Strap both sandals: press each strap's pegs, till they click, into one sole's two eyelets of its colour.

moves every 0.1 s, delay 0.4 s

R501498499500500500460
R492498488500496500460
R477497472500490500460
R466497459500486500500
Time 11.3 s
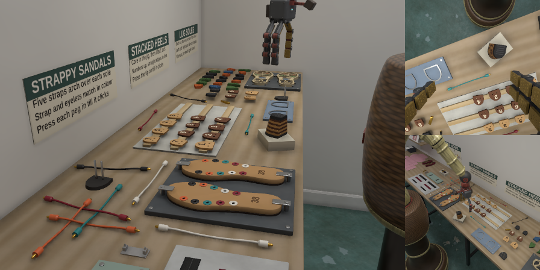C521 R557549540499600501449500414132e596398485

R462496454500484500460
R462497454500484500460
R463497456500484500460
R464497456499484501460
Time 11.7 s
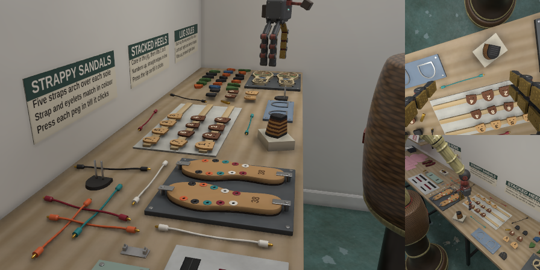C521 R551548533500600501456500410128e595398483

R464497457499484501460
R463497456499484501460
R463497457499484500460
R463496456499484500460
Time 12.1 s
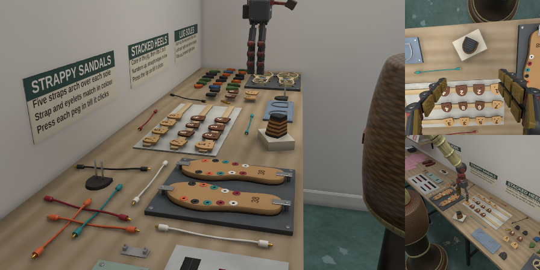C521 R536548515500600502477502403094e588397474

R463496457499484501464
R463497457499484501500
R464497457499484501500
R463497457499484501500
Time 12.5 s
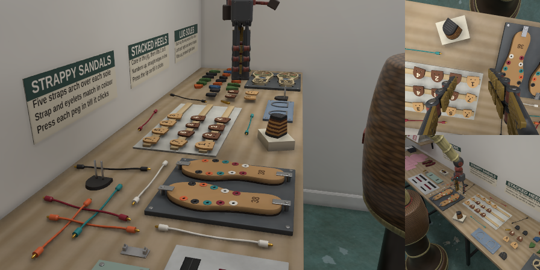C521 R521547498501600501499501400058e581397466

R464497457499485500500
R463497458499484500500
R463497458499484501500
R463497457499484501500
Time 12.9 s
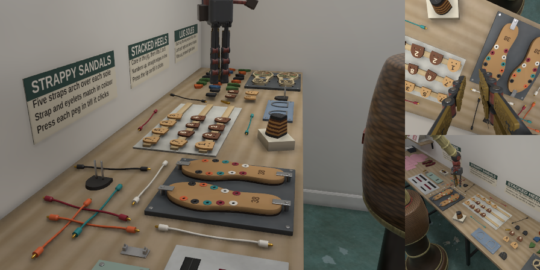C521 R506546480500600501521501402026e573399457

R464497457499484501500
R464496457499484501500
R464497458499484501500
R463496458499484501500
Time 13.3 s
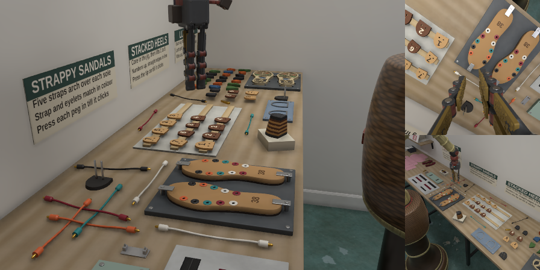C521 R492546464500600501539501408026e565402449

R464497458499485500500
R464497457499485500500
R464497457499484501500
R464496458499484501500
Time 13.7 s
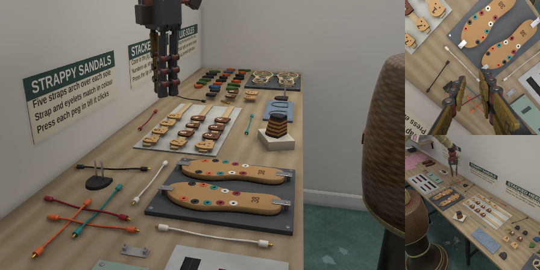C521 R476545445500600501561501420026e558407441

R464496458500484501500
R464497458500485501500
R464497457499484501500
R464497457499484501500
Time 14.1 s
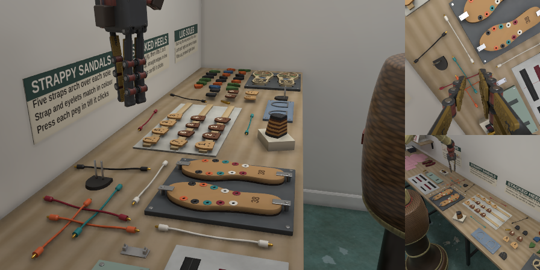C521 R460545427500600500577500436026e549415432

R464496457499484501500
R464497457499485501500
R464496458499485501500
R473497468499488501500
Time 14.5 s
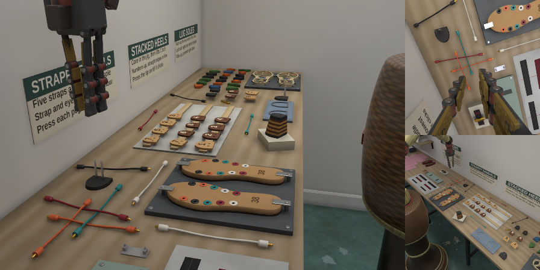C521 R446544409501600501589500454026e540425424

R488498485
R500498498
hold
hold
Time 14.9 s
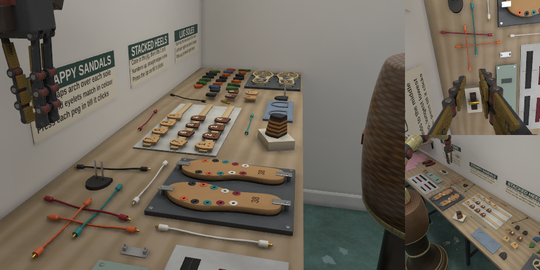C521 R431543392501600500597499474026e531442415

R502498501500500500500
hold
R501501500
R503504500e495518498
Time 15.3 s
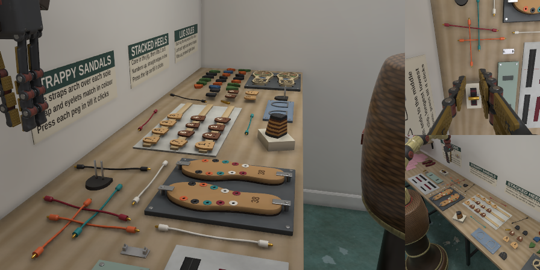C521 R429543390500600500597500477026e530447413

R503509501e496525499
R504516501e495532499
R503522501e494537499
R502524500e494537498
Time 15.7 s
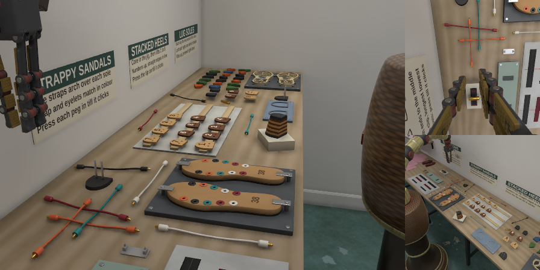C521 R428544390500600500597500477026e529448413

R502520500e494534498
R502516501e495531499
R503512501e496529499
R503515501e496532499
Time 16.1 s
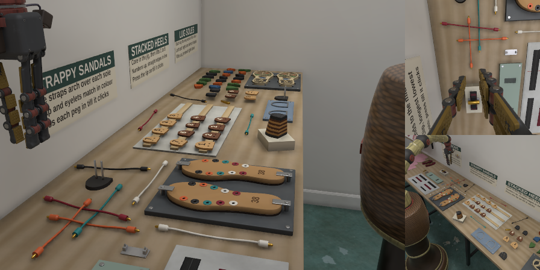C521 R429552390500600500597500477026e529454413

R503517500e496534499
R502520501e494536498
R502516501e495532499
R502515501e496531499
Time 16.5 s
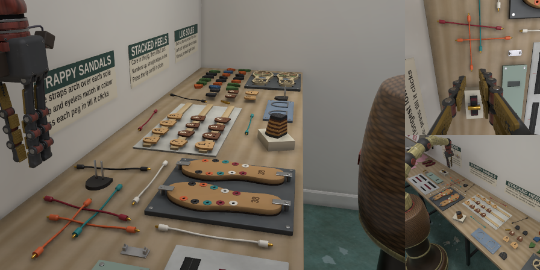C521 R429559390500600500597500477026e529461413

R503515500e496531498
R503517500e495533498
R502515500e495531499
R502513501e495529499
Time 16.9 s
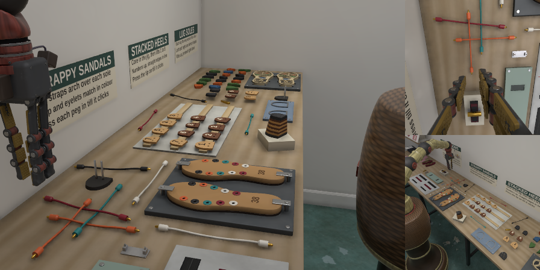C521 R429567390500600500597500477026e529469413

R502514501e496529499
R503513501e496528499
R503513500e496530499
R502516500e496532499
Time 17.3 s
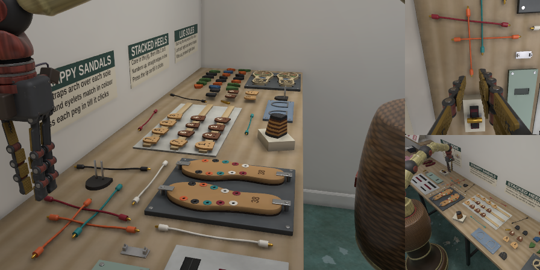C521 R429574390500600500597500477026e529477413

R502517500e495533499
R502516501e496531499
R502514501e496529499
R503513501e496529499
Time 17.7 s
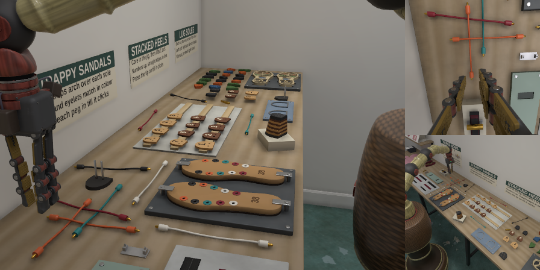C521 R429580390500600500597500477026e529483413

R503508501e496526499
hold
R502498500
hold
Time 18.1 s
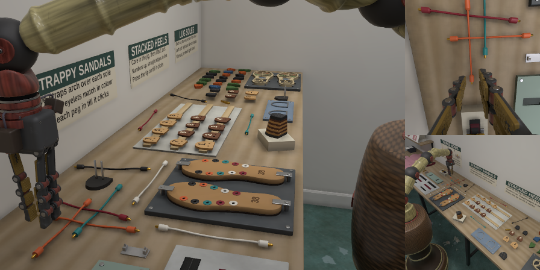C521 R429588390500600500597500477026e529490413

hold
hold
R501510500
R500521499
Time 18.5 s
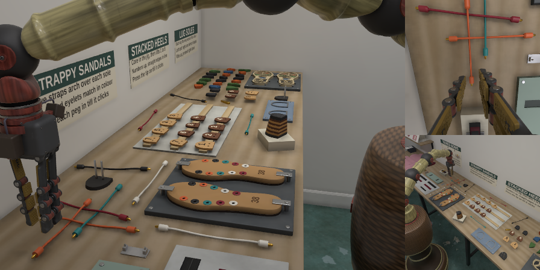C521 R429589390500600500597500477026e529493413

R500528498
R499523498
R501516499
R502510500
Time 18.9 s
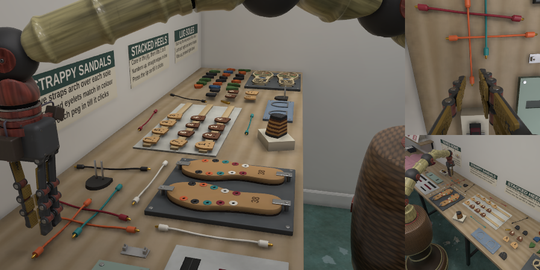C521 R429592390500600500597500477026e529494413

R502504500
hold
hold
R503499500500500500474
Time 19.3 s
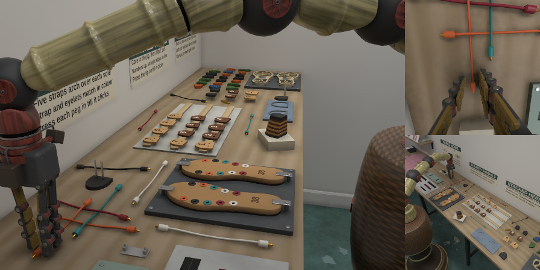C521 R428601389501600500597499477026e527502412

R503498500
R503497501
R503497501
hold
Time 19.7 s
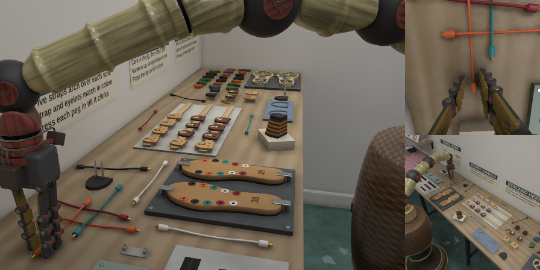C521 R428602389500600500597500477026e527502412

hold
hold
hold
hold
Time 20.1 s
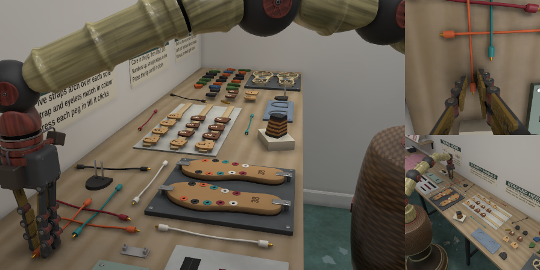C521 R428602389500600500597500477016e527502412

hold
hold
hold
R501488497
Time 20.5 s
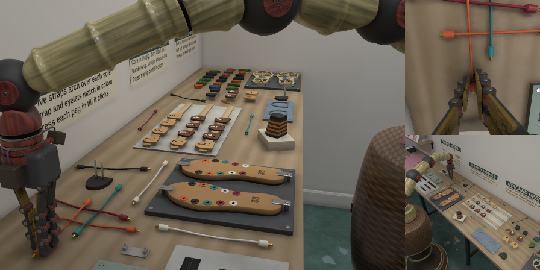C521 R428601389500600500597500477011e527501412

R501478494
R500468493
R501467494
R501466495
R500466495
R501466495
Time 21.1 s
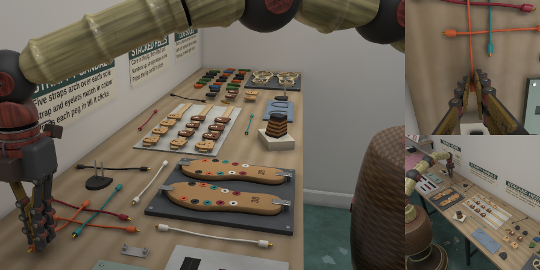C521 R427596387500600500597500477010e527500411

R501466495
R502466495
R502469496
R502479497
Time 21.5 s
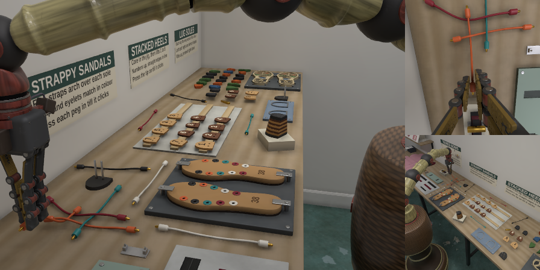C521 R427584385500600500597500477010e528496410

hold
hold
hold
hold
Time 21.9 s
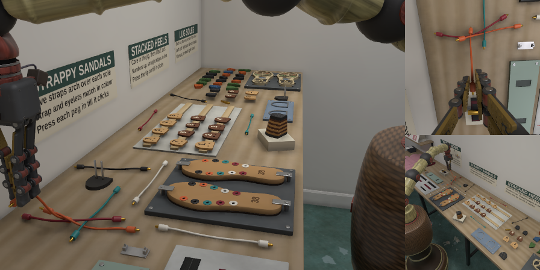C521 R426571383500600500597500477010e529494410

hold
hold
R506496511
R509494521
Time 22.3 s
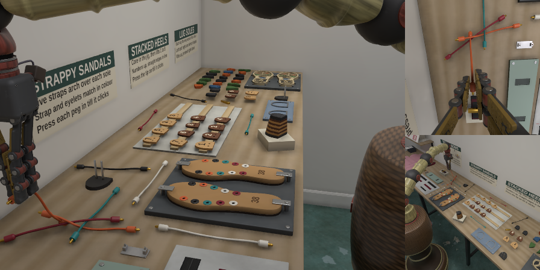C521 R426571383500600500597500477010e529495409

R511491528
R511491528
R509492527
R508493525
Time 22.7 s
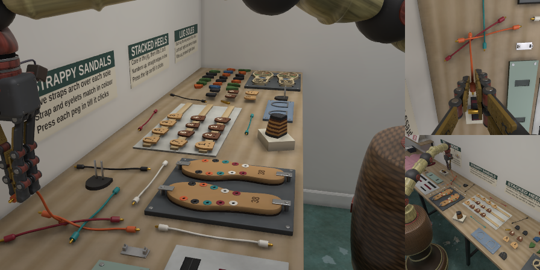C521 R427571385500600500597500477010e529493410

R508491525
R509489524
R507483519
R505478512
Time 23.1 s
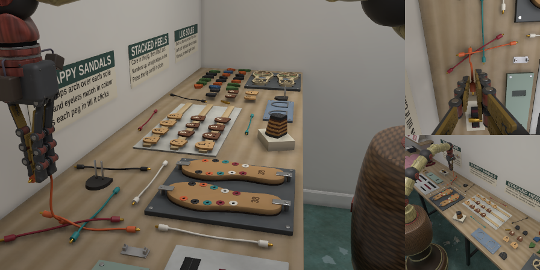C521 R430568396500600499597500477010e532483416

R504476507
R503477504
R503484502
R502492501
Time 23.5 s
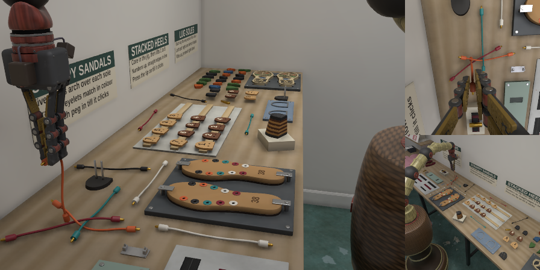C521 R432564404500600500597500477010e535477420

hold
hold
hold
hold
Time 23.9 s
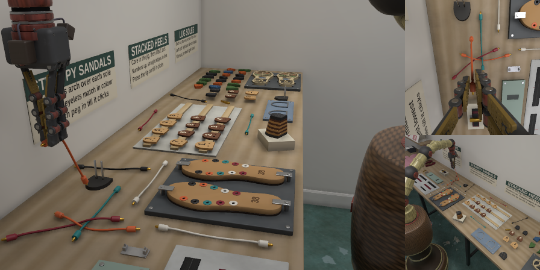C521 R432557406500600500597500477010e536474422

R503497501
R504496501
R505496501
hold
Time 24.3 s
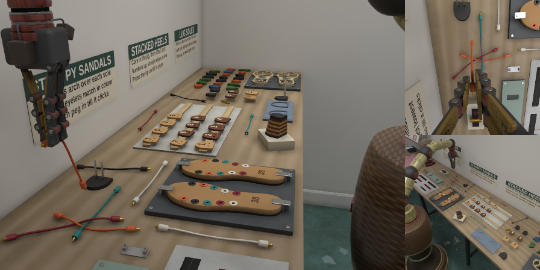C521 R432557406500600500597500477010e536474422

R503498500
hold
hold
hold
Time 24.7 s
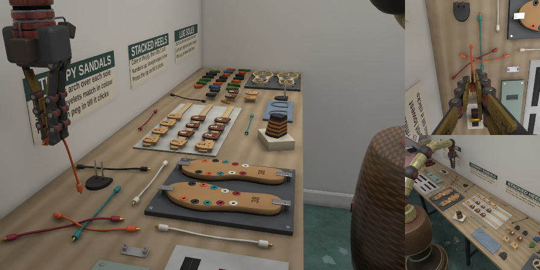C521 R433556406500600500597500477010e537473422

hold
hold
hold
hold
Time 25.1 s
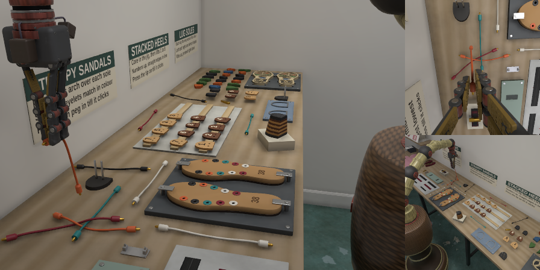C521 R433556406500600500597500477010e537473422

R503498501
R505498503499502500500
R508497505498506499500
R512497509496511498500
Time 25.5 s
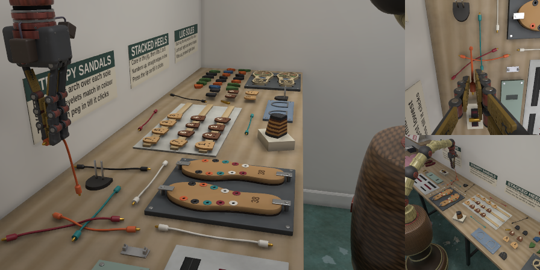C521 R433556406500600500597500477010e537473422

R516496512495515497500
R521497517493520496500
R525496520491525494500
R530497524490529492500
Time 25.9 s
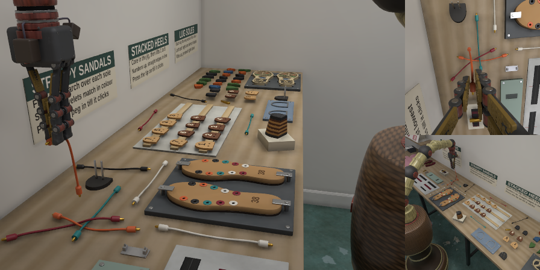C521 R434556407501600498596499472010e538472423

R532497526489532490500
R533497527489533489500
R533496527490533487500
R534497526490532485500
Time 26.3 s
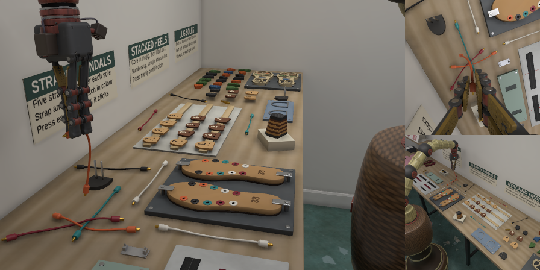C521 R442556414505599487583488445010e542465429

R533497526491532484500
R533497527491531482500
R533496527491530481500
R533497527492529479500
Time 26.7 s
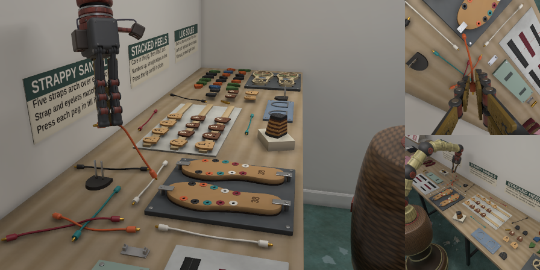C521 R455555425510594469548468418010e548458439

R533498527492528478500
R533497526493527477500
R533497526493526476500
R533496526493525475500
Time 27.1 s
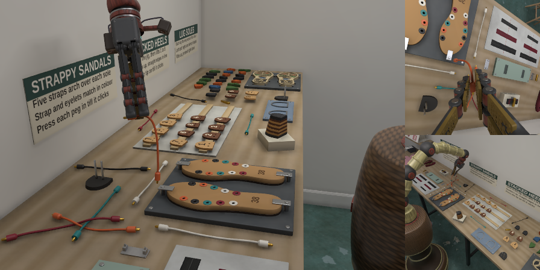C521 R467555435515586452500451413010e552455450

R533497527493524473500
R533497527494523472500
R533497526494521472500
R531497524495519473500
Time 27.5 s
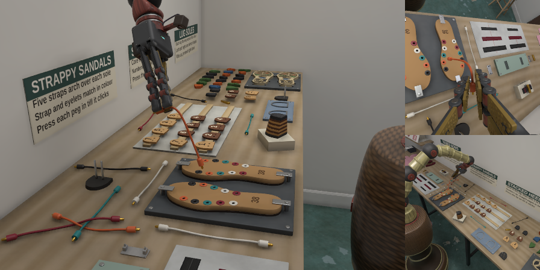C521 R480554446520575437453451427010e555454460

R528498522495517475500
R523498518496513478500
R518498514497510483500
R513498510498506488500
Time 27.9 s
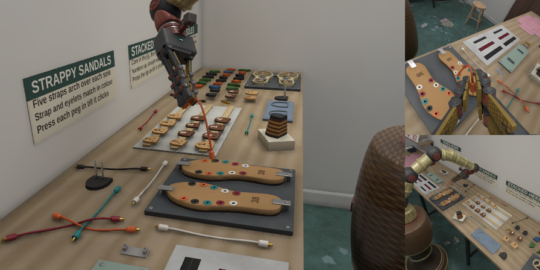C521 R492554457523561424417471452010e557456470

R510498506499504492500
R506498503499502496500
hold
R502499500500500500500
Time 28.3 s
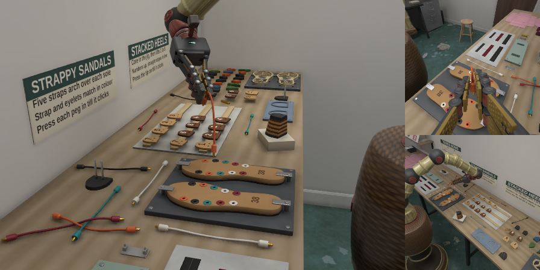C521 R500554464524550417405494469010e559459478

hold
hold
R501498501
hold
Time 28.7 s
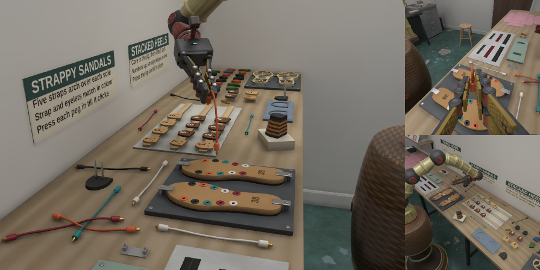C521 R502554465525548416404499471010e559460480

hold
R502498500
hold
hold
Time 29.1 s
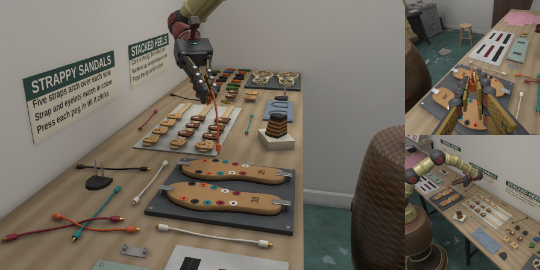C521 R502554465525548416404499471010e559460479

hold
hold
hold
hold
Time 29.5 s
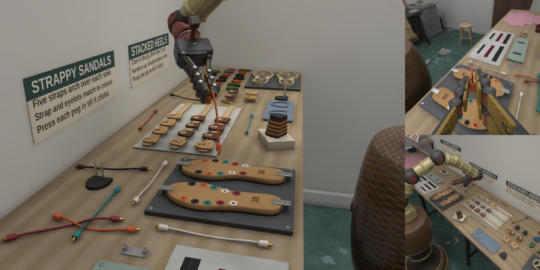C521 R502554465525548416404499471010e559460479

hold
hold
hold
hold
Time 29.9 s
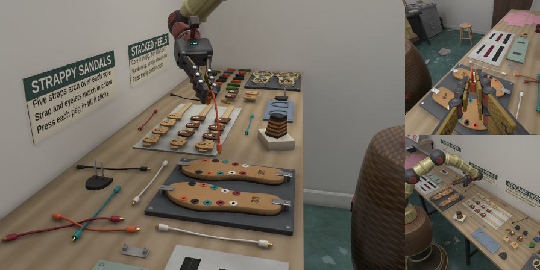C521 R502554465525548416404499471010e559460479

R501502500
R501507500
R502514499
R502519500
R502525500
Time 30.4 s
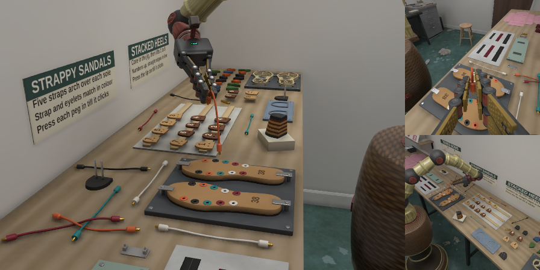C521 R502554465525548416404499471010e559460479

R501529501
R501531503
R501531505
R502529506
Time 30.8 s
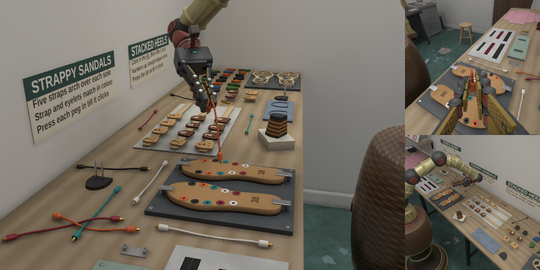C521 R502560465525548416404499471010e557463480

R502527506
R501523506
R501520505
R501516504
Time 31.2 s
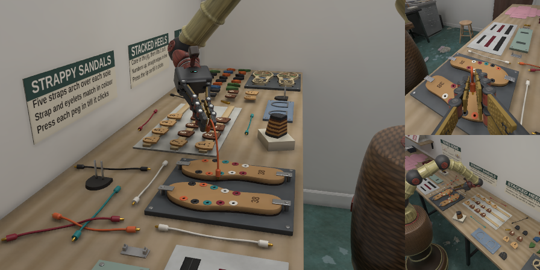C521 R501573466525547416404499471010e553470483

R502513503
R502509501
R502506500
hold
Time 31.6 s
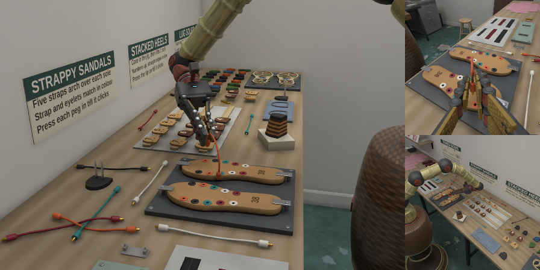C521 R501583469525548416404499471010e550478486

hold
hold
hold
hold
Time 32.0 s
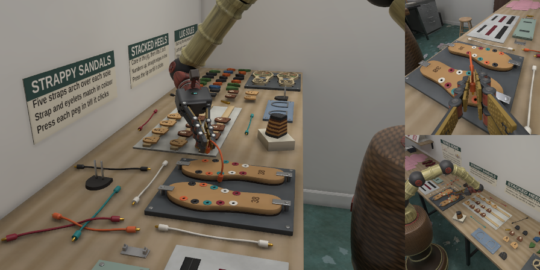C521 R501587469525548416404499471010e549481487

R501499500
hold
hold
R501498500
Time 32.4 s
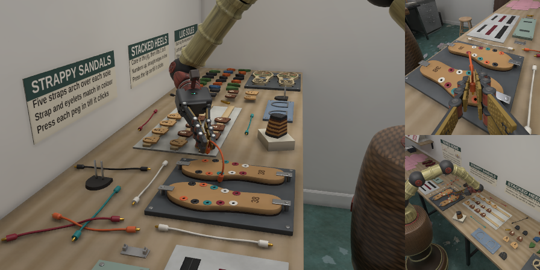C521 R502587469525548416404499471010e549481487

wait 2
R499504501499500500500
R498510501498500500500
R499511501
R500507501
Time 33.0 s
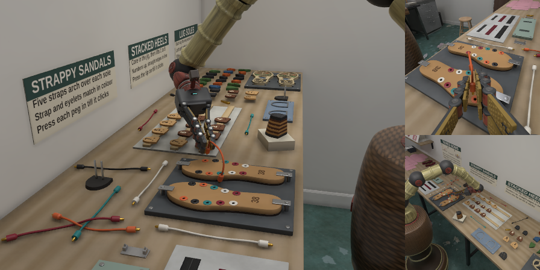C521 R501587469525548416404499471010e549481487

R501503501
R502502501501500501500
R502501501504500501500
R502500502508500502500
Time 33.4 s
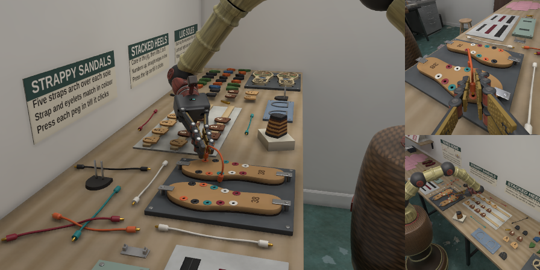C521 R500591469525546415404499471010e548485488

R502499502514499504500
R502499502519499505500
R502500502521500506500
R502500503521500506500
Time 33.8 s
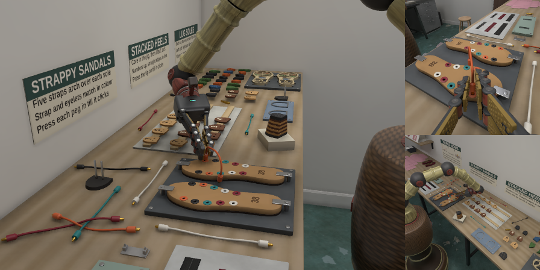C521 R500592469524549416404499471010e548485488

R501500503521500506500
R501501502522500505500
R502501501522500505500
R503501501522499506500
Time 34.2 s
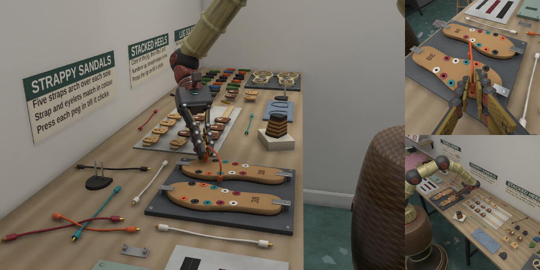C521 R500592468520569430404498471011e552473482

R503501500522499506500
R503501500522500505500
R503502499520500505500
R503502499517500505500
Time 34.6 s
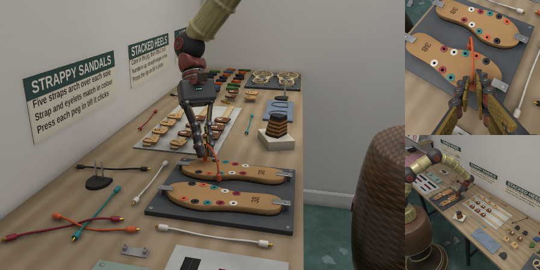C521 R500592469514587452404499471011e558460472

R503501500511500503500
hold
hold
hold
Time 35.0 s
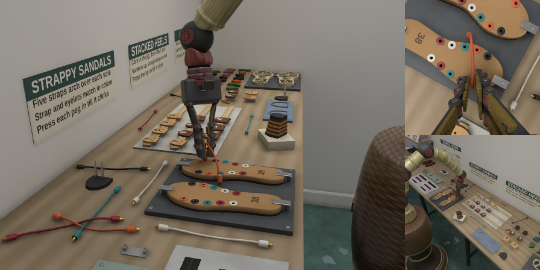C521 R500592468506597478405499470011e564450460

hold
hold
R502500500
R502500499
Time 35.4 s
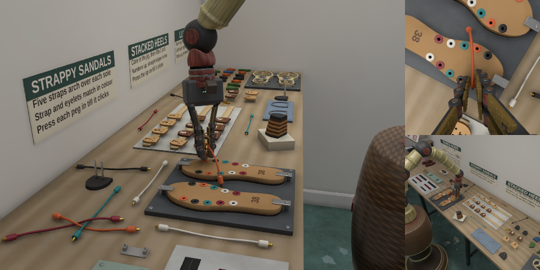C521 R500592468505599484404500470011e566448457

R502502499
R502505499
R502507499
R502508499
R502509499
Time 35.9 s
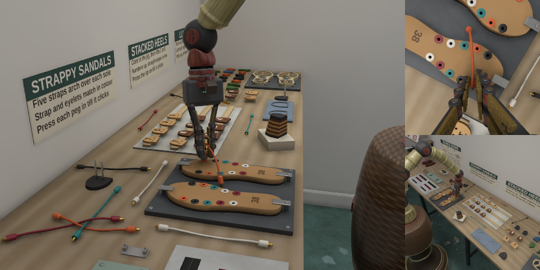C521 R500592468504599485404500470011e566448457

hold
hold
hold
hold
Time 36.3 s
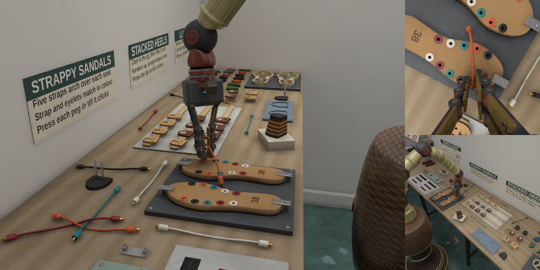C521 R500593468504599485404500471011e566448457

hold
R502501500500500500511
R502498501
R502497501
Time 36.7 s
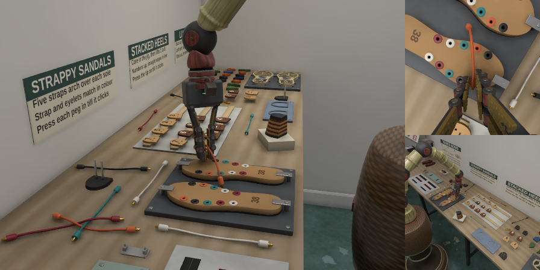C521 R500593468505599485404500471011e565448457

hold
hold
hold
hold
R501498501
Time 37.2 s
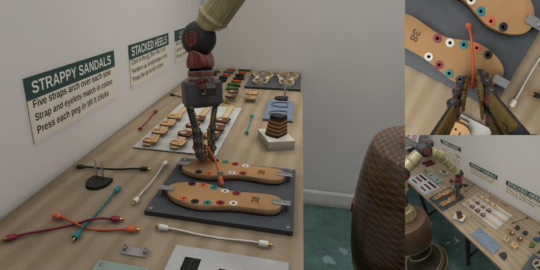C521 R500593468505599485404500471019e566448457

hold
hold
hold
R498494511
R495488521
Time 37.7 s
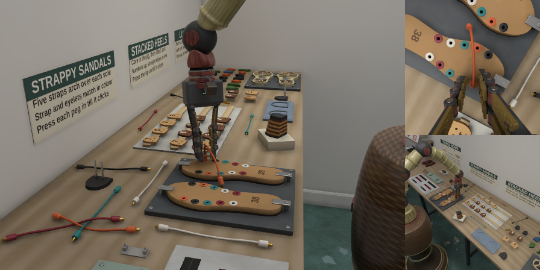C521 R500593468505599485404500471022e566448457

R494474522499499499500
R498462512498499498500
R501453499498498497500
R504454488498498496500
R507466472497498495500
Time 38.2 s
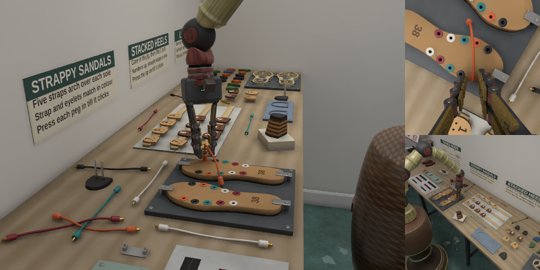C521 R499591472505599485404500471022e566448458

R509480460497498495500
R511493452496498495500
R512501452497498496500
R512513461497498498500
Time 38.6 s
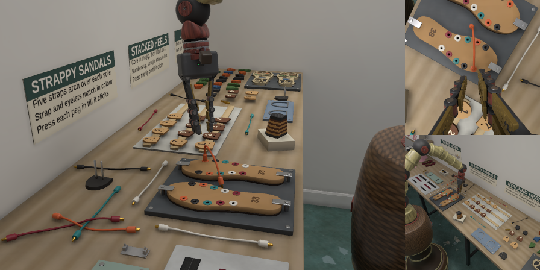C521 R499575473509598483405503468022e571442457

R511523472498499499500
R508520486
hold
hold
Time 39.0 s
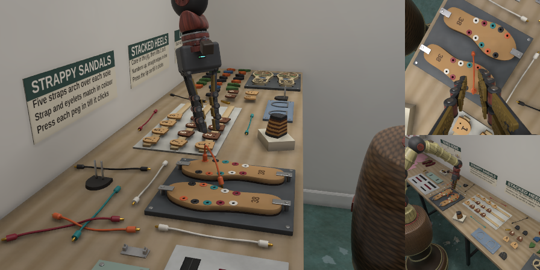C521 R502571456515597480406507466022e573440450

hold
R504512495502500499503
R505527490504499498500
R507537488
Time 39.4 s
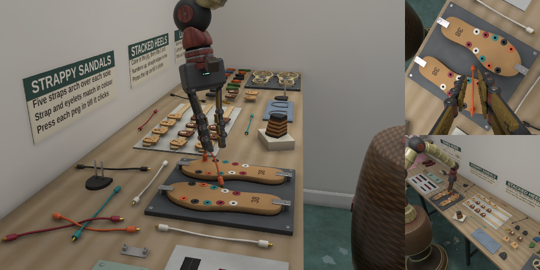C521 R505578448516596478407508465022e571441448

R506534492
R507526496
R506518498
R504508499
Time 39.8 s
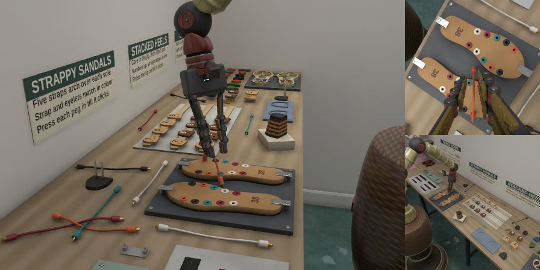C521 R506583446518596481407510464022e569443447

R503502499
hold
hold
hold
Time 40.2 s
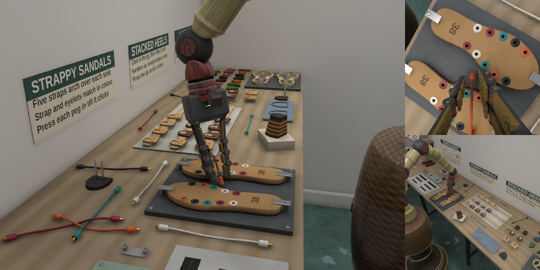C521 R508595444518597482407511464025e563448446

R501499500500500500475
R501499501
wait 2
R501499500
hold
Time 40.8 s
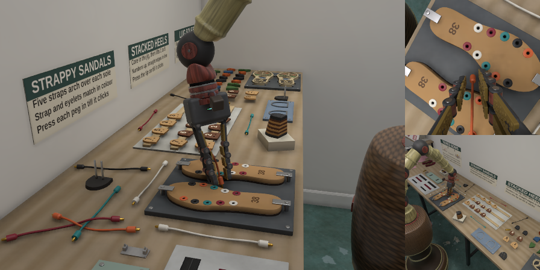C521 R508596443518597482407511464025e563449446

hold
hold
hold
hold
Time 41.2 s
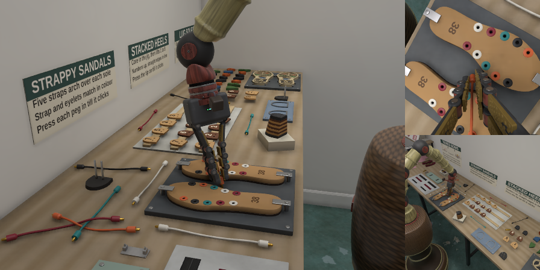C521 R508596444518597482407511464011e563449446

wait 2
R501486501
R500475502502501501500
R498471506510504504500
R497479509519508507500
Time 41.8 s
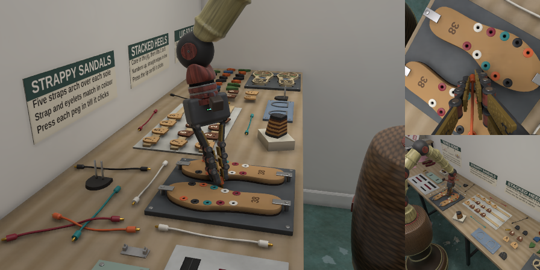C521 R508596444518597482407511464010e563449446

R493486512525510510500
R490492514526511512500
R490501513521509511500
R492508510515507509500
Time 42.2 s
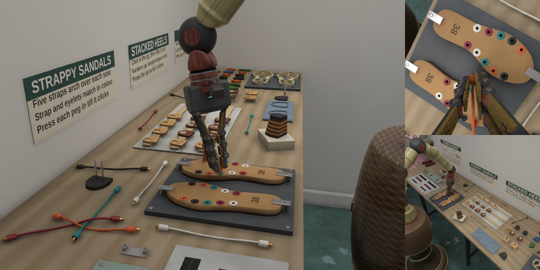C521 R507588445515598489406510468010e568444445

R497508506509504505500
R500503502
hold
hold
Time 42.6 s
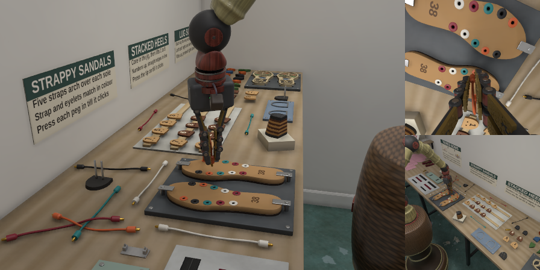C521 R503586450501598518401503484010e574440437

hold
R501502499501500500500
R501505498502500501500
R502506499
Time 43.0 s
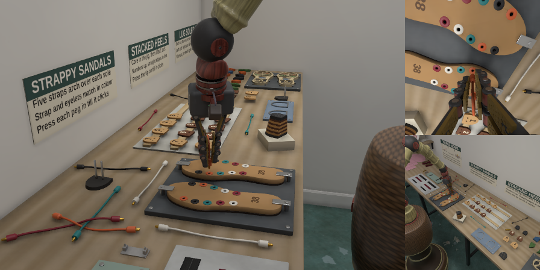C521 R502588451498597523401501487010e573442435

R502504500
R502503501
R502504500
R502505500
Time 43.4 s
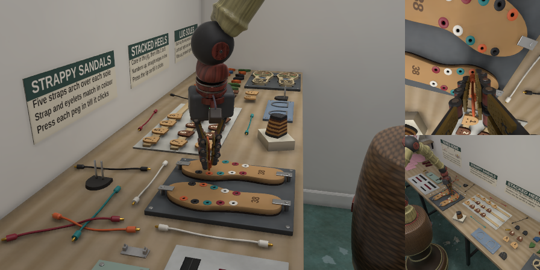C521 R502590450498597525401501487010e572442435

R502507500
R502508501
R502508501
Re488504499
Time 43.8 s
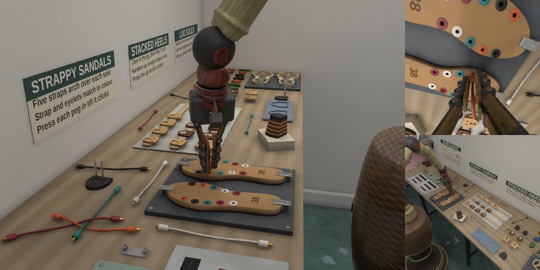C521 R502591450497597525401500487010e572443434

hold
hold
hold
R502501501500500500512
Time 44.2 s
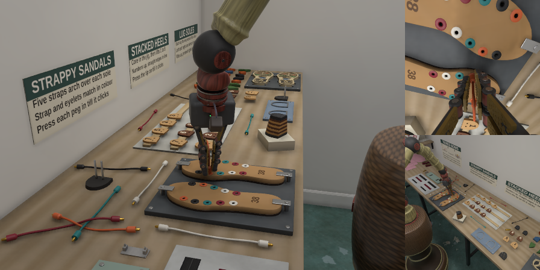C521 R502593450497597525401500487010e570444434

R502499501
hold
R502498501
hold
hold
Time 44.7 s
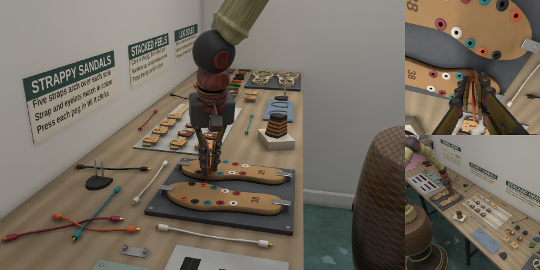C521 R502593450497597525401500487010e570444434

hold
hold
hold
R502494489
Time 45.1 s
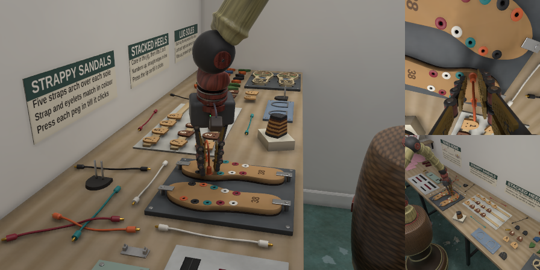C521 R503593450497597525401501487022e570444434

R504488479
R504475478
R503464487
R501454496
R502451500
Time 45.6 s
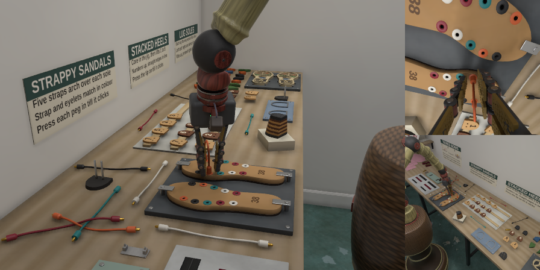C521 R503592448497597525401501487022e570444434

R501449501
R501453500
R500468500
R501486500
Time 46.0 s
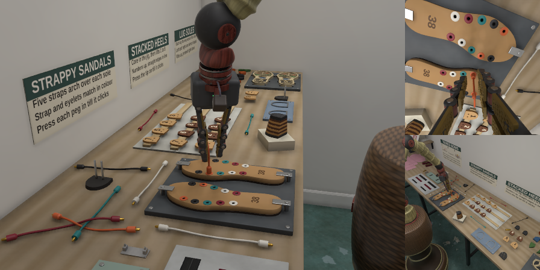C521 R504578443497597525401500486022e579437431

hold
hold
hold
hold
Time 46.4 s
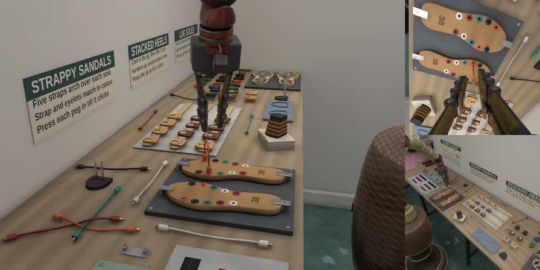C521 R504562443497597525401500487022e588431432

B502495500
B505487500
B509477500
B512469500
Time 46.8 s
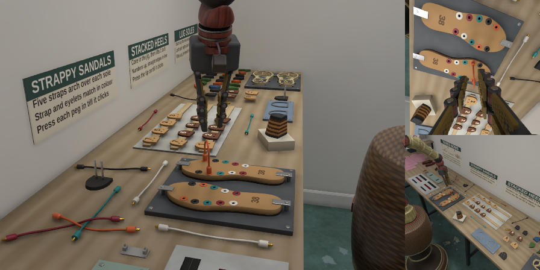C521 R503563443497597525401501487022e588431432

B515460500
B518452500
B521444500
B524439500
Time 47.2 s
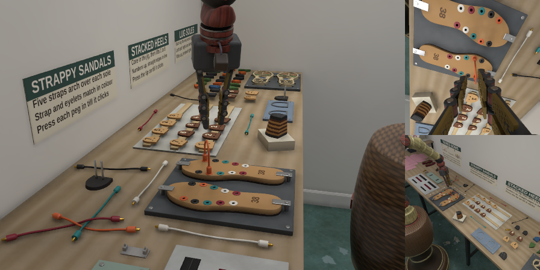C521 R505563449497597525401501487022e589431437

B525434499
B526432499
B526430500
B527430500
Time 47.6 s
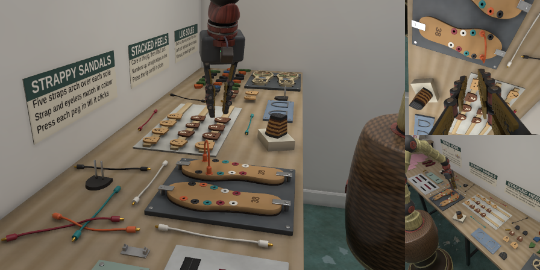C521 R509563470497597525401501487022e593431456

B526431500
B525434499
B524438500
B522443500
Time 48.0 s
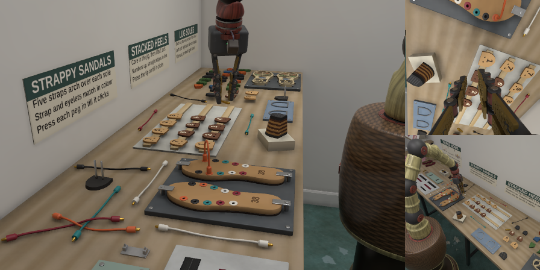C521 R514563499497597525401501487022e598431484

B519450500
B516458499
B513466500
B509475500
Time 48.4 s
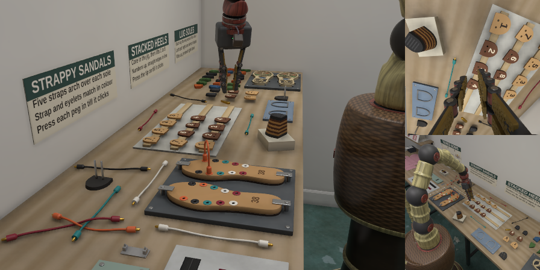C521 R519563526497597525401500487022e603431512

B506485500
hold
hold
hold
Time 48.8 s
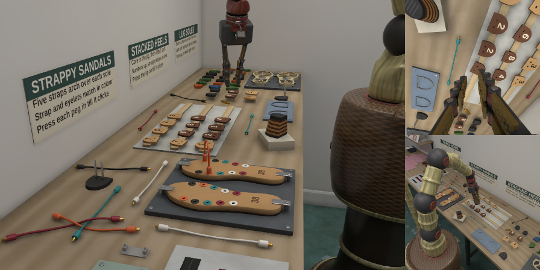C521 R522563543497597525401501487022e606431531

hold
hold
hold
hold
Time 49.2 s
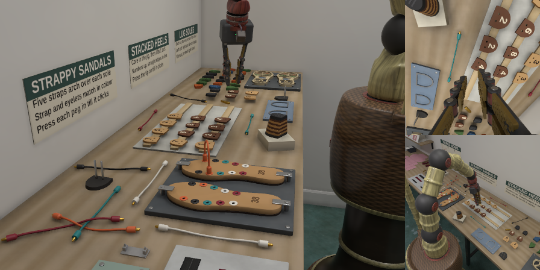C521 R522563545497597525401501487022e607431535

hold
R491500520499495499504
R481502541497491499500
R474503556496489499500
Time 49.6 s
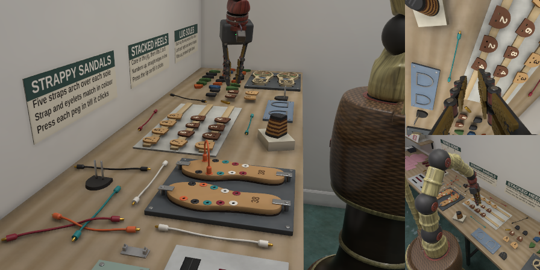C521 R522563546497597525401501487022e607431535

R474503556497488499500
R475502553498488499500
R476501551498488499500
R475501552498488500500
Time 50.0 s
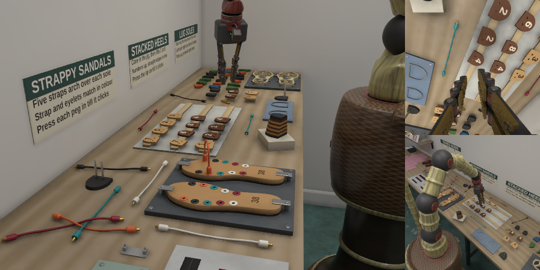C521 R517563556497597522402501479022e604432538

R475502553497487500500
R475503554498487500500
R475503554498488500500
R475502553498488500500
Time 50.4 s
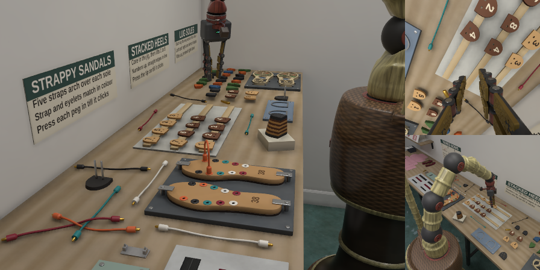C521 R506565577496598518407503463026e595436548

R474501552498488501500
R475502552498488501500
R475502553498488501500
R475503553498488501500
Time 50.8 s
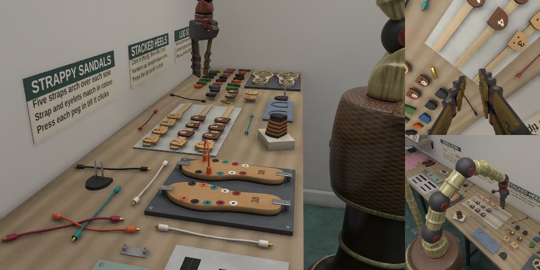C521 R495567598494599513415502448026e586443559

R475503553498488501500
R475504553498487501500
R475506551499488501500
R477517546499489502500
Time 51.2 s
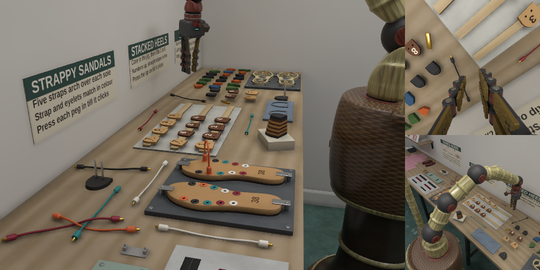C521 R484568620492599508425500434026e578454572

R480530538499491502500
R487544524
R491549510
R497534501501500501500
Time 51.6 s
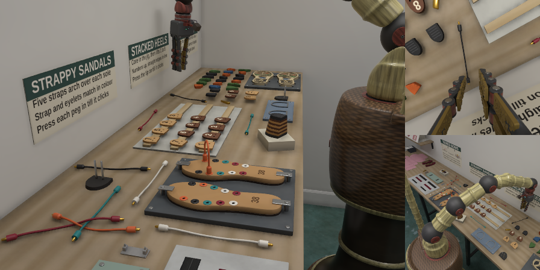C521 R473571640491600504437497422026e569470585

R500513499
hold
hold
hold
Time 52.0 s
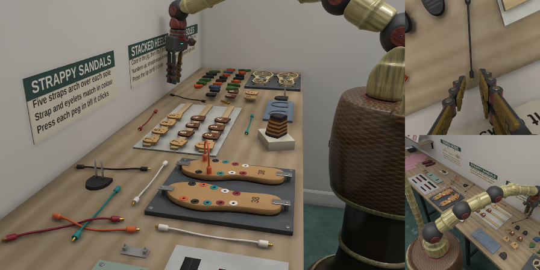C521 R467589649491600502442496419026e562490594

hold
hold
R502499499
hold
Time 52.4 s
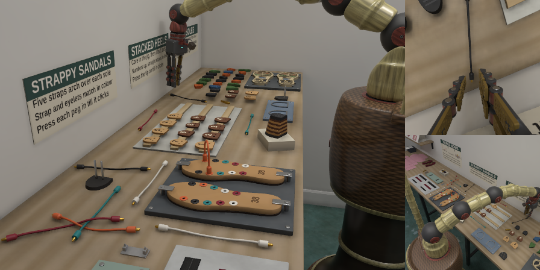C521 R467590649490599502442496419026e561492594

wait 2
R502509499
R503520500
R503526500500501499500
R502520501
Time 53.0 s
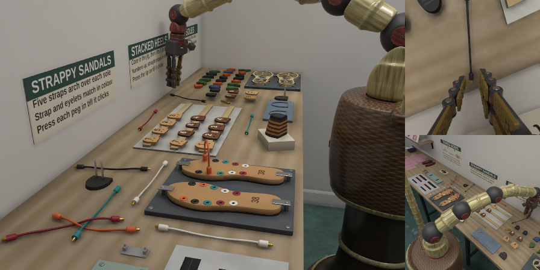C521 R467590649490599502442496419026e561492594

R501513500
R502509499
hold
hold
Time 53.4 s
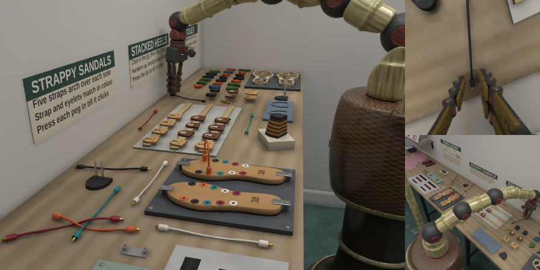C521 R467598649491600502441497419026e560496595

R502499500499500500474
R502498499
hold
hold
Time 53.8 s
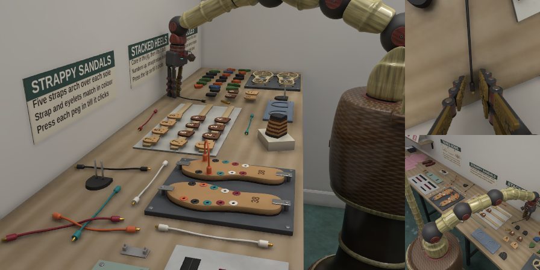C521 R467601649491600503441497419026e559498595

R502497500
hold
hold
hold
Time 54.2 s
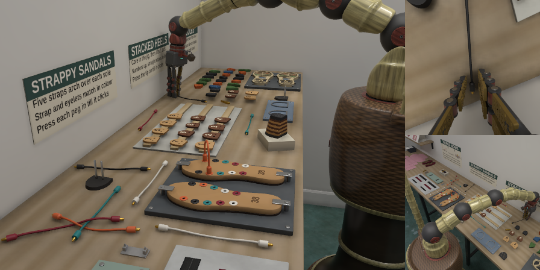C521 R467601649491600502441496419019e559499595

hold
hold
hold
R503497499
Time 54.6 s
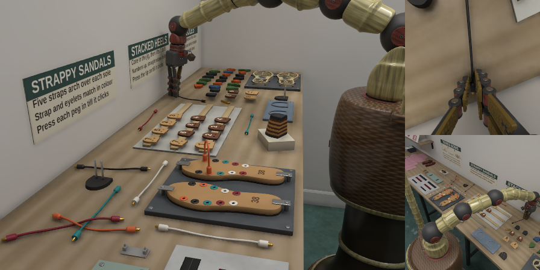C521 R467601649491600502441496419011e560498595

hold
hold
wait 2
R502493500
R503488499
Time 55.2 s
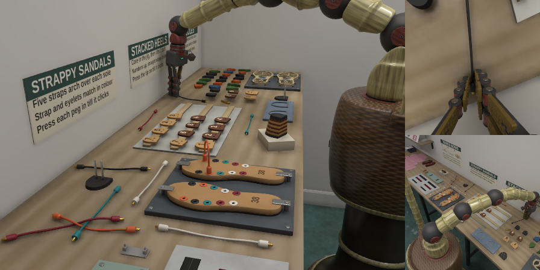C521 R468601649491600502441496419011e560498595

R505479498499501500500
R507474496498502500500
R509465494496502499500
R511458493495503499500
R513450491494504499500
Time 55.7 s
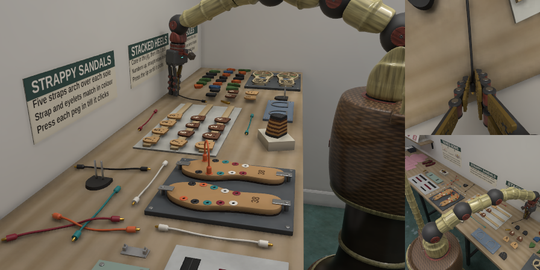C521 R468599649491600502441496419011e560496595

R515446489493505499500
R517444487492506498500
R518445485491506498500
R517450481491506497500
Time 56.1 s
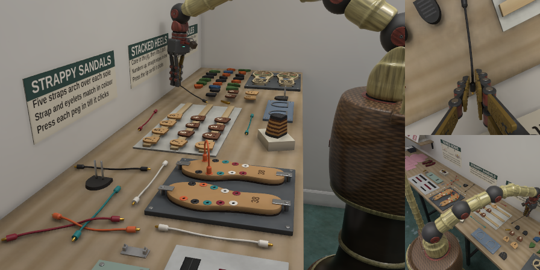C521 R470587647491600498439493421011e563488594

R516454476491506497500
R515462469491506497500
R515467463491506497500
R513476456491506497500
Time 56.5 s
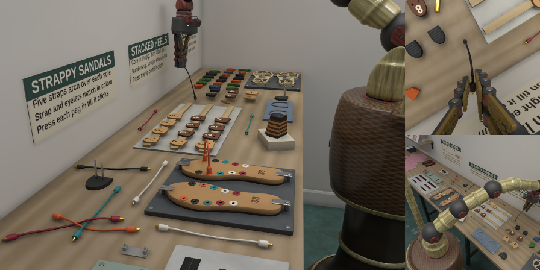C521 R476566642492599489433487427011e569476593

R512482451491506497500
R510489447491506496500
R510493445491506496500
R509496443491506496500
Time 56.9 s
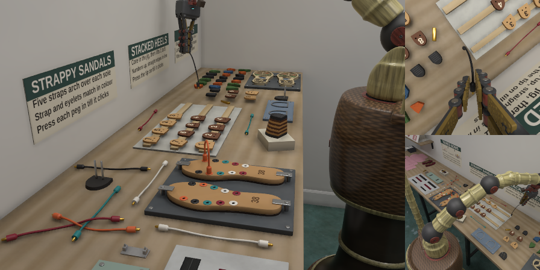C521 R482551631494597478427481435011e574465589

R509497443492506497500
R509496442492505497500
R510495442492505496500
R510496442491505496500
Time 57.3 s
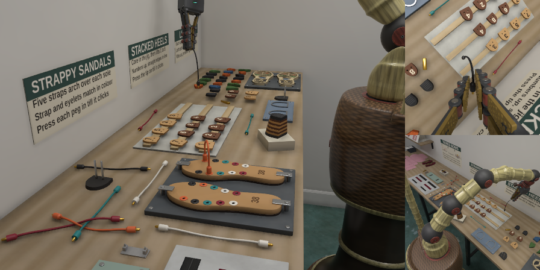C521 R486546611496595468421478443011e578456581

R509497443491506496500
R509497443491506496500
R509497443492505496500
R509496443492505496500
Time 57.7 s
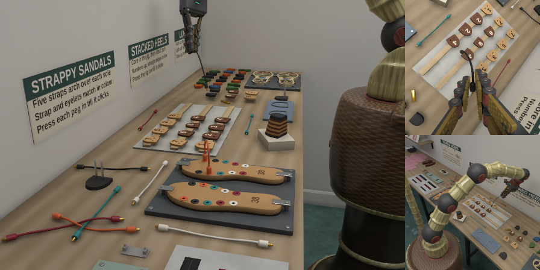C521 R489545588498591459416476452011e582449572

R509496443492505495500
R509496443491505495500
R509496443491505495500
R509497443492505495500
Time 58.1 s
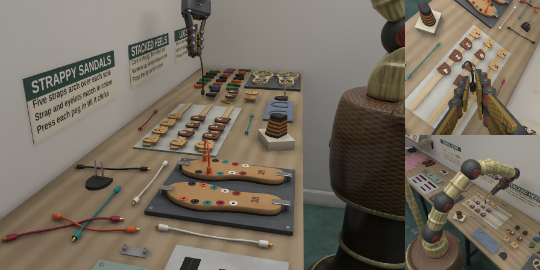C521 R493544565499586449411476461011e585445565

R509496443492505495500
R509496443492504495500
R509496443492504495500
R509497443492505495500
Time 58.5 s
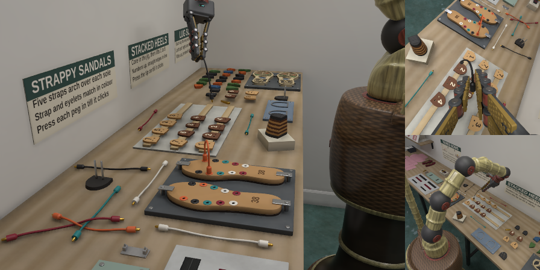C521 R496543542501580440407479470011e587442557

R509496443492505495500
R510496444492504495500
R510496444492504494500
R509496444492504494500
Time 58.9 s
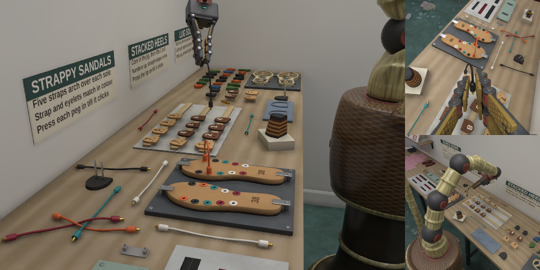C521 R499542519503574433404483477011e588440550

R509496444492504494500
R509497447492504495500
R508497453493503495500
R506496461494502496500
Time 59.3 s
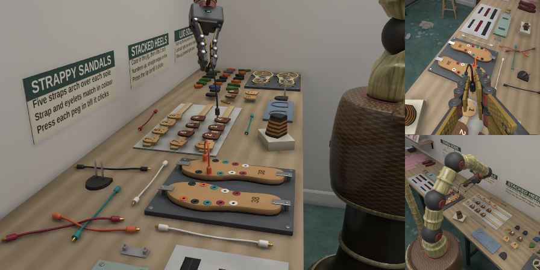C521 R503542497504567425402489485011e589439543

R505497469495502497500
R504498478497502498500
R504498486498501498500
R503497493
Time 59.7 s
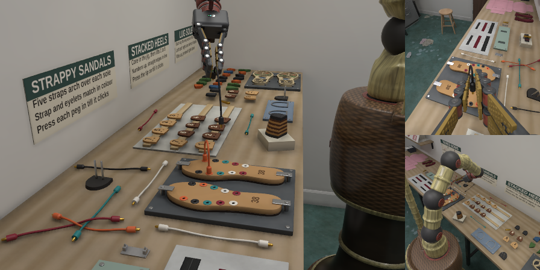C521 R506541476505559419401495490011e589440536

R502498498499500500500
hold
hold
hold
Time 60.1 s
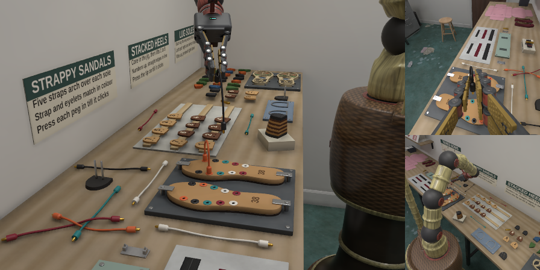C521 R507541466506555417400499492011e588440532

hold
hold
R501498501
hold
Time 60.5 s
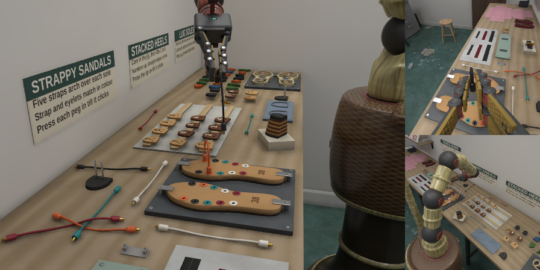C521 R507541465506554416400499492011e588441532

hold
hold
R502503500
R502508500
R502516500
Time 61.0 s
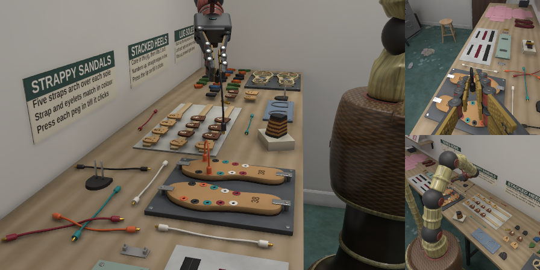C521 R507541465506554416400499492011e588441532

R501522499
R501531499
R501536498
R502540499
R502541500
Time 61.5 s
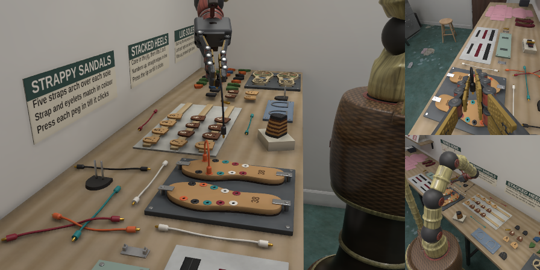C521 R507544465506554416400499492011e586442532

R503539502
R504536504
R505531506
R505528508
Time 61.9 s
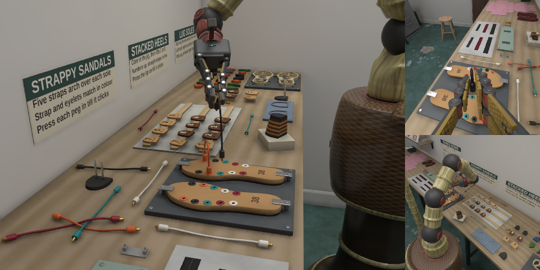C521 R507559464506554416400499492011e579449531

R504523508
R503520507
R502516504
R500512503
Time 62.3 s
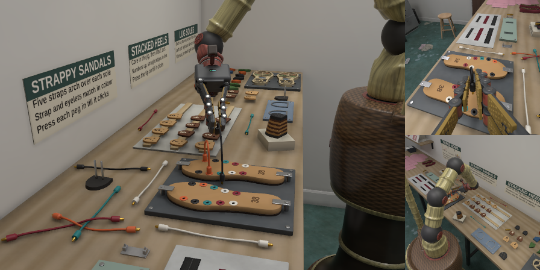C521 R508574466506554416400499492011e572457531

R500508501
R500506500
hold
hold
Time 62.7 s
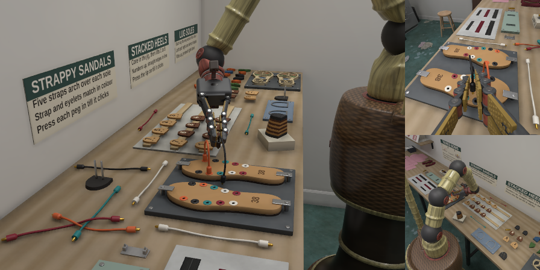C521 R508583468506554416400499492011e568462532

hold
R500504501499500501500
R499509502498500501500
R499510502
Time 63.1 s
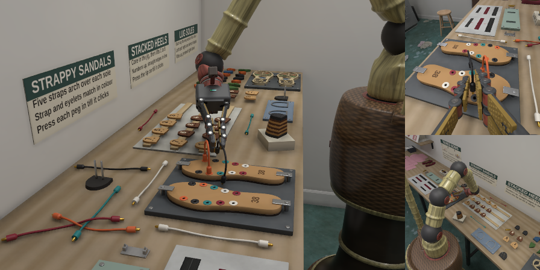C521 R508587468506554416400499492011e566465532

R500506501
R501503500
R502502501
R502500502503500500500
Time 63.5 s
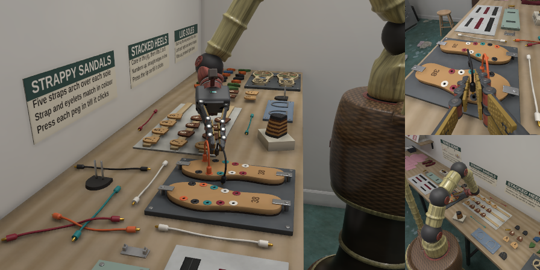C521 R507589469506553416400498492011e565467532

R502499502508500500500
R502499502514500501500
R502499502518500501500
R502499502520500501500
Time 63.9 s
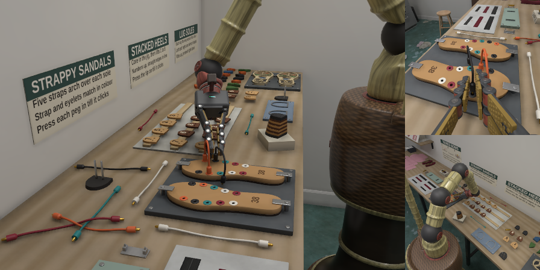C521 R507591469505553415400498492011e564469532

R502499502520500501500
R502499502520500501500
R501500502520500501500
R502500501520500501500
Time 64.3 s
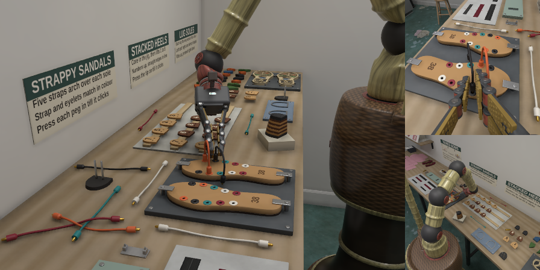C521 R507591469505565424400498492011e568463529

R502500500520500502500
R502500500521500502500
R501500499521500501500
R501500499519500501500
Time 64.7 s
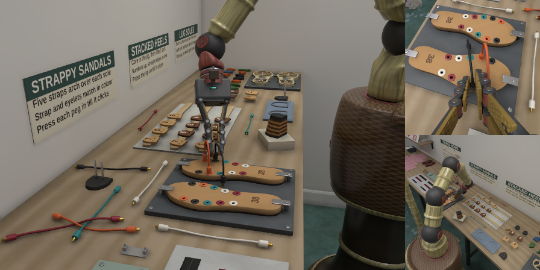C521 R507591469504583445400499491011e574456522

R501500499516500501500
R501500499509500502500
R501499500503500501500
hold
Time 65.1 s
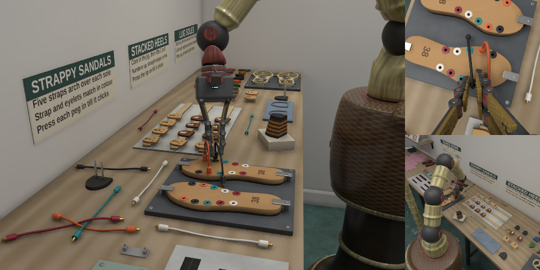C521 R507591468502595470400499491011e577452514

R500499501500500500500
hold
hold
hold
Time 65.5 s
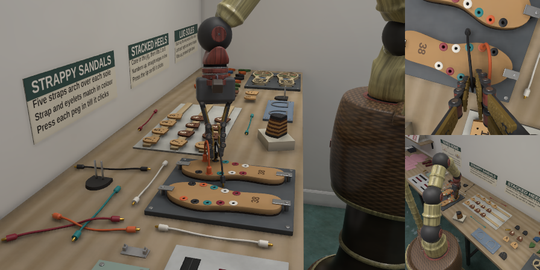C521 R507591468501599484400499491011e578452509

R501499498
R502500496
R502502496
R502504496499500500500
R502506497
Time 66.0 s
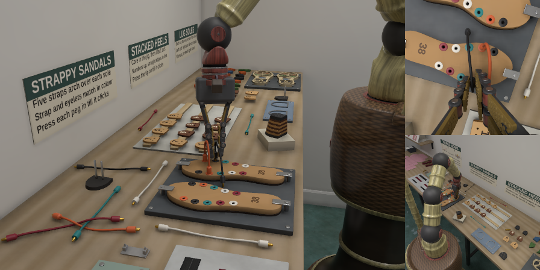C521 R507591468501599485400500491011e578452509

R502508498
R502508499
hold
hold
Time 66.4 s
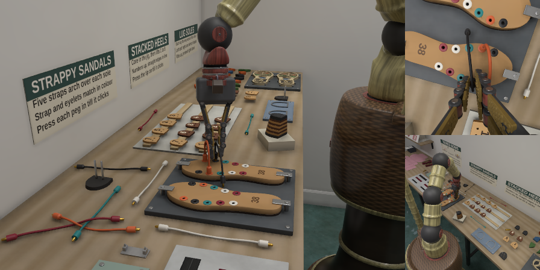C521 R507591467501599485400500491011e578453508

hold
hold
R502508501
R502509501
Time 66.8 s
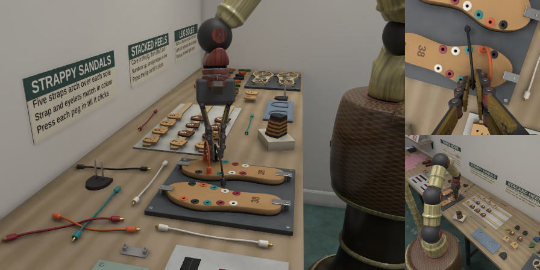C521 R507592466501599485400499491011e578453507

R502509501
hold
hold
hold
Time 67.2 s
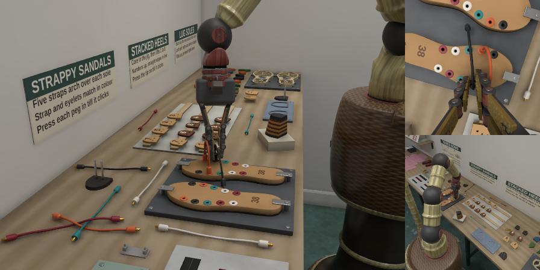C521 R507592466501599485400500491010e578453507

R503502500500500500512
R504499500
R505498500
R506498501
hold
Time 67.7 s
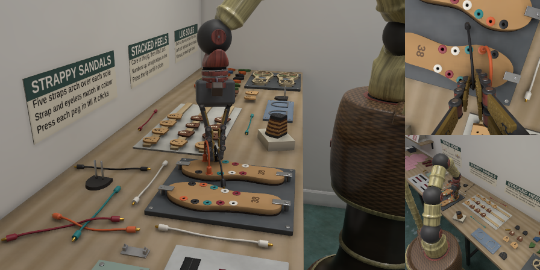C521 R507593466501599485400500491010e577454507

hold
hold
hold
hold
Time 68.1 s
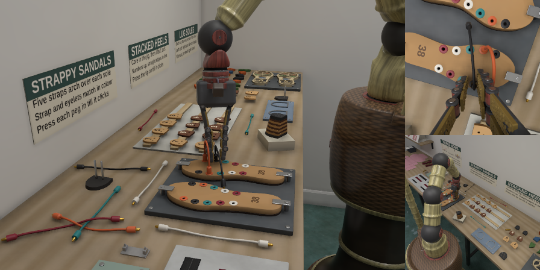C521 R508593466501599485400500491021e578453508

hold
R500493513
R499484524
R500467523497498500500
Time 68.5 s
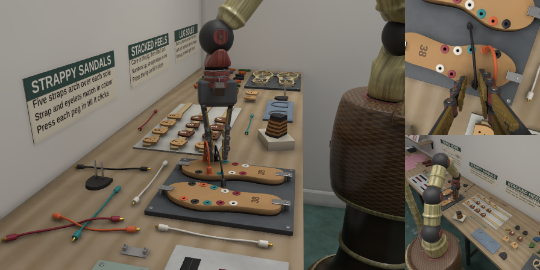C521 R508593466501599485400500491022e578453508

R501452509494496499500
R502449488492495499500
R502457470492494498500
R502475454492494498500
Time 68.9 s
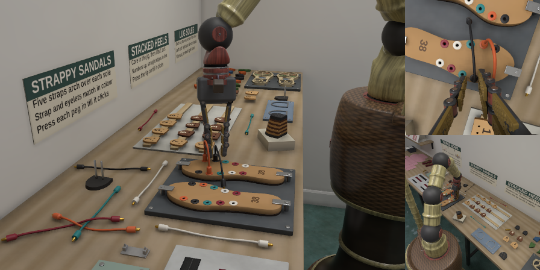C521 R507591471501599485400500491023e579451510

R502491446492494498500
R504511451494496499500
R504522462496497500500
R504519479497499500500
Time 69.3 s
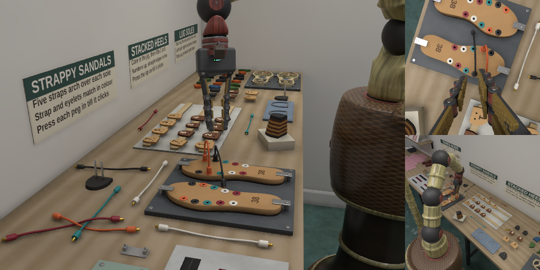C521 R508573468503597476401500485023e585444515

R503508492
hold
hold
hold
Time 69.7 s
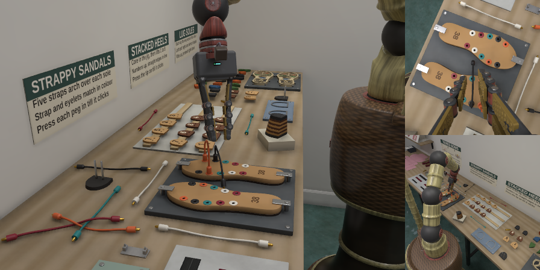C521 R508575450507595469402500479023e582449507

R502510496
R503520492501500501500
R504527490
R503525489501499501500
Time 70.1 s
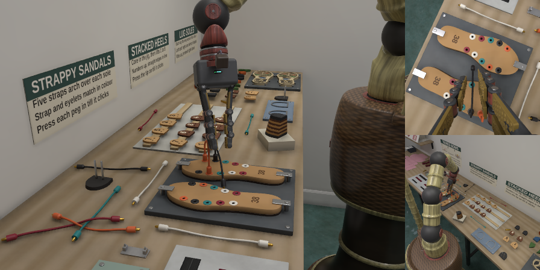C521 R509577448507594467402500479023e581450507

R504524491501499500500
R504523492
R503517494
R502512496500500501500
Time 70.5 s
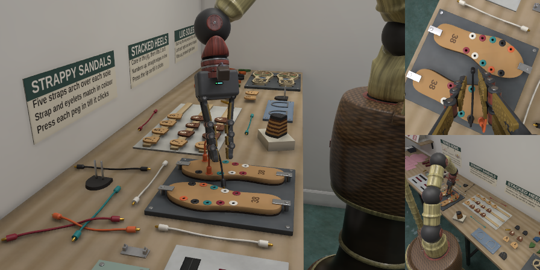C521 R509584445507595468402500479023e579453504

R501504498
hold
R502498500
hold
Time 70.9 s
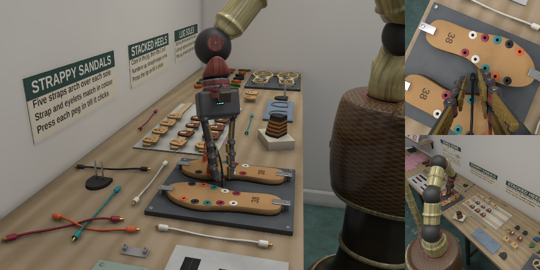C521 R510594441508595469402501478023e576459500

hold
R501498500500500500478
R501499500
hold
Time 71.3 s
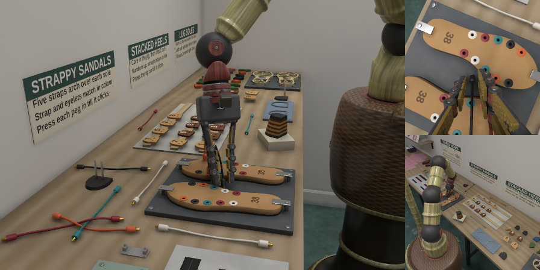C521 R510596441507595469402500478023e576460499

R501499501
hold
hold
hold
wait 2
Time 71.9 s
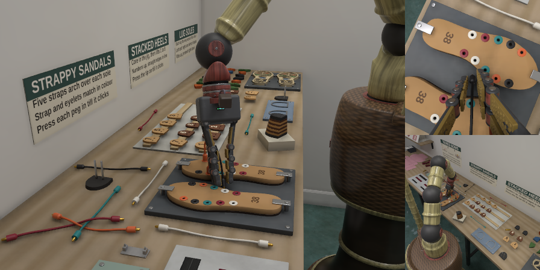C521 R510596441507595469402500478014e575460499

hold
R501484500501501500500
R499471500503503499500
R494465500512509498500
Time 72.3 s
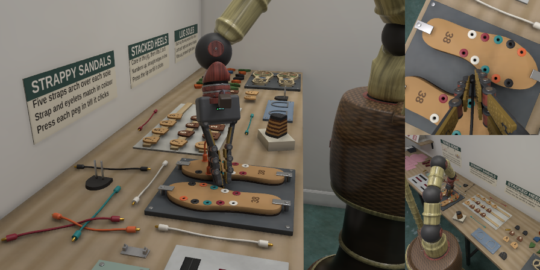C521 R510596441507595469402500478010e575460499

R488472501521516496500
R479483503527522496500
R474493507529524498500
R473500511529524500500
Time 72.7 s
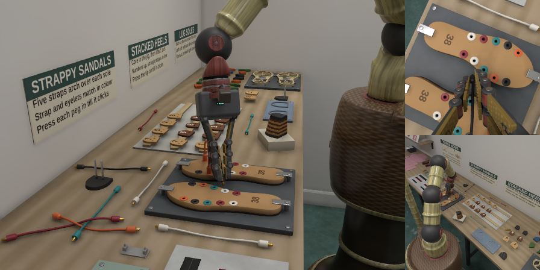C521 R510591441507595471402501480010e577457500

R476501514528521502500
R487507521519514502500
R498513525
R503510521
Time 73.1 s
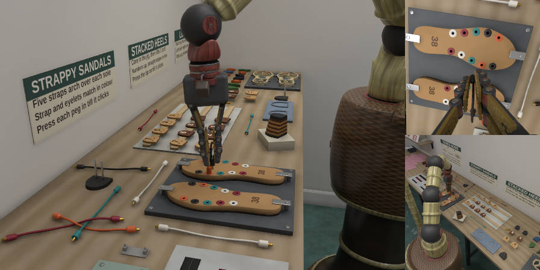C521 R502584442508600500401508507010e575463491

R503502510500500501500
hold
hold
hold
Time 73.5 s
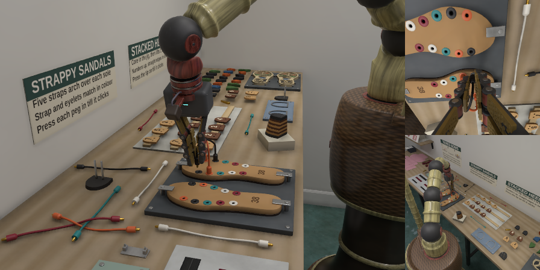C521 R496587449509597524404502529010e570474485

hold
hold
R502497502
hold
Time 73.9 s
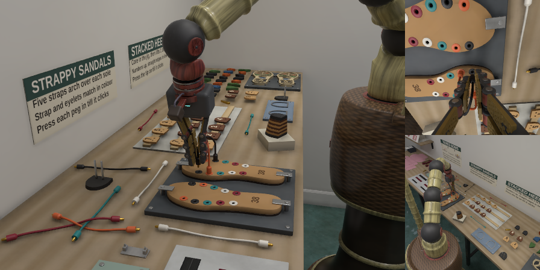C521 R496588451508597524404501529010e570474486

hold
hold
R502501501
R502505501501500501500
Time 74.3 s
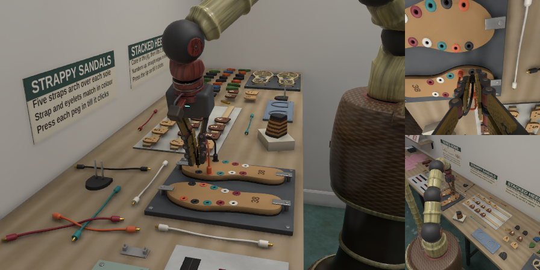C521 R496588451508597524404501529010e570473486

R502506501
R502505500
R502503500
R502503500
R502505501
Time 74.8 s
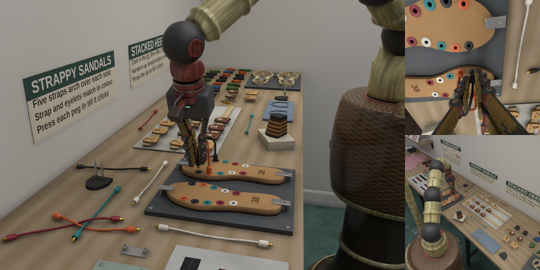C521 R496589451508597525404501529010e569474486

R502508501
R502509501
R502509501
R502508501
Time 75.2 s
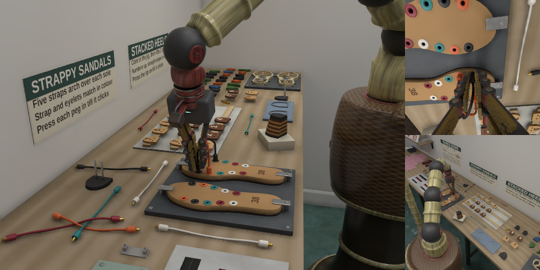C521 R496591451508596525404500529010e569475485

hold
hold
R501502501500500500513
R500499502
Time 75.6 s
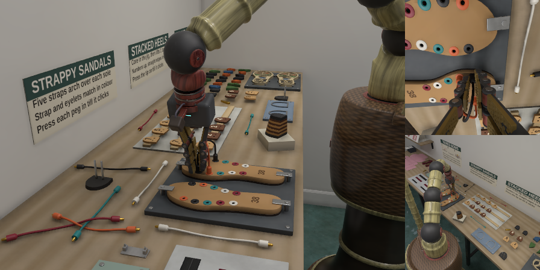C521 R496593451508596525404500529010e569476485

R499498502
R498498502
hold
hold
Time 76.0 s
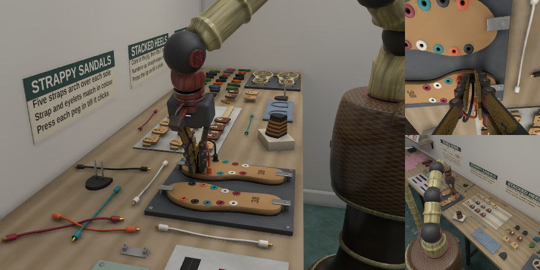C521 R496593451508596526404500529010e568477485

hold
hold
hold
R501498501
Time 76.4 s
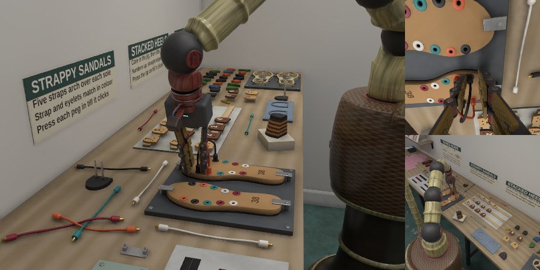C521 R495593452508596525404500529023e568477485

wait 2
R498494490
R495488480
R495475479
R498464487
R500453496
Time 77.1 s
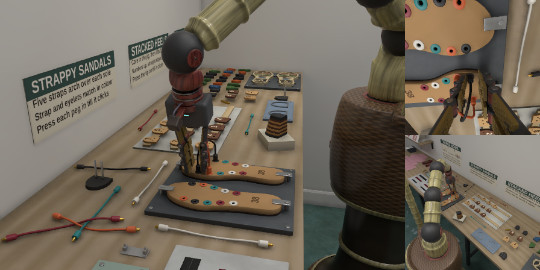C521 R495593452508596525404500529023e568476485

R501449500
R501447501
R501452500
R501468500
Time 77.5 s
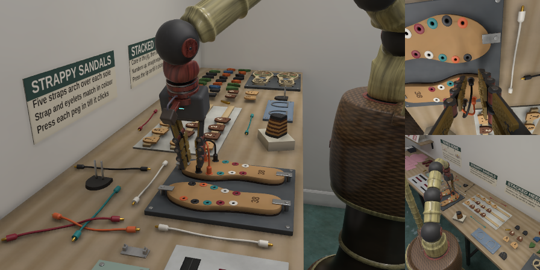C521 R493587445508596526404500529023e569477483

hold
R502499501
hold
hold
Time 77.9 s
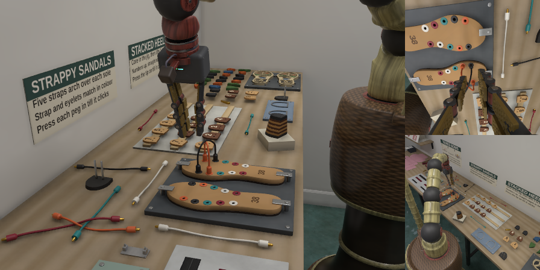C521 R493565445507597525404500529023e572470485

hold
hold
hold
R502499500
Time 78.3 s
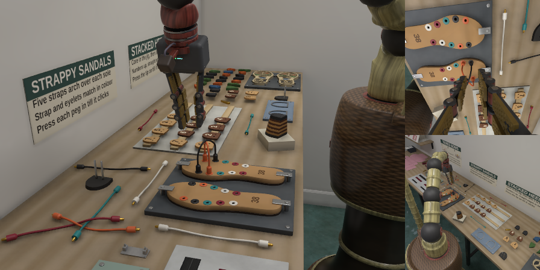C521 R493563444508596525404500529023e572469485

hold
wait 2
B500501500
B498505500
B496511500
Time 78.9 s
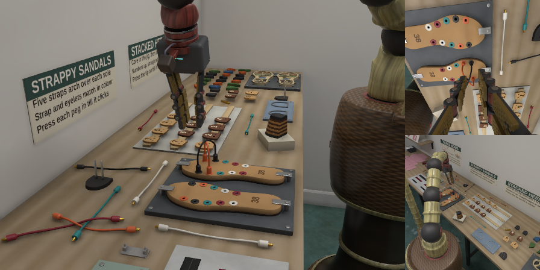C521 R493563444508596525404500529023e573469485

R502498499 B494518500
B493524500
B491529500
B489534500
B488538500
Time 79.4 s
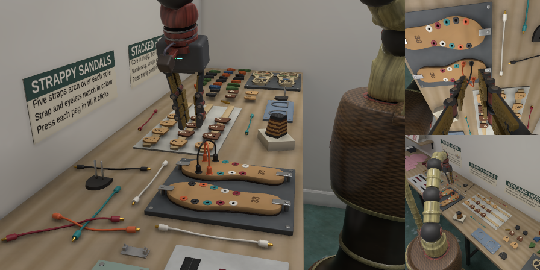C521 R493563443508596525404500529023e572469483

B487540500
B486542500
B485544500
B486544500
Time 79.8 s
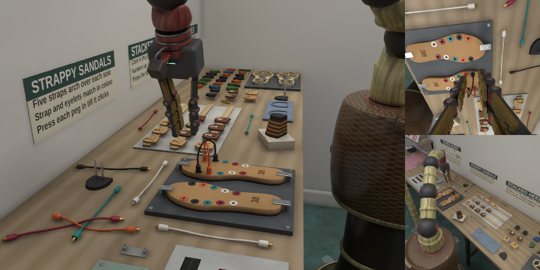C521 R490563431508596525404500529023e569469472

B486543500
B487541500
B487539500
B489536500
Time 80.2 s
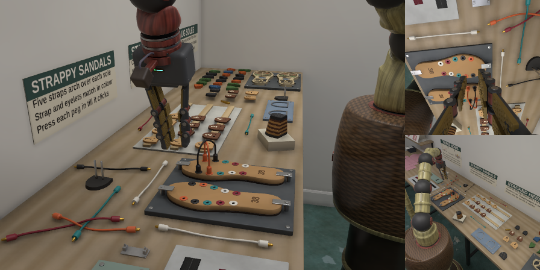C521 R486563414508596525404500529023e565469455

B490531500
B492526500
B493520500
B495515500
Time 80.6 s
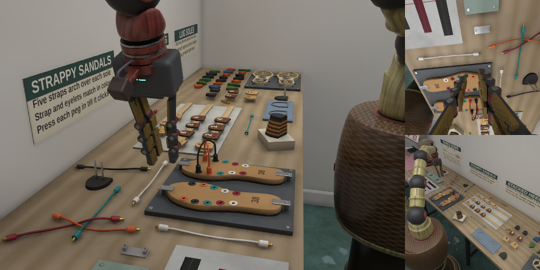C521 R482563397508596525404500529023e561469438

B497508500
hold
hold
hold
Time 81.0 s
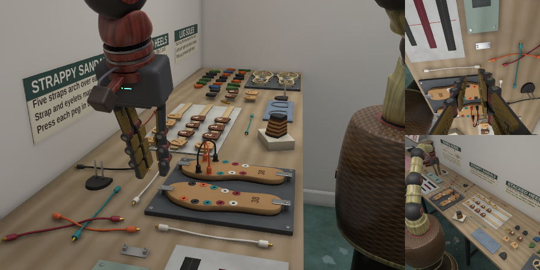C521 R479563386508596525404500529023e559469427

hold
hold
hold
hold
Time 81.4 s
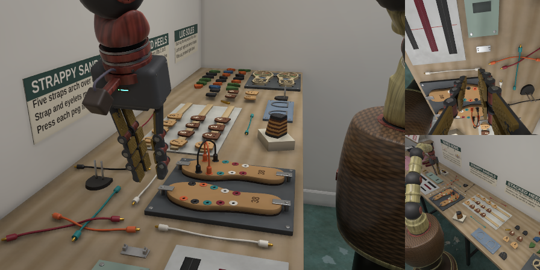C521 R479562384508596525404500529023e559468425

hold
R492501519497499501503
R482504537495499501500
R474505551493499502500
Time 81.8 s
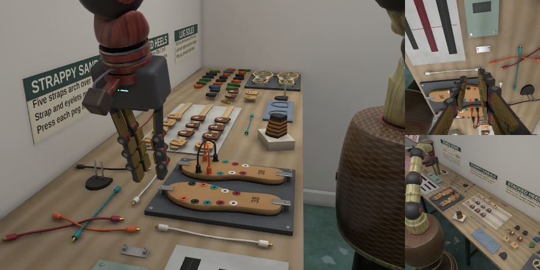C521 R479563384508596525404500529023e558469425

R474505550493498502500
R476505548493498502500
R477505546493498502500
R476505546493498502500
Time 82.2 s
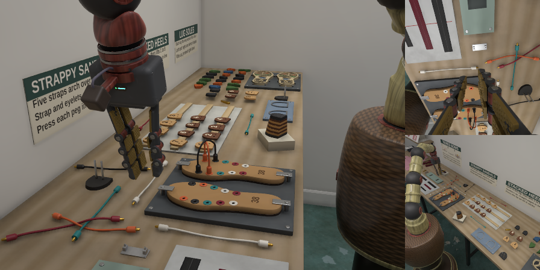C521 R475564390507597523404500528023e557467429

R475504547494498503500
R476507548494498502500
R476510546493498503500
R480522539494498502500
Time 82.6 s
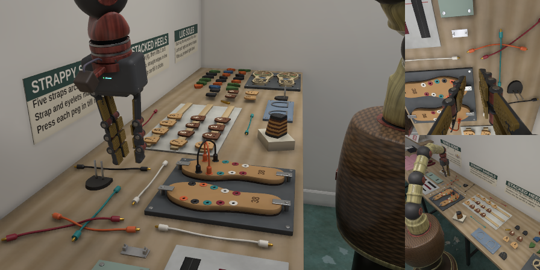C521 R464567410504599513403501526026e553464442

R485534530496499502500
R493546517
R498547507
R501531501
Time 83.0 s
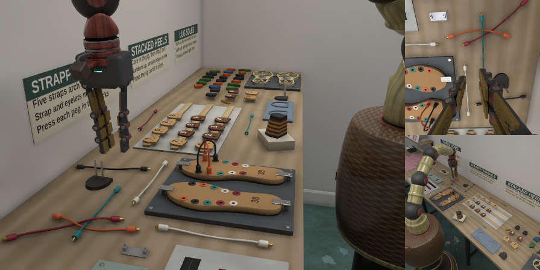C521 R453570428501600504403501523026e548465453

hold
hold
hold
hold
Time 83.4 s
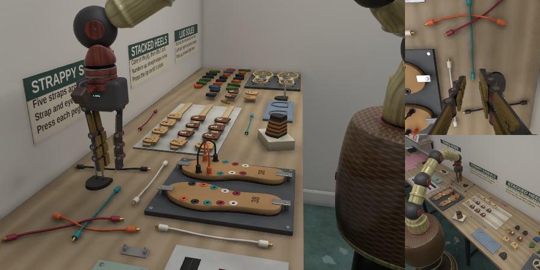C521 R449587437501600500402501522026e542473458

hold
hold
R501498499
R501498499
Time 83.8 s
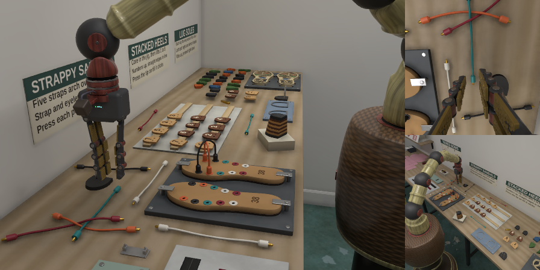C521 R449590437500600500402500522026e542474458

hold
hold
R501509501
R501520502
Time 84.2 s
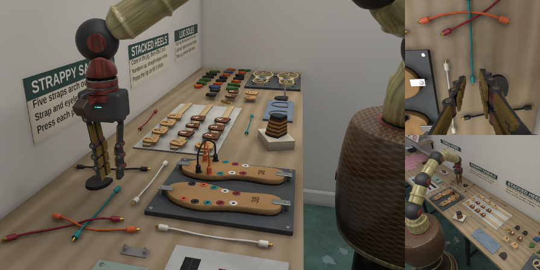C521 R448590437500600500402500522026e542474457

R502526503
R502521502
R502514501
R503509501
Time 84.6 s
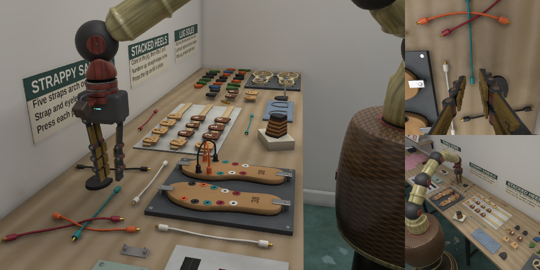C521 R448592437500600500402500522026e541475457

R502504501
hold
hold
R502498501500500500475
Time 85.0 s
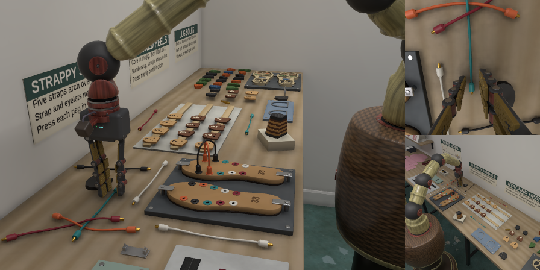C521 R448601437500600500402500522026e539480457

R502497501
hold
hold
hold
hold
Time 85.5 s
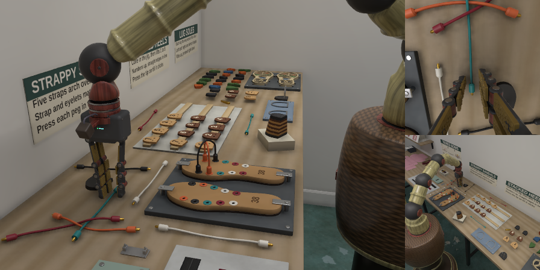C521 R448602437500600500402500522026e539481457

hold
hold
hold
hold
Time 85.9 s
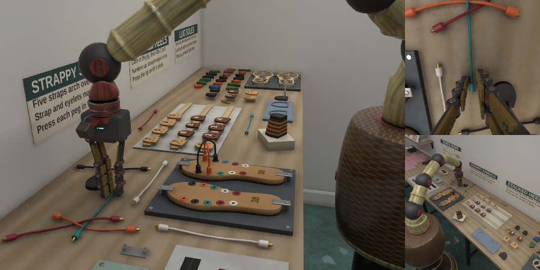C521 R448602437500600500402500522012e539480457

hold
R502497501
hold
hold
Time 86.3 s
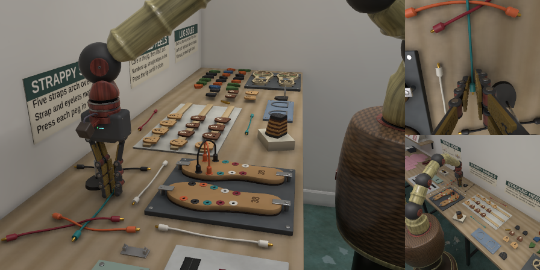C521 R448602437500600500402500522011e539480457

R502498500
R502498500
hold
hold
R501486500
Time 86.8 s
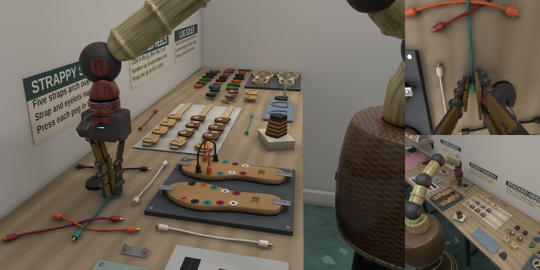C521 R448601438500600500402500522011e539480457

R501474500
R500464499
R501464497
R499464494
R499464492
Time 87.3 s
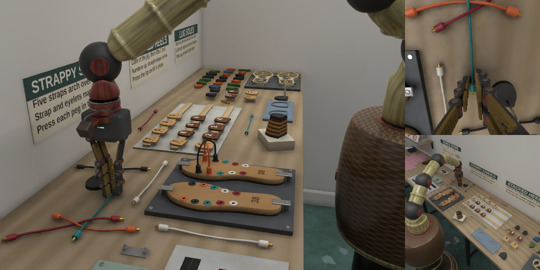C521 R449601437500600500402500522011e539479457

R498465489
R498467485
R497470481
R496472478
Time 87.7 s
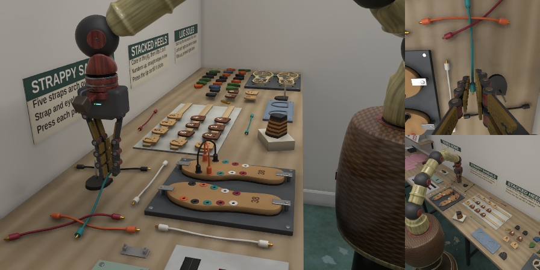C521 R448587436499600500402499522011e543473457

R495476477
R495479476
R496481475
R496482476
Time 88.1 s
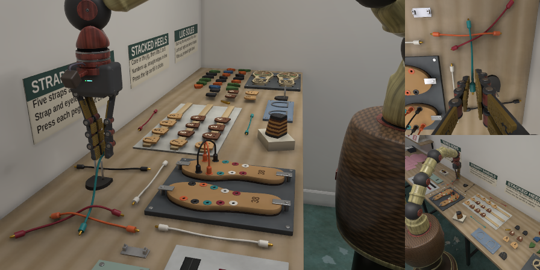C521 R447574430500600500402500522011e544470455

R497479481
R498476487
R500473492
R501474496
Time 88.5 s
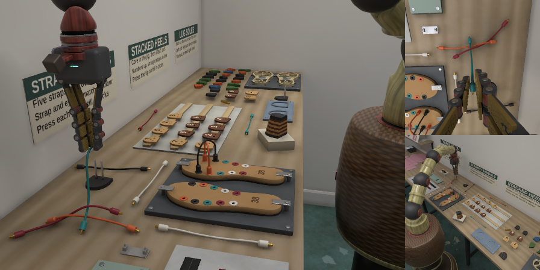C521 R444566420500600500402500522011e543473450

R502483498
hold
R502498500
hold
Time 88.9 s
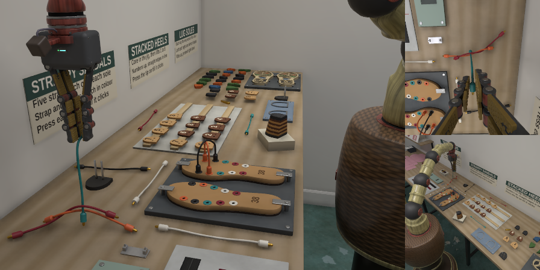C521 R442558414500600500402500522011e543475447

hold
hold
hold
hold
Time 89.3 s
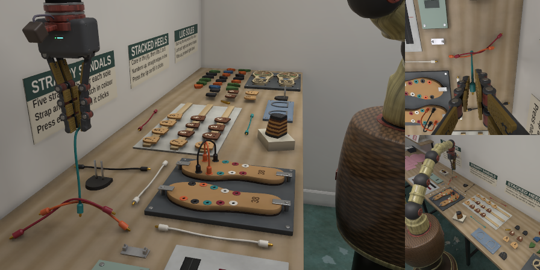C521 R442554413500600500402500522011e543475447

hold
hold
hold
hold
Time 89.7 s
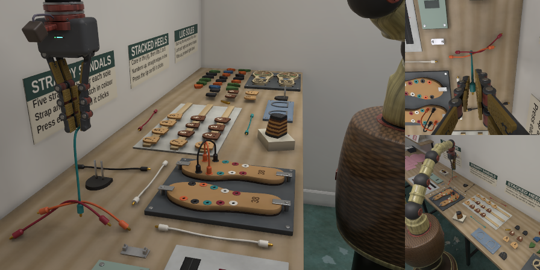C521 R442554413500600500402500522011e543475447

hold
hold
hold
hold
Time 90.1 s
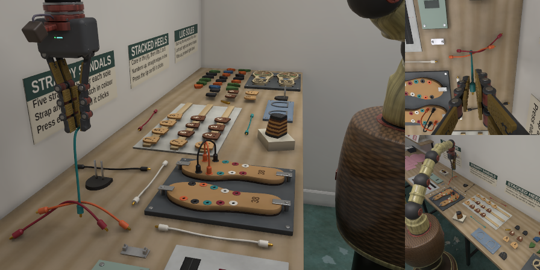C521 R442554413500600500402500522011e543475447

hold
hold
hold
hold
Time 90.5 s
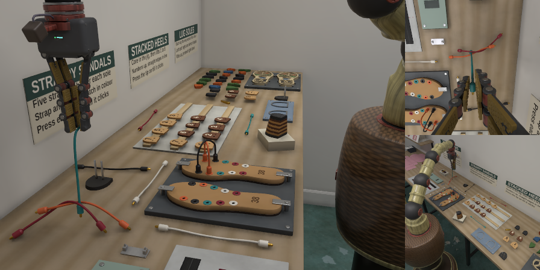C521 R442554413500600500402500522011e543475447

hold
hold
hold
hold
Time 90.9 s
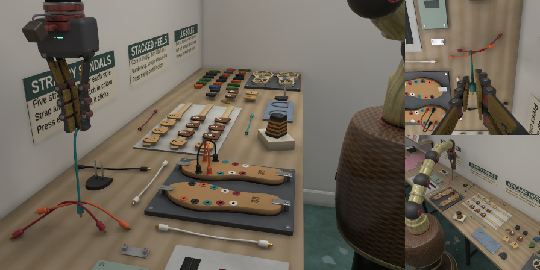C521 R442554413500600500402500522011e543475447

hold
hold
hold
hold
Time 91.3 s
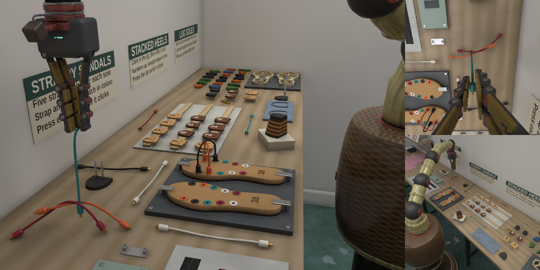C521 R442554413500600500402500522011e543475447

hold
hold
hold
hold
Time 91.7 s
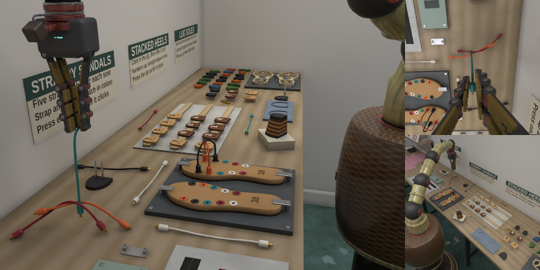C521 R442554413500600500402500522011e543475447

hold
hold
hold
hold
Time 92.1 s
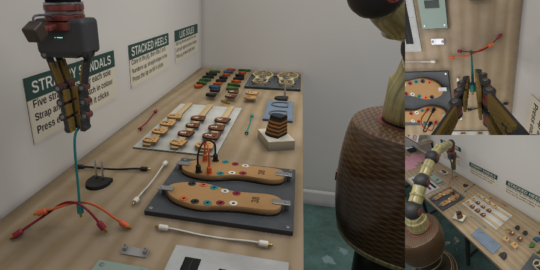C521 R442554413500600500402500522011e543475447

hold
hold
hold
hold
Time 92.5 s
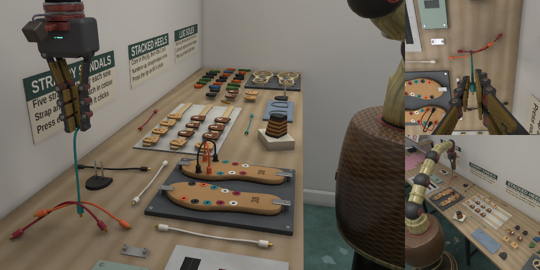C521 R442554413500600500402500522011e543475447

hold
hold
hold
hold
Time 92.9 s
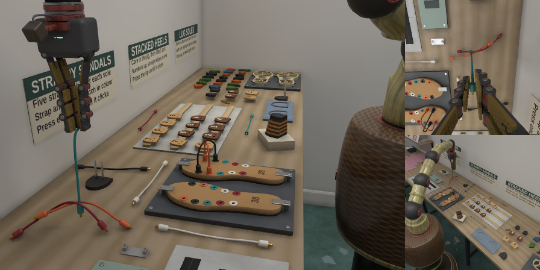C521 R442554413500600500402500522011e543475447

hold
hold
hold
hold
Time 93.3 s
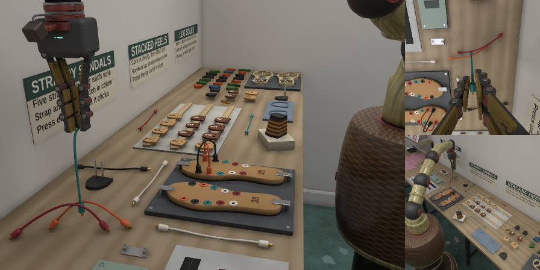C521 R442554413500600500402500522011e543475447

hold
hold
hold
hold
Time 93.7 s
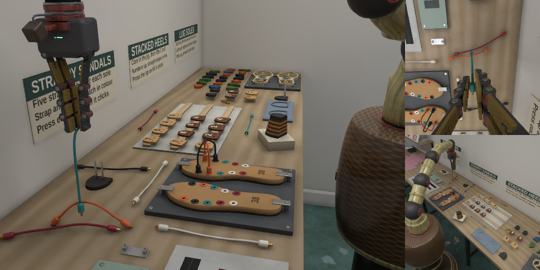C521 R442554413500600500402500522011e543475447

hold
hold
hold
hold
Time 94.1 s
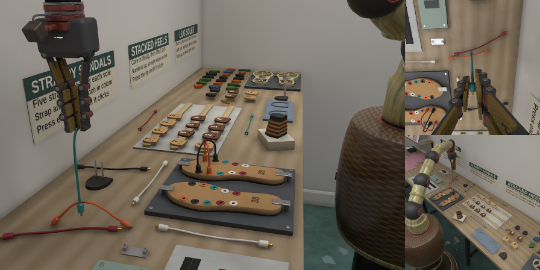C521 R442554413500600500402500522011e543475447

hold
hold
hold
hold
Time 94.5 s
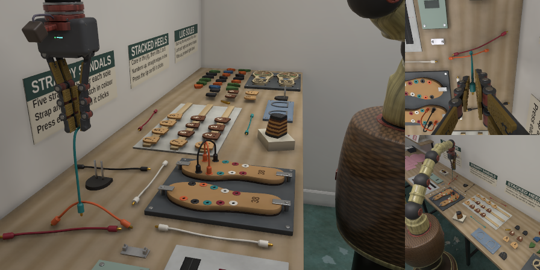C521 R442554413500600500402500522011e543475447

hold
hold
hold
hold
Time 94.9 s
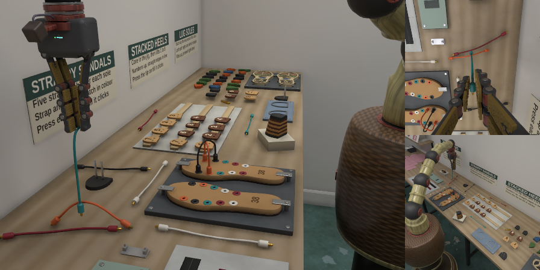C521 R442554413500600500402500522011e543475447

hold
hold
hold
hold
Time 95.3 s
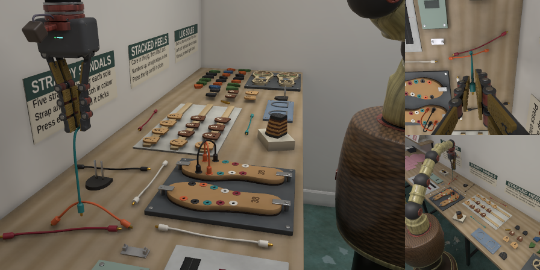C521 R442554413500600500402500522011e543475447

hold
hold
hold
hold
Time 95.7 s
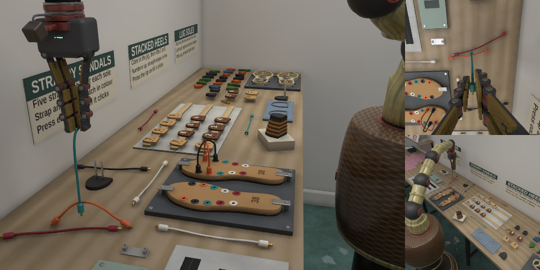C521 R442554413500600500402500522011e543475447

R504501507
R505504514
R507505519
R507503519
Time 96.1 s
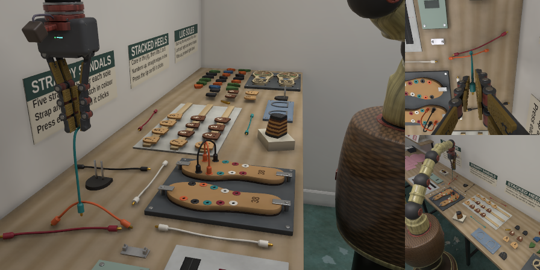C521 R442554413500600500402500522011e543475447

R507502519
R506500518
R506498519
R507497519
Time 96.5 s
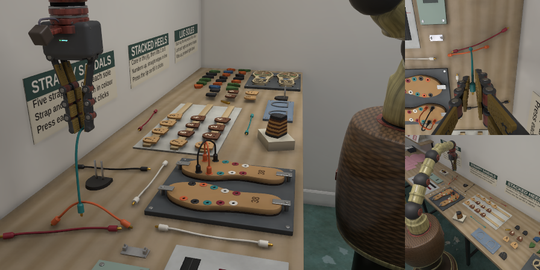C521 R443555418500600500402500522011e544472449

R507496519
R507496518
R504497512
hold
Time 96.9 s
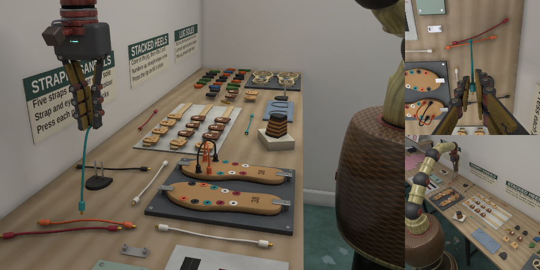C521 R445557425500600500402500522011e546468453

hold
R502498499
hold
hold
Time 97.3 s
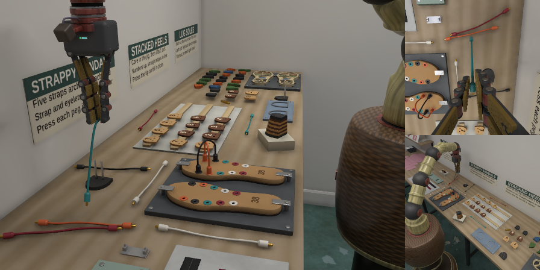C521 R447556432500600500402500522011e548464457

hold
R503498501
hold
hold
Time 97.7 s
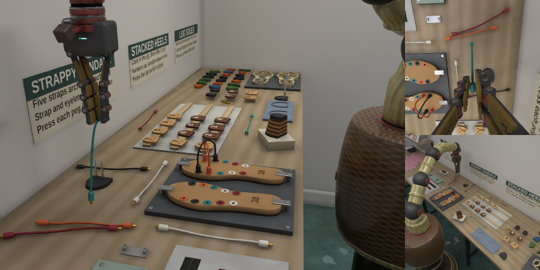C521 R446556432500600500402500522011e548464457

hold
hold
hold
hold
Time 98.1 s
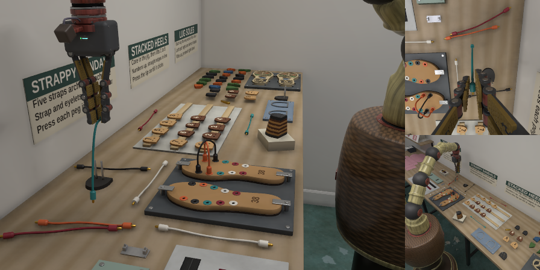C521 R447556432500600500402500522011e548464457

hold
hold
hold
R504495501498500500500
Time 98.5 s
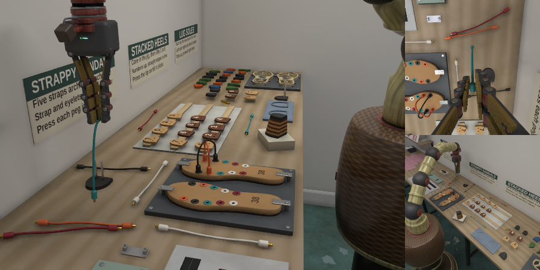C521 R447556432500600500402500522011e548464457

R508491502496499500500
R514487505493499501500
R521485508490498501500
R528484511486498502500
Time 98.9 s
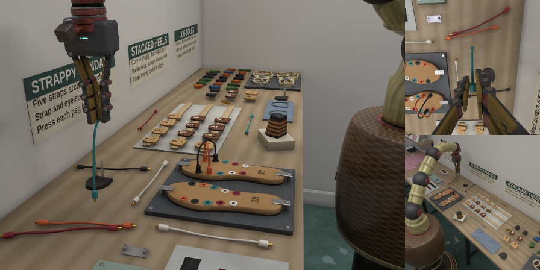C521 R447556432500600500402500522011e548464457

R534484513482497502500
R541487516480497501500
R545490519478496501500
R548494520478496502500
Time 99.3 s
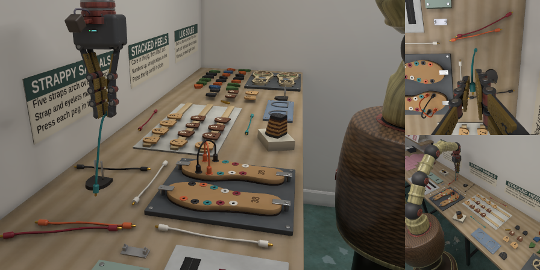C521 R451553433499600491402501521011e553457461

R550498522478496502500
R551501522478496502500
R551503523478496502500
R551504523478497503500
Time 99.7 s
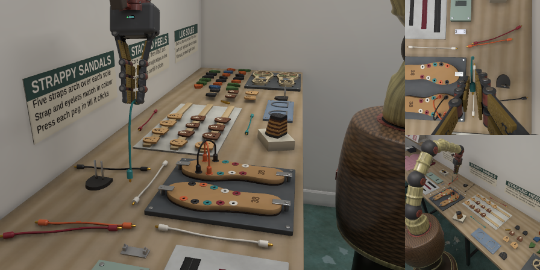C521 R466548439497594466401503516011e566444472

R550504523478497503500
R547503521480497503500
R542502519482497503500
R536502515485497502500
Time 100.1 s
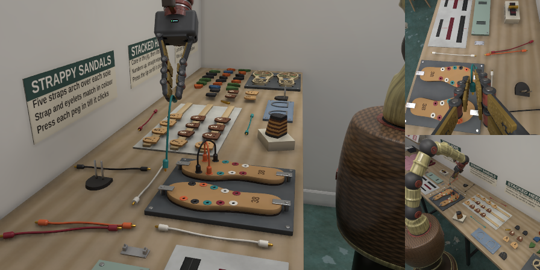C521 R485549449496580440401503510011e577437483

R529501512488498502500
R521500509491498501500
R514500506494499501500
R508499503
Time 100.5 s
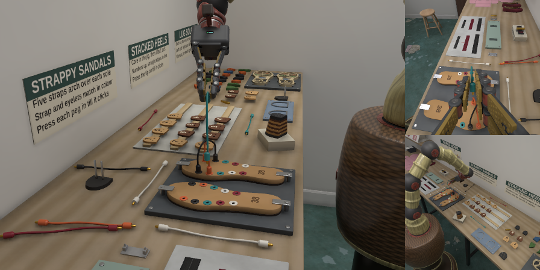C521 R503550457495560420400500506011e582438493

Re492500503
hold
R501499500
hold
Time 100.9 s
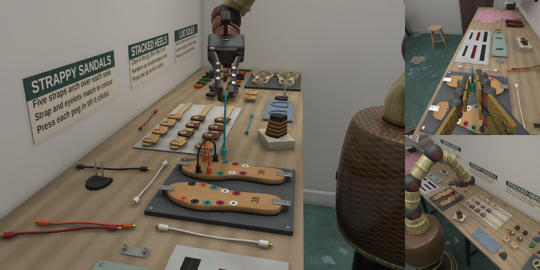C521 R512551461496549413400499504011e582440498

hold
hold
R501499500
hold
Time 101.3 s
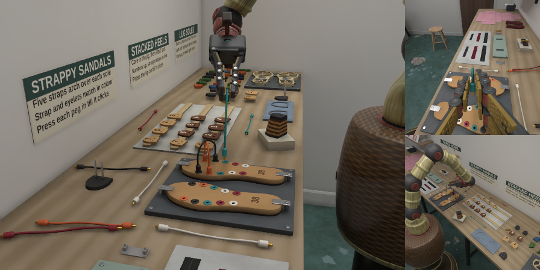C521 R513551462496548413400499504011e581439498

hold
hold
hold
hold
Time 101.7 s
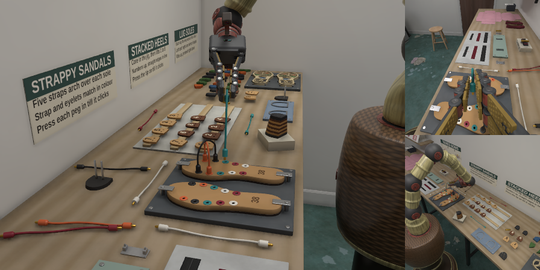C521 R513552462496548413400499504011e581439498

R502503501
R502508502
R502515502
R502519503
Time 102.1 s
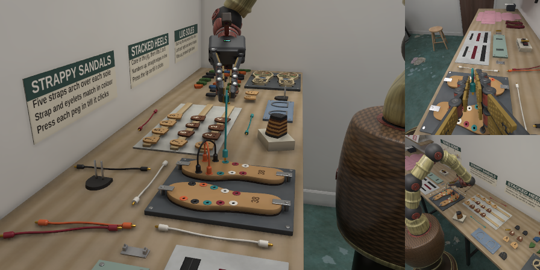C521 R512552461496548413400499504011e581439498

R503525503
R504529504
R505532506
R505533507
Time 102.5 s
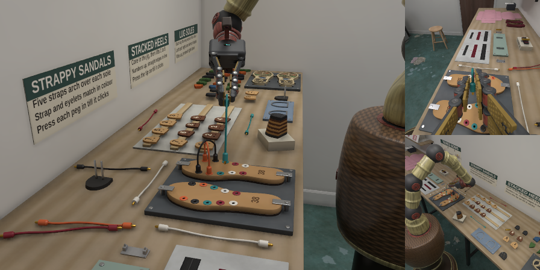C521 R513555462496548413400499504011e579441500

R505531507500501500500
R504529506
R504526505501501500500
R503522504501501500500
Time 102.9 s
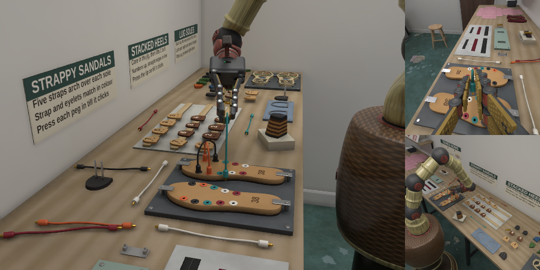C521 R513567464496548412400499504011e572448503

R501517503
R500514502
R500510501
R500506500500501501500
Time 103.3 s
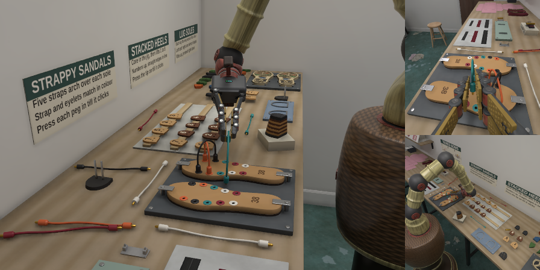C521 R514580466495548412400499505011e566456507

hold
hold
R501498500
hold
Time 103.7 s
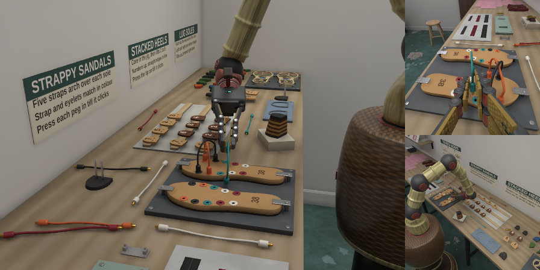C521 R514586467495548413400499506011e563460509

hold
hold
R501501501
R500505501499499500500
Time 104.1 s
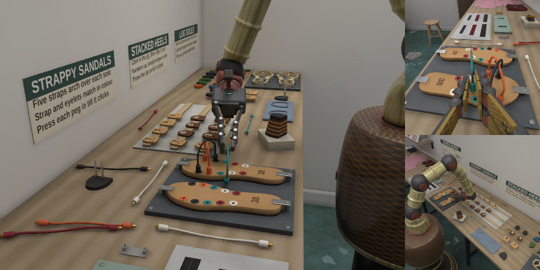C521 R514587467494548413400498506011e563460509

R499508501
R499508501499500501500
R500505501499500501500
R501504501
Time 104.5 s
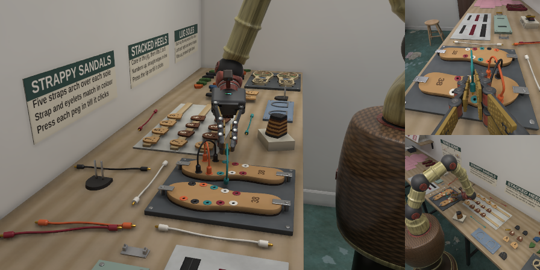C521 R514588467494548413400498506011e563461509

R501502501
R501502501501500500500
R501501501505500500500
R502501502509500500500
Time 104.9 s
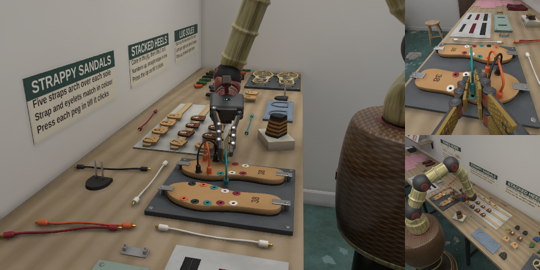C521 R513591467494547412400498506011e560465510

R502501502515500499500
R502500502519500498500
R502500502522500498500
R502500503522500499500
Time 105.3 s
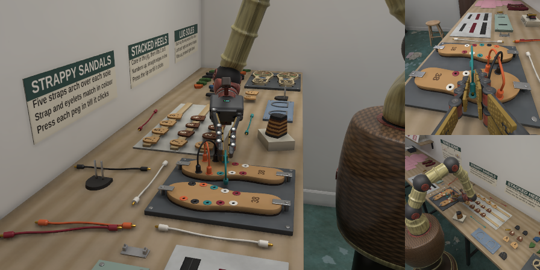C521 R513592467495548412400498505011e560465510

R503501503522500498500
R502502503522500498500
R502502502523500498500
R502502500523500498500
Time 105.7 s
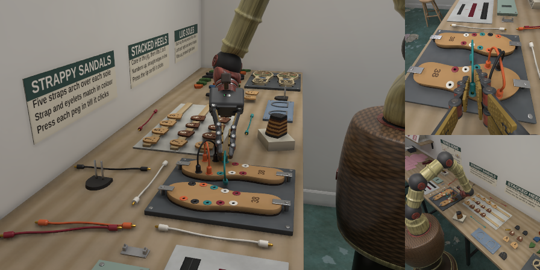C521 R513592466495566425400498505011e565455502

R503502499523500498500
R503501499522500498500
R503501499521500499500
R502501499518500499500
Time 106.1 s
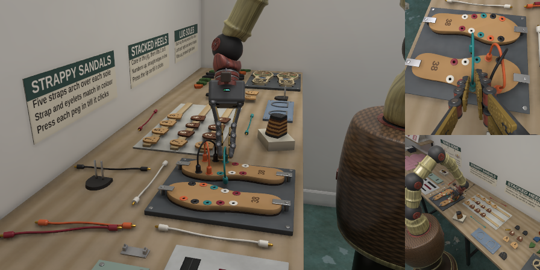C521 R513592467497585447400499504011e572446492

R502500499511500499500
hold
hold
hold
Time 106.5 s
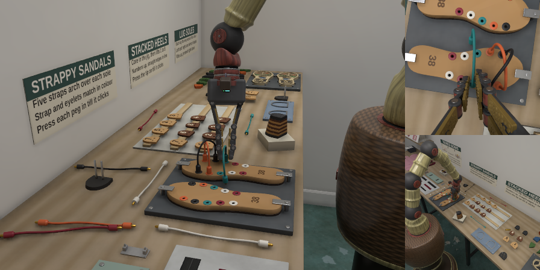C521 R513592466499597475400500505011e575440481

R502500501
R501501500
R501503500
R501506500
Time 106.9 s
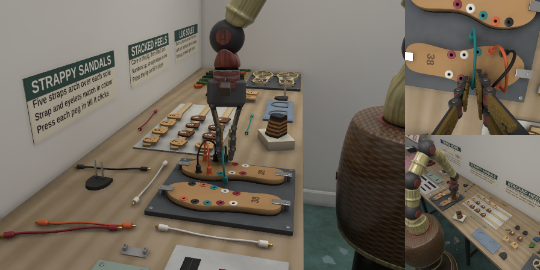C521 R513593465499599484400500504011e575440478

R502508501
R502508501
hold
hold
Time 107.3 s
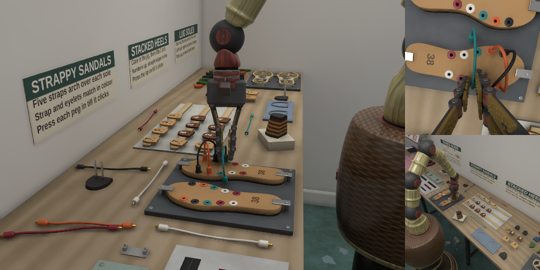C521 R513593465500599484400500505011e575440477

R502503500500500500511
R504500500
R505499500
hold
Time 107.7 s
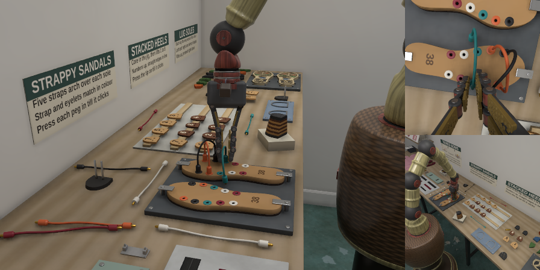C521 R513593466499599484400500505011e574440477

R504499500
hold
hold
hold
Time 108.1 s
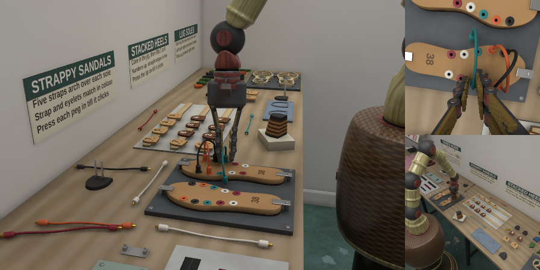C521 R513593466499599485400500505016e575440477

R502494512
R502486523
R502469524503500500500
R502456512508500499500
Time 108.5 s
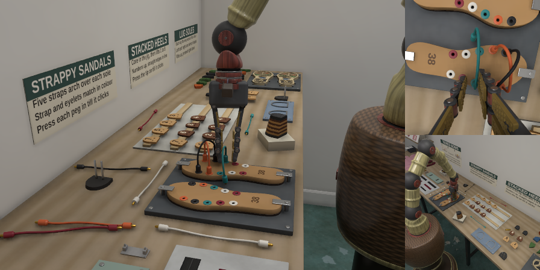C521 R514593466499599485400500505022e576440477

R500449493512500498500
R499454477514500498500
R496469462513500498500
R494484451512500498500
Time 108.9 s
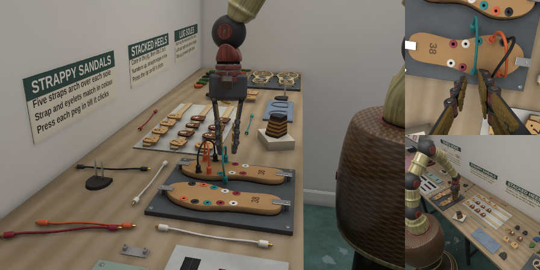C521 R514589472499599485400500505022e579437480

R494495446512501498500
R494499446511501499500
R496509456509500499500
R498518468506500499500
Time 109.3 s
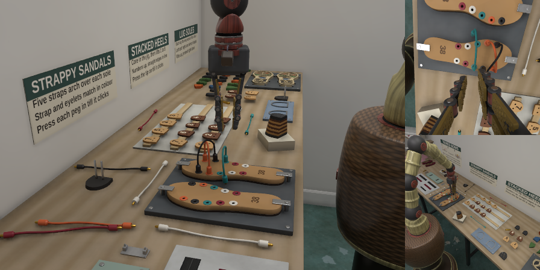C521 R513571465501600502400500505022e589430473

R501516484503500499500
hold
hold
hold
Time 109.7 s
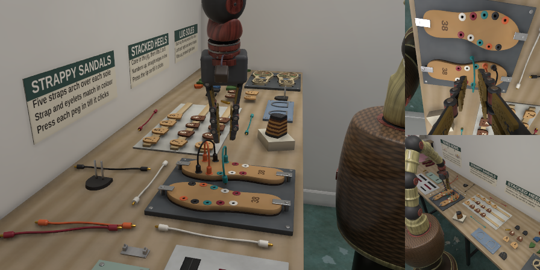C521 R511572444503598518400502506022e584435459

hold
R497508499500500495503
R495517499499500491500
R497526502499501492500
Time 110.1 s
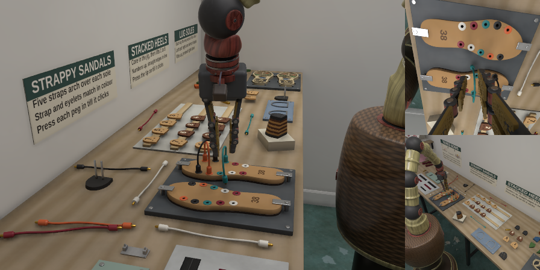C521 R511576440504598521400503506022e580438455

R501527505
R507527507500500500500
R508525507
R506521505
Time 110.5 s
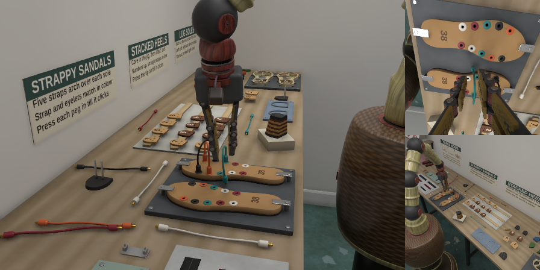C521 R510579439510597520401509506022e575441454

R502514503
R501506502
hold
hold
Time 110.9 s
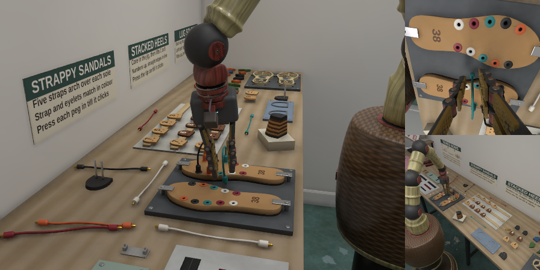C521 R510591442513597520401512507025e569447453

hold
hold
R502499500500500500475
R502500501
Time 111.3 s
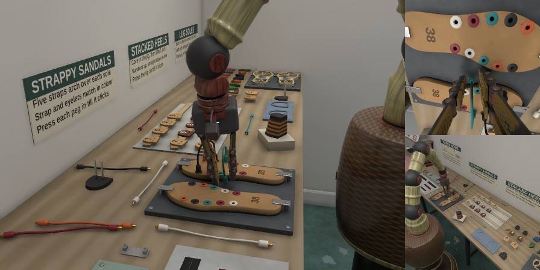C521 R511595442513597520401512507025e567449453

hold
hold
hold
hold
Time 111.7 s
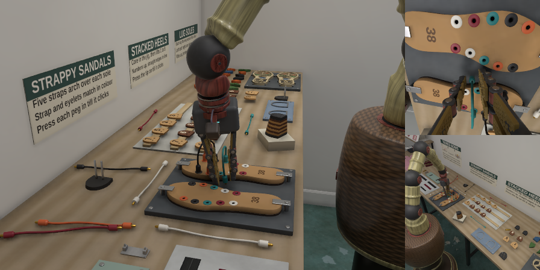C521 R511595442513597520401512507025e567449453

hold
hold
hold
hold
hold
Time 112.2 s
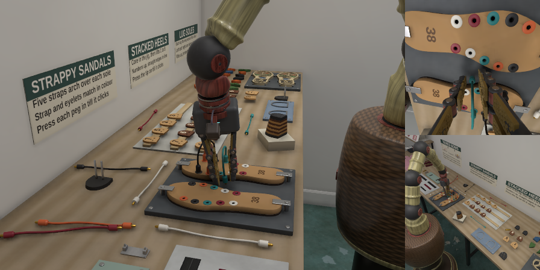C521 R511596443513597520401512506022e567449453

R501498500
hold
hold
R501487501
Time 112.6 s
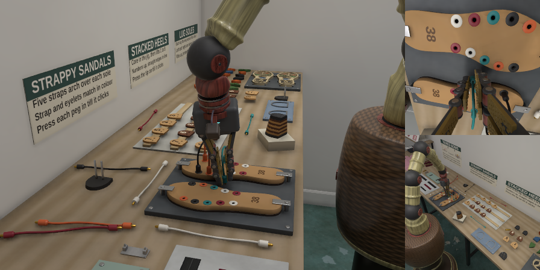C521 R511596443513597520401512507010e567449453

R501476503499500501500
R500470510491499505500
R500477518484498509500
R499490521483497510500
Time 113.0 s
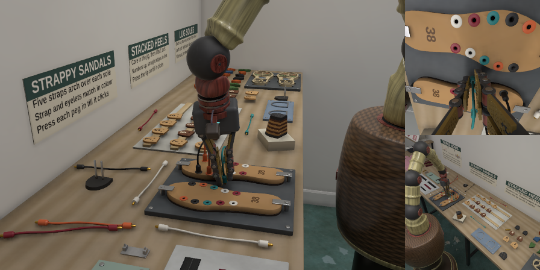C521 R511596443513597520401512507010e567449453

R499504518487498508500
R498508510493499504500e494500510
hold
hold
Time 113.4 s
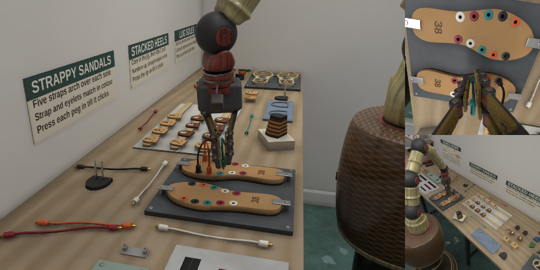C521 R510586447504600506400504504010e575441460

hold
hold
hold
hold
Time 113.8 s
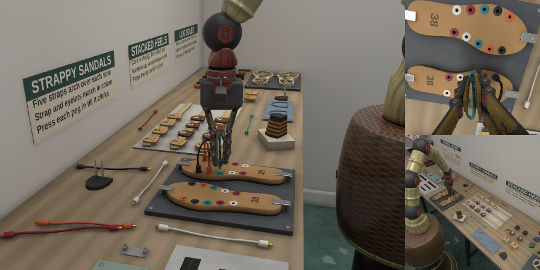C521 R509588451499600497400500502010e576439466

hold
hold
hold
R501501501e499507500
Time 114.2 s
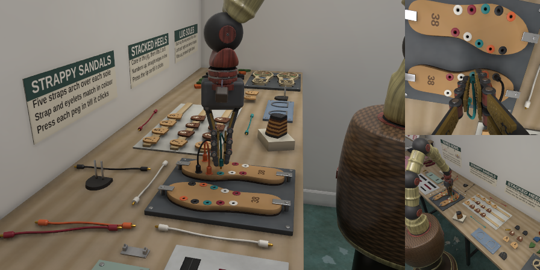C521 R509588451499600498400499502010e576439466

R501504501
R501505501499500500500
R500503501
R501504501
R502504500
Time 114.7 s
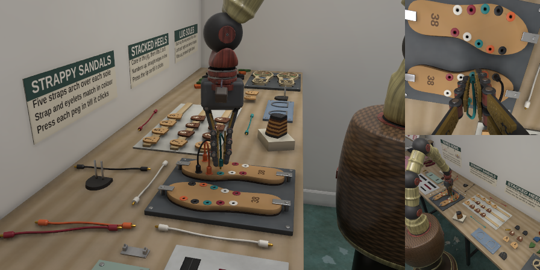C521 R509589451499600498400499502010e576439466

R501505500
R501508500
R501509500
R501510500
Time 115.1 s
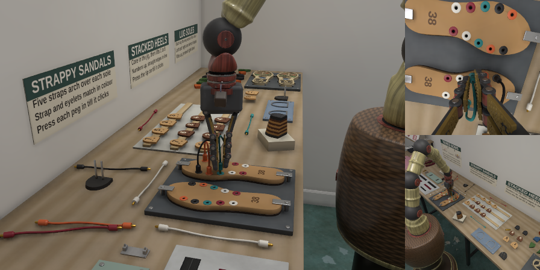C521 R509591451500600497400500502010e575441466

hold
hold
hold
R502502500500500501513
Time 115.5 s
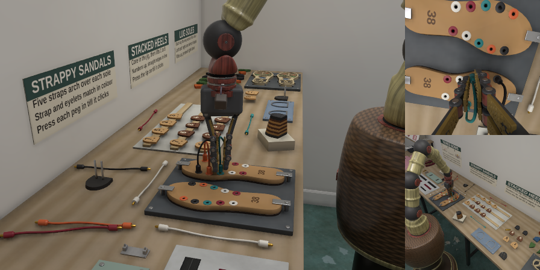C521 R509592451499600497400499502009e574442466

R503498501
R503498501500500500500
R504498501
hold
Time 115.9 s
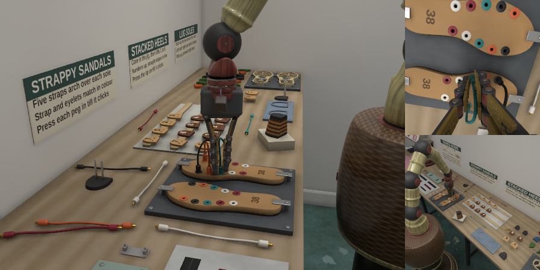C521 R509593451500600497400500502009e573443466

R503497500
hold
hold
hold
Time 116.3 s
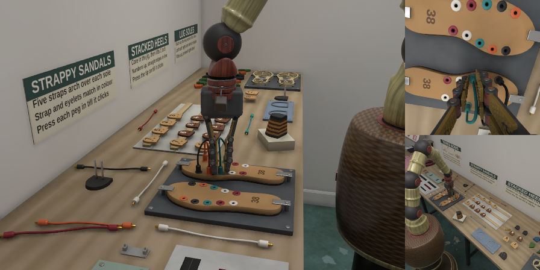C521 R510593451500600497400500502018e574442466

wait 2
R501494489
R501488479
R501475478
R501463487
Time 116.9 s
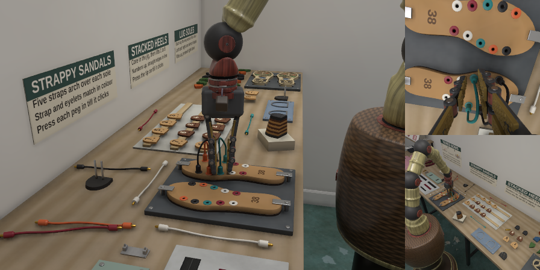C521 R510593451500600497400500502022e574442466

R501453496
R501450500
R501449501
R501452500
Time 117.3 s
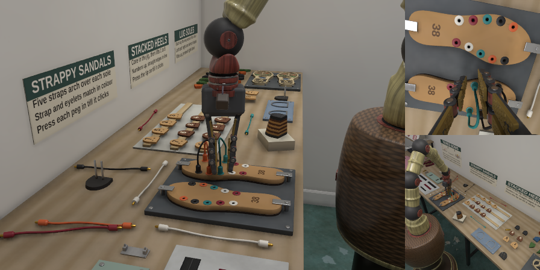C521 R510589445500600497400500502022e577440464

R501468500
hold
R501499500
hold
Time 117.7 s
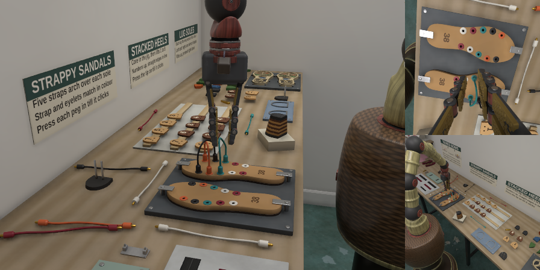C521 R510570444499600497400499502022e588433466

hold
hold
hold
R502498500
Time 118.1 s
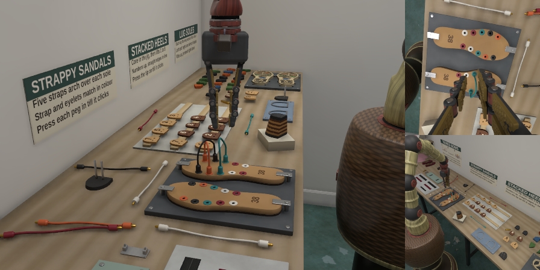C521 R510562444500600497400500502022e592430467

hold
hold
B499502500
B498507500
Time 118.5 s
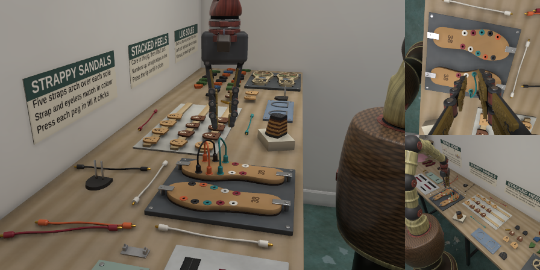C521 R510562444500600497400500502023e592430467

B495516500
B492524500
B489532500
B488539500
R502498501 B486544500
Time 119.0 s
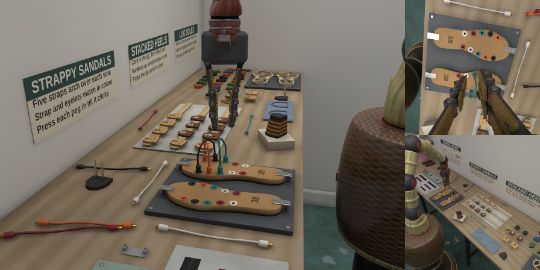C521 R510562443500600496400500502022e592430466

B485547500
B484549500
B484549500
B485548500
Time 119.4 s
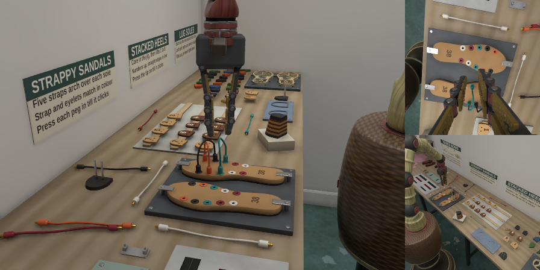C521 R507562430500600497400500502022e588430453

B486545500
B487540500
B489533500
B491526501
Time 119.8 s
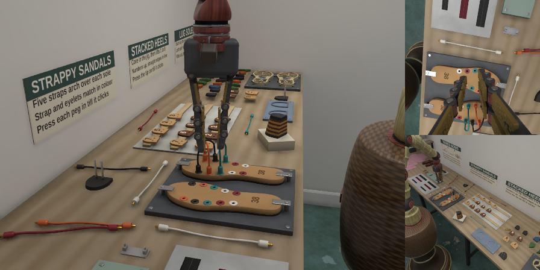C521 R502562411500600497400500502023e584430434

B494518501
B497510500
hold
hold
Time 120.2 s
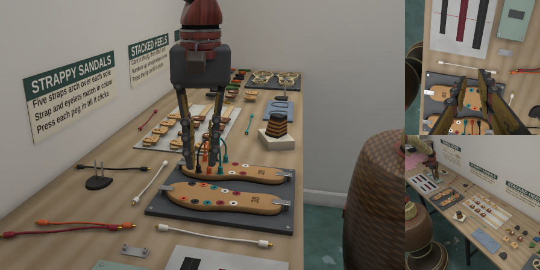C521 R498563394500600497400500502022e580430418

hold
hold
hold
hold
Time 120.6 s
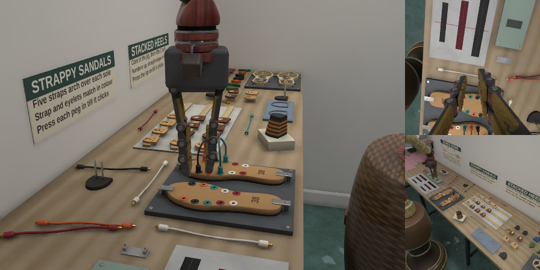C521 R497562389500600497400500502022e579430413

hold
hold
R480500503500487501504
R459502504501473502500
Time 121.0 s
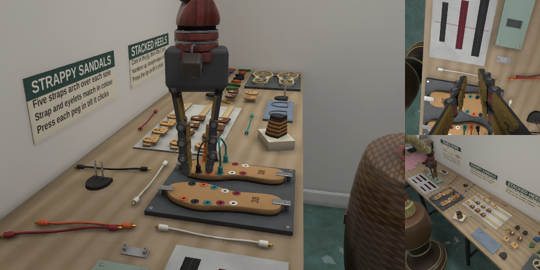C521 R497562389500600497400500502023e579430412

R445505506501465502500
R445506505501465502500
R447504506501465502500
R448502506501465502500
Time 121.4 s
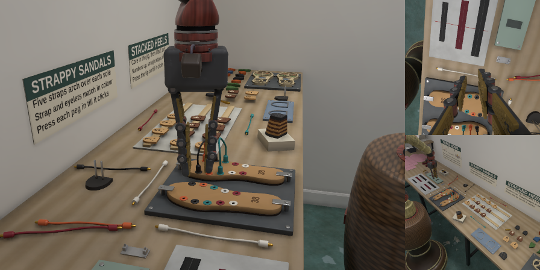C521 R495562389499600497400499497022e577431412

R448502506501465503500
R446503506501465503500
R446503506501465502500
R446504506502465502500
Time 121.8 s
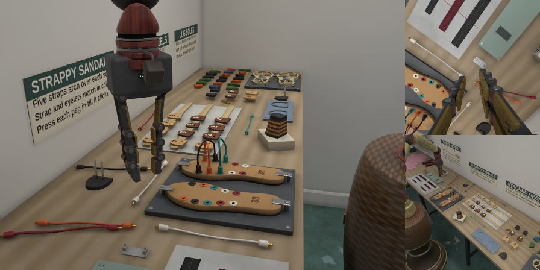C521 R472565391499600498413498451026e561440411

R447504506502465502500
R448504506502465502500
R447504506502465502500
R448508506502465502500
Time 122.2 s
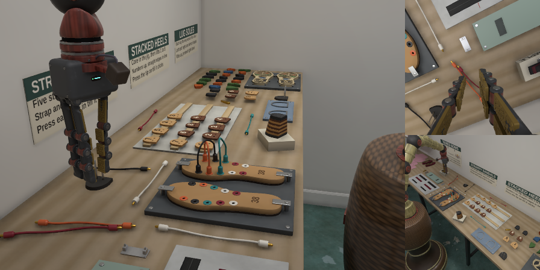C521 R451567393498600499446498416026e546452411

R455520505501470502500
R465533504501477502500
R479544503501487502500
R490545502
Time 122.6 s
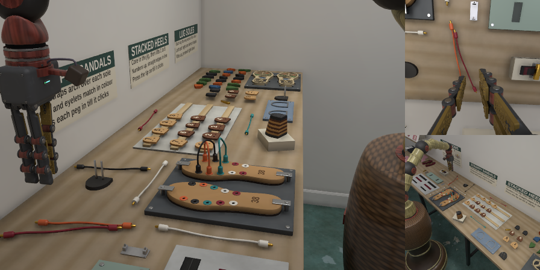C521 R428569395497600501492500400026e531469410

R499531501
hold
R503498500
hold
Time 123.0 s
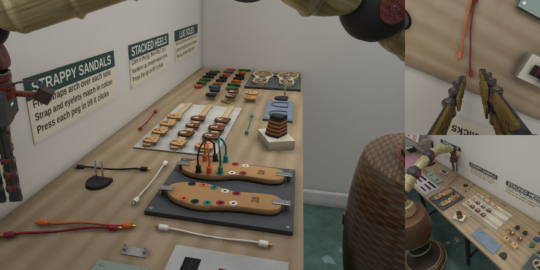C521 R413581397496600501525502403026e519491410

hold
hold
hold
R501498500
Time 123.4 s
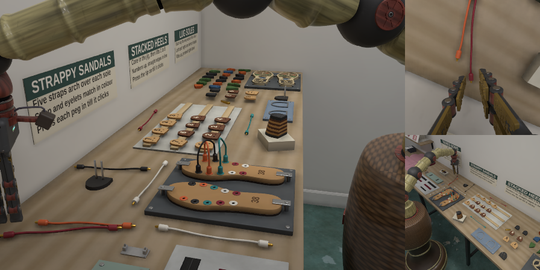C521 R412589397495600501526503403026e518494410

hold
hold
hold
R503509502
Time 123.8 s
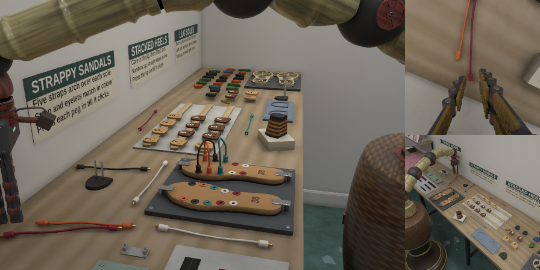C521 R412590397495600501525503403026e518495410

R503519504
R502526505500501500500
R501520504
R502514502
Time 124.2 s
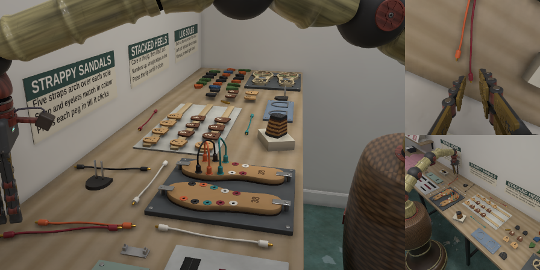C521 R412590397495600501525503403027e518495410

R503509501
R502504500
hold
hold
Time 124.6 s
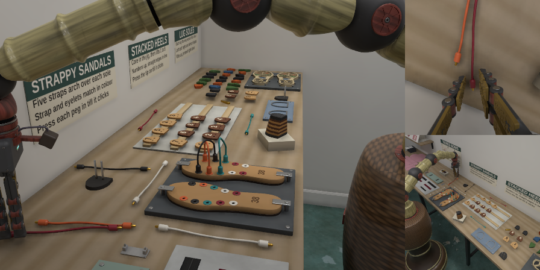C521 R411600398495600501525503403026e516500410

R502498501500500500474
R502497501
hold
hold
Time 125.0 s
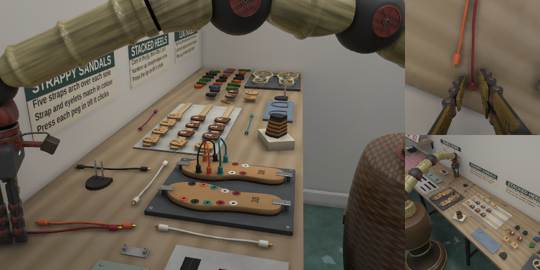C521 R411601398495600501525503403026e516501410

hold
hold
hold
hold
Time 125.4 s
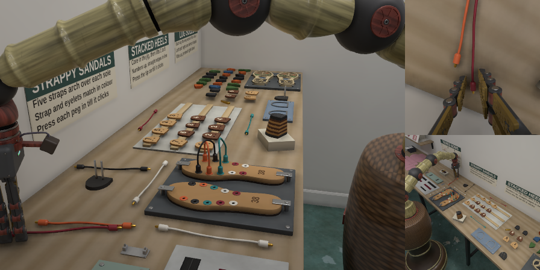C521 R411601399495600501525503403021e516501410

hold
R503493500499501501500
R504487501499502501500
R505478502498503500500
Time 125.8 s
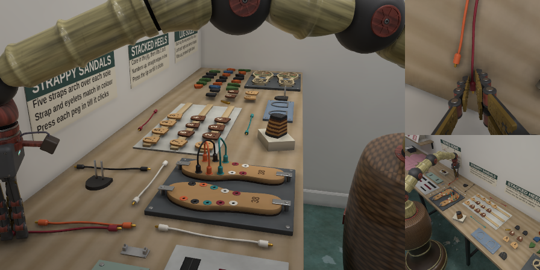C521 R411601399495600501525503403011e516501410

R507472502497505499500
R509463502495508499500
R513457502493511499500
R515448504491514499500
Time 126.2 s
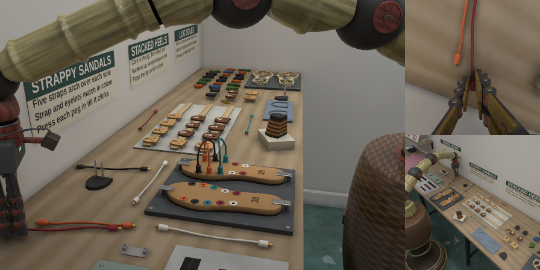C521 R412599399494600501523502403011e517499411

R518444505490516499500
R519443505489518498500
R521444505488519496500
R523448507487520495500
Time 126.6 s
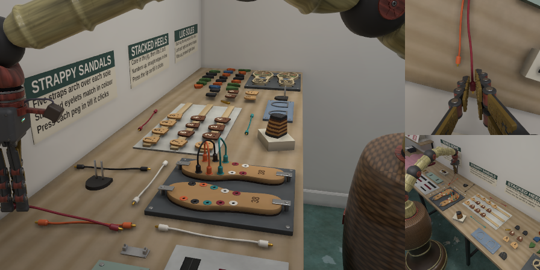C521 R415584399495600494511494401011e520488413

R527452510487520495500
R532459513487520494500
R536465516487520493500
R541474520487520492500
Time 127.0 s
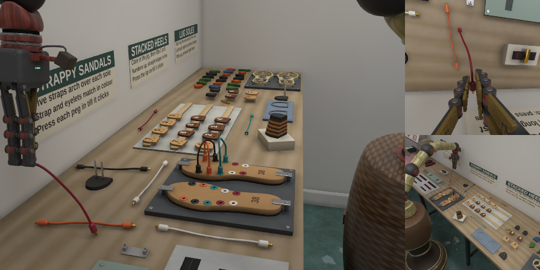C521 R422563402494598480486479403011e528471419

R545483524487519492500
R548490527487518491500
R550496529487518490500
R551499529487517489500
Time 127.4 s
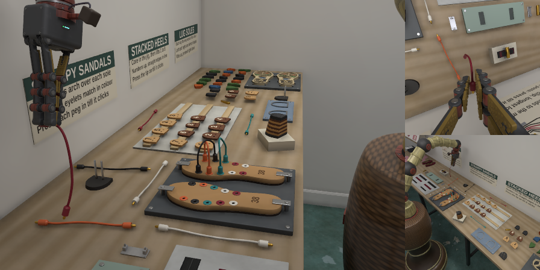C521 R435548407494593464458465416011e540456427

R552501530487517489500
R552501530488516489500
R552501530488516488500
R552502529488515487500
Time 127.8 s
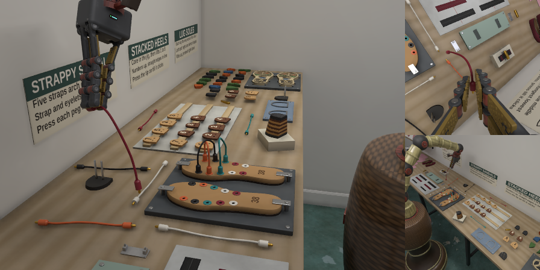C521 R453544418493586450434458437011e553445435

R552502530487514486500
R552502530487513486500
R552501530487513486500
R552501530488513485500
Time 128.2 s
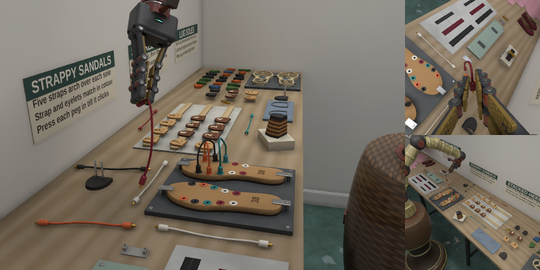C521 R473545430492578438417461461011e564439443

R552502530488512484500
R548501528488511485500
R543501525489509487500
R536501520491507489500
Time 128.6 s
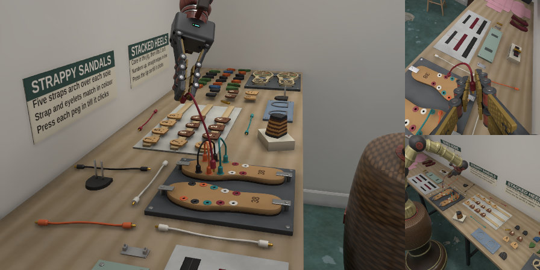C521 R493546442492567426405472485011e572437451

R530501516493505490500
R522500511495503493500
R514499508497502495500
R507499504
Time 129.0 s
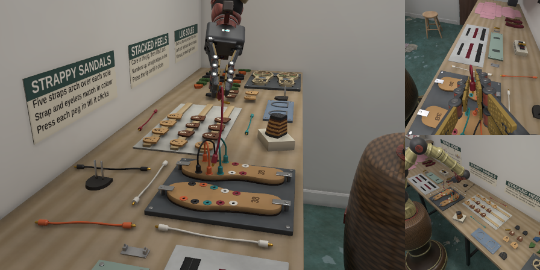C521 R511547453492556418401490503011e577438460

hold
hold
hold
hold
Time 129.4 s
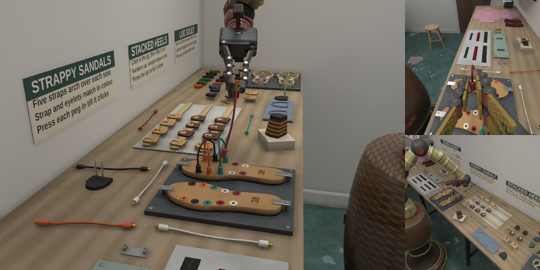C521 R518548457492552415400499508011e579439465

hold
hold
hold
hold
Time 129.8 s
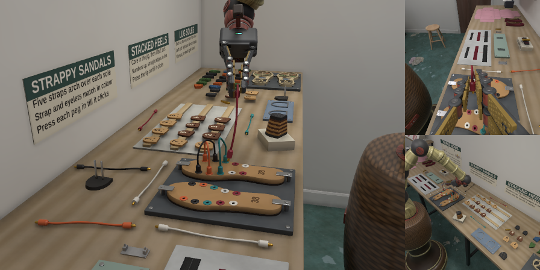C521 R518548458493552415400500508011e579439465

hold
hold
hold
hold
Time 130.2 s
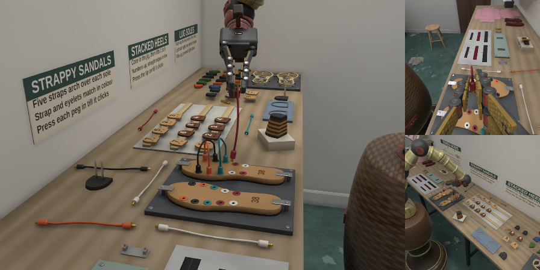C521 R518548458493552415400500508011e579439465

hold
hold
hold
hold
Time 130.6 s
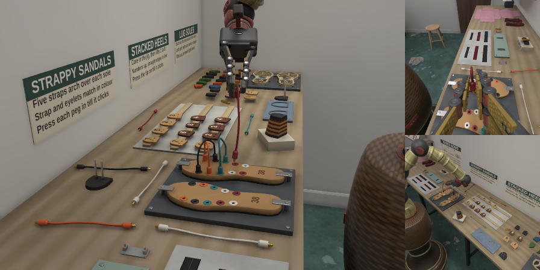C521 R518548458493552415400500508011e579439465

hold
hold
hold
hold
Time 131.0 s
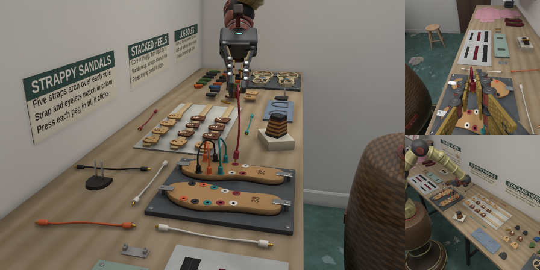C521 R518548458493552415400500508011e579439465

hold
hold
hold
R502502500
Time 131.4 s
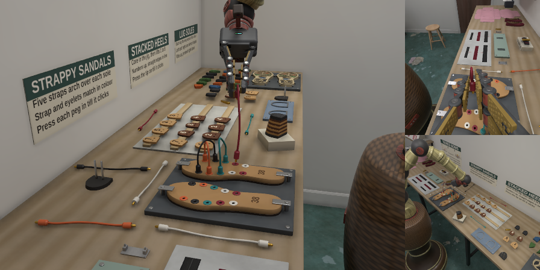C521 R518548458493552415400500508011e579439465

R502507501
R502514502
R502519503
R502525503500501500500
R503529503
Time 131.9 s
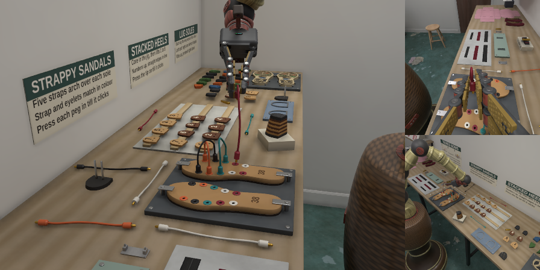C521 R518548458493552415400500508011e579440465

R504532504500502500500
R505532506500503501500
R506530507500505500500
R506528507501506500500
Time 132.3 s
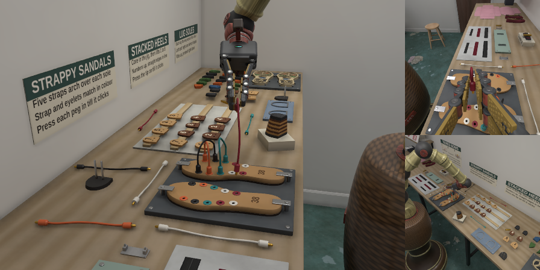C521 R519558459492551415400500509011e576443469

R505526507501506500500
R504525506501506500500
R502523505501506500500
R501520504501505500500
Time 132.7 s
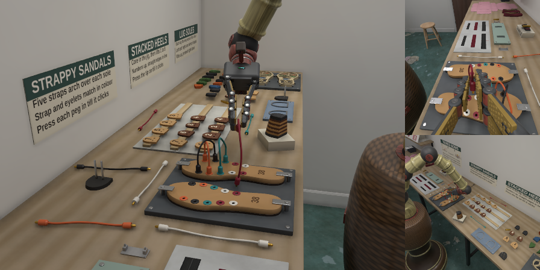C521 R520571462488551415401500514011e572450476

R500517502500504500500
R499514501
R498509499
R499506499
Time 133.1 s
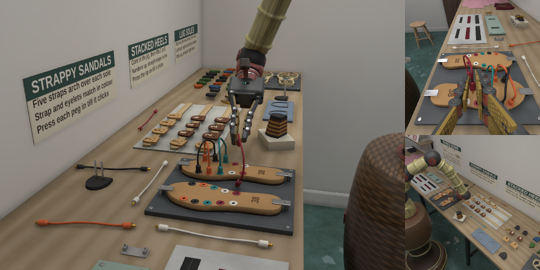C521 R521581464481551416402500521011e571456481

hold
R501500499
Re495498504
hold
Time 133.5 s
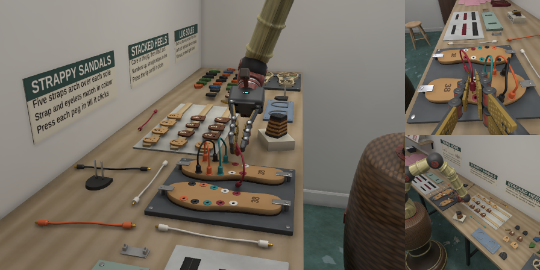C521 R520587465479551417403500524011e570460484

hold
hold
hold
hold
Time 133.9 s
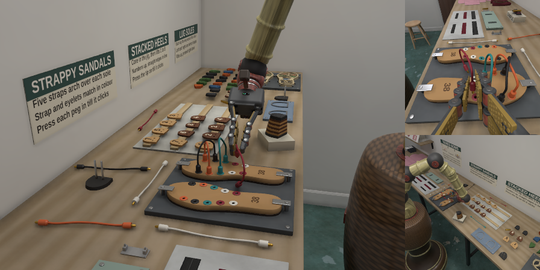C521 R520587464479551417403500524011e569460484

R500498498
hold
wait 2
R500502500
R499506500499501501500
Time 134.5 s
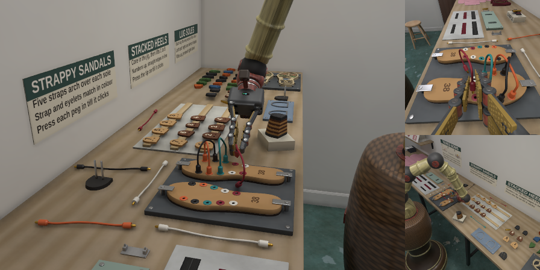C521 R520587464479551417403500524011e569460485

R498509501
R498508501
R499506501
R501504499500500500500
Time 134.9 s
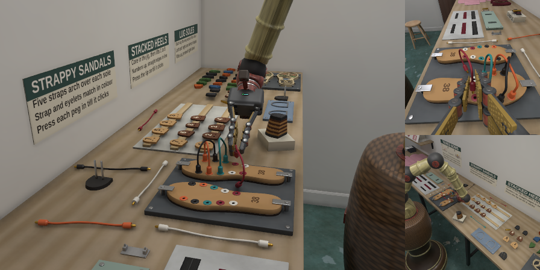C521 R520588464479551417403500524011e569460485

R502503499
R501502500
R501502500504500499500
R501501501508500498500
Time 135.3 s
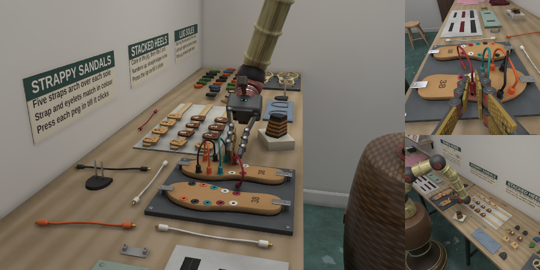C521 R519592465478550416403499525011e567464487

R501500501514500496500
R501500501518500495500
R501500501520500494500
R502501501521500495500
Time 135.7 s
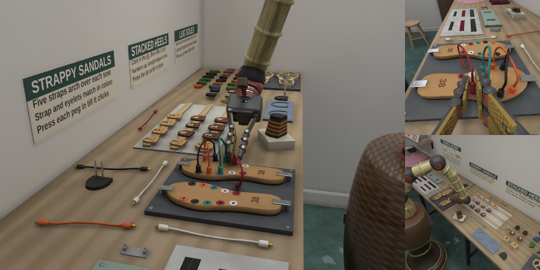C521 R519592465478552417403499525011e567464487

R502501502521499495500
R502501502521499494500
R502501501521500494500
R502502500521500494500
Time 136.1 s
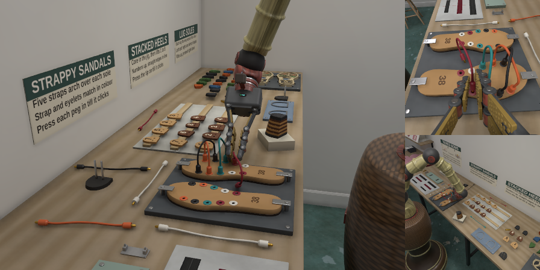C521 R519592464482570431403500525011e569454477

R502502499521500494500
R502502499521500494500
R502502499520500495500
R501501499517500496500
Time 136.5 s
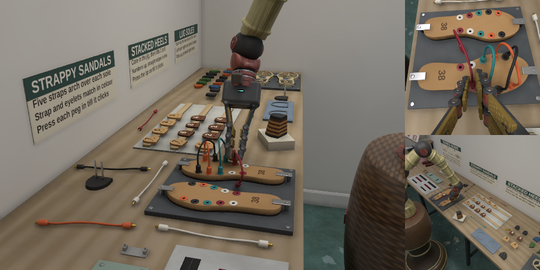C521 R519592464488588453403500524012e572444464

R501501499510500498500
hold
hold
R502501501500500500500
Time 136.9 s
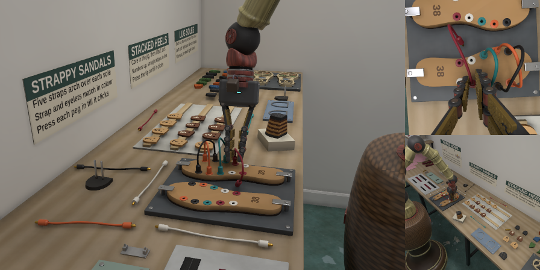C521 R518592463495598479403500524011e574438452

R502502502
R502504503
R502507503
R502508502
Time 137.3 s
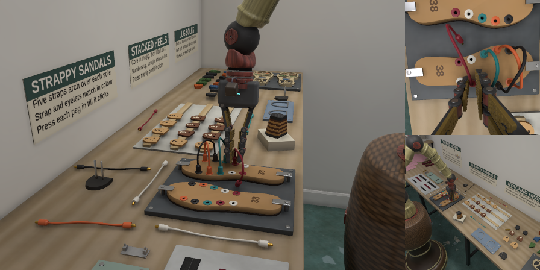C521 R518592463496599484403500525011e574437448

R502508501
hold
R501507500
hold
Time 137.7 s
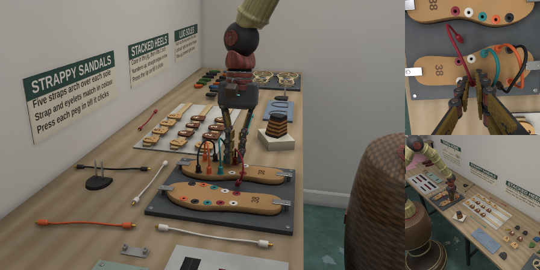C521 R518593463496599484403500524011e573438449

hold
hold
R502503499500500500511
R503500499
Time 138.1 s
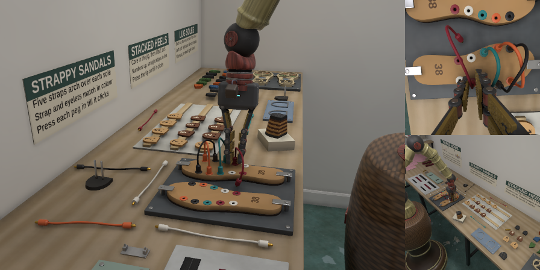C521 R519594464496599485403500524011e573438449

R504499499500500501500
R505499498
hold
hold
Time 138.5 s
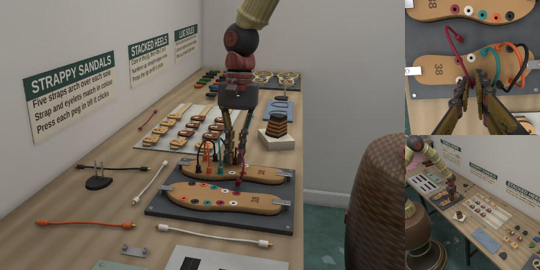C521 R519594464496599485403500524011e573438449

hold
R500499500
hold
hold
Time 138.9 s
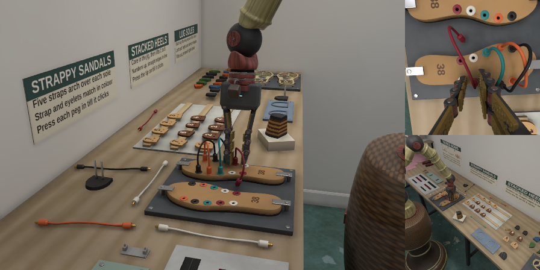C521 R520594463495599485403499525022e574437448

R504494511
R506488521
R506473523504498502500
R505461513508496503500
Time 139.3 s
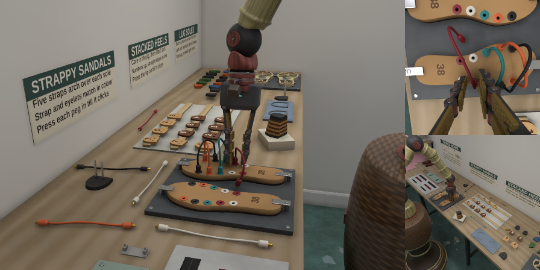C521 R520594463495599485403499525022e574437448

R504452499513495504500
R504453486515494504500
R504466471516493504500
R504481459515493504500
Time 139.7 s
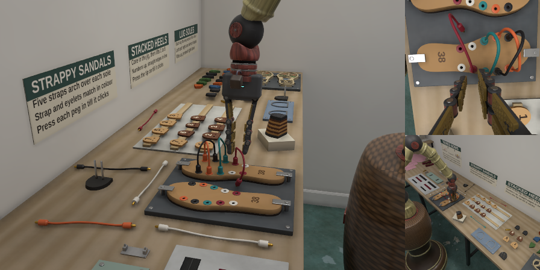C521 R521587470494599488403497523022e578435449

R505493451514494503500e518493472
R505497450513495503500e513496476
R506498450513495503500e510499479
R506500451512495503500
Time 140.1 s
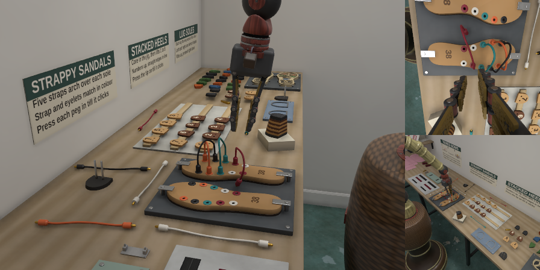C521 R523571463488599507402487513022e595425435

R503507460511495503500
R500515472508496502500
R500515486504498501500
hold
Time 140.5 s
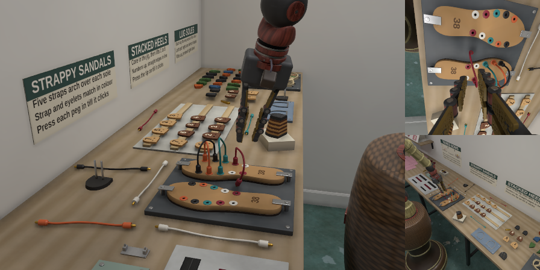C521 R524570442482595525402481502022e602423425

hold
hold
R502498500500500500500
hold
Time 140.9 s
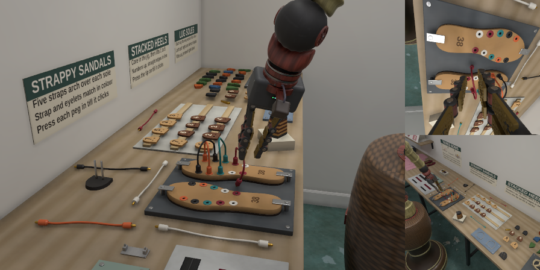C521 R524576431479592534402479496022e599427419

hold
R500511501503499502503
R499522503505499504500
R498530506505499503500
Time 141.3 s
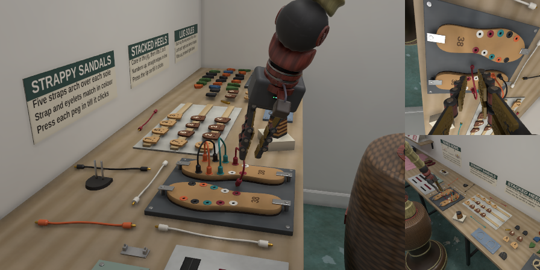C521 R525575432479592534402479496022e599427419

R494528510
R493528513
R494527513
R496521510
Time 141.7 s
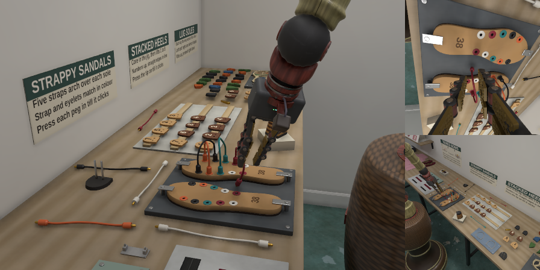C521 R524581432476590538403477494025e595430418

R498514507
R500506504
hold
hold
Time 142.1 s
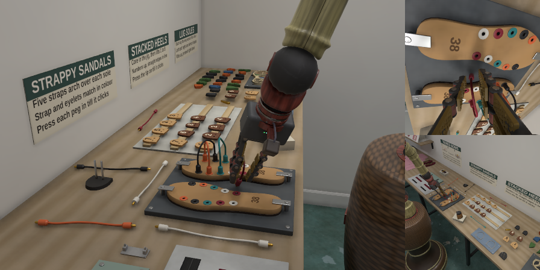C521 R521593437476589539403477494025e585438418

hold
hold
hold
R501498501
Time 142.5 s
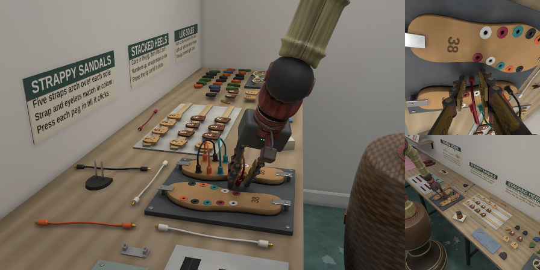C521 R520596438476589539403476494025e583441418

hold
hold
hold
R501499501500500500475
R502500502
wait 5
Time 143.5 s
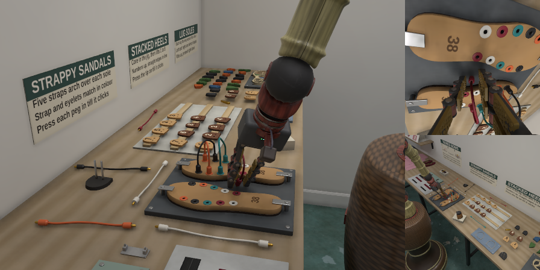C521 R520596439476589539403476494025e583441418

hold
hold
hold
hold
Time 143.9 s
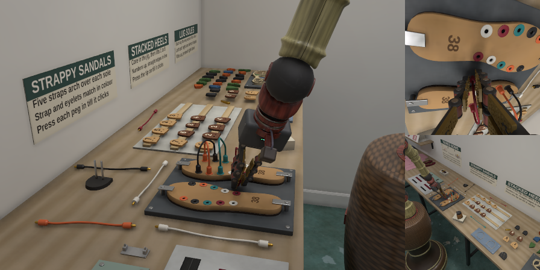C521 R520596439476589539403476494011e583441418

hold
R501486501e510495502
R502475503499500499500e519488504
R503473507495497496500
R505483510491494491500
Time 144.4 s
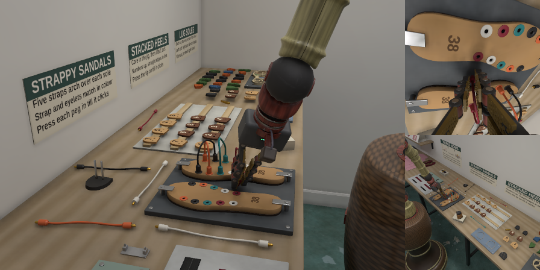C521 R520596439476589539403476494010e583441418

R503490512488493489500
R501492512488492489500
R503493513488492490500
R505495513488492491500
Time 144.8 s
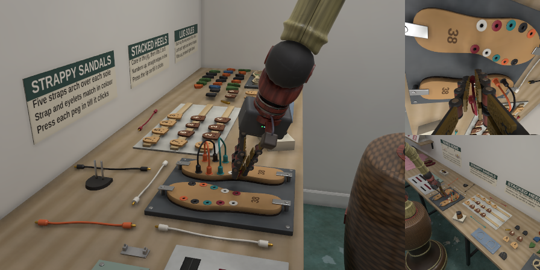C521 R521589440477590536403478493010e589436420

R506496513488492491500
R504500513487492492500
R503507513487491492500
R503509510490493494500
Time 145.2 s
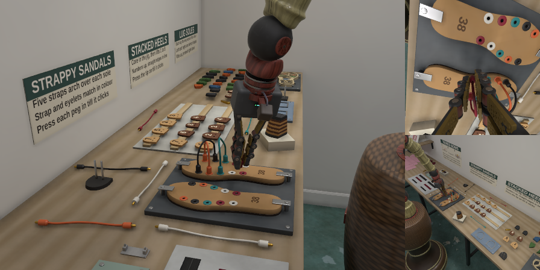C521 R521586445488597519402490485010e583429427

R502505505495496497500
hold
hold
hold
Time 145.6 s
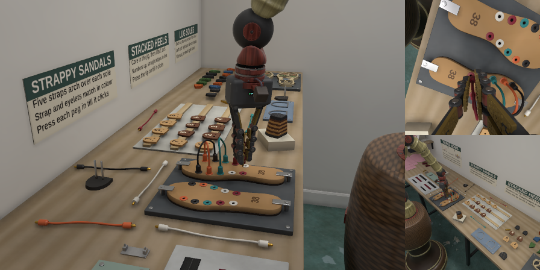C521 R522587450498600501403498475010e578429436

hold
R500502503
R500506503
R501507502499500501500
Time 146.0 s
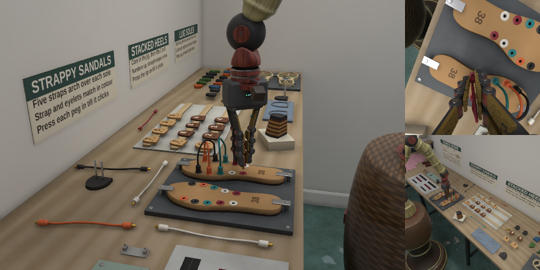C521 R522588452501600497404500472010e576431438

R502505500
R502503500
R501503500
R501506500
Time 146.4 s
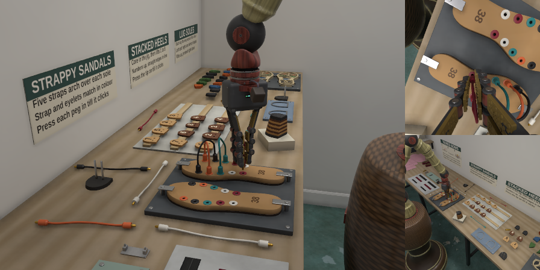C521 R522590452501600497404500472010e575432439

R501508500
R500510500
R500510500
R500509500
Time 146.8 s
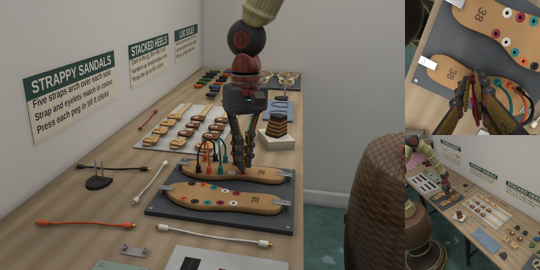C521 R522592452500600496404499472009e573433439

R500507501
hold
hold
R500503501500500500513
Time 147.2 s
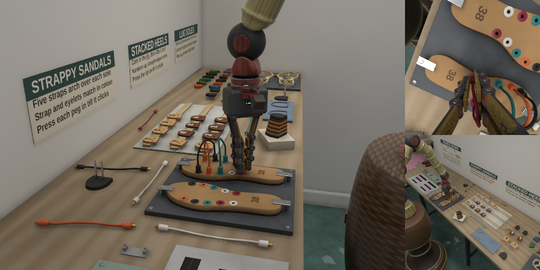C521 R522593452501600496404499472009e572434440

R501499501
hold
hold
R502498500
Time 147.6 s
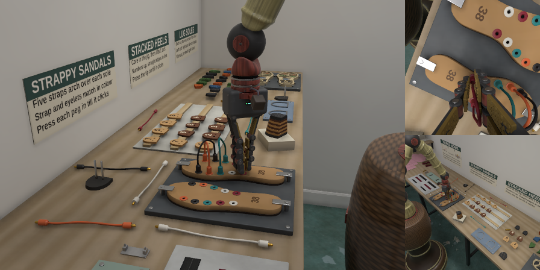C521 R522593452501600496404499472009e571434440

hold
hold
hold
hold
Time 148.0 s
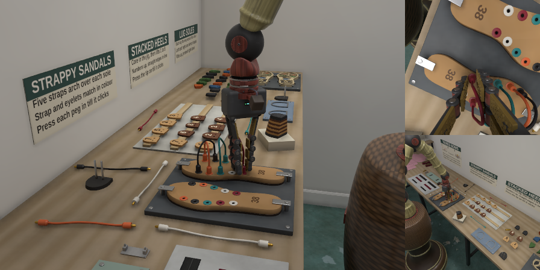C521 R522594452501600496404500472020e572434440

R504498490501500500500
R508497479502500501500
R510496472503500501500
R509493474503500501500
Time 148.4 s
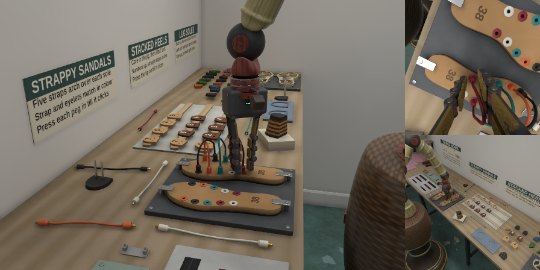C521 R522593452501600496404500472022e572433440

R507479482
R503462490
R498449495
R493448493499498500500
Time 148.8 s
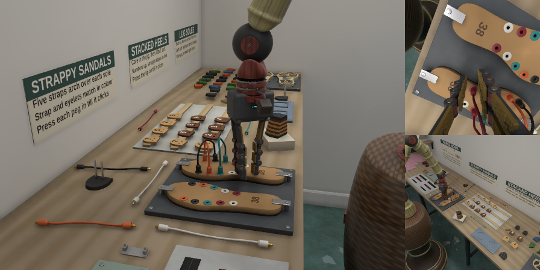C521 R525593444500600499404500472022e574432435

R479460483500487499500
R466478472500474499500
R457493464500467499500
R455498463499467500500
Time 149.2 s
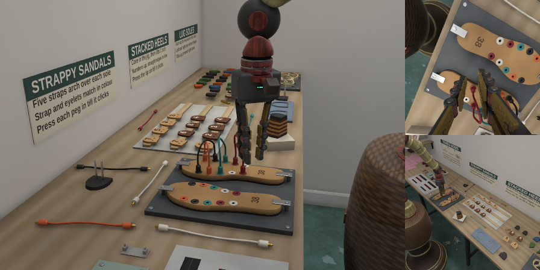C521 R525578440499600500404499472022e586426430

R456499464499469500500
R457499464499469500500
R457500463499468500500
R457503464499468501500
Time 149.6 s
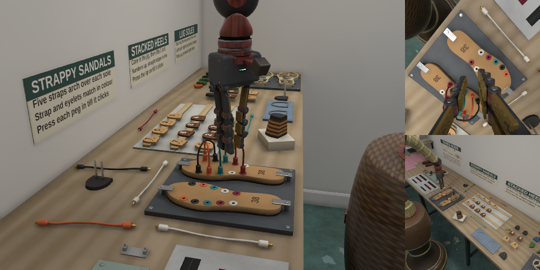C521 R512570428500600501419501441022e586425426

R461516468498472501500
R469530474499478501500
R482544485499487501500
R493548494499494501500
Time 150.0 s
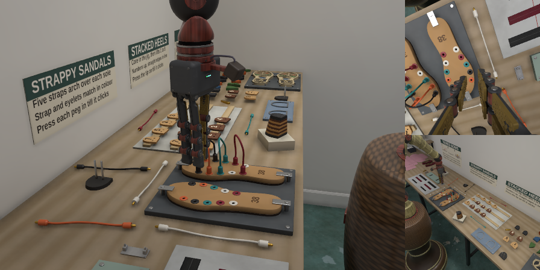C521 R494570413501600501451501413022e573430420

R501534500
R502513501
hold
R502498500
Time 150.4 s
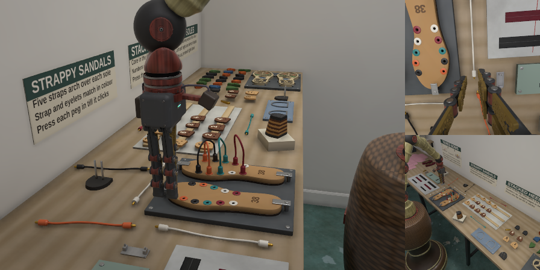C521 R483584404501600501475501403022e559439415

hold
hold
hold
R501499500
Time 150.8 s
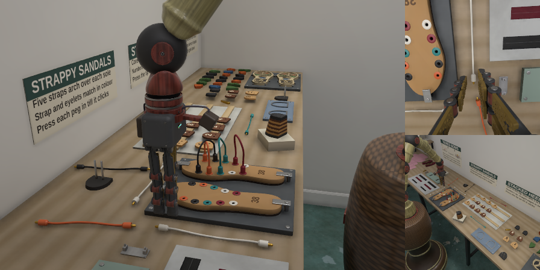C521 R483590404500600500476500403022e554444414

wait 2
R501509500500500500504
R501520500500501500500
R502526500
R501521499
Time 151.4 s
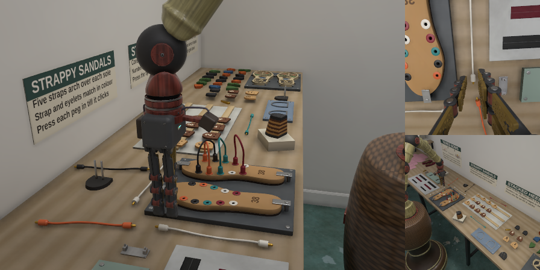C521 R483590403500600500476500403022e554444414

R501515499
R502510500
hold
hold
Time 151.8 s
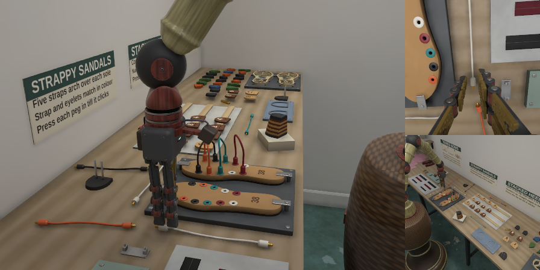C521 R483597403500600500475500403023e550448413

R502499501500500500474
R502497501
hold
hold
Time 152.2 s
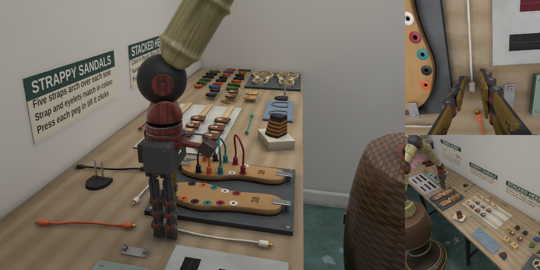C521 R483602403500600500475500403026e547450413

hold
hold
hold
hold
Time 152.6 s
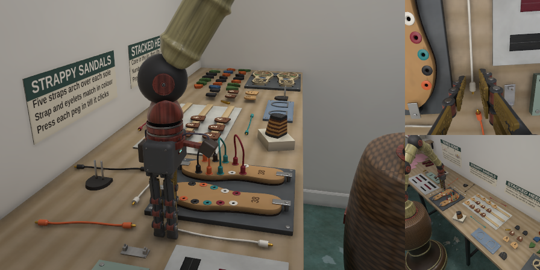C521 R483602403500600500475500403026e548450413

hold
hold
hold
R502497500
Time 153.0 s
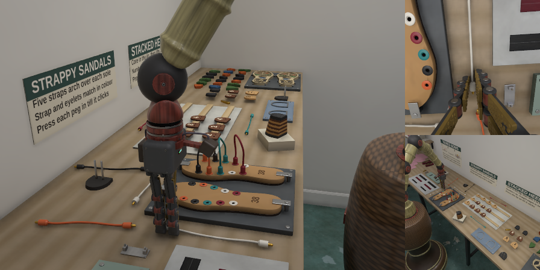C521 R483602403500600500475500403011e548450413

hold
hold
hold
R502494500500501500500
R503488500499502500500
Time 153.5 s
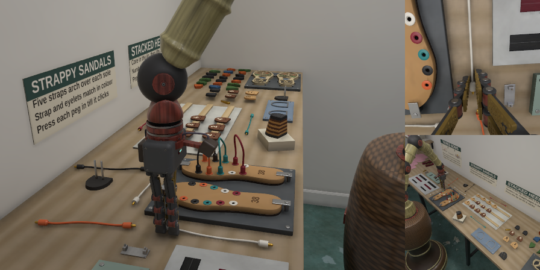C521 R483602403500600500475500403011e548450413

R504479499497503500500
R507472499495505499500
R509463499493507499500
R512456498491510498500
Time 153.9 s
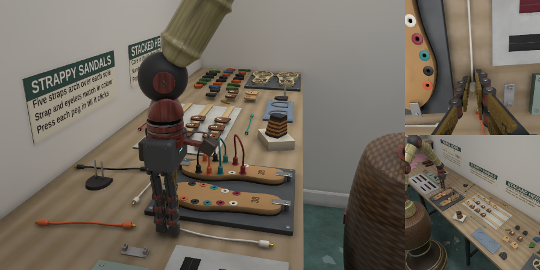C521 R483600403500600500474500403011e548449413

R514449497489513497500
R517444496487515496500
R519442496485516495500
R521443497484517493500
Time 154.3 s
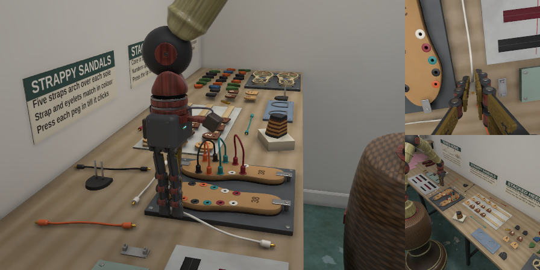C521 R486589402500600493467493406011e555443415

R522448503483518492500
R523453509483519491500
R524461518482518489500
R525469525483518488500
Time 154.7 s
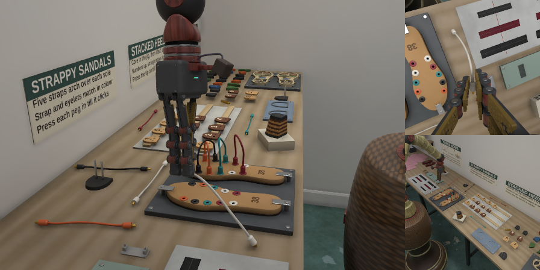C521 R492567401502597475448479417011e569433421

R526480535483517487500
R526487542483516487500
R527495549483515486500
R527500552484514486500
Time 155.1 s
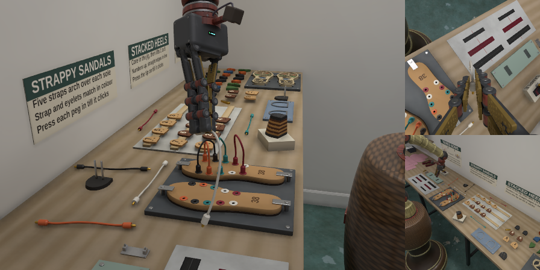C521 R501550406504588452427470439011e581427428

R527503554485513485500
R527504554486512485500
R525504551487510485500
R523504545487508486500
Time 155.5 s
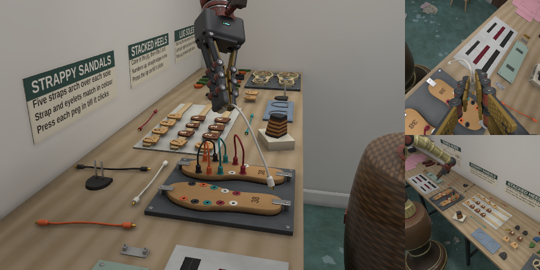C521 R511546423506573432410474464011e582427439

R519503538489507488500
R516503530492505490500
R512501521495503493500
R508500514497502495500
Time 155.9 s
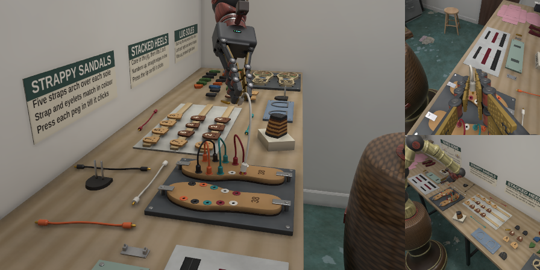C521 R520548444506558419402487483011e578433455

R505500507498501497500
hold
hold
hold
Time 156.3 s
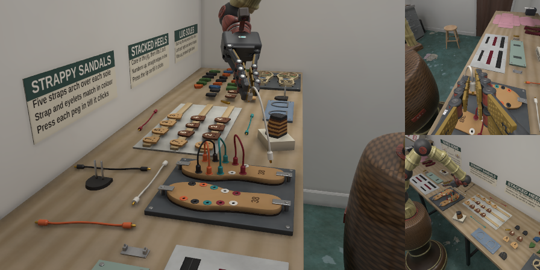C521 R525549455507548413400497491011e575440466

hold
hold
hold
R501499499
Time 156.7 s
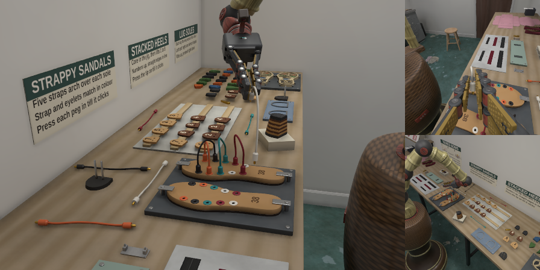C521 R526549456507547412400499491011e575441468

hold
hold
hold
hold
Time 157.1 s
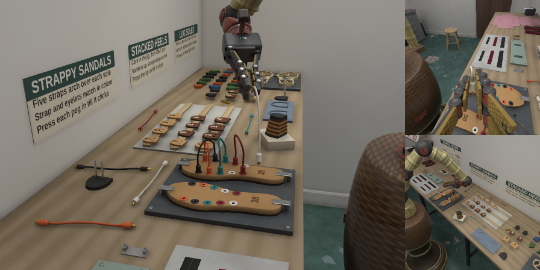C521 R526549456507547412400499491011e575441468

hold
hold
hold
hold
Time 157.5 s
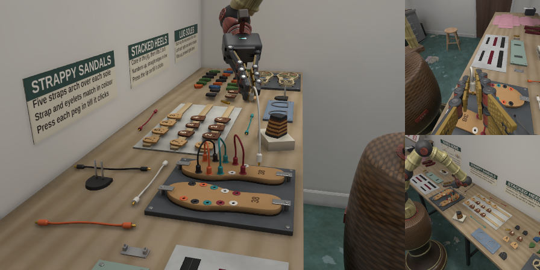C521 R526549456507547412400499491011e575441468

hold
hold
hold
hold
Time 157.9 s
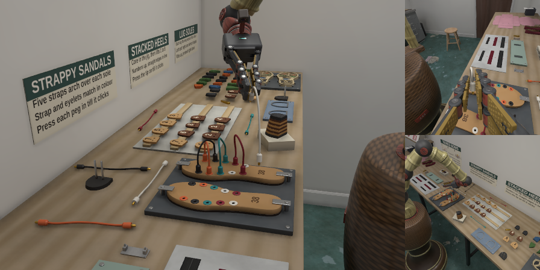C521 R526549456507547412400499491011e575441468

hold
hold
hold
hold
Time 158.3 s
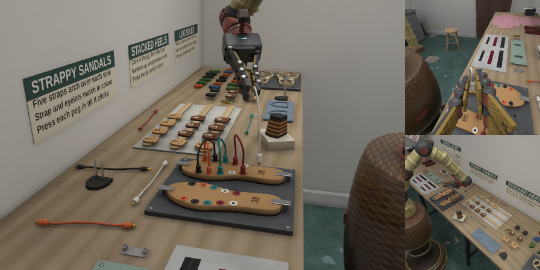C521 R526549456507547412400499491011e575441468

hold
hold
hold
R501503500
R501507500
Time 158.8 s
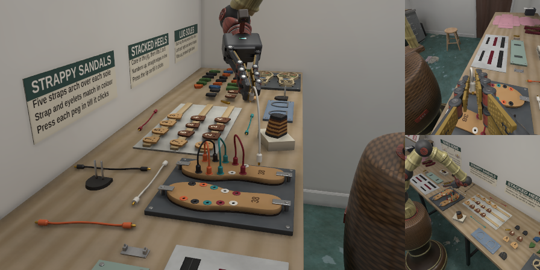C521 R526549456507547412400499491011e575441468

R501514500
R501519500
R502525500500501501500
R502529501501502501500
R503532503501504500500
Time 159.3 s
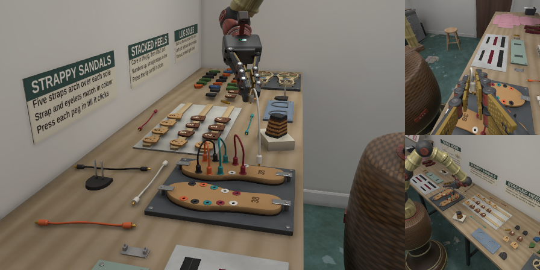C521 R526551456508547412400499491011e574442469

R503532505501506500500
R503531506501508500500
R503528507501510500500
R503527507501511500500
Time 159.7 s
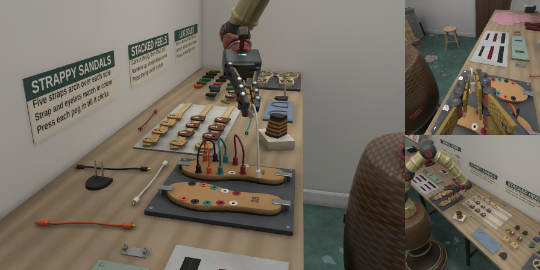C521 R526561456506547412400499492011e570447473

R502526508500512501500
R500524507500510500500
R499521505500509500500
R498517503501506500500
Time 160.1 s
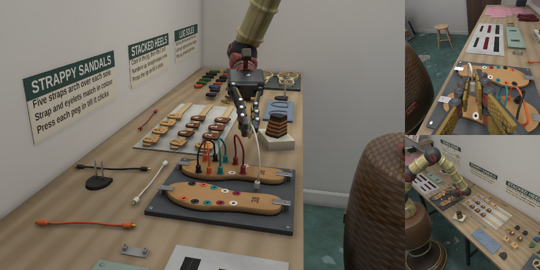C521 R526574459498547412400499502011e568453480

R499514500501504500500
R498510499
R498506499
hold
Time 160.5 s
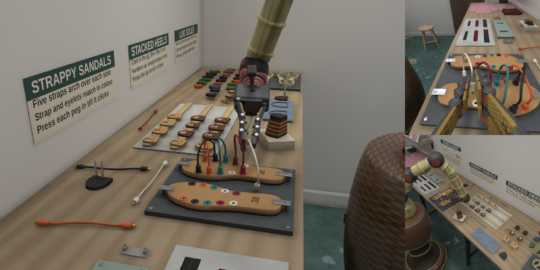C521 R526584462485546413401499516011e569459486

hold
hold
hold
hold
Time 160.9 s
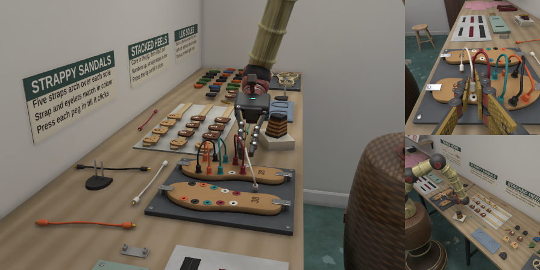C521 R525589462482547414402499520011e568462488

hold
hold
R500503499499500501500
R500506499498500501500
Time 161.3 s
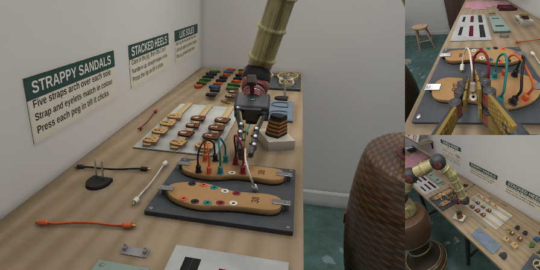C521 R525589462482547414402499520011e568462488

R501507499
R501505500
R501503500
R501502500501500500500
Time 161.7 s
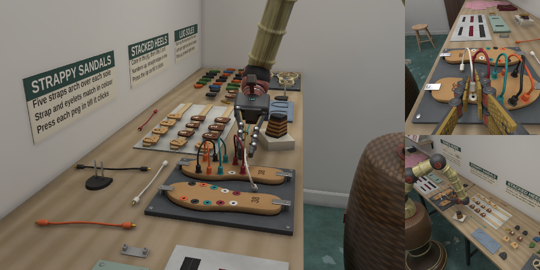C521 R525590462482547413402499520011e567462488

R501501501505500499500
R501501501509500498500
R501500501515500496500
R501500502519500496500
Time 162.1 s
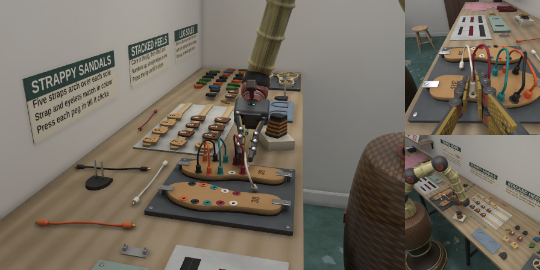C521 R525592462482545413402499520011e566465490

R501500502522500495500
R501500502522500495500
R502500503522500495500
R502500503522500495500
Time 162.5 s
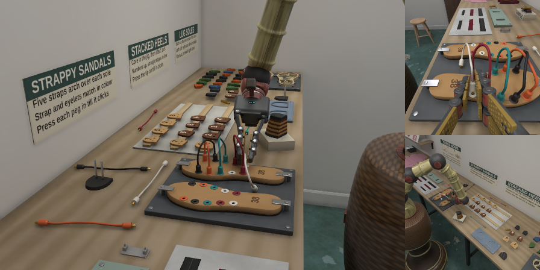C521 R525592462483554417402499520011e567461486

R502501503523500495500
R502501501523500495500
R502501500523500495500
R501501499522500495500
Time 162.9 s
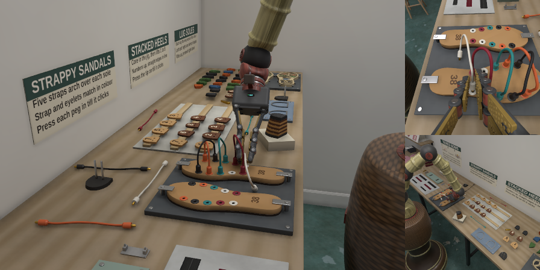C521 R525592461487576436402499520011e571448472

R501500499521500495500
R501500499518499497500
R501499500511499499500
R501499501504500500500
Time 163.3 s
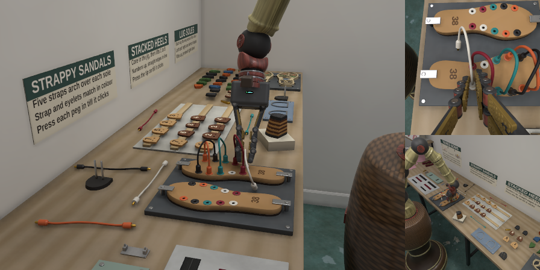C521 R525592461492592461402500520011e574439458

hold
hold
hold
hold
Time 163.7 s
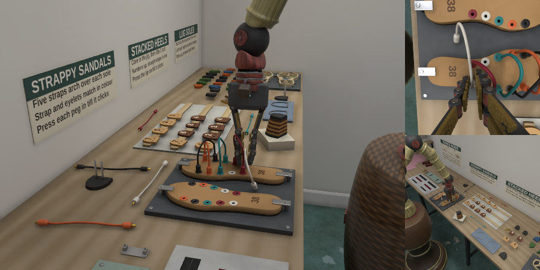C521 R525593460497599485402500519011e575435448

R501500500
R501501500
R501503500
R501506500
R501508500
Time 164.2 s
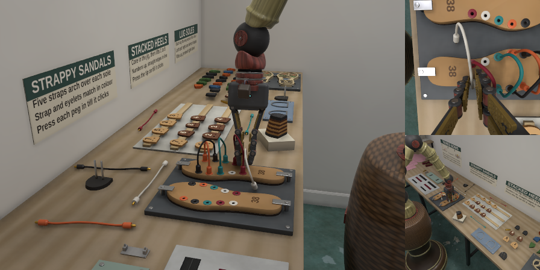C521 R525593460497599484402500520011e575435448

R501508500
R501507500499500500500
hold
hold
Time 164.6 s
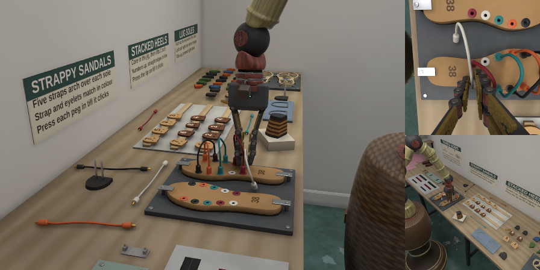C521 R525593460497599485402500520011e574435448

R502503500500500500511
R503500499
R504499499
R505499499
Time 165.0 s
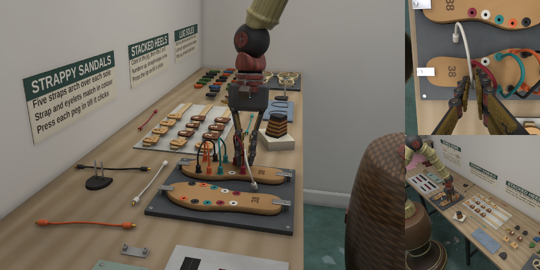C521 R525594460497599485402500520011e574435448

hold
R503499499
hold
hold
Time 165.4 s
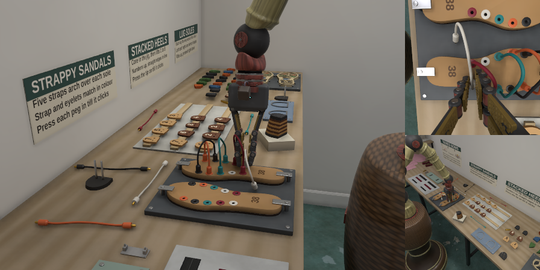C521 R525594460497599485402500520012e575435448

hold
hold
R503494512
R505487522500499500500
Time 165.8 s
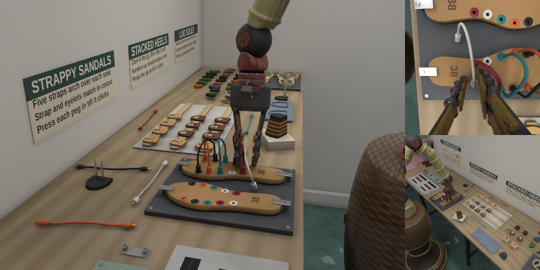C521 R526593460496599485402500520022e575434448

R505470523502496498500
R505456511505493494500
R500449495508489491500
R496453480509487490500
R491469464508487489500
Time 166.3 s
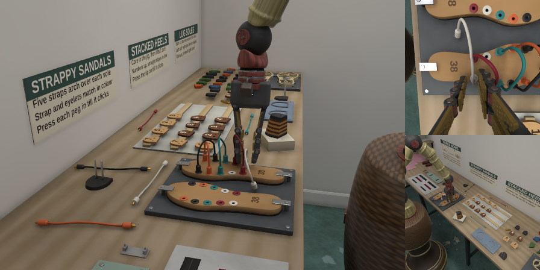C521 R526592464496599485402499520022e577434449

R488484453507488490500
R487495447506489489500
R488498447506490490500
R492507453504491491500
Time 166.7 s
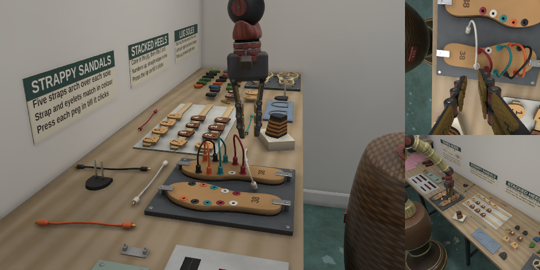C521 R526574464507600494401508507022e585427440

R498515463503493493500
R502514480501496496500
R502505493
hold
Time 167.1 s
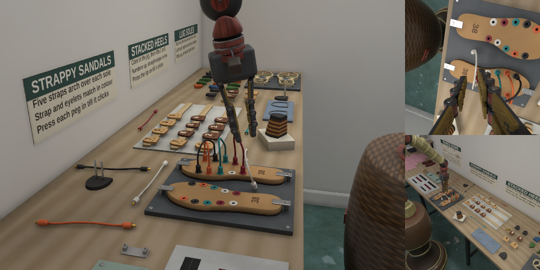C521 R521571444521598506403522494022e579428430

hold
hold
R503506495508499501503
R505514492514499501500
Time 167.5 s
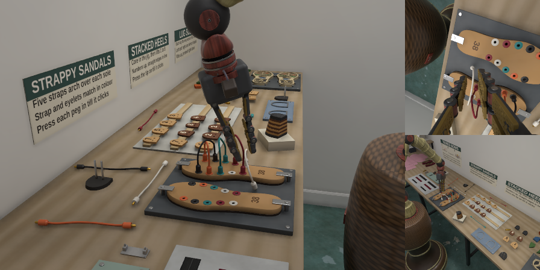C521 R520575434527596512405528488022e572432425

R509524494512499501500
R509529502
R512533509
R511531510
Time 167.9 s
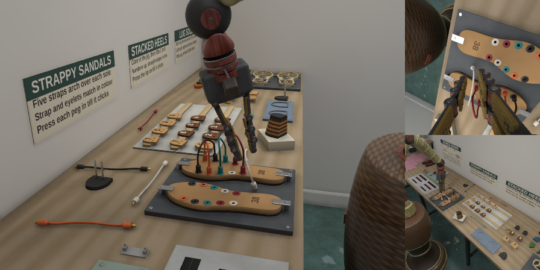C521 R520576434526595514405528489022e572432424

R510526507
R507518504
R504509502
hold
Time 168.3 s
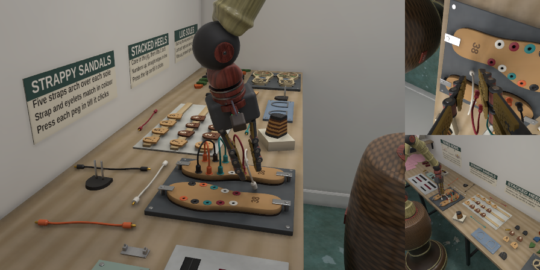C521 R523587433526594524405529491025e565436421

hold
hold
hold
R501499500500500500475
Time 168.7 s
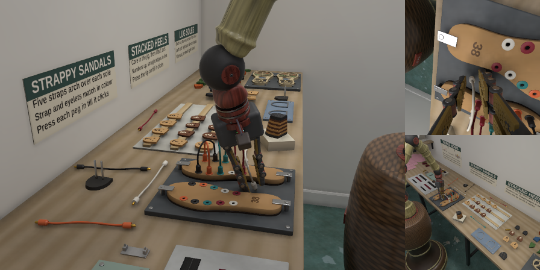C521 R526596436526594524405528491025e561440421

hold
hold
R502499501
hold
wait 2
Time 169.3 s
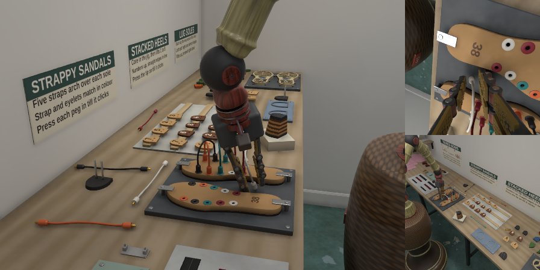C521 R526596436526594524405528491025e560441421

hold
hold
hold
R501486500
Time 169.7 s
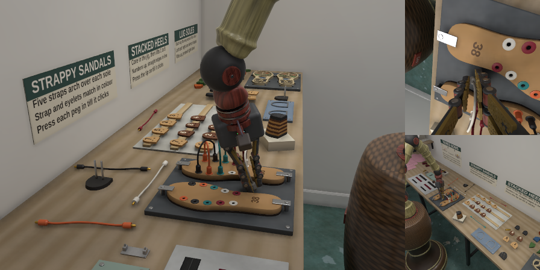C521 R526596436526594524405528491011e560440421

R501473502499501502500
R501467509495507509500
R500471516489515515500
R490481518485520519500
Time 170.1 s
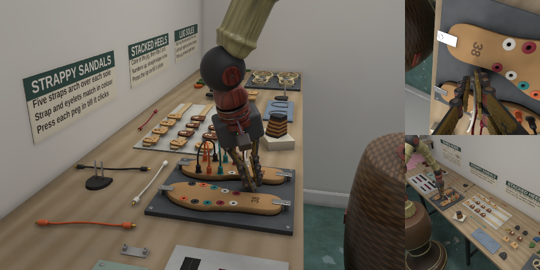C521 R526596436526594524405528491010e560441421

R478491515484521519500e517491525
R472500514485519517500e501500524
R474505517487515514500e495504524
R488509523492509509500e492508523
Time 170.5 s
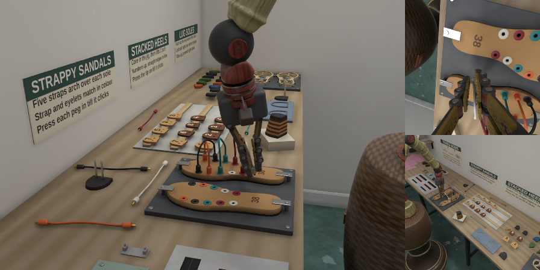C521 R526586439517597515402518498010e573432426

R501511526e491509520
R506507518e493506512
R504503507500500500500e495504505
Re496503501
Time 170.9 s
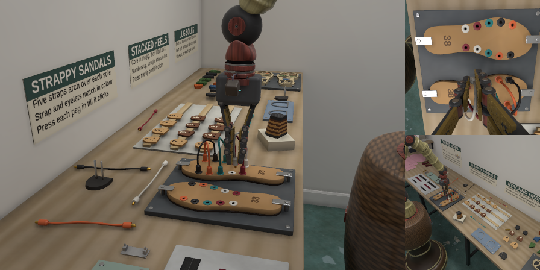C521 R516585445495600492403497522010e578430436

hold
hold
hold
R503502501501500502500
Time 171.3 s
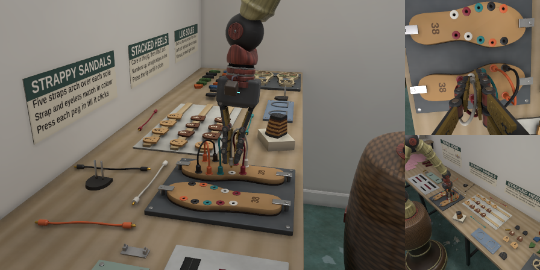C521 R516588453492599489404495526010e576432441

R504506500502500504500
R504507500502500504500
R502505500
R501503500
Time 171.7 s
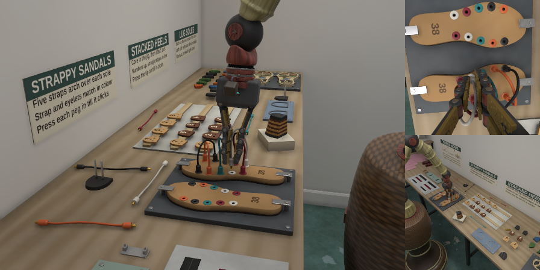C521 R516588452492599489404495526010e576432441

R501504500
R501506500
R501509500
R501510500
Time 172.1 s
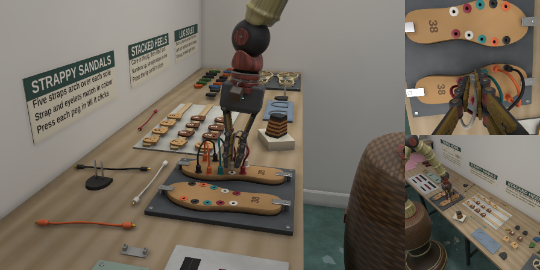C521 R517591452488599492404490526010e576433441

R501511500
hold
hold
R501503500500500500510
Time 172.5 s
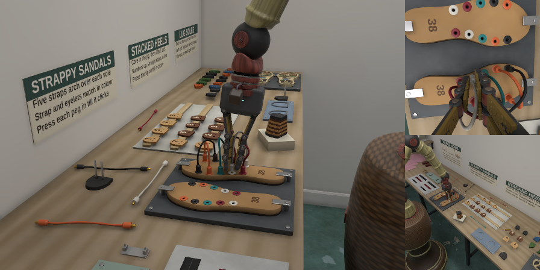C521 R517592453488599492404490526009e574434441

R501500500500500500506
R500499500
hold
hold
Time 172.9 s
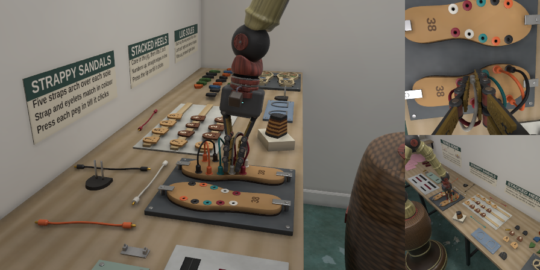C521 R516593453488599492404491526009e573434442

hold
hold
hold
hold
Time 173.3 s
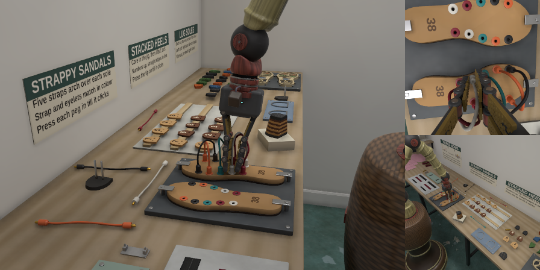C521 R516593453488599492404491526013e574434441

hold
hold
R499498489502500497500
R496497479505500494500
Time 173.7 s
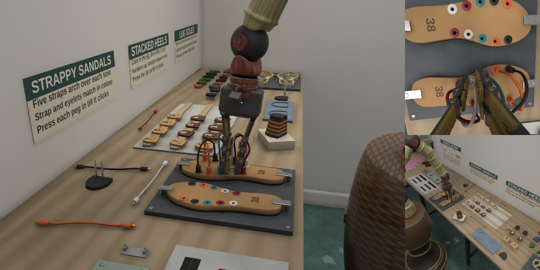C521 R516593453488599492404491526015e574434441

R493495472506500491500
R494491474506500492500
R497473484504500495500
R499453494
R493442498499496500500
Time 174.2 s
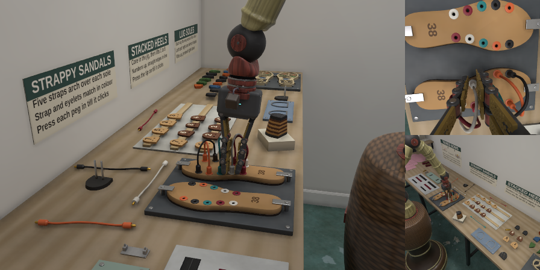C521 R515593449492600494403494525016e572434438

R484448495499491500500
R466467489499481499500
R451486483500473499500
R444498480500469499500
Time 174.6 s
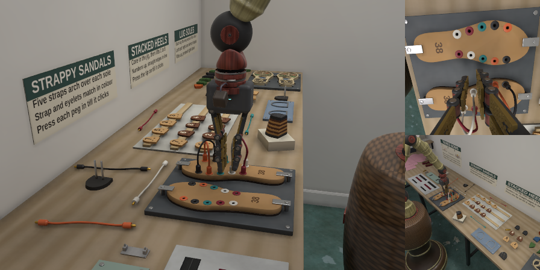C521 R513584441500600501403500525016e576430431

R444500480499469500500
R447499480499469501500
R447498480499468502500
R447498480499468501500
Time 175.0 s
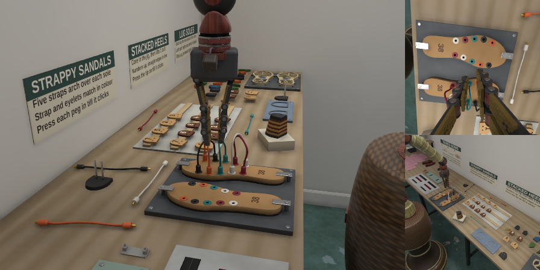C521 R502570437500600500400500502016e577429429

R446499481499469501500
R445500481499469501500
R445499480499469501500
R446499480499469501500
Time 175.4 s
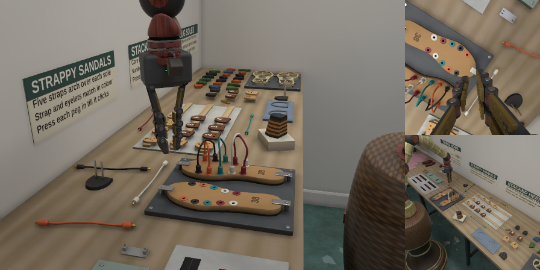C521 R479570428500600501408501460016e562436426

R446498480499469501500
R447500481499469501500
R447503481499469501500
R453515482500472501500
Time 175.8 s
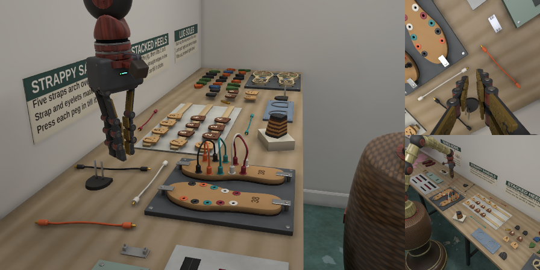C521 R457570420501600500434501425016e547447422

R461529485500477502500
R477544491499486502500
R491548497
R501534501
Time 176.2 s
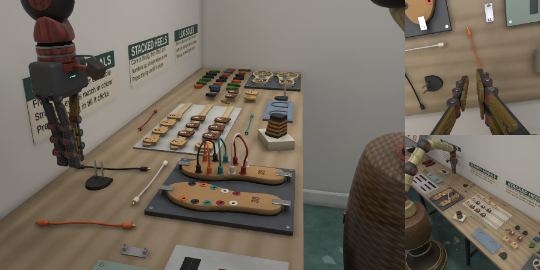C521 R435571412501600500472500404016e533463418

hold
hold
hold
hold
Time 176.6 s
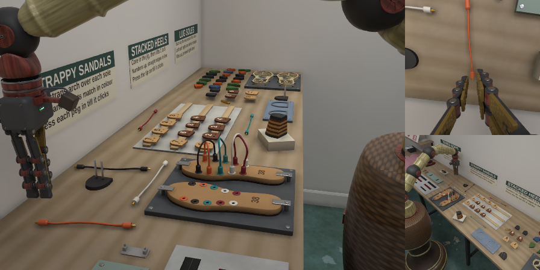C521 R423587407501600500494500400016e522481416

hold
R502510500500501500511
R502520500
R503526500
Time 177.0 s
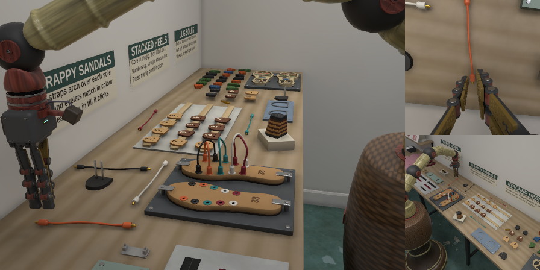C521 R423590407500600500493500400016e522482416

R501521500
R502515500500501500500
R502509500
hold
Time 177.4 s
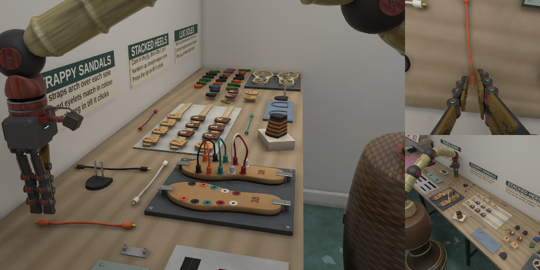C521 R423594407500600500492500400016e521484416

R501500501
hold
hold
R502498501501500500474
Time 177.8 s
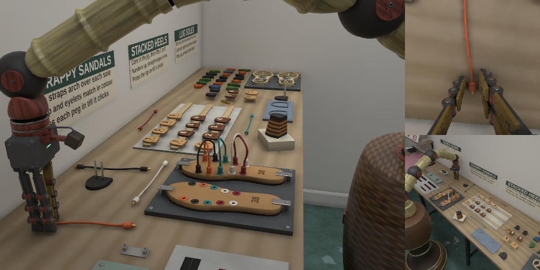C521 R423602407500600500491500400027e519488415

R502497501
hold
hold
R502497500
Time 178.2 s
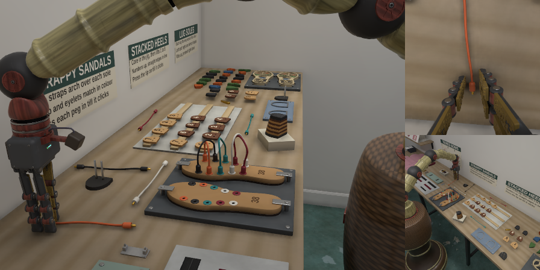C521 R423602407500600500491500400027e519488416

hold
hold
hold
hold
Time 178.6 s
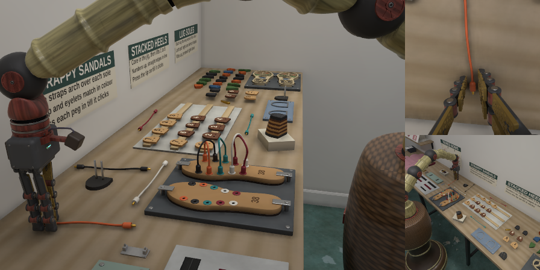C521 R423602407500600500491500400019e519488415

hold
hold
R502497501
hold
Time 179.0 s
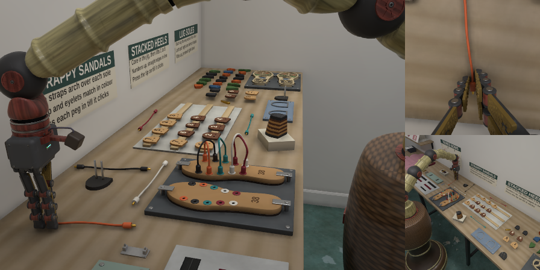C521 R423601407500600500491500400011e520488415

R502497501
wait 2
R503493500
R504488500501499499500
R505479500502497498500
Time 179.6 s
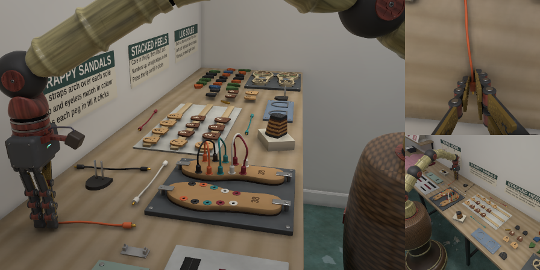C521 R423601407500600500491500400011e520488415

R507472500503496496500
R510462499505494494500
R514455499507492492500
R517449499508489490500
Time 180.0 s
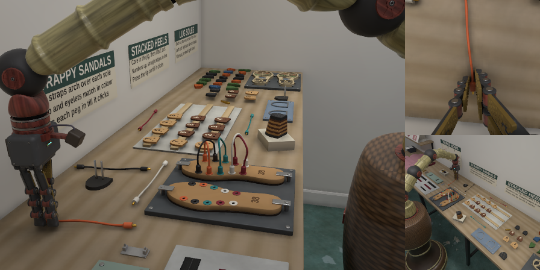C521 R424600407501600501492501400011e520486415

R519445499509487488500
R523444499510486485500
R528447500511485483500
R533453502511485481500
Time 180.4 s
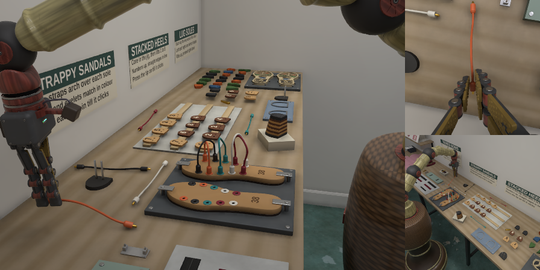C521 R427587407507599507500507400011e522482413

R537459506510485481500
R542469510509486480500
R547476513509486479500
R552487516508487479500
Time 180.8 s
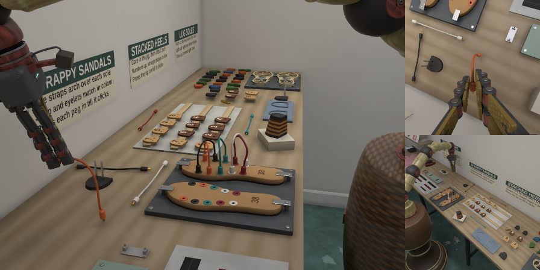C521 R435566407522595523521518404011e523480408

R555492518507487479500
R557499520506488478500
R557502521506489478500
R553504520505491479500
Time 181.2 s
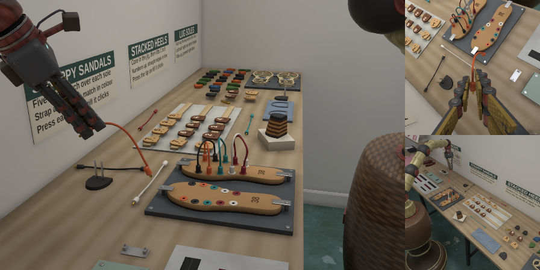C521 R450553410538583541545522413011e526476404

R548503518505492481500
R540502515504494484500
R533501512503495487500
R524501508501497491500
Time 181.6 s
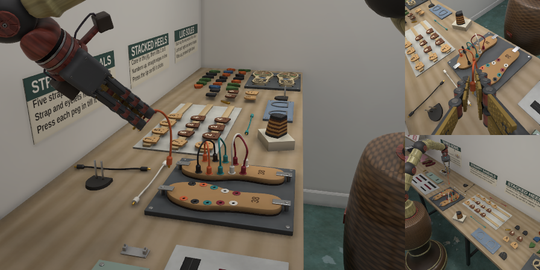C521 R472552418551566555564513424011e532467402

R517500506501498494500
hold
hold
R502499500
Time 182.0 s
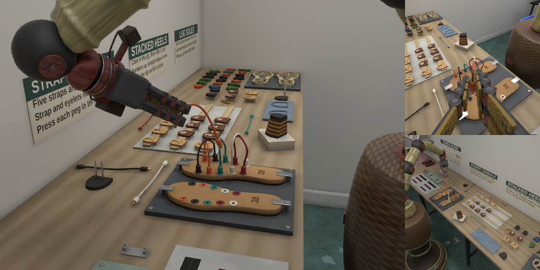C521 R488554424558550564573502431011e535464402

hold
hold
hold
hold
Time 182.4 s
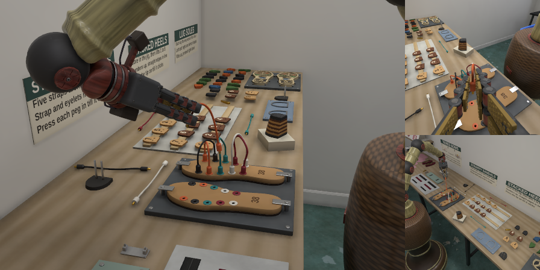C521 R491554425560547565574499433011e536464402

hold
hold
hold
hold
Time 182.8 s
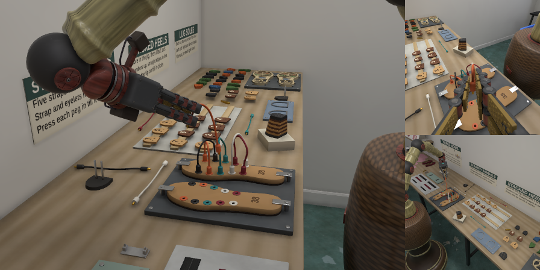C521 R492554425560547565574499433011e536464402

hold
hold
hold
hold
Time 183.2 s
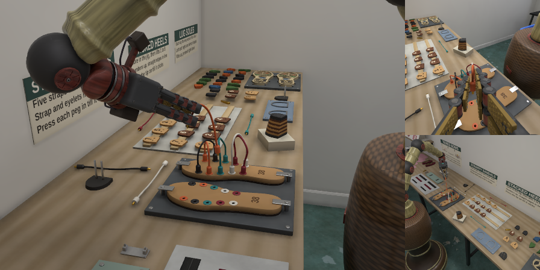C521 R492554425560547565574499433011e536464402

hold
hold
hold
hold
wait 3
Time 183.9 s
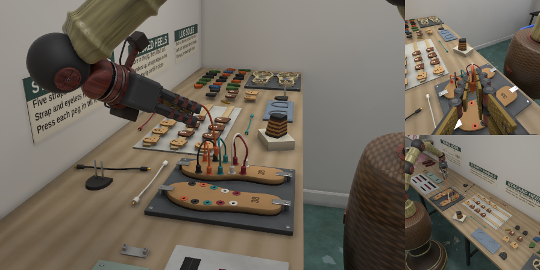C521 R492554425560547565574499433011e536464402

hold
R502502501
R502507501
R502514501
R501519500
R501525499
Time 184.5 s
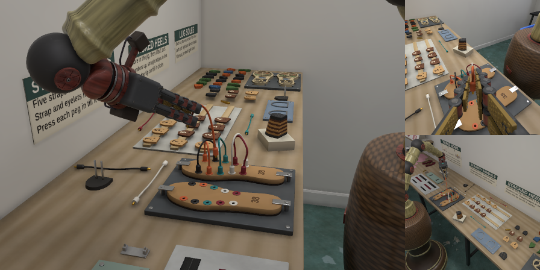C521 R492554425560547565574499433011e536464402

R500528499
R499530498
R498531497
R498530496
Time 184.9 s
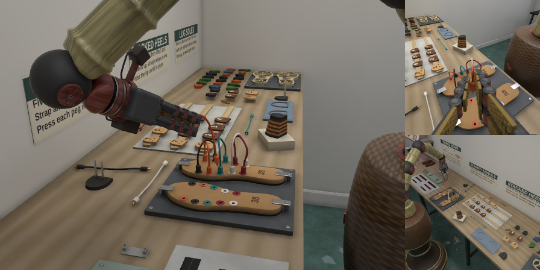C521 R492561425560546565574499433011e534467402

R498527496
R497523496
R498521497
R499517498
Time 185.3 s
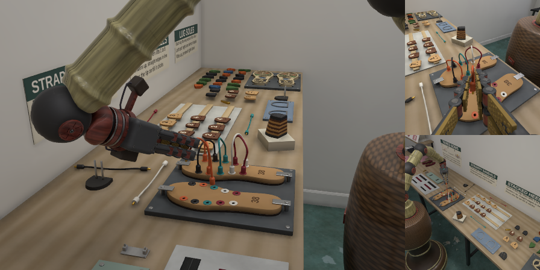C521 R490574424560546565574499433011e530475400

R501513499
R501508500
R502505501
R502503501
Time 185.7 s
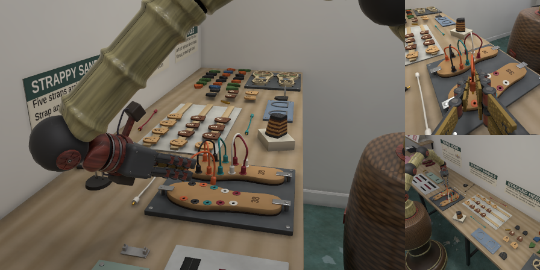C521 R489584423560546565574499433011e526483398

hold
hold
hold
hold
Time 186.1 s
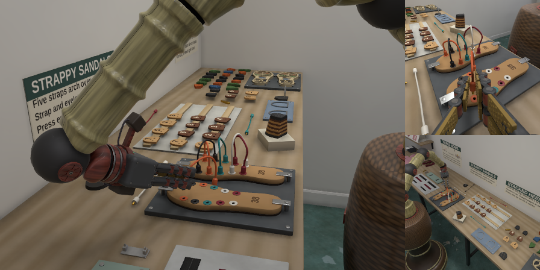C521 R489588423560547565574499433011e525486398

R503503500500500499500
R503509499501499498500
R503510499
R502506499
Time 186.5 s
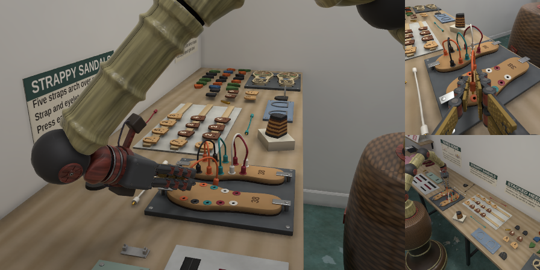C521 R489588422560547565574499433011e524486398

R501503500
R501502500
R501501499497500503500
R501500499493500506500
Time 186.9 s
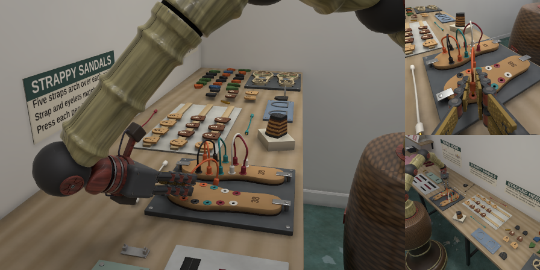C521 R489592422560545566574498433011e523489397

R501499499488500510500
R500499499486500513500
R500499499484501515500
R500500499483501516500
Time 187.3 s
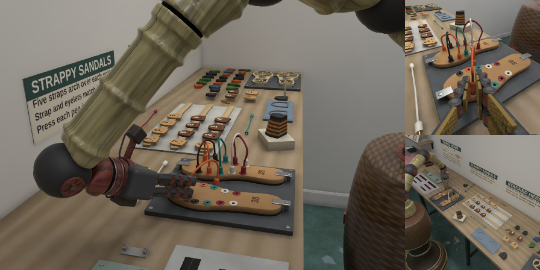C521 R489592422559547565575499433011e523490397

R500500499483500516500
R500501499483500516500
R501501499483500515500
R501501499483500515500
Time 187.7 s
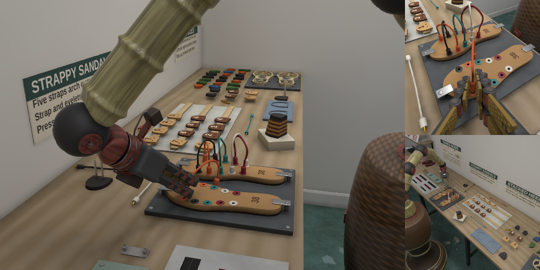C521 R490592422550568554574499433011e529476401

R502502500483500515500
R503502500483500515500
R504502500484500515500
R504502501487500513500
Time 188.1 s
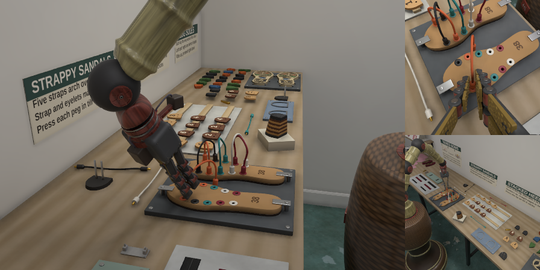C521 R490592423534587537575499434011e539460409

R503501500492500507500
R503500500496500502500
R502500499
hold
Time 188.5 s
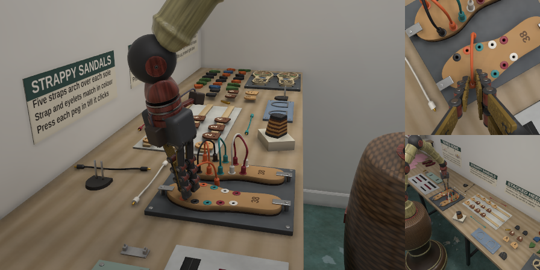C521 R490593423514598517575500434011e550449417

hold
hold
hold
hold
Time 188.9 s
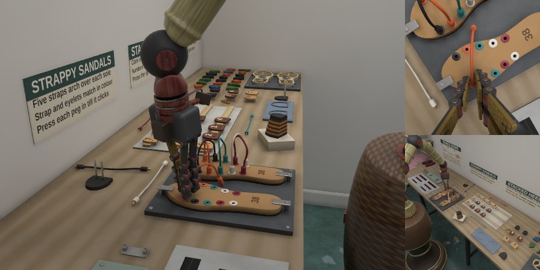C521 R490593423511599512575500434011e553446419

hold
R501500499
R499501498500500500500
R499503498
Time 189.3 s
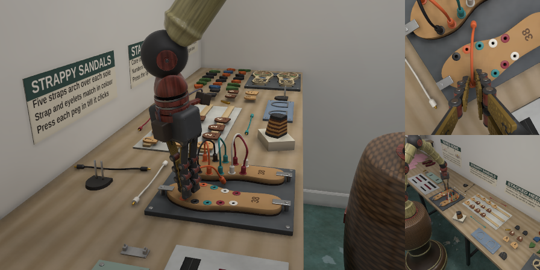C521 R490593423511599512575500434011e553446419

R499506498
R500508498
R500509499
R501507500
R501505500
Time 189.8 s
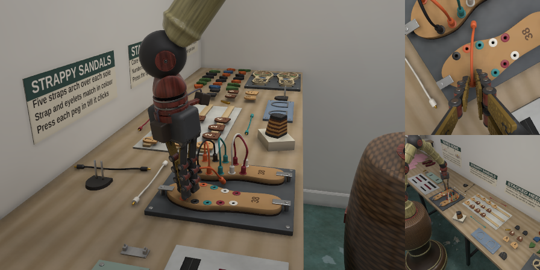C521 R490593423511599513575500434011e552447419

hold
hold
R501502500500500500511
R502499500
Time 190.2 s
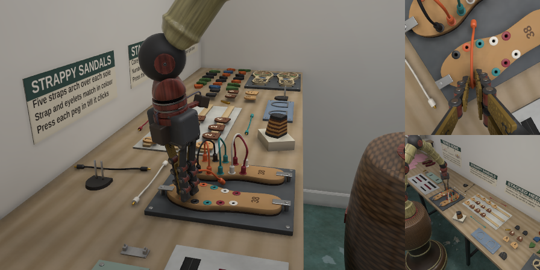C521 R489594423511599512575500434011e551448419

R502498500
hold
hold
hold
hold
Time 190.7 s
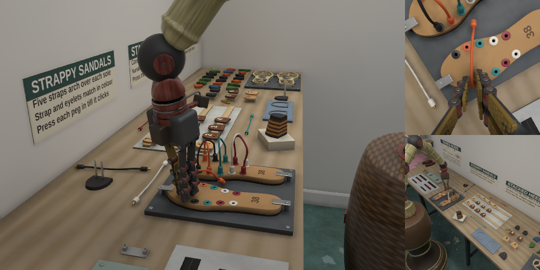C521 R489594423511599512575500434014e551448419

hold
hold
hold
R493494492
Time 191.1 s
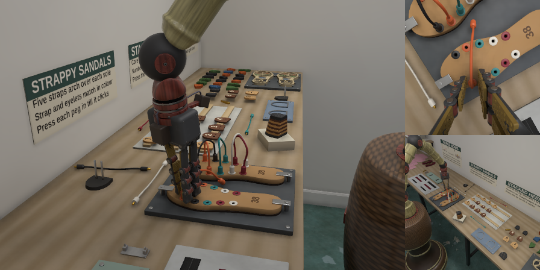C521 R489594423511599512575500434022e552447419

R487487485500499499500
R486474484502495495500
R492463490504491490500
R498454498506487485500
R505453506506484481500
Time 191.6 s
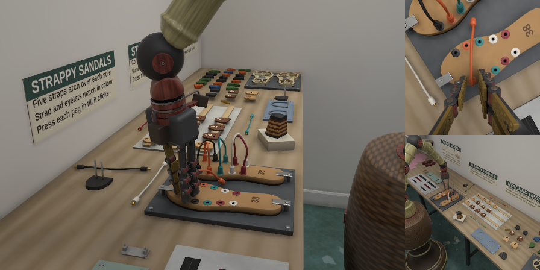C521 R488593421511599512575500434022e552447419

R513462520506484478500
R522478532505485478500
R526498535504488482500
R526511530502492488500
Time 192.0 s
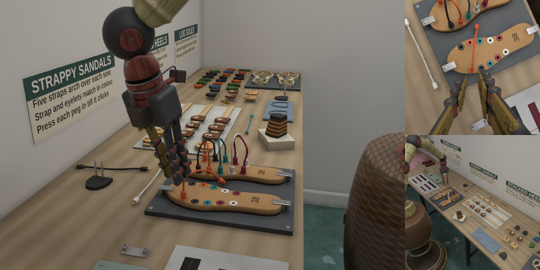C521 R485579417524595521583492445022e551447415

R519512518502496494500
hold
hold
R501498500500500500500
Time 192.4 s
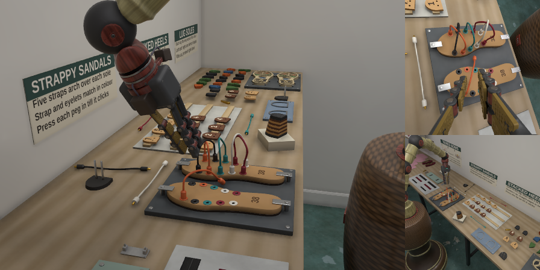C521 R492573429542585532587472460022e547449415

hold
R504504503500500500503
R510513506
R514521509500500499500
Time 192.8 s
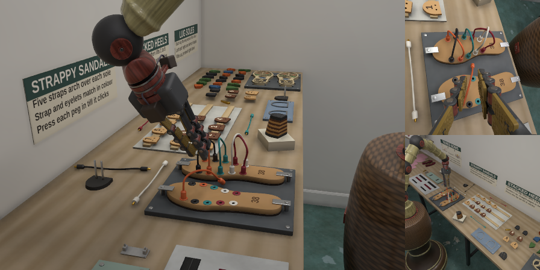C521 R495575431544583535587470461022e546451416

R515524511
R515523511499501500500
R516523510
R516523510
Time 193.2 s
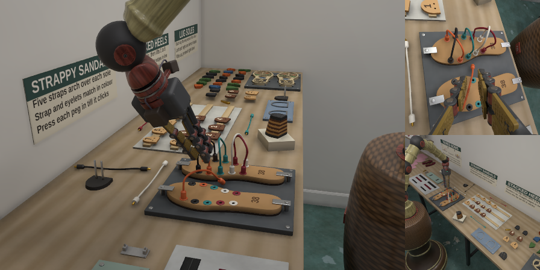C521 R497579433544583535587470461022e546451416

R515523510500500500500
R513520509
R510515507
R506508504500500500500
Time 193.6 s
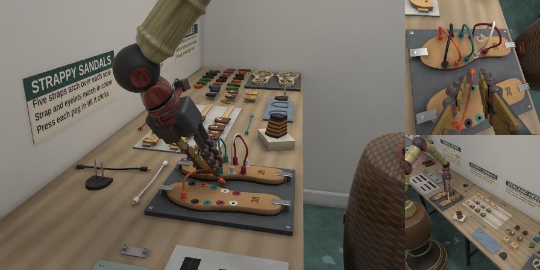C521 R503589437545583533586469461025e544454419

hold
hold
hold
hold
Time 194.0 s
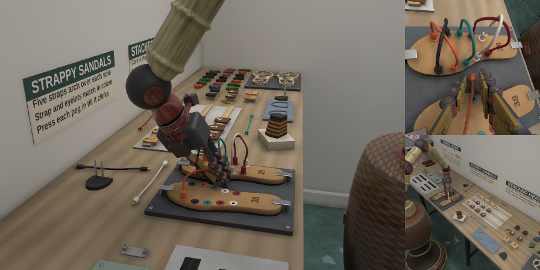C521 R507597441546582533586468461025e541457420

hold
hold
hold
R501499501500500500475
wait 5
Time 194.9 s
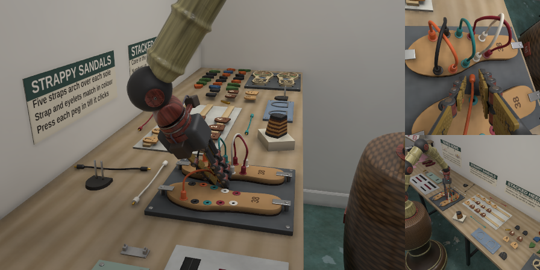C521 R507597441546582533586468460025e541458421

hold
hold
hold
hold
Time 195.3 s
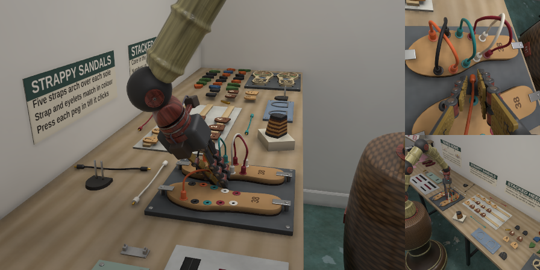C521 R507597441546582533586468460016e541458421

hold
hold
R500486500
R499474500498501502500
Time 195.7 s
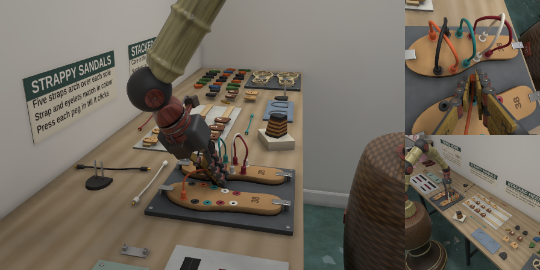C521 R507597441546582533586468460010e541458421

R497472499493504512500
R497480498487508521500
R496485497483510527500
R493487496480511527500
R491491495479511527500
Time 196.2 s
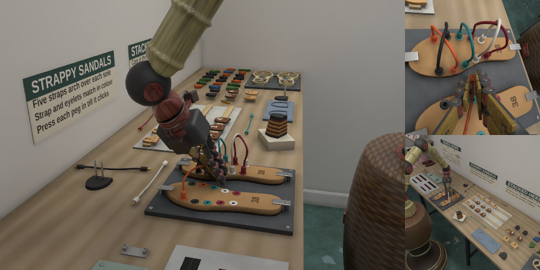C521 R506593441545583533586469461010e543455421

R488496494480511525500
R490504495483509521500
R491508497487507516500
R496507499492504509500
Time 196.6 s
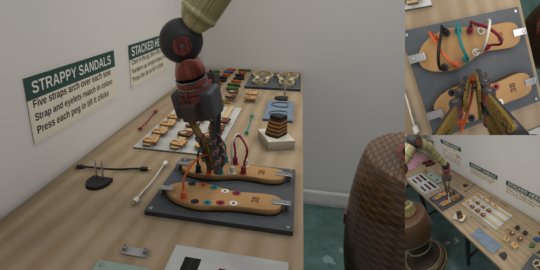C521 R504587439519598510588488455010e561440428

hold
R501499500
hold
hold
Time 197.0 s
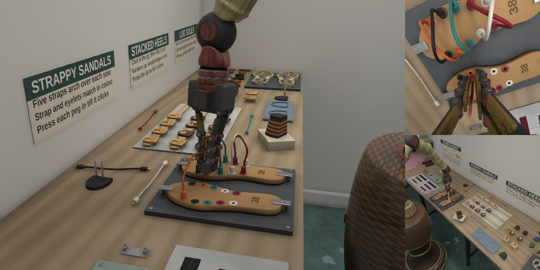C521 R500587438490598486583501445010e570437435

hold
R501501501499500501500
R500504501
R501505501
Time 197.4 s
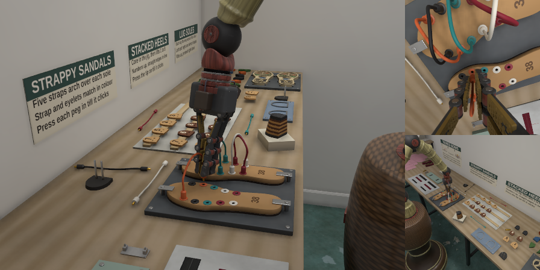C521 R499588438487598483583502444010e570437436

R501504501
R501503500
R501503500
R501506500
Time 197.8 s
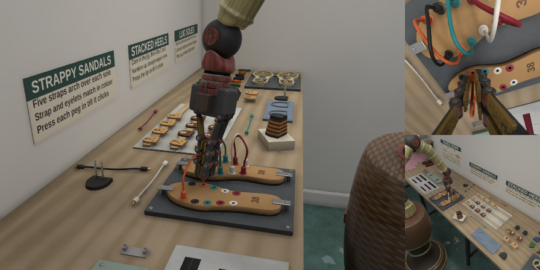C521 R499590438486597482583502444010e570438436

R501508500
R501509500
R501509500
R501507500
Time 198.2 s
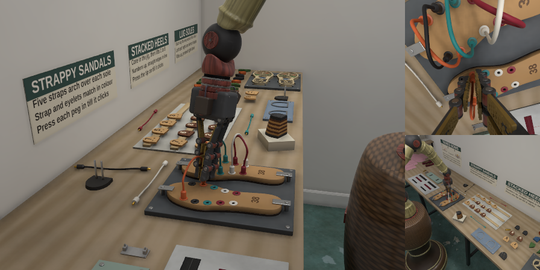C521 R499591438486597482583502444010e569439437

hold
hold
R501503500500500500513
R501499500
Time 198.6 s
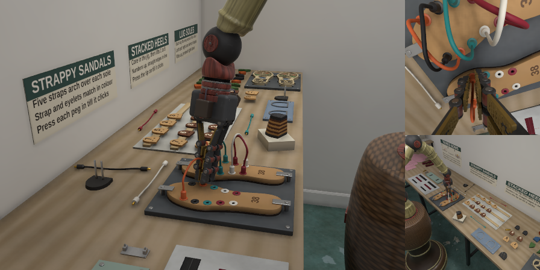C521 R499593438486597482583502444010e567440437

hold
R501498500
hold
hold
hold
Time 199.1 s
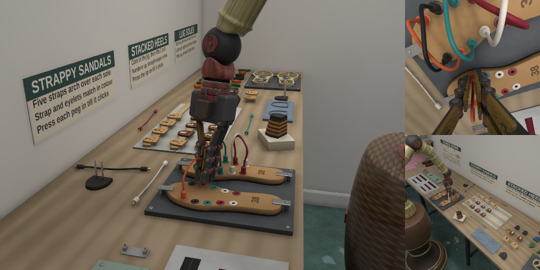C521 R499593438486597482583501444009e567440437

hold
hold
hold
R508492510
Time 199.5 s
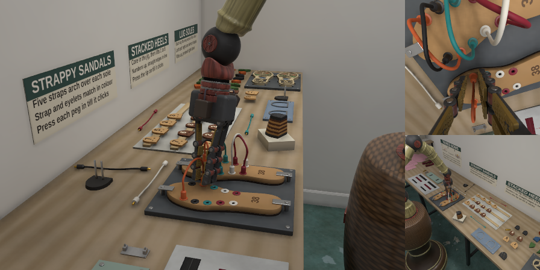C521 R499593438486597482583501444023e567440437

R514483518
R513466517
R505453509
R490448506500504499500
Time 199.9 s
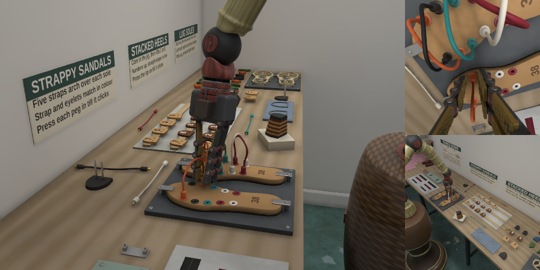C521 R499593438486597482583502444023e568439437

R477455508501509497500
R462473513501514496500
R452490517501518496500
R447499519501521496500
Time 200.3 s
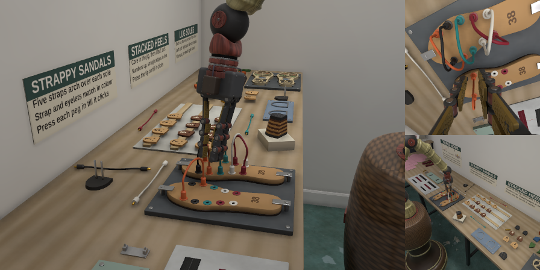C521 R503579444485597482583502444023e577433437

R447499519502521497500
R448498518502521497500
R449498518502521498500
R448499519502521499500
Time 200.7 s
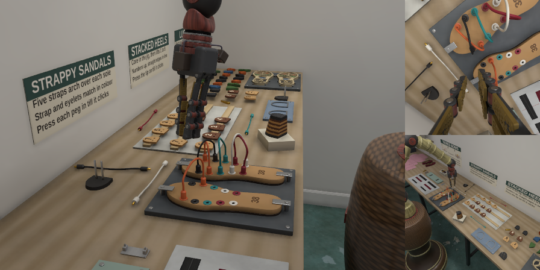C521 R487570449487598486569499428023e575433437

R448499519502521499500
R448499519502521499500
R447499518502521499500
R448500518503521500500
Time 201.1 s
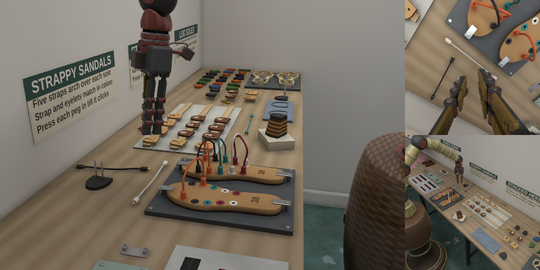C521 R465570456489599491545497411023e560441440

R449503518503521500500
R455514516502518501500
R462528513502515501500
R475543509
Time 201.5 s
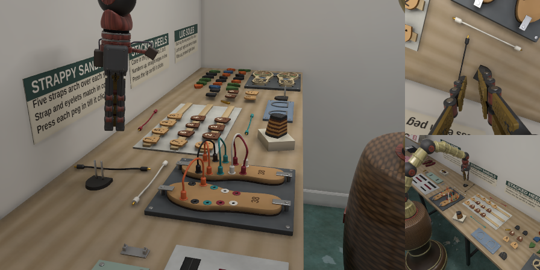C521 R443571463490599497518499402023e545454443

R487547504501503501500
R497533501
hold
R502497500
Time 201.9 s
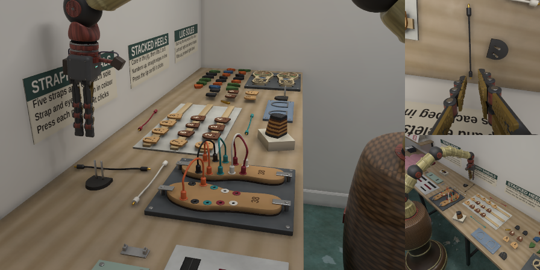C521 R425578469491600502494501400023e531471445

hold
hold
hold
hold
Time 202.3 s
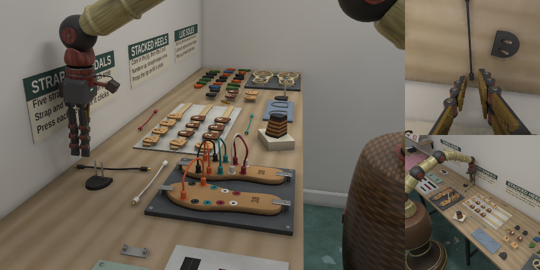C521 R423590470490600502493502400023e526481446

R502498500
R502498500
hold
hold
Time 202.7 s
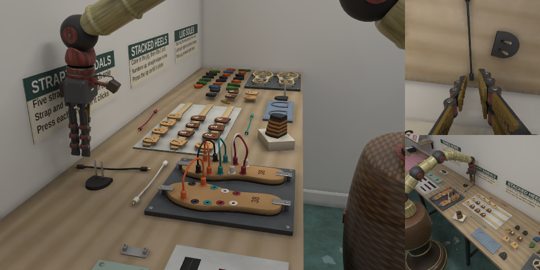C521 R423590470490599502493502400023e526481446

R501510501500500500504
R501520502
R502526502500501500500
R500520502
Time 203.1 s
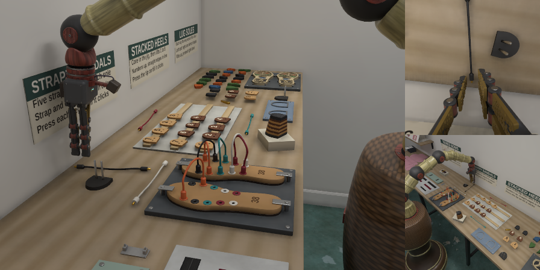C521 R423590470490599502493502400023e526480446

R501514501
R501509500
hold
R502501500
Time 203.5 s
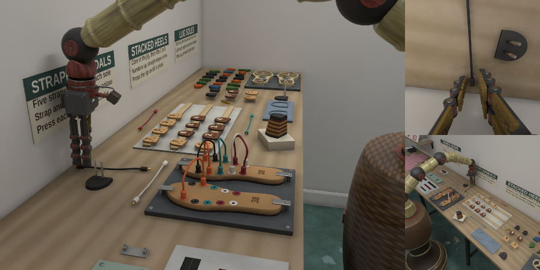C521 R423598470490600502493502400025e524485447

hold
hold
R502500500
R503498500
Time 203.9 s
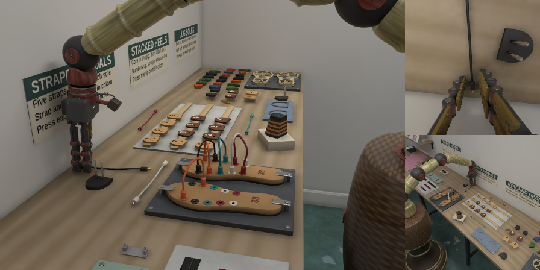C521 R422601470490599503492502400027e523487447

hold
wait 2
R502498500500500500474
hold
hold
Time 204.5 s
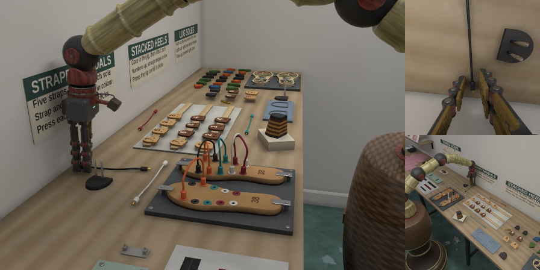C521 R422601471490599502492502400027e523487447

hold
hold
hold
hold
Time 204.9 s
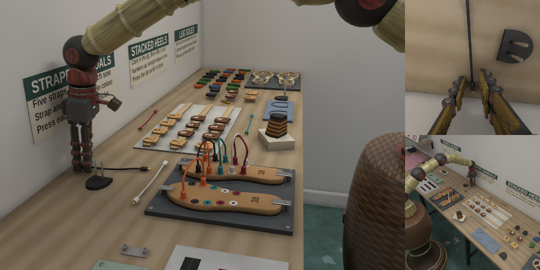C521 R423601470490599502492502400026e523487447

hold
hold
hold
hold
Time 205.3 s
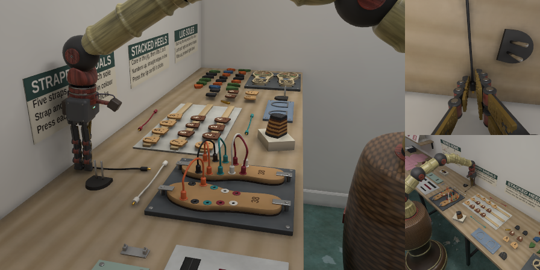C521 R423601470490599502492502400011e523487447

hold
hold
hold
R503497500
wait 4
R502493500500499500500
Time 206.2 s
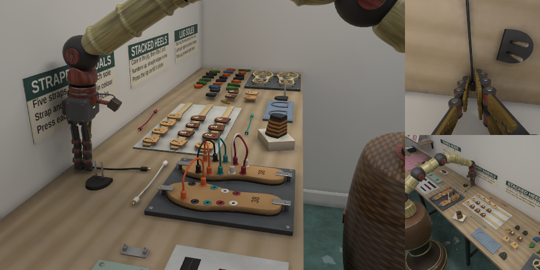C521 R423601470490599502492502400011e523487447

R503487500
R505479500502498499500
R508472500503496497500
R511464499505494496500
R513457499507492494500
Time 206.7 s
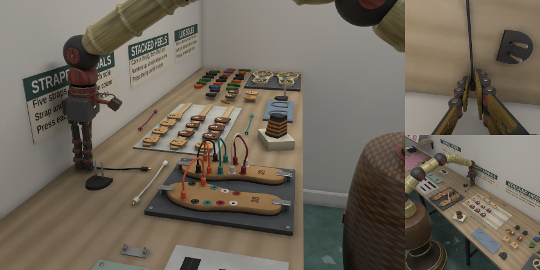C521 R423601470490600502493502400011e523486447

R517450499509490492500
R519446499509488491500
R521444497510487490500
R524446496511486488500
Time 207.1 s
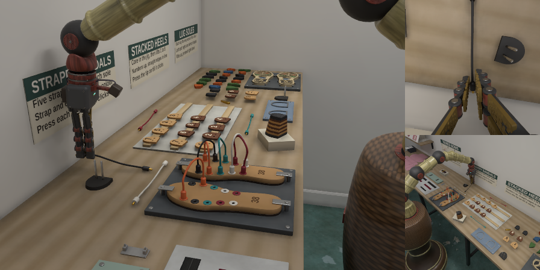C521 R425591470493600506498506400011e526480445

R527450493511485487500
R530455489511485486500
R533461484510486485500
R536467479510486485500
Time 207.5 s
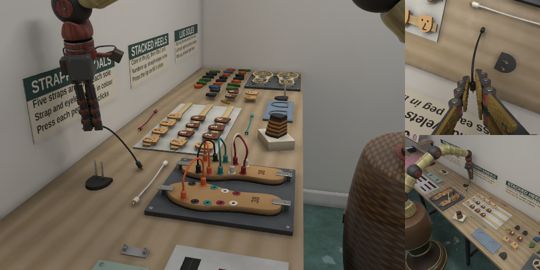C521 R432571470501598518515517403011e531470440

R540475474509486484500
R543482469509486484500
R545488466508488483500
R545491464508488483500
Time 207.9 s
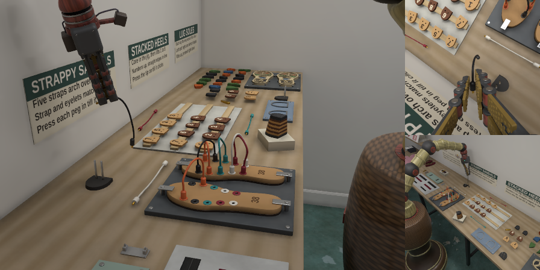C521 R443553465513593534538527411011e536460432

R545492463507489483500
R546493463506489483500
R546493463506490482500
R546494463506490482500
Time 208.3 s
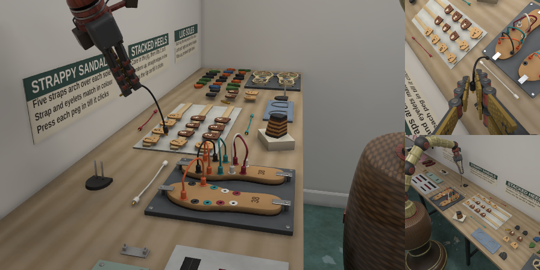C521 R459546454523584548559527424011e543452422

R542495465506491482500
R538495469505493484500
R532496474503494486500
R526496480502496489500
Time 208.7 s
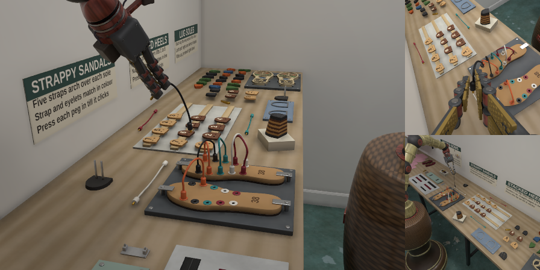C521 R477544439532573560575519437011e549448412

R519496486502497492500
R514497491501499495500
R508498495500499497500
R504499498500500499500
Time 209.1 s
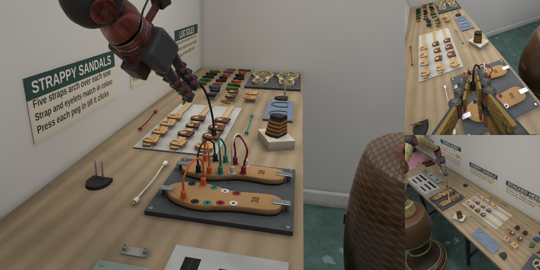C521 R492542427539560570585506447011e552447404

hold
hold
hold
hold
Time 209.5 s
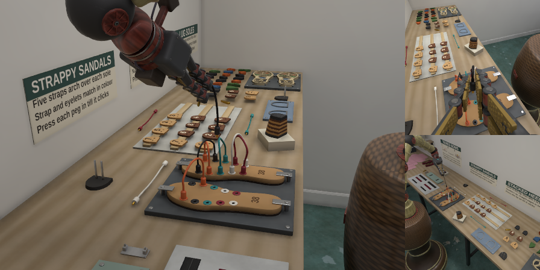C521 R497541422542556572587500450011e554447401

hold
hold
hold
hold
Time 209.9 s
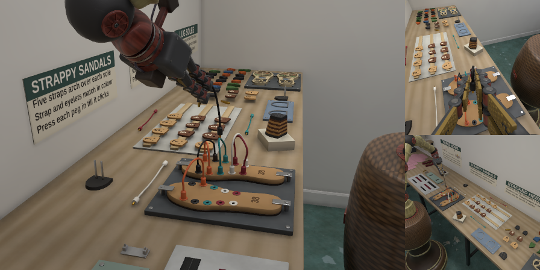C521 R497542422542555572587500450011e553447401

hold
hold
hold
hold
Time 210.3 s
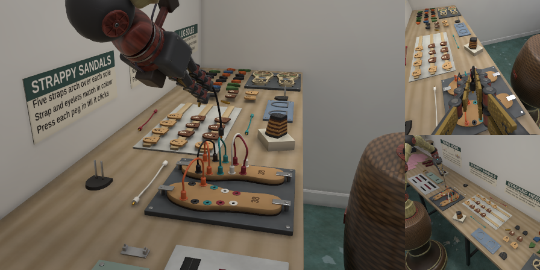C521 R497542422542555572587500450011e553447401

hold
hold
R502502501
R502507501
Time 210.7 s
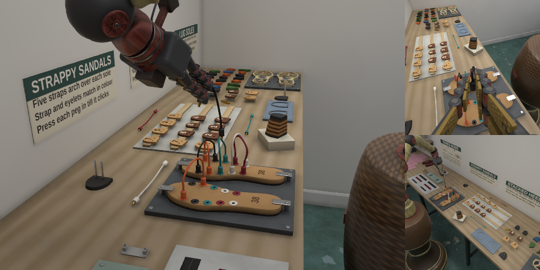C521 R497542422542555572587500450011e553447401

R502515500
R501522500
R501531500
R501536500
R502540500
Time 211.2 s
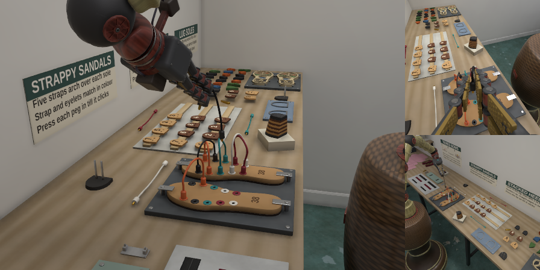C521 R497544422542555572587500450011e553448401

R502541499
R502540497
R501536495
R500532495
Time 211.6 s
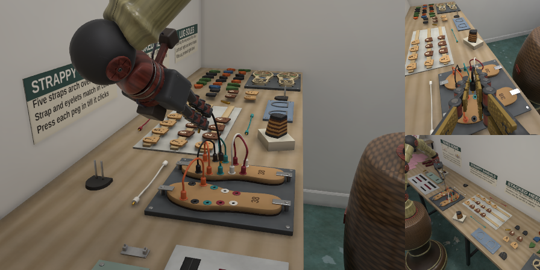C521 R497557422542555572586500450011e548453399

R500530496
R500526496
R499522497
R499517498
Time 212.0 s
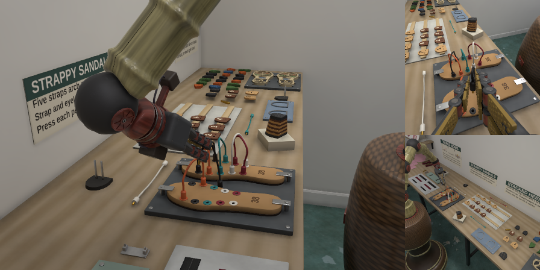C521 R497573421542555572587500450011e542462396

R499513499
R500509500
R500505501
R501502502
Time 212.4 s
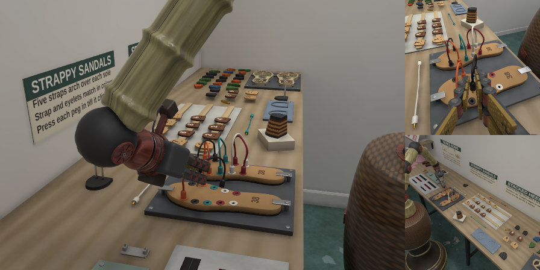C521 R496584419542555572587500450011e537469394

hold
hold
hold
hold
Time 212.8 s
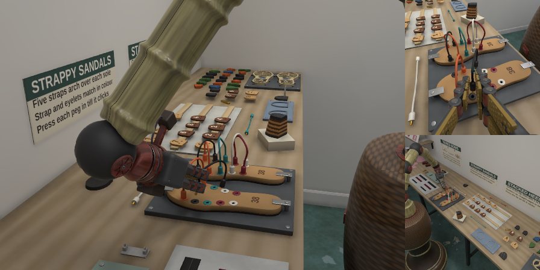C521 R495588419542555572587500450011e535473393

R501502499501499499500
R500506499
R500507499
R500505500500500500500
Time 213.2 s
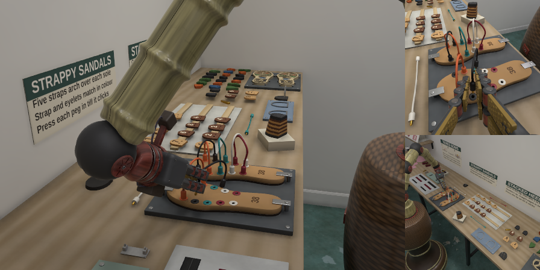C521 R495588419542555572587500450011e535473393

R501503500
R502502500
R501500499497500502500
R501500499493500504500
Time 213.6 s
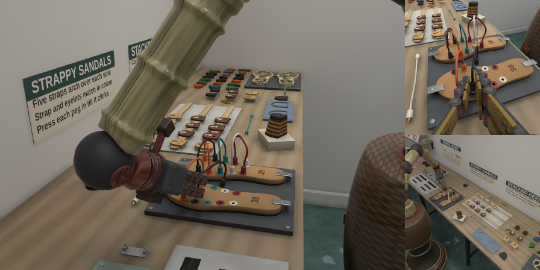C521 R495591419542554573587499451011e534476392

R500499499488500507500
R500499498485500509500
R500499498483500510500
R501499499483500510500
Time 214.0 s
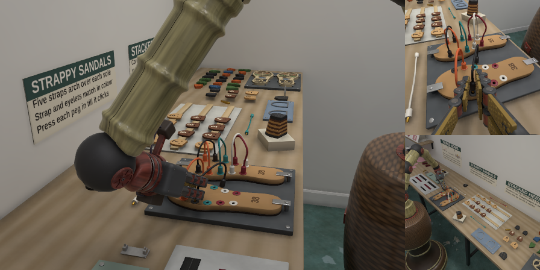C521 R495592419541556572587499451011e534476392

R501500499482500510500
R501500500482500510500
R501500500482501510500
R502501500482501510500
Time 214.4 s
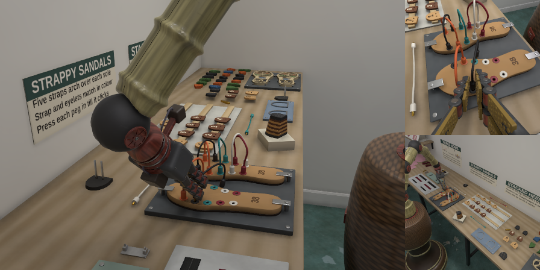C521 R495591419534573559587499451011e539466398

R502501501483500510500
R503501501483500510500
R503502502484500509500
R503502502486500508500
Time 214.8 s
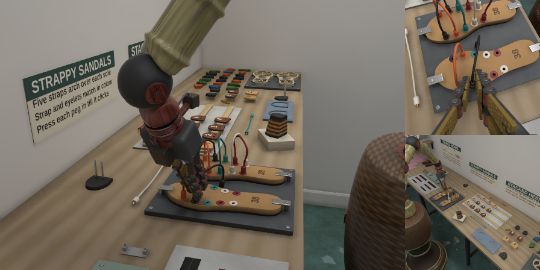C521 R495591419523589540587499451011e548454406

R502501501491500505500
R502501501
hold
hold
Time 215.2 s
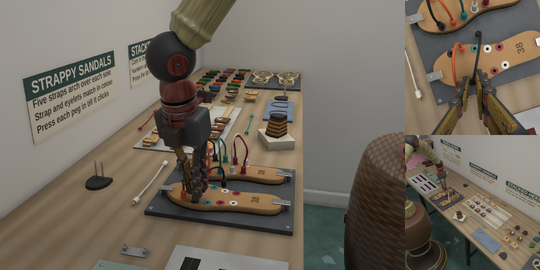C521 R495591419511598519587500451011e556446415

hold
hold
R502501500
hold
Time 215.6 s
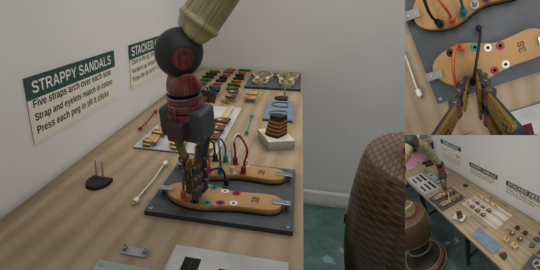C521 R495591420508599514587499451011e558444417

R502504499
R502507499
R502510499
R502512500
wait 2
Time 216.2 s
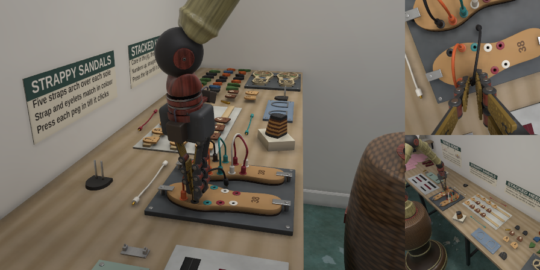C521 R495591420508599514587500451011e558444417

R503503500500500500511
R504499499
hold
R505498498
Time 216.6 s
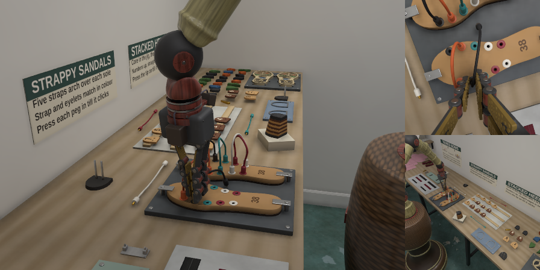C521 R495593419508599513587500452011e557445417

hold
hold
R502498501
hold
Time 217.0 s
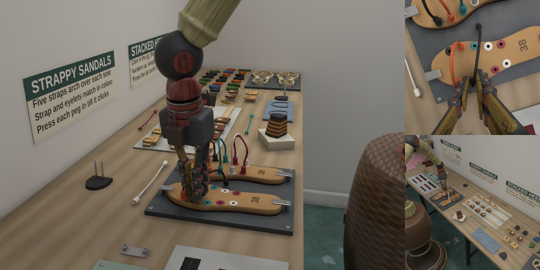C521 R495593419508599514587500452015e558445417

hold
hold
hold
R495493489
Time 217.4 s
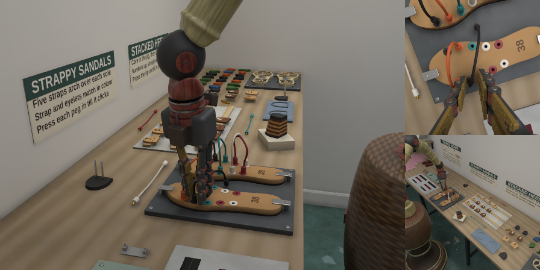C521 R496592419508599513587500452022e558444417

R489486480
R489469480504501501500
R497456491508502501500
R510450505511502502500
R522457517513502502500
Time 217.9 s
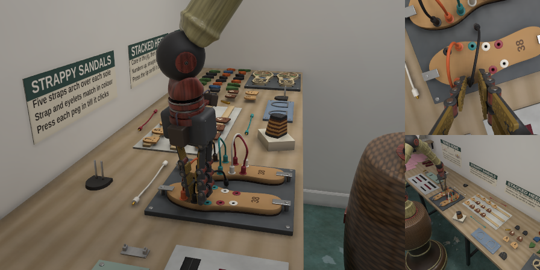C521 R495592418508599513587499452022e558444416

R534473527513503502500
R540489532512503502500
R538506534510502502500
R529515531508501501500
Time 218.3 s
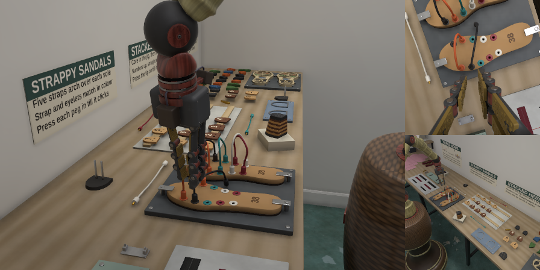C521 R493577413507597522586505450022e565439413

R518514520
hold
hold
hold
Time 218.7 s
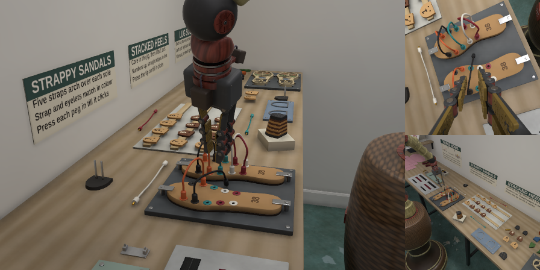C521 R507572424504593537584517449022e577433414

R503502506494502501503
R503505512489504502500
R502511515489505503500
R502517513493503502500
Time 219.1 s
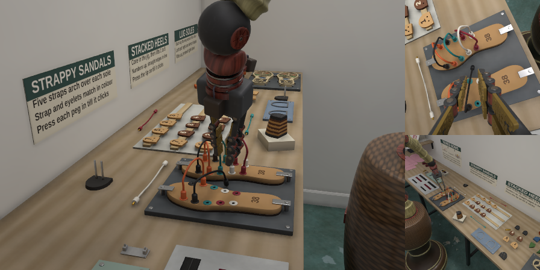C521 R511575429504591540584518449022e576434415

R503524510
R503527508499500500500
R503528508
R503526508
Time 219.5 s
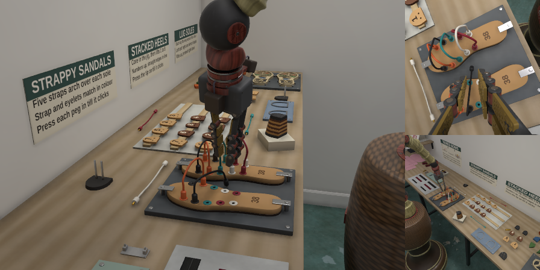C521 R511578433504595530581515444025e577433419

R502520507
R502513505
R501505502
hold
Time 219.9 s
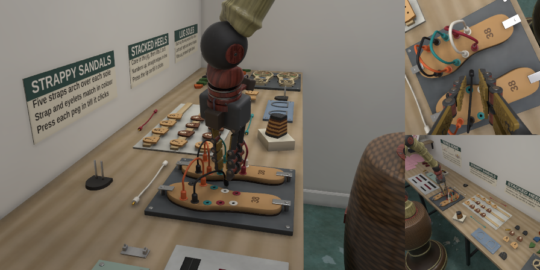C521 R511589437504596527581513443025e570438421

hold
hold
R502499501500500500475
R502499502
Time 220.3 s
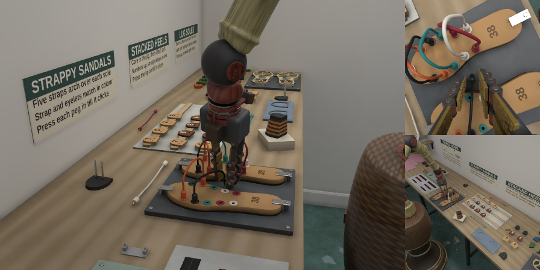C521 R512596439504596527581513443025e566441422

hold
hold
hold
hold
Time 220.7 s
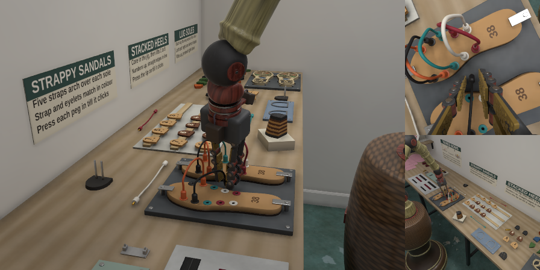C521 R512596439504596527581513443025e566441422

hold
hold
hold
R501485501
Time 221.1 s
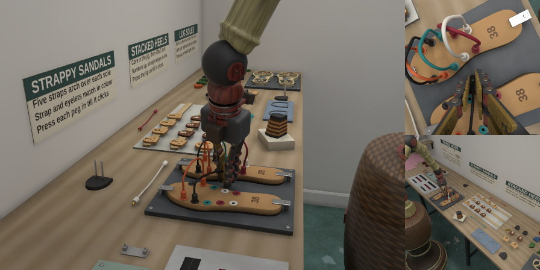C521 R512596439504596527581513443011e566441422

R499474502498498500500
R494470507492492500500
R489476512485486500500
R482484514480482500500
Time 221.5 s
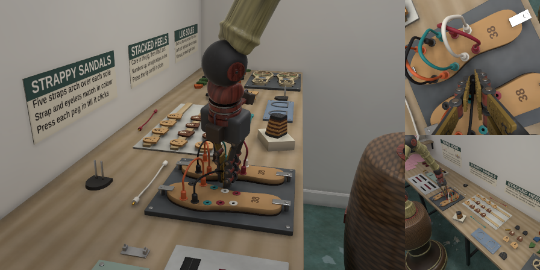C521 R512596439504596527581513443010e566441422

R477490511479481502500
R473495507479480504500
R470499503479479506500
R471503497481481507500
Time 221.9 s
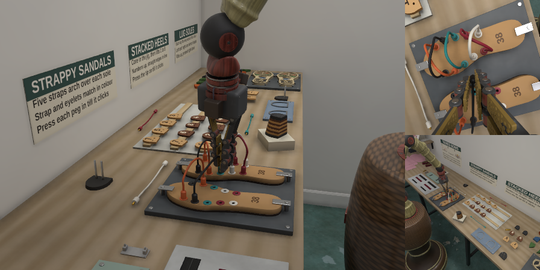C521 R508585442501599515588506452010e573435426

R480510486489488505500
R490512481
R498508484
R501501494500500500500
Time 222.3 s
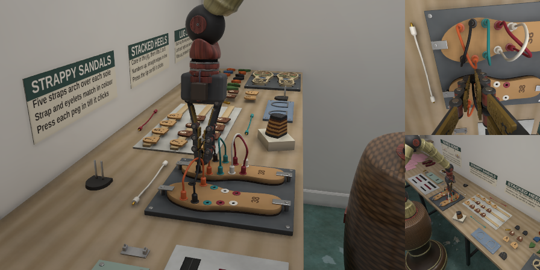C521 R497584445497599486597500477010e569437436

hold
hold
hold
hold
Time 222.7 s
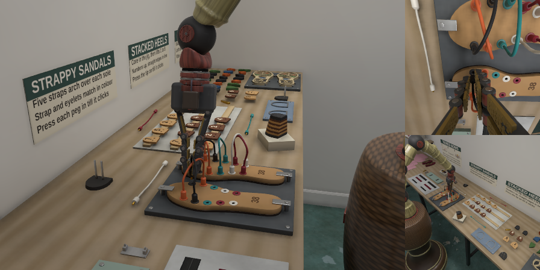C521 R492588439495598480599502484010e563441438

hold
R501499499
hold
hold
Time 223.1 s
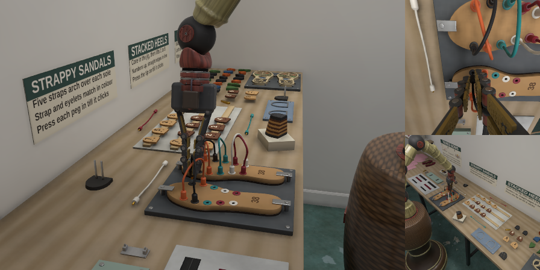C521 R492588439495598480599501484009e563441438

hold
R502501501499500500500
R502503501
R502505501
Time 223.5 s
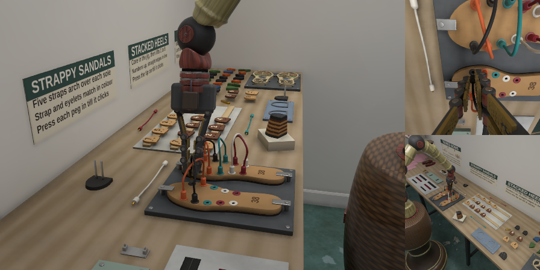C521 R492589439495598480599501484009e563441438

R501504500
R502504500
R502504500
R502506500
R502509500
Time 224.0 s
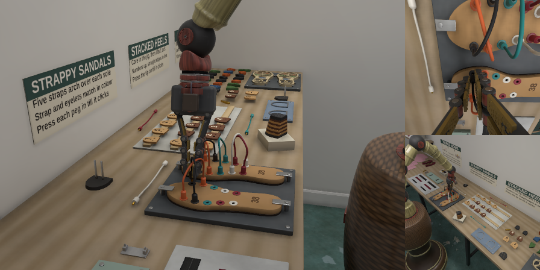C521 R492590439496598479599501484009e562442439

R502510500
R502511500
R502509500500500500500
hold
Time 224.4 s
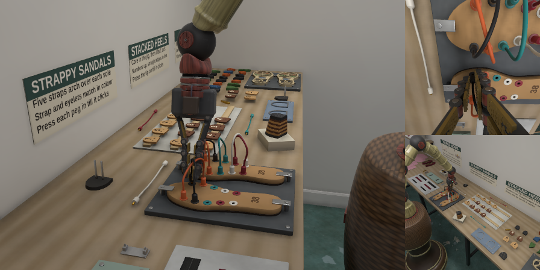C521 R492592439495598479599501484009e561443439

hold
R501503500500500500510
R501499500
R500499500
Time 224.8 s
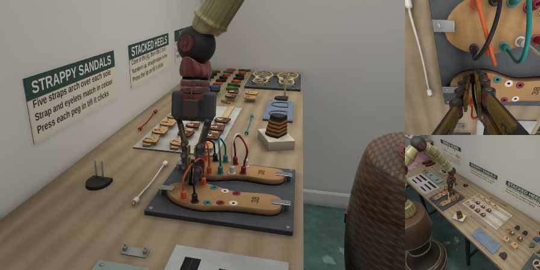C521 R492593439495598478599501484009e560444439

hold
hold
R500498500
hold
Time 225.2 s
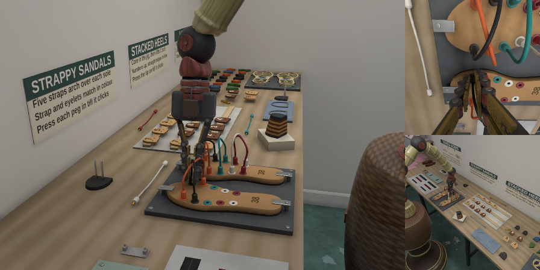C521 R492593439495597478599501484009e560444439

hold
hold
hold
hold
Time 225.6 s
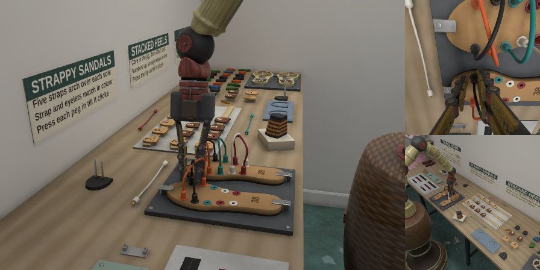C521 R492593439495598478599501484020e560444439

hold
hold
R502498501
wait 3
R503487509
R504473517
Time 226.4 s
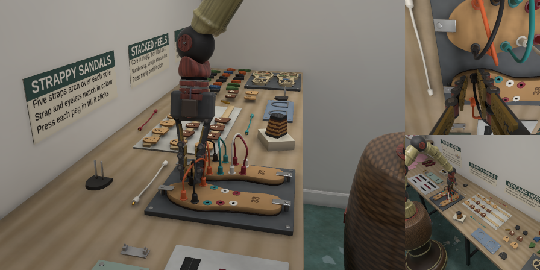C521 R492593439495598478599501484020e560444439

R504455517
R505448511
R510453519501500500500
R516466534502501499500
R522483548503501498500
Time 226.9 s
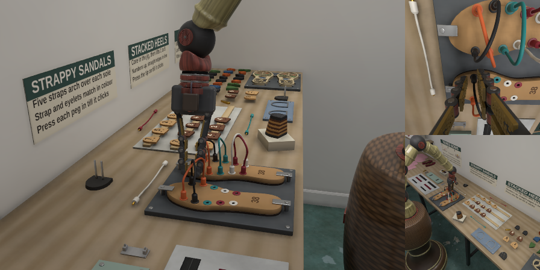C521 R492588443495598478599502484020e563442440

R523494554504501498500
R525500555504500499500
R525500554504500499500
R526499554504501499500
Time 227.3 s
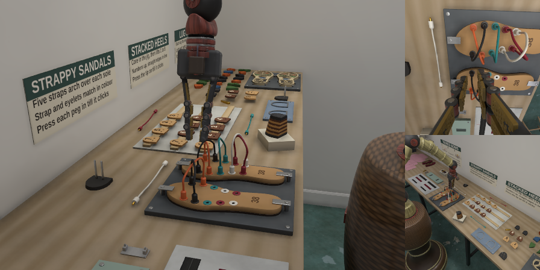C521 R496571451495598480599502484020e574434440

R526500554504501498500
R526500555505501498500
R525500555
R525500555505500499500
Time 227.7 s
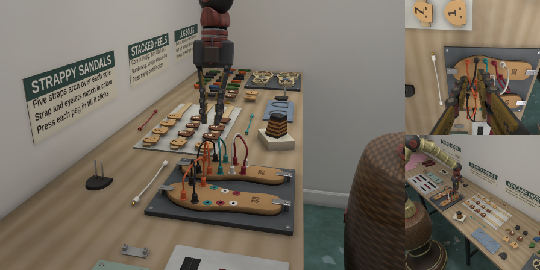C521 R505570472496599484599501483020e579433447

R526500555505501499500
R526500555505501499500
R526500555504501499500
R525501555505501499500
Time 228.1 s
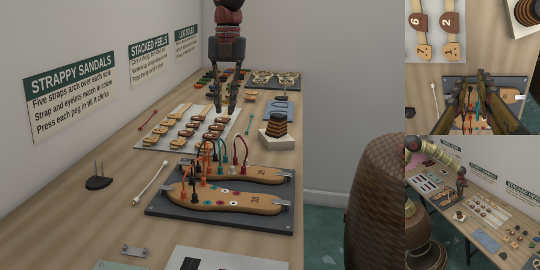C521 R514570494497599489598501482020e582434454

R524504554505501498500
R522516548504500498500
R518530540504500499500
R512545524
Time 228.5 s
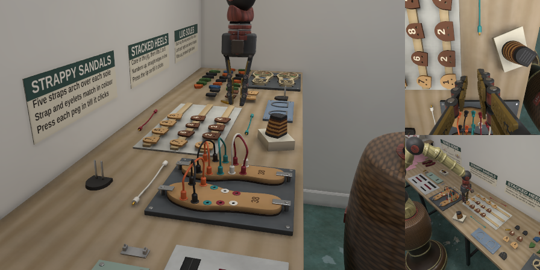C521 R524570516498600494598501481020e584436463

R506550511
R502536501
hold
hold
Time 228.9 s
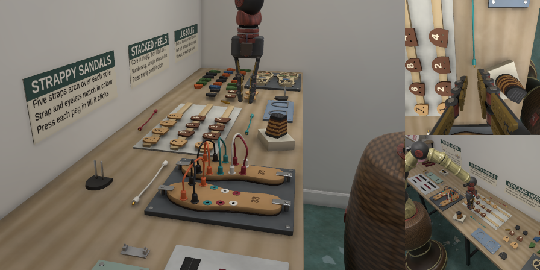C521 R532576536500600498598500480020e584441473

R501498498
hold
hold
hold
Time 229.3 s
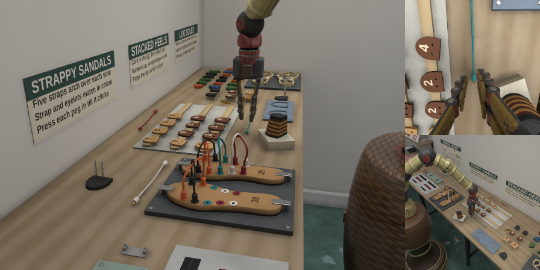C521 R533590539500600499598500480020e580448479

R499499498
R499499498
hold
hold
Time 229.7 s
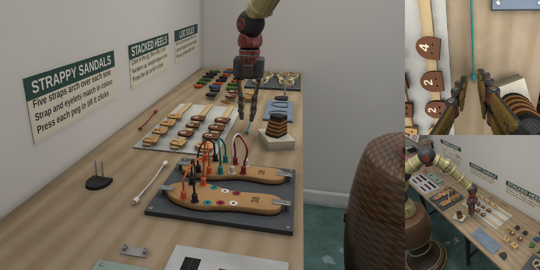C521 R534590539500600500598500480020e580448479

R502510500500501500507
R504520501
R505525501
R503520502
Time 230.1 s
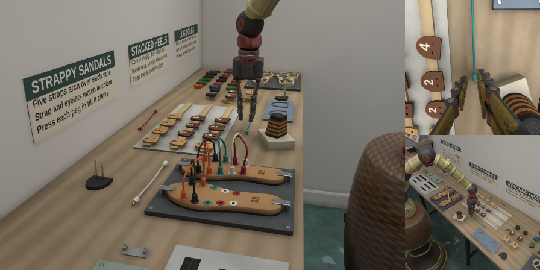C521 R533591539500600500598500480020e580448479

R502515500
R501510498
R500504498
hold
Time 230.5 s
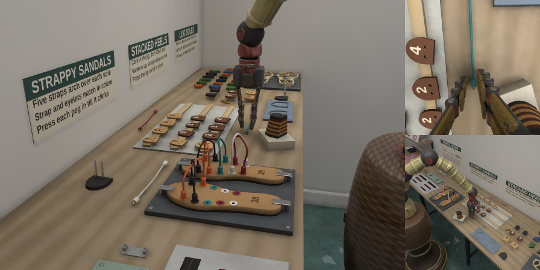C521 R534598539500600500598500479021e578452483

hold
R501500498
R501498498
hold
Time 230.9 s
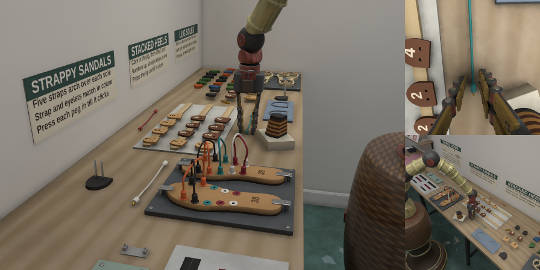C521 R534602540500600500598500479026e577454484

hold
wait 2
R501497497
hold
hold
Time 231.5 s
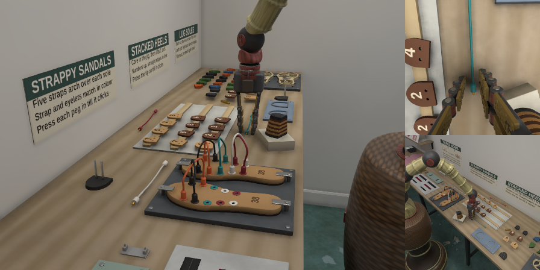C521 R534602540500600500598500479027e577454484

hold
R501498499500500500474
hold
hold
R500499499
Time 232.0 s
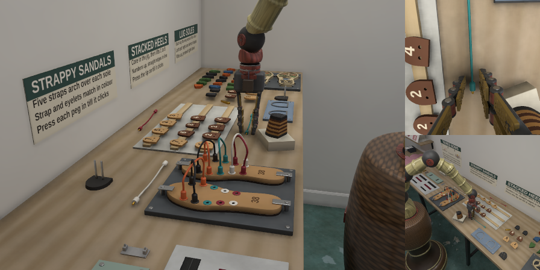C521 R535601539500600500598500479027e577453484

hold
hold
hold
hold
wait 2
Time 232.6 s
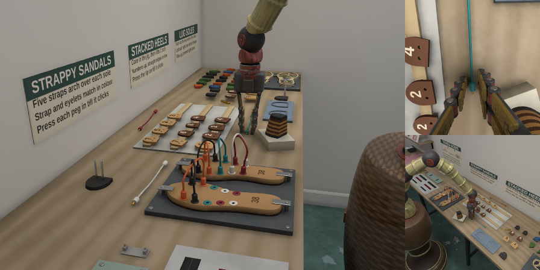C521 R535602539500600500598500479018e577454484

hold
hold
R501494500
R501488500501500500500
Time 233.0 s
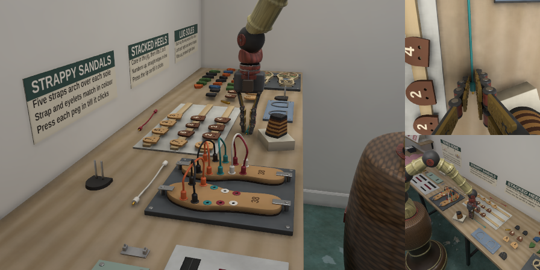C521 R535602539500600500598500479011e577454484

R501480502
R502473503502500499500
R502465507504501498500
R503458510505501497500
R504452512506501497500
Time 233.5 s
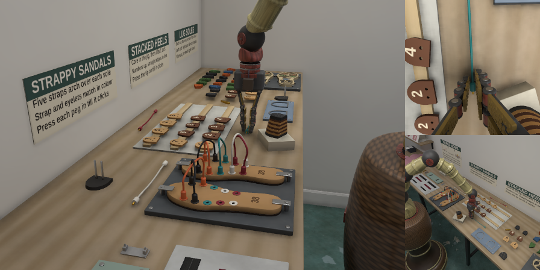C521 R535600539500600500598500479011e578453483

R504447514506502497500
R504445516508502497500
R504445515509502496500
R503449510509501496500
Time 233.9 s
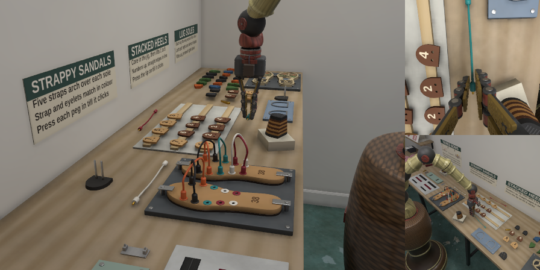C521 R535587542502600505598499478011e582446478

R500452503509502496500
R498459492509502496500
R495464483510502495500
R493473471510501495500
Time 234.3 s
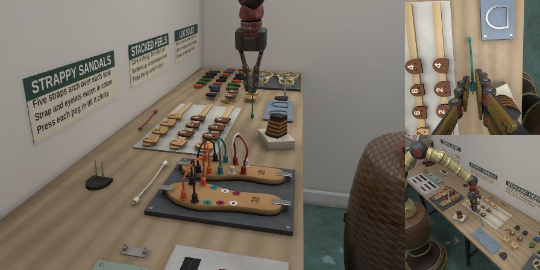C521 R537567548506599515597498476011e587438470

R490480462510501496500
R488487453509502497500
R486491448509502497500
R486495446508502497500
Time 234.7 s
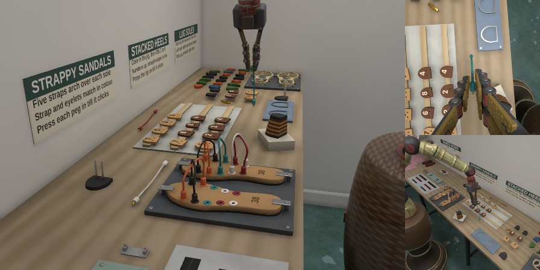C521 R536550547511596527596496473011e590432460

R486496446508501497500
R486497446507502497500
R486497446508502497500
R486496446508502497500
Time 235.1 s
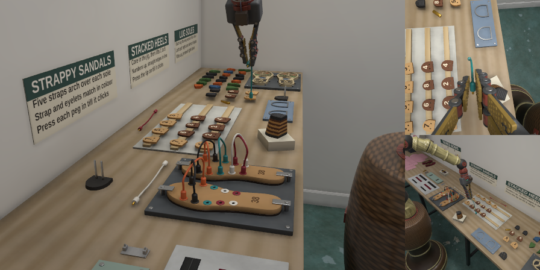C521 R532544529517590540595496471011e593428447

R487496446508501497500
R487497446507501497500
R487497447507501497500
R486497446508502497500
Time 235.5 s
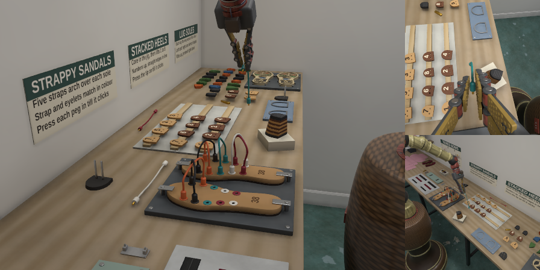C521 R526543507521584550595495468011e592427438

R486497446508502497500
R486497446508502497500
R487497446508502497500
R487497446508502497500
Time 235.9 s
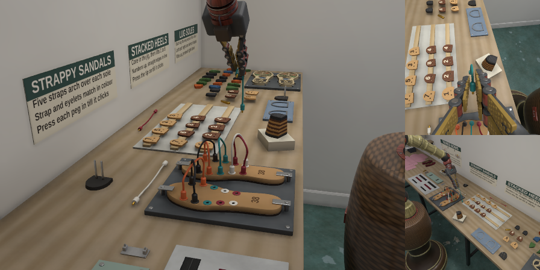C521 R520542485525577559594496466011e588428430

R487497446508502497500
R486497447508501497500
R486497447508501497500
R488497450507501498500
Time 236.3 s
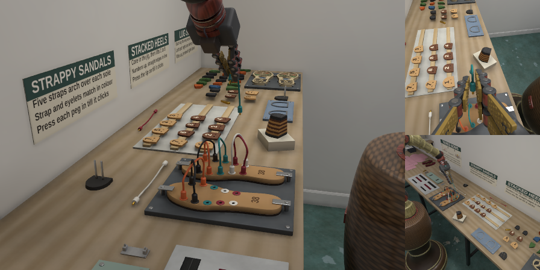C521 R514541463529568568593497464011e579432421

R489497455506501498500
R492498464505501498500
R493499471504501498500
R496499480503501499500
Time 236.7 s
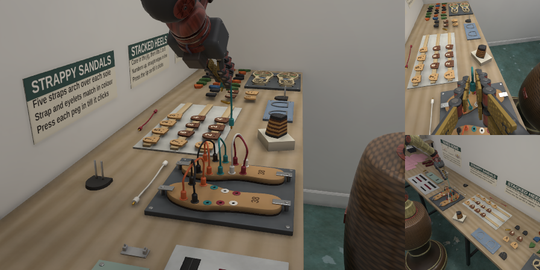C521 R508540441532558575593498462011e569438410

R498498487502501499500
R500498494
hold
hold
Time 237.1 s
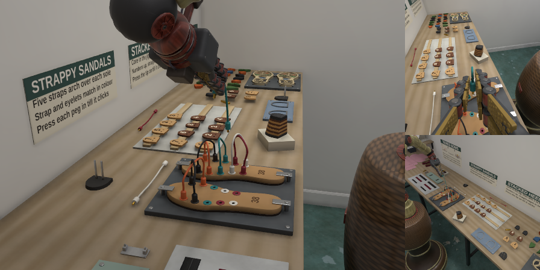C521 R504539425534551579592499462011e562444401

Re491500496
hold
hold
hold
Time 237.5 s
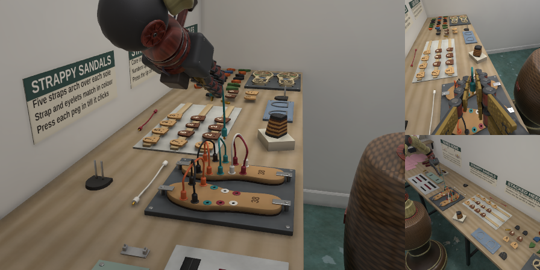C521 R503539422535549580592499461011e560445399

hold
hold
R503498502
R503498503
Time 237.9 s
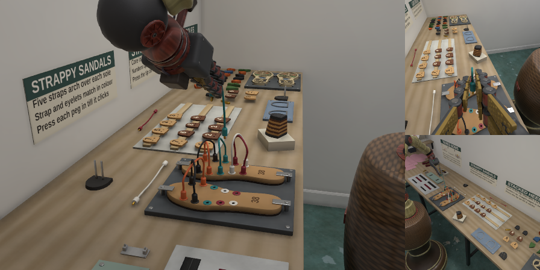C521 R503539422535549580592499461011e560445398

hold
hold
hold
R501502500
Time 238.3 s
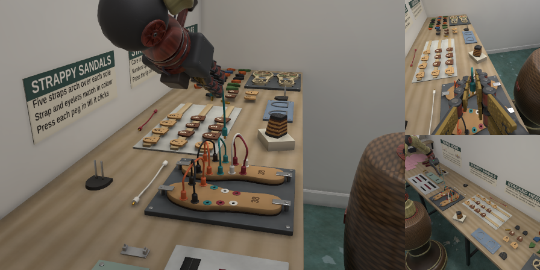C521 R504539422535549580592499461011e560445399

R502507500
R502515501
R502521501
R501529501
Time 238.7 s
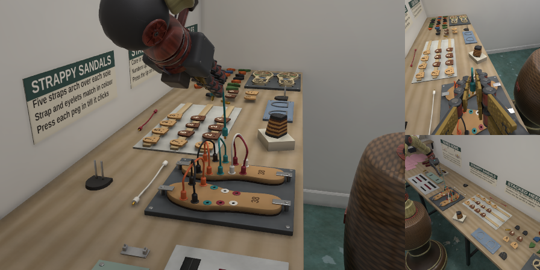C521 R504539422535549580592499461011e560445399

R501534500
R501539500
R502541500
R502540499
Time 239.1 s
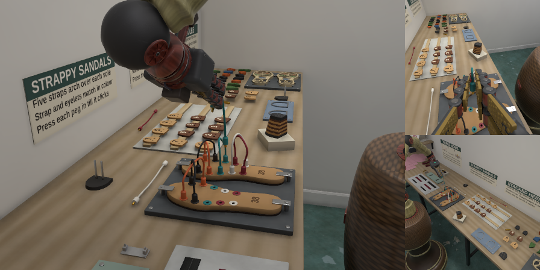C521 R504546423535549580592499461011e558447398

R502536497
R502532495500499501500
R501529494
R500525493
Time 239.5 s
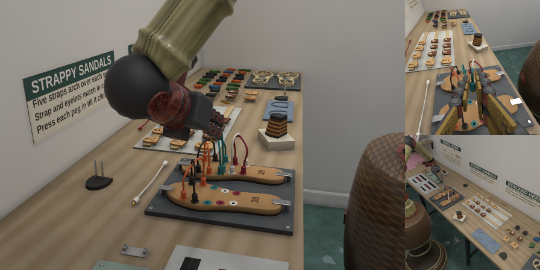C521 R503563422535548580592499460011e551455395

R500524493499499500500
R499522494
R499520496
R499516498500499500500
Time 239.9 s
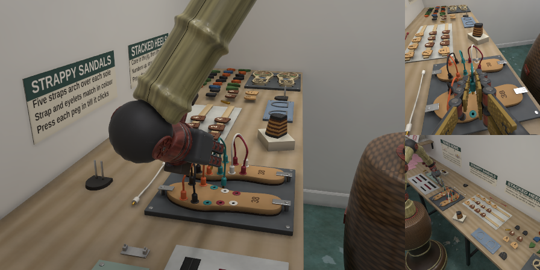C521 R503576420534548581592500461011e545463392

R500513500
R500508501
R500505502
R500501501
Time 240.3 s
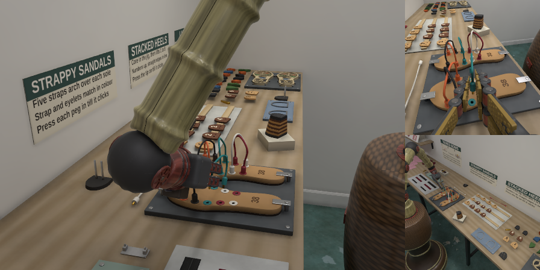C521 R502585418534548581592499462011e541470389

hold
R501498500
hold
hold
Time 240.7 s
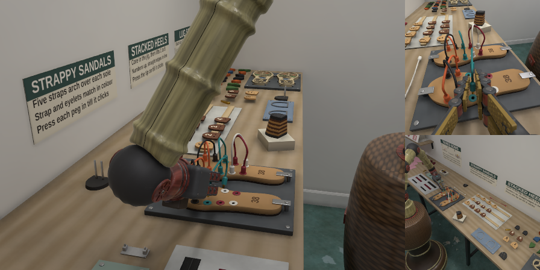C521 R502589418533548581593499463011e540473388

R501502501
R502506501
R502507501
R501505500500499500500
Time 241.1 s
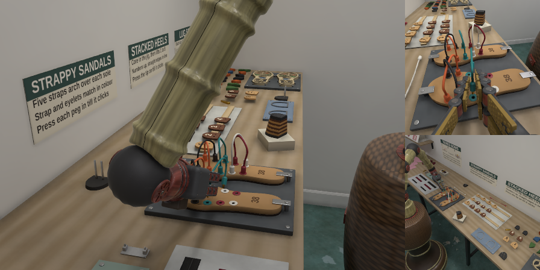C521 R502589418533548581593499463011e540473388

R501503499
R501503499499500501500
R500502498496500502500
R500500498491500504500
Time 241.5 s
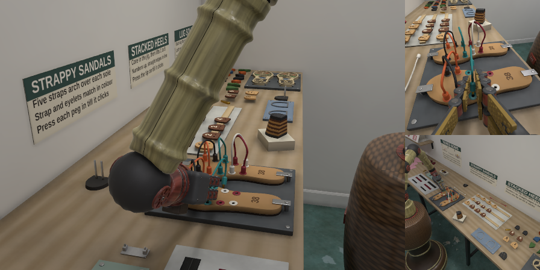C521 R502592418533548581593499463011e539475388

R500500498486500506500
R500499497482500508500
R499499497480500508500
R499500497479500508500
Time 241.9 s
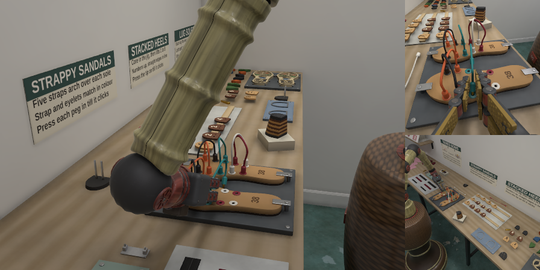C521 R502592418533550580593499463011e538476388

R499500498479500508500
R500501498480500509500
R500501498480500509500
R501501498479500509500
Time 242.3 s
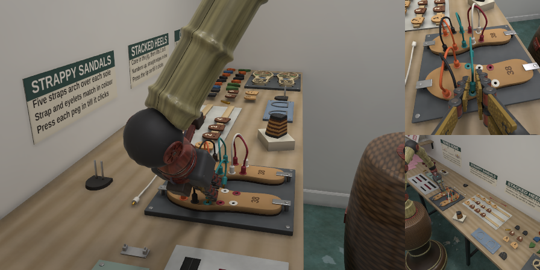C521 R502592418527570567593499463011e545464394

R501501500479500509500
R502501500479500509500
R502501500481500508500
R502501500483500507500
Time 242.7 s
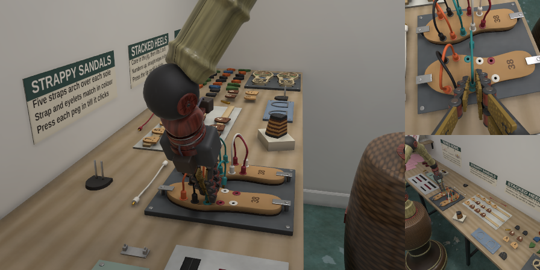C521 R502592418518587546593499464011e553453403

R502501500
R502500500495500502500
hold
hold
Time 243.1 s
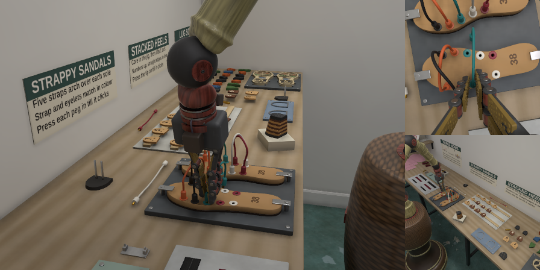C521 R502593419508597521593500464011e561445413

hold
R501500500
R501501500
R501503500
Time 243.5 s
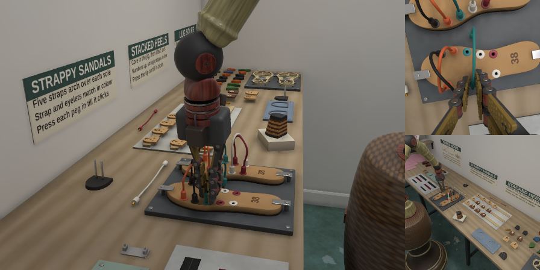C521 R502593419506599515593500464011e563443417

R501506500
R501508500
R501510500
hold
hold
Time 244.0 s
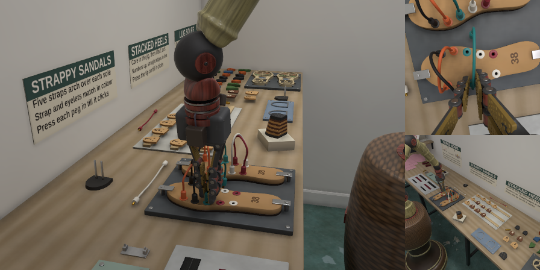C521 R502593419506599514593500464011e563443417

R502505501
hold
hold
R503502500500500500511
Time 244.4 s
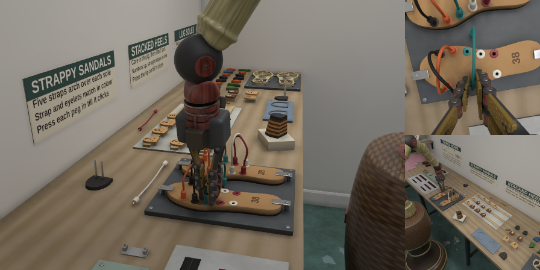C521 R501594419506599514593500464011e562444417

R503499500
R504498500
R505498499
hold
hold
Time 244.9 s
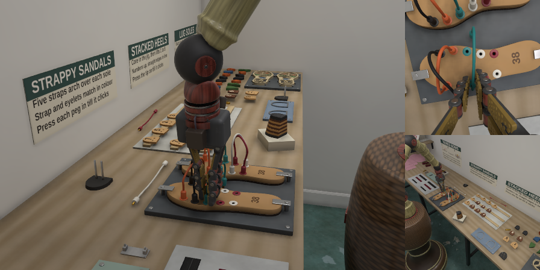C521 R501594419506599514593500464011e562444417

hold
hold
hold
Re494498500
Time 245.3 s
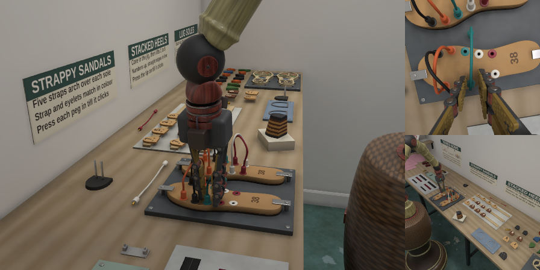C521 R502594419506599514593500464022e563443417

hold
hold
hold
hold
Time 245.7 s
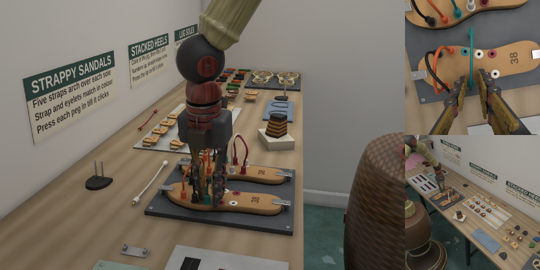C521 R502594419506599514593500464022e563443417

hold
hold
R501499500
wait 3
R497494489
R493488480
R493474480499498500500
R497463489497495500500
R501452500495494500500
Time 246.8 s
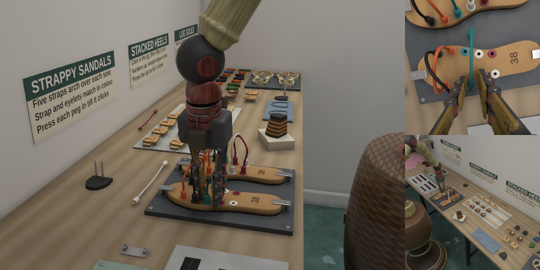C521 R502594419506599514593500464022e563443417

R505452510494493500500
R509463524494492500500
R514478537494492499500
R517491546495493499500
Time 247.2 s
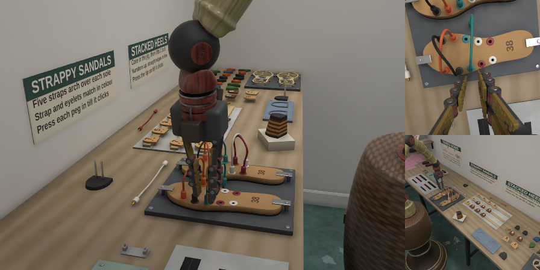C521 R500586412505599513594499467022e567440415

R517496547495493500500
R517505542496494500500
R514510534497495500500
R509510520
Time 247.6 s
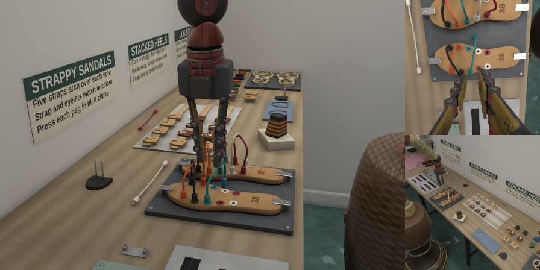C521 R503571420504600505597497477022e578432421

R504504508
hold
hold
hold
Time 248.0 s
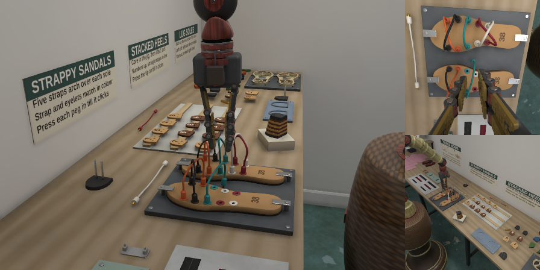C521 R508573437504600499599496486022e581431429

R504501501501507503503
R506504502502514506500
R508507502502518507500
R507509501501517507500
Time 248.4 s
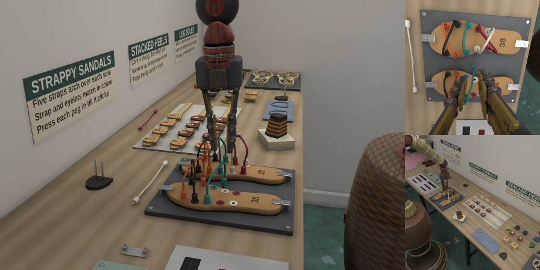C521 R509574439504600499599496487022e580432430

R504518501501511504500
R501528502
R500534502e470515505
R500533501e471516505
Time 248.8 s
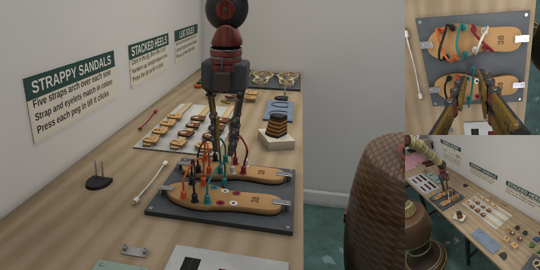C521 R510576440498600501596502472024e584431429

R500525500e477513504
R502518500e483511503
R501508500e490507502
Re494504501
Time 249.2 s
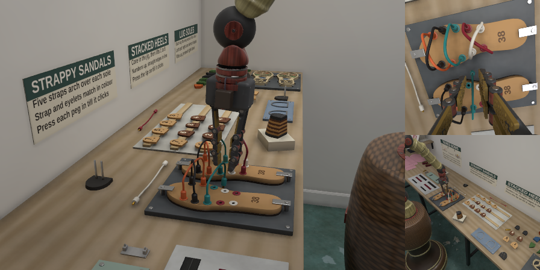C521 R511587440495600502593505463025e578434430

hold
R501498501
hold
hold
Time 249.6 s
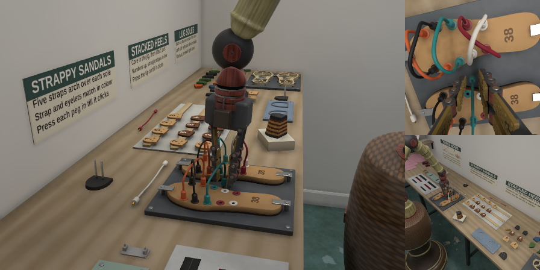C521 R511595440495600502593505463025e571438431

R501498501500500500475
hold
hold
R502498500
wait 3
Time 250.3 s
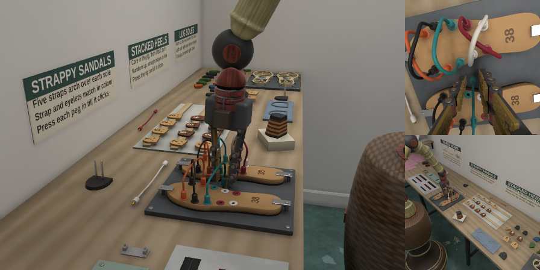C521 R511595441495600502593505463025e571438431

hold
hold
hold
hold
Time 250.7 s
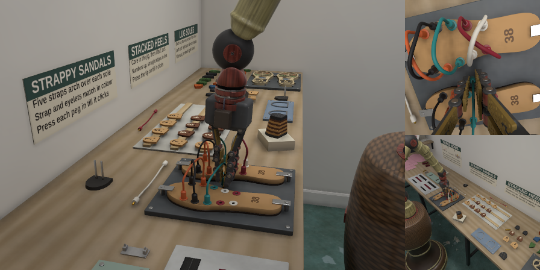C521 R511595440495600502593505463011e571438431

hold
R500486500
R499474498500497500500
R496471495503487499500
R494481491505476498500
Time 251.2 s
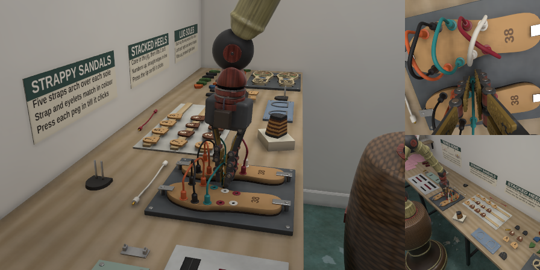C521 R511595440495600502593505463010e571438431

R490490489507469497500
R489496487506468496500
R491503489505474497500
R494508492503481498500
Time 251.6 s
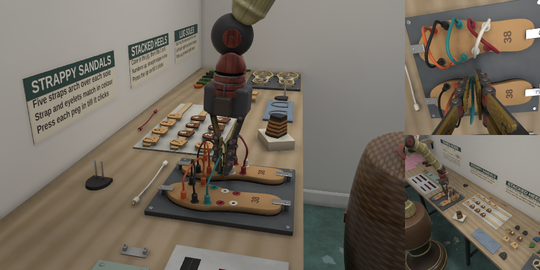C521 R510587439495600504596506473010e576435430

R498507496502490499500
hold
hold
hold
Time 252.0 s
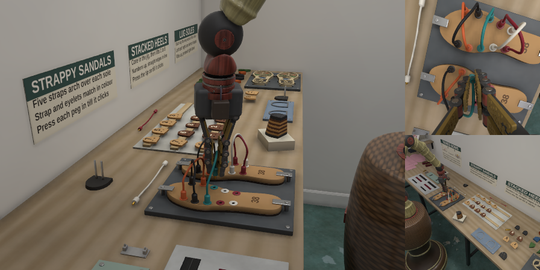C521 R505587434497599511599501513010e573436425

hold
R502502500
R502504499
R502505499500499501500
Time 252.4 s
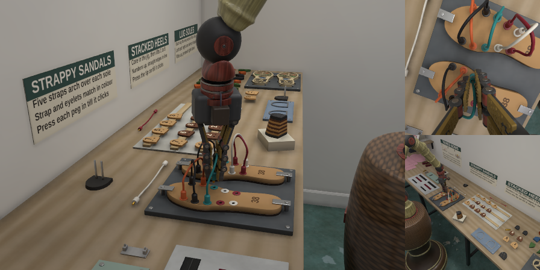C521 R505588433497599512598501519010e571437425

R501504500
R502504500
R501504500
R501505500
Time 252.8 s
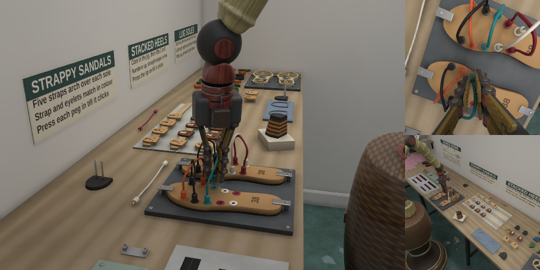C521 R505590433497599512598501519010e570437424

R501508500
R501509500
R501509500
R501507500
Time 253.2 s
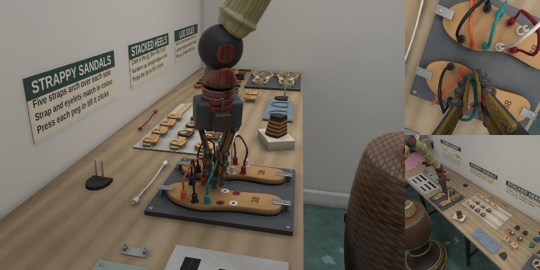C521 R505592433496599512598501519009e569438424

hold
hold
R502503501500500500513
R502499501
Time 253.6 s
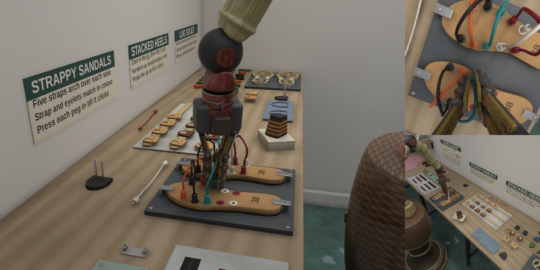C521 R505593433496599512598501519009e568439424

R503499501
R504498501
hold
hold
hold
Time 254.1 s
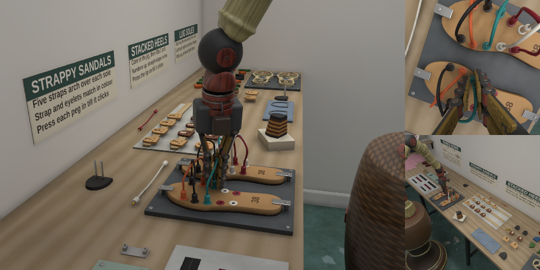C521 R505593433496599513598501519009e568439424

hold
R501499500
hold
hold
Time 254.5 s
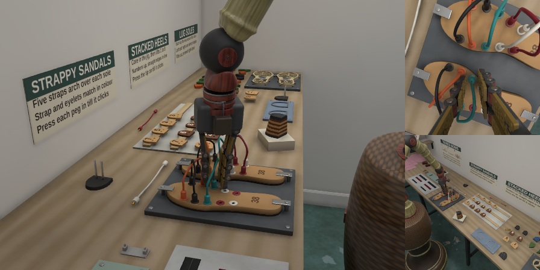C521 R505593433496599512598501519023e569439424

hold
R499493513
R497485524
R497468523
R495452519
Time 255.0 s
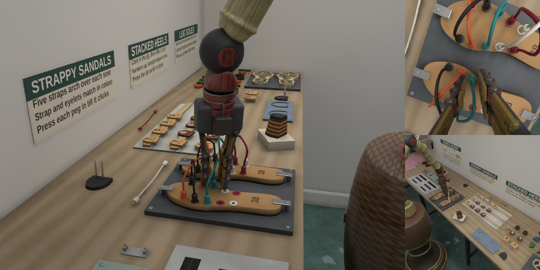C521 R505593433496599512598501519023e569439424

R495447518
R491452521500502501500
R483469532499503501500
R476486544498504500500
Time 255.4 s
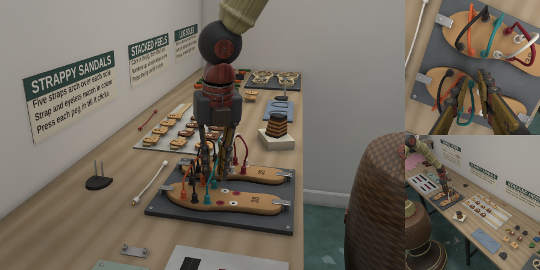C521 R504588438496599512598501520022e572437427

R473498552499505500500
R473500553499505500500
R475499552499505501500
R475498551499504502500
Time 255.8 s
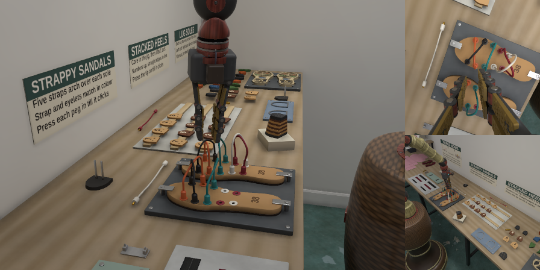C521 R500570448495599511598503518023e580431430

R475498551499504502500
R474498551499504501500
R474499552499505501500
R474500552499505501500
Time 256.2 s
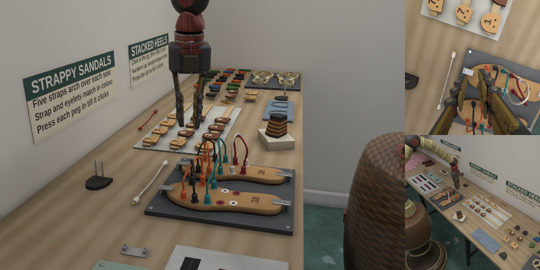C521 R489570468496600509599503511023e571436439

R474499552499504501500
R474499551499504501500
R474499551499504502500
R475499551499505502500
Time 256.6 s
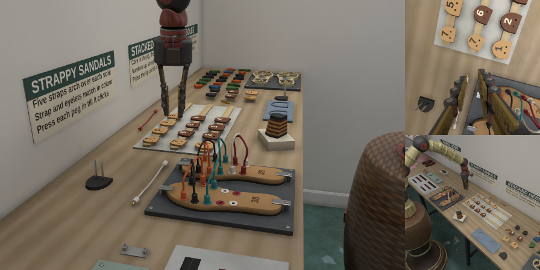C521 R478570489496600506600504505023e562443450

R475499552499505501500
R474499552499505501500
R474500551499504501500
R474503549499504501500
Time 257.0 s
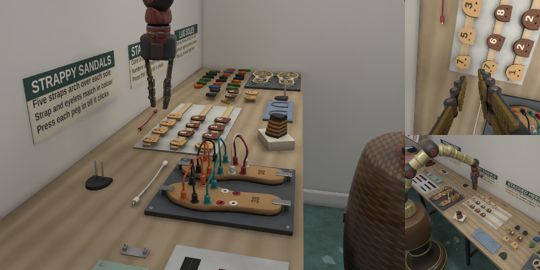C521 R466570509496600504600504499023e553454462

R478513544500504501500
R481526536500503501500
R487539523500502501500
R493548511
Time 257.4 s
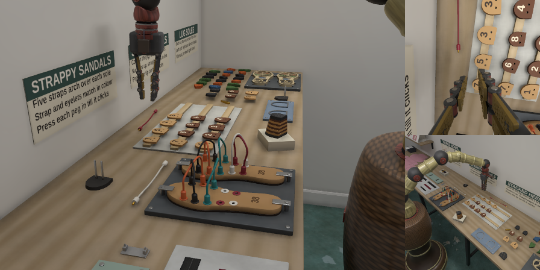C521 R455571530496600502600504493023e544470475

R498537502
R501516498
R501499498
hold
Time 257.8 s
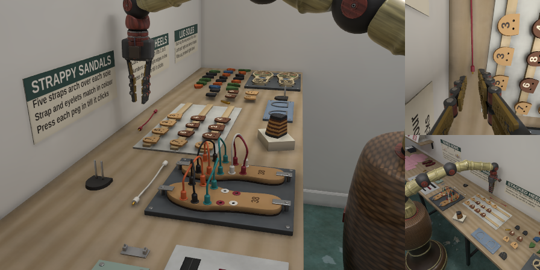C521 R447580545496600500599504488023e536494485

hold
hold
hold
R503498498
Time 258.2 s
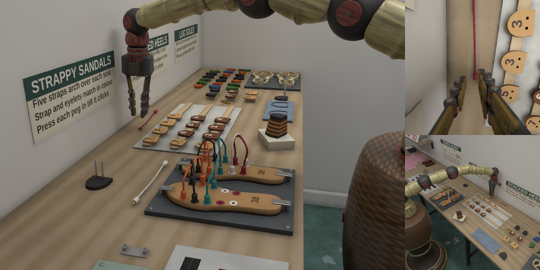C521 R446590546495600501599505488023e535500486

R503498498
hold
hold
R503510500500501500504
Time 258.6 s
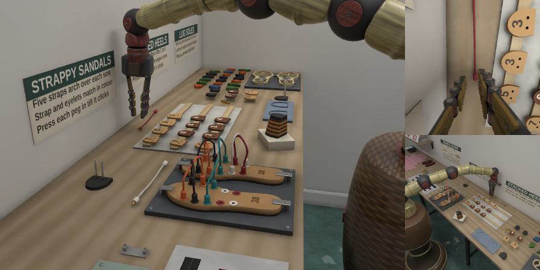C521 R446590546495600501599505488023e535500486

R504520501
R505526502500502499500
R504520502
R503514501
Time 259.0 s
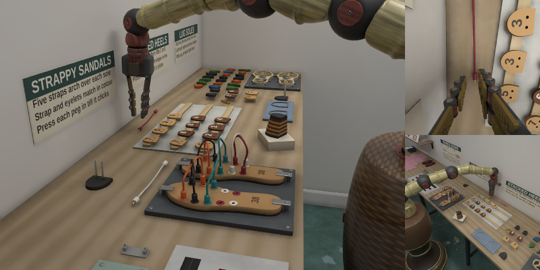C521 R446590546495600501599505488023e535500486

R503509499
R502504499
hold
hold
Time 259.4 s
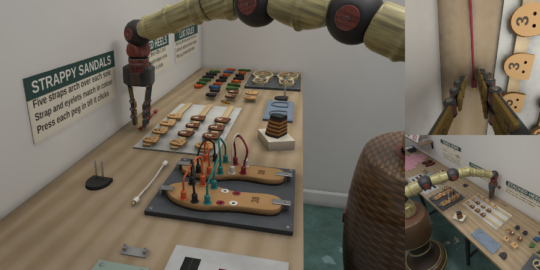C521 R446599547496600501599504486026e534505487

R502499499500500500474
R502498498
hold
hold
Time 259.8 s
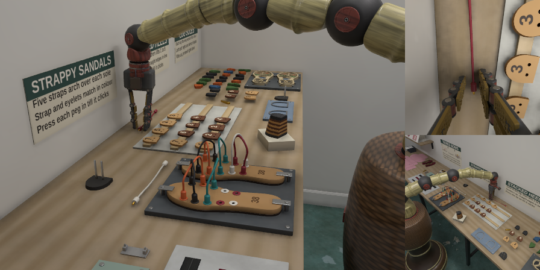C521 R447601547496600501599504486027e534507487

hold
hold
hold
hold
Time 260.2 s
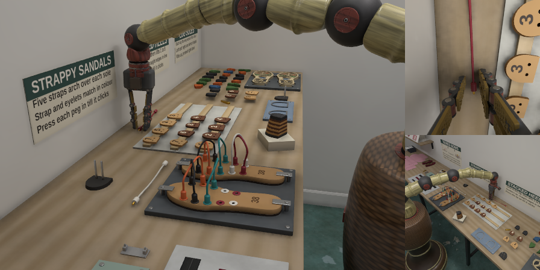C521 R447601547496600501599504486027e534507487

hold
hold
hold
R503497499
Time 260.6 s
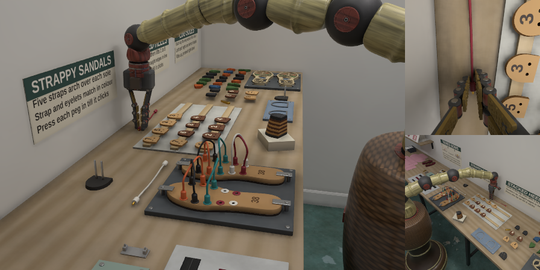C521 R446602547496600501599504486011e534507487

hold
hold
hold
hold
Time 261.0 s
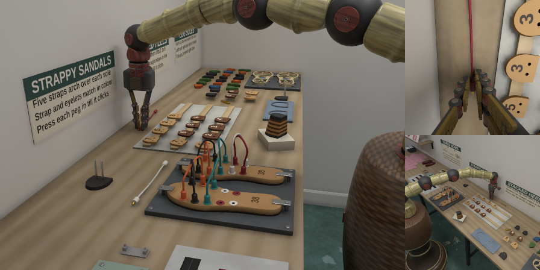C521 R447601547496600501599504486010e534507487

R503493499
R504487499
R506478499502500500500
R509472499503501499500
R512463498504501498500
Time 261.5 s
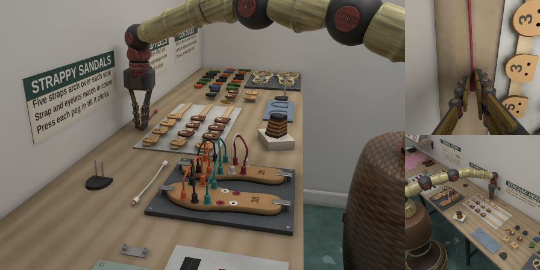C521 R447601547496600501599504486010e534506487

R516457498505501497500
R519449499506501497500
R522445499507502497500
R525444500508502496500
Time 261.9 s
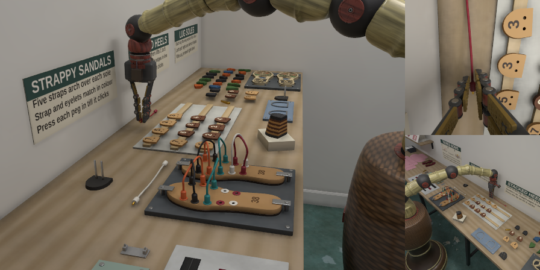C521 R449593547497600504599504485010e535499486

R526444499509502495500
R527447496509502495500
R527450491510503495500
R526455484510503496500
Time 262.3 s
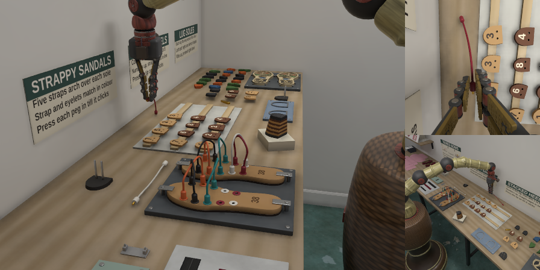C521 R456573547500599513599502484010e540481481

R525460476510503496500
R524469468510502495500
R523477461510502495500
R521484453510503495500
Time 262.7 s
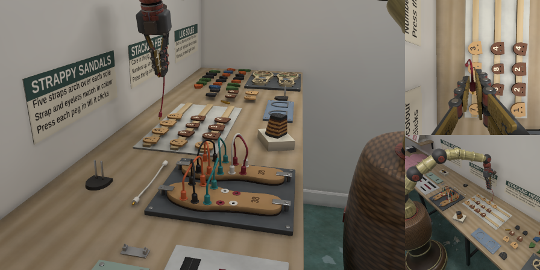C521 R466553545506596526598499481011e548463473

R521489448510503496500
R520493444509502496500
R520495443509502496500
R520496443509503496500
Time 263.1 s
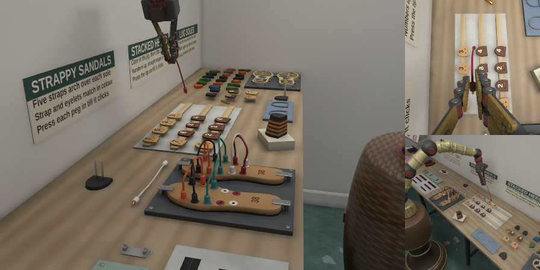C521 R475542531511591539597498478011e557449460

R519497443509503496500
R519496443509502497500
R519496443509502497500
R520496443509502497500
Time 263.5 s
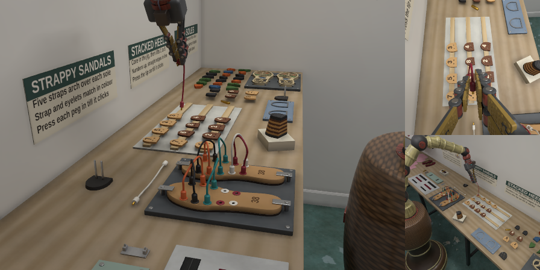C521 R483540509516585551597497475011e563440445

R520496443509503496500
R519496444509503496500
R519496443509502497500
R519497443509502497500
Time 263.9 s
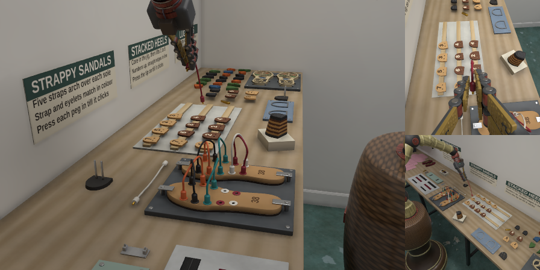C521 R490538486520577561596497472011e568436433

R520496443509502497500
R519496443509502497500
R519496444510502497500
R518497447509502497500
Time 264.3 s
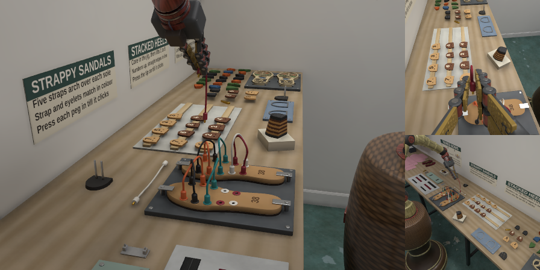C521 R498537464524567570595498469011e570435422

R516497453508502497500
R513497461506502498500
R511497469505502498500
R509498478504502499500
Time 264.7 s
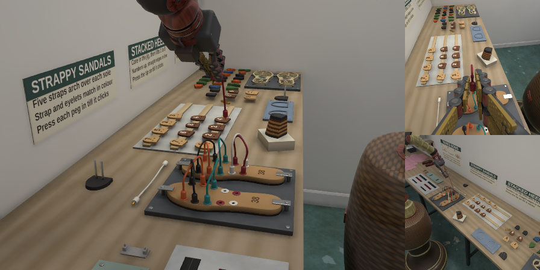C521 R505536441528556578594499467011e570437411

R507499485
R504499493
hold
hold
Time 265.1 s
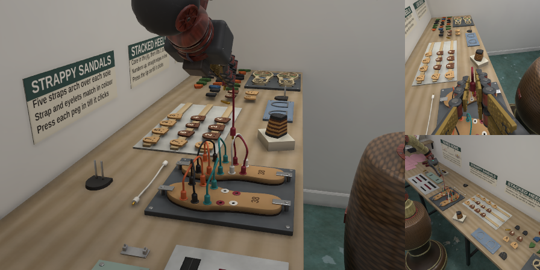C521 R510535426531549582594499465011e568439402

hold
hold
R501499500
R501499501
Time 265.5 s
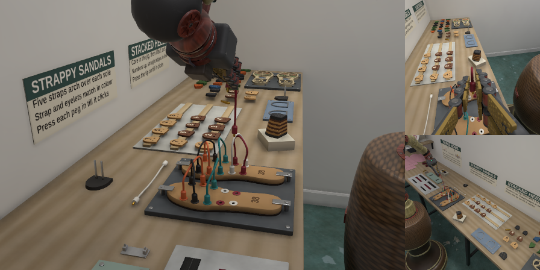C521 R511536423531548582594499465011e567440400

hold
hold
hold
R501503500
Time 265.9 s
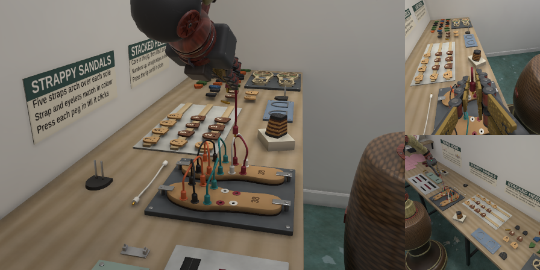C521 R511536423531548582593499465011e567440400

R501508500501500500500
R501516500
R501522499
R502530499
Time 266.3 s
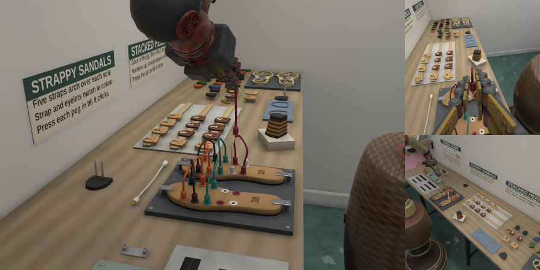C521 R511536424531548582593499465011e567440400

R502536499
R502541499
R501543498499499500500
R502541497499498500500
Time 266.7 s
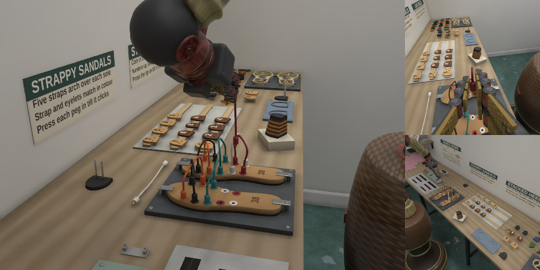C521 R510543423532546583593500464011e564444398

R502537496499497500500
R502533494499495501500
R501531493499494501500
R501529492500493500500
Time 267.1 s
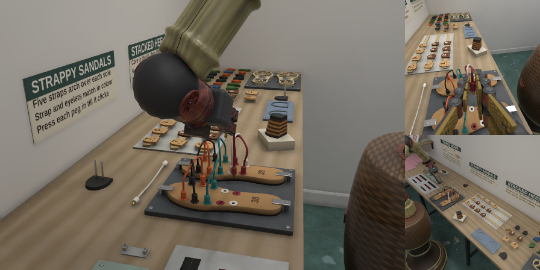C521 R510561422532546583594499465011e556452395

R499527493500493500500
R499525495499494500500
R499522497499495500500
R499518499499496501500
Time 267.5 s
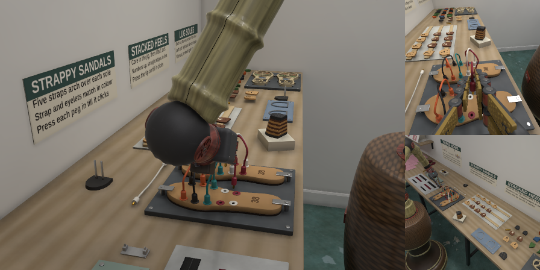C521 R510575420526547585596499471011e552459390

R498514500
R499509501
R499506501
R500502501
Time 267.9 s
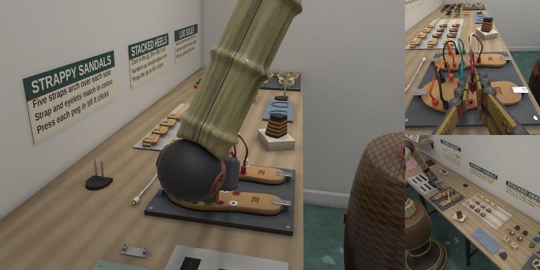C521 R509585418520547586598499479011e549465386

hold
hold
hold
hold
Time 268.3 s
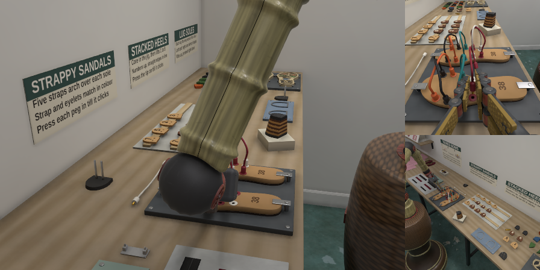C521 R508589418518547586598499480011e547468385

hold
hold
hold
hold
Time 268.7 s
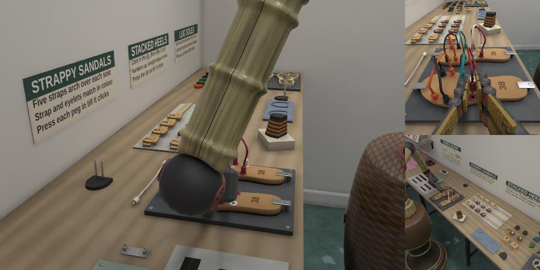C521 R508589418518547586598499480011e547469385

hold
R501502500501499499500
R501505500
R501506500
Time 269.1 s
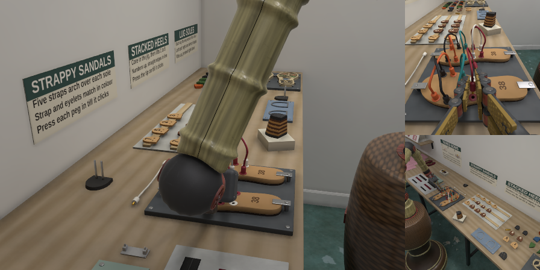C521 R508589418518547586598499480011e547469385

R501504500
R502503500
R502502499
R502501499496500501500
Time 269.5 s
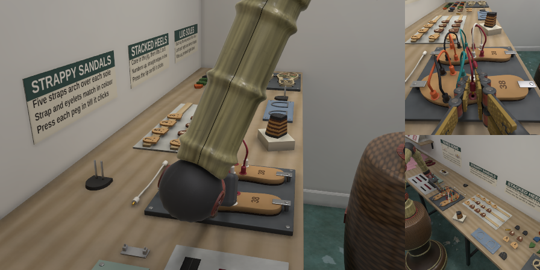C521 R508591418518546587598498481011e547470384

R501500498491500502500
R501499498485501503500
R501499498481501504500
R501499497479500505500
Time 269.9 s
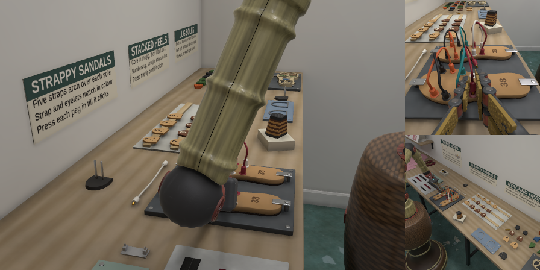C521 R508593418518546587598499481011e546472383

R501500498479500505500
R500500498478500505500
R501500499478500504500
R501500499477500505500
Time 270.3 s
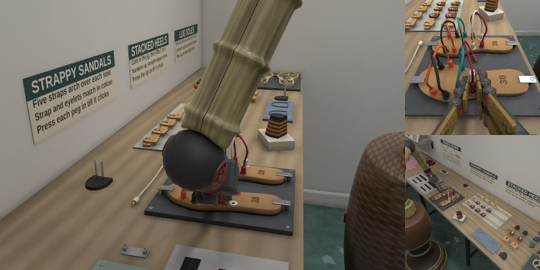C521 R508592418516563576598499480011e550464389

R501500499478500505500
R502500500478501505500
R502500500478500504500
R503500501479500504500
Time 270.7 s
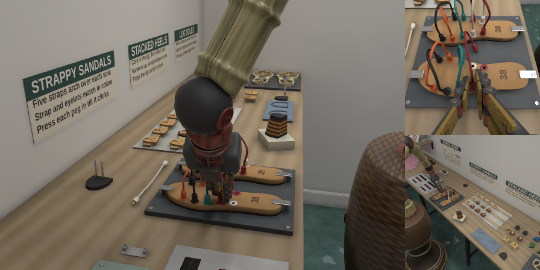C521 R508592418511583555598499481011e558452399

R503500501482500504500
R503500501489500503500
R502499500
hold
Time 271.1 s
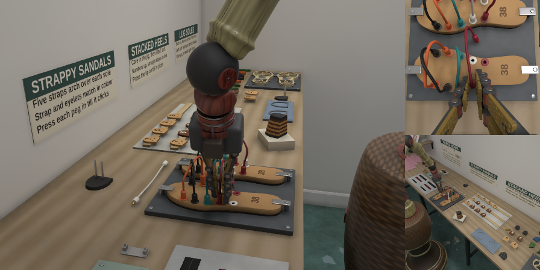C521 R508592418506596529598499481011e565444410

hold
hold
R502500501
R503501501
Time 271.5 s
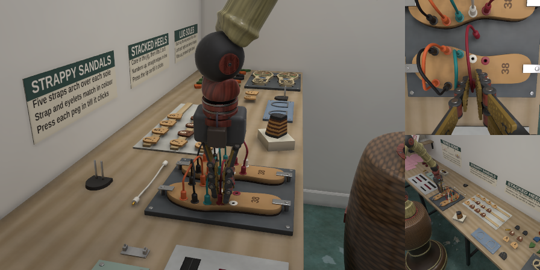C521 R508593419503599516598500481011e569440416

R503504502
R503506502
R503509502
R503510501
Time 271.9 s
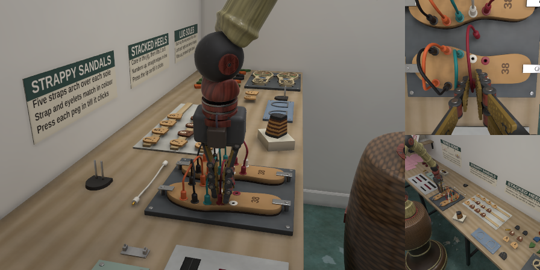C521 R508593419503599516598500482011e569440416

hold
hold
R503503501500500500512
R504500500
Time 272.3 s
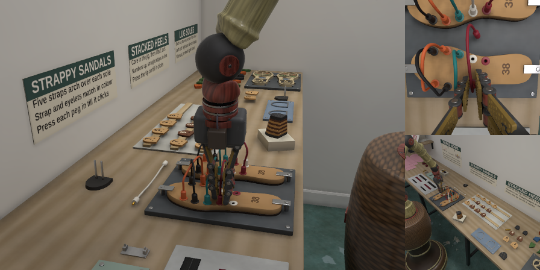C521 R508594419502599516598501482011e568441417

R505499500
R506499500
hold
hold
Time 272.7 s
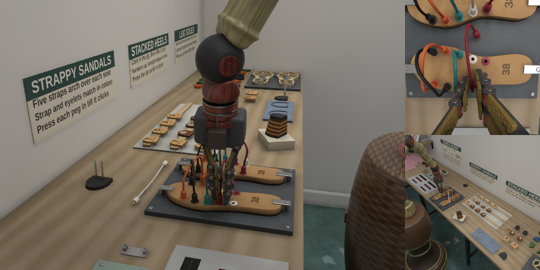C521 R508594419502599515598501482011e568441417

R502498500
hold
hold
hold
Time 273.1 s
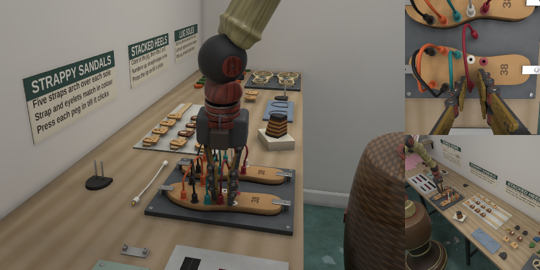C521 R509594419502599516598501482023e569440417

hold
R499494489
R497487479501500500500
R496473478503500502500
R499462488506501503500
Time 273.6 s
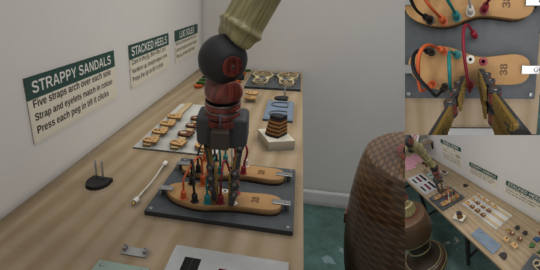C521 R509594419502599516598500482023e569440417

R503453500509501505500
R509453510510502505500
R516464523511502506500
R523480534511502505500
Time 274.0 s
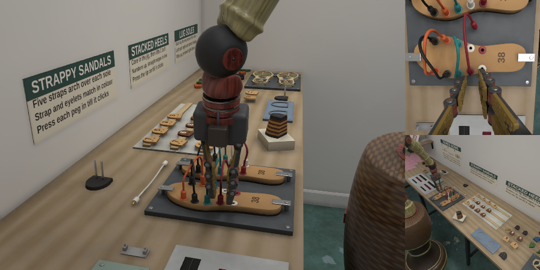C521 R508587412501598518598503481023e571439414

R525497539509501504500
R521507536507501504500
R513508523505501502500
R506503509
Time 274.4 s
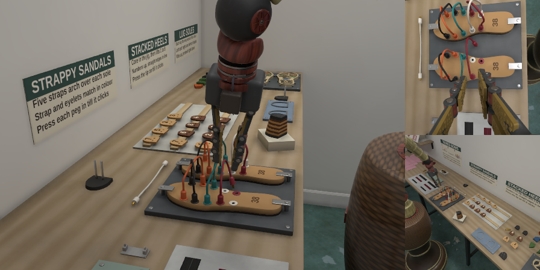C521 R512571417494595532597513480023e586431414

hold
hold
hold
hold
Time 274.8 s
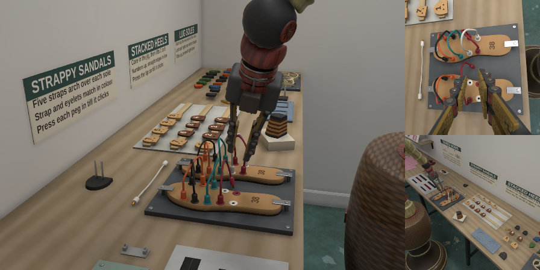C521 R518573429490591539596519480023e592430417

hold
R501499502
hold
hold
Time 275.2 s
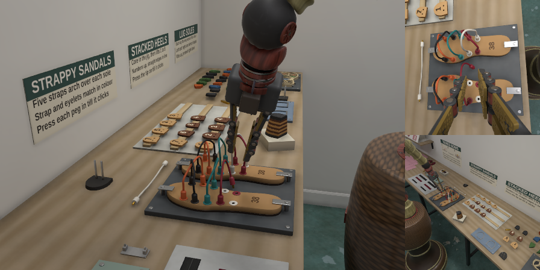C521 R518573429491591540596518480023e592430417

hold
R500502506493501497500
R497505512487503494500
R494506516483504492500
R493506516483504492500
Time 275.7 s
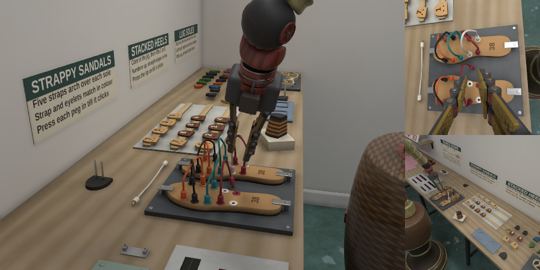C521 R518573430491591540596518480023e591431417

R493505515483504491500
R495506514484504491500
R494505514484504491500
R494506514484504492500
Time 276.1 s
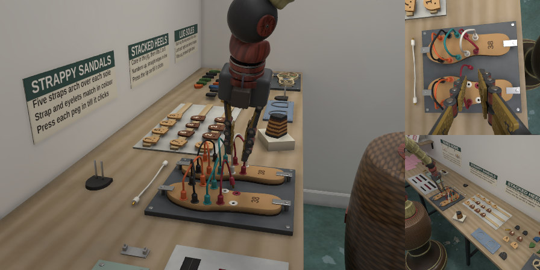C521 R517575433499596527597508475023e587430421

R494506514484504491500
R496508513484503491500
R499513508488503494500
R503521503493502496500
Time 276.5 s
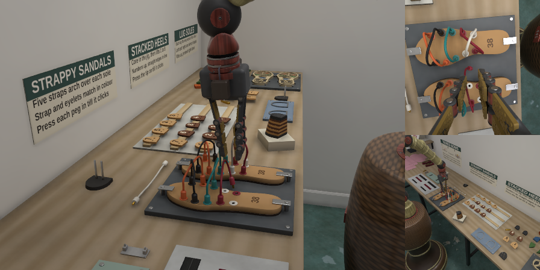C521 R514578439512599504595490470023e577433429

R508526497
R509528495499500500500
R508523495
R506516497
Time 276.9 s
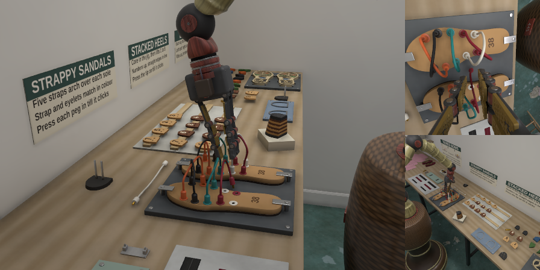C521 R511582444523596483591472469023e566440438

R503507499
hold
hold
R502498500
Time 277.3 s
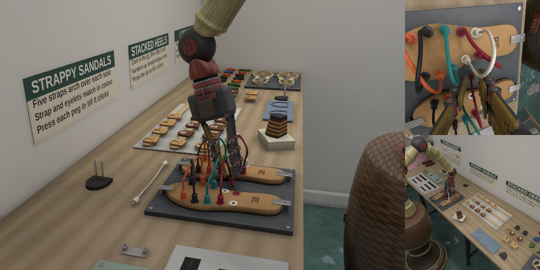C521 R514593443525595480590470470023e560446440

hold
hold
hold
R501498500
hold
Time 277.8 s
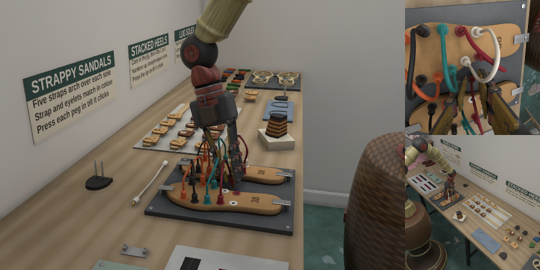C521 R514595442525595480590470470023e559446441

hold
R501499501500500500478
R501500502
hold
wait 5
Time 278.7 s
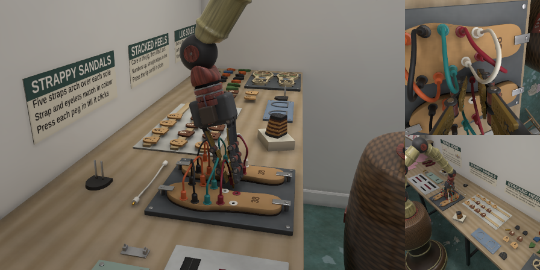C521 R514596443525595480590470470021e559447441

hold
hold
hold
R502486500
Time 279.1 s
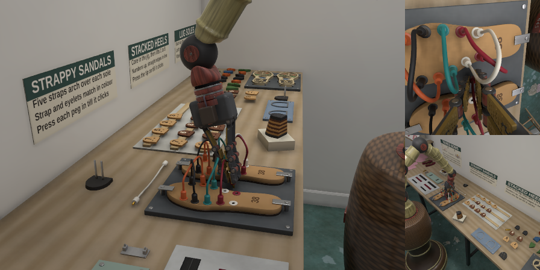C521 R514596443525595480590470470009e559447441

R502474497502501501500
R502470489509508504500
R505477479516515506500
R506486472520520508500
R505493471520521510500
R504503475515518509500
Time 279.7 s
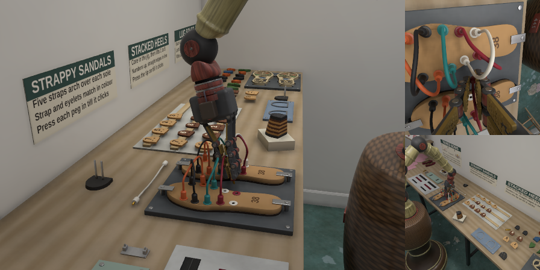C521 R514591443524595481590471469009e562444440

R503509482510514507500
R502508491505508504500
hold
R502498500500501501500
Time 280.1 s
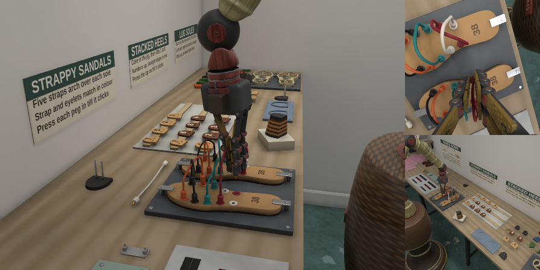C521 R516585432511599501582491443009e574435427

hold
hold
hold
R501502500
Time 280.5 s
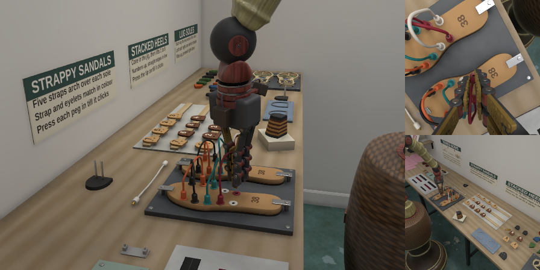C521 R516588427505599509574503433009e576435423

R501506500
R501507500
R501505500
R501503501
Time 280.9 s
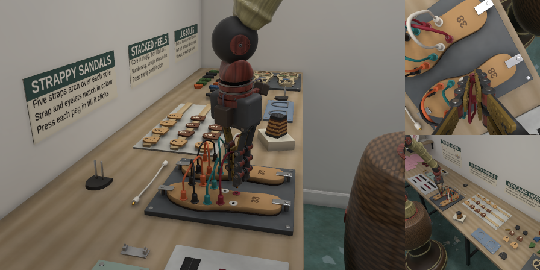C521 R517588427505599509574503432009e576435423

R502503501
R502505501
R502508501
R501509501
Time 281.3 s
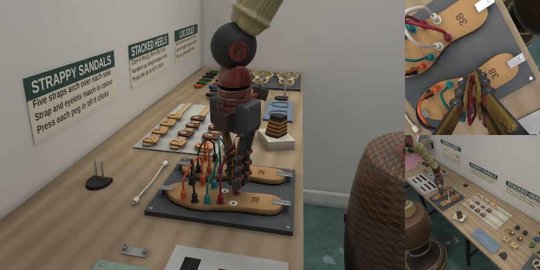C521 R516591427505599509574503432009e574437423

R501509501
R501507501
hold
hold
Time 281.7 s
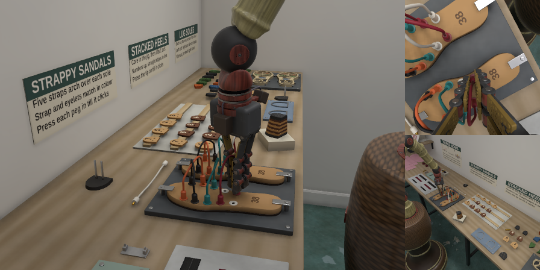C521 R516592427504600509574503432009e573437423

R502503501500500500513
R502499500
hold
R502498500
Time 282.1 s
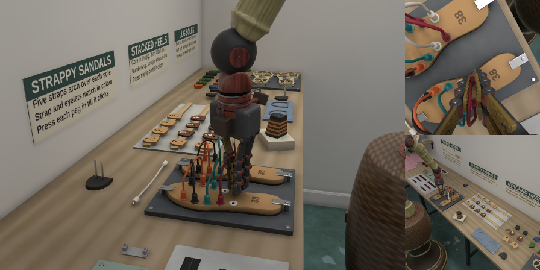C521 R516593427505599509574503432009e572438423

hold
hold
hold
hold
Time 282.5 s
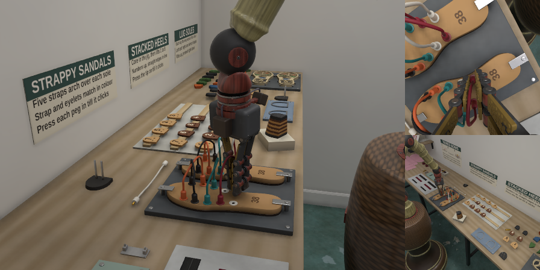C521 R516593427505599509574502432013e572438423

hold
R508498508498500501495
R515497516496500502500
R521497521494500503500
R520494519494500503500
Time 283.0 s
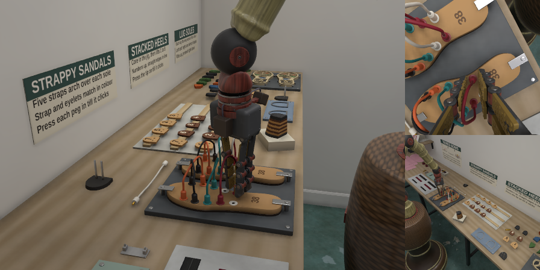C521 R516593427505599509574503432022e572438423

R515482514496500503500
R508467508
R502454504
R496449503500498499500
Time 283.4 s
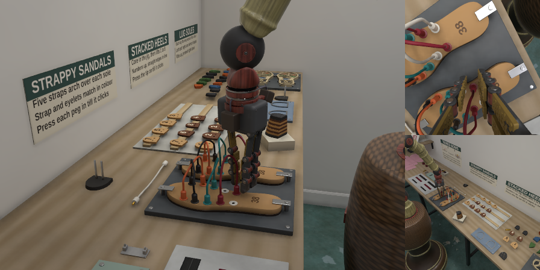C521 R521593432503600504574501432022e576436426

R481458507500489499500
R466472511500480499500
R454488515500473499500
R451498515499471500500
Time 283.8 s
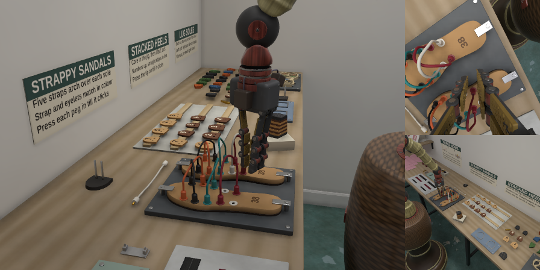C521 R525582436499600500574501432017e589430428

R461513512500476500500
R476525508500484501500
R491534504
R498534502
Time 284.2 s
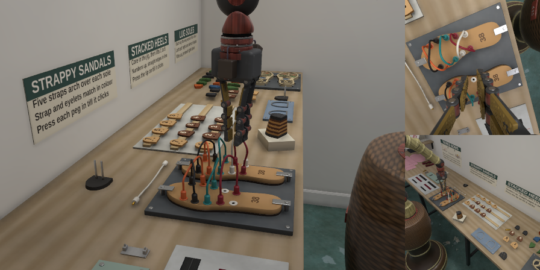C521 R513570440500600500587500451017e588428429

R502530500
R502525500
R502514500
hold
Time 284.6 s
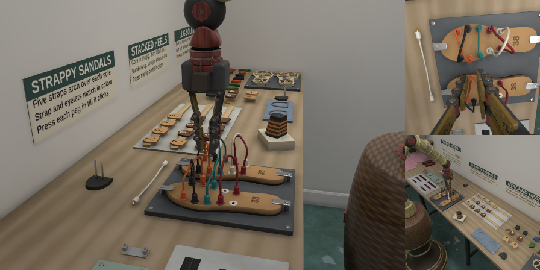C521 R501579444501600500597499474017e574435432

hold
hold
hold
R499501495
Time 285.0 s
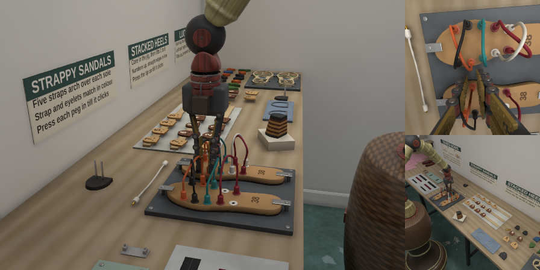C521 R501589444500600500597500474017e567440433

R497504490
R497504488
R498501489500499500500
R499499491
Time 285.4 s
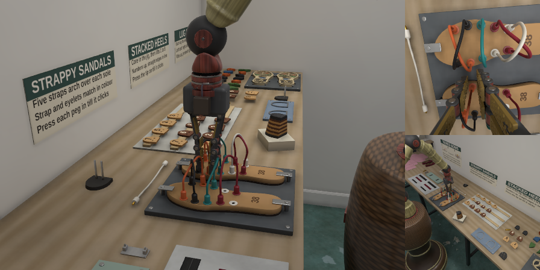C521 R501589444500600500597500474017e568440433

R499499492
R500499495
hold
hold
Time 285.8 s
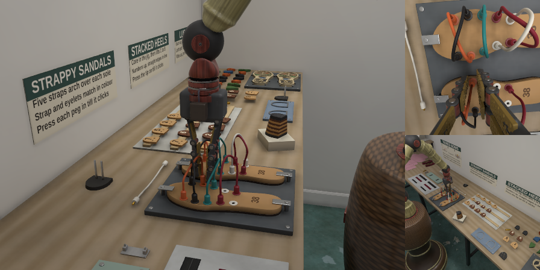C521 R499591439500600500597500474017e566441431

hold
R501500500500500500483
R501501500
hold
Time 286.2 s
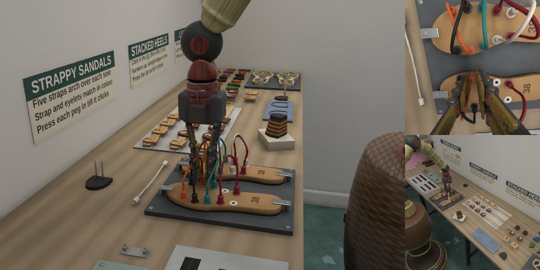C521 R499591437500600500597500475017e565441430

hold
R502499500
hold
hold
hold
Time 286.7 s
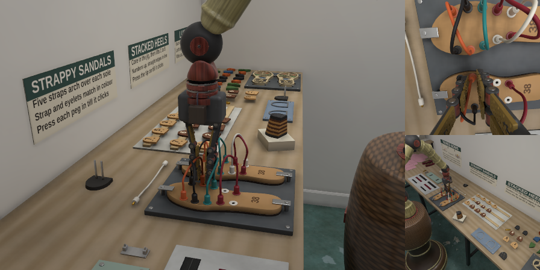C521 R499592437500600500597500475017e565441430

hold
R502500500
R502501499
R502503499
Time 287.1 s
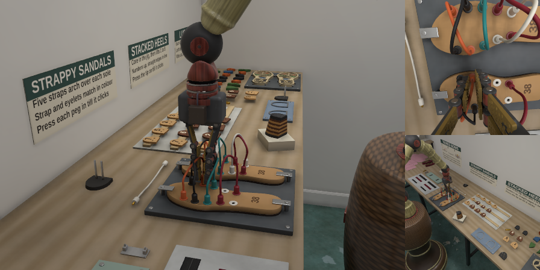C521 R499592437500600500597500475011e565441430

R502505499
R502507499
R502508499
R502507500
R502508500
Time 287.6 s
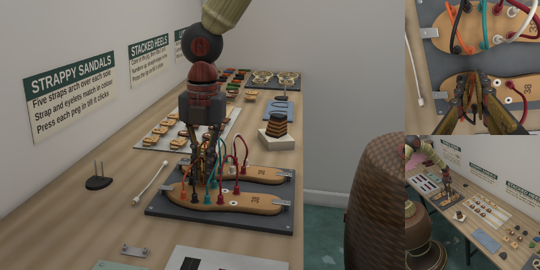C521 R499592437500600501597500475011e565441430

hold
hold
hold
R502509500
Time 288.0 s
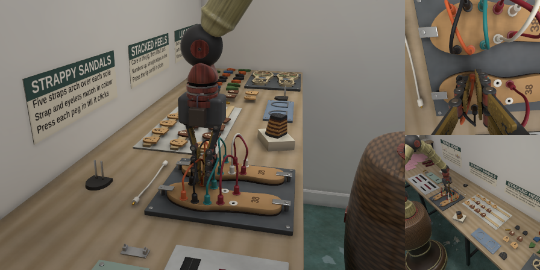C521 R499593437500600501597500475011e564442430

R502510500
hold
hold
hold
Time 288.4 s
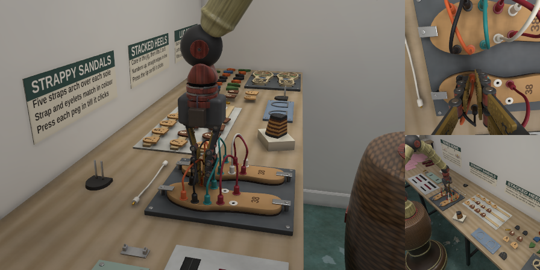C521 R499593437500600500597500475010e563442430

hold
R502504500
R502501500500500500500
R501499500
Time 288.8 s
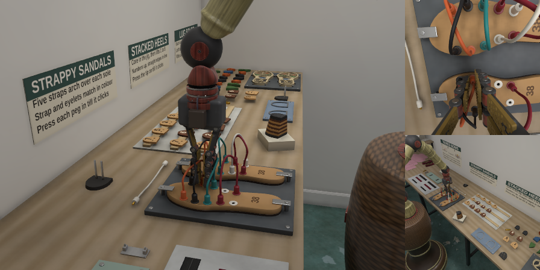C521 R499594437500600501597500475010e563443430

R501497500
hold
hold
hold
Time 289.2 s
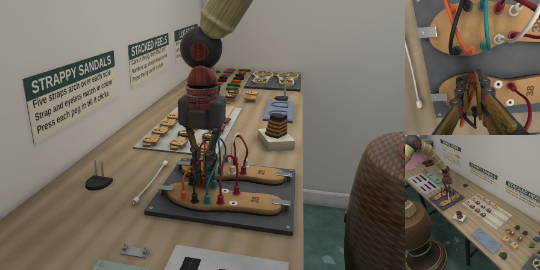C521 R499594437500600501597500475009e563443430

hold
hold
hold
R501496500
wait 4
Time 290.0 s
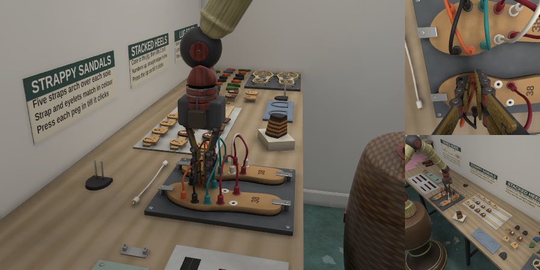C521 R499594437500600501597500475009e563442430

hold
R501496500500500500510
R502496500500500500506
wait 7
R502499500
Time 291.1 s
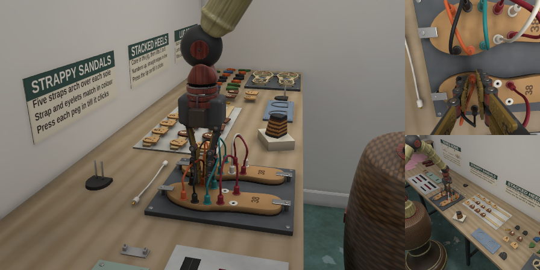C521 R499593437500600501597500475015e564442430

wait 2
R503497506
R505495512
R506492517
R506491517
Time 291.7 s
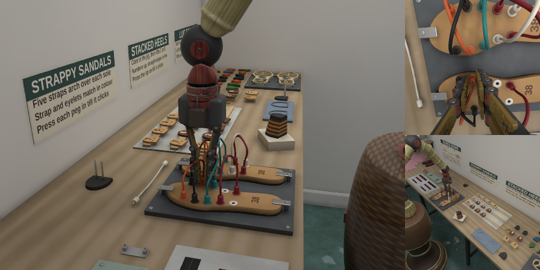C521 R499593437500600501597500475015e564442430

R504493512
hold
hold
hold
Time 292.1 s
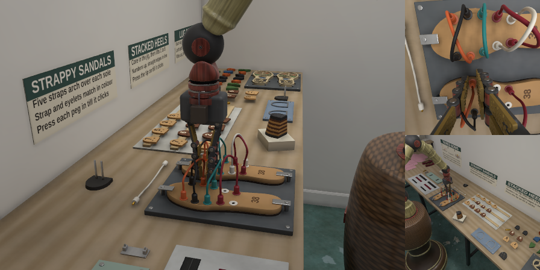C521 R500592441500600501597500475015e565441432

R502478500
R501458500
R496445499
R490452497
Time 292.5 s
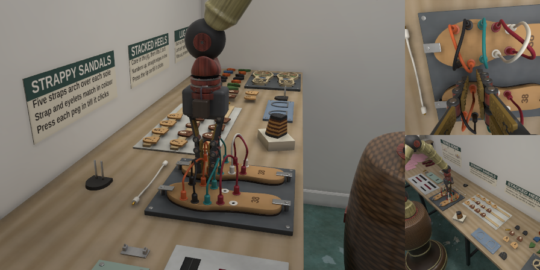C521 R501591444500600501597500475016e566440433

R474467493500499500500
R460483488
R452495485499498500500
R450499485
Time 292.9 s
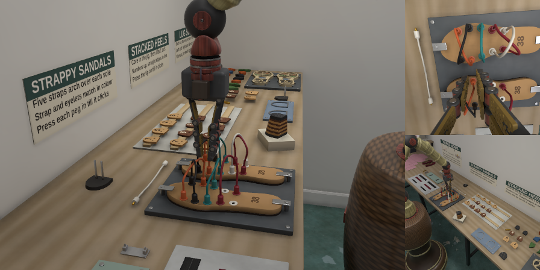C521 R500578443500600501597500475016e574435431

R453502485
R455505486500499501500
R462518488
R470531491
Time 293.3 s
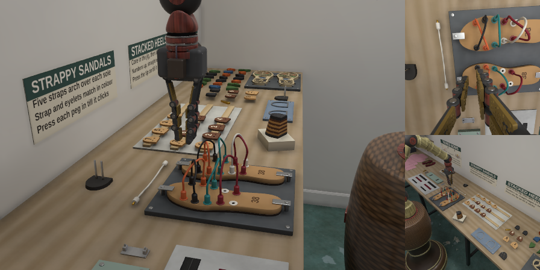C521 R486569439500600501597500476015e569436430

R484543495499499501500
R494544498
R502530500
R503511501
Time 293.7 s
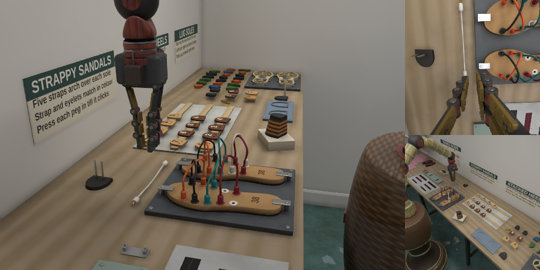C521 R468573433501600501597500477015e555445428

hold
R502498500
hold
hold
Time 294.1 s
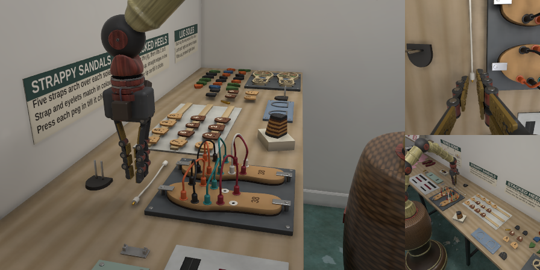C521 R463589432501600500598499478016e546454428

R501510501500501500511
R501520502
R502526502500501500500
R500521501
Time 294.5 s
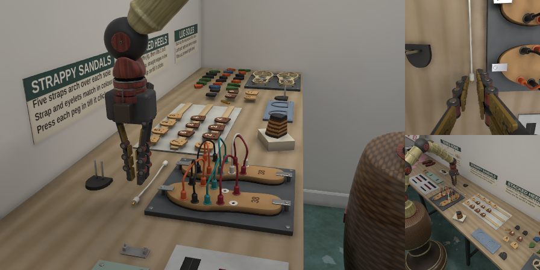C521 R463589432500600500598500478015e546454428

R501516501
R502511500
hold
hold
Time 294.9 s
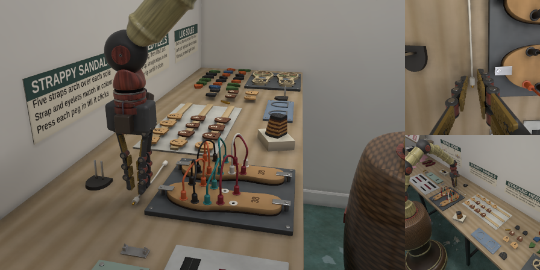C521 R463596432500600500597500477022e543458428

hold
hold
R501499501
R501501501
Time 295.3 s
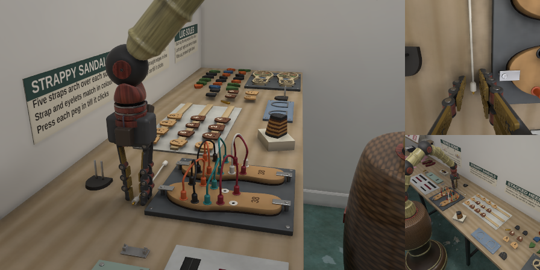C521 R463602432500600500597500477026e540461428

R502503501
R502498500
hold
hold
hold
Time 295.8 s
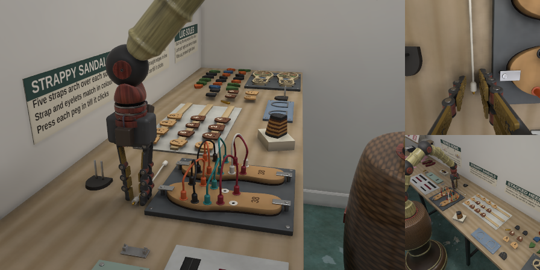C521 R462602432499600500597501477026e540461428

hold
hold
R502498501500500500474
R503497501500501500500
hold
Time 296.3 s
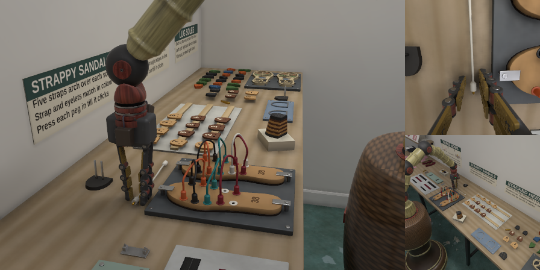C521 R463602432500600500597500477027e540461428

hold
hold
hold
hold
hold
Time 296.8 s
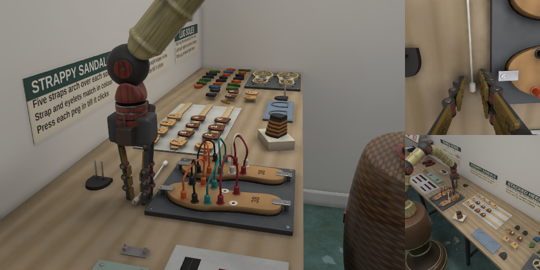C521 R463602432500600500597500476026e541461428

hold
hold
hold
hold
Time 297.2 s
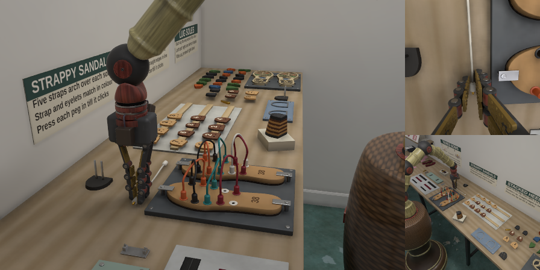C521 R463602432500600500597500476011e541461428

R502493501501500500500
R502488502
R502479503502501499500
R503473505504501498500
R503464508506502496500
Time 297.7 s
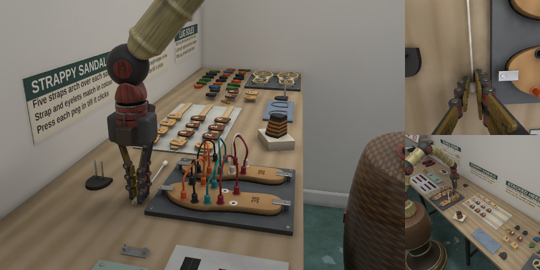C521 R463601432500600500597500476011e541461428

R504457510508502495500
R504449513510503494500
R505445515512504493500
R506443517514504493500
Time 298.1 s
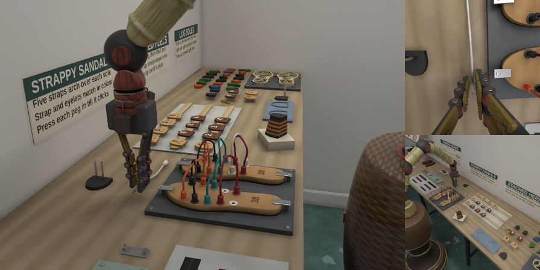C521 R464593434501600504597500475011e543457428

R506442517515504492500
R510445515515504492500
R514448511516505492500
R521454506516505492500
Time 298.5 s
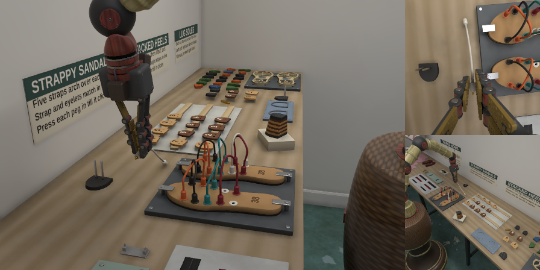C521 R465574439510598517595496470011e548451426

R526459500517504492500
R534467493517504492500
R540473487517504493500
R546480481517504493500
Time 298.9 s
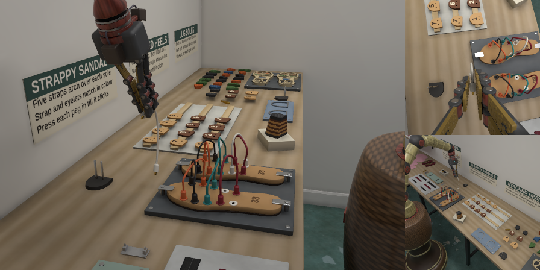C521 R469553444520591536593493464011e551447423

R549485477516504493500
R552490474516504493500
R552492473516503493500
R549493475514503494500
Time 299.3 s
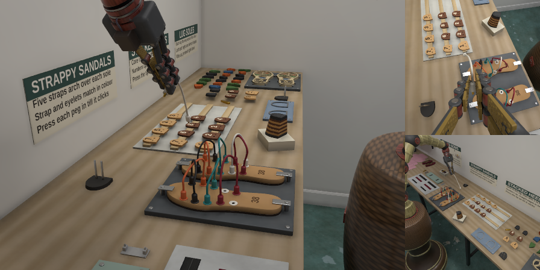C521 R482541441530579554590494457011e556443417

R544494477513503494500
R537495481510503495500
R530496485509502496500
R522497490506502497500
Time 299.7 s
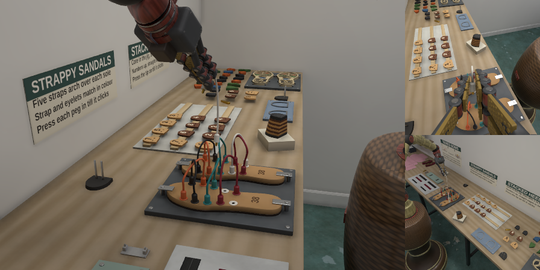C521 R502537431538563568588497453011e562440409

R516497493504502498500
hold
R504498499
R502499500500500500500
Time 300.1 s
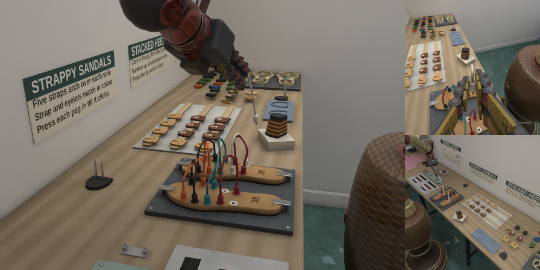C521 R515536424543550575587499450011e566440403

hold
hold
hold
hold
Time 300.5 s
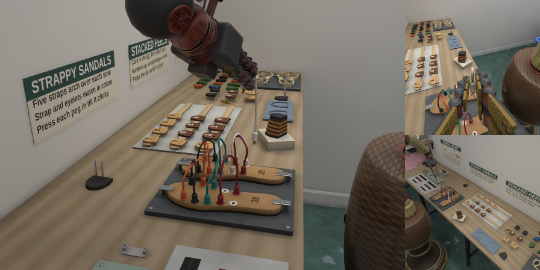C521 R518536423545548575586499449011e566440401

hold
hold
hold
hold
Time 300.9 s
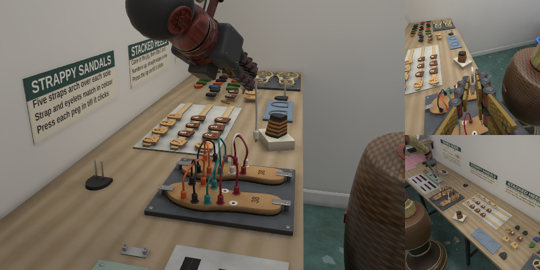C521 R518536422545548575586499449011e566440401

hold
hold
hold
R502502501
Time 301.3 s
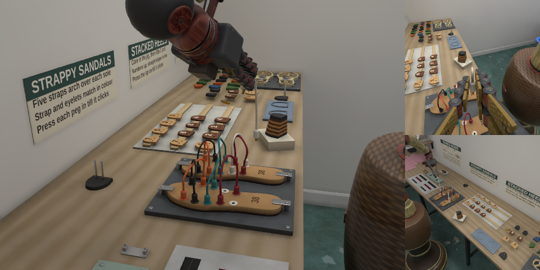C521 R518536422545548575586499449011e566440401

R502507501
R502516501
R501523500
R501531500
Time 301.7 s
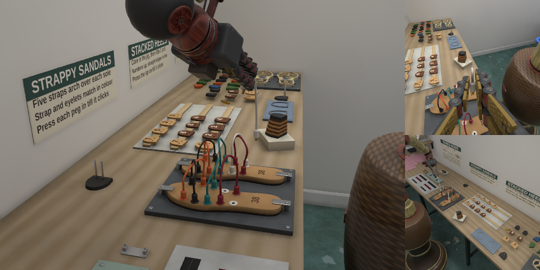C521 R518536422545548575586499449011e566440401

R501536501
R502541501
R502543500499498501500
R502541498499496501500
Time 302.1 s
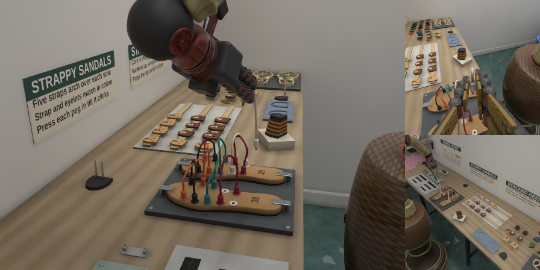C521 R518543422545548575586499449011e563443400

R501538496499494501500
R501533494499492501500
R500531492499490501500
R499528492499489500500
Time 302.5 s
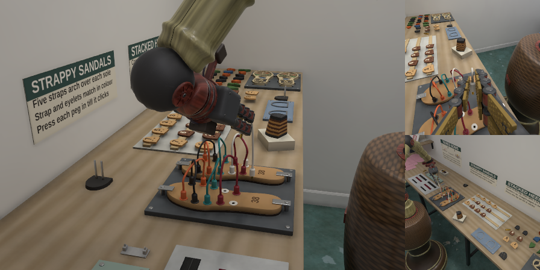C521 R518561422544548576587499450011e556450397

R498527493500489500500
R497525494500490500500
R497522496500491501500
R498518498499493501500
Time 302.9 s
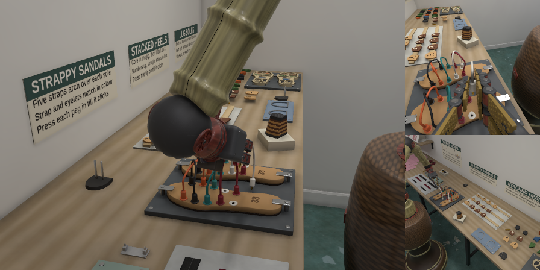C521 R517574420535548580592499460011e552457392

R499514500499496500500
R499509501
R499506502500499500500
hold
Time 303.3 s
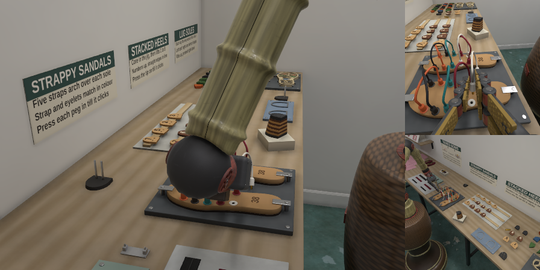C521 R516585417524547585596500473011e550463386

hold
hold
hold
hold
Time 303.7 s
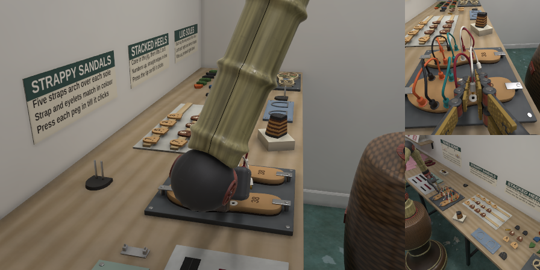C521 R515589418522548585597499476011e549466385

R501503500
R501506500501500500500
R501507500
R501504500
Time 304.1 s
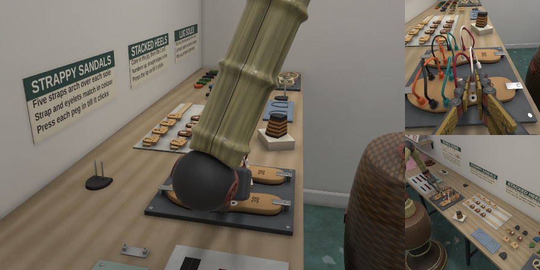C521 R515589418522548585597499476011e549466385

R501503500500500500500
R501502500499500500500
R500501499496500501500
R500500498491500502500
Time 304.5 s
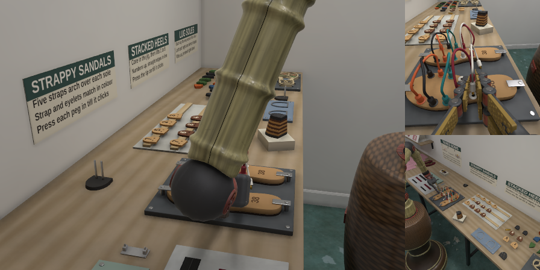C521 R515592417522547586597499476011e547469384

R500500498486500504500
R500500498482500506500
R500500498479500506500
R499500497478500506500
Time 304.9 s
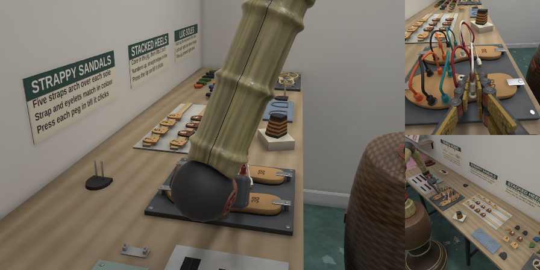C521 R515592417522549584597499476011e547469384

R499500497478500506500
R500500498478500507500
R500500500478500507500
R501500501478500506500
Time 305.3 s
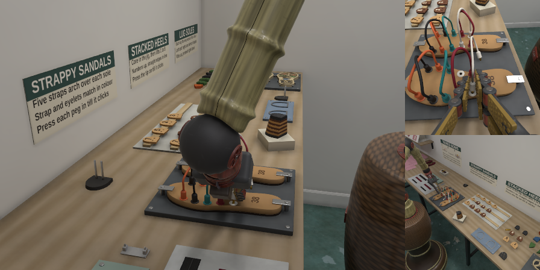C521 R515592418518569570597499476011e553458391

R501500501478500506500
R502500501479500506500
R502500501480500506500
R502500501483500505500
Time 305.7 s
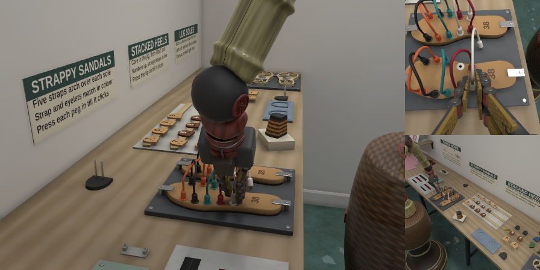C521 R515592418512587548597499476011e562447402

R502499501489500503500
R501499500
hold
hold
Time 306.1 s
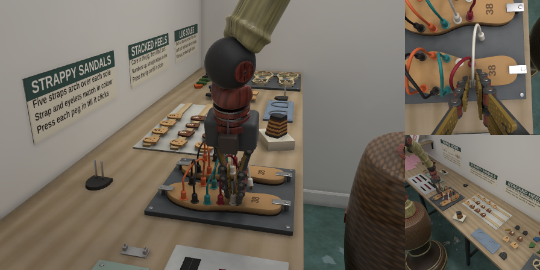C521 R515593418505597522597500477011e569440413

R501500500
R502501501
R502503501
R502506501
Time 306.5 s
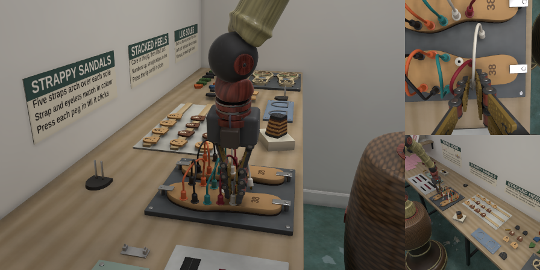C521 R515593419504599516597500477011e571438416

R502508500
R502508500
R502508500
hold
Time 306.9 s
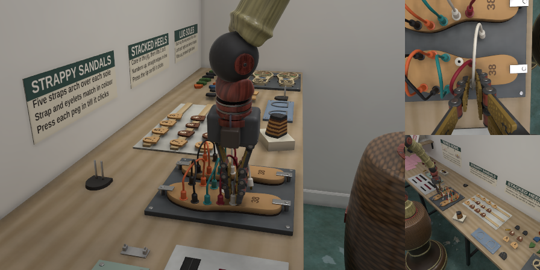C521 R515593419503599515597500477011e571438417

hold
hold
hold
R502503500500500500511
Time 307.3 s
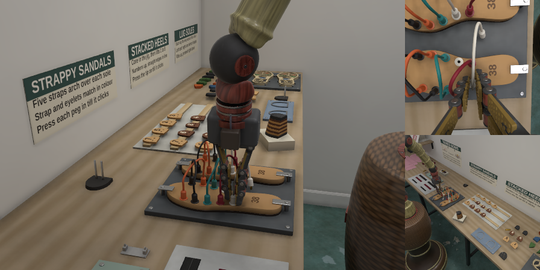C521 R515594419503599515597500477011e570439416

R503499500
R504498500
R505498499
hold
R504498500
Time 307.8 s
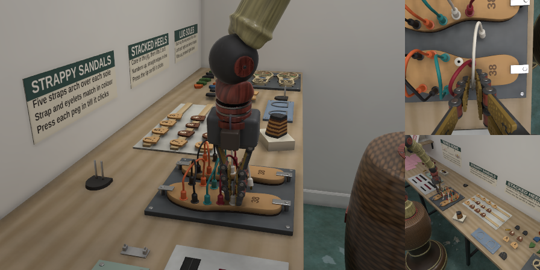C521 R515594419504599515597500477011e570439416

hold
hold
hold
hold
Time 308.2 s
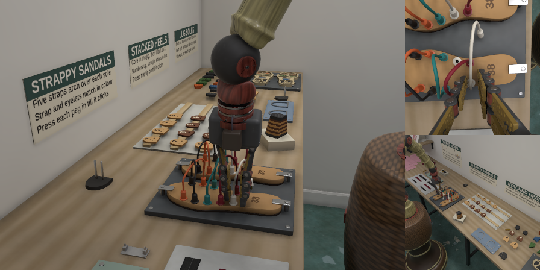C521 R516594418504599515597500477022e571439416

hold
R499494488
R496487478
R495471478497503500500
R498458490494506499500
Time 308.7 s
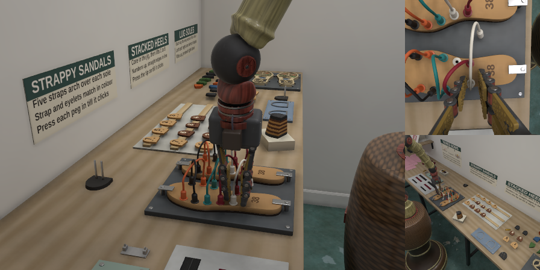C521 R516594418504599515597500477022e571439416

R502450505491509498500
R506453518490510497500
R509467534490510497500
R512483546491509496500
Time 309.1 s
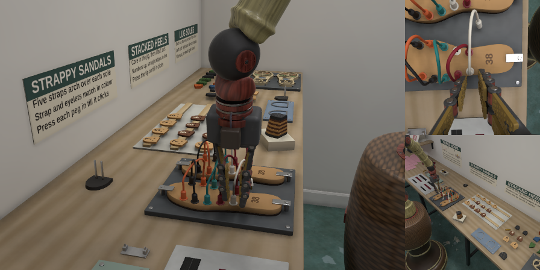C521 R514589412504599515597500476022e574437414

R514494552491509496500
R514497552492508496500
R515504548493507497500
R514509540495506497500
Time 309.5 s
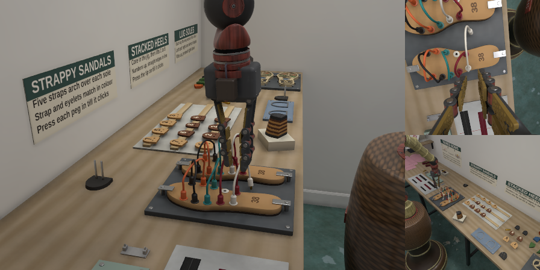C521 R515572418508600501593493464022e585429422

R510509524
R504503509500502499500
hold
R502498500
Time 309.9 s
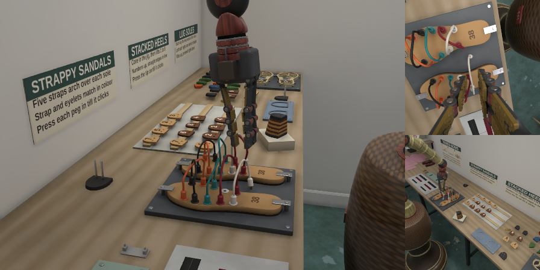C521 R520571438512599488588484456022e585429431

R502498501
hold
hold
R501499501
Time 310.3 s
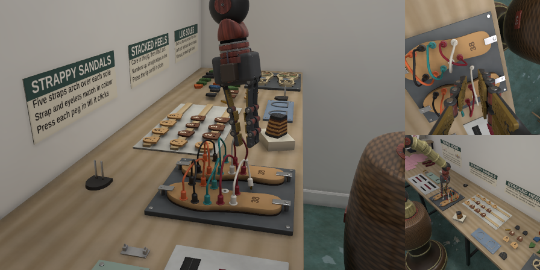C521 R522574444514598485586481453022e583431435

hold
hold
hold
R503506504493499501503
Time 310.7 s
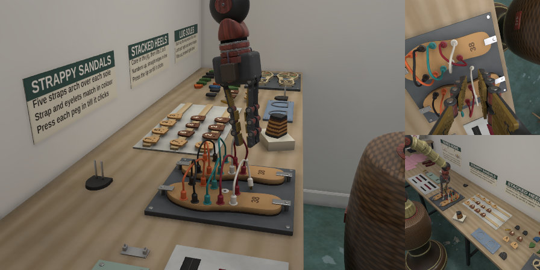C521 R522574444514598486586481453022e584431435

R505515507487498502500
R506526505488498502500
R506531498
R506534490
R506532488
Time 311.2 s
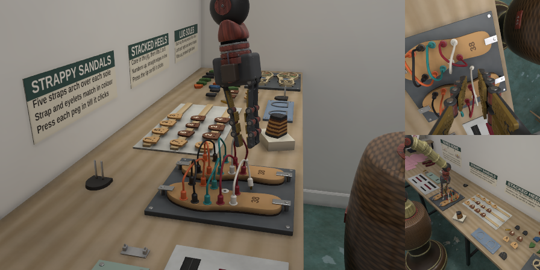C521 R522575445513597481587479455022e583431436

R506527491
R505519496
R503509499
R502502500
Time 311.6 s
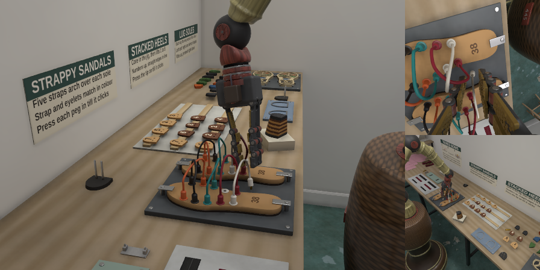C521 R524588444513596473588477458025e575437441

hold
hold
hold
R501499500500500500475
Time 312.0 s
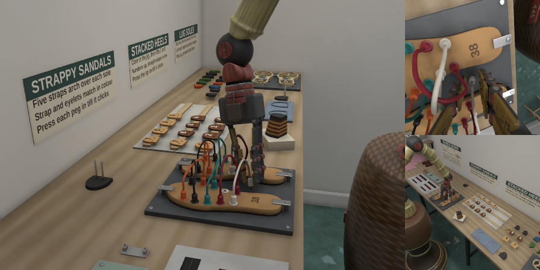C521 R525596442512596474588477458025e570441442

hold
R501499500
hold
hold
hold
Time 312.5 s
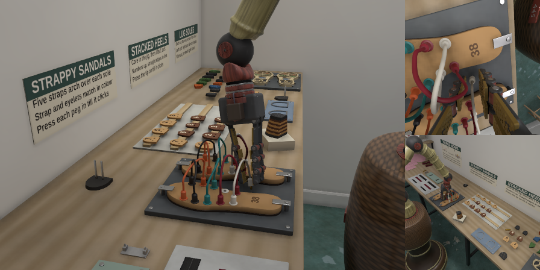C521 R525596442512596474588477457025e570441442

hold
hold
hold
hold
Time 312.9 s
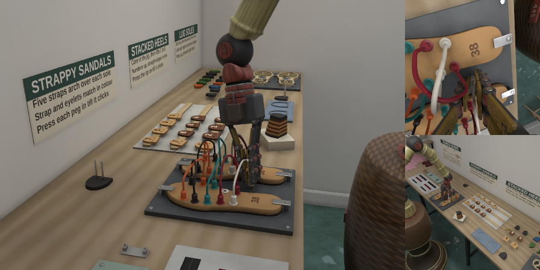C521 R525596442512596474588477457010e570441442

R502484499500500501500
R501471497502499502500
R495465491508494509500
R488473486514488515500
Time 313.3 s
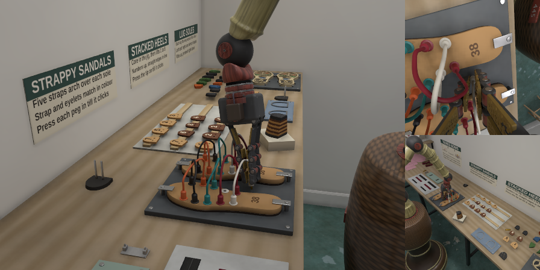C521 R525596442512596474588477457009e570441442

R475486489517486518500
R465498494516488515500
R469509489509492509500
R481513479
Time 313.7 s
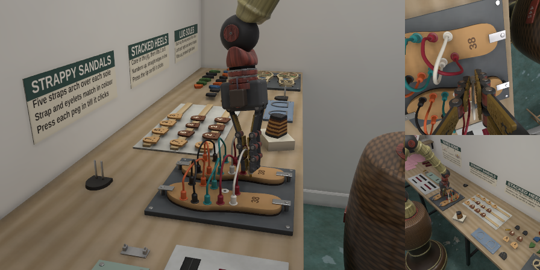C521 R524586439506598481591487461009e578435438

R495509482
R502502491500500501500
hold
hold
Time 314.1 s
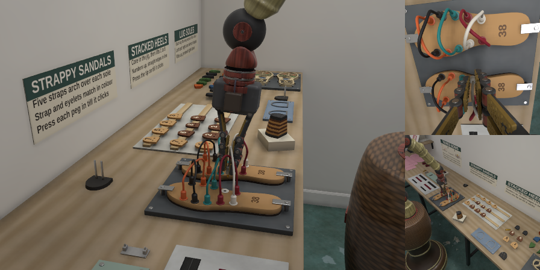C521 R512586434491600498596508474009e582433429

hold
hold
R498502499503501494500
R497505498505501490500
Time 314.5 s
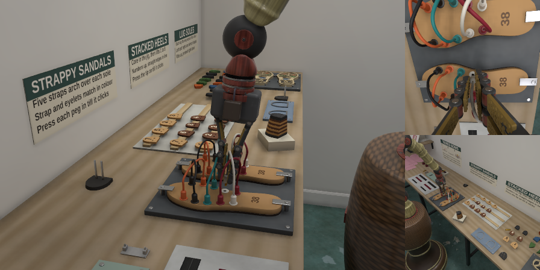C521 R512588430489599498596510474009e580434427

R497506499505501491500
R499505500502500496500
R502503501
R503503501
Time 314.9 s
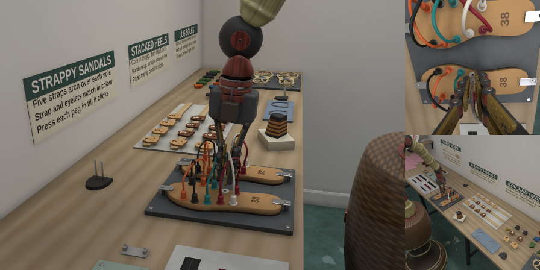C521 R511589430494600500596506474009e578435427

R502505501
R501508500
R501509500
R501509500
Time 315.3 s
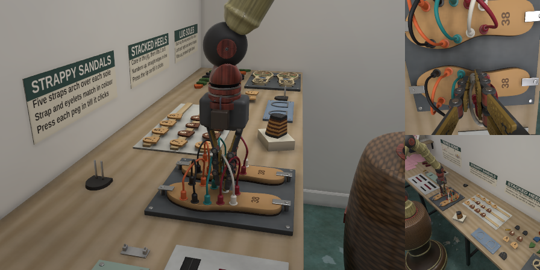C521 R510591430501600503597500474010e572437426

R501507500
hold
hold
R501503501500500500510
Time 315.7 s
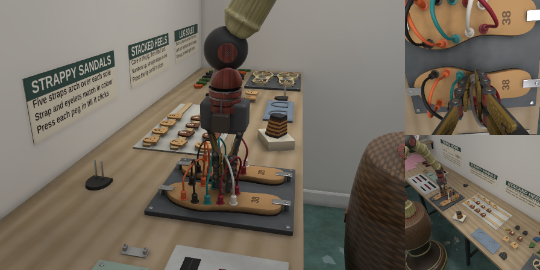C521 R510593430501600503597500474009e570439426

R501499501500500500507
R501498501
hold
hold
hold
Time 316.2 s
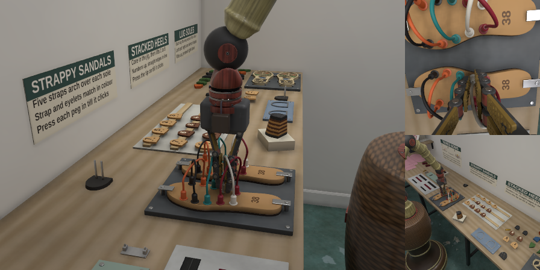C521 R510593430501600504596500474009e570439426

hold
hold
hold
R504497511499500501500
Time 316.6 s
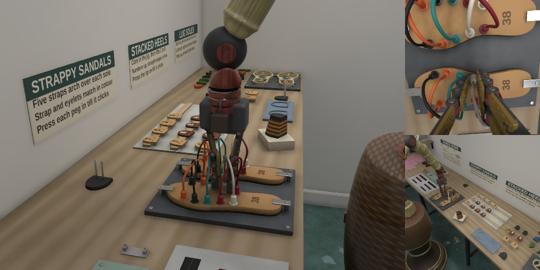C521 R510593430501600503596500474016e571439426

R507497521498500501500
R510496528497500501500
R509497526497500500500
R506497517
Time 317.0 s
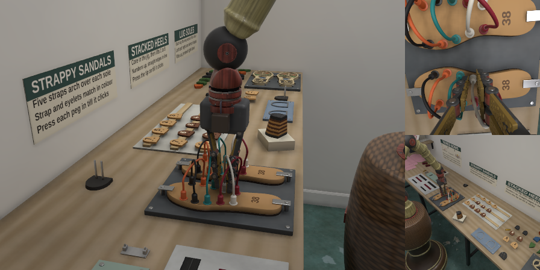C521 R510593430501600504596500474016e571439426

hold
hold
hold
hold
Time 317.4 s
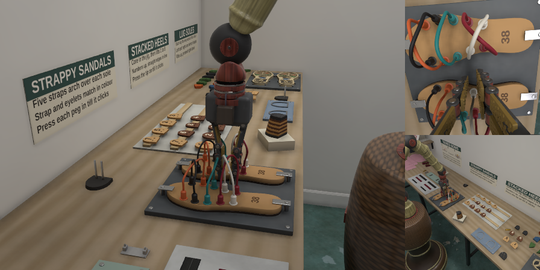C521 R513592440500600500597500474016e573437431

R501482501
R501465501
R501454501
R503455500
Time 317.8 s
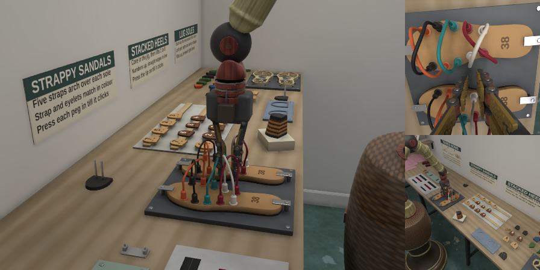C521 R513592441500600500597500474016e573437432

R501456500
R500459500
R500472500
hold
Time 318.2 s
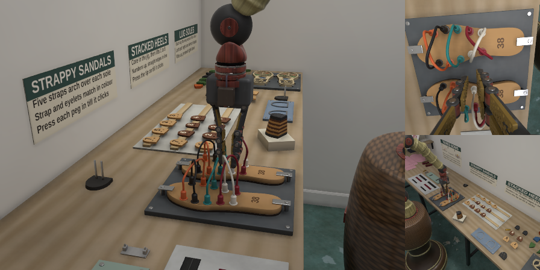C521 R513582441500600500597500474016e581433431

hold
hold
hold
hold
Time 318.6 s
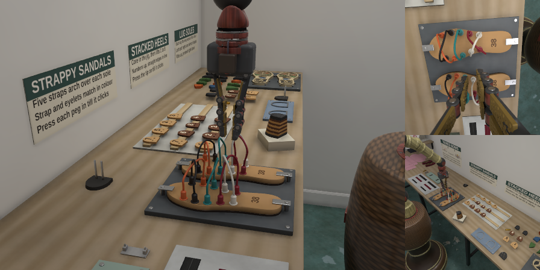C521 R513566441500600500597500474016e591427429

hold
R502498500
hold
hold
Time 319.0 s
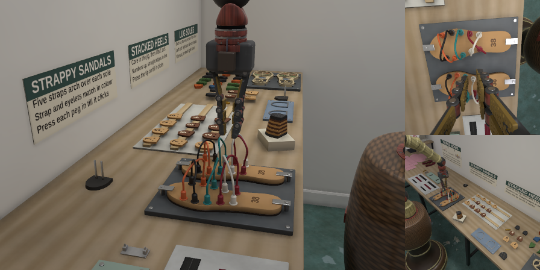C521 R513566441500600500597500474016e590427429

R508489499500500500540
R515480497500500500540
R519474496500500501540
R520475496500500500540
R518475496500500500540
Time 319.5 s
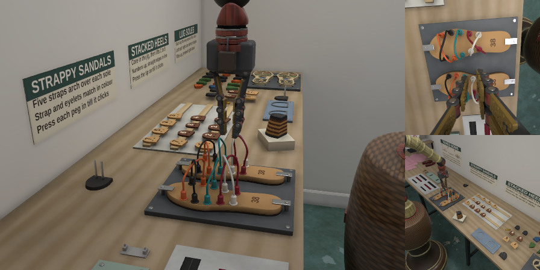C521 R513566441500600500597500474016e591427429

R517475496500500500540
R517475496500500500540
R518475497500500499540
R518475497500500499540
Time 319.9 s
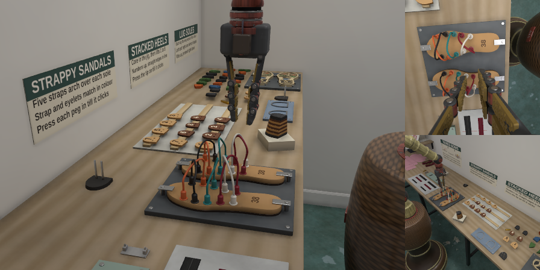C521 R520557439500600500597500474026e601424427

R517477497500500499540
R512485497500500500540
R506493499500500500540
R502498500500500499540
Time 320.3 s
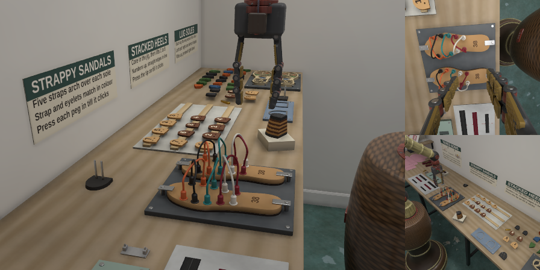C521 R527547438500600500597500474057e613422425

R500499501500500499540
R501499500500500500540
R502499500500500501534
hold
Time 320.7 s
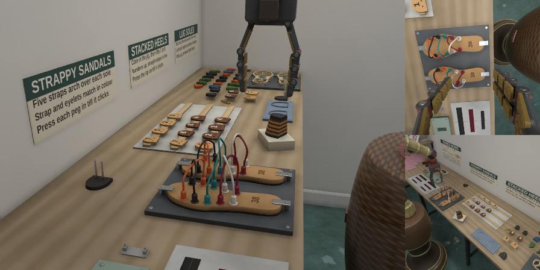C521 R531543437499600500596501474085e620421424

hold
R501498501
hold
hold
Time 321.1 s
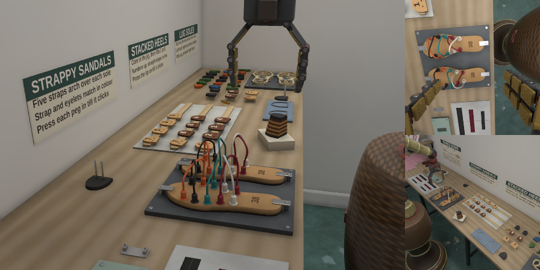C521 R530543437500600500596501474120e620421424

hold
hold
hold
hold
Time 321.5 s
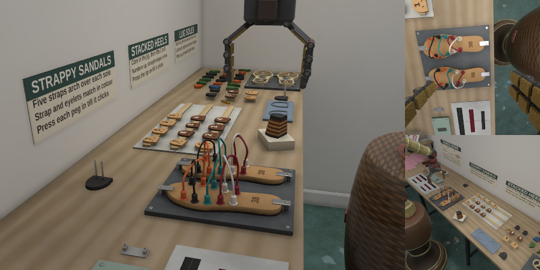C521 R530543437500600500596501474132e620421424

hold
hold
hold
hold
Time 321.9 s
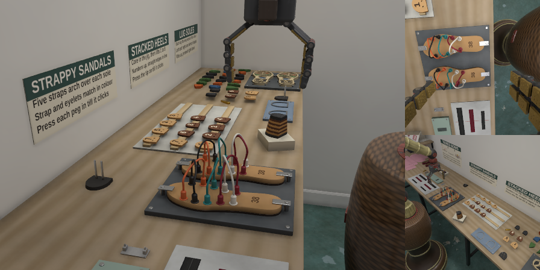C521 R530543437500600500596501474132e620421424

hold
hold
hold
hold
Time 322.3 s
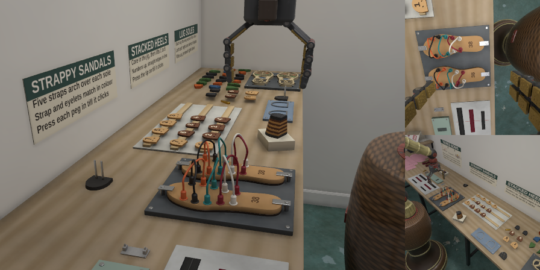C521 R530543437500600500596501474132e620421424

done
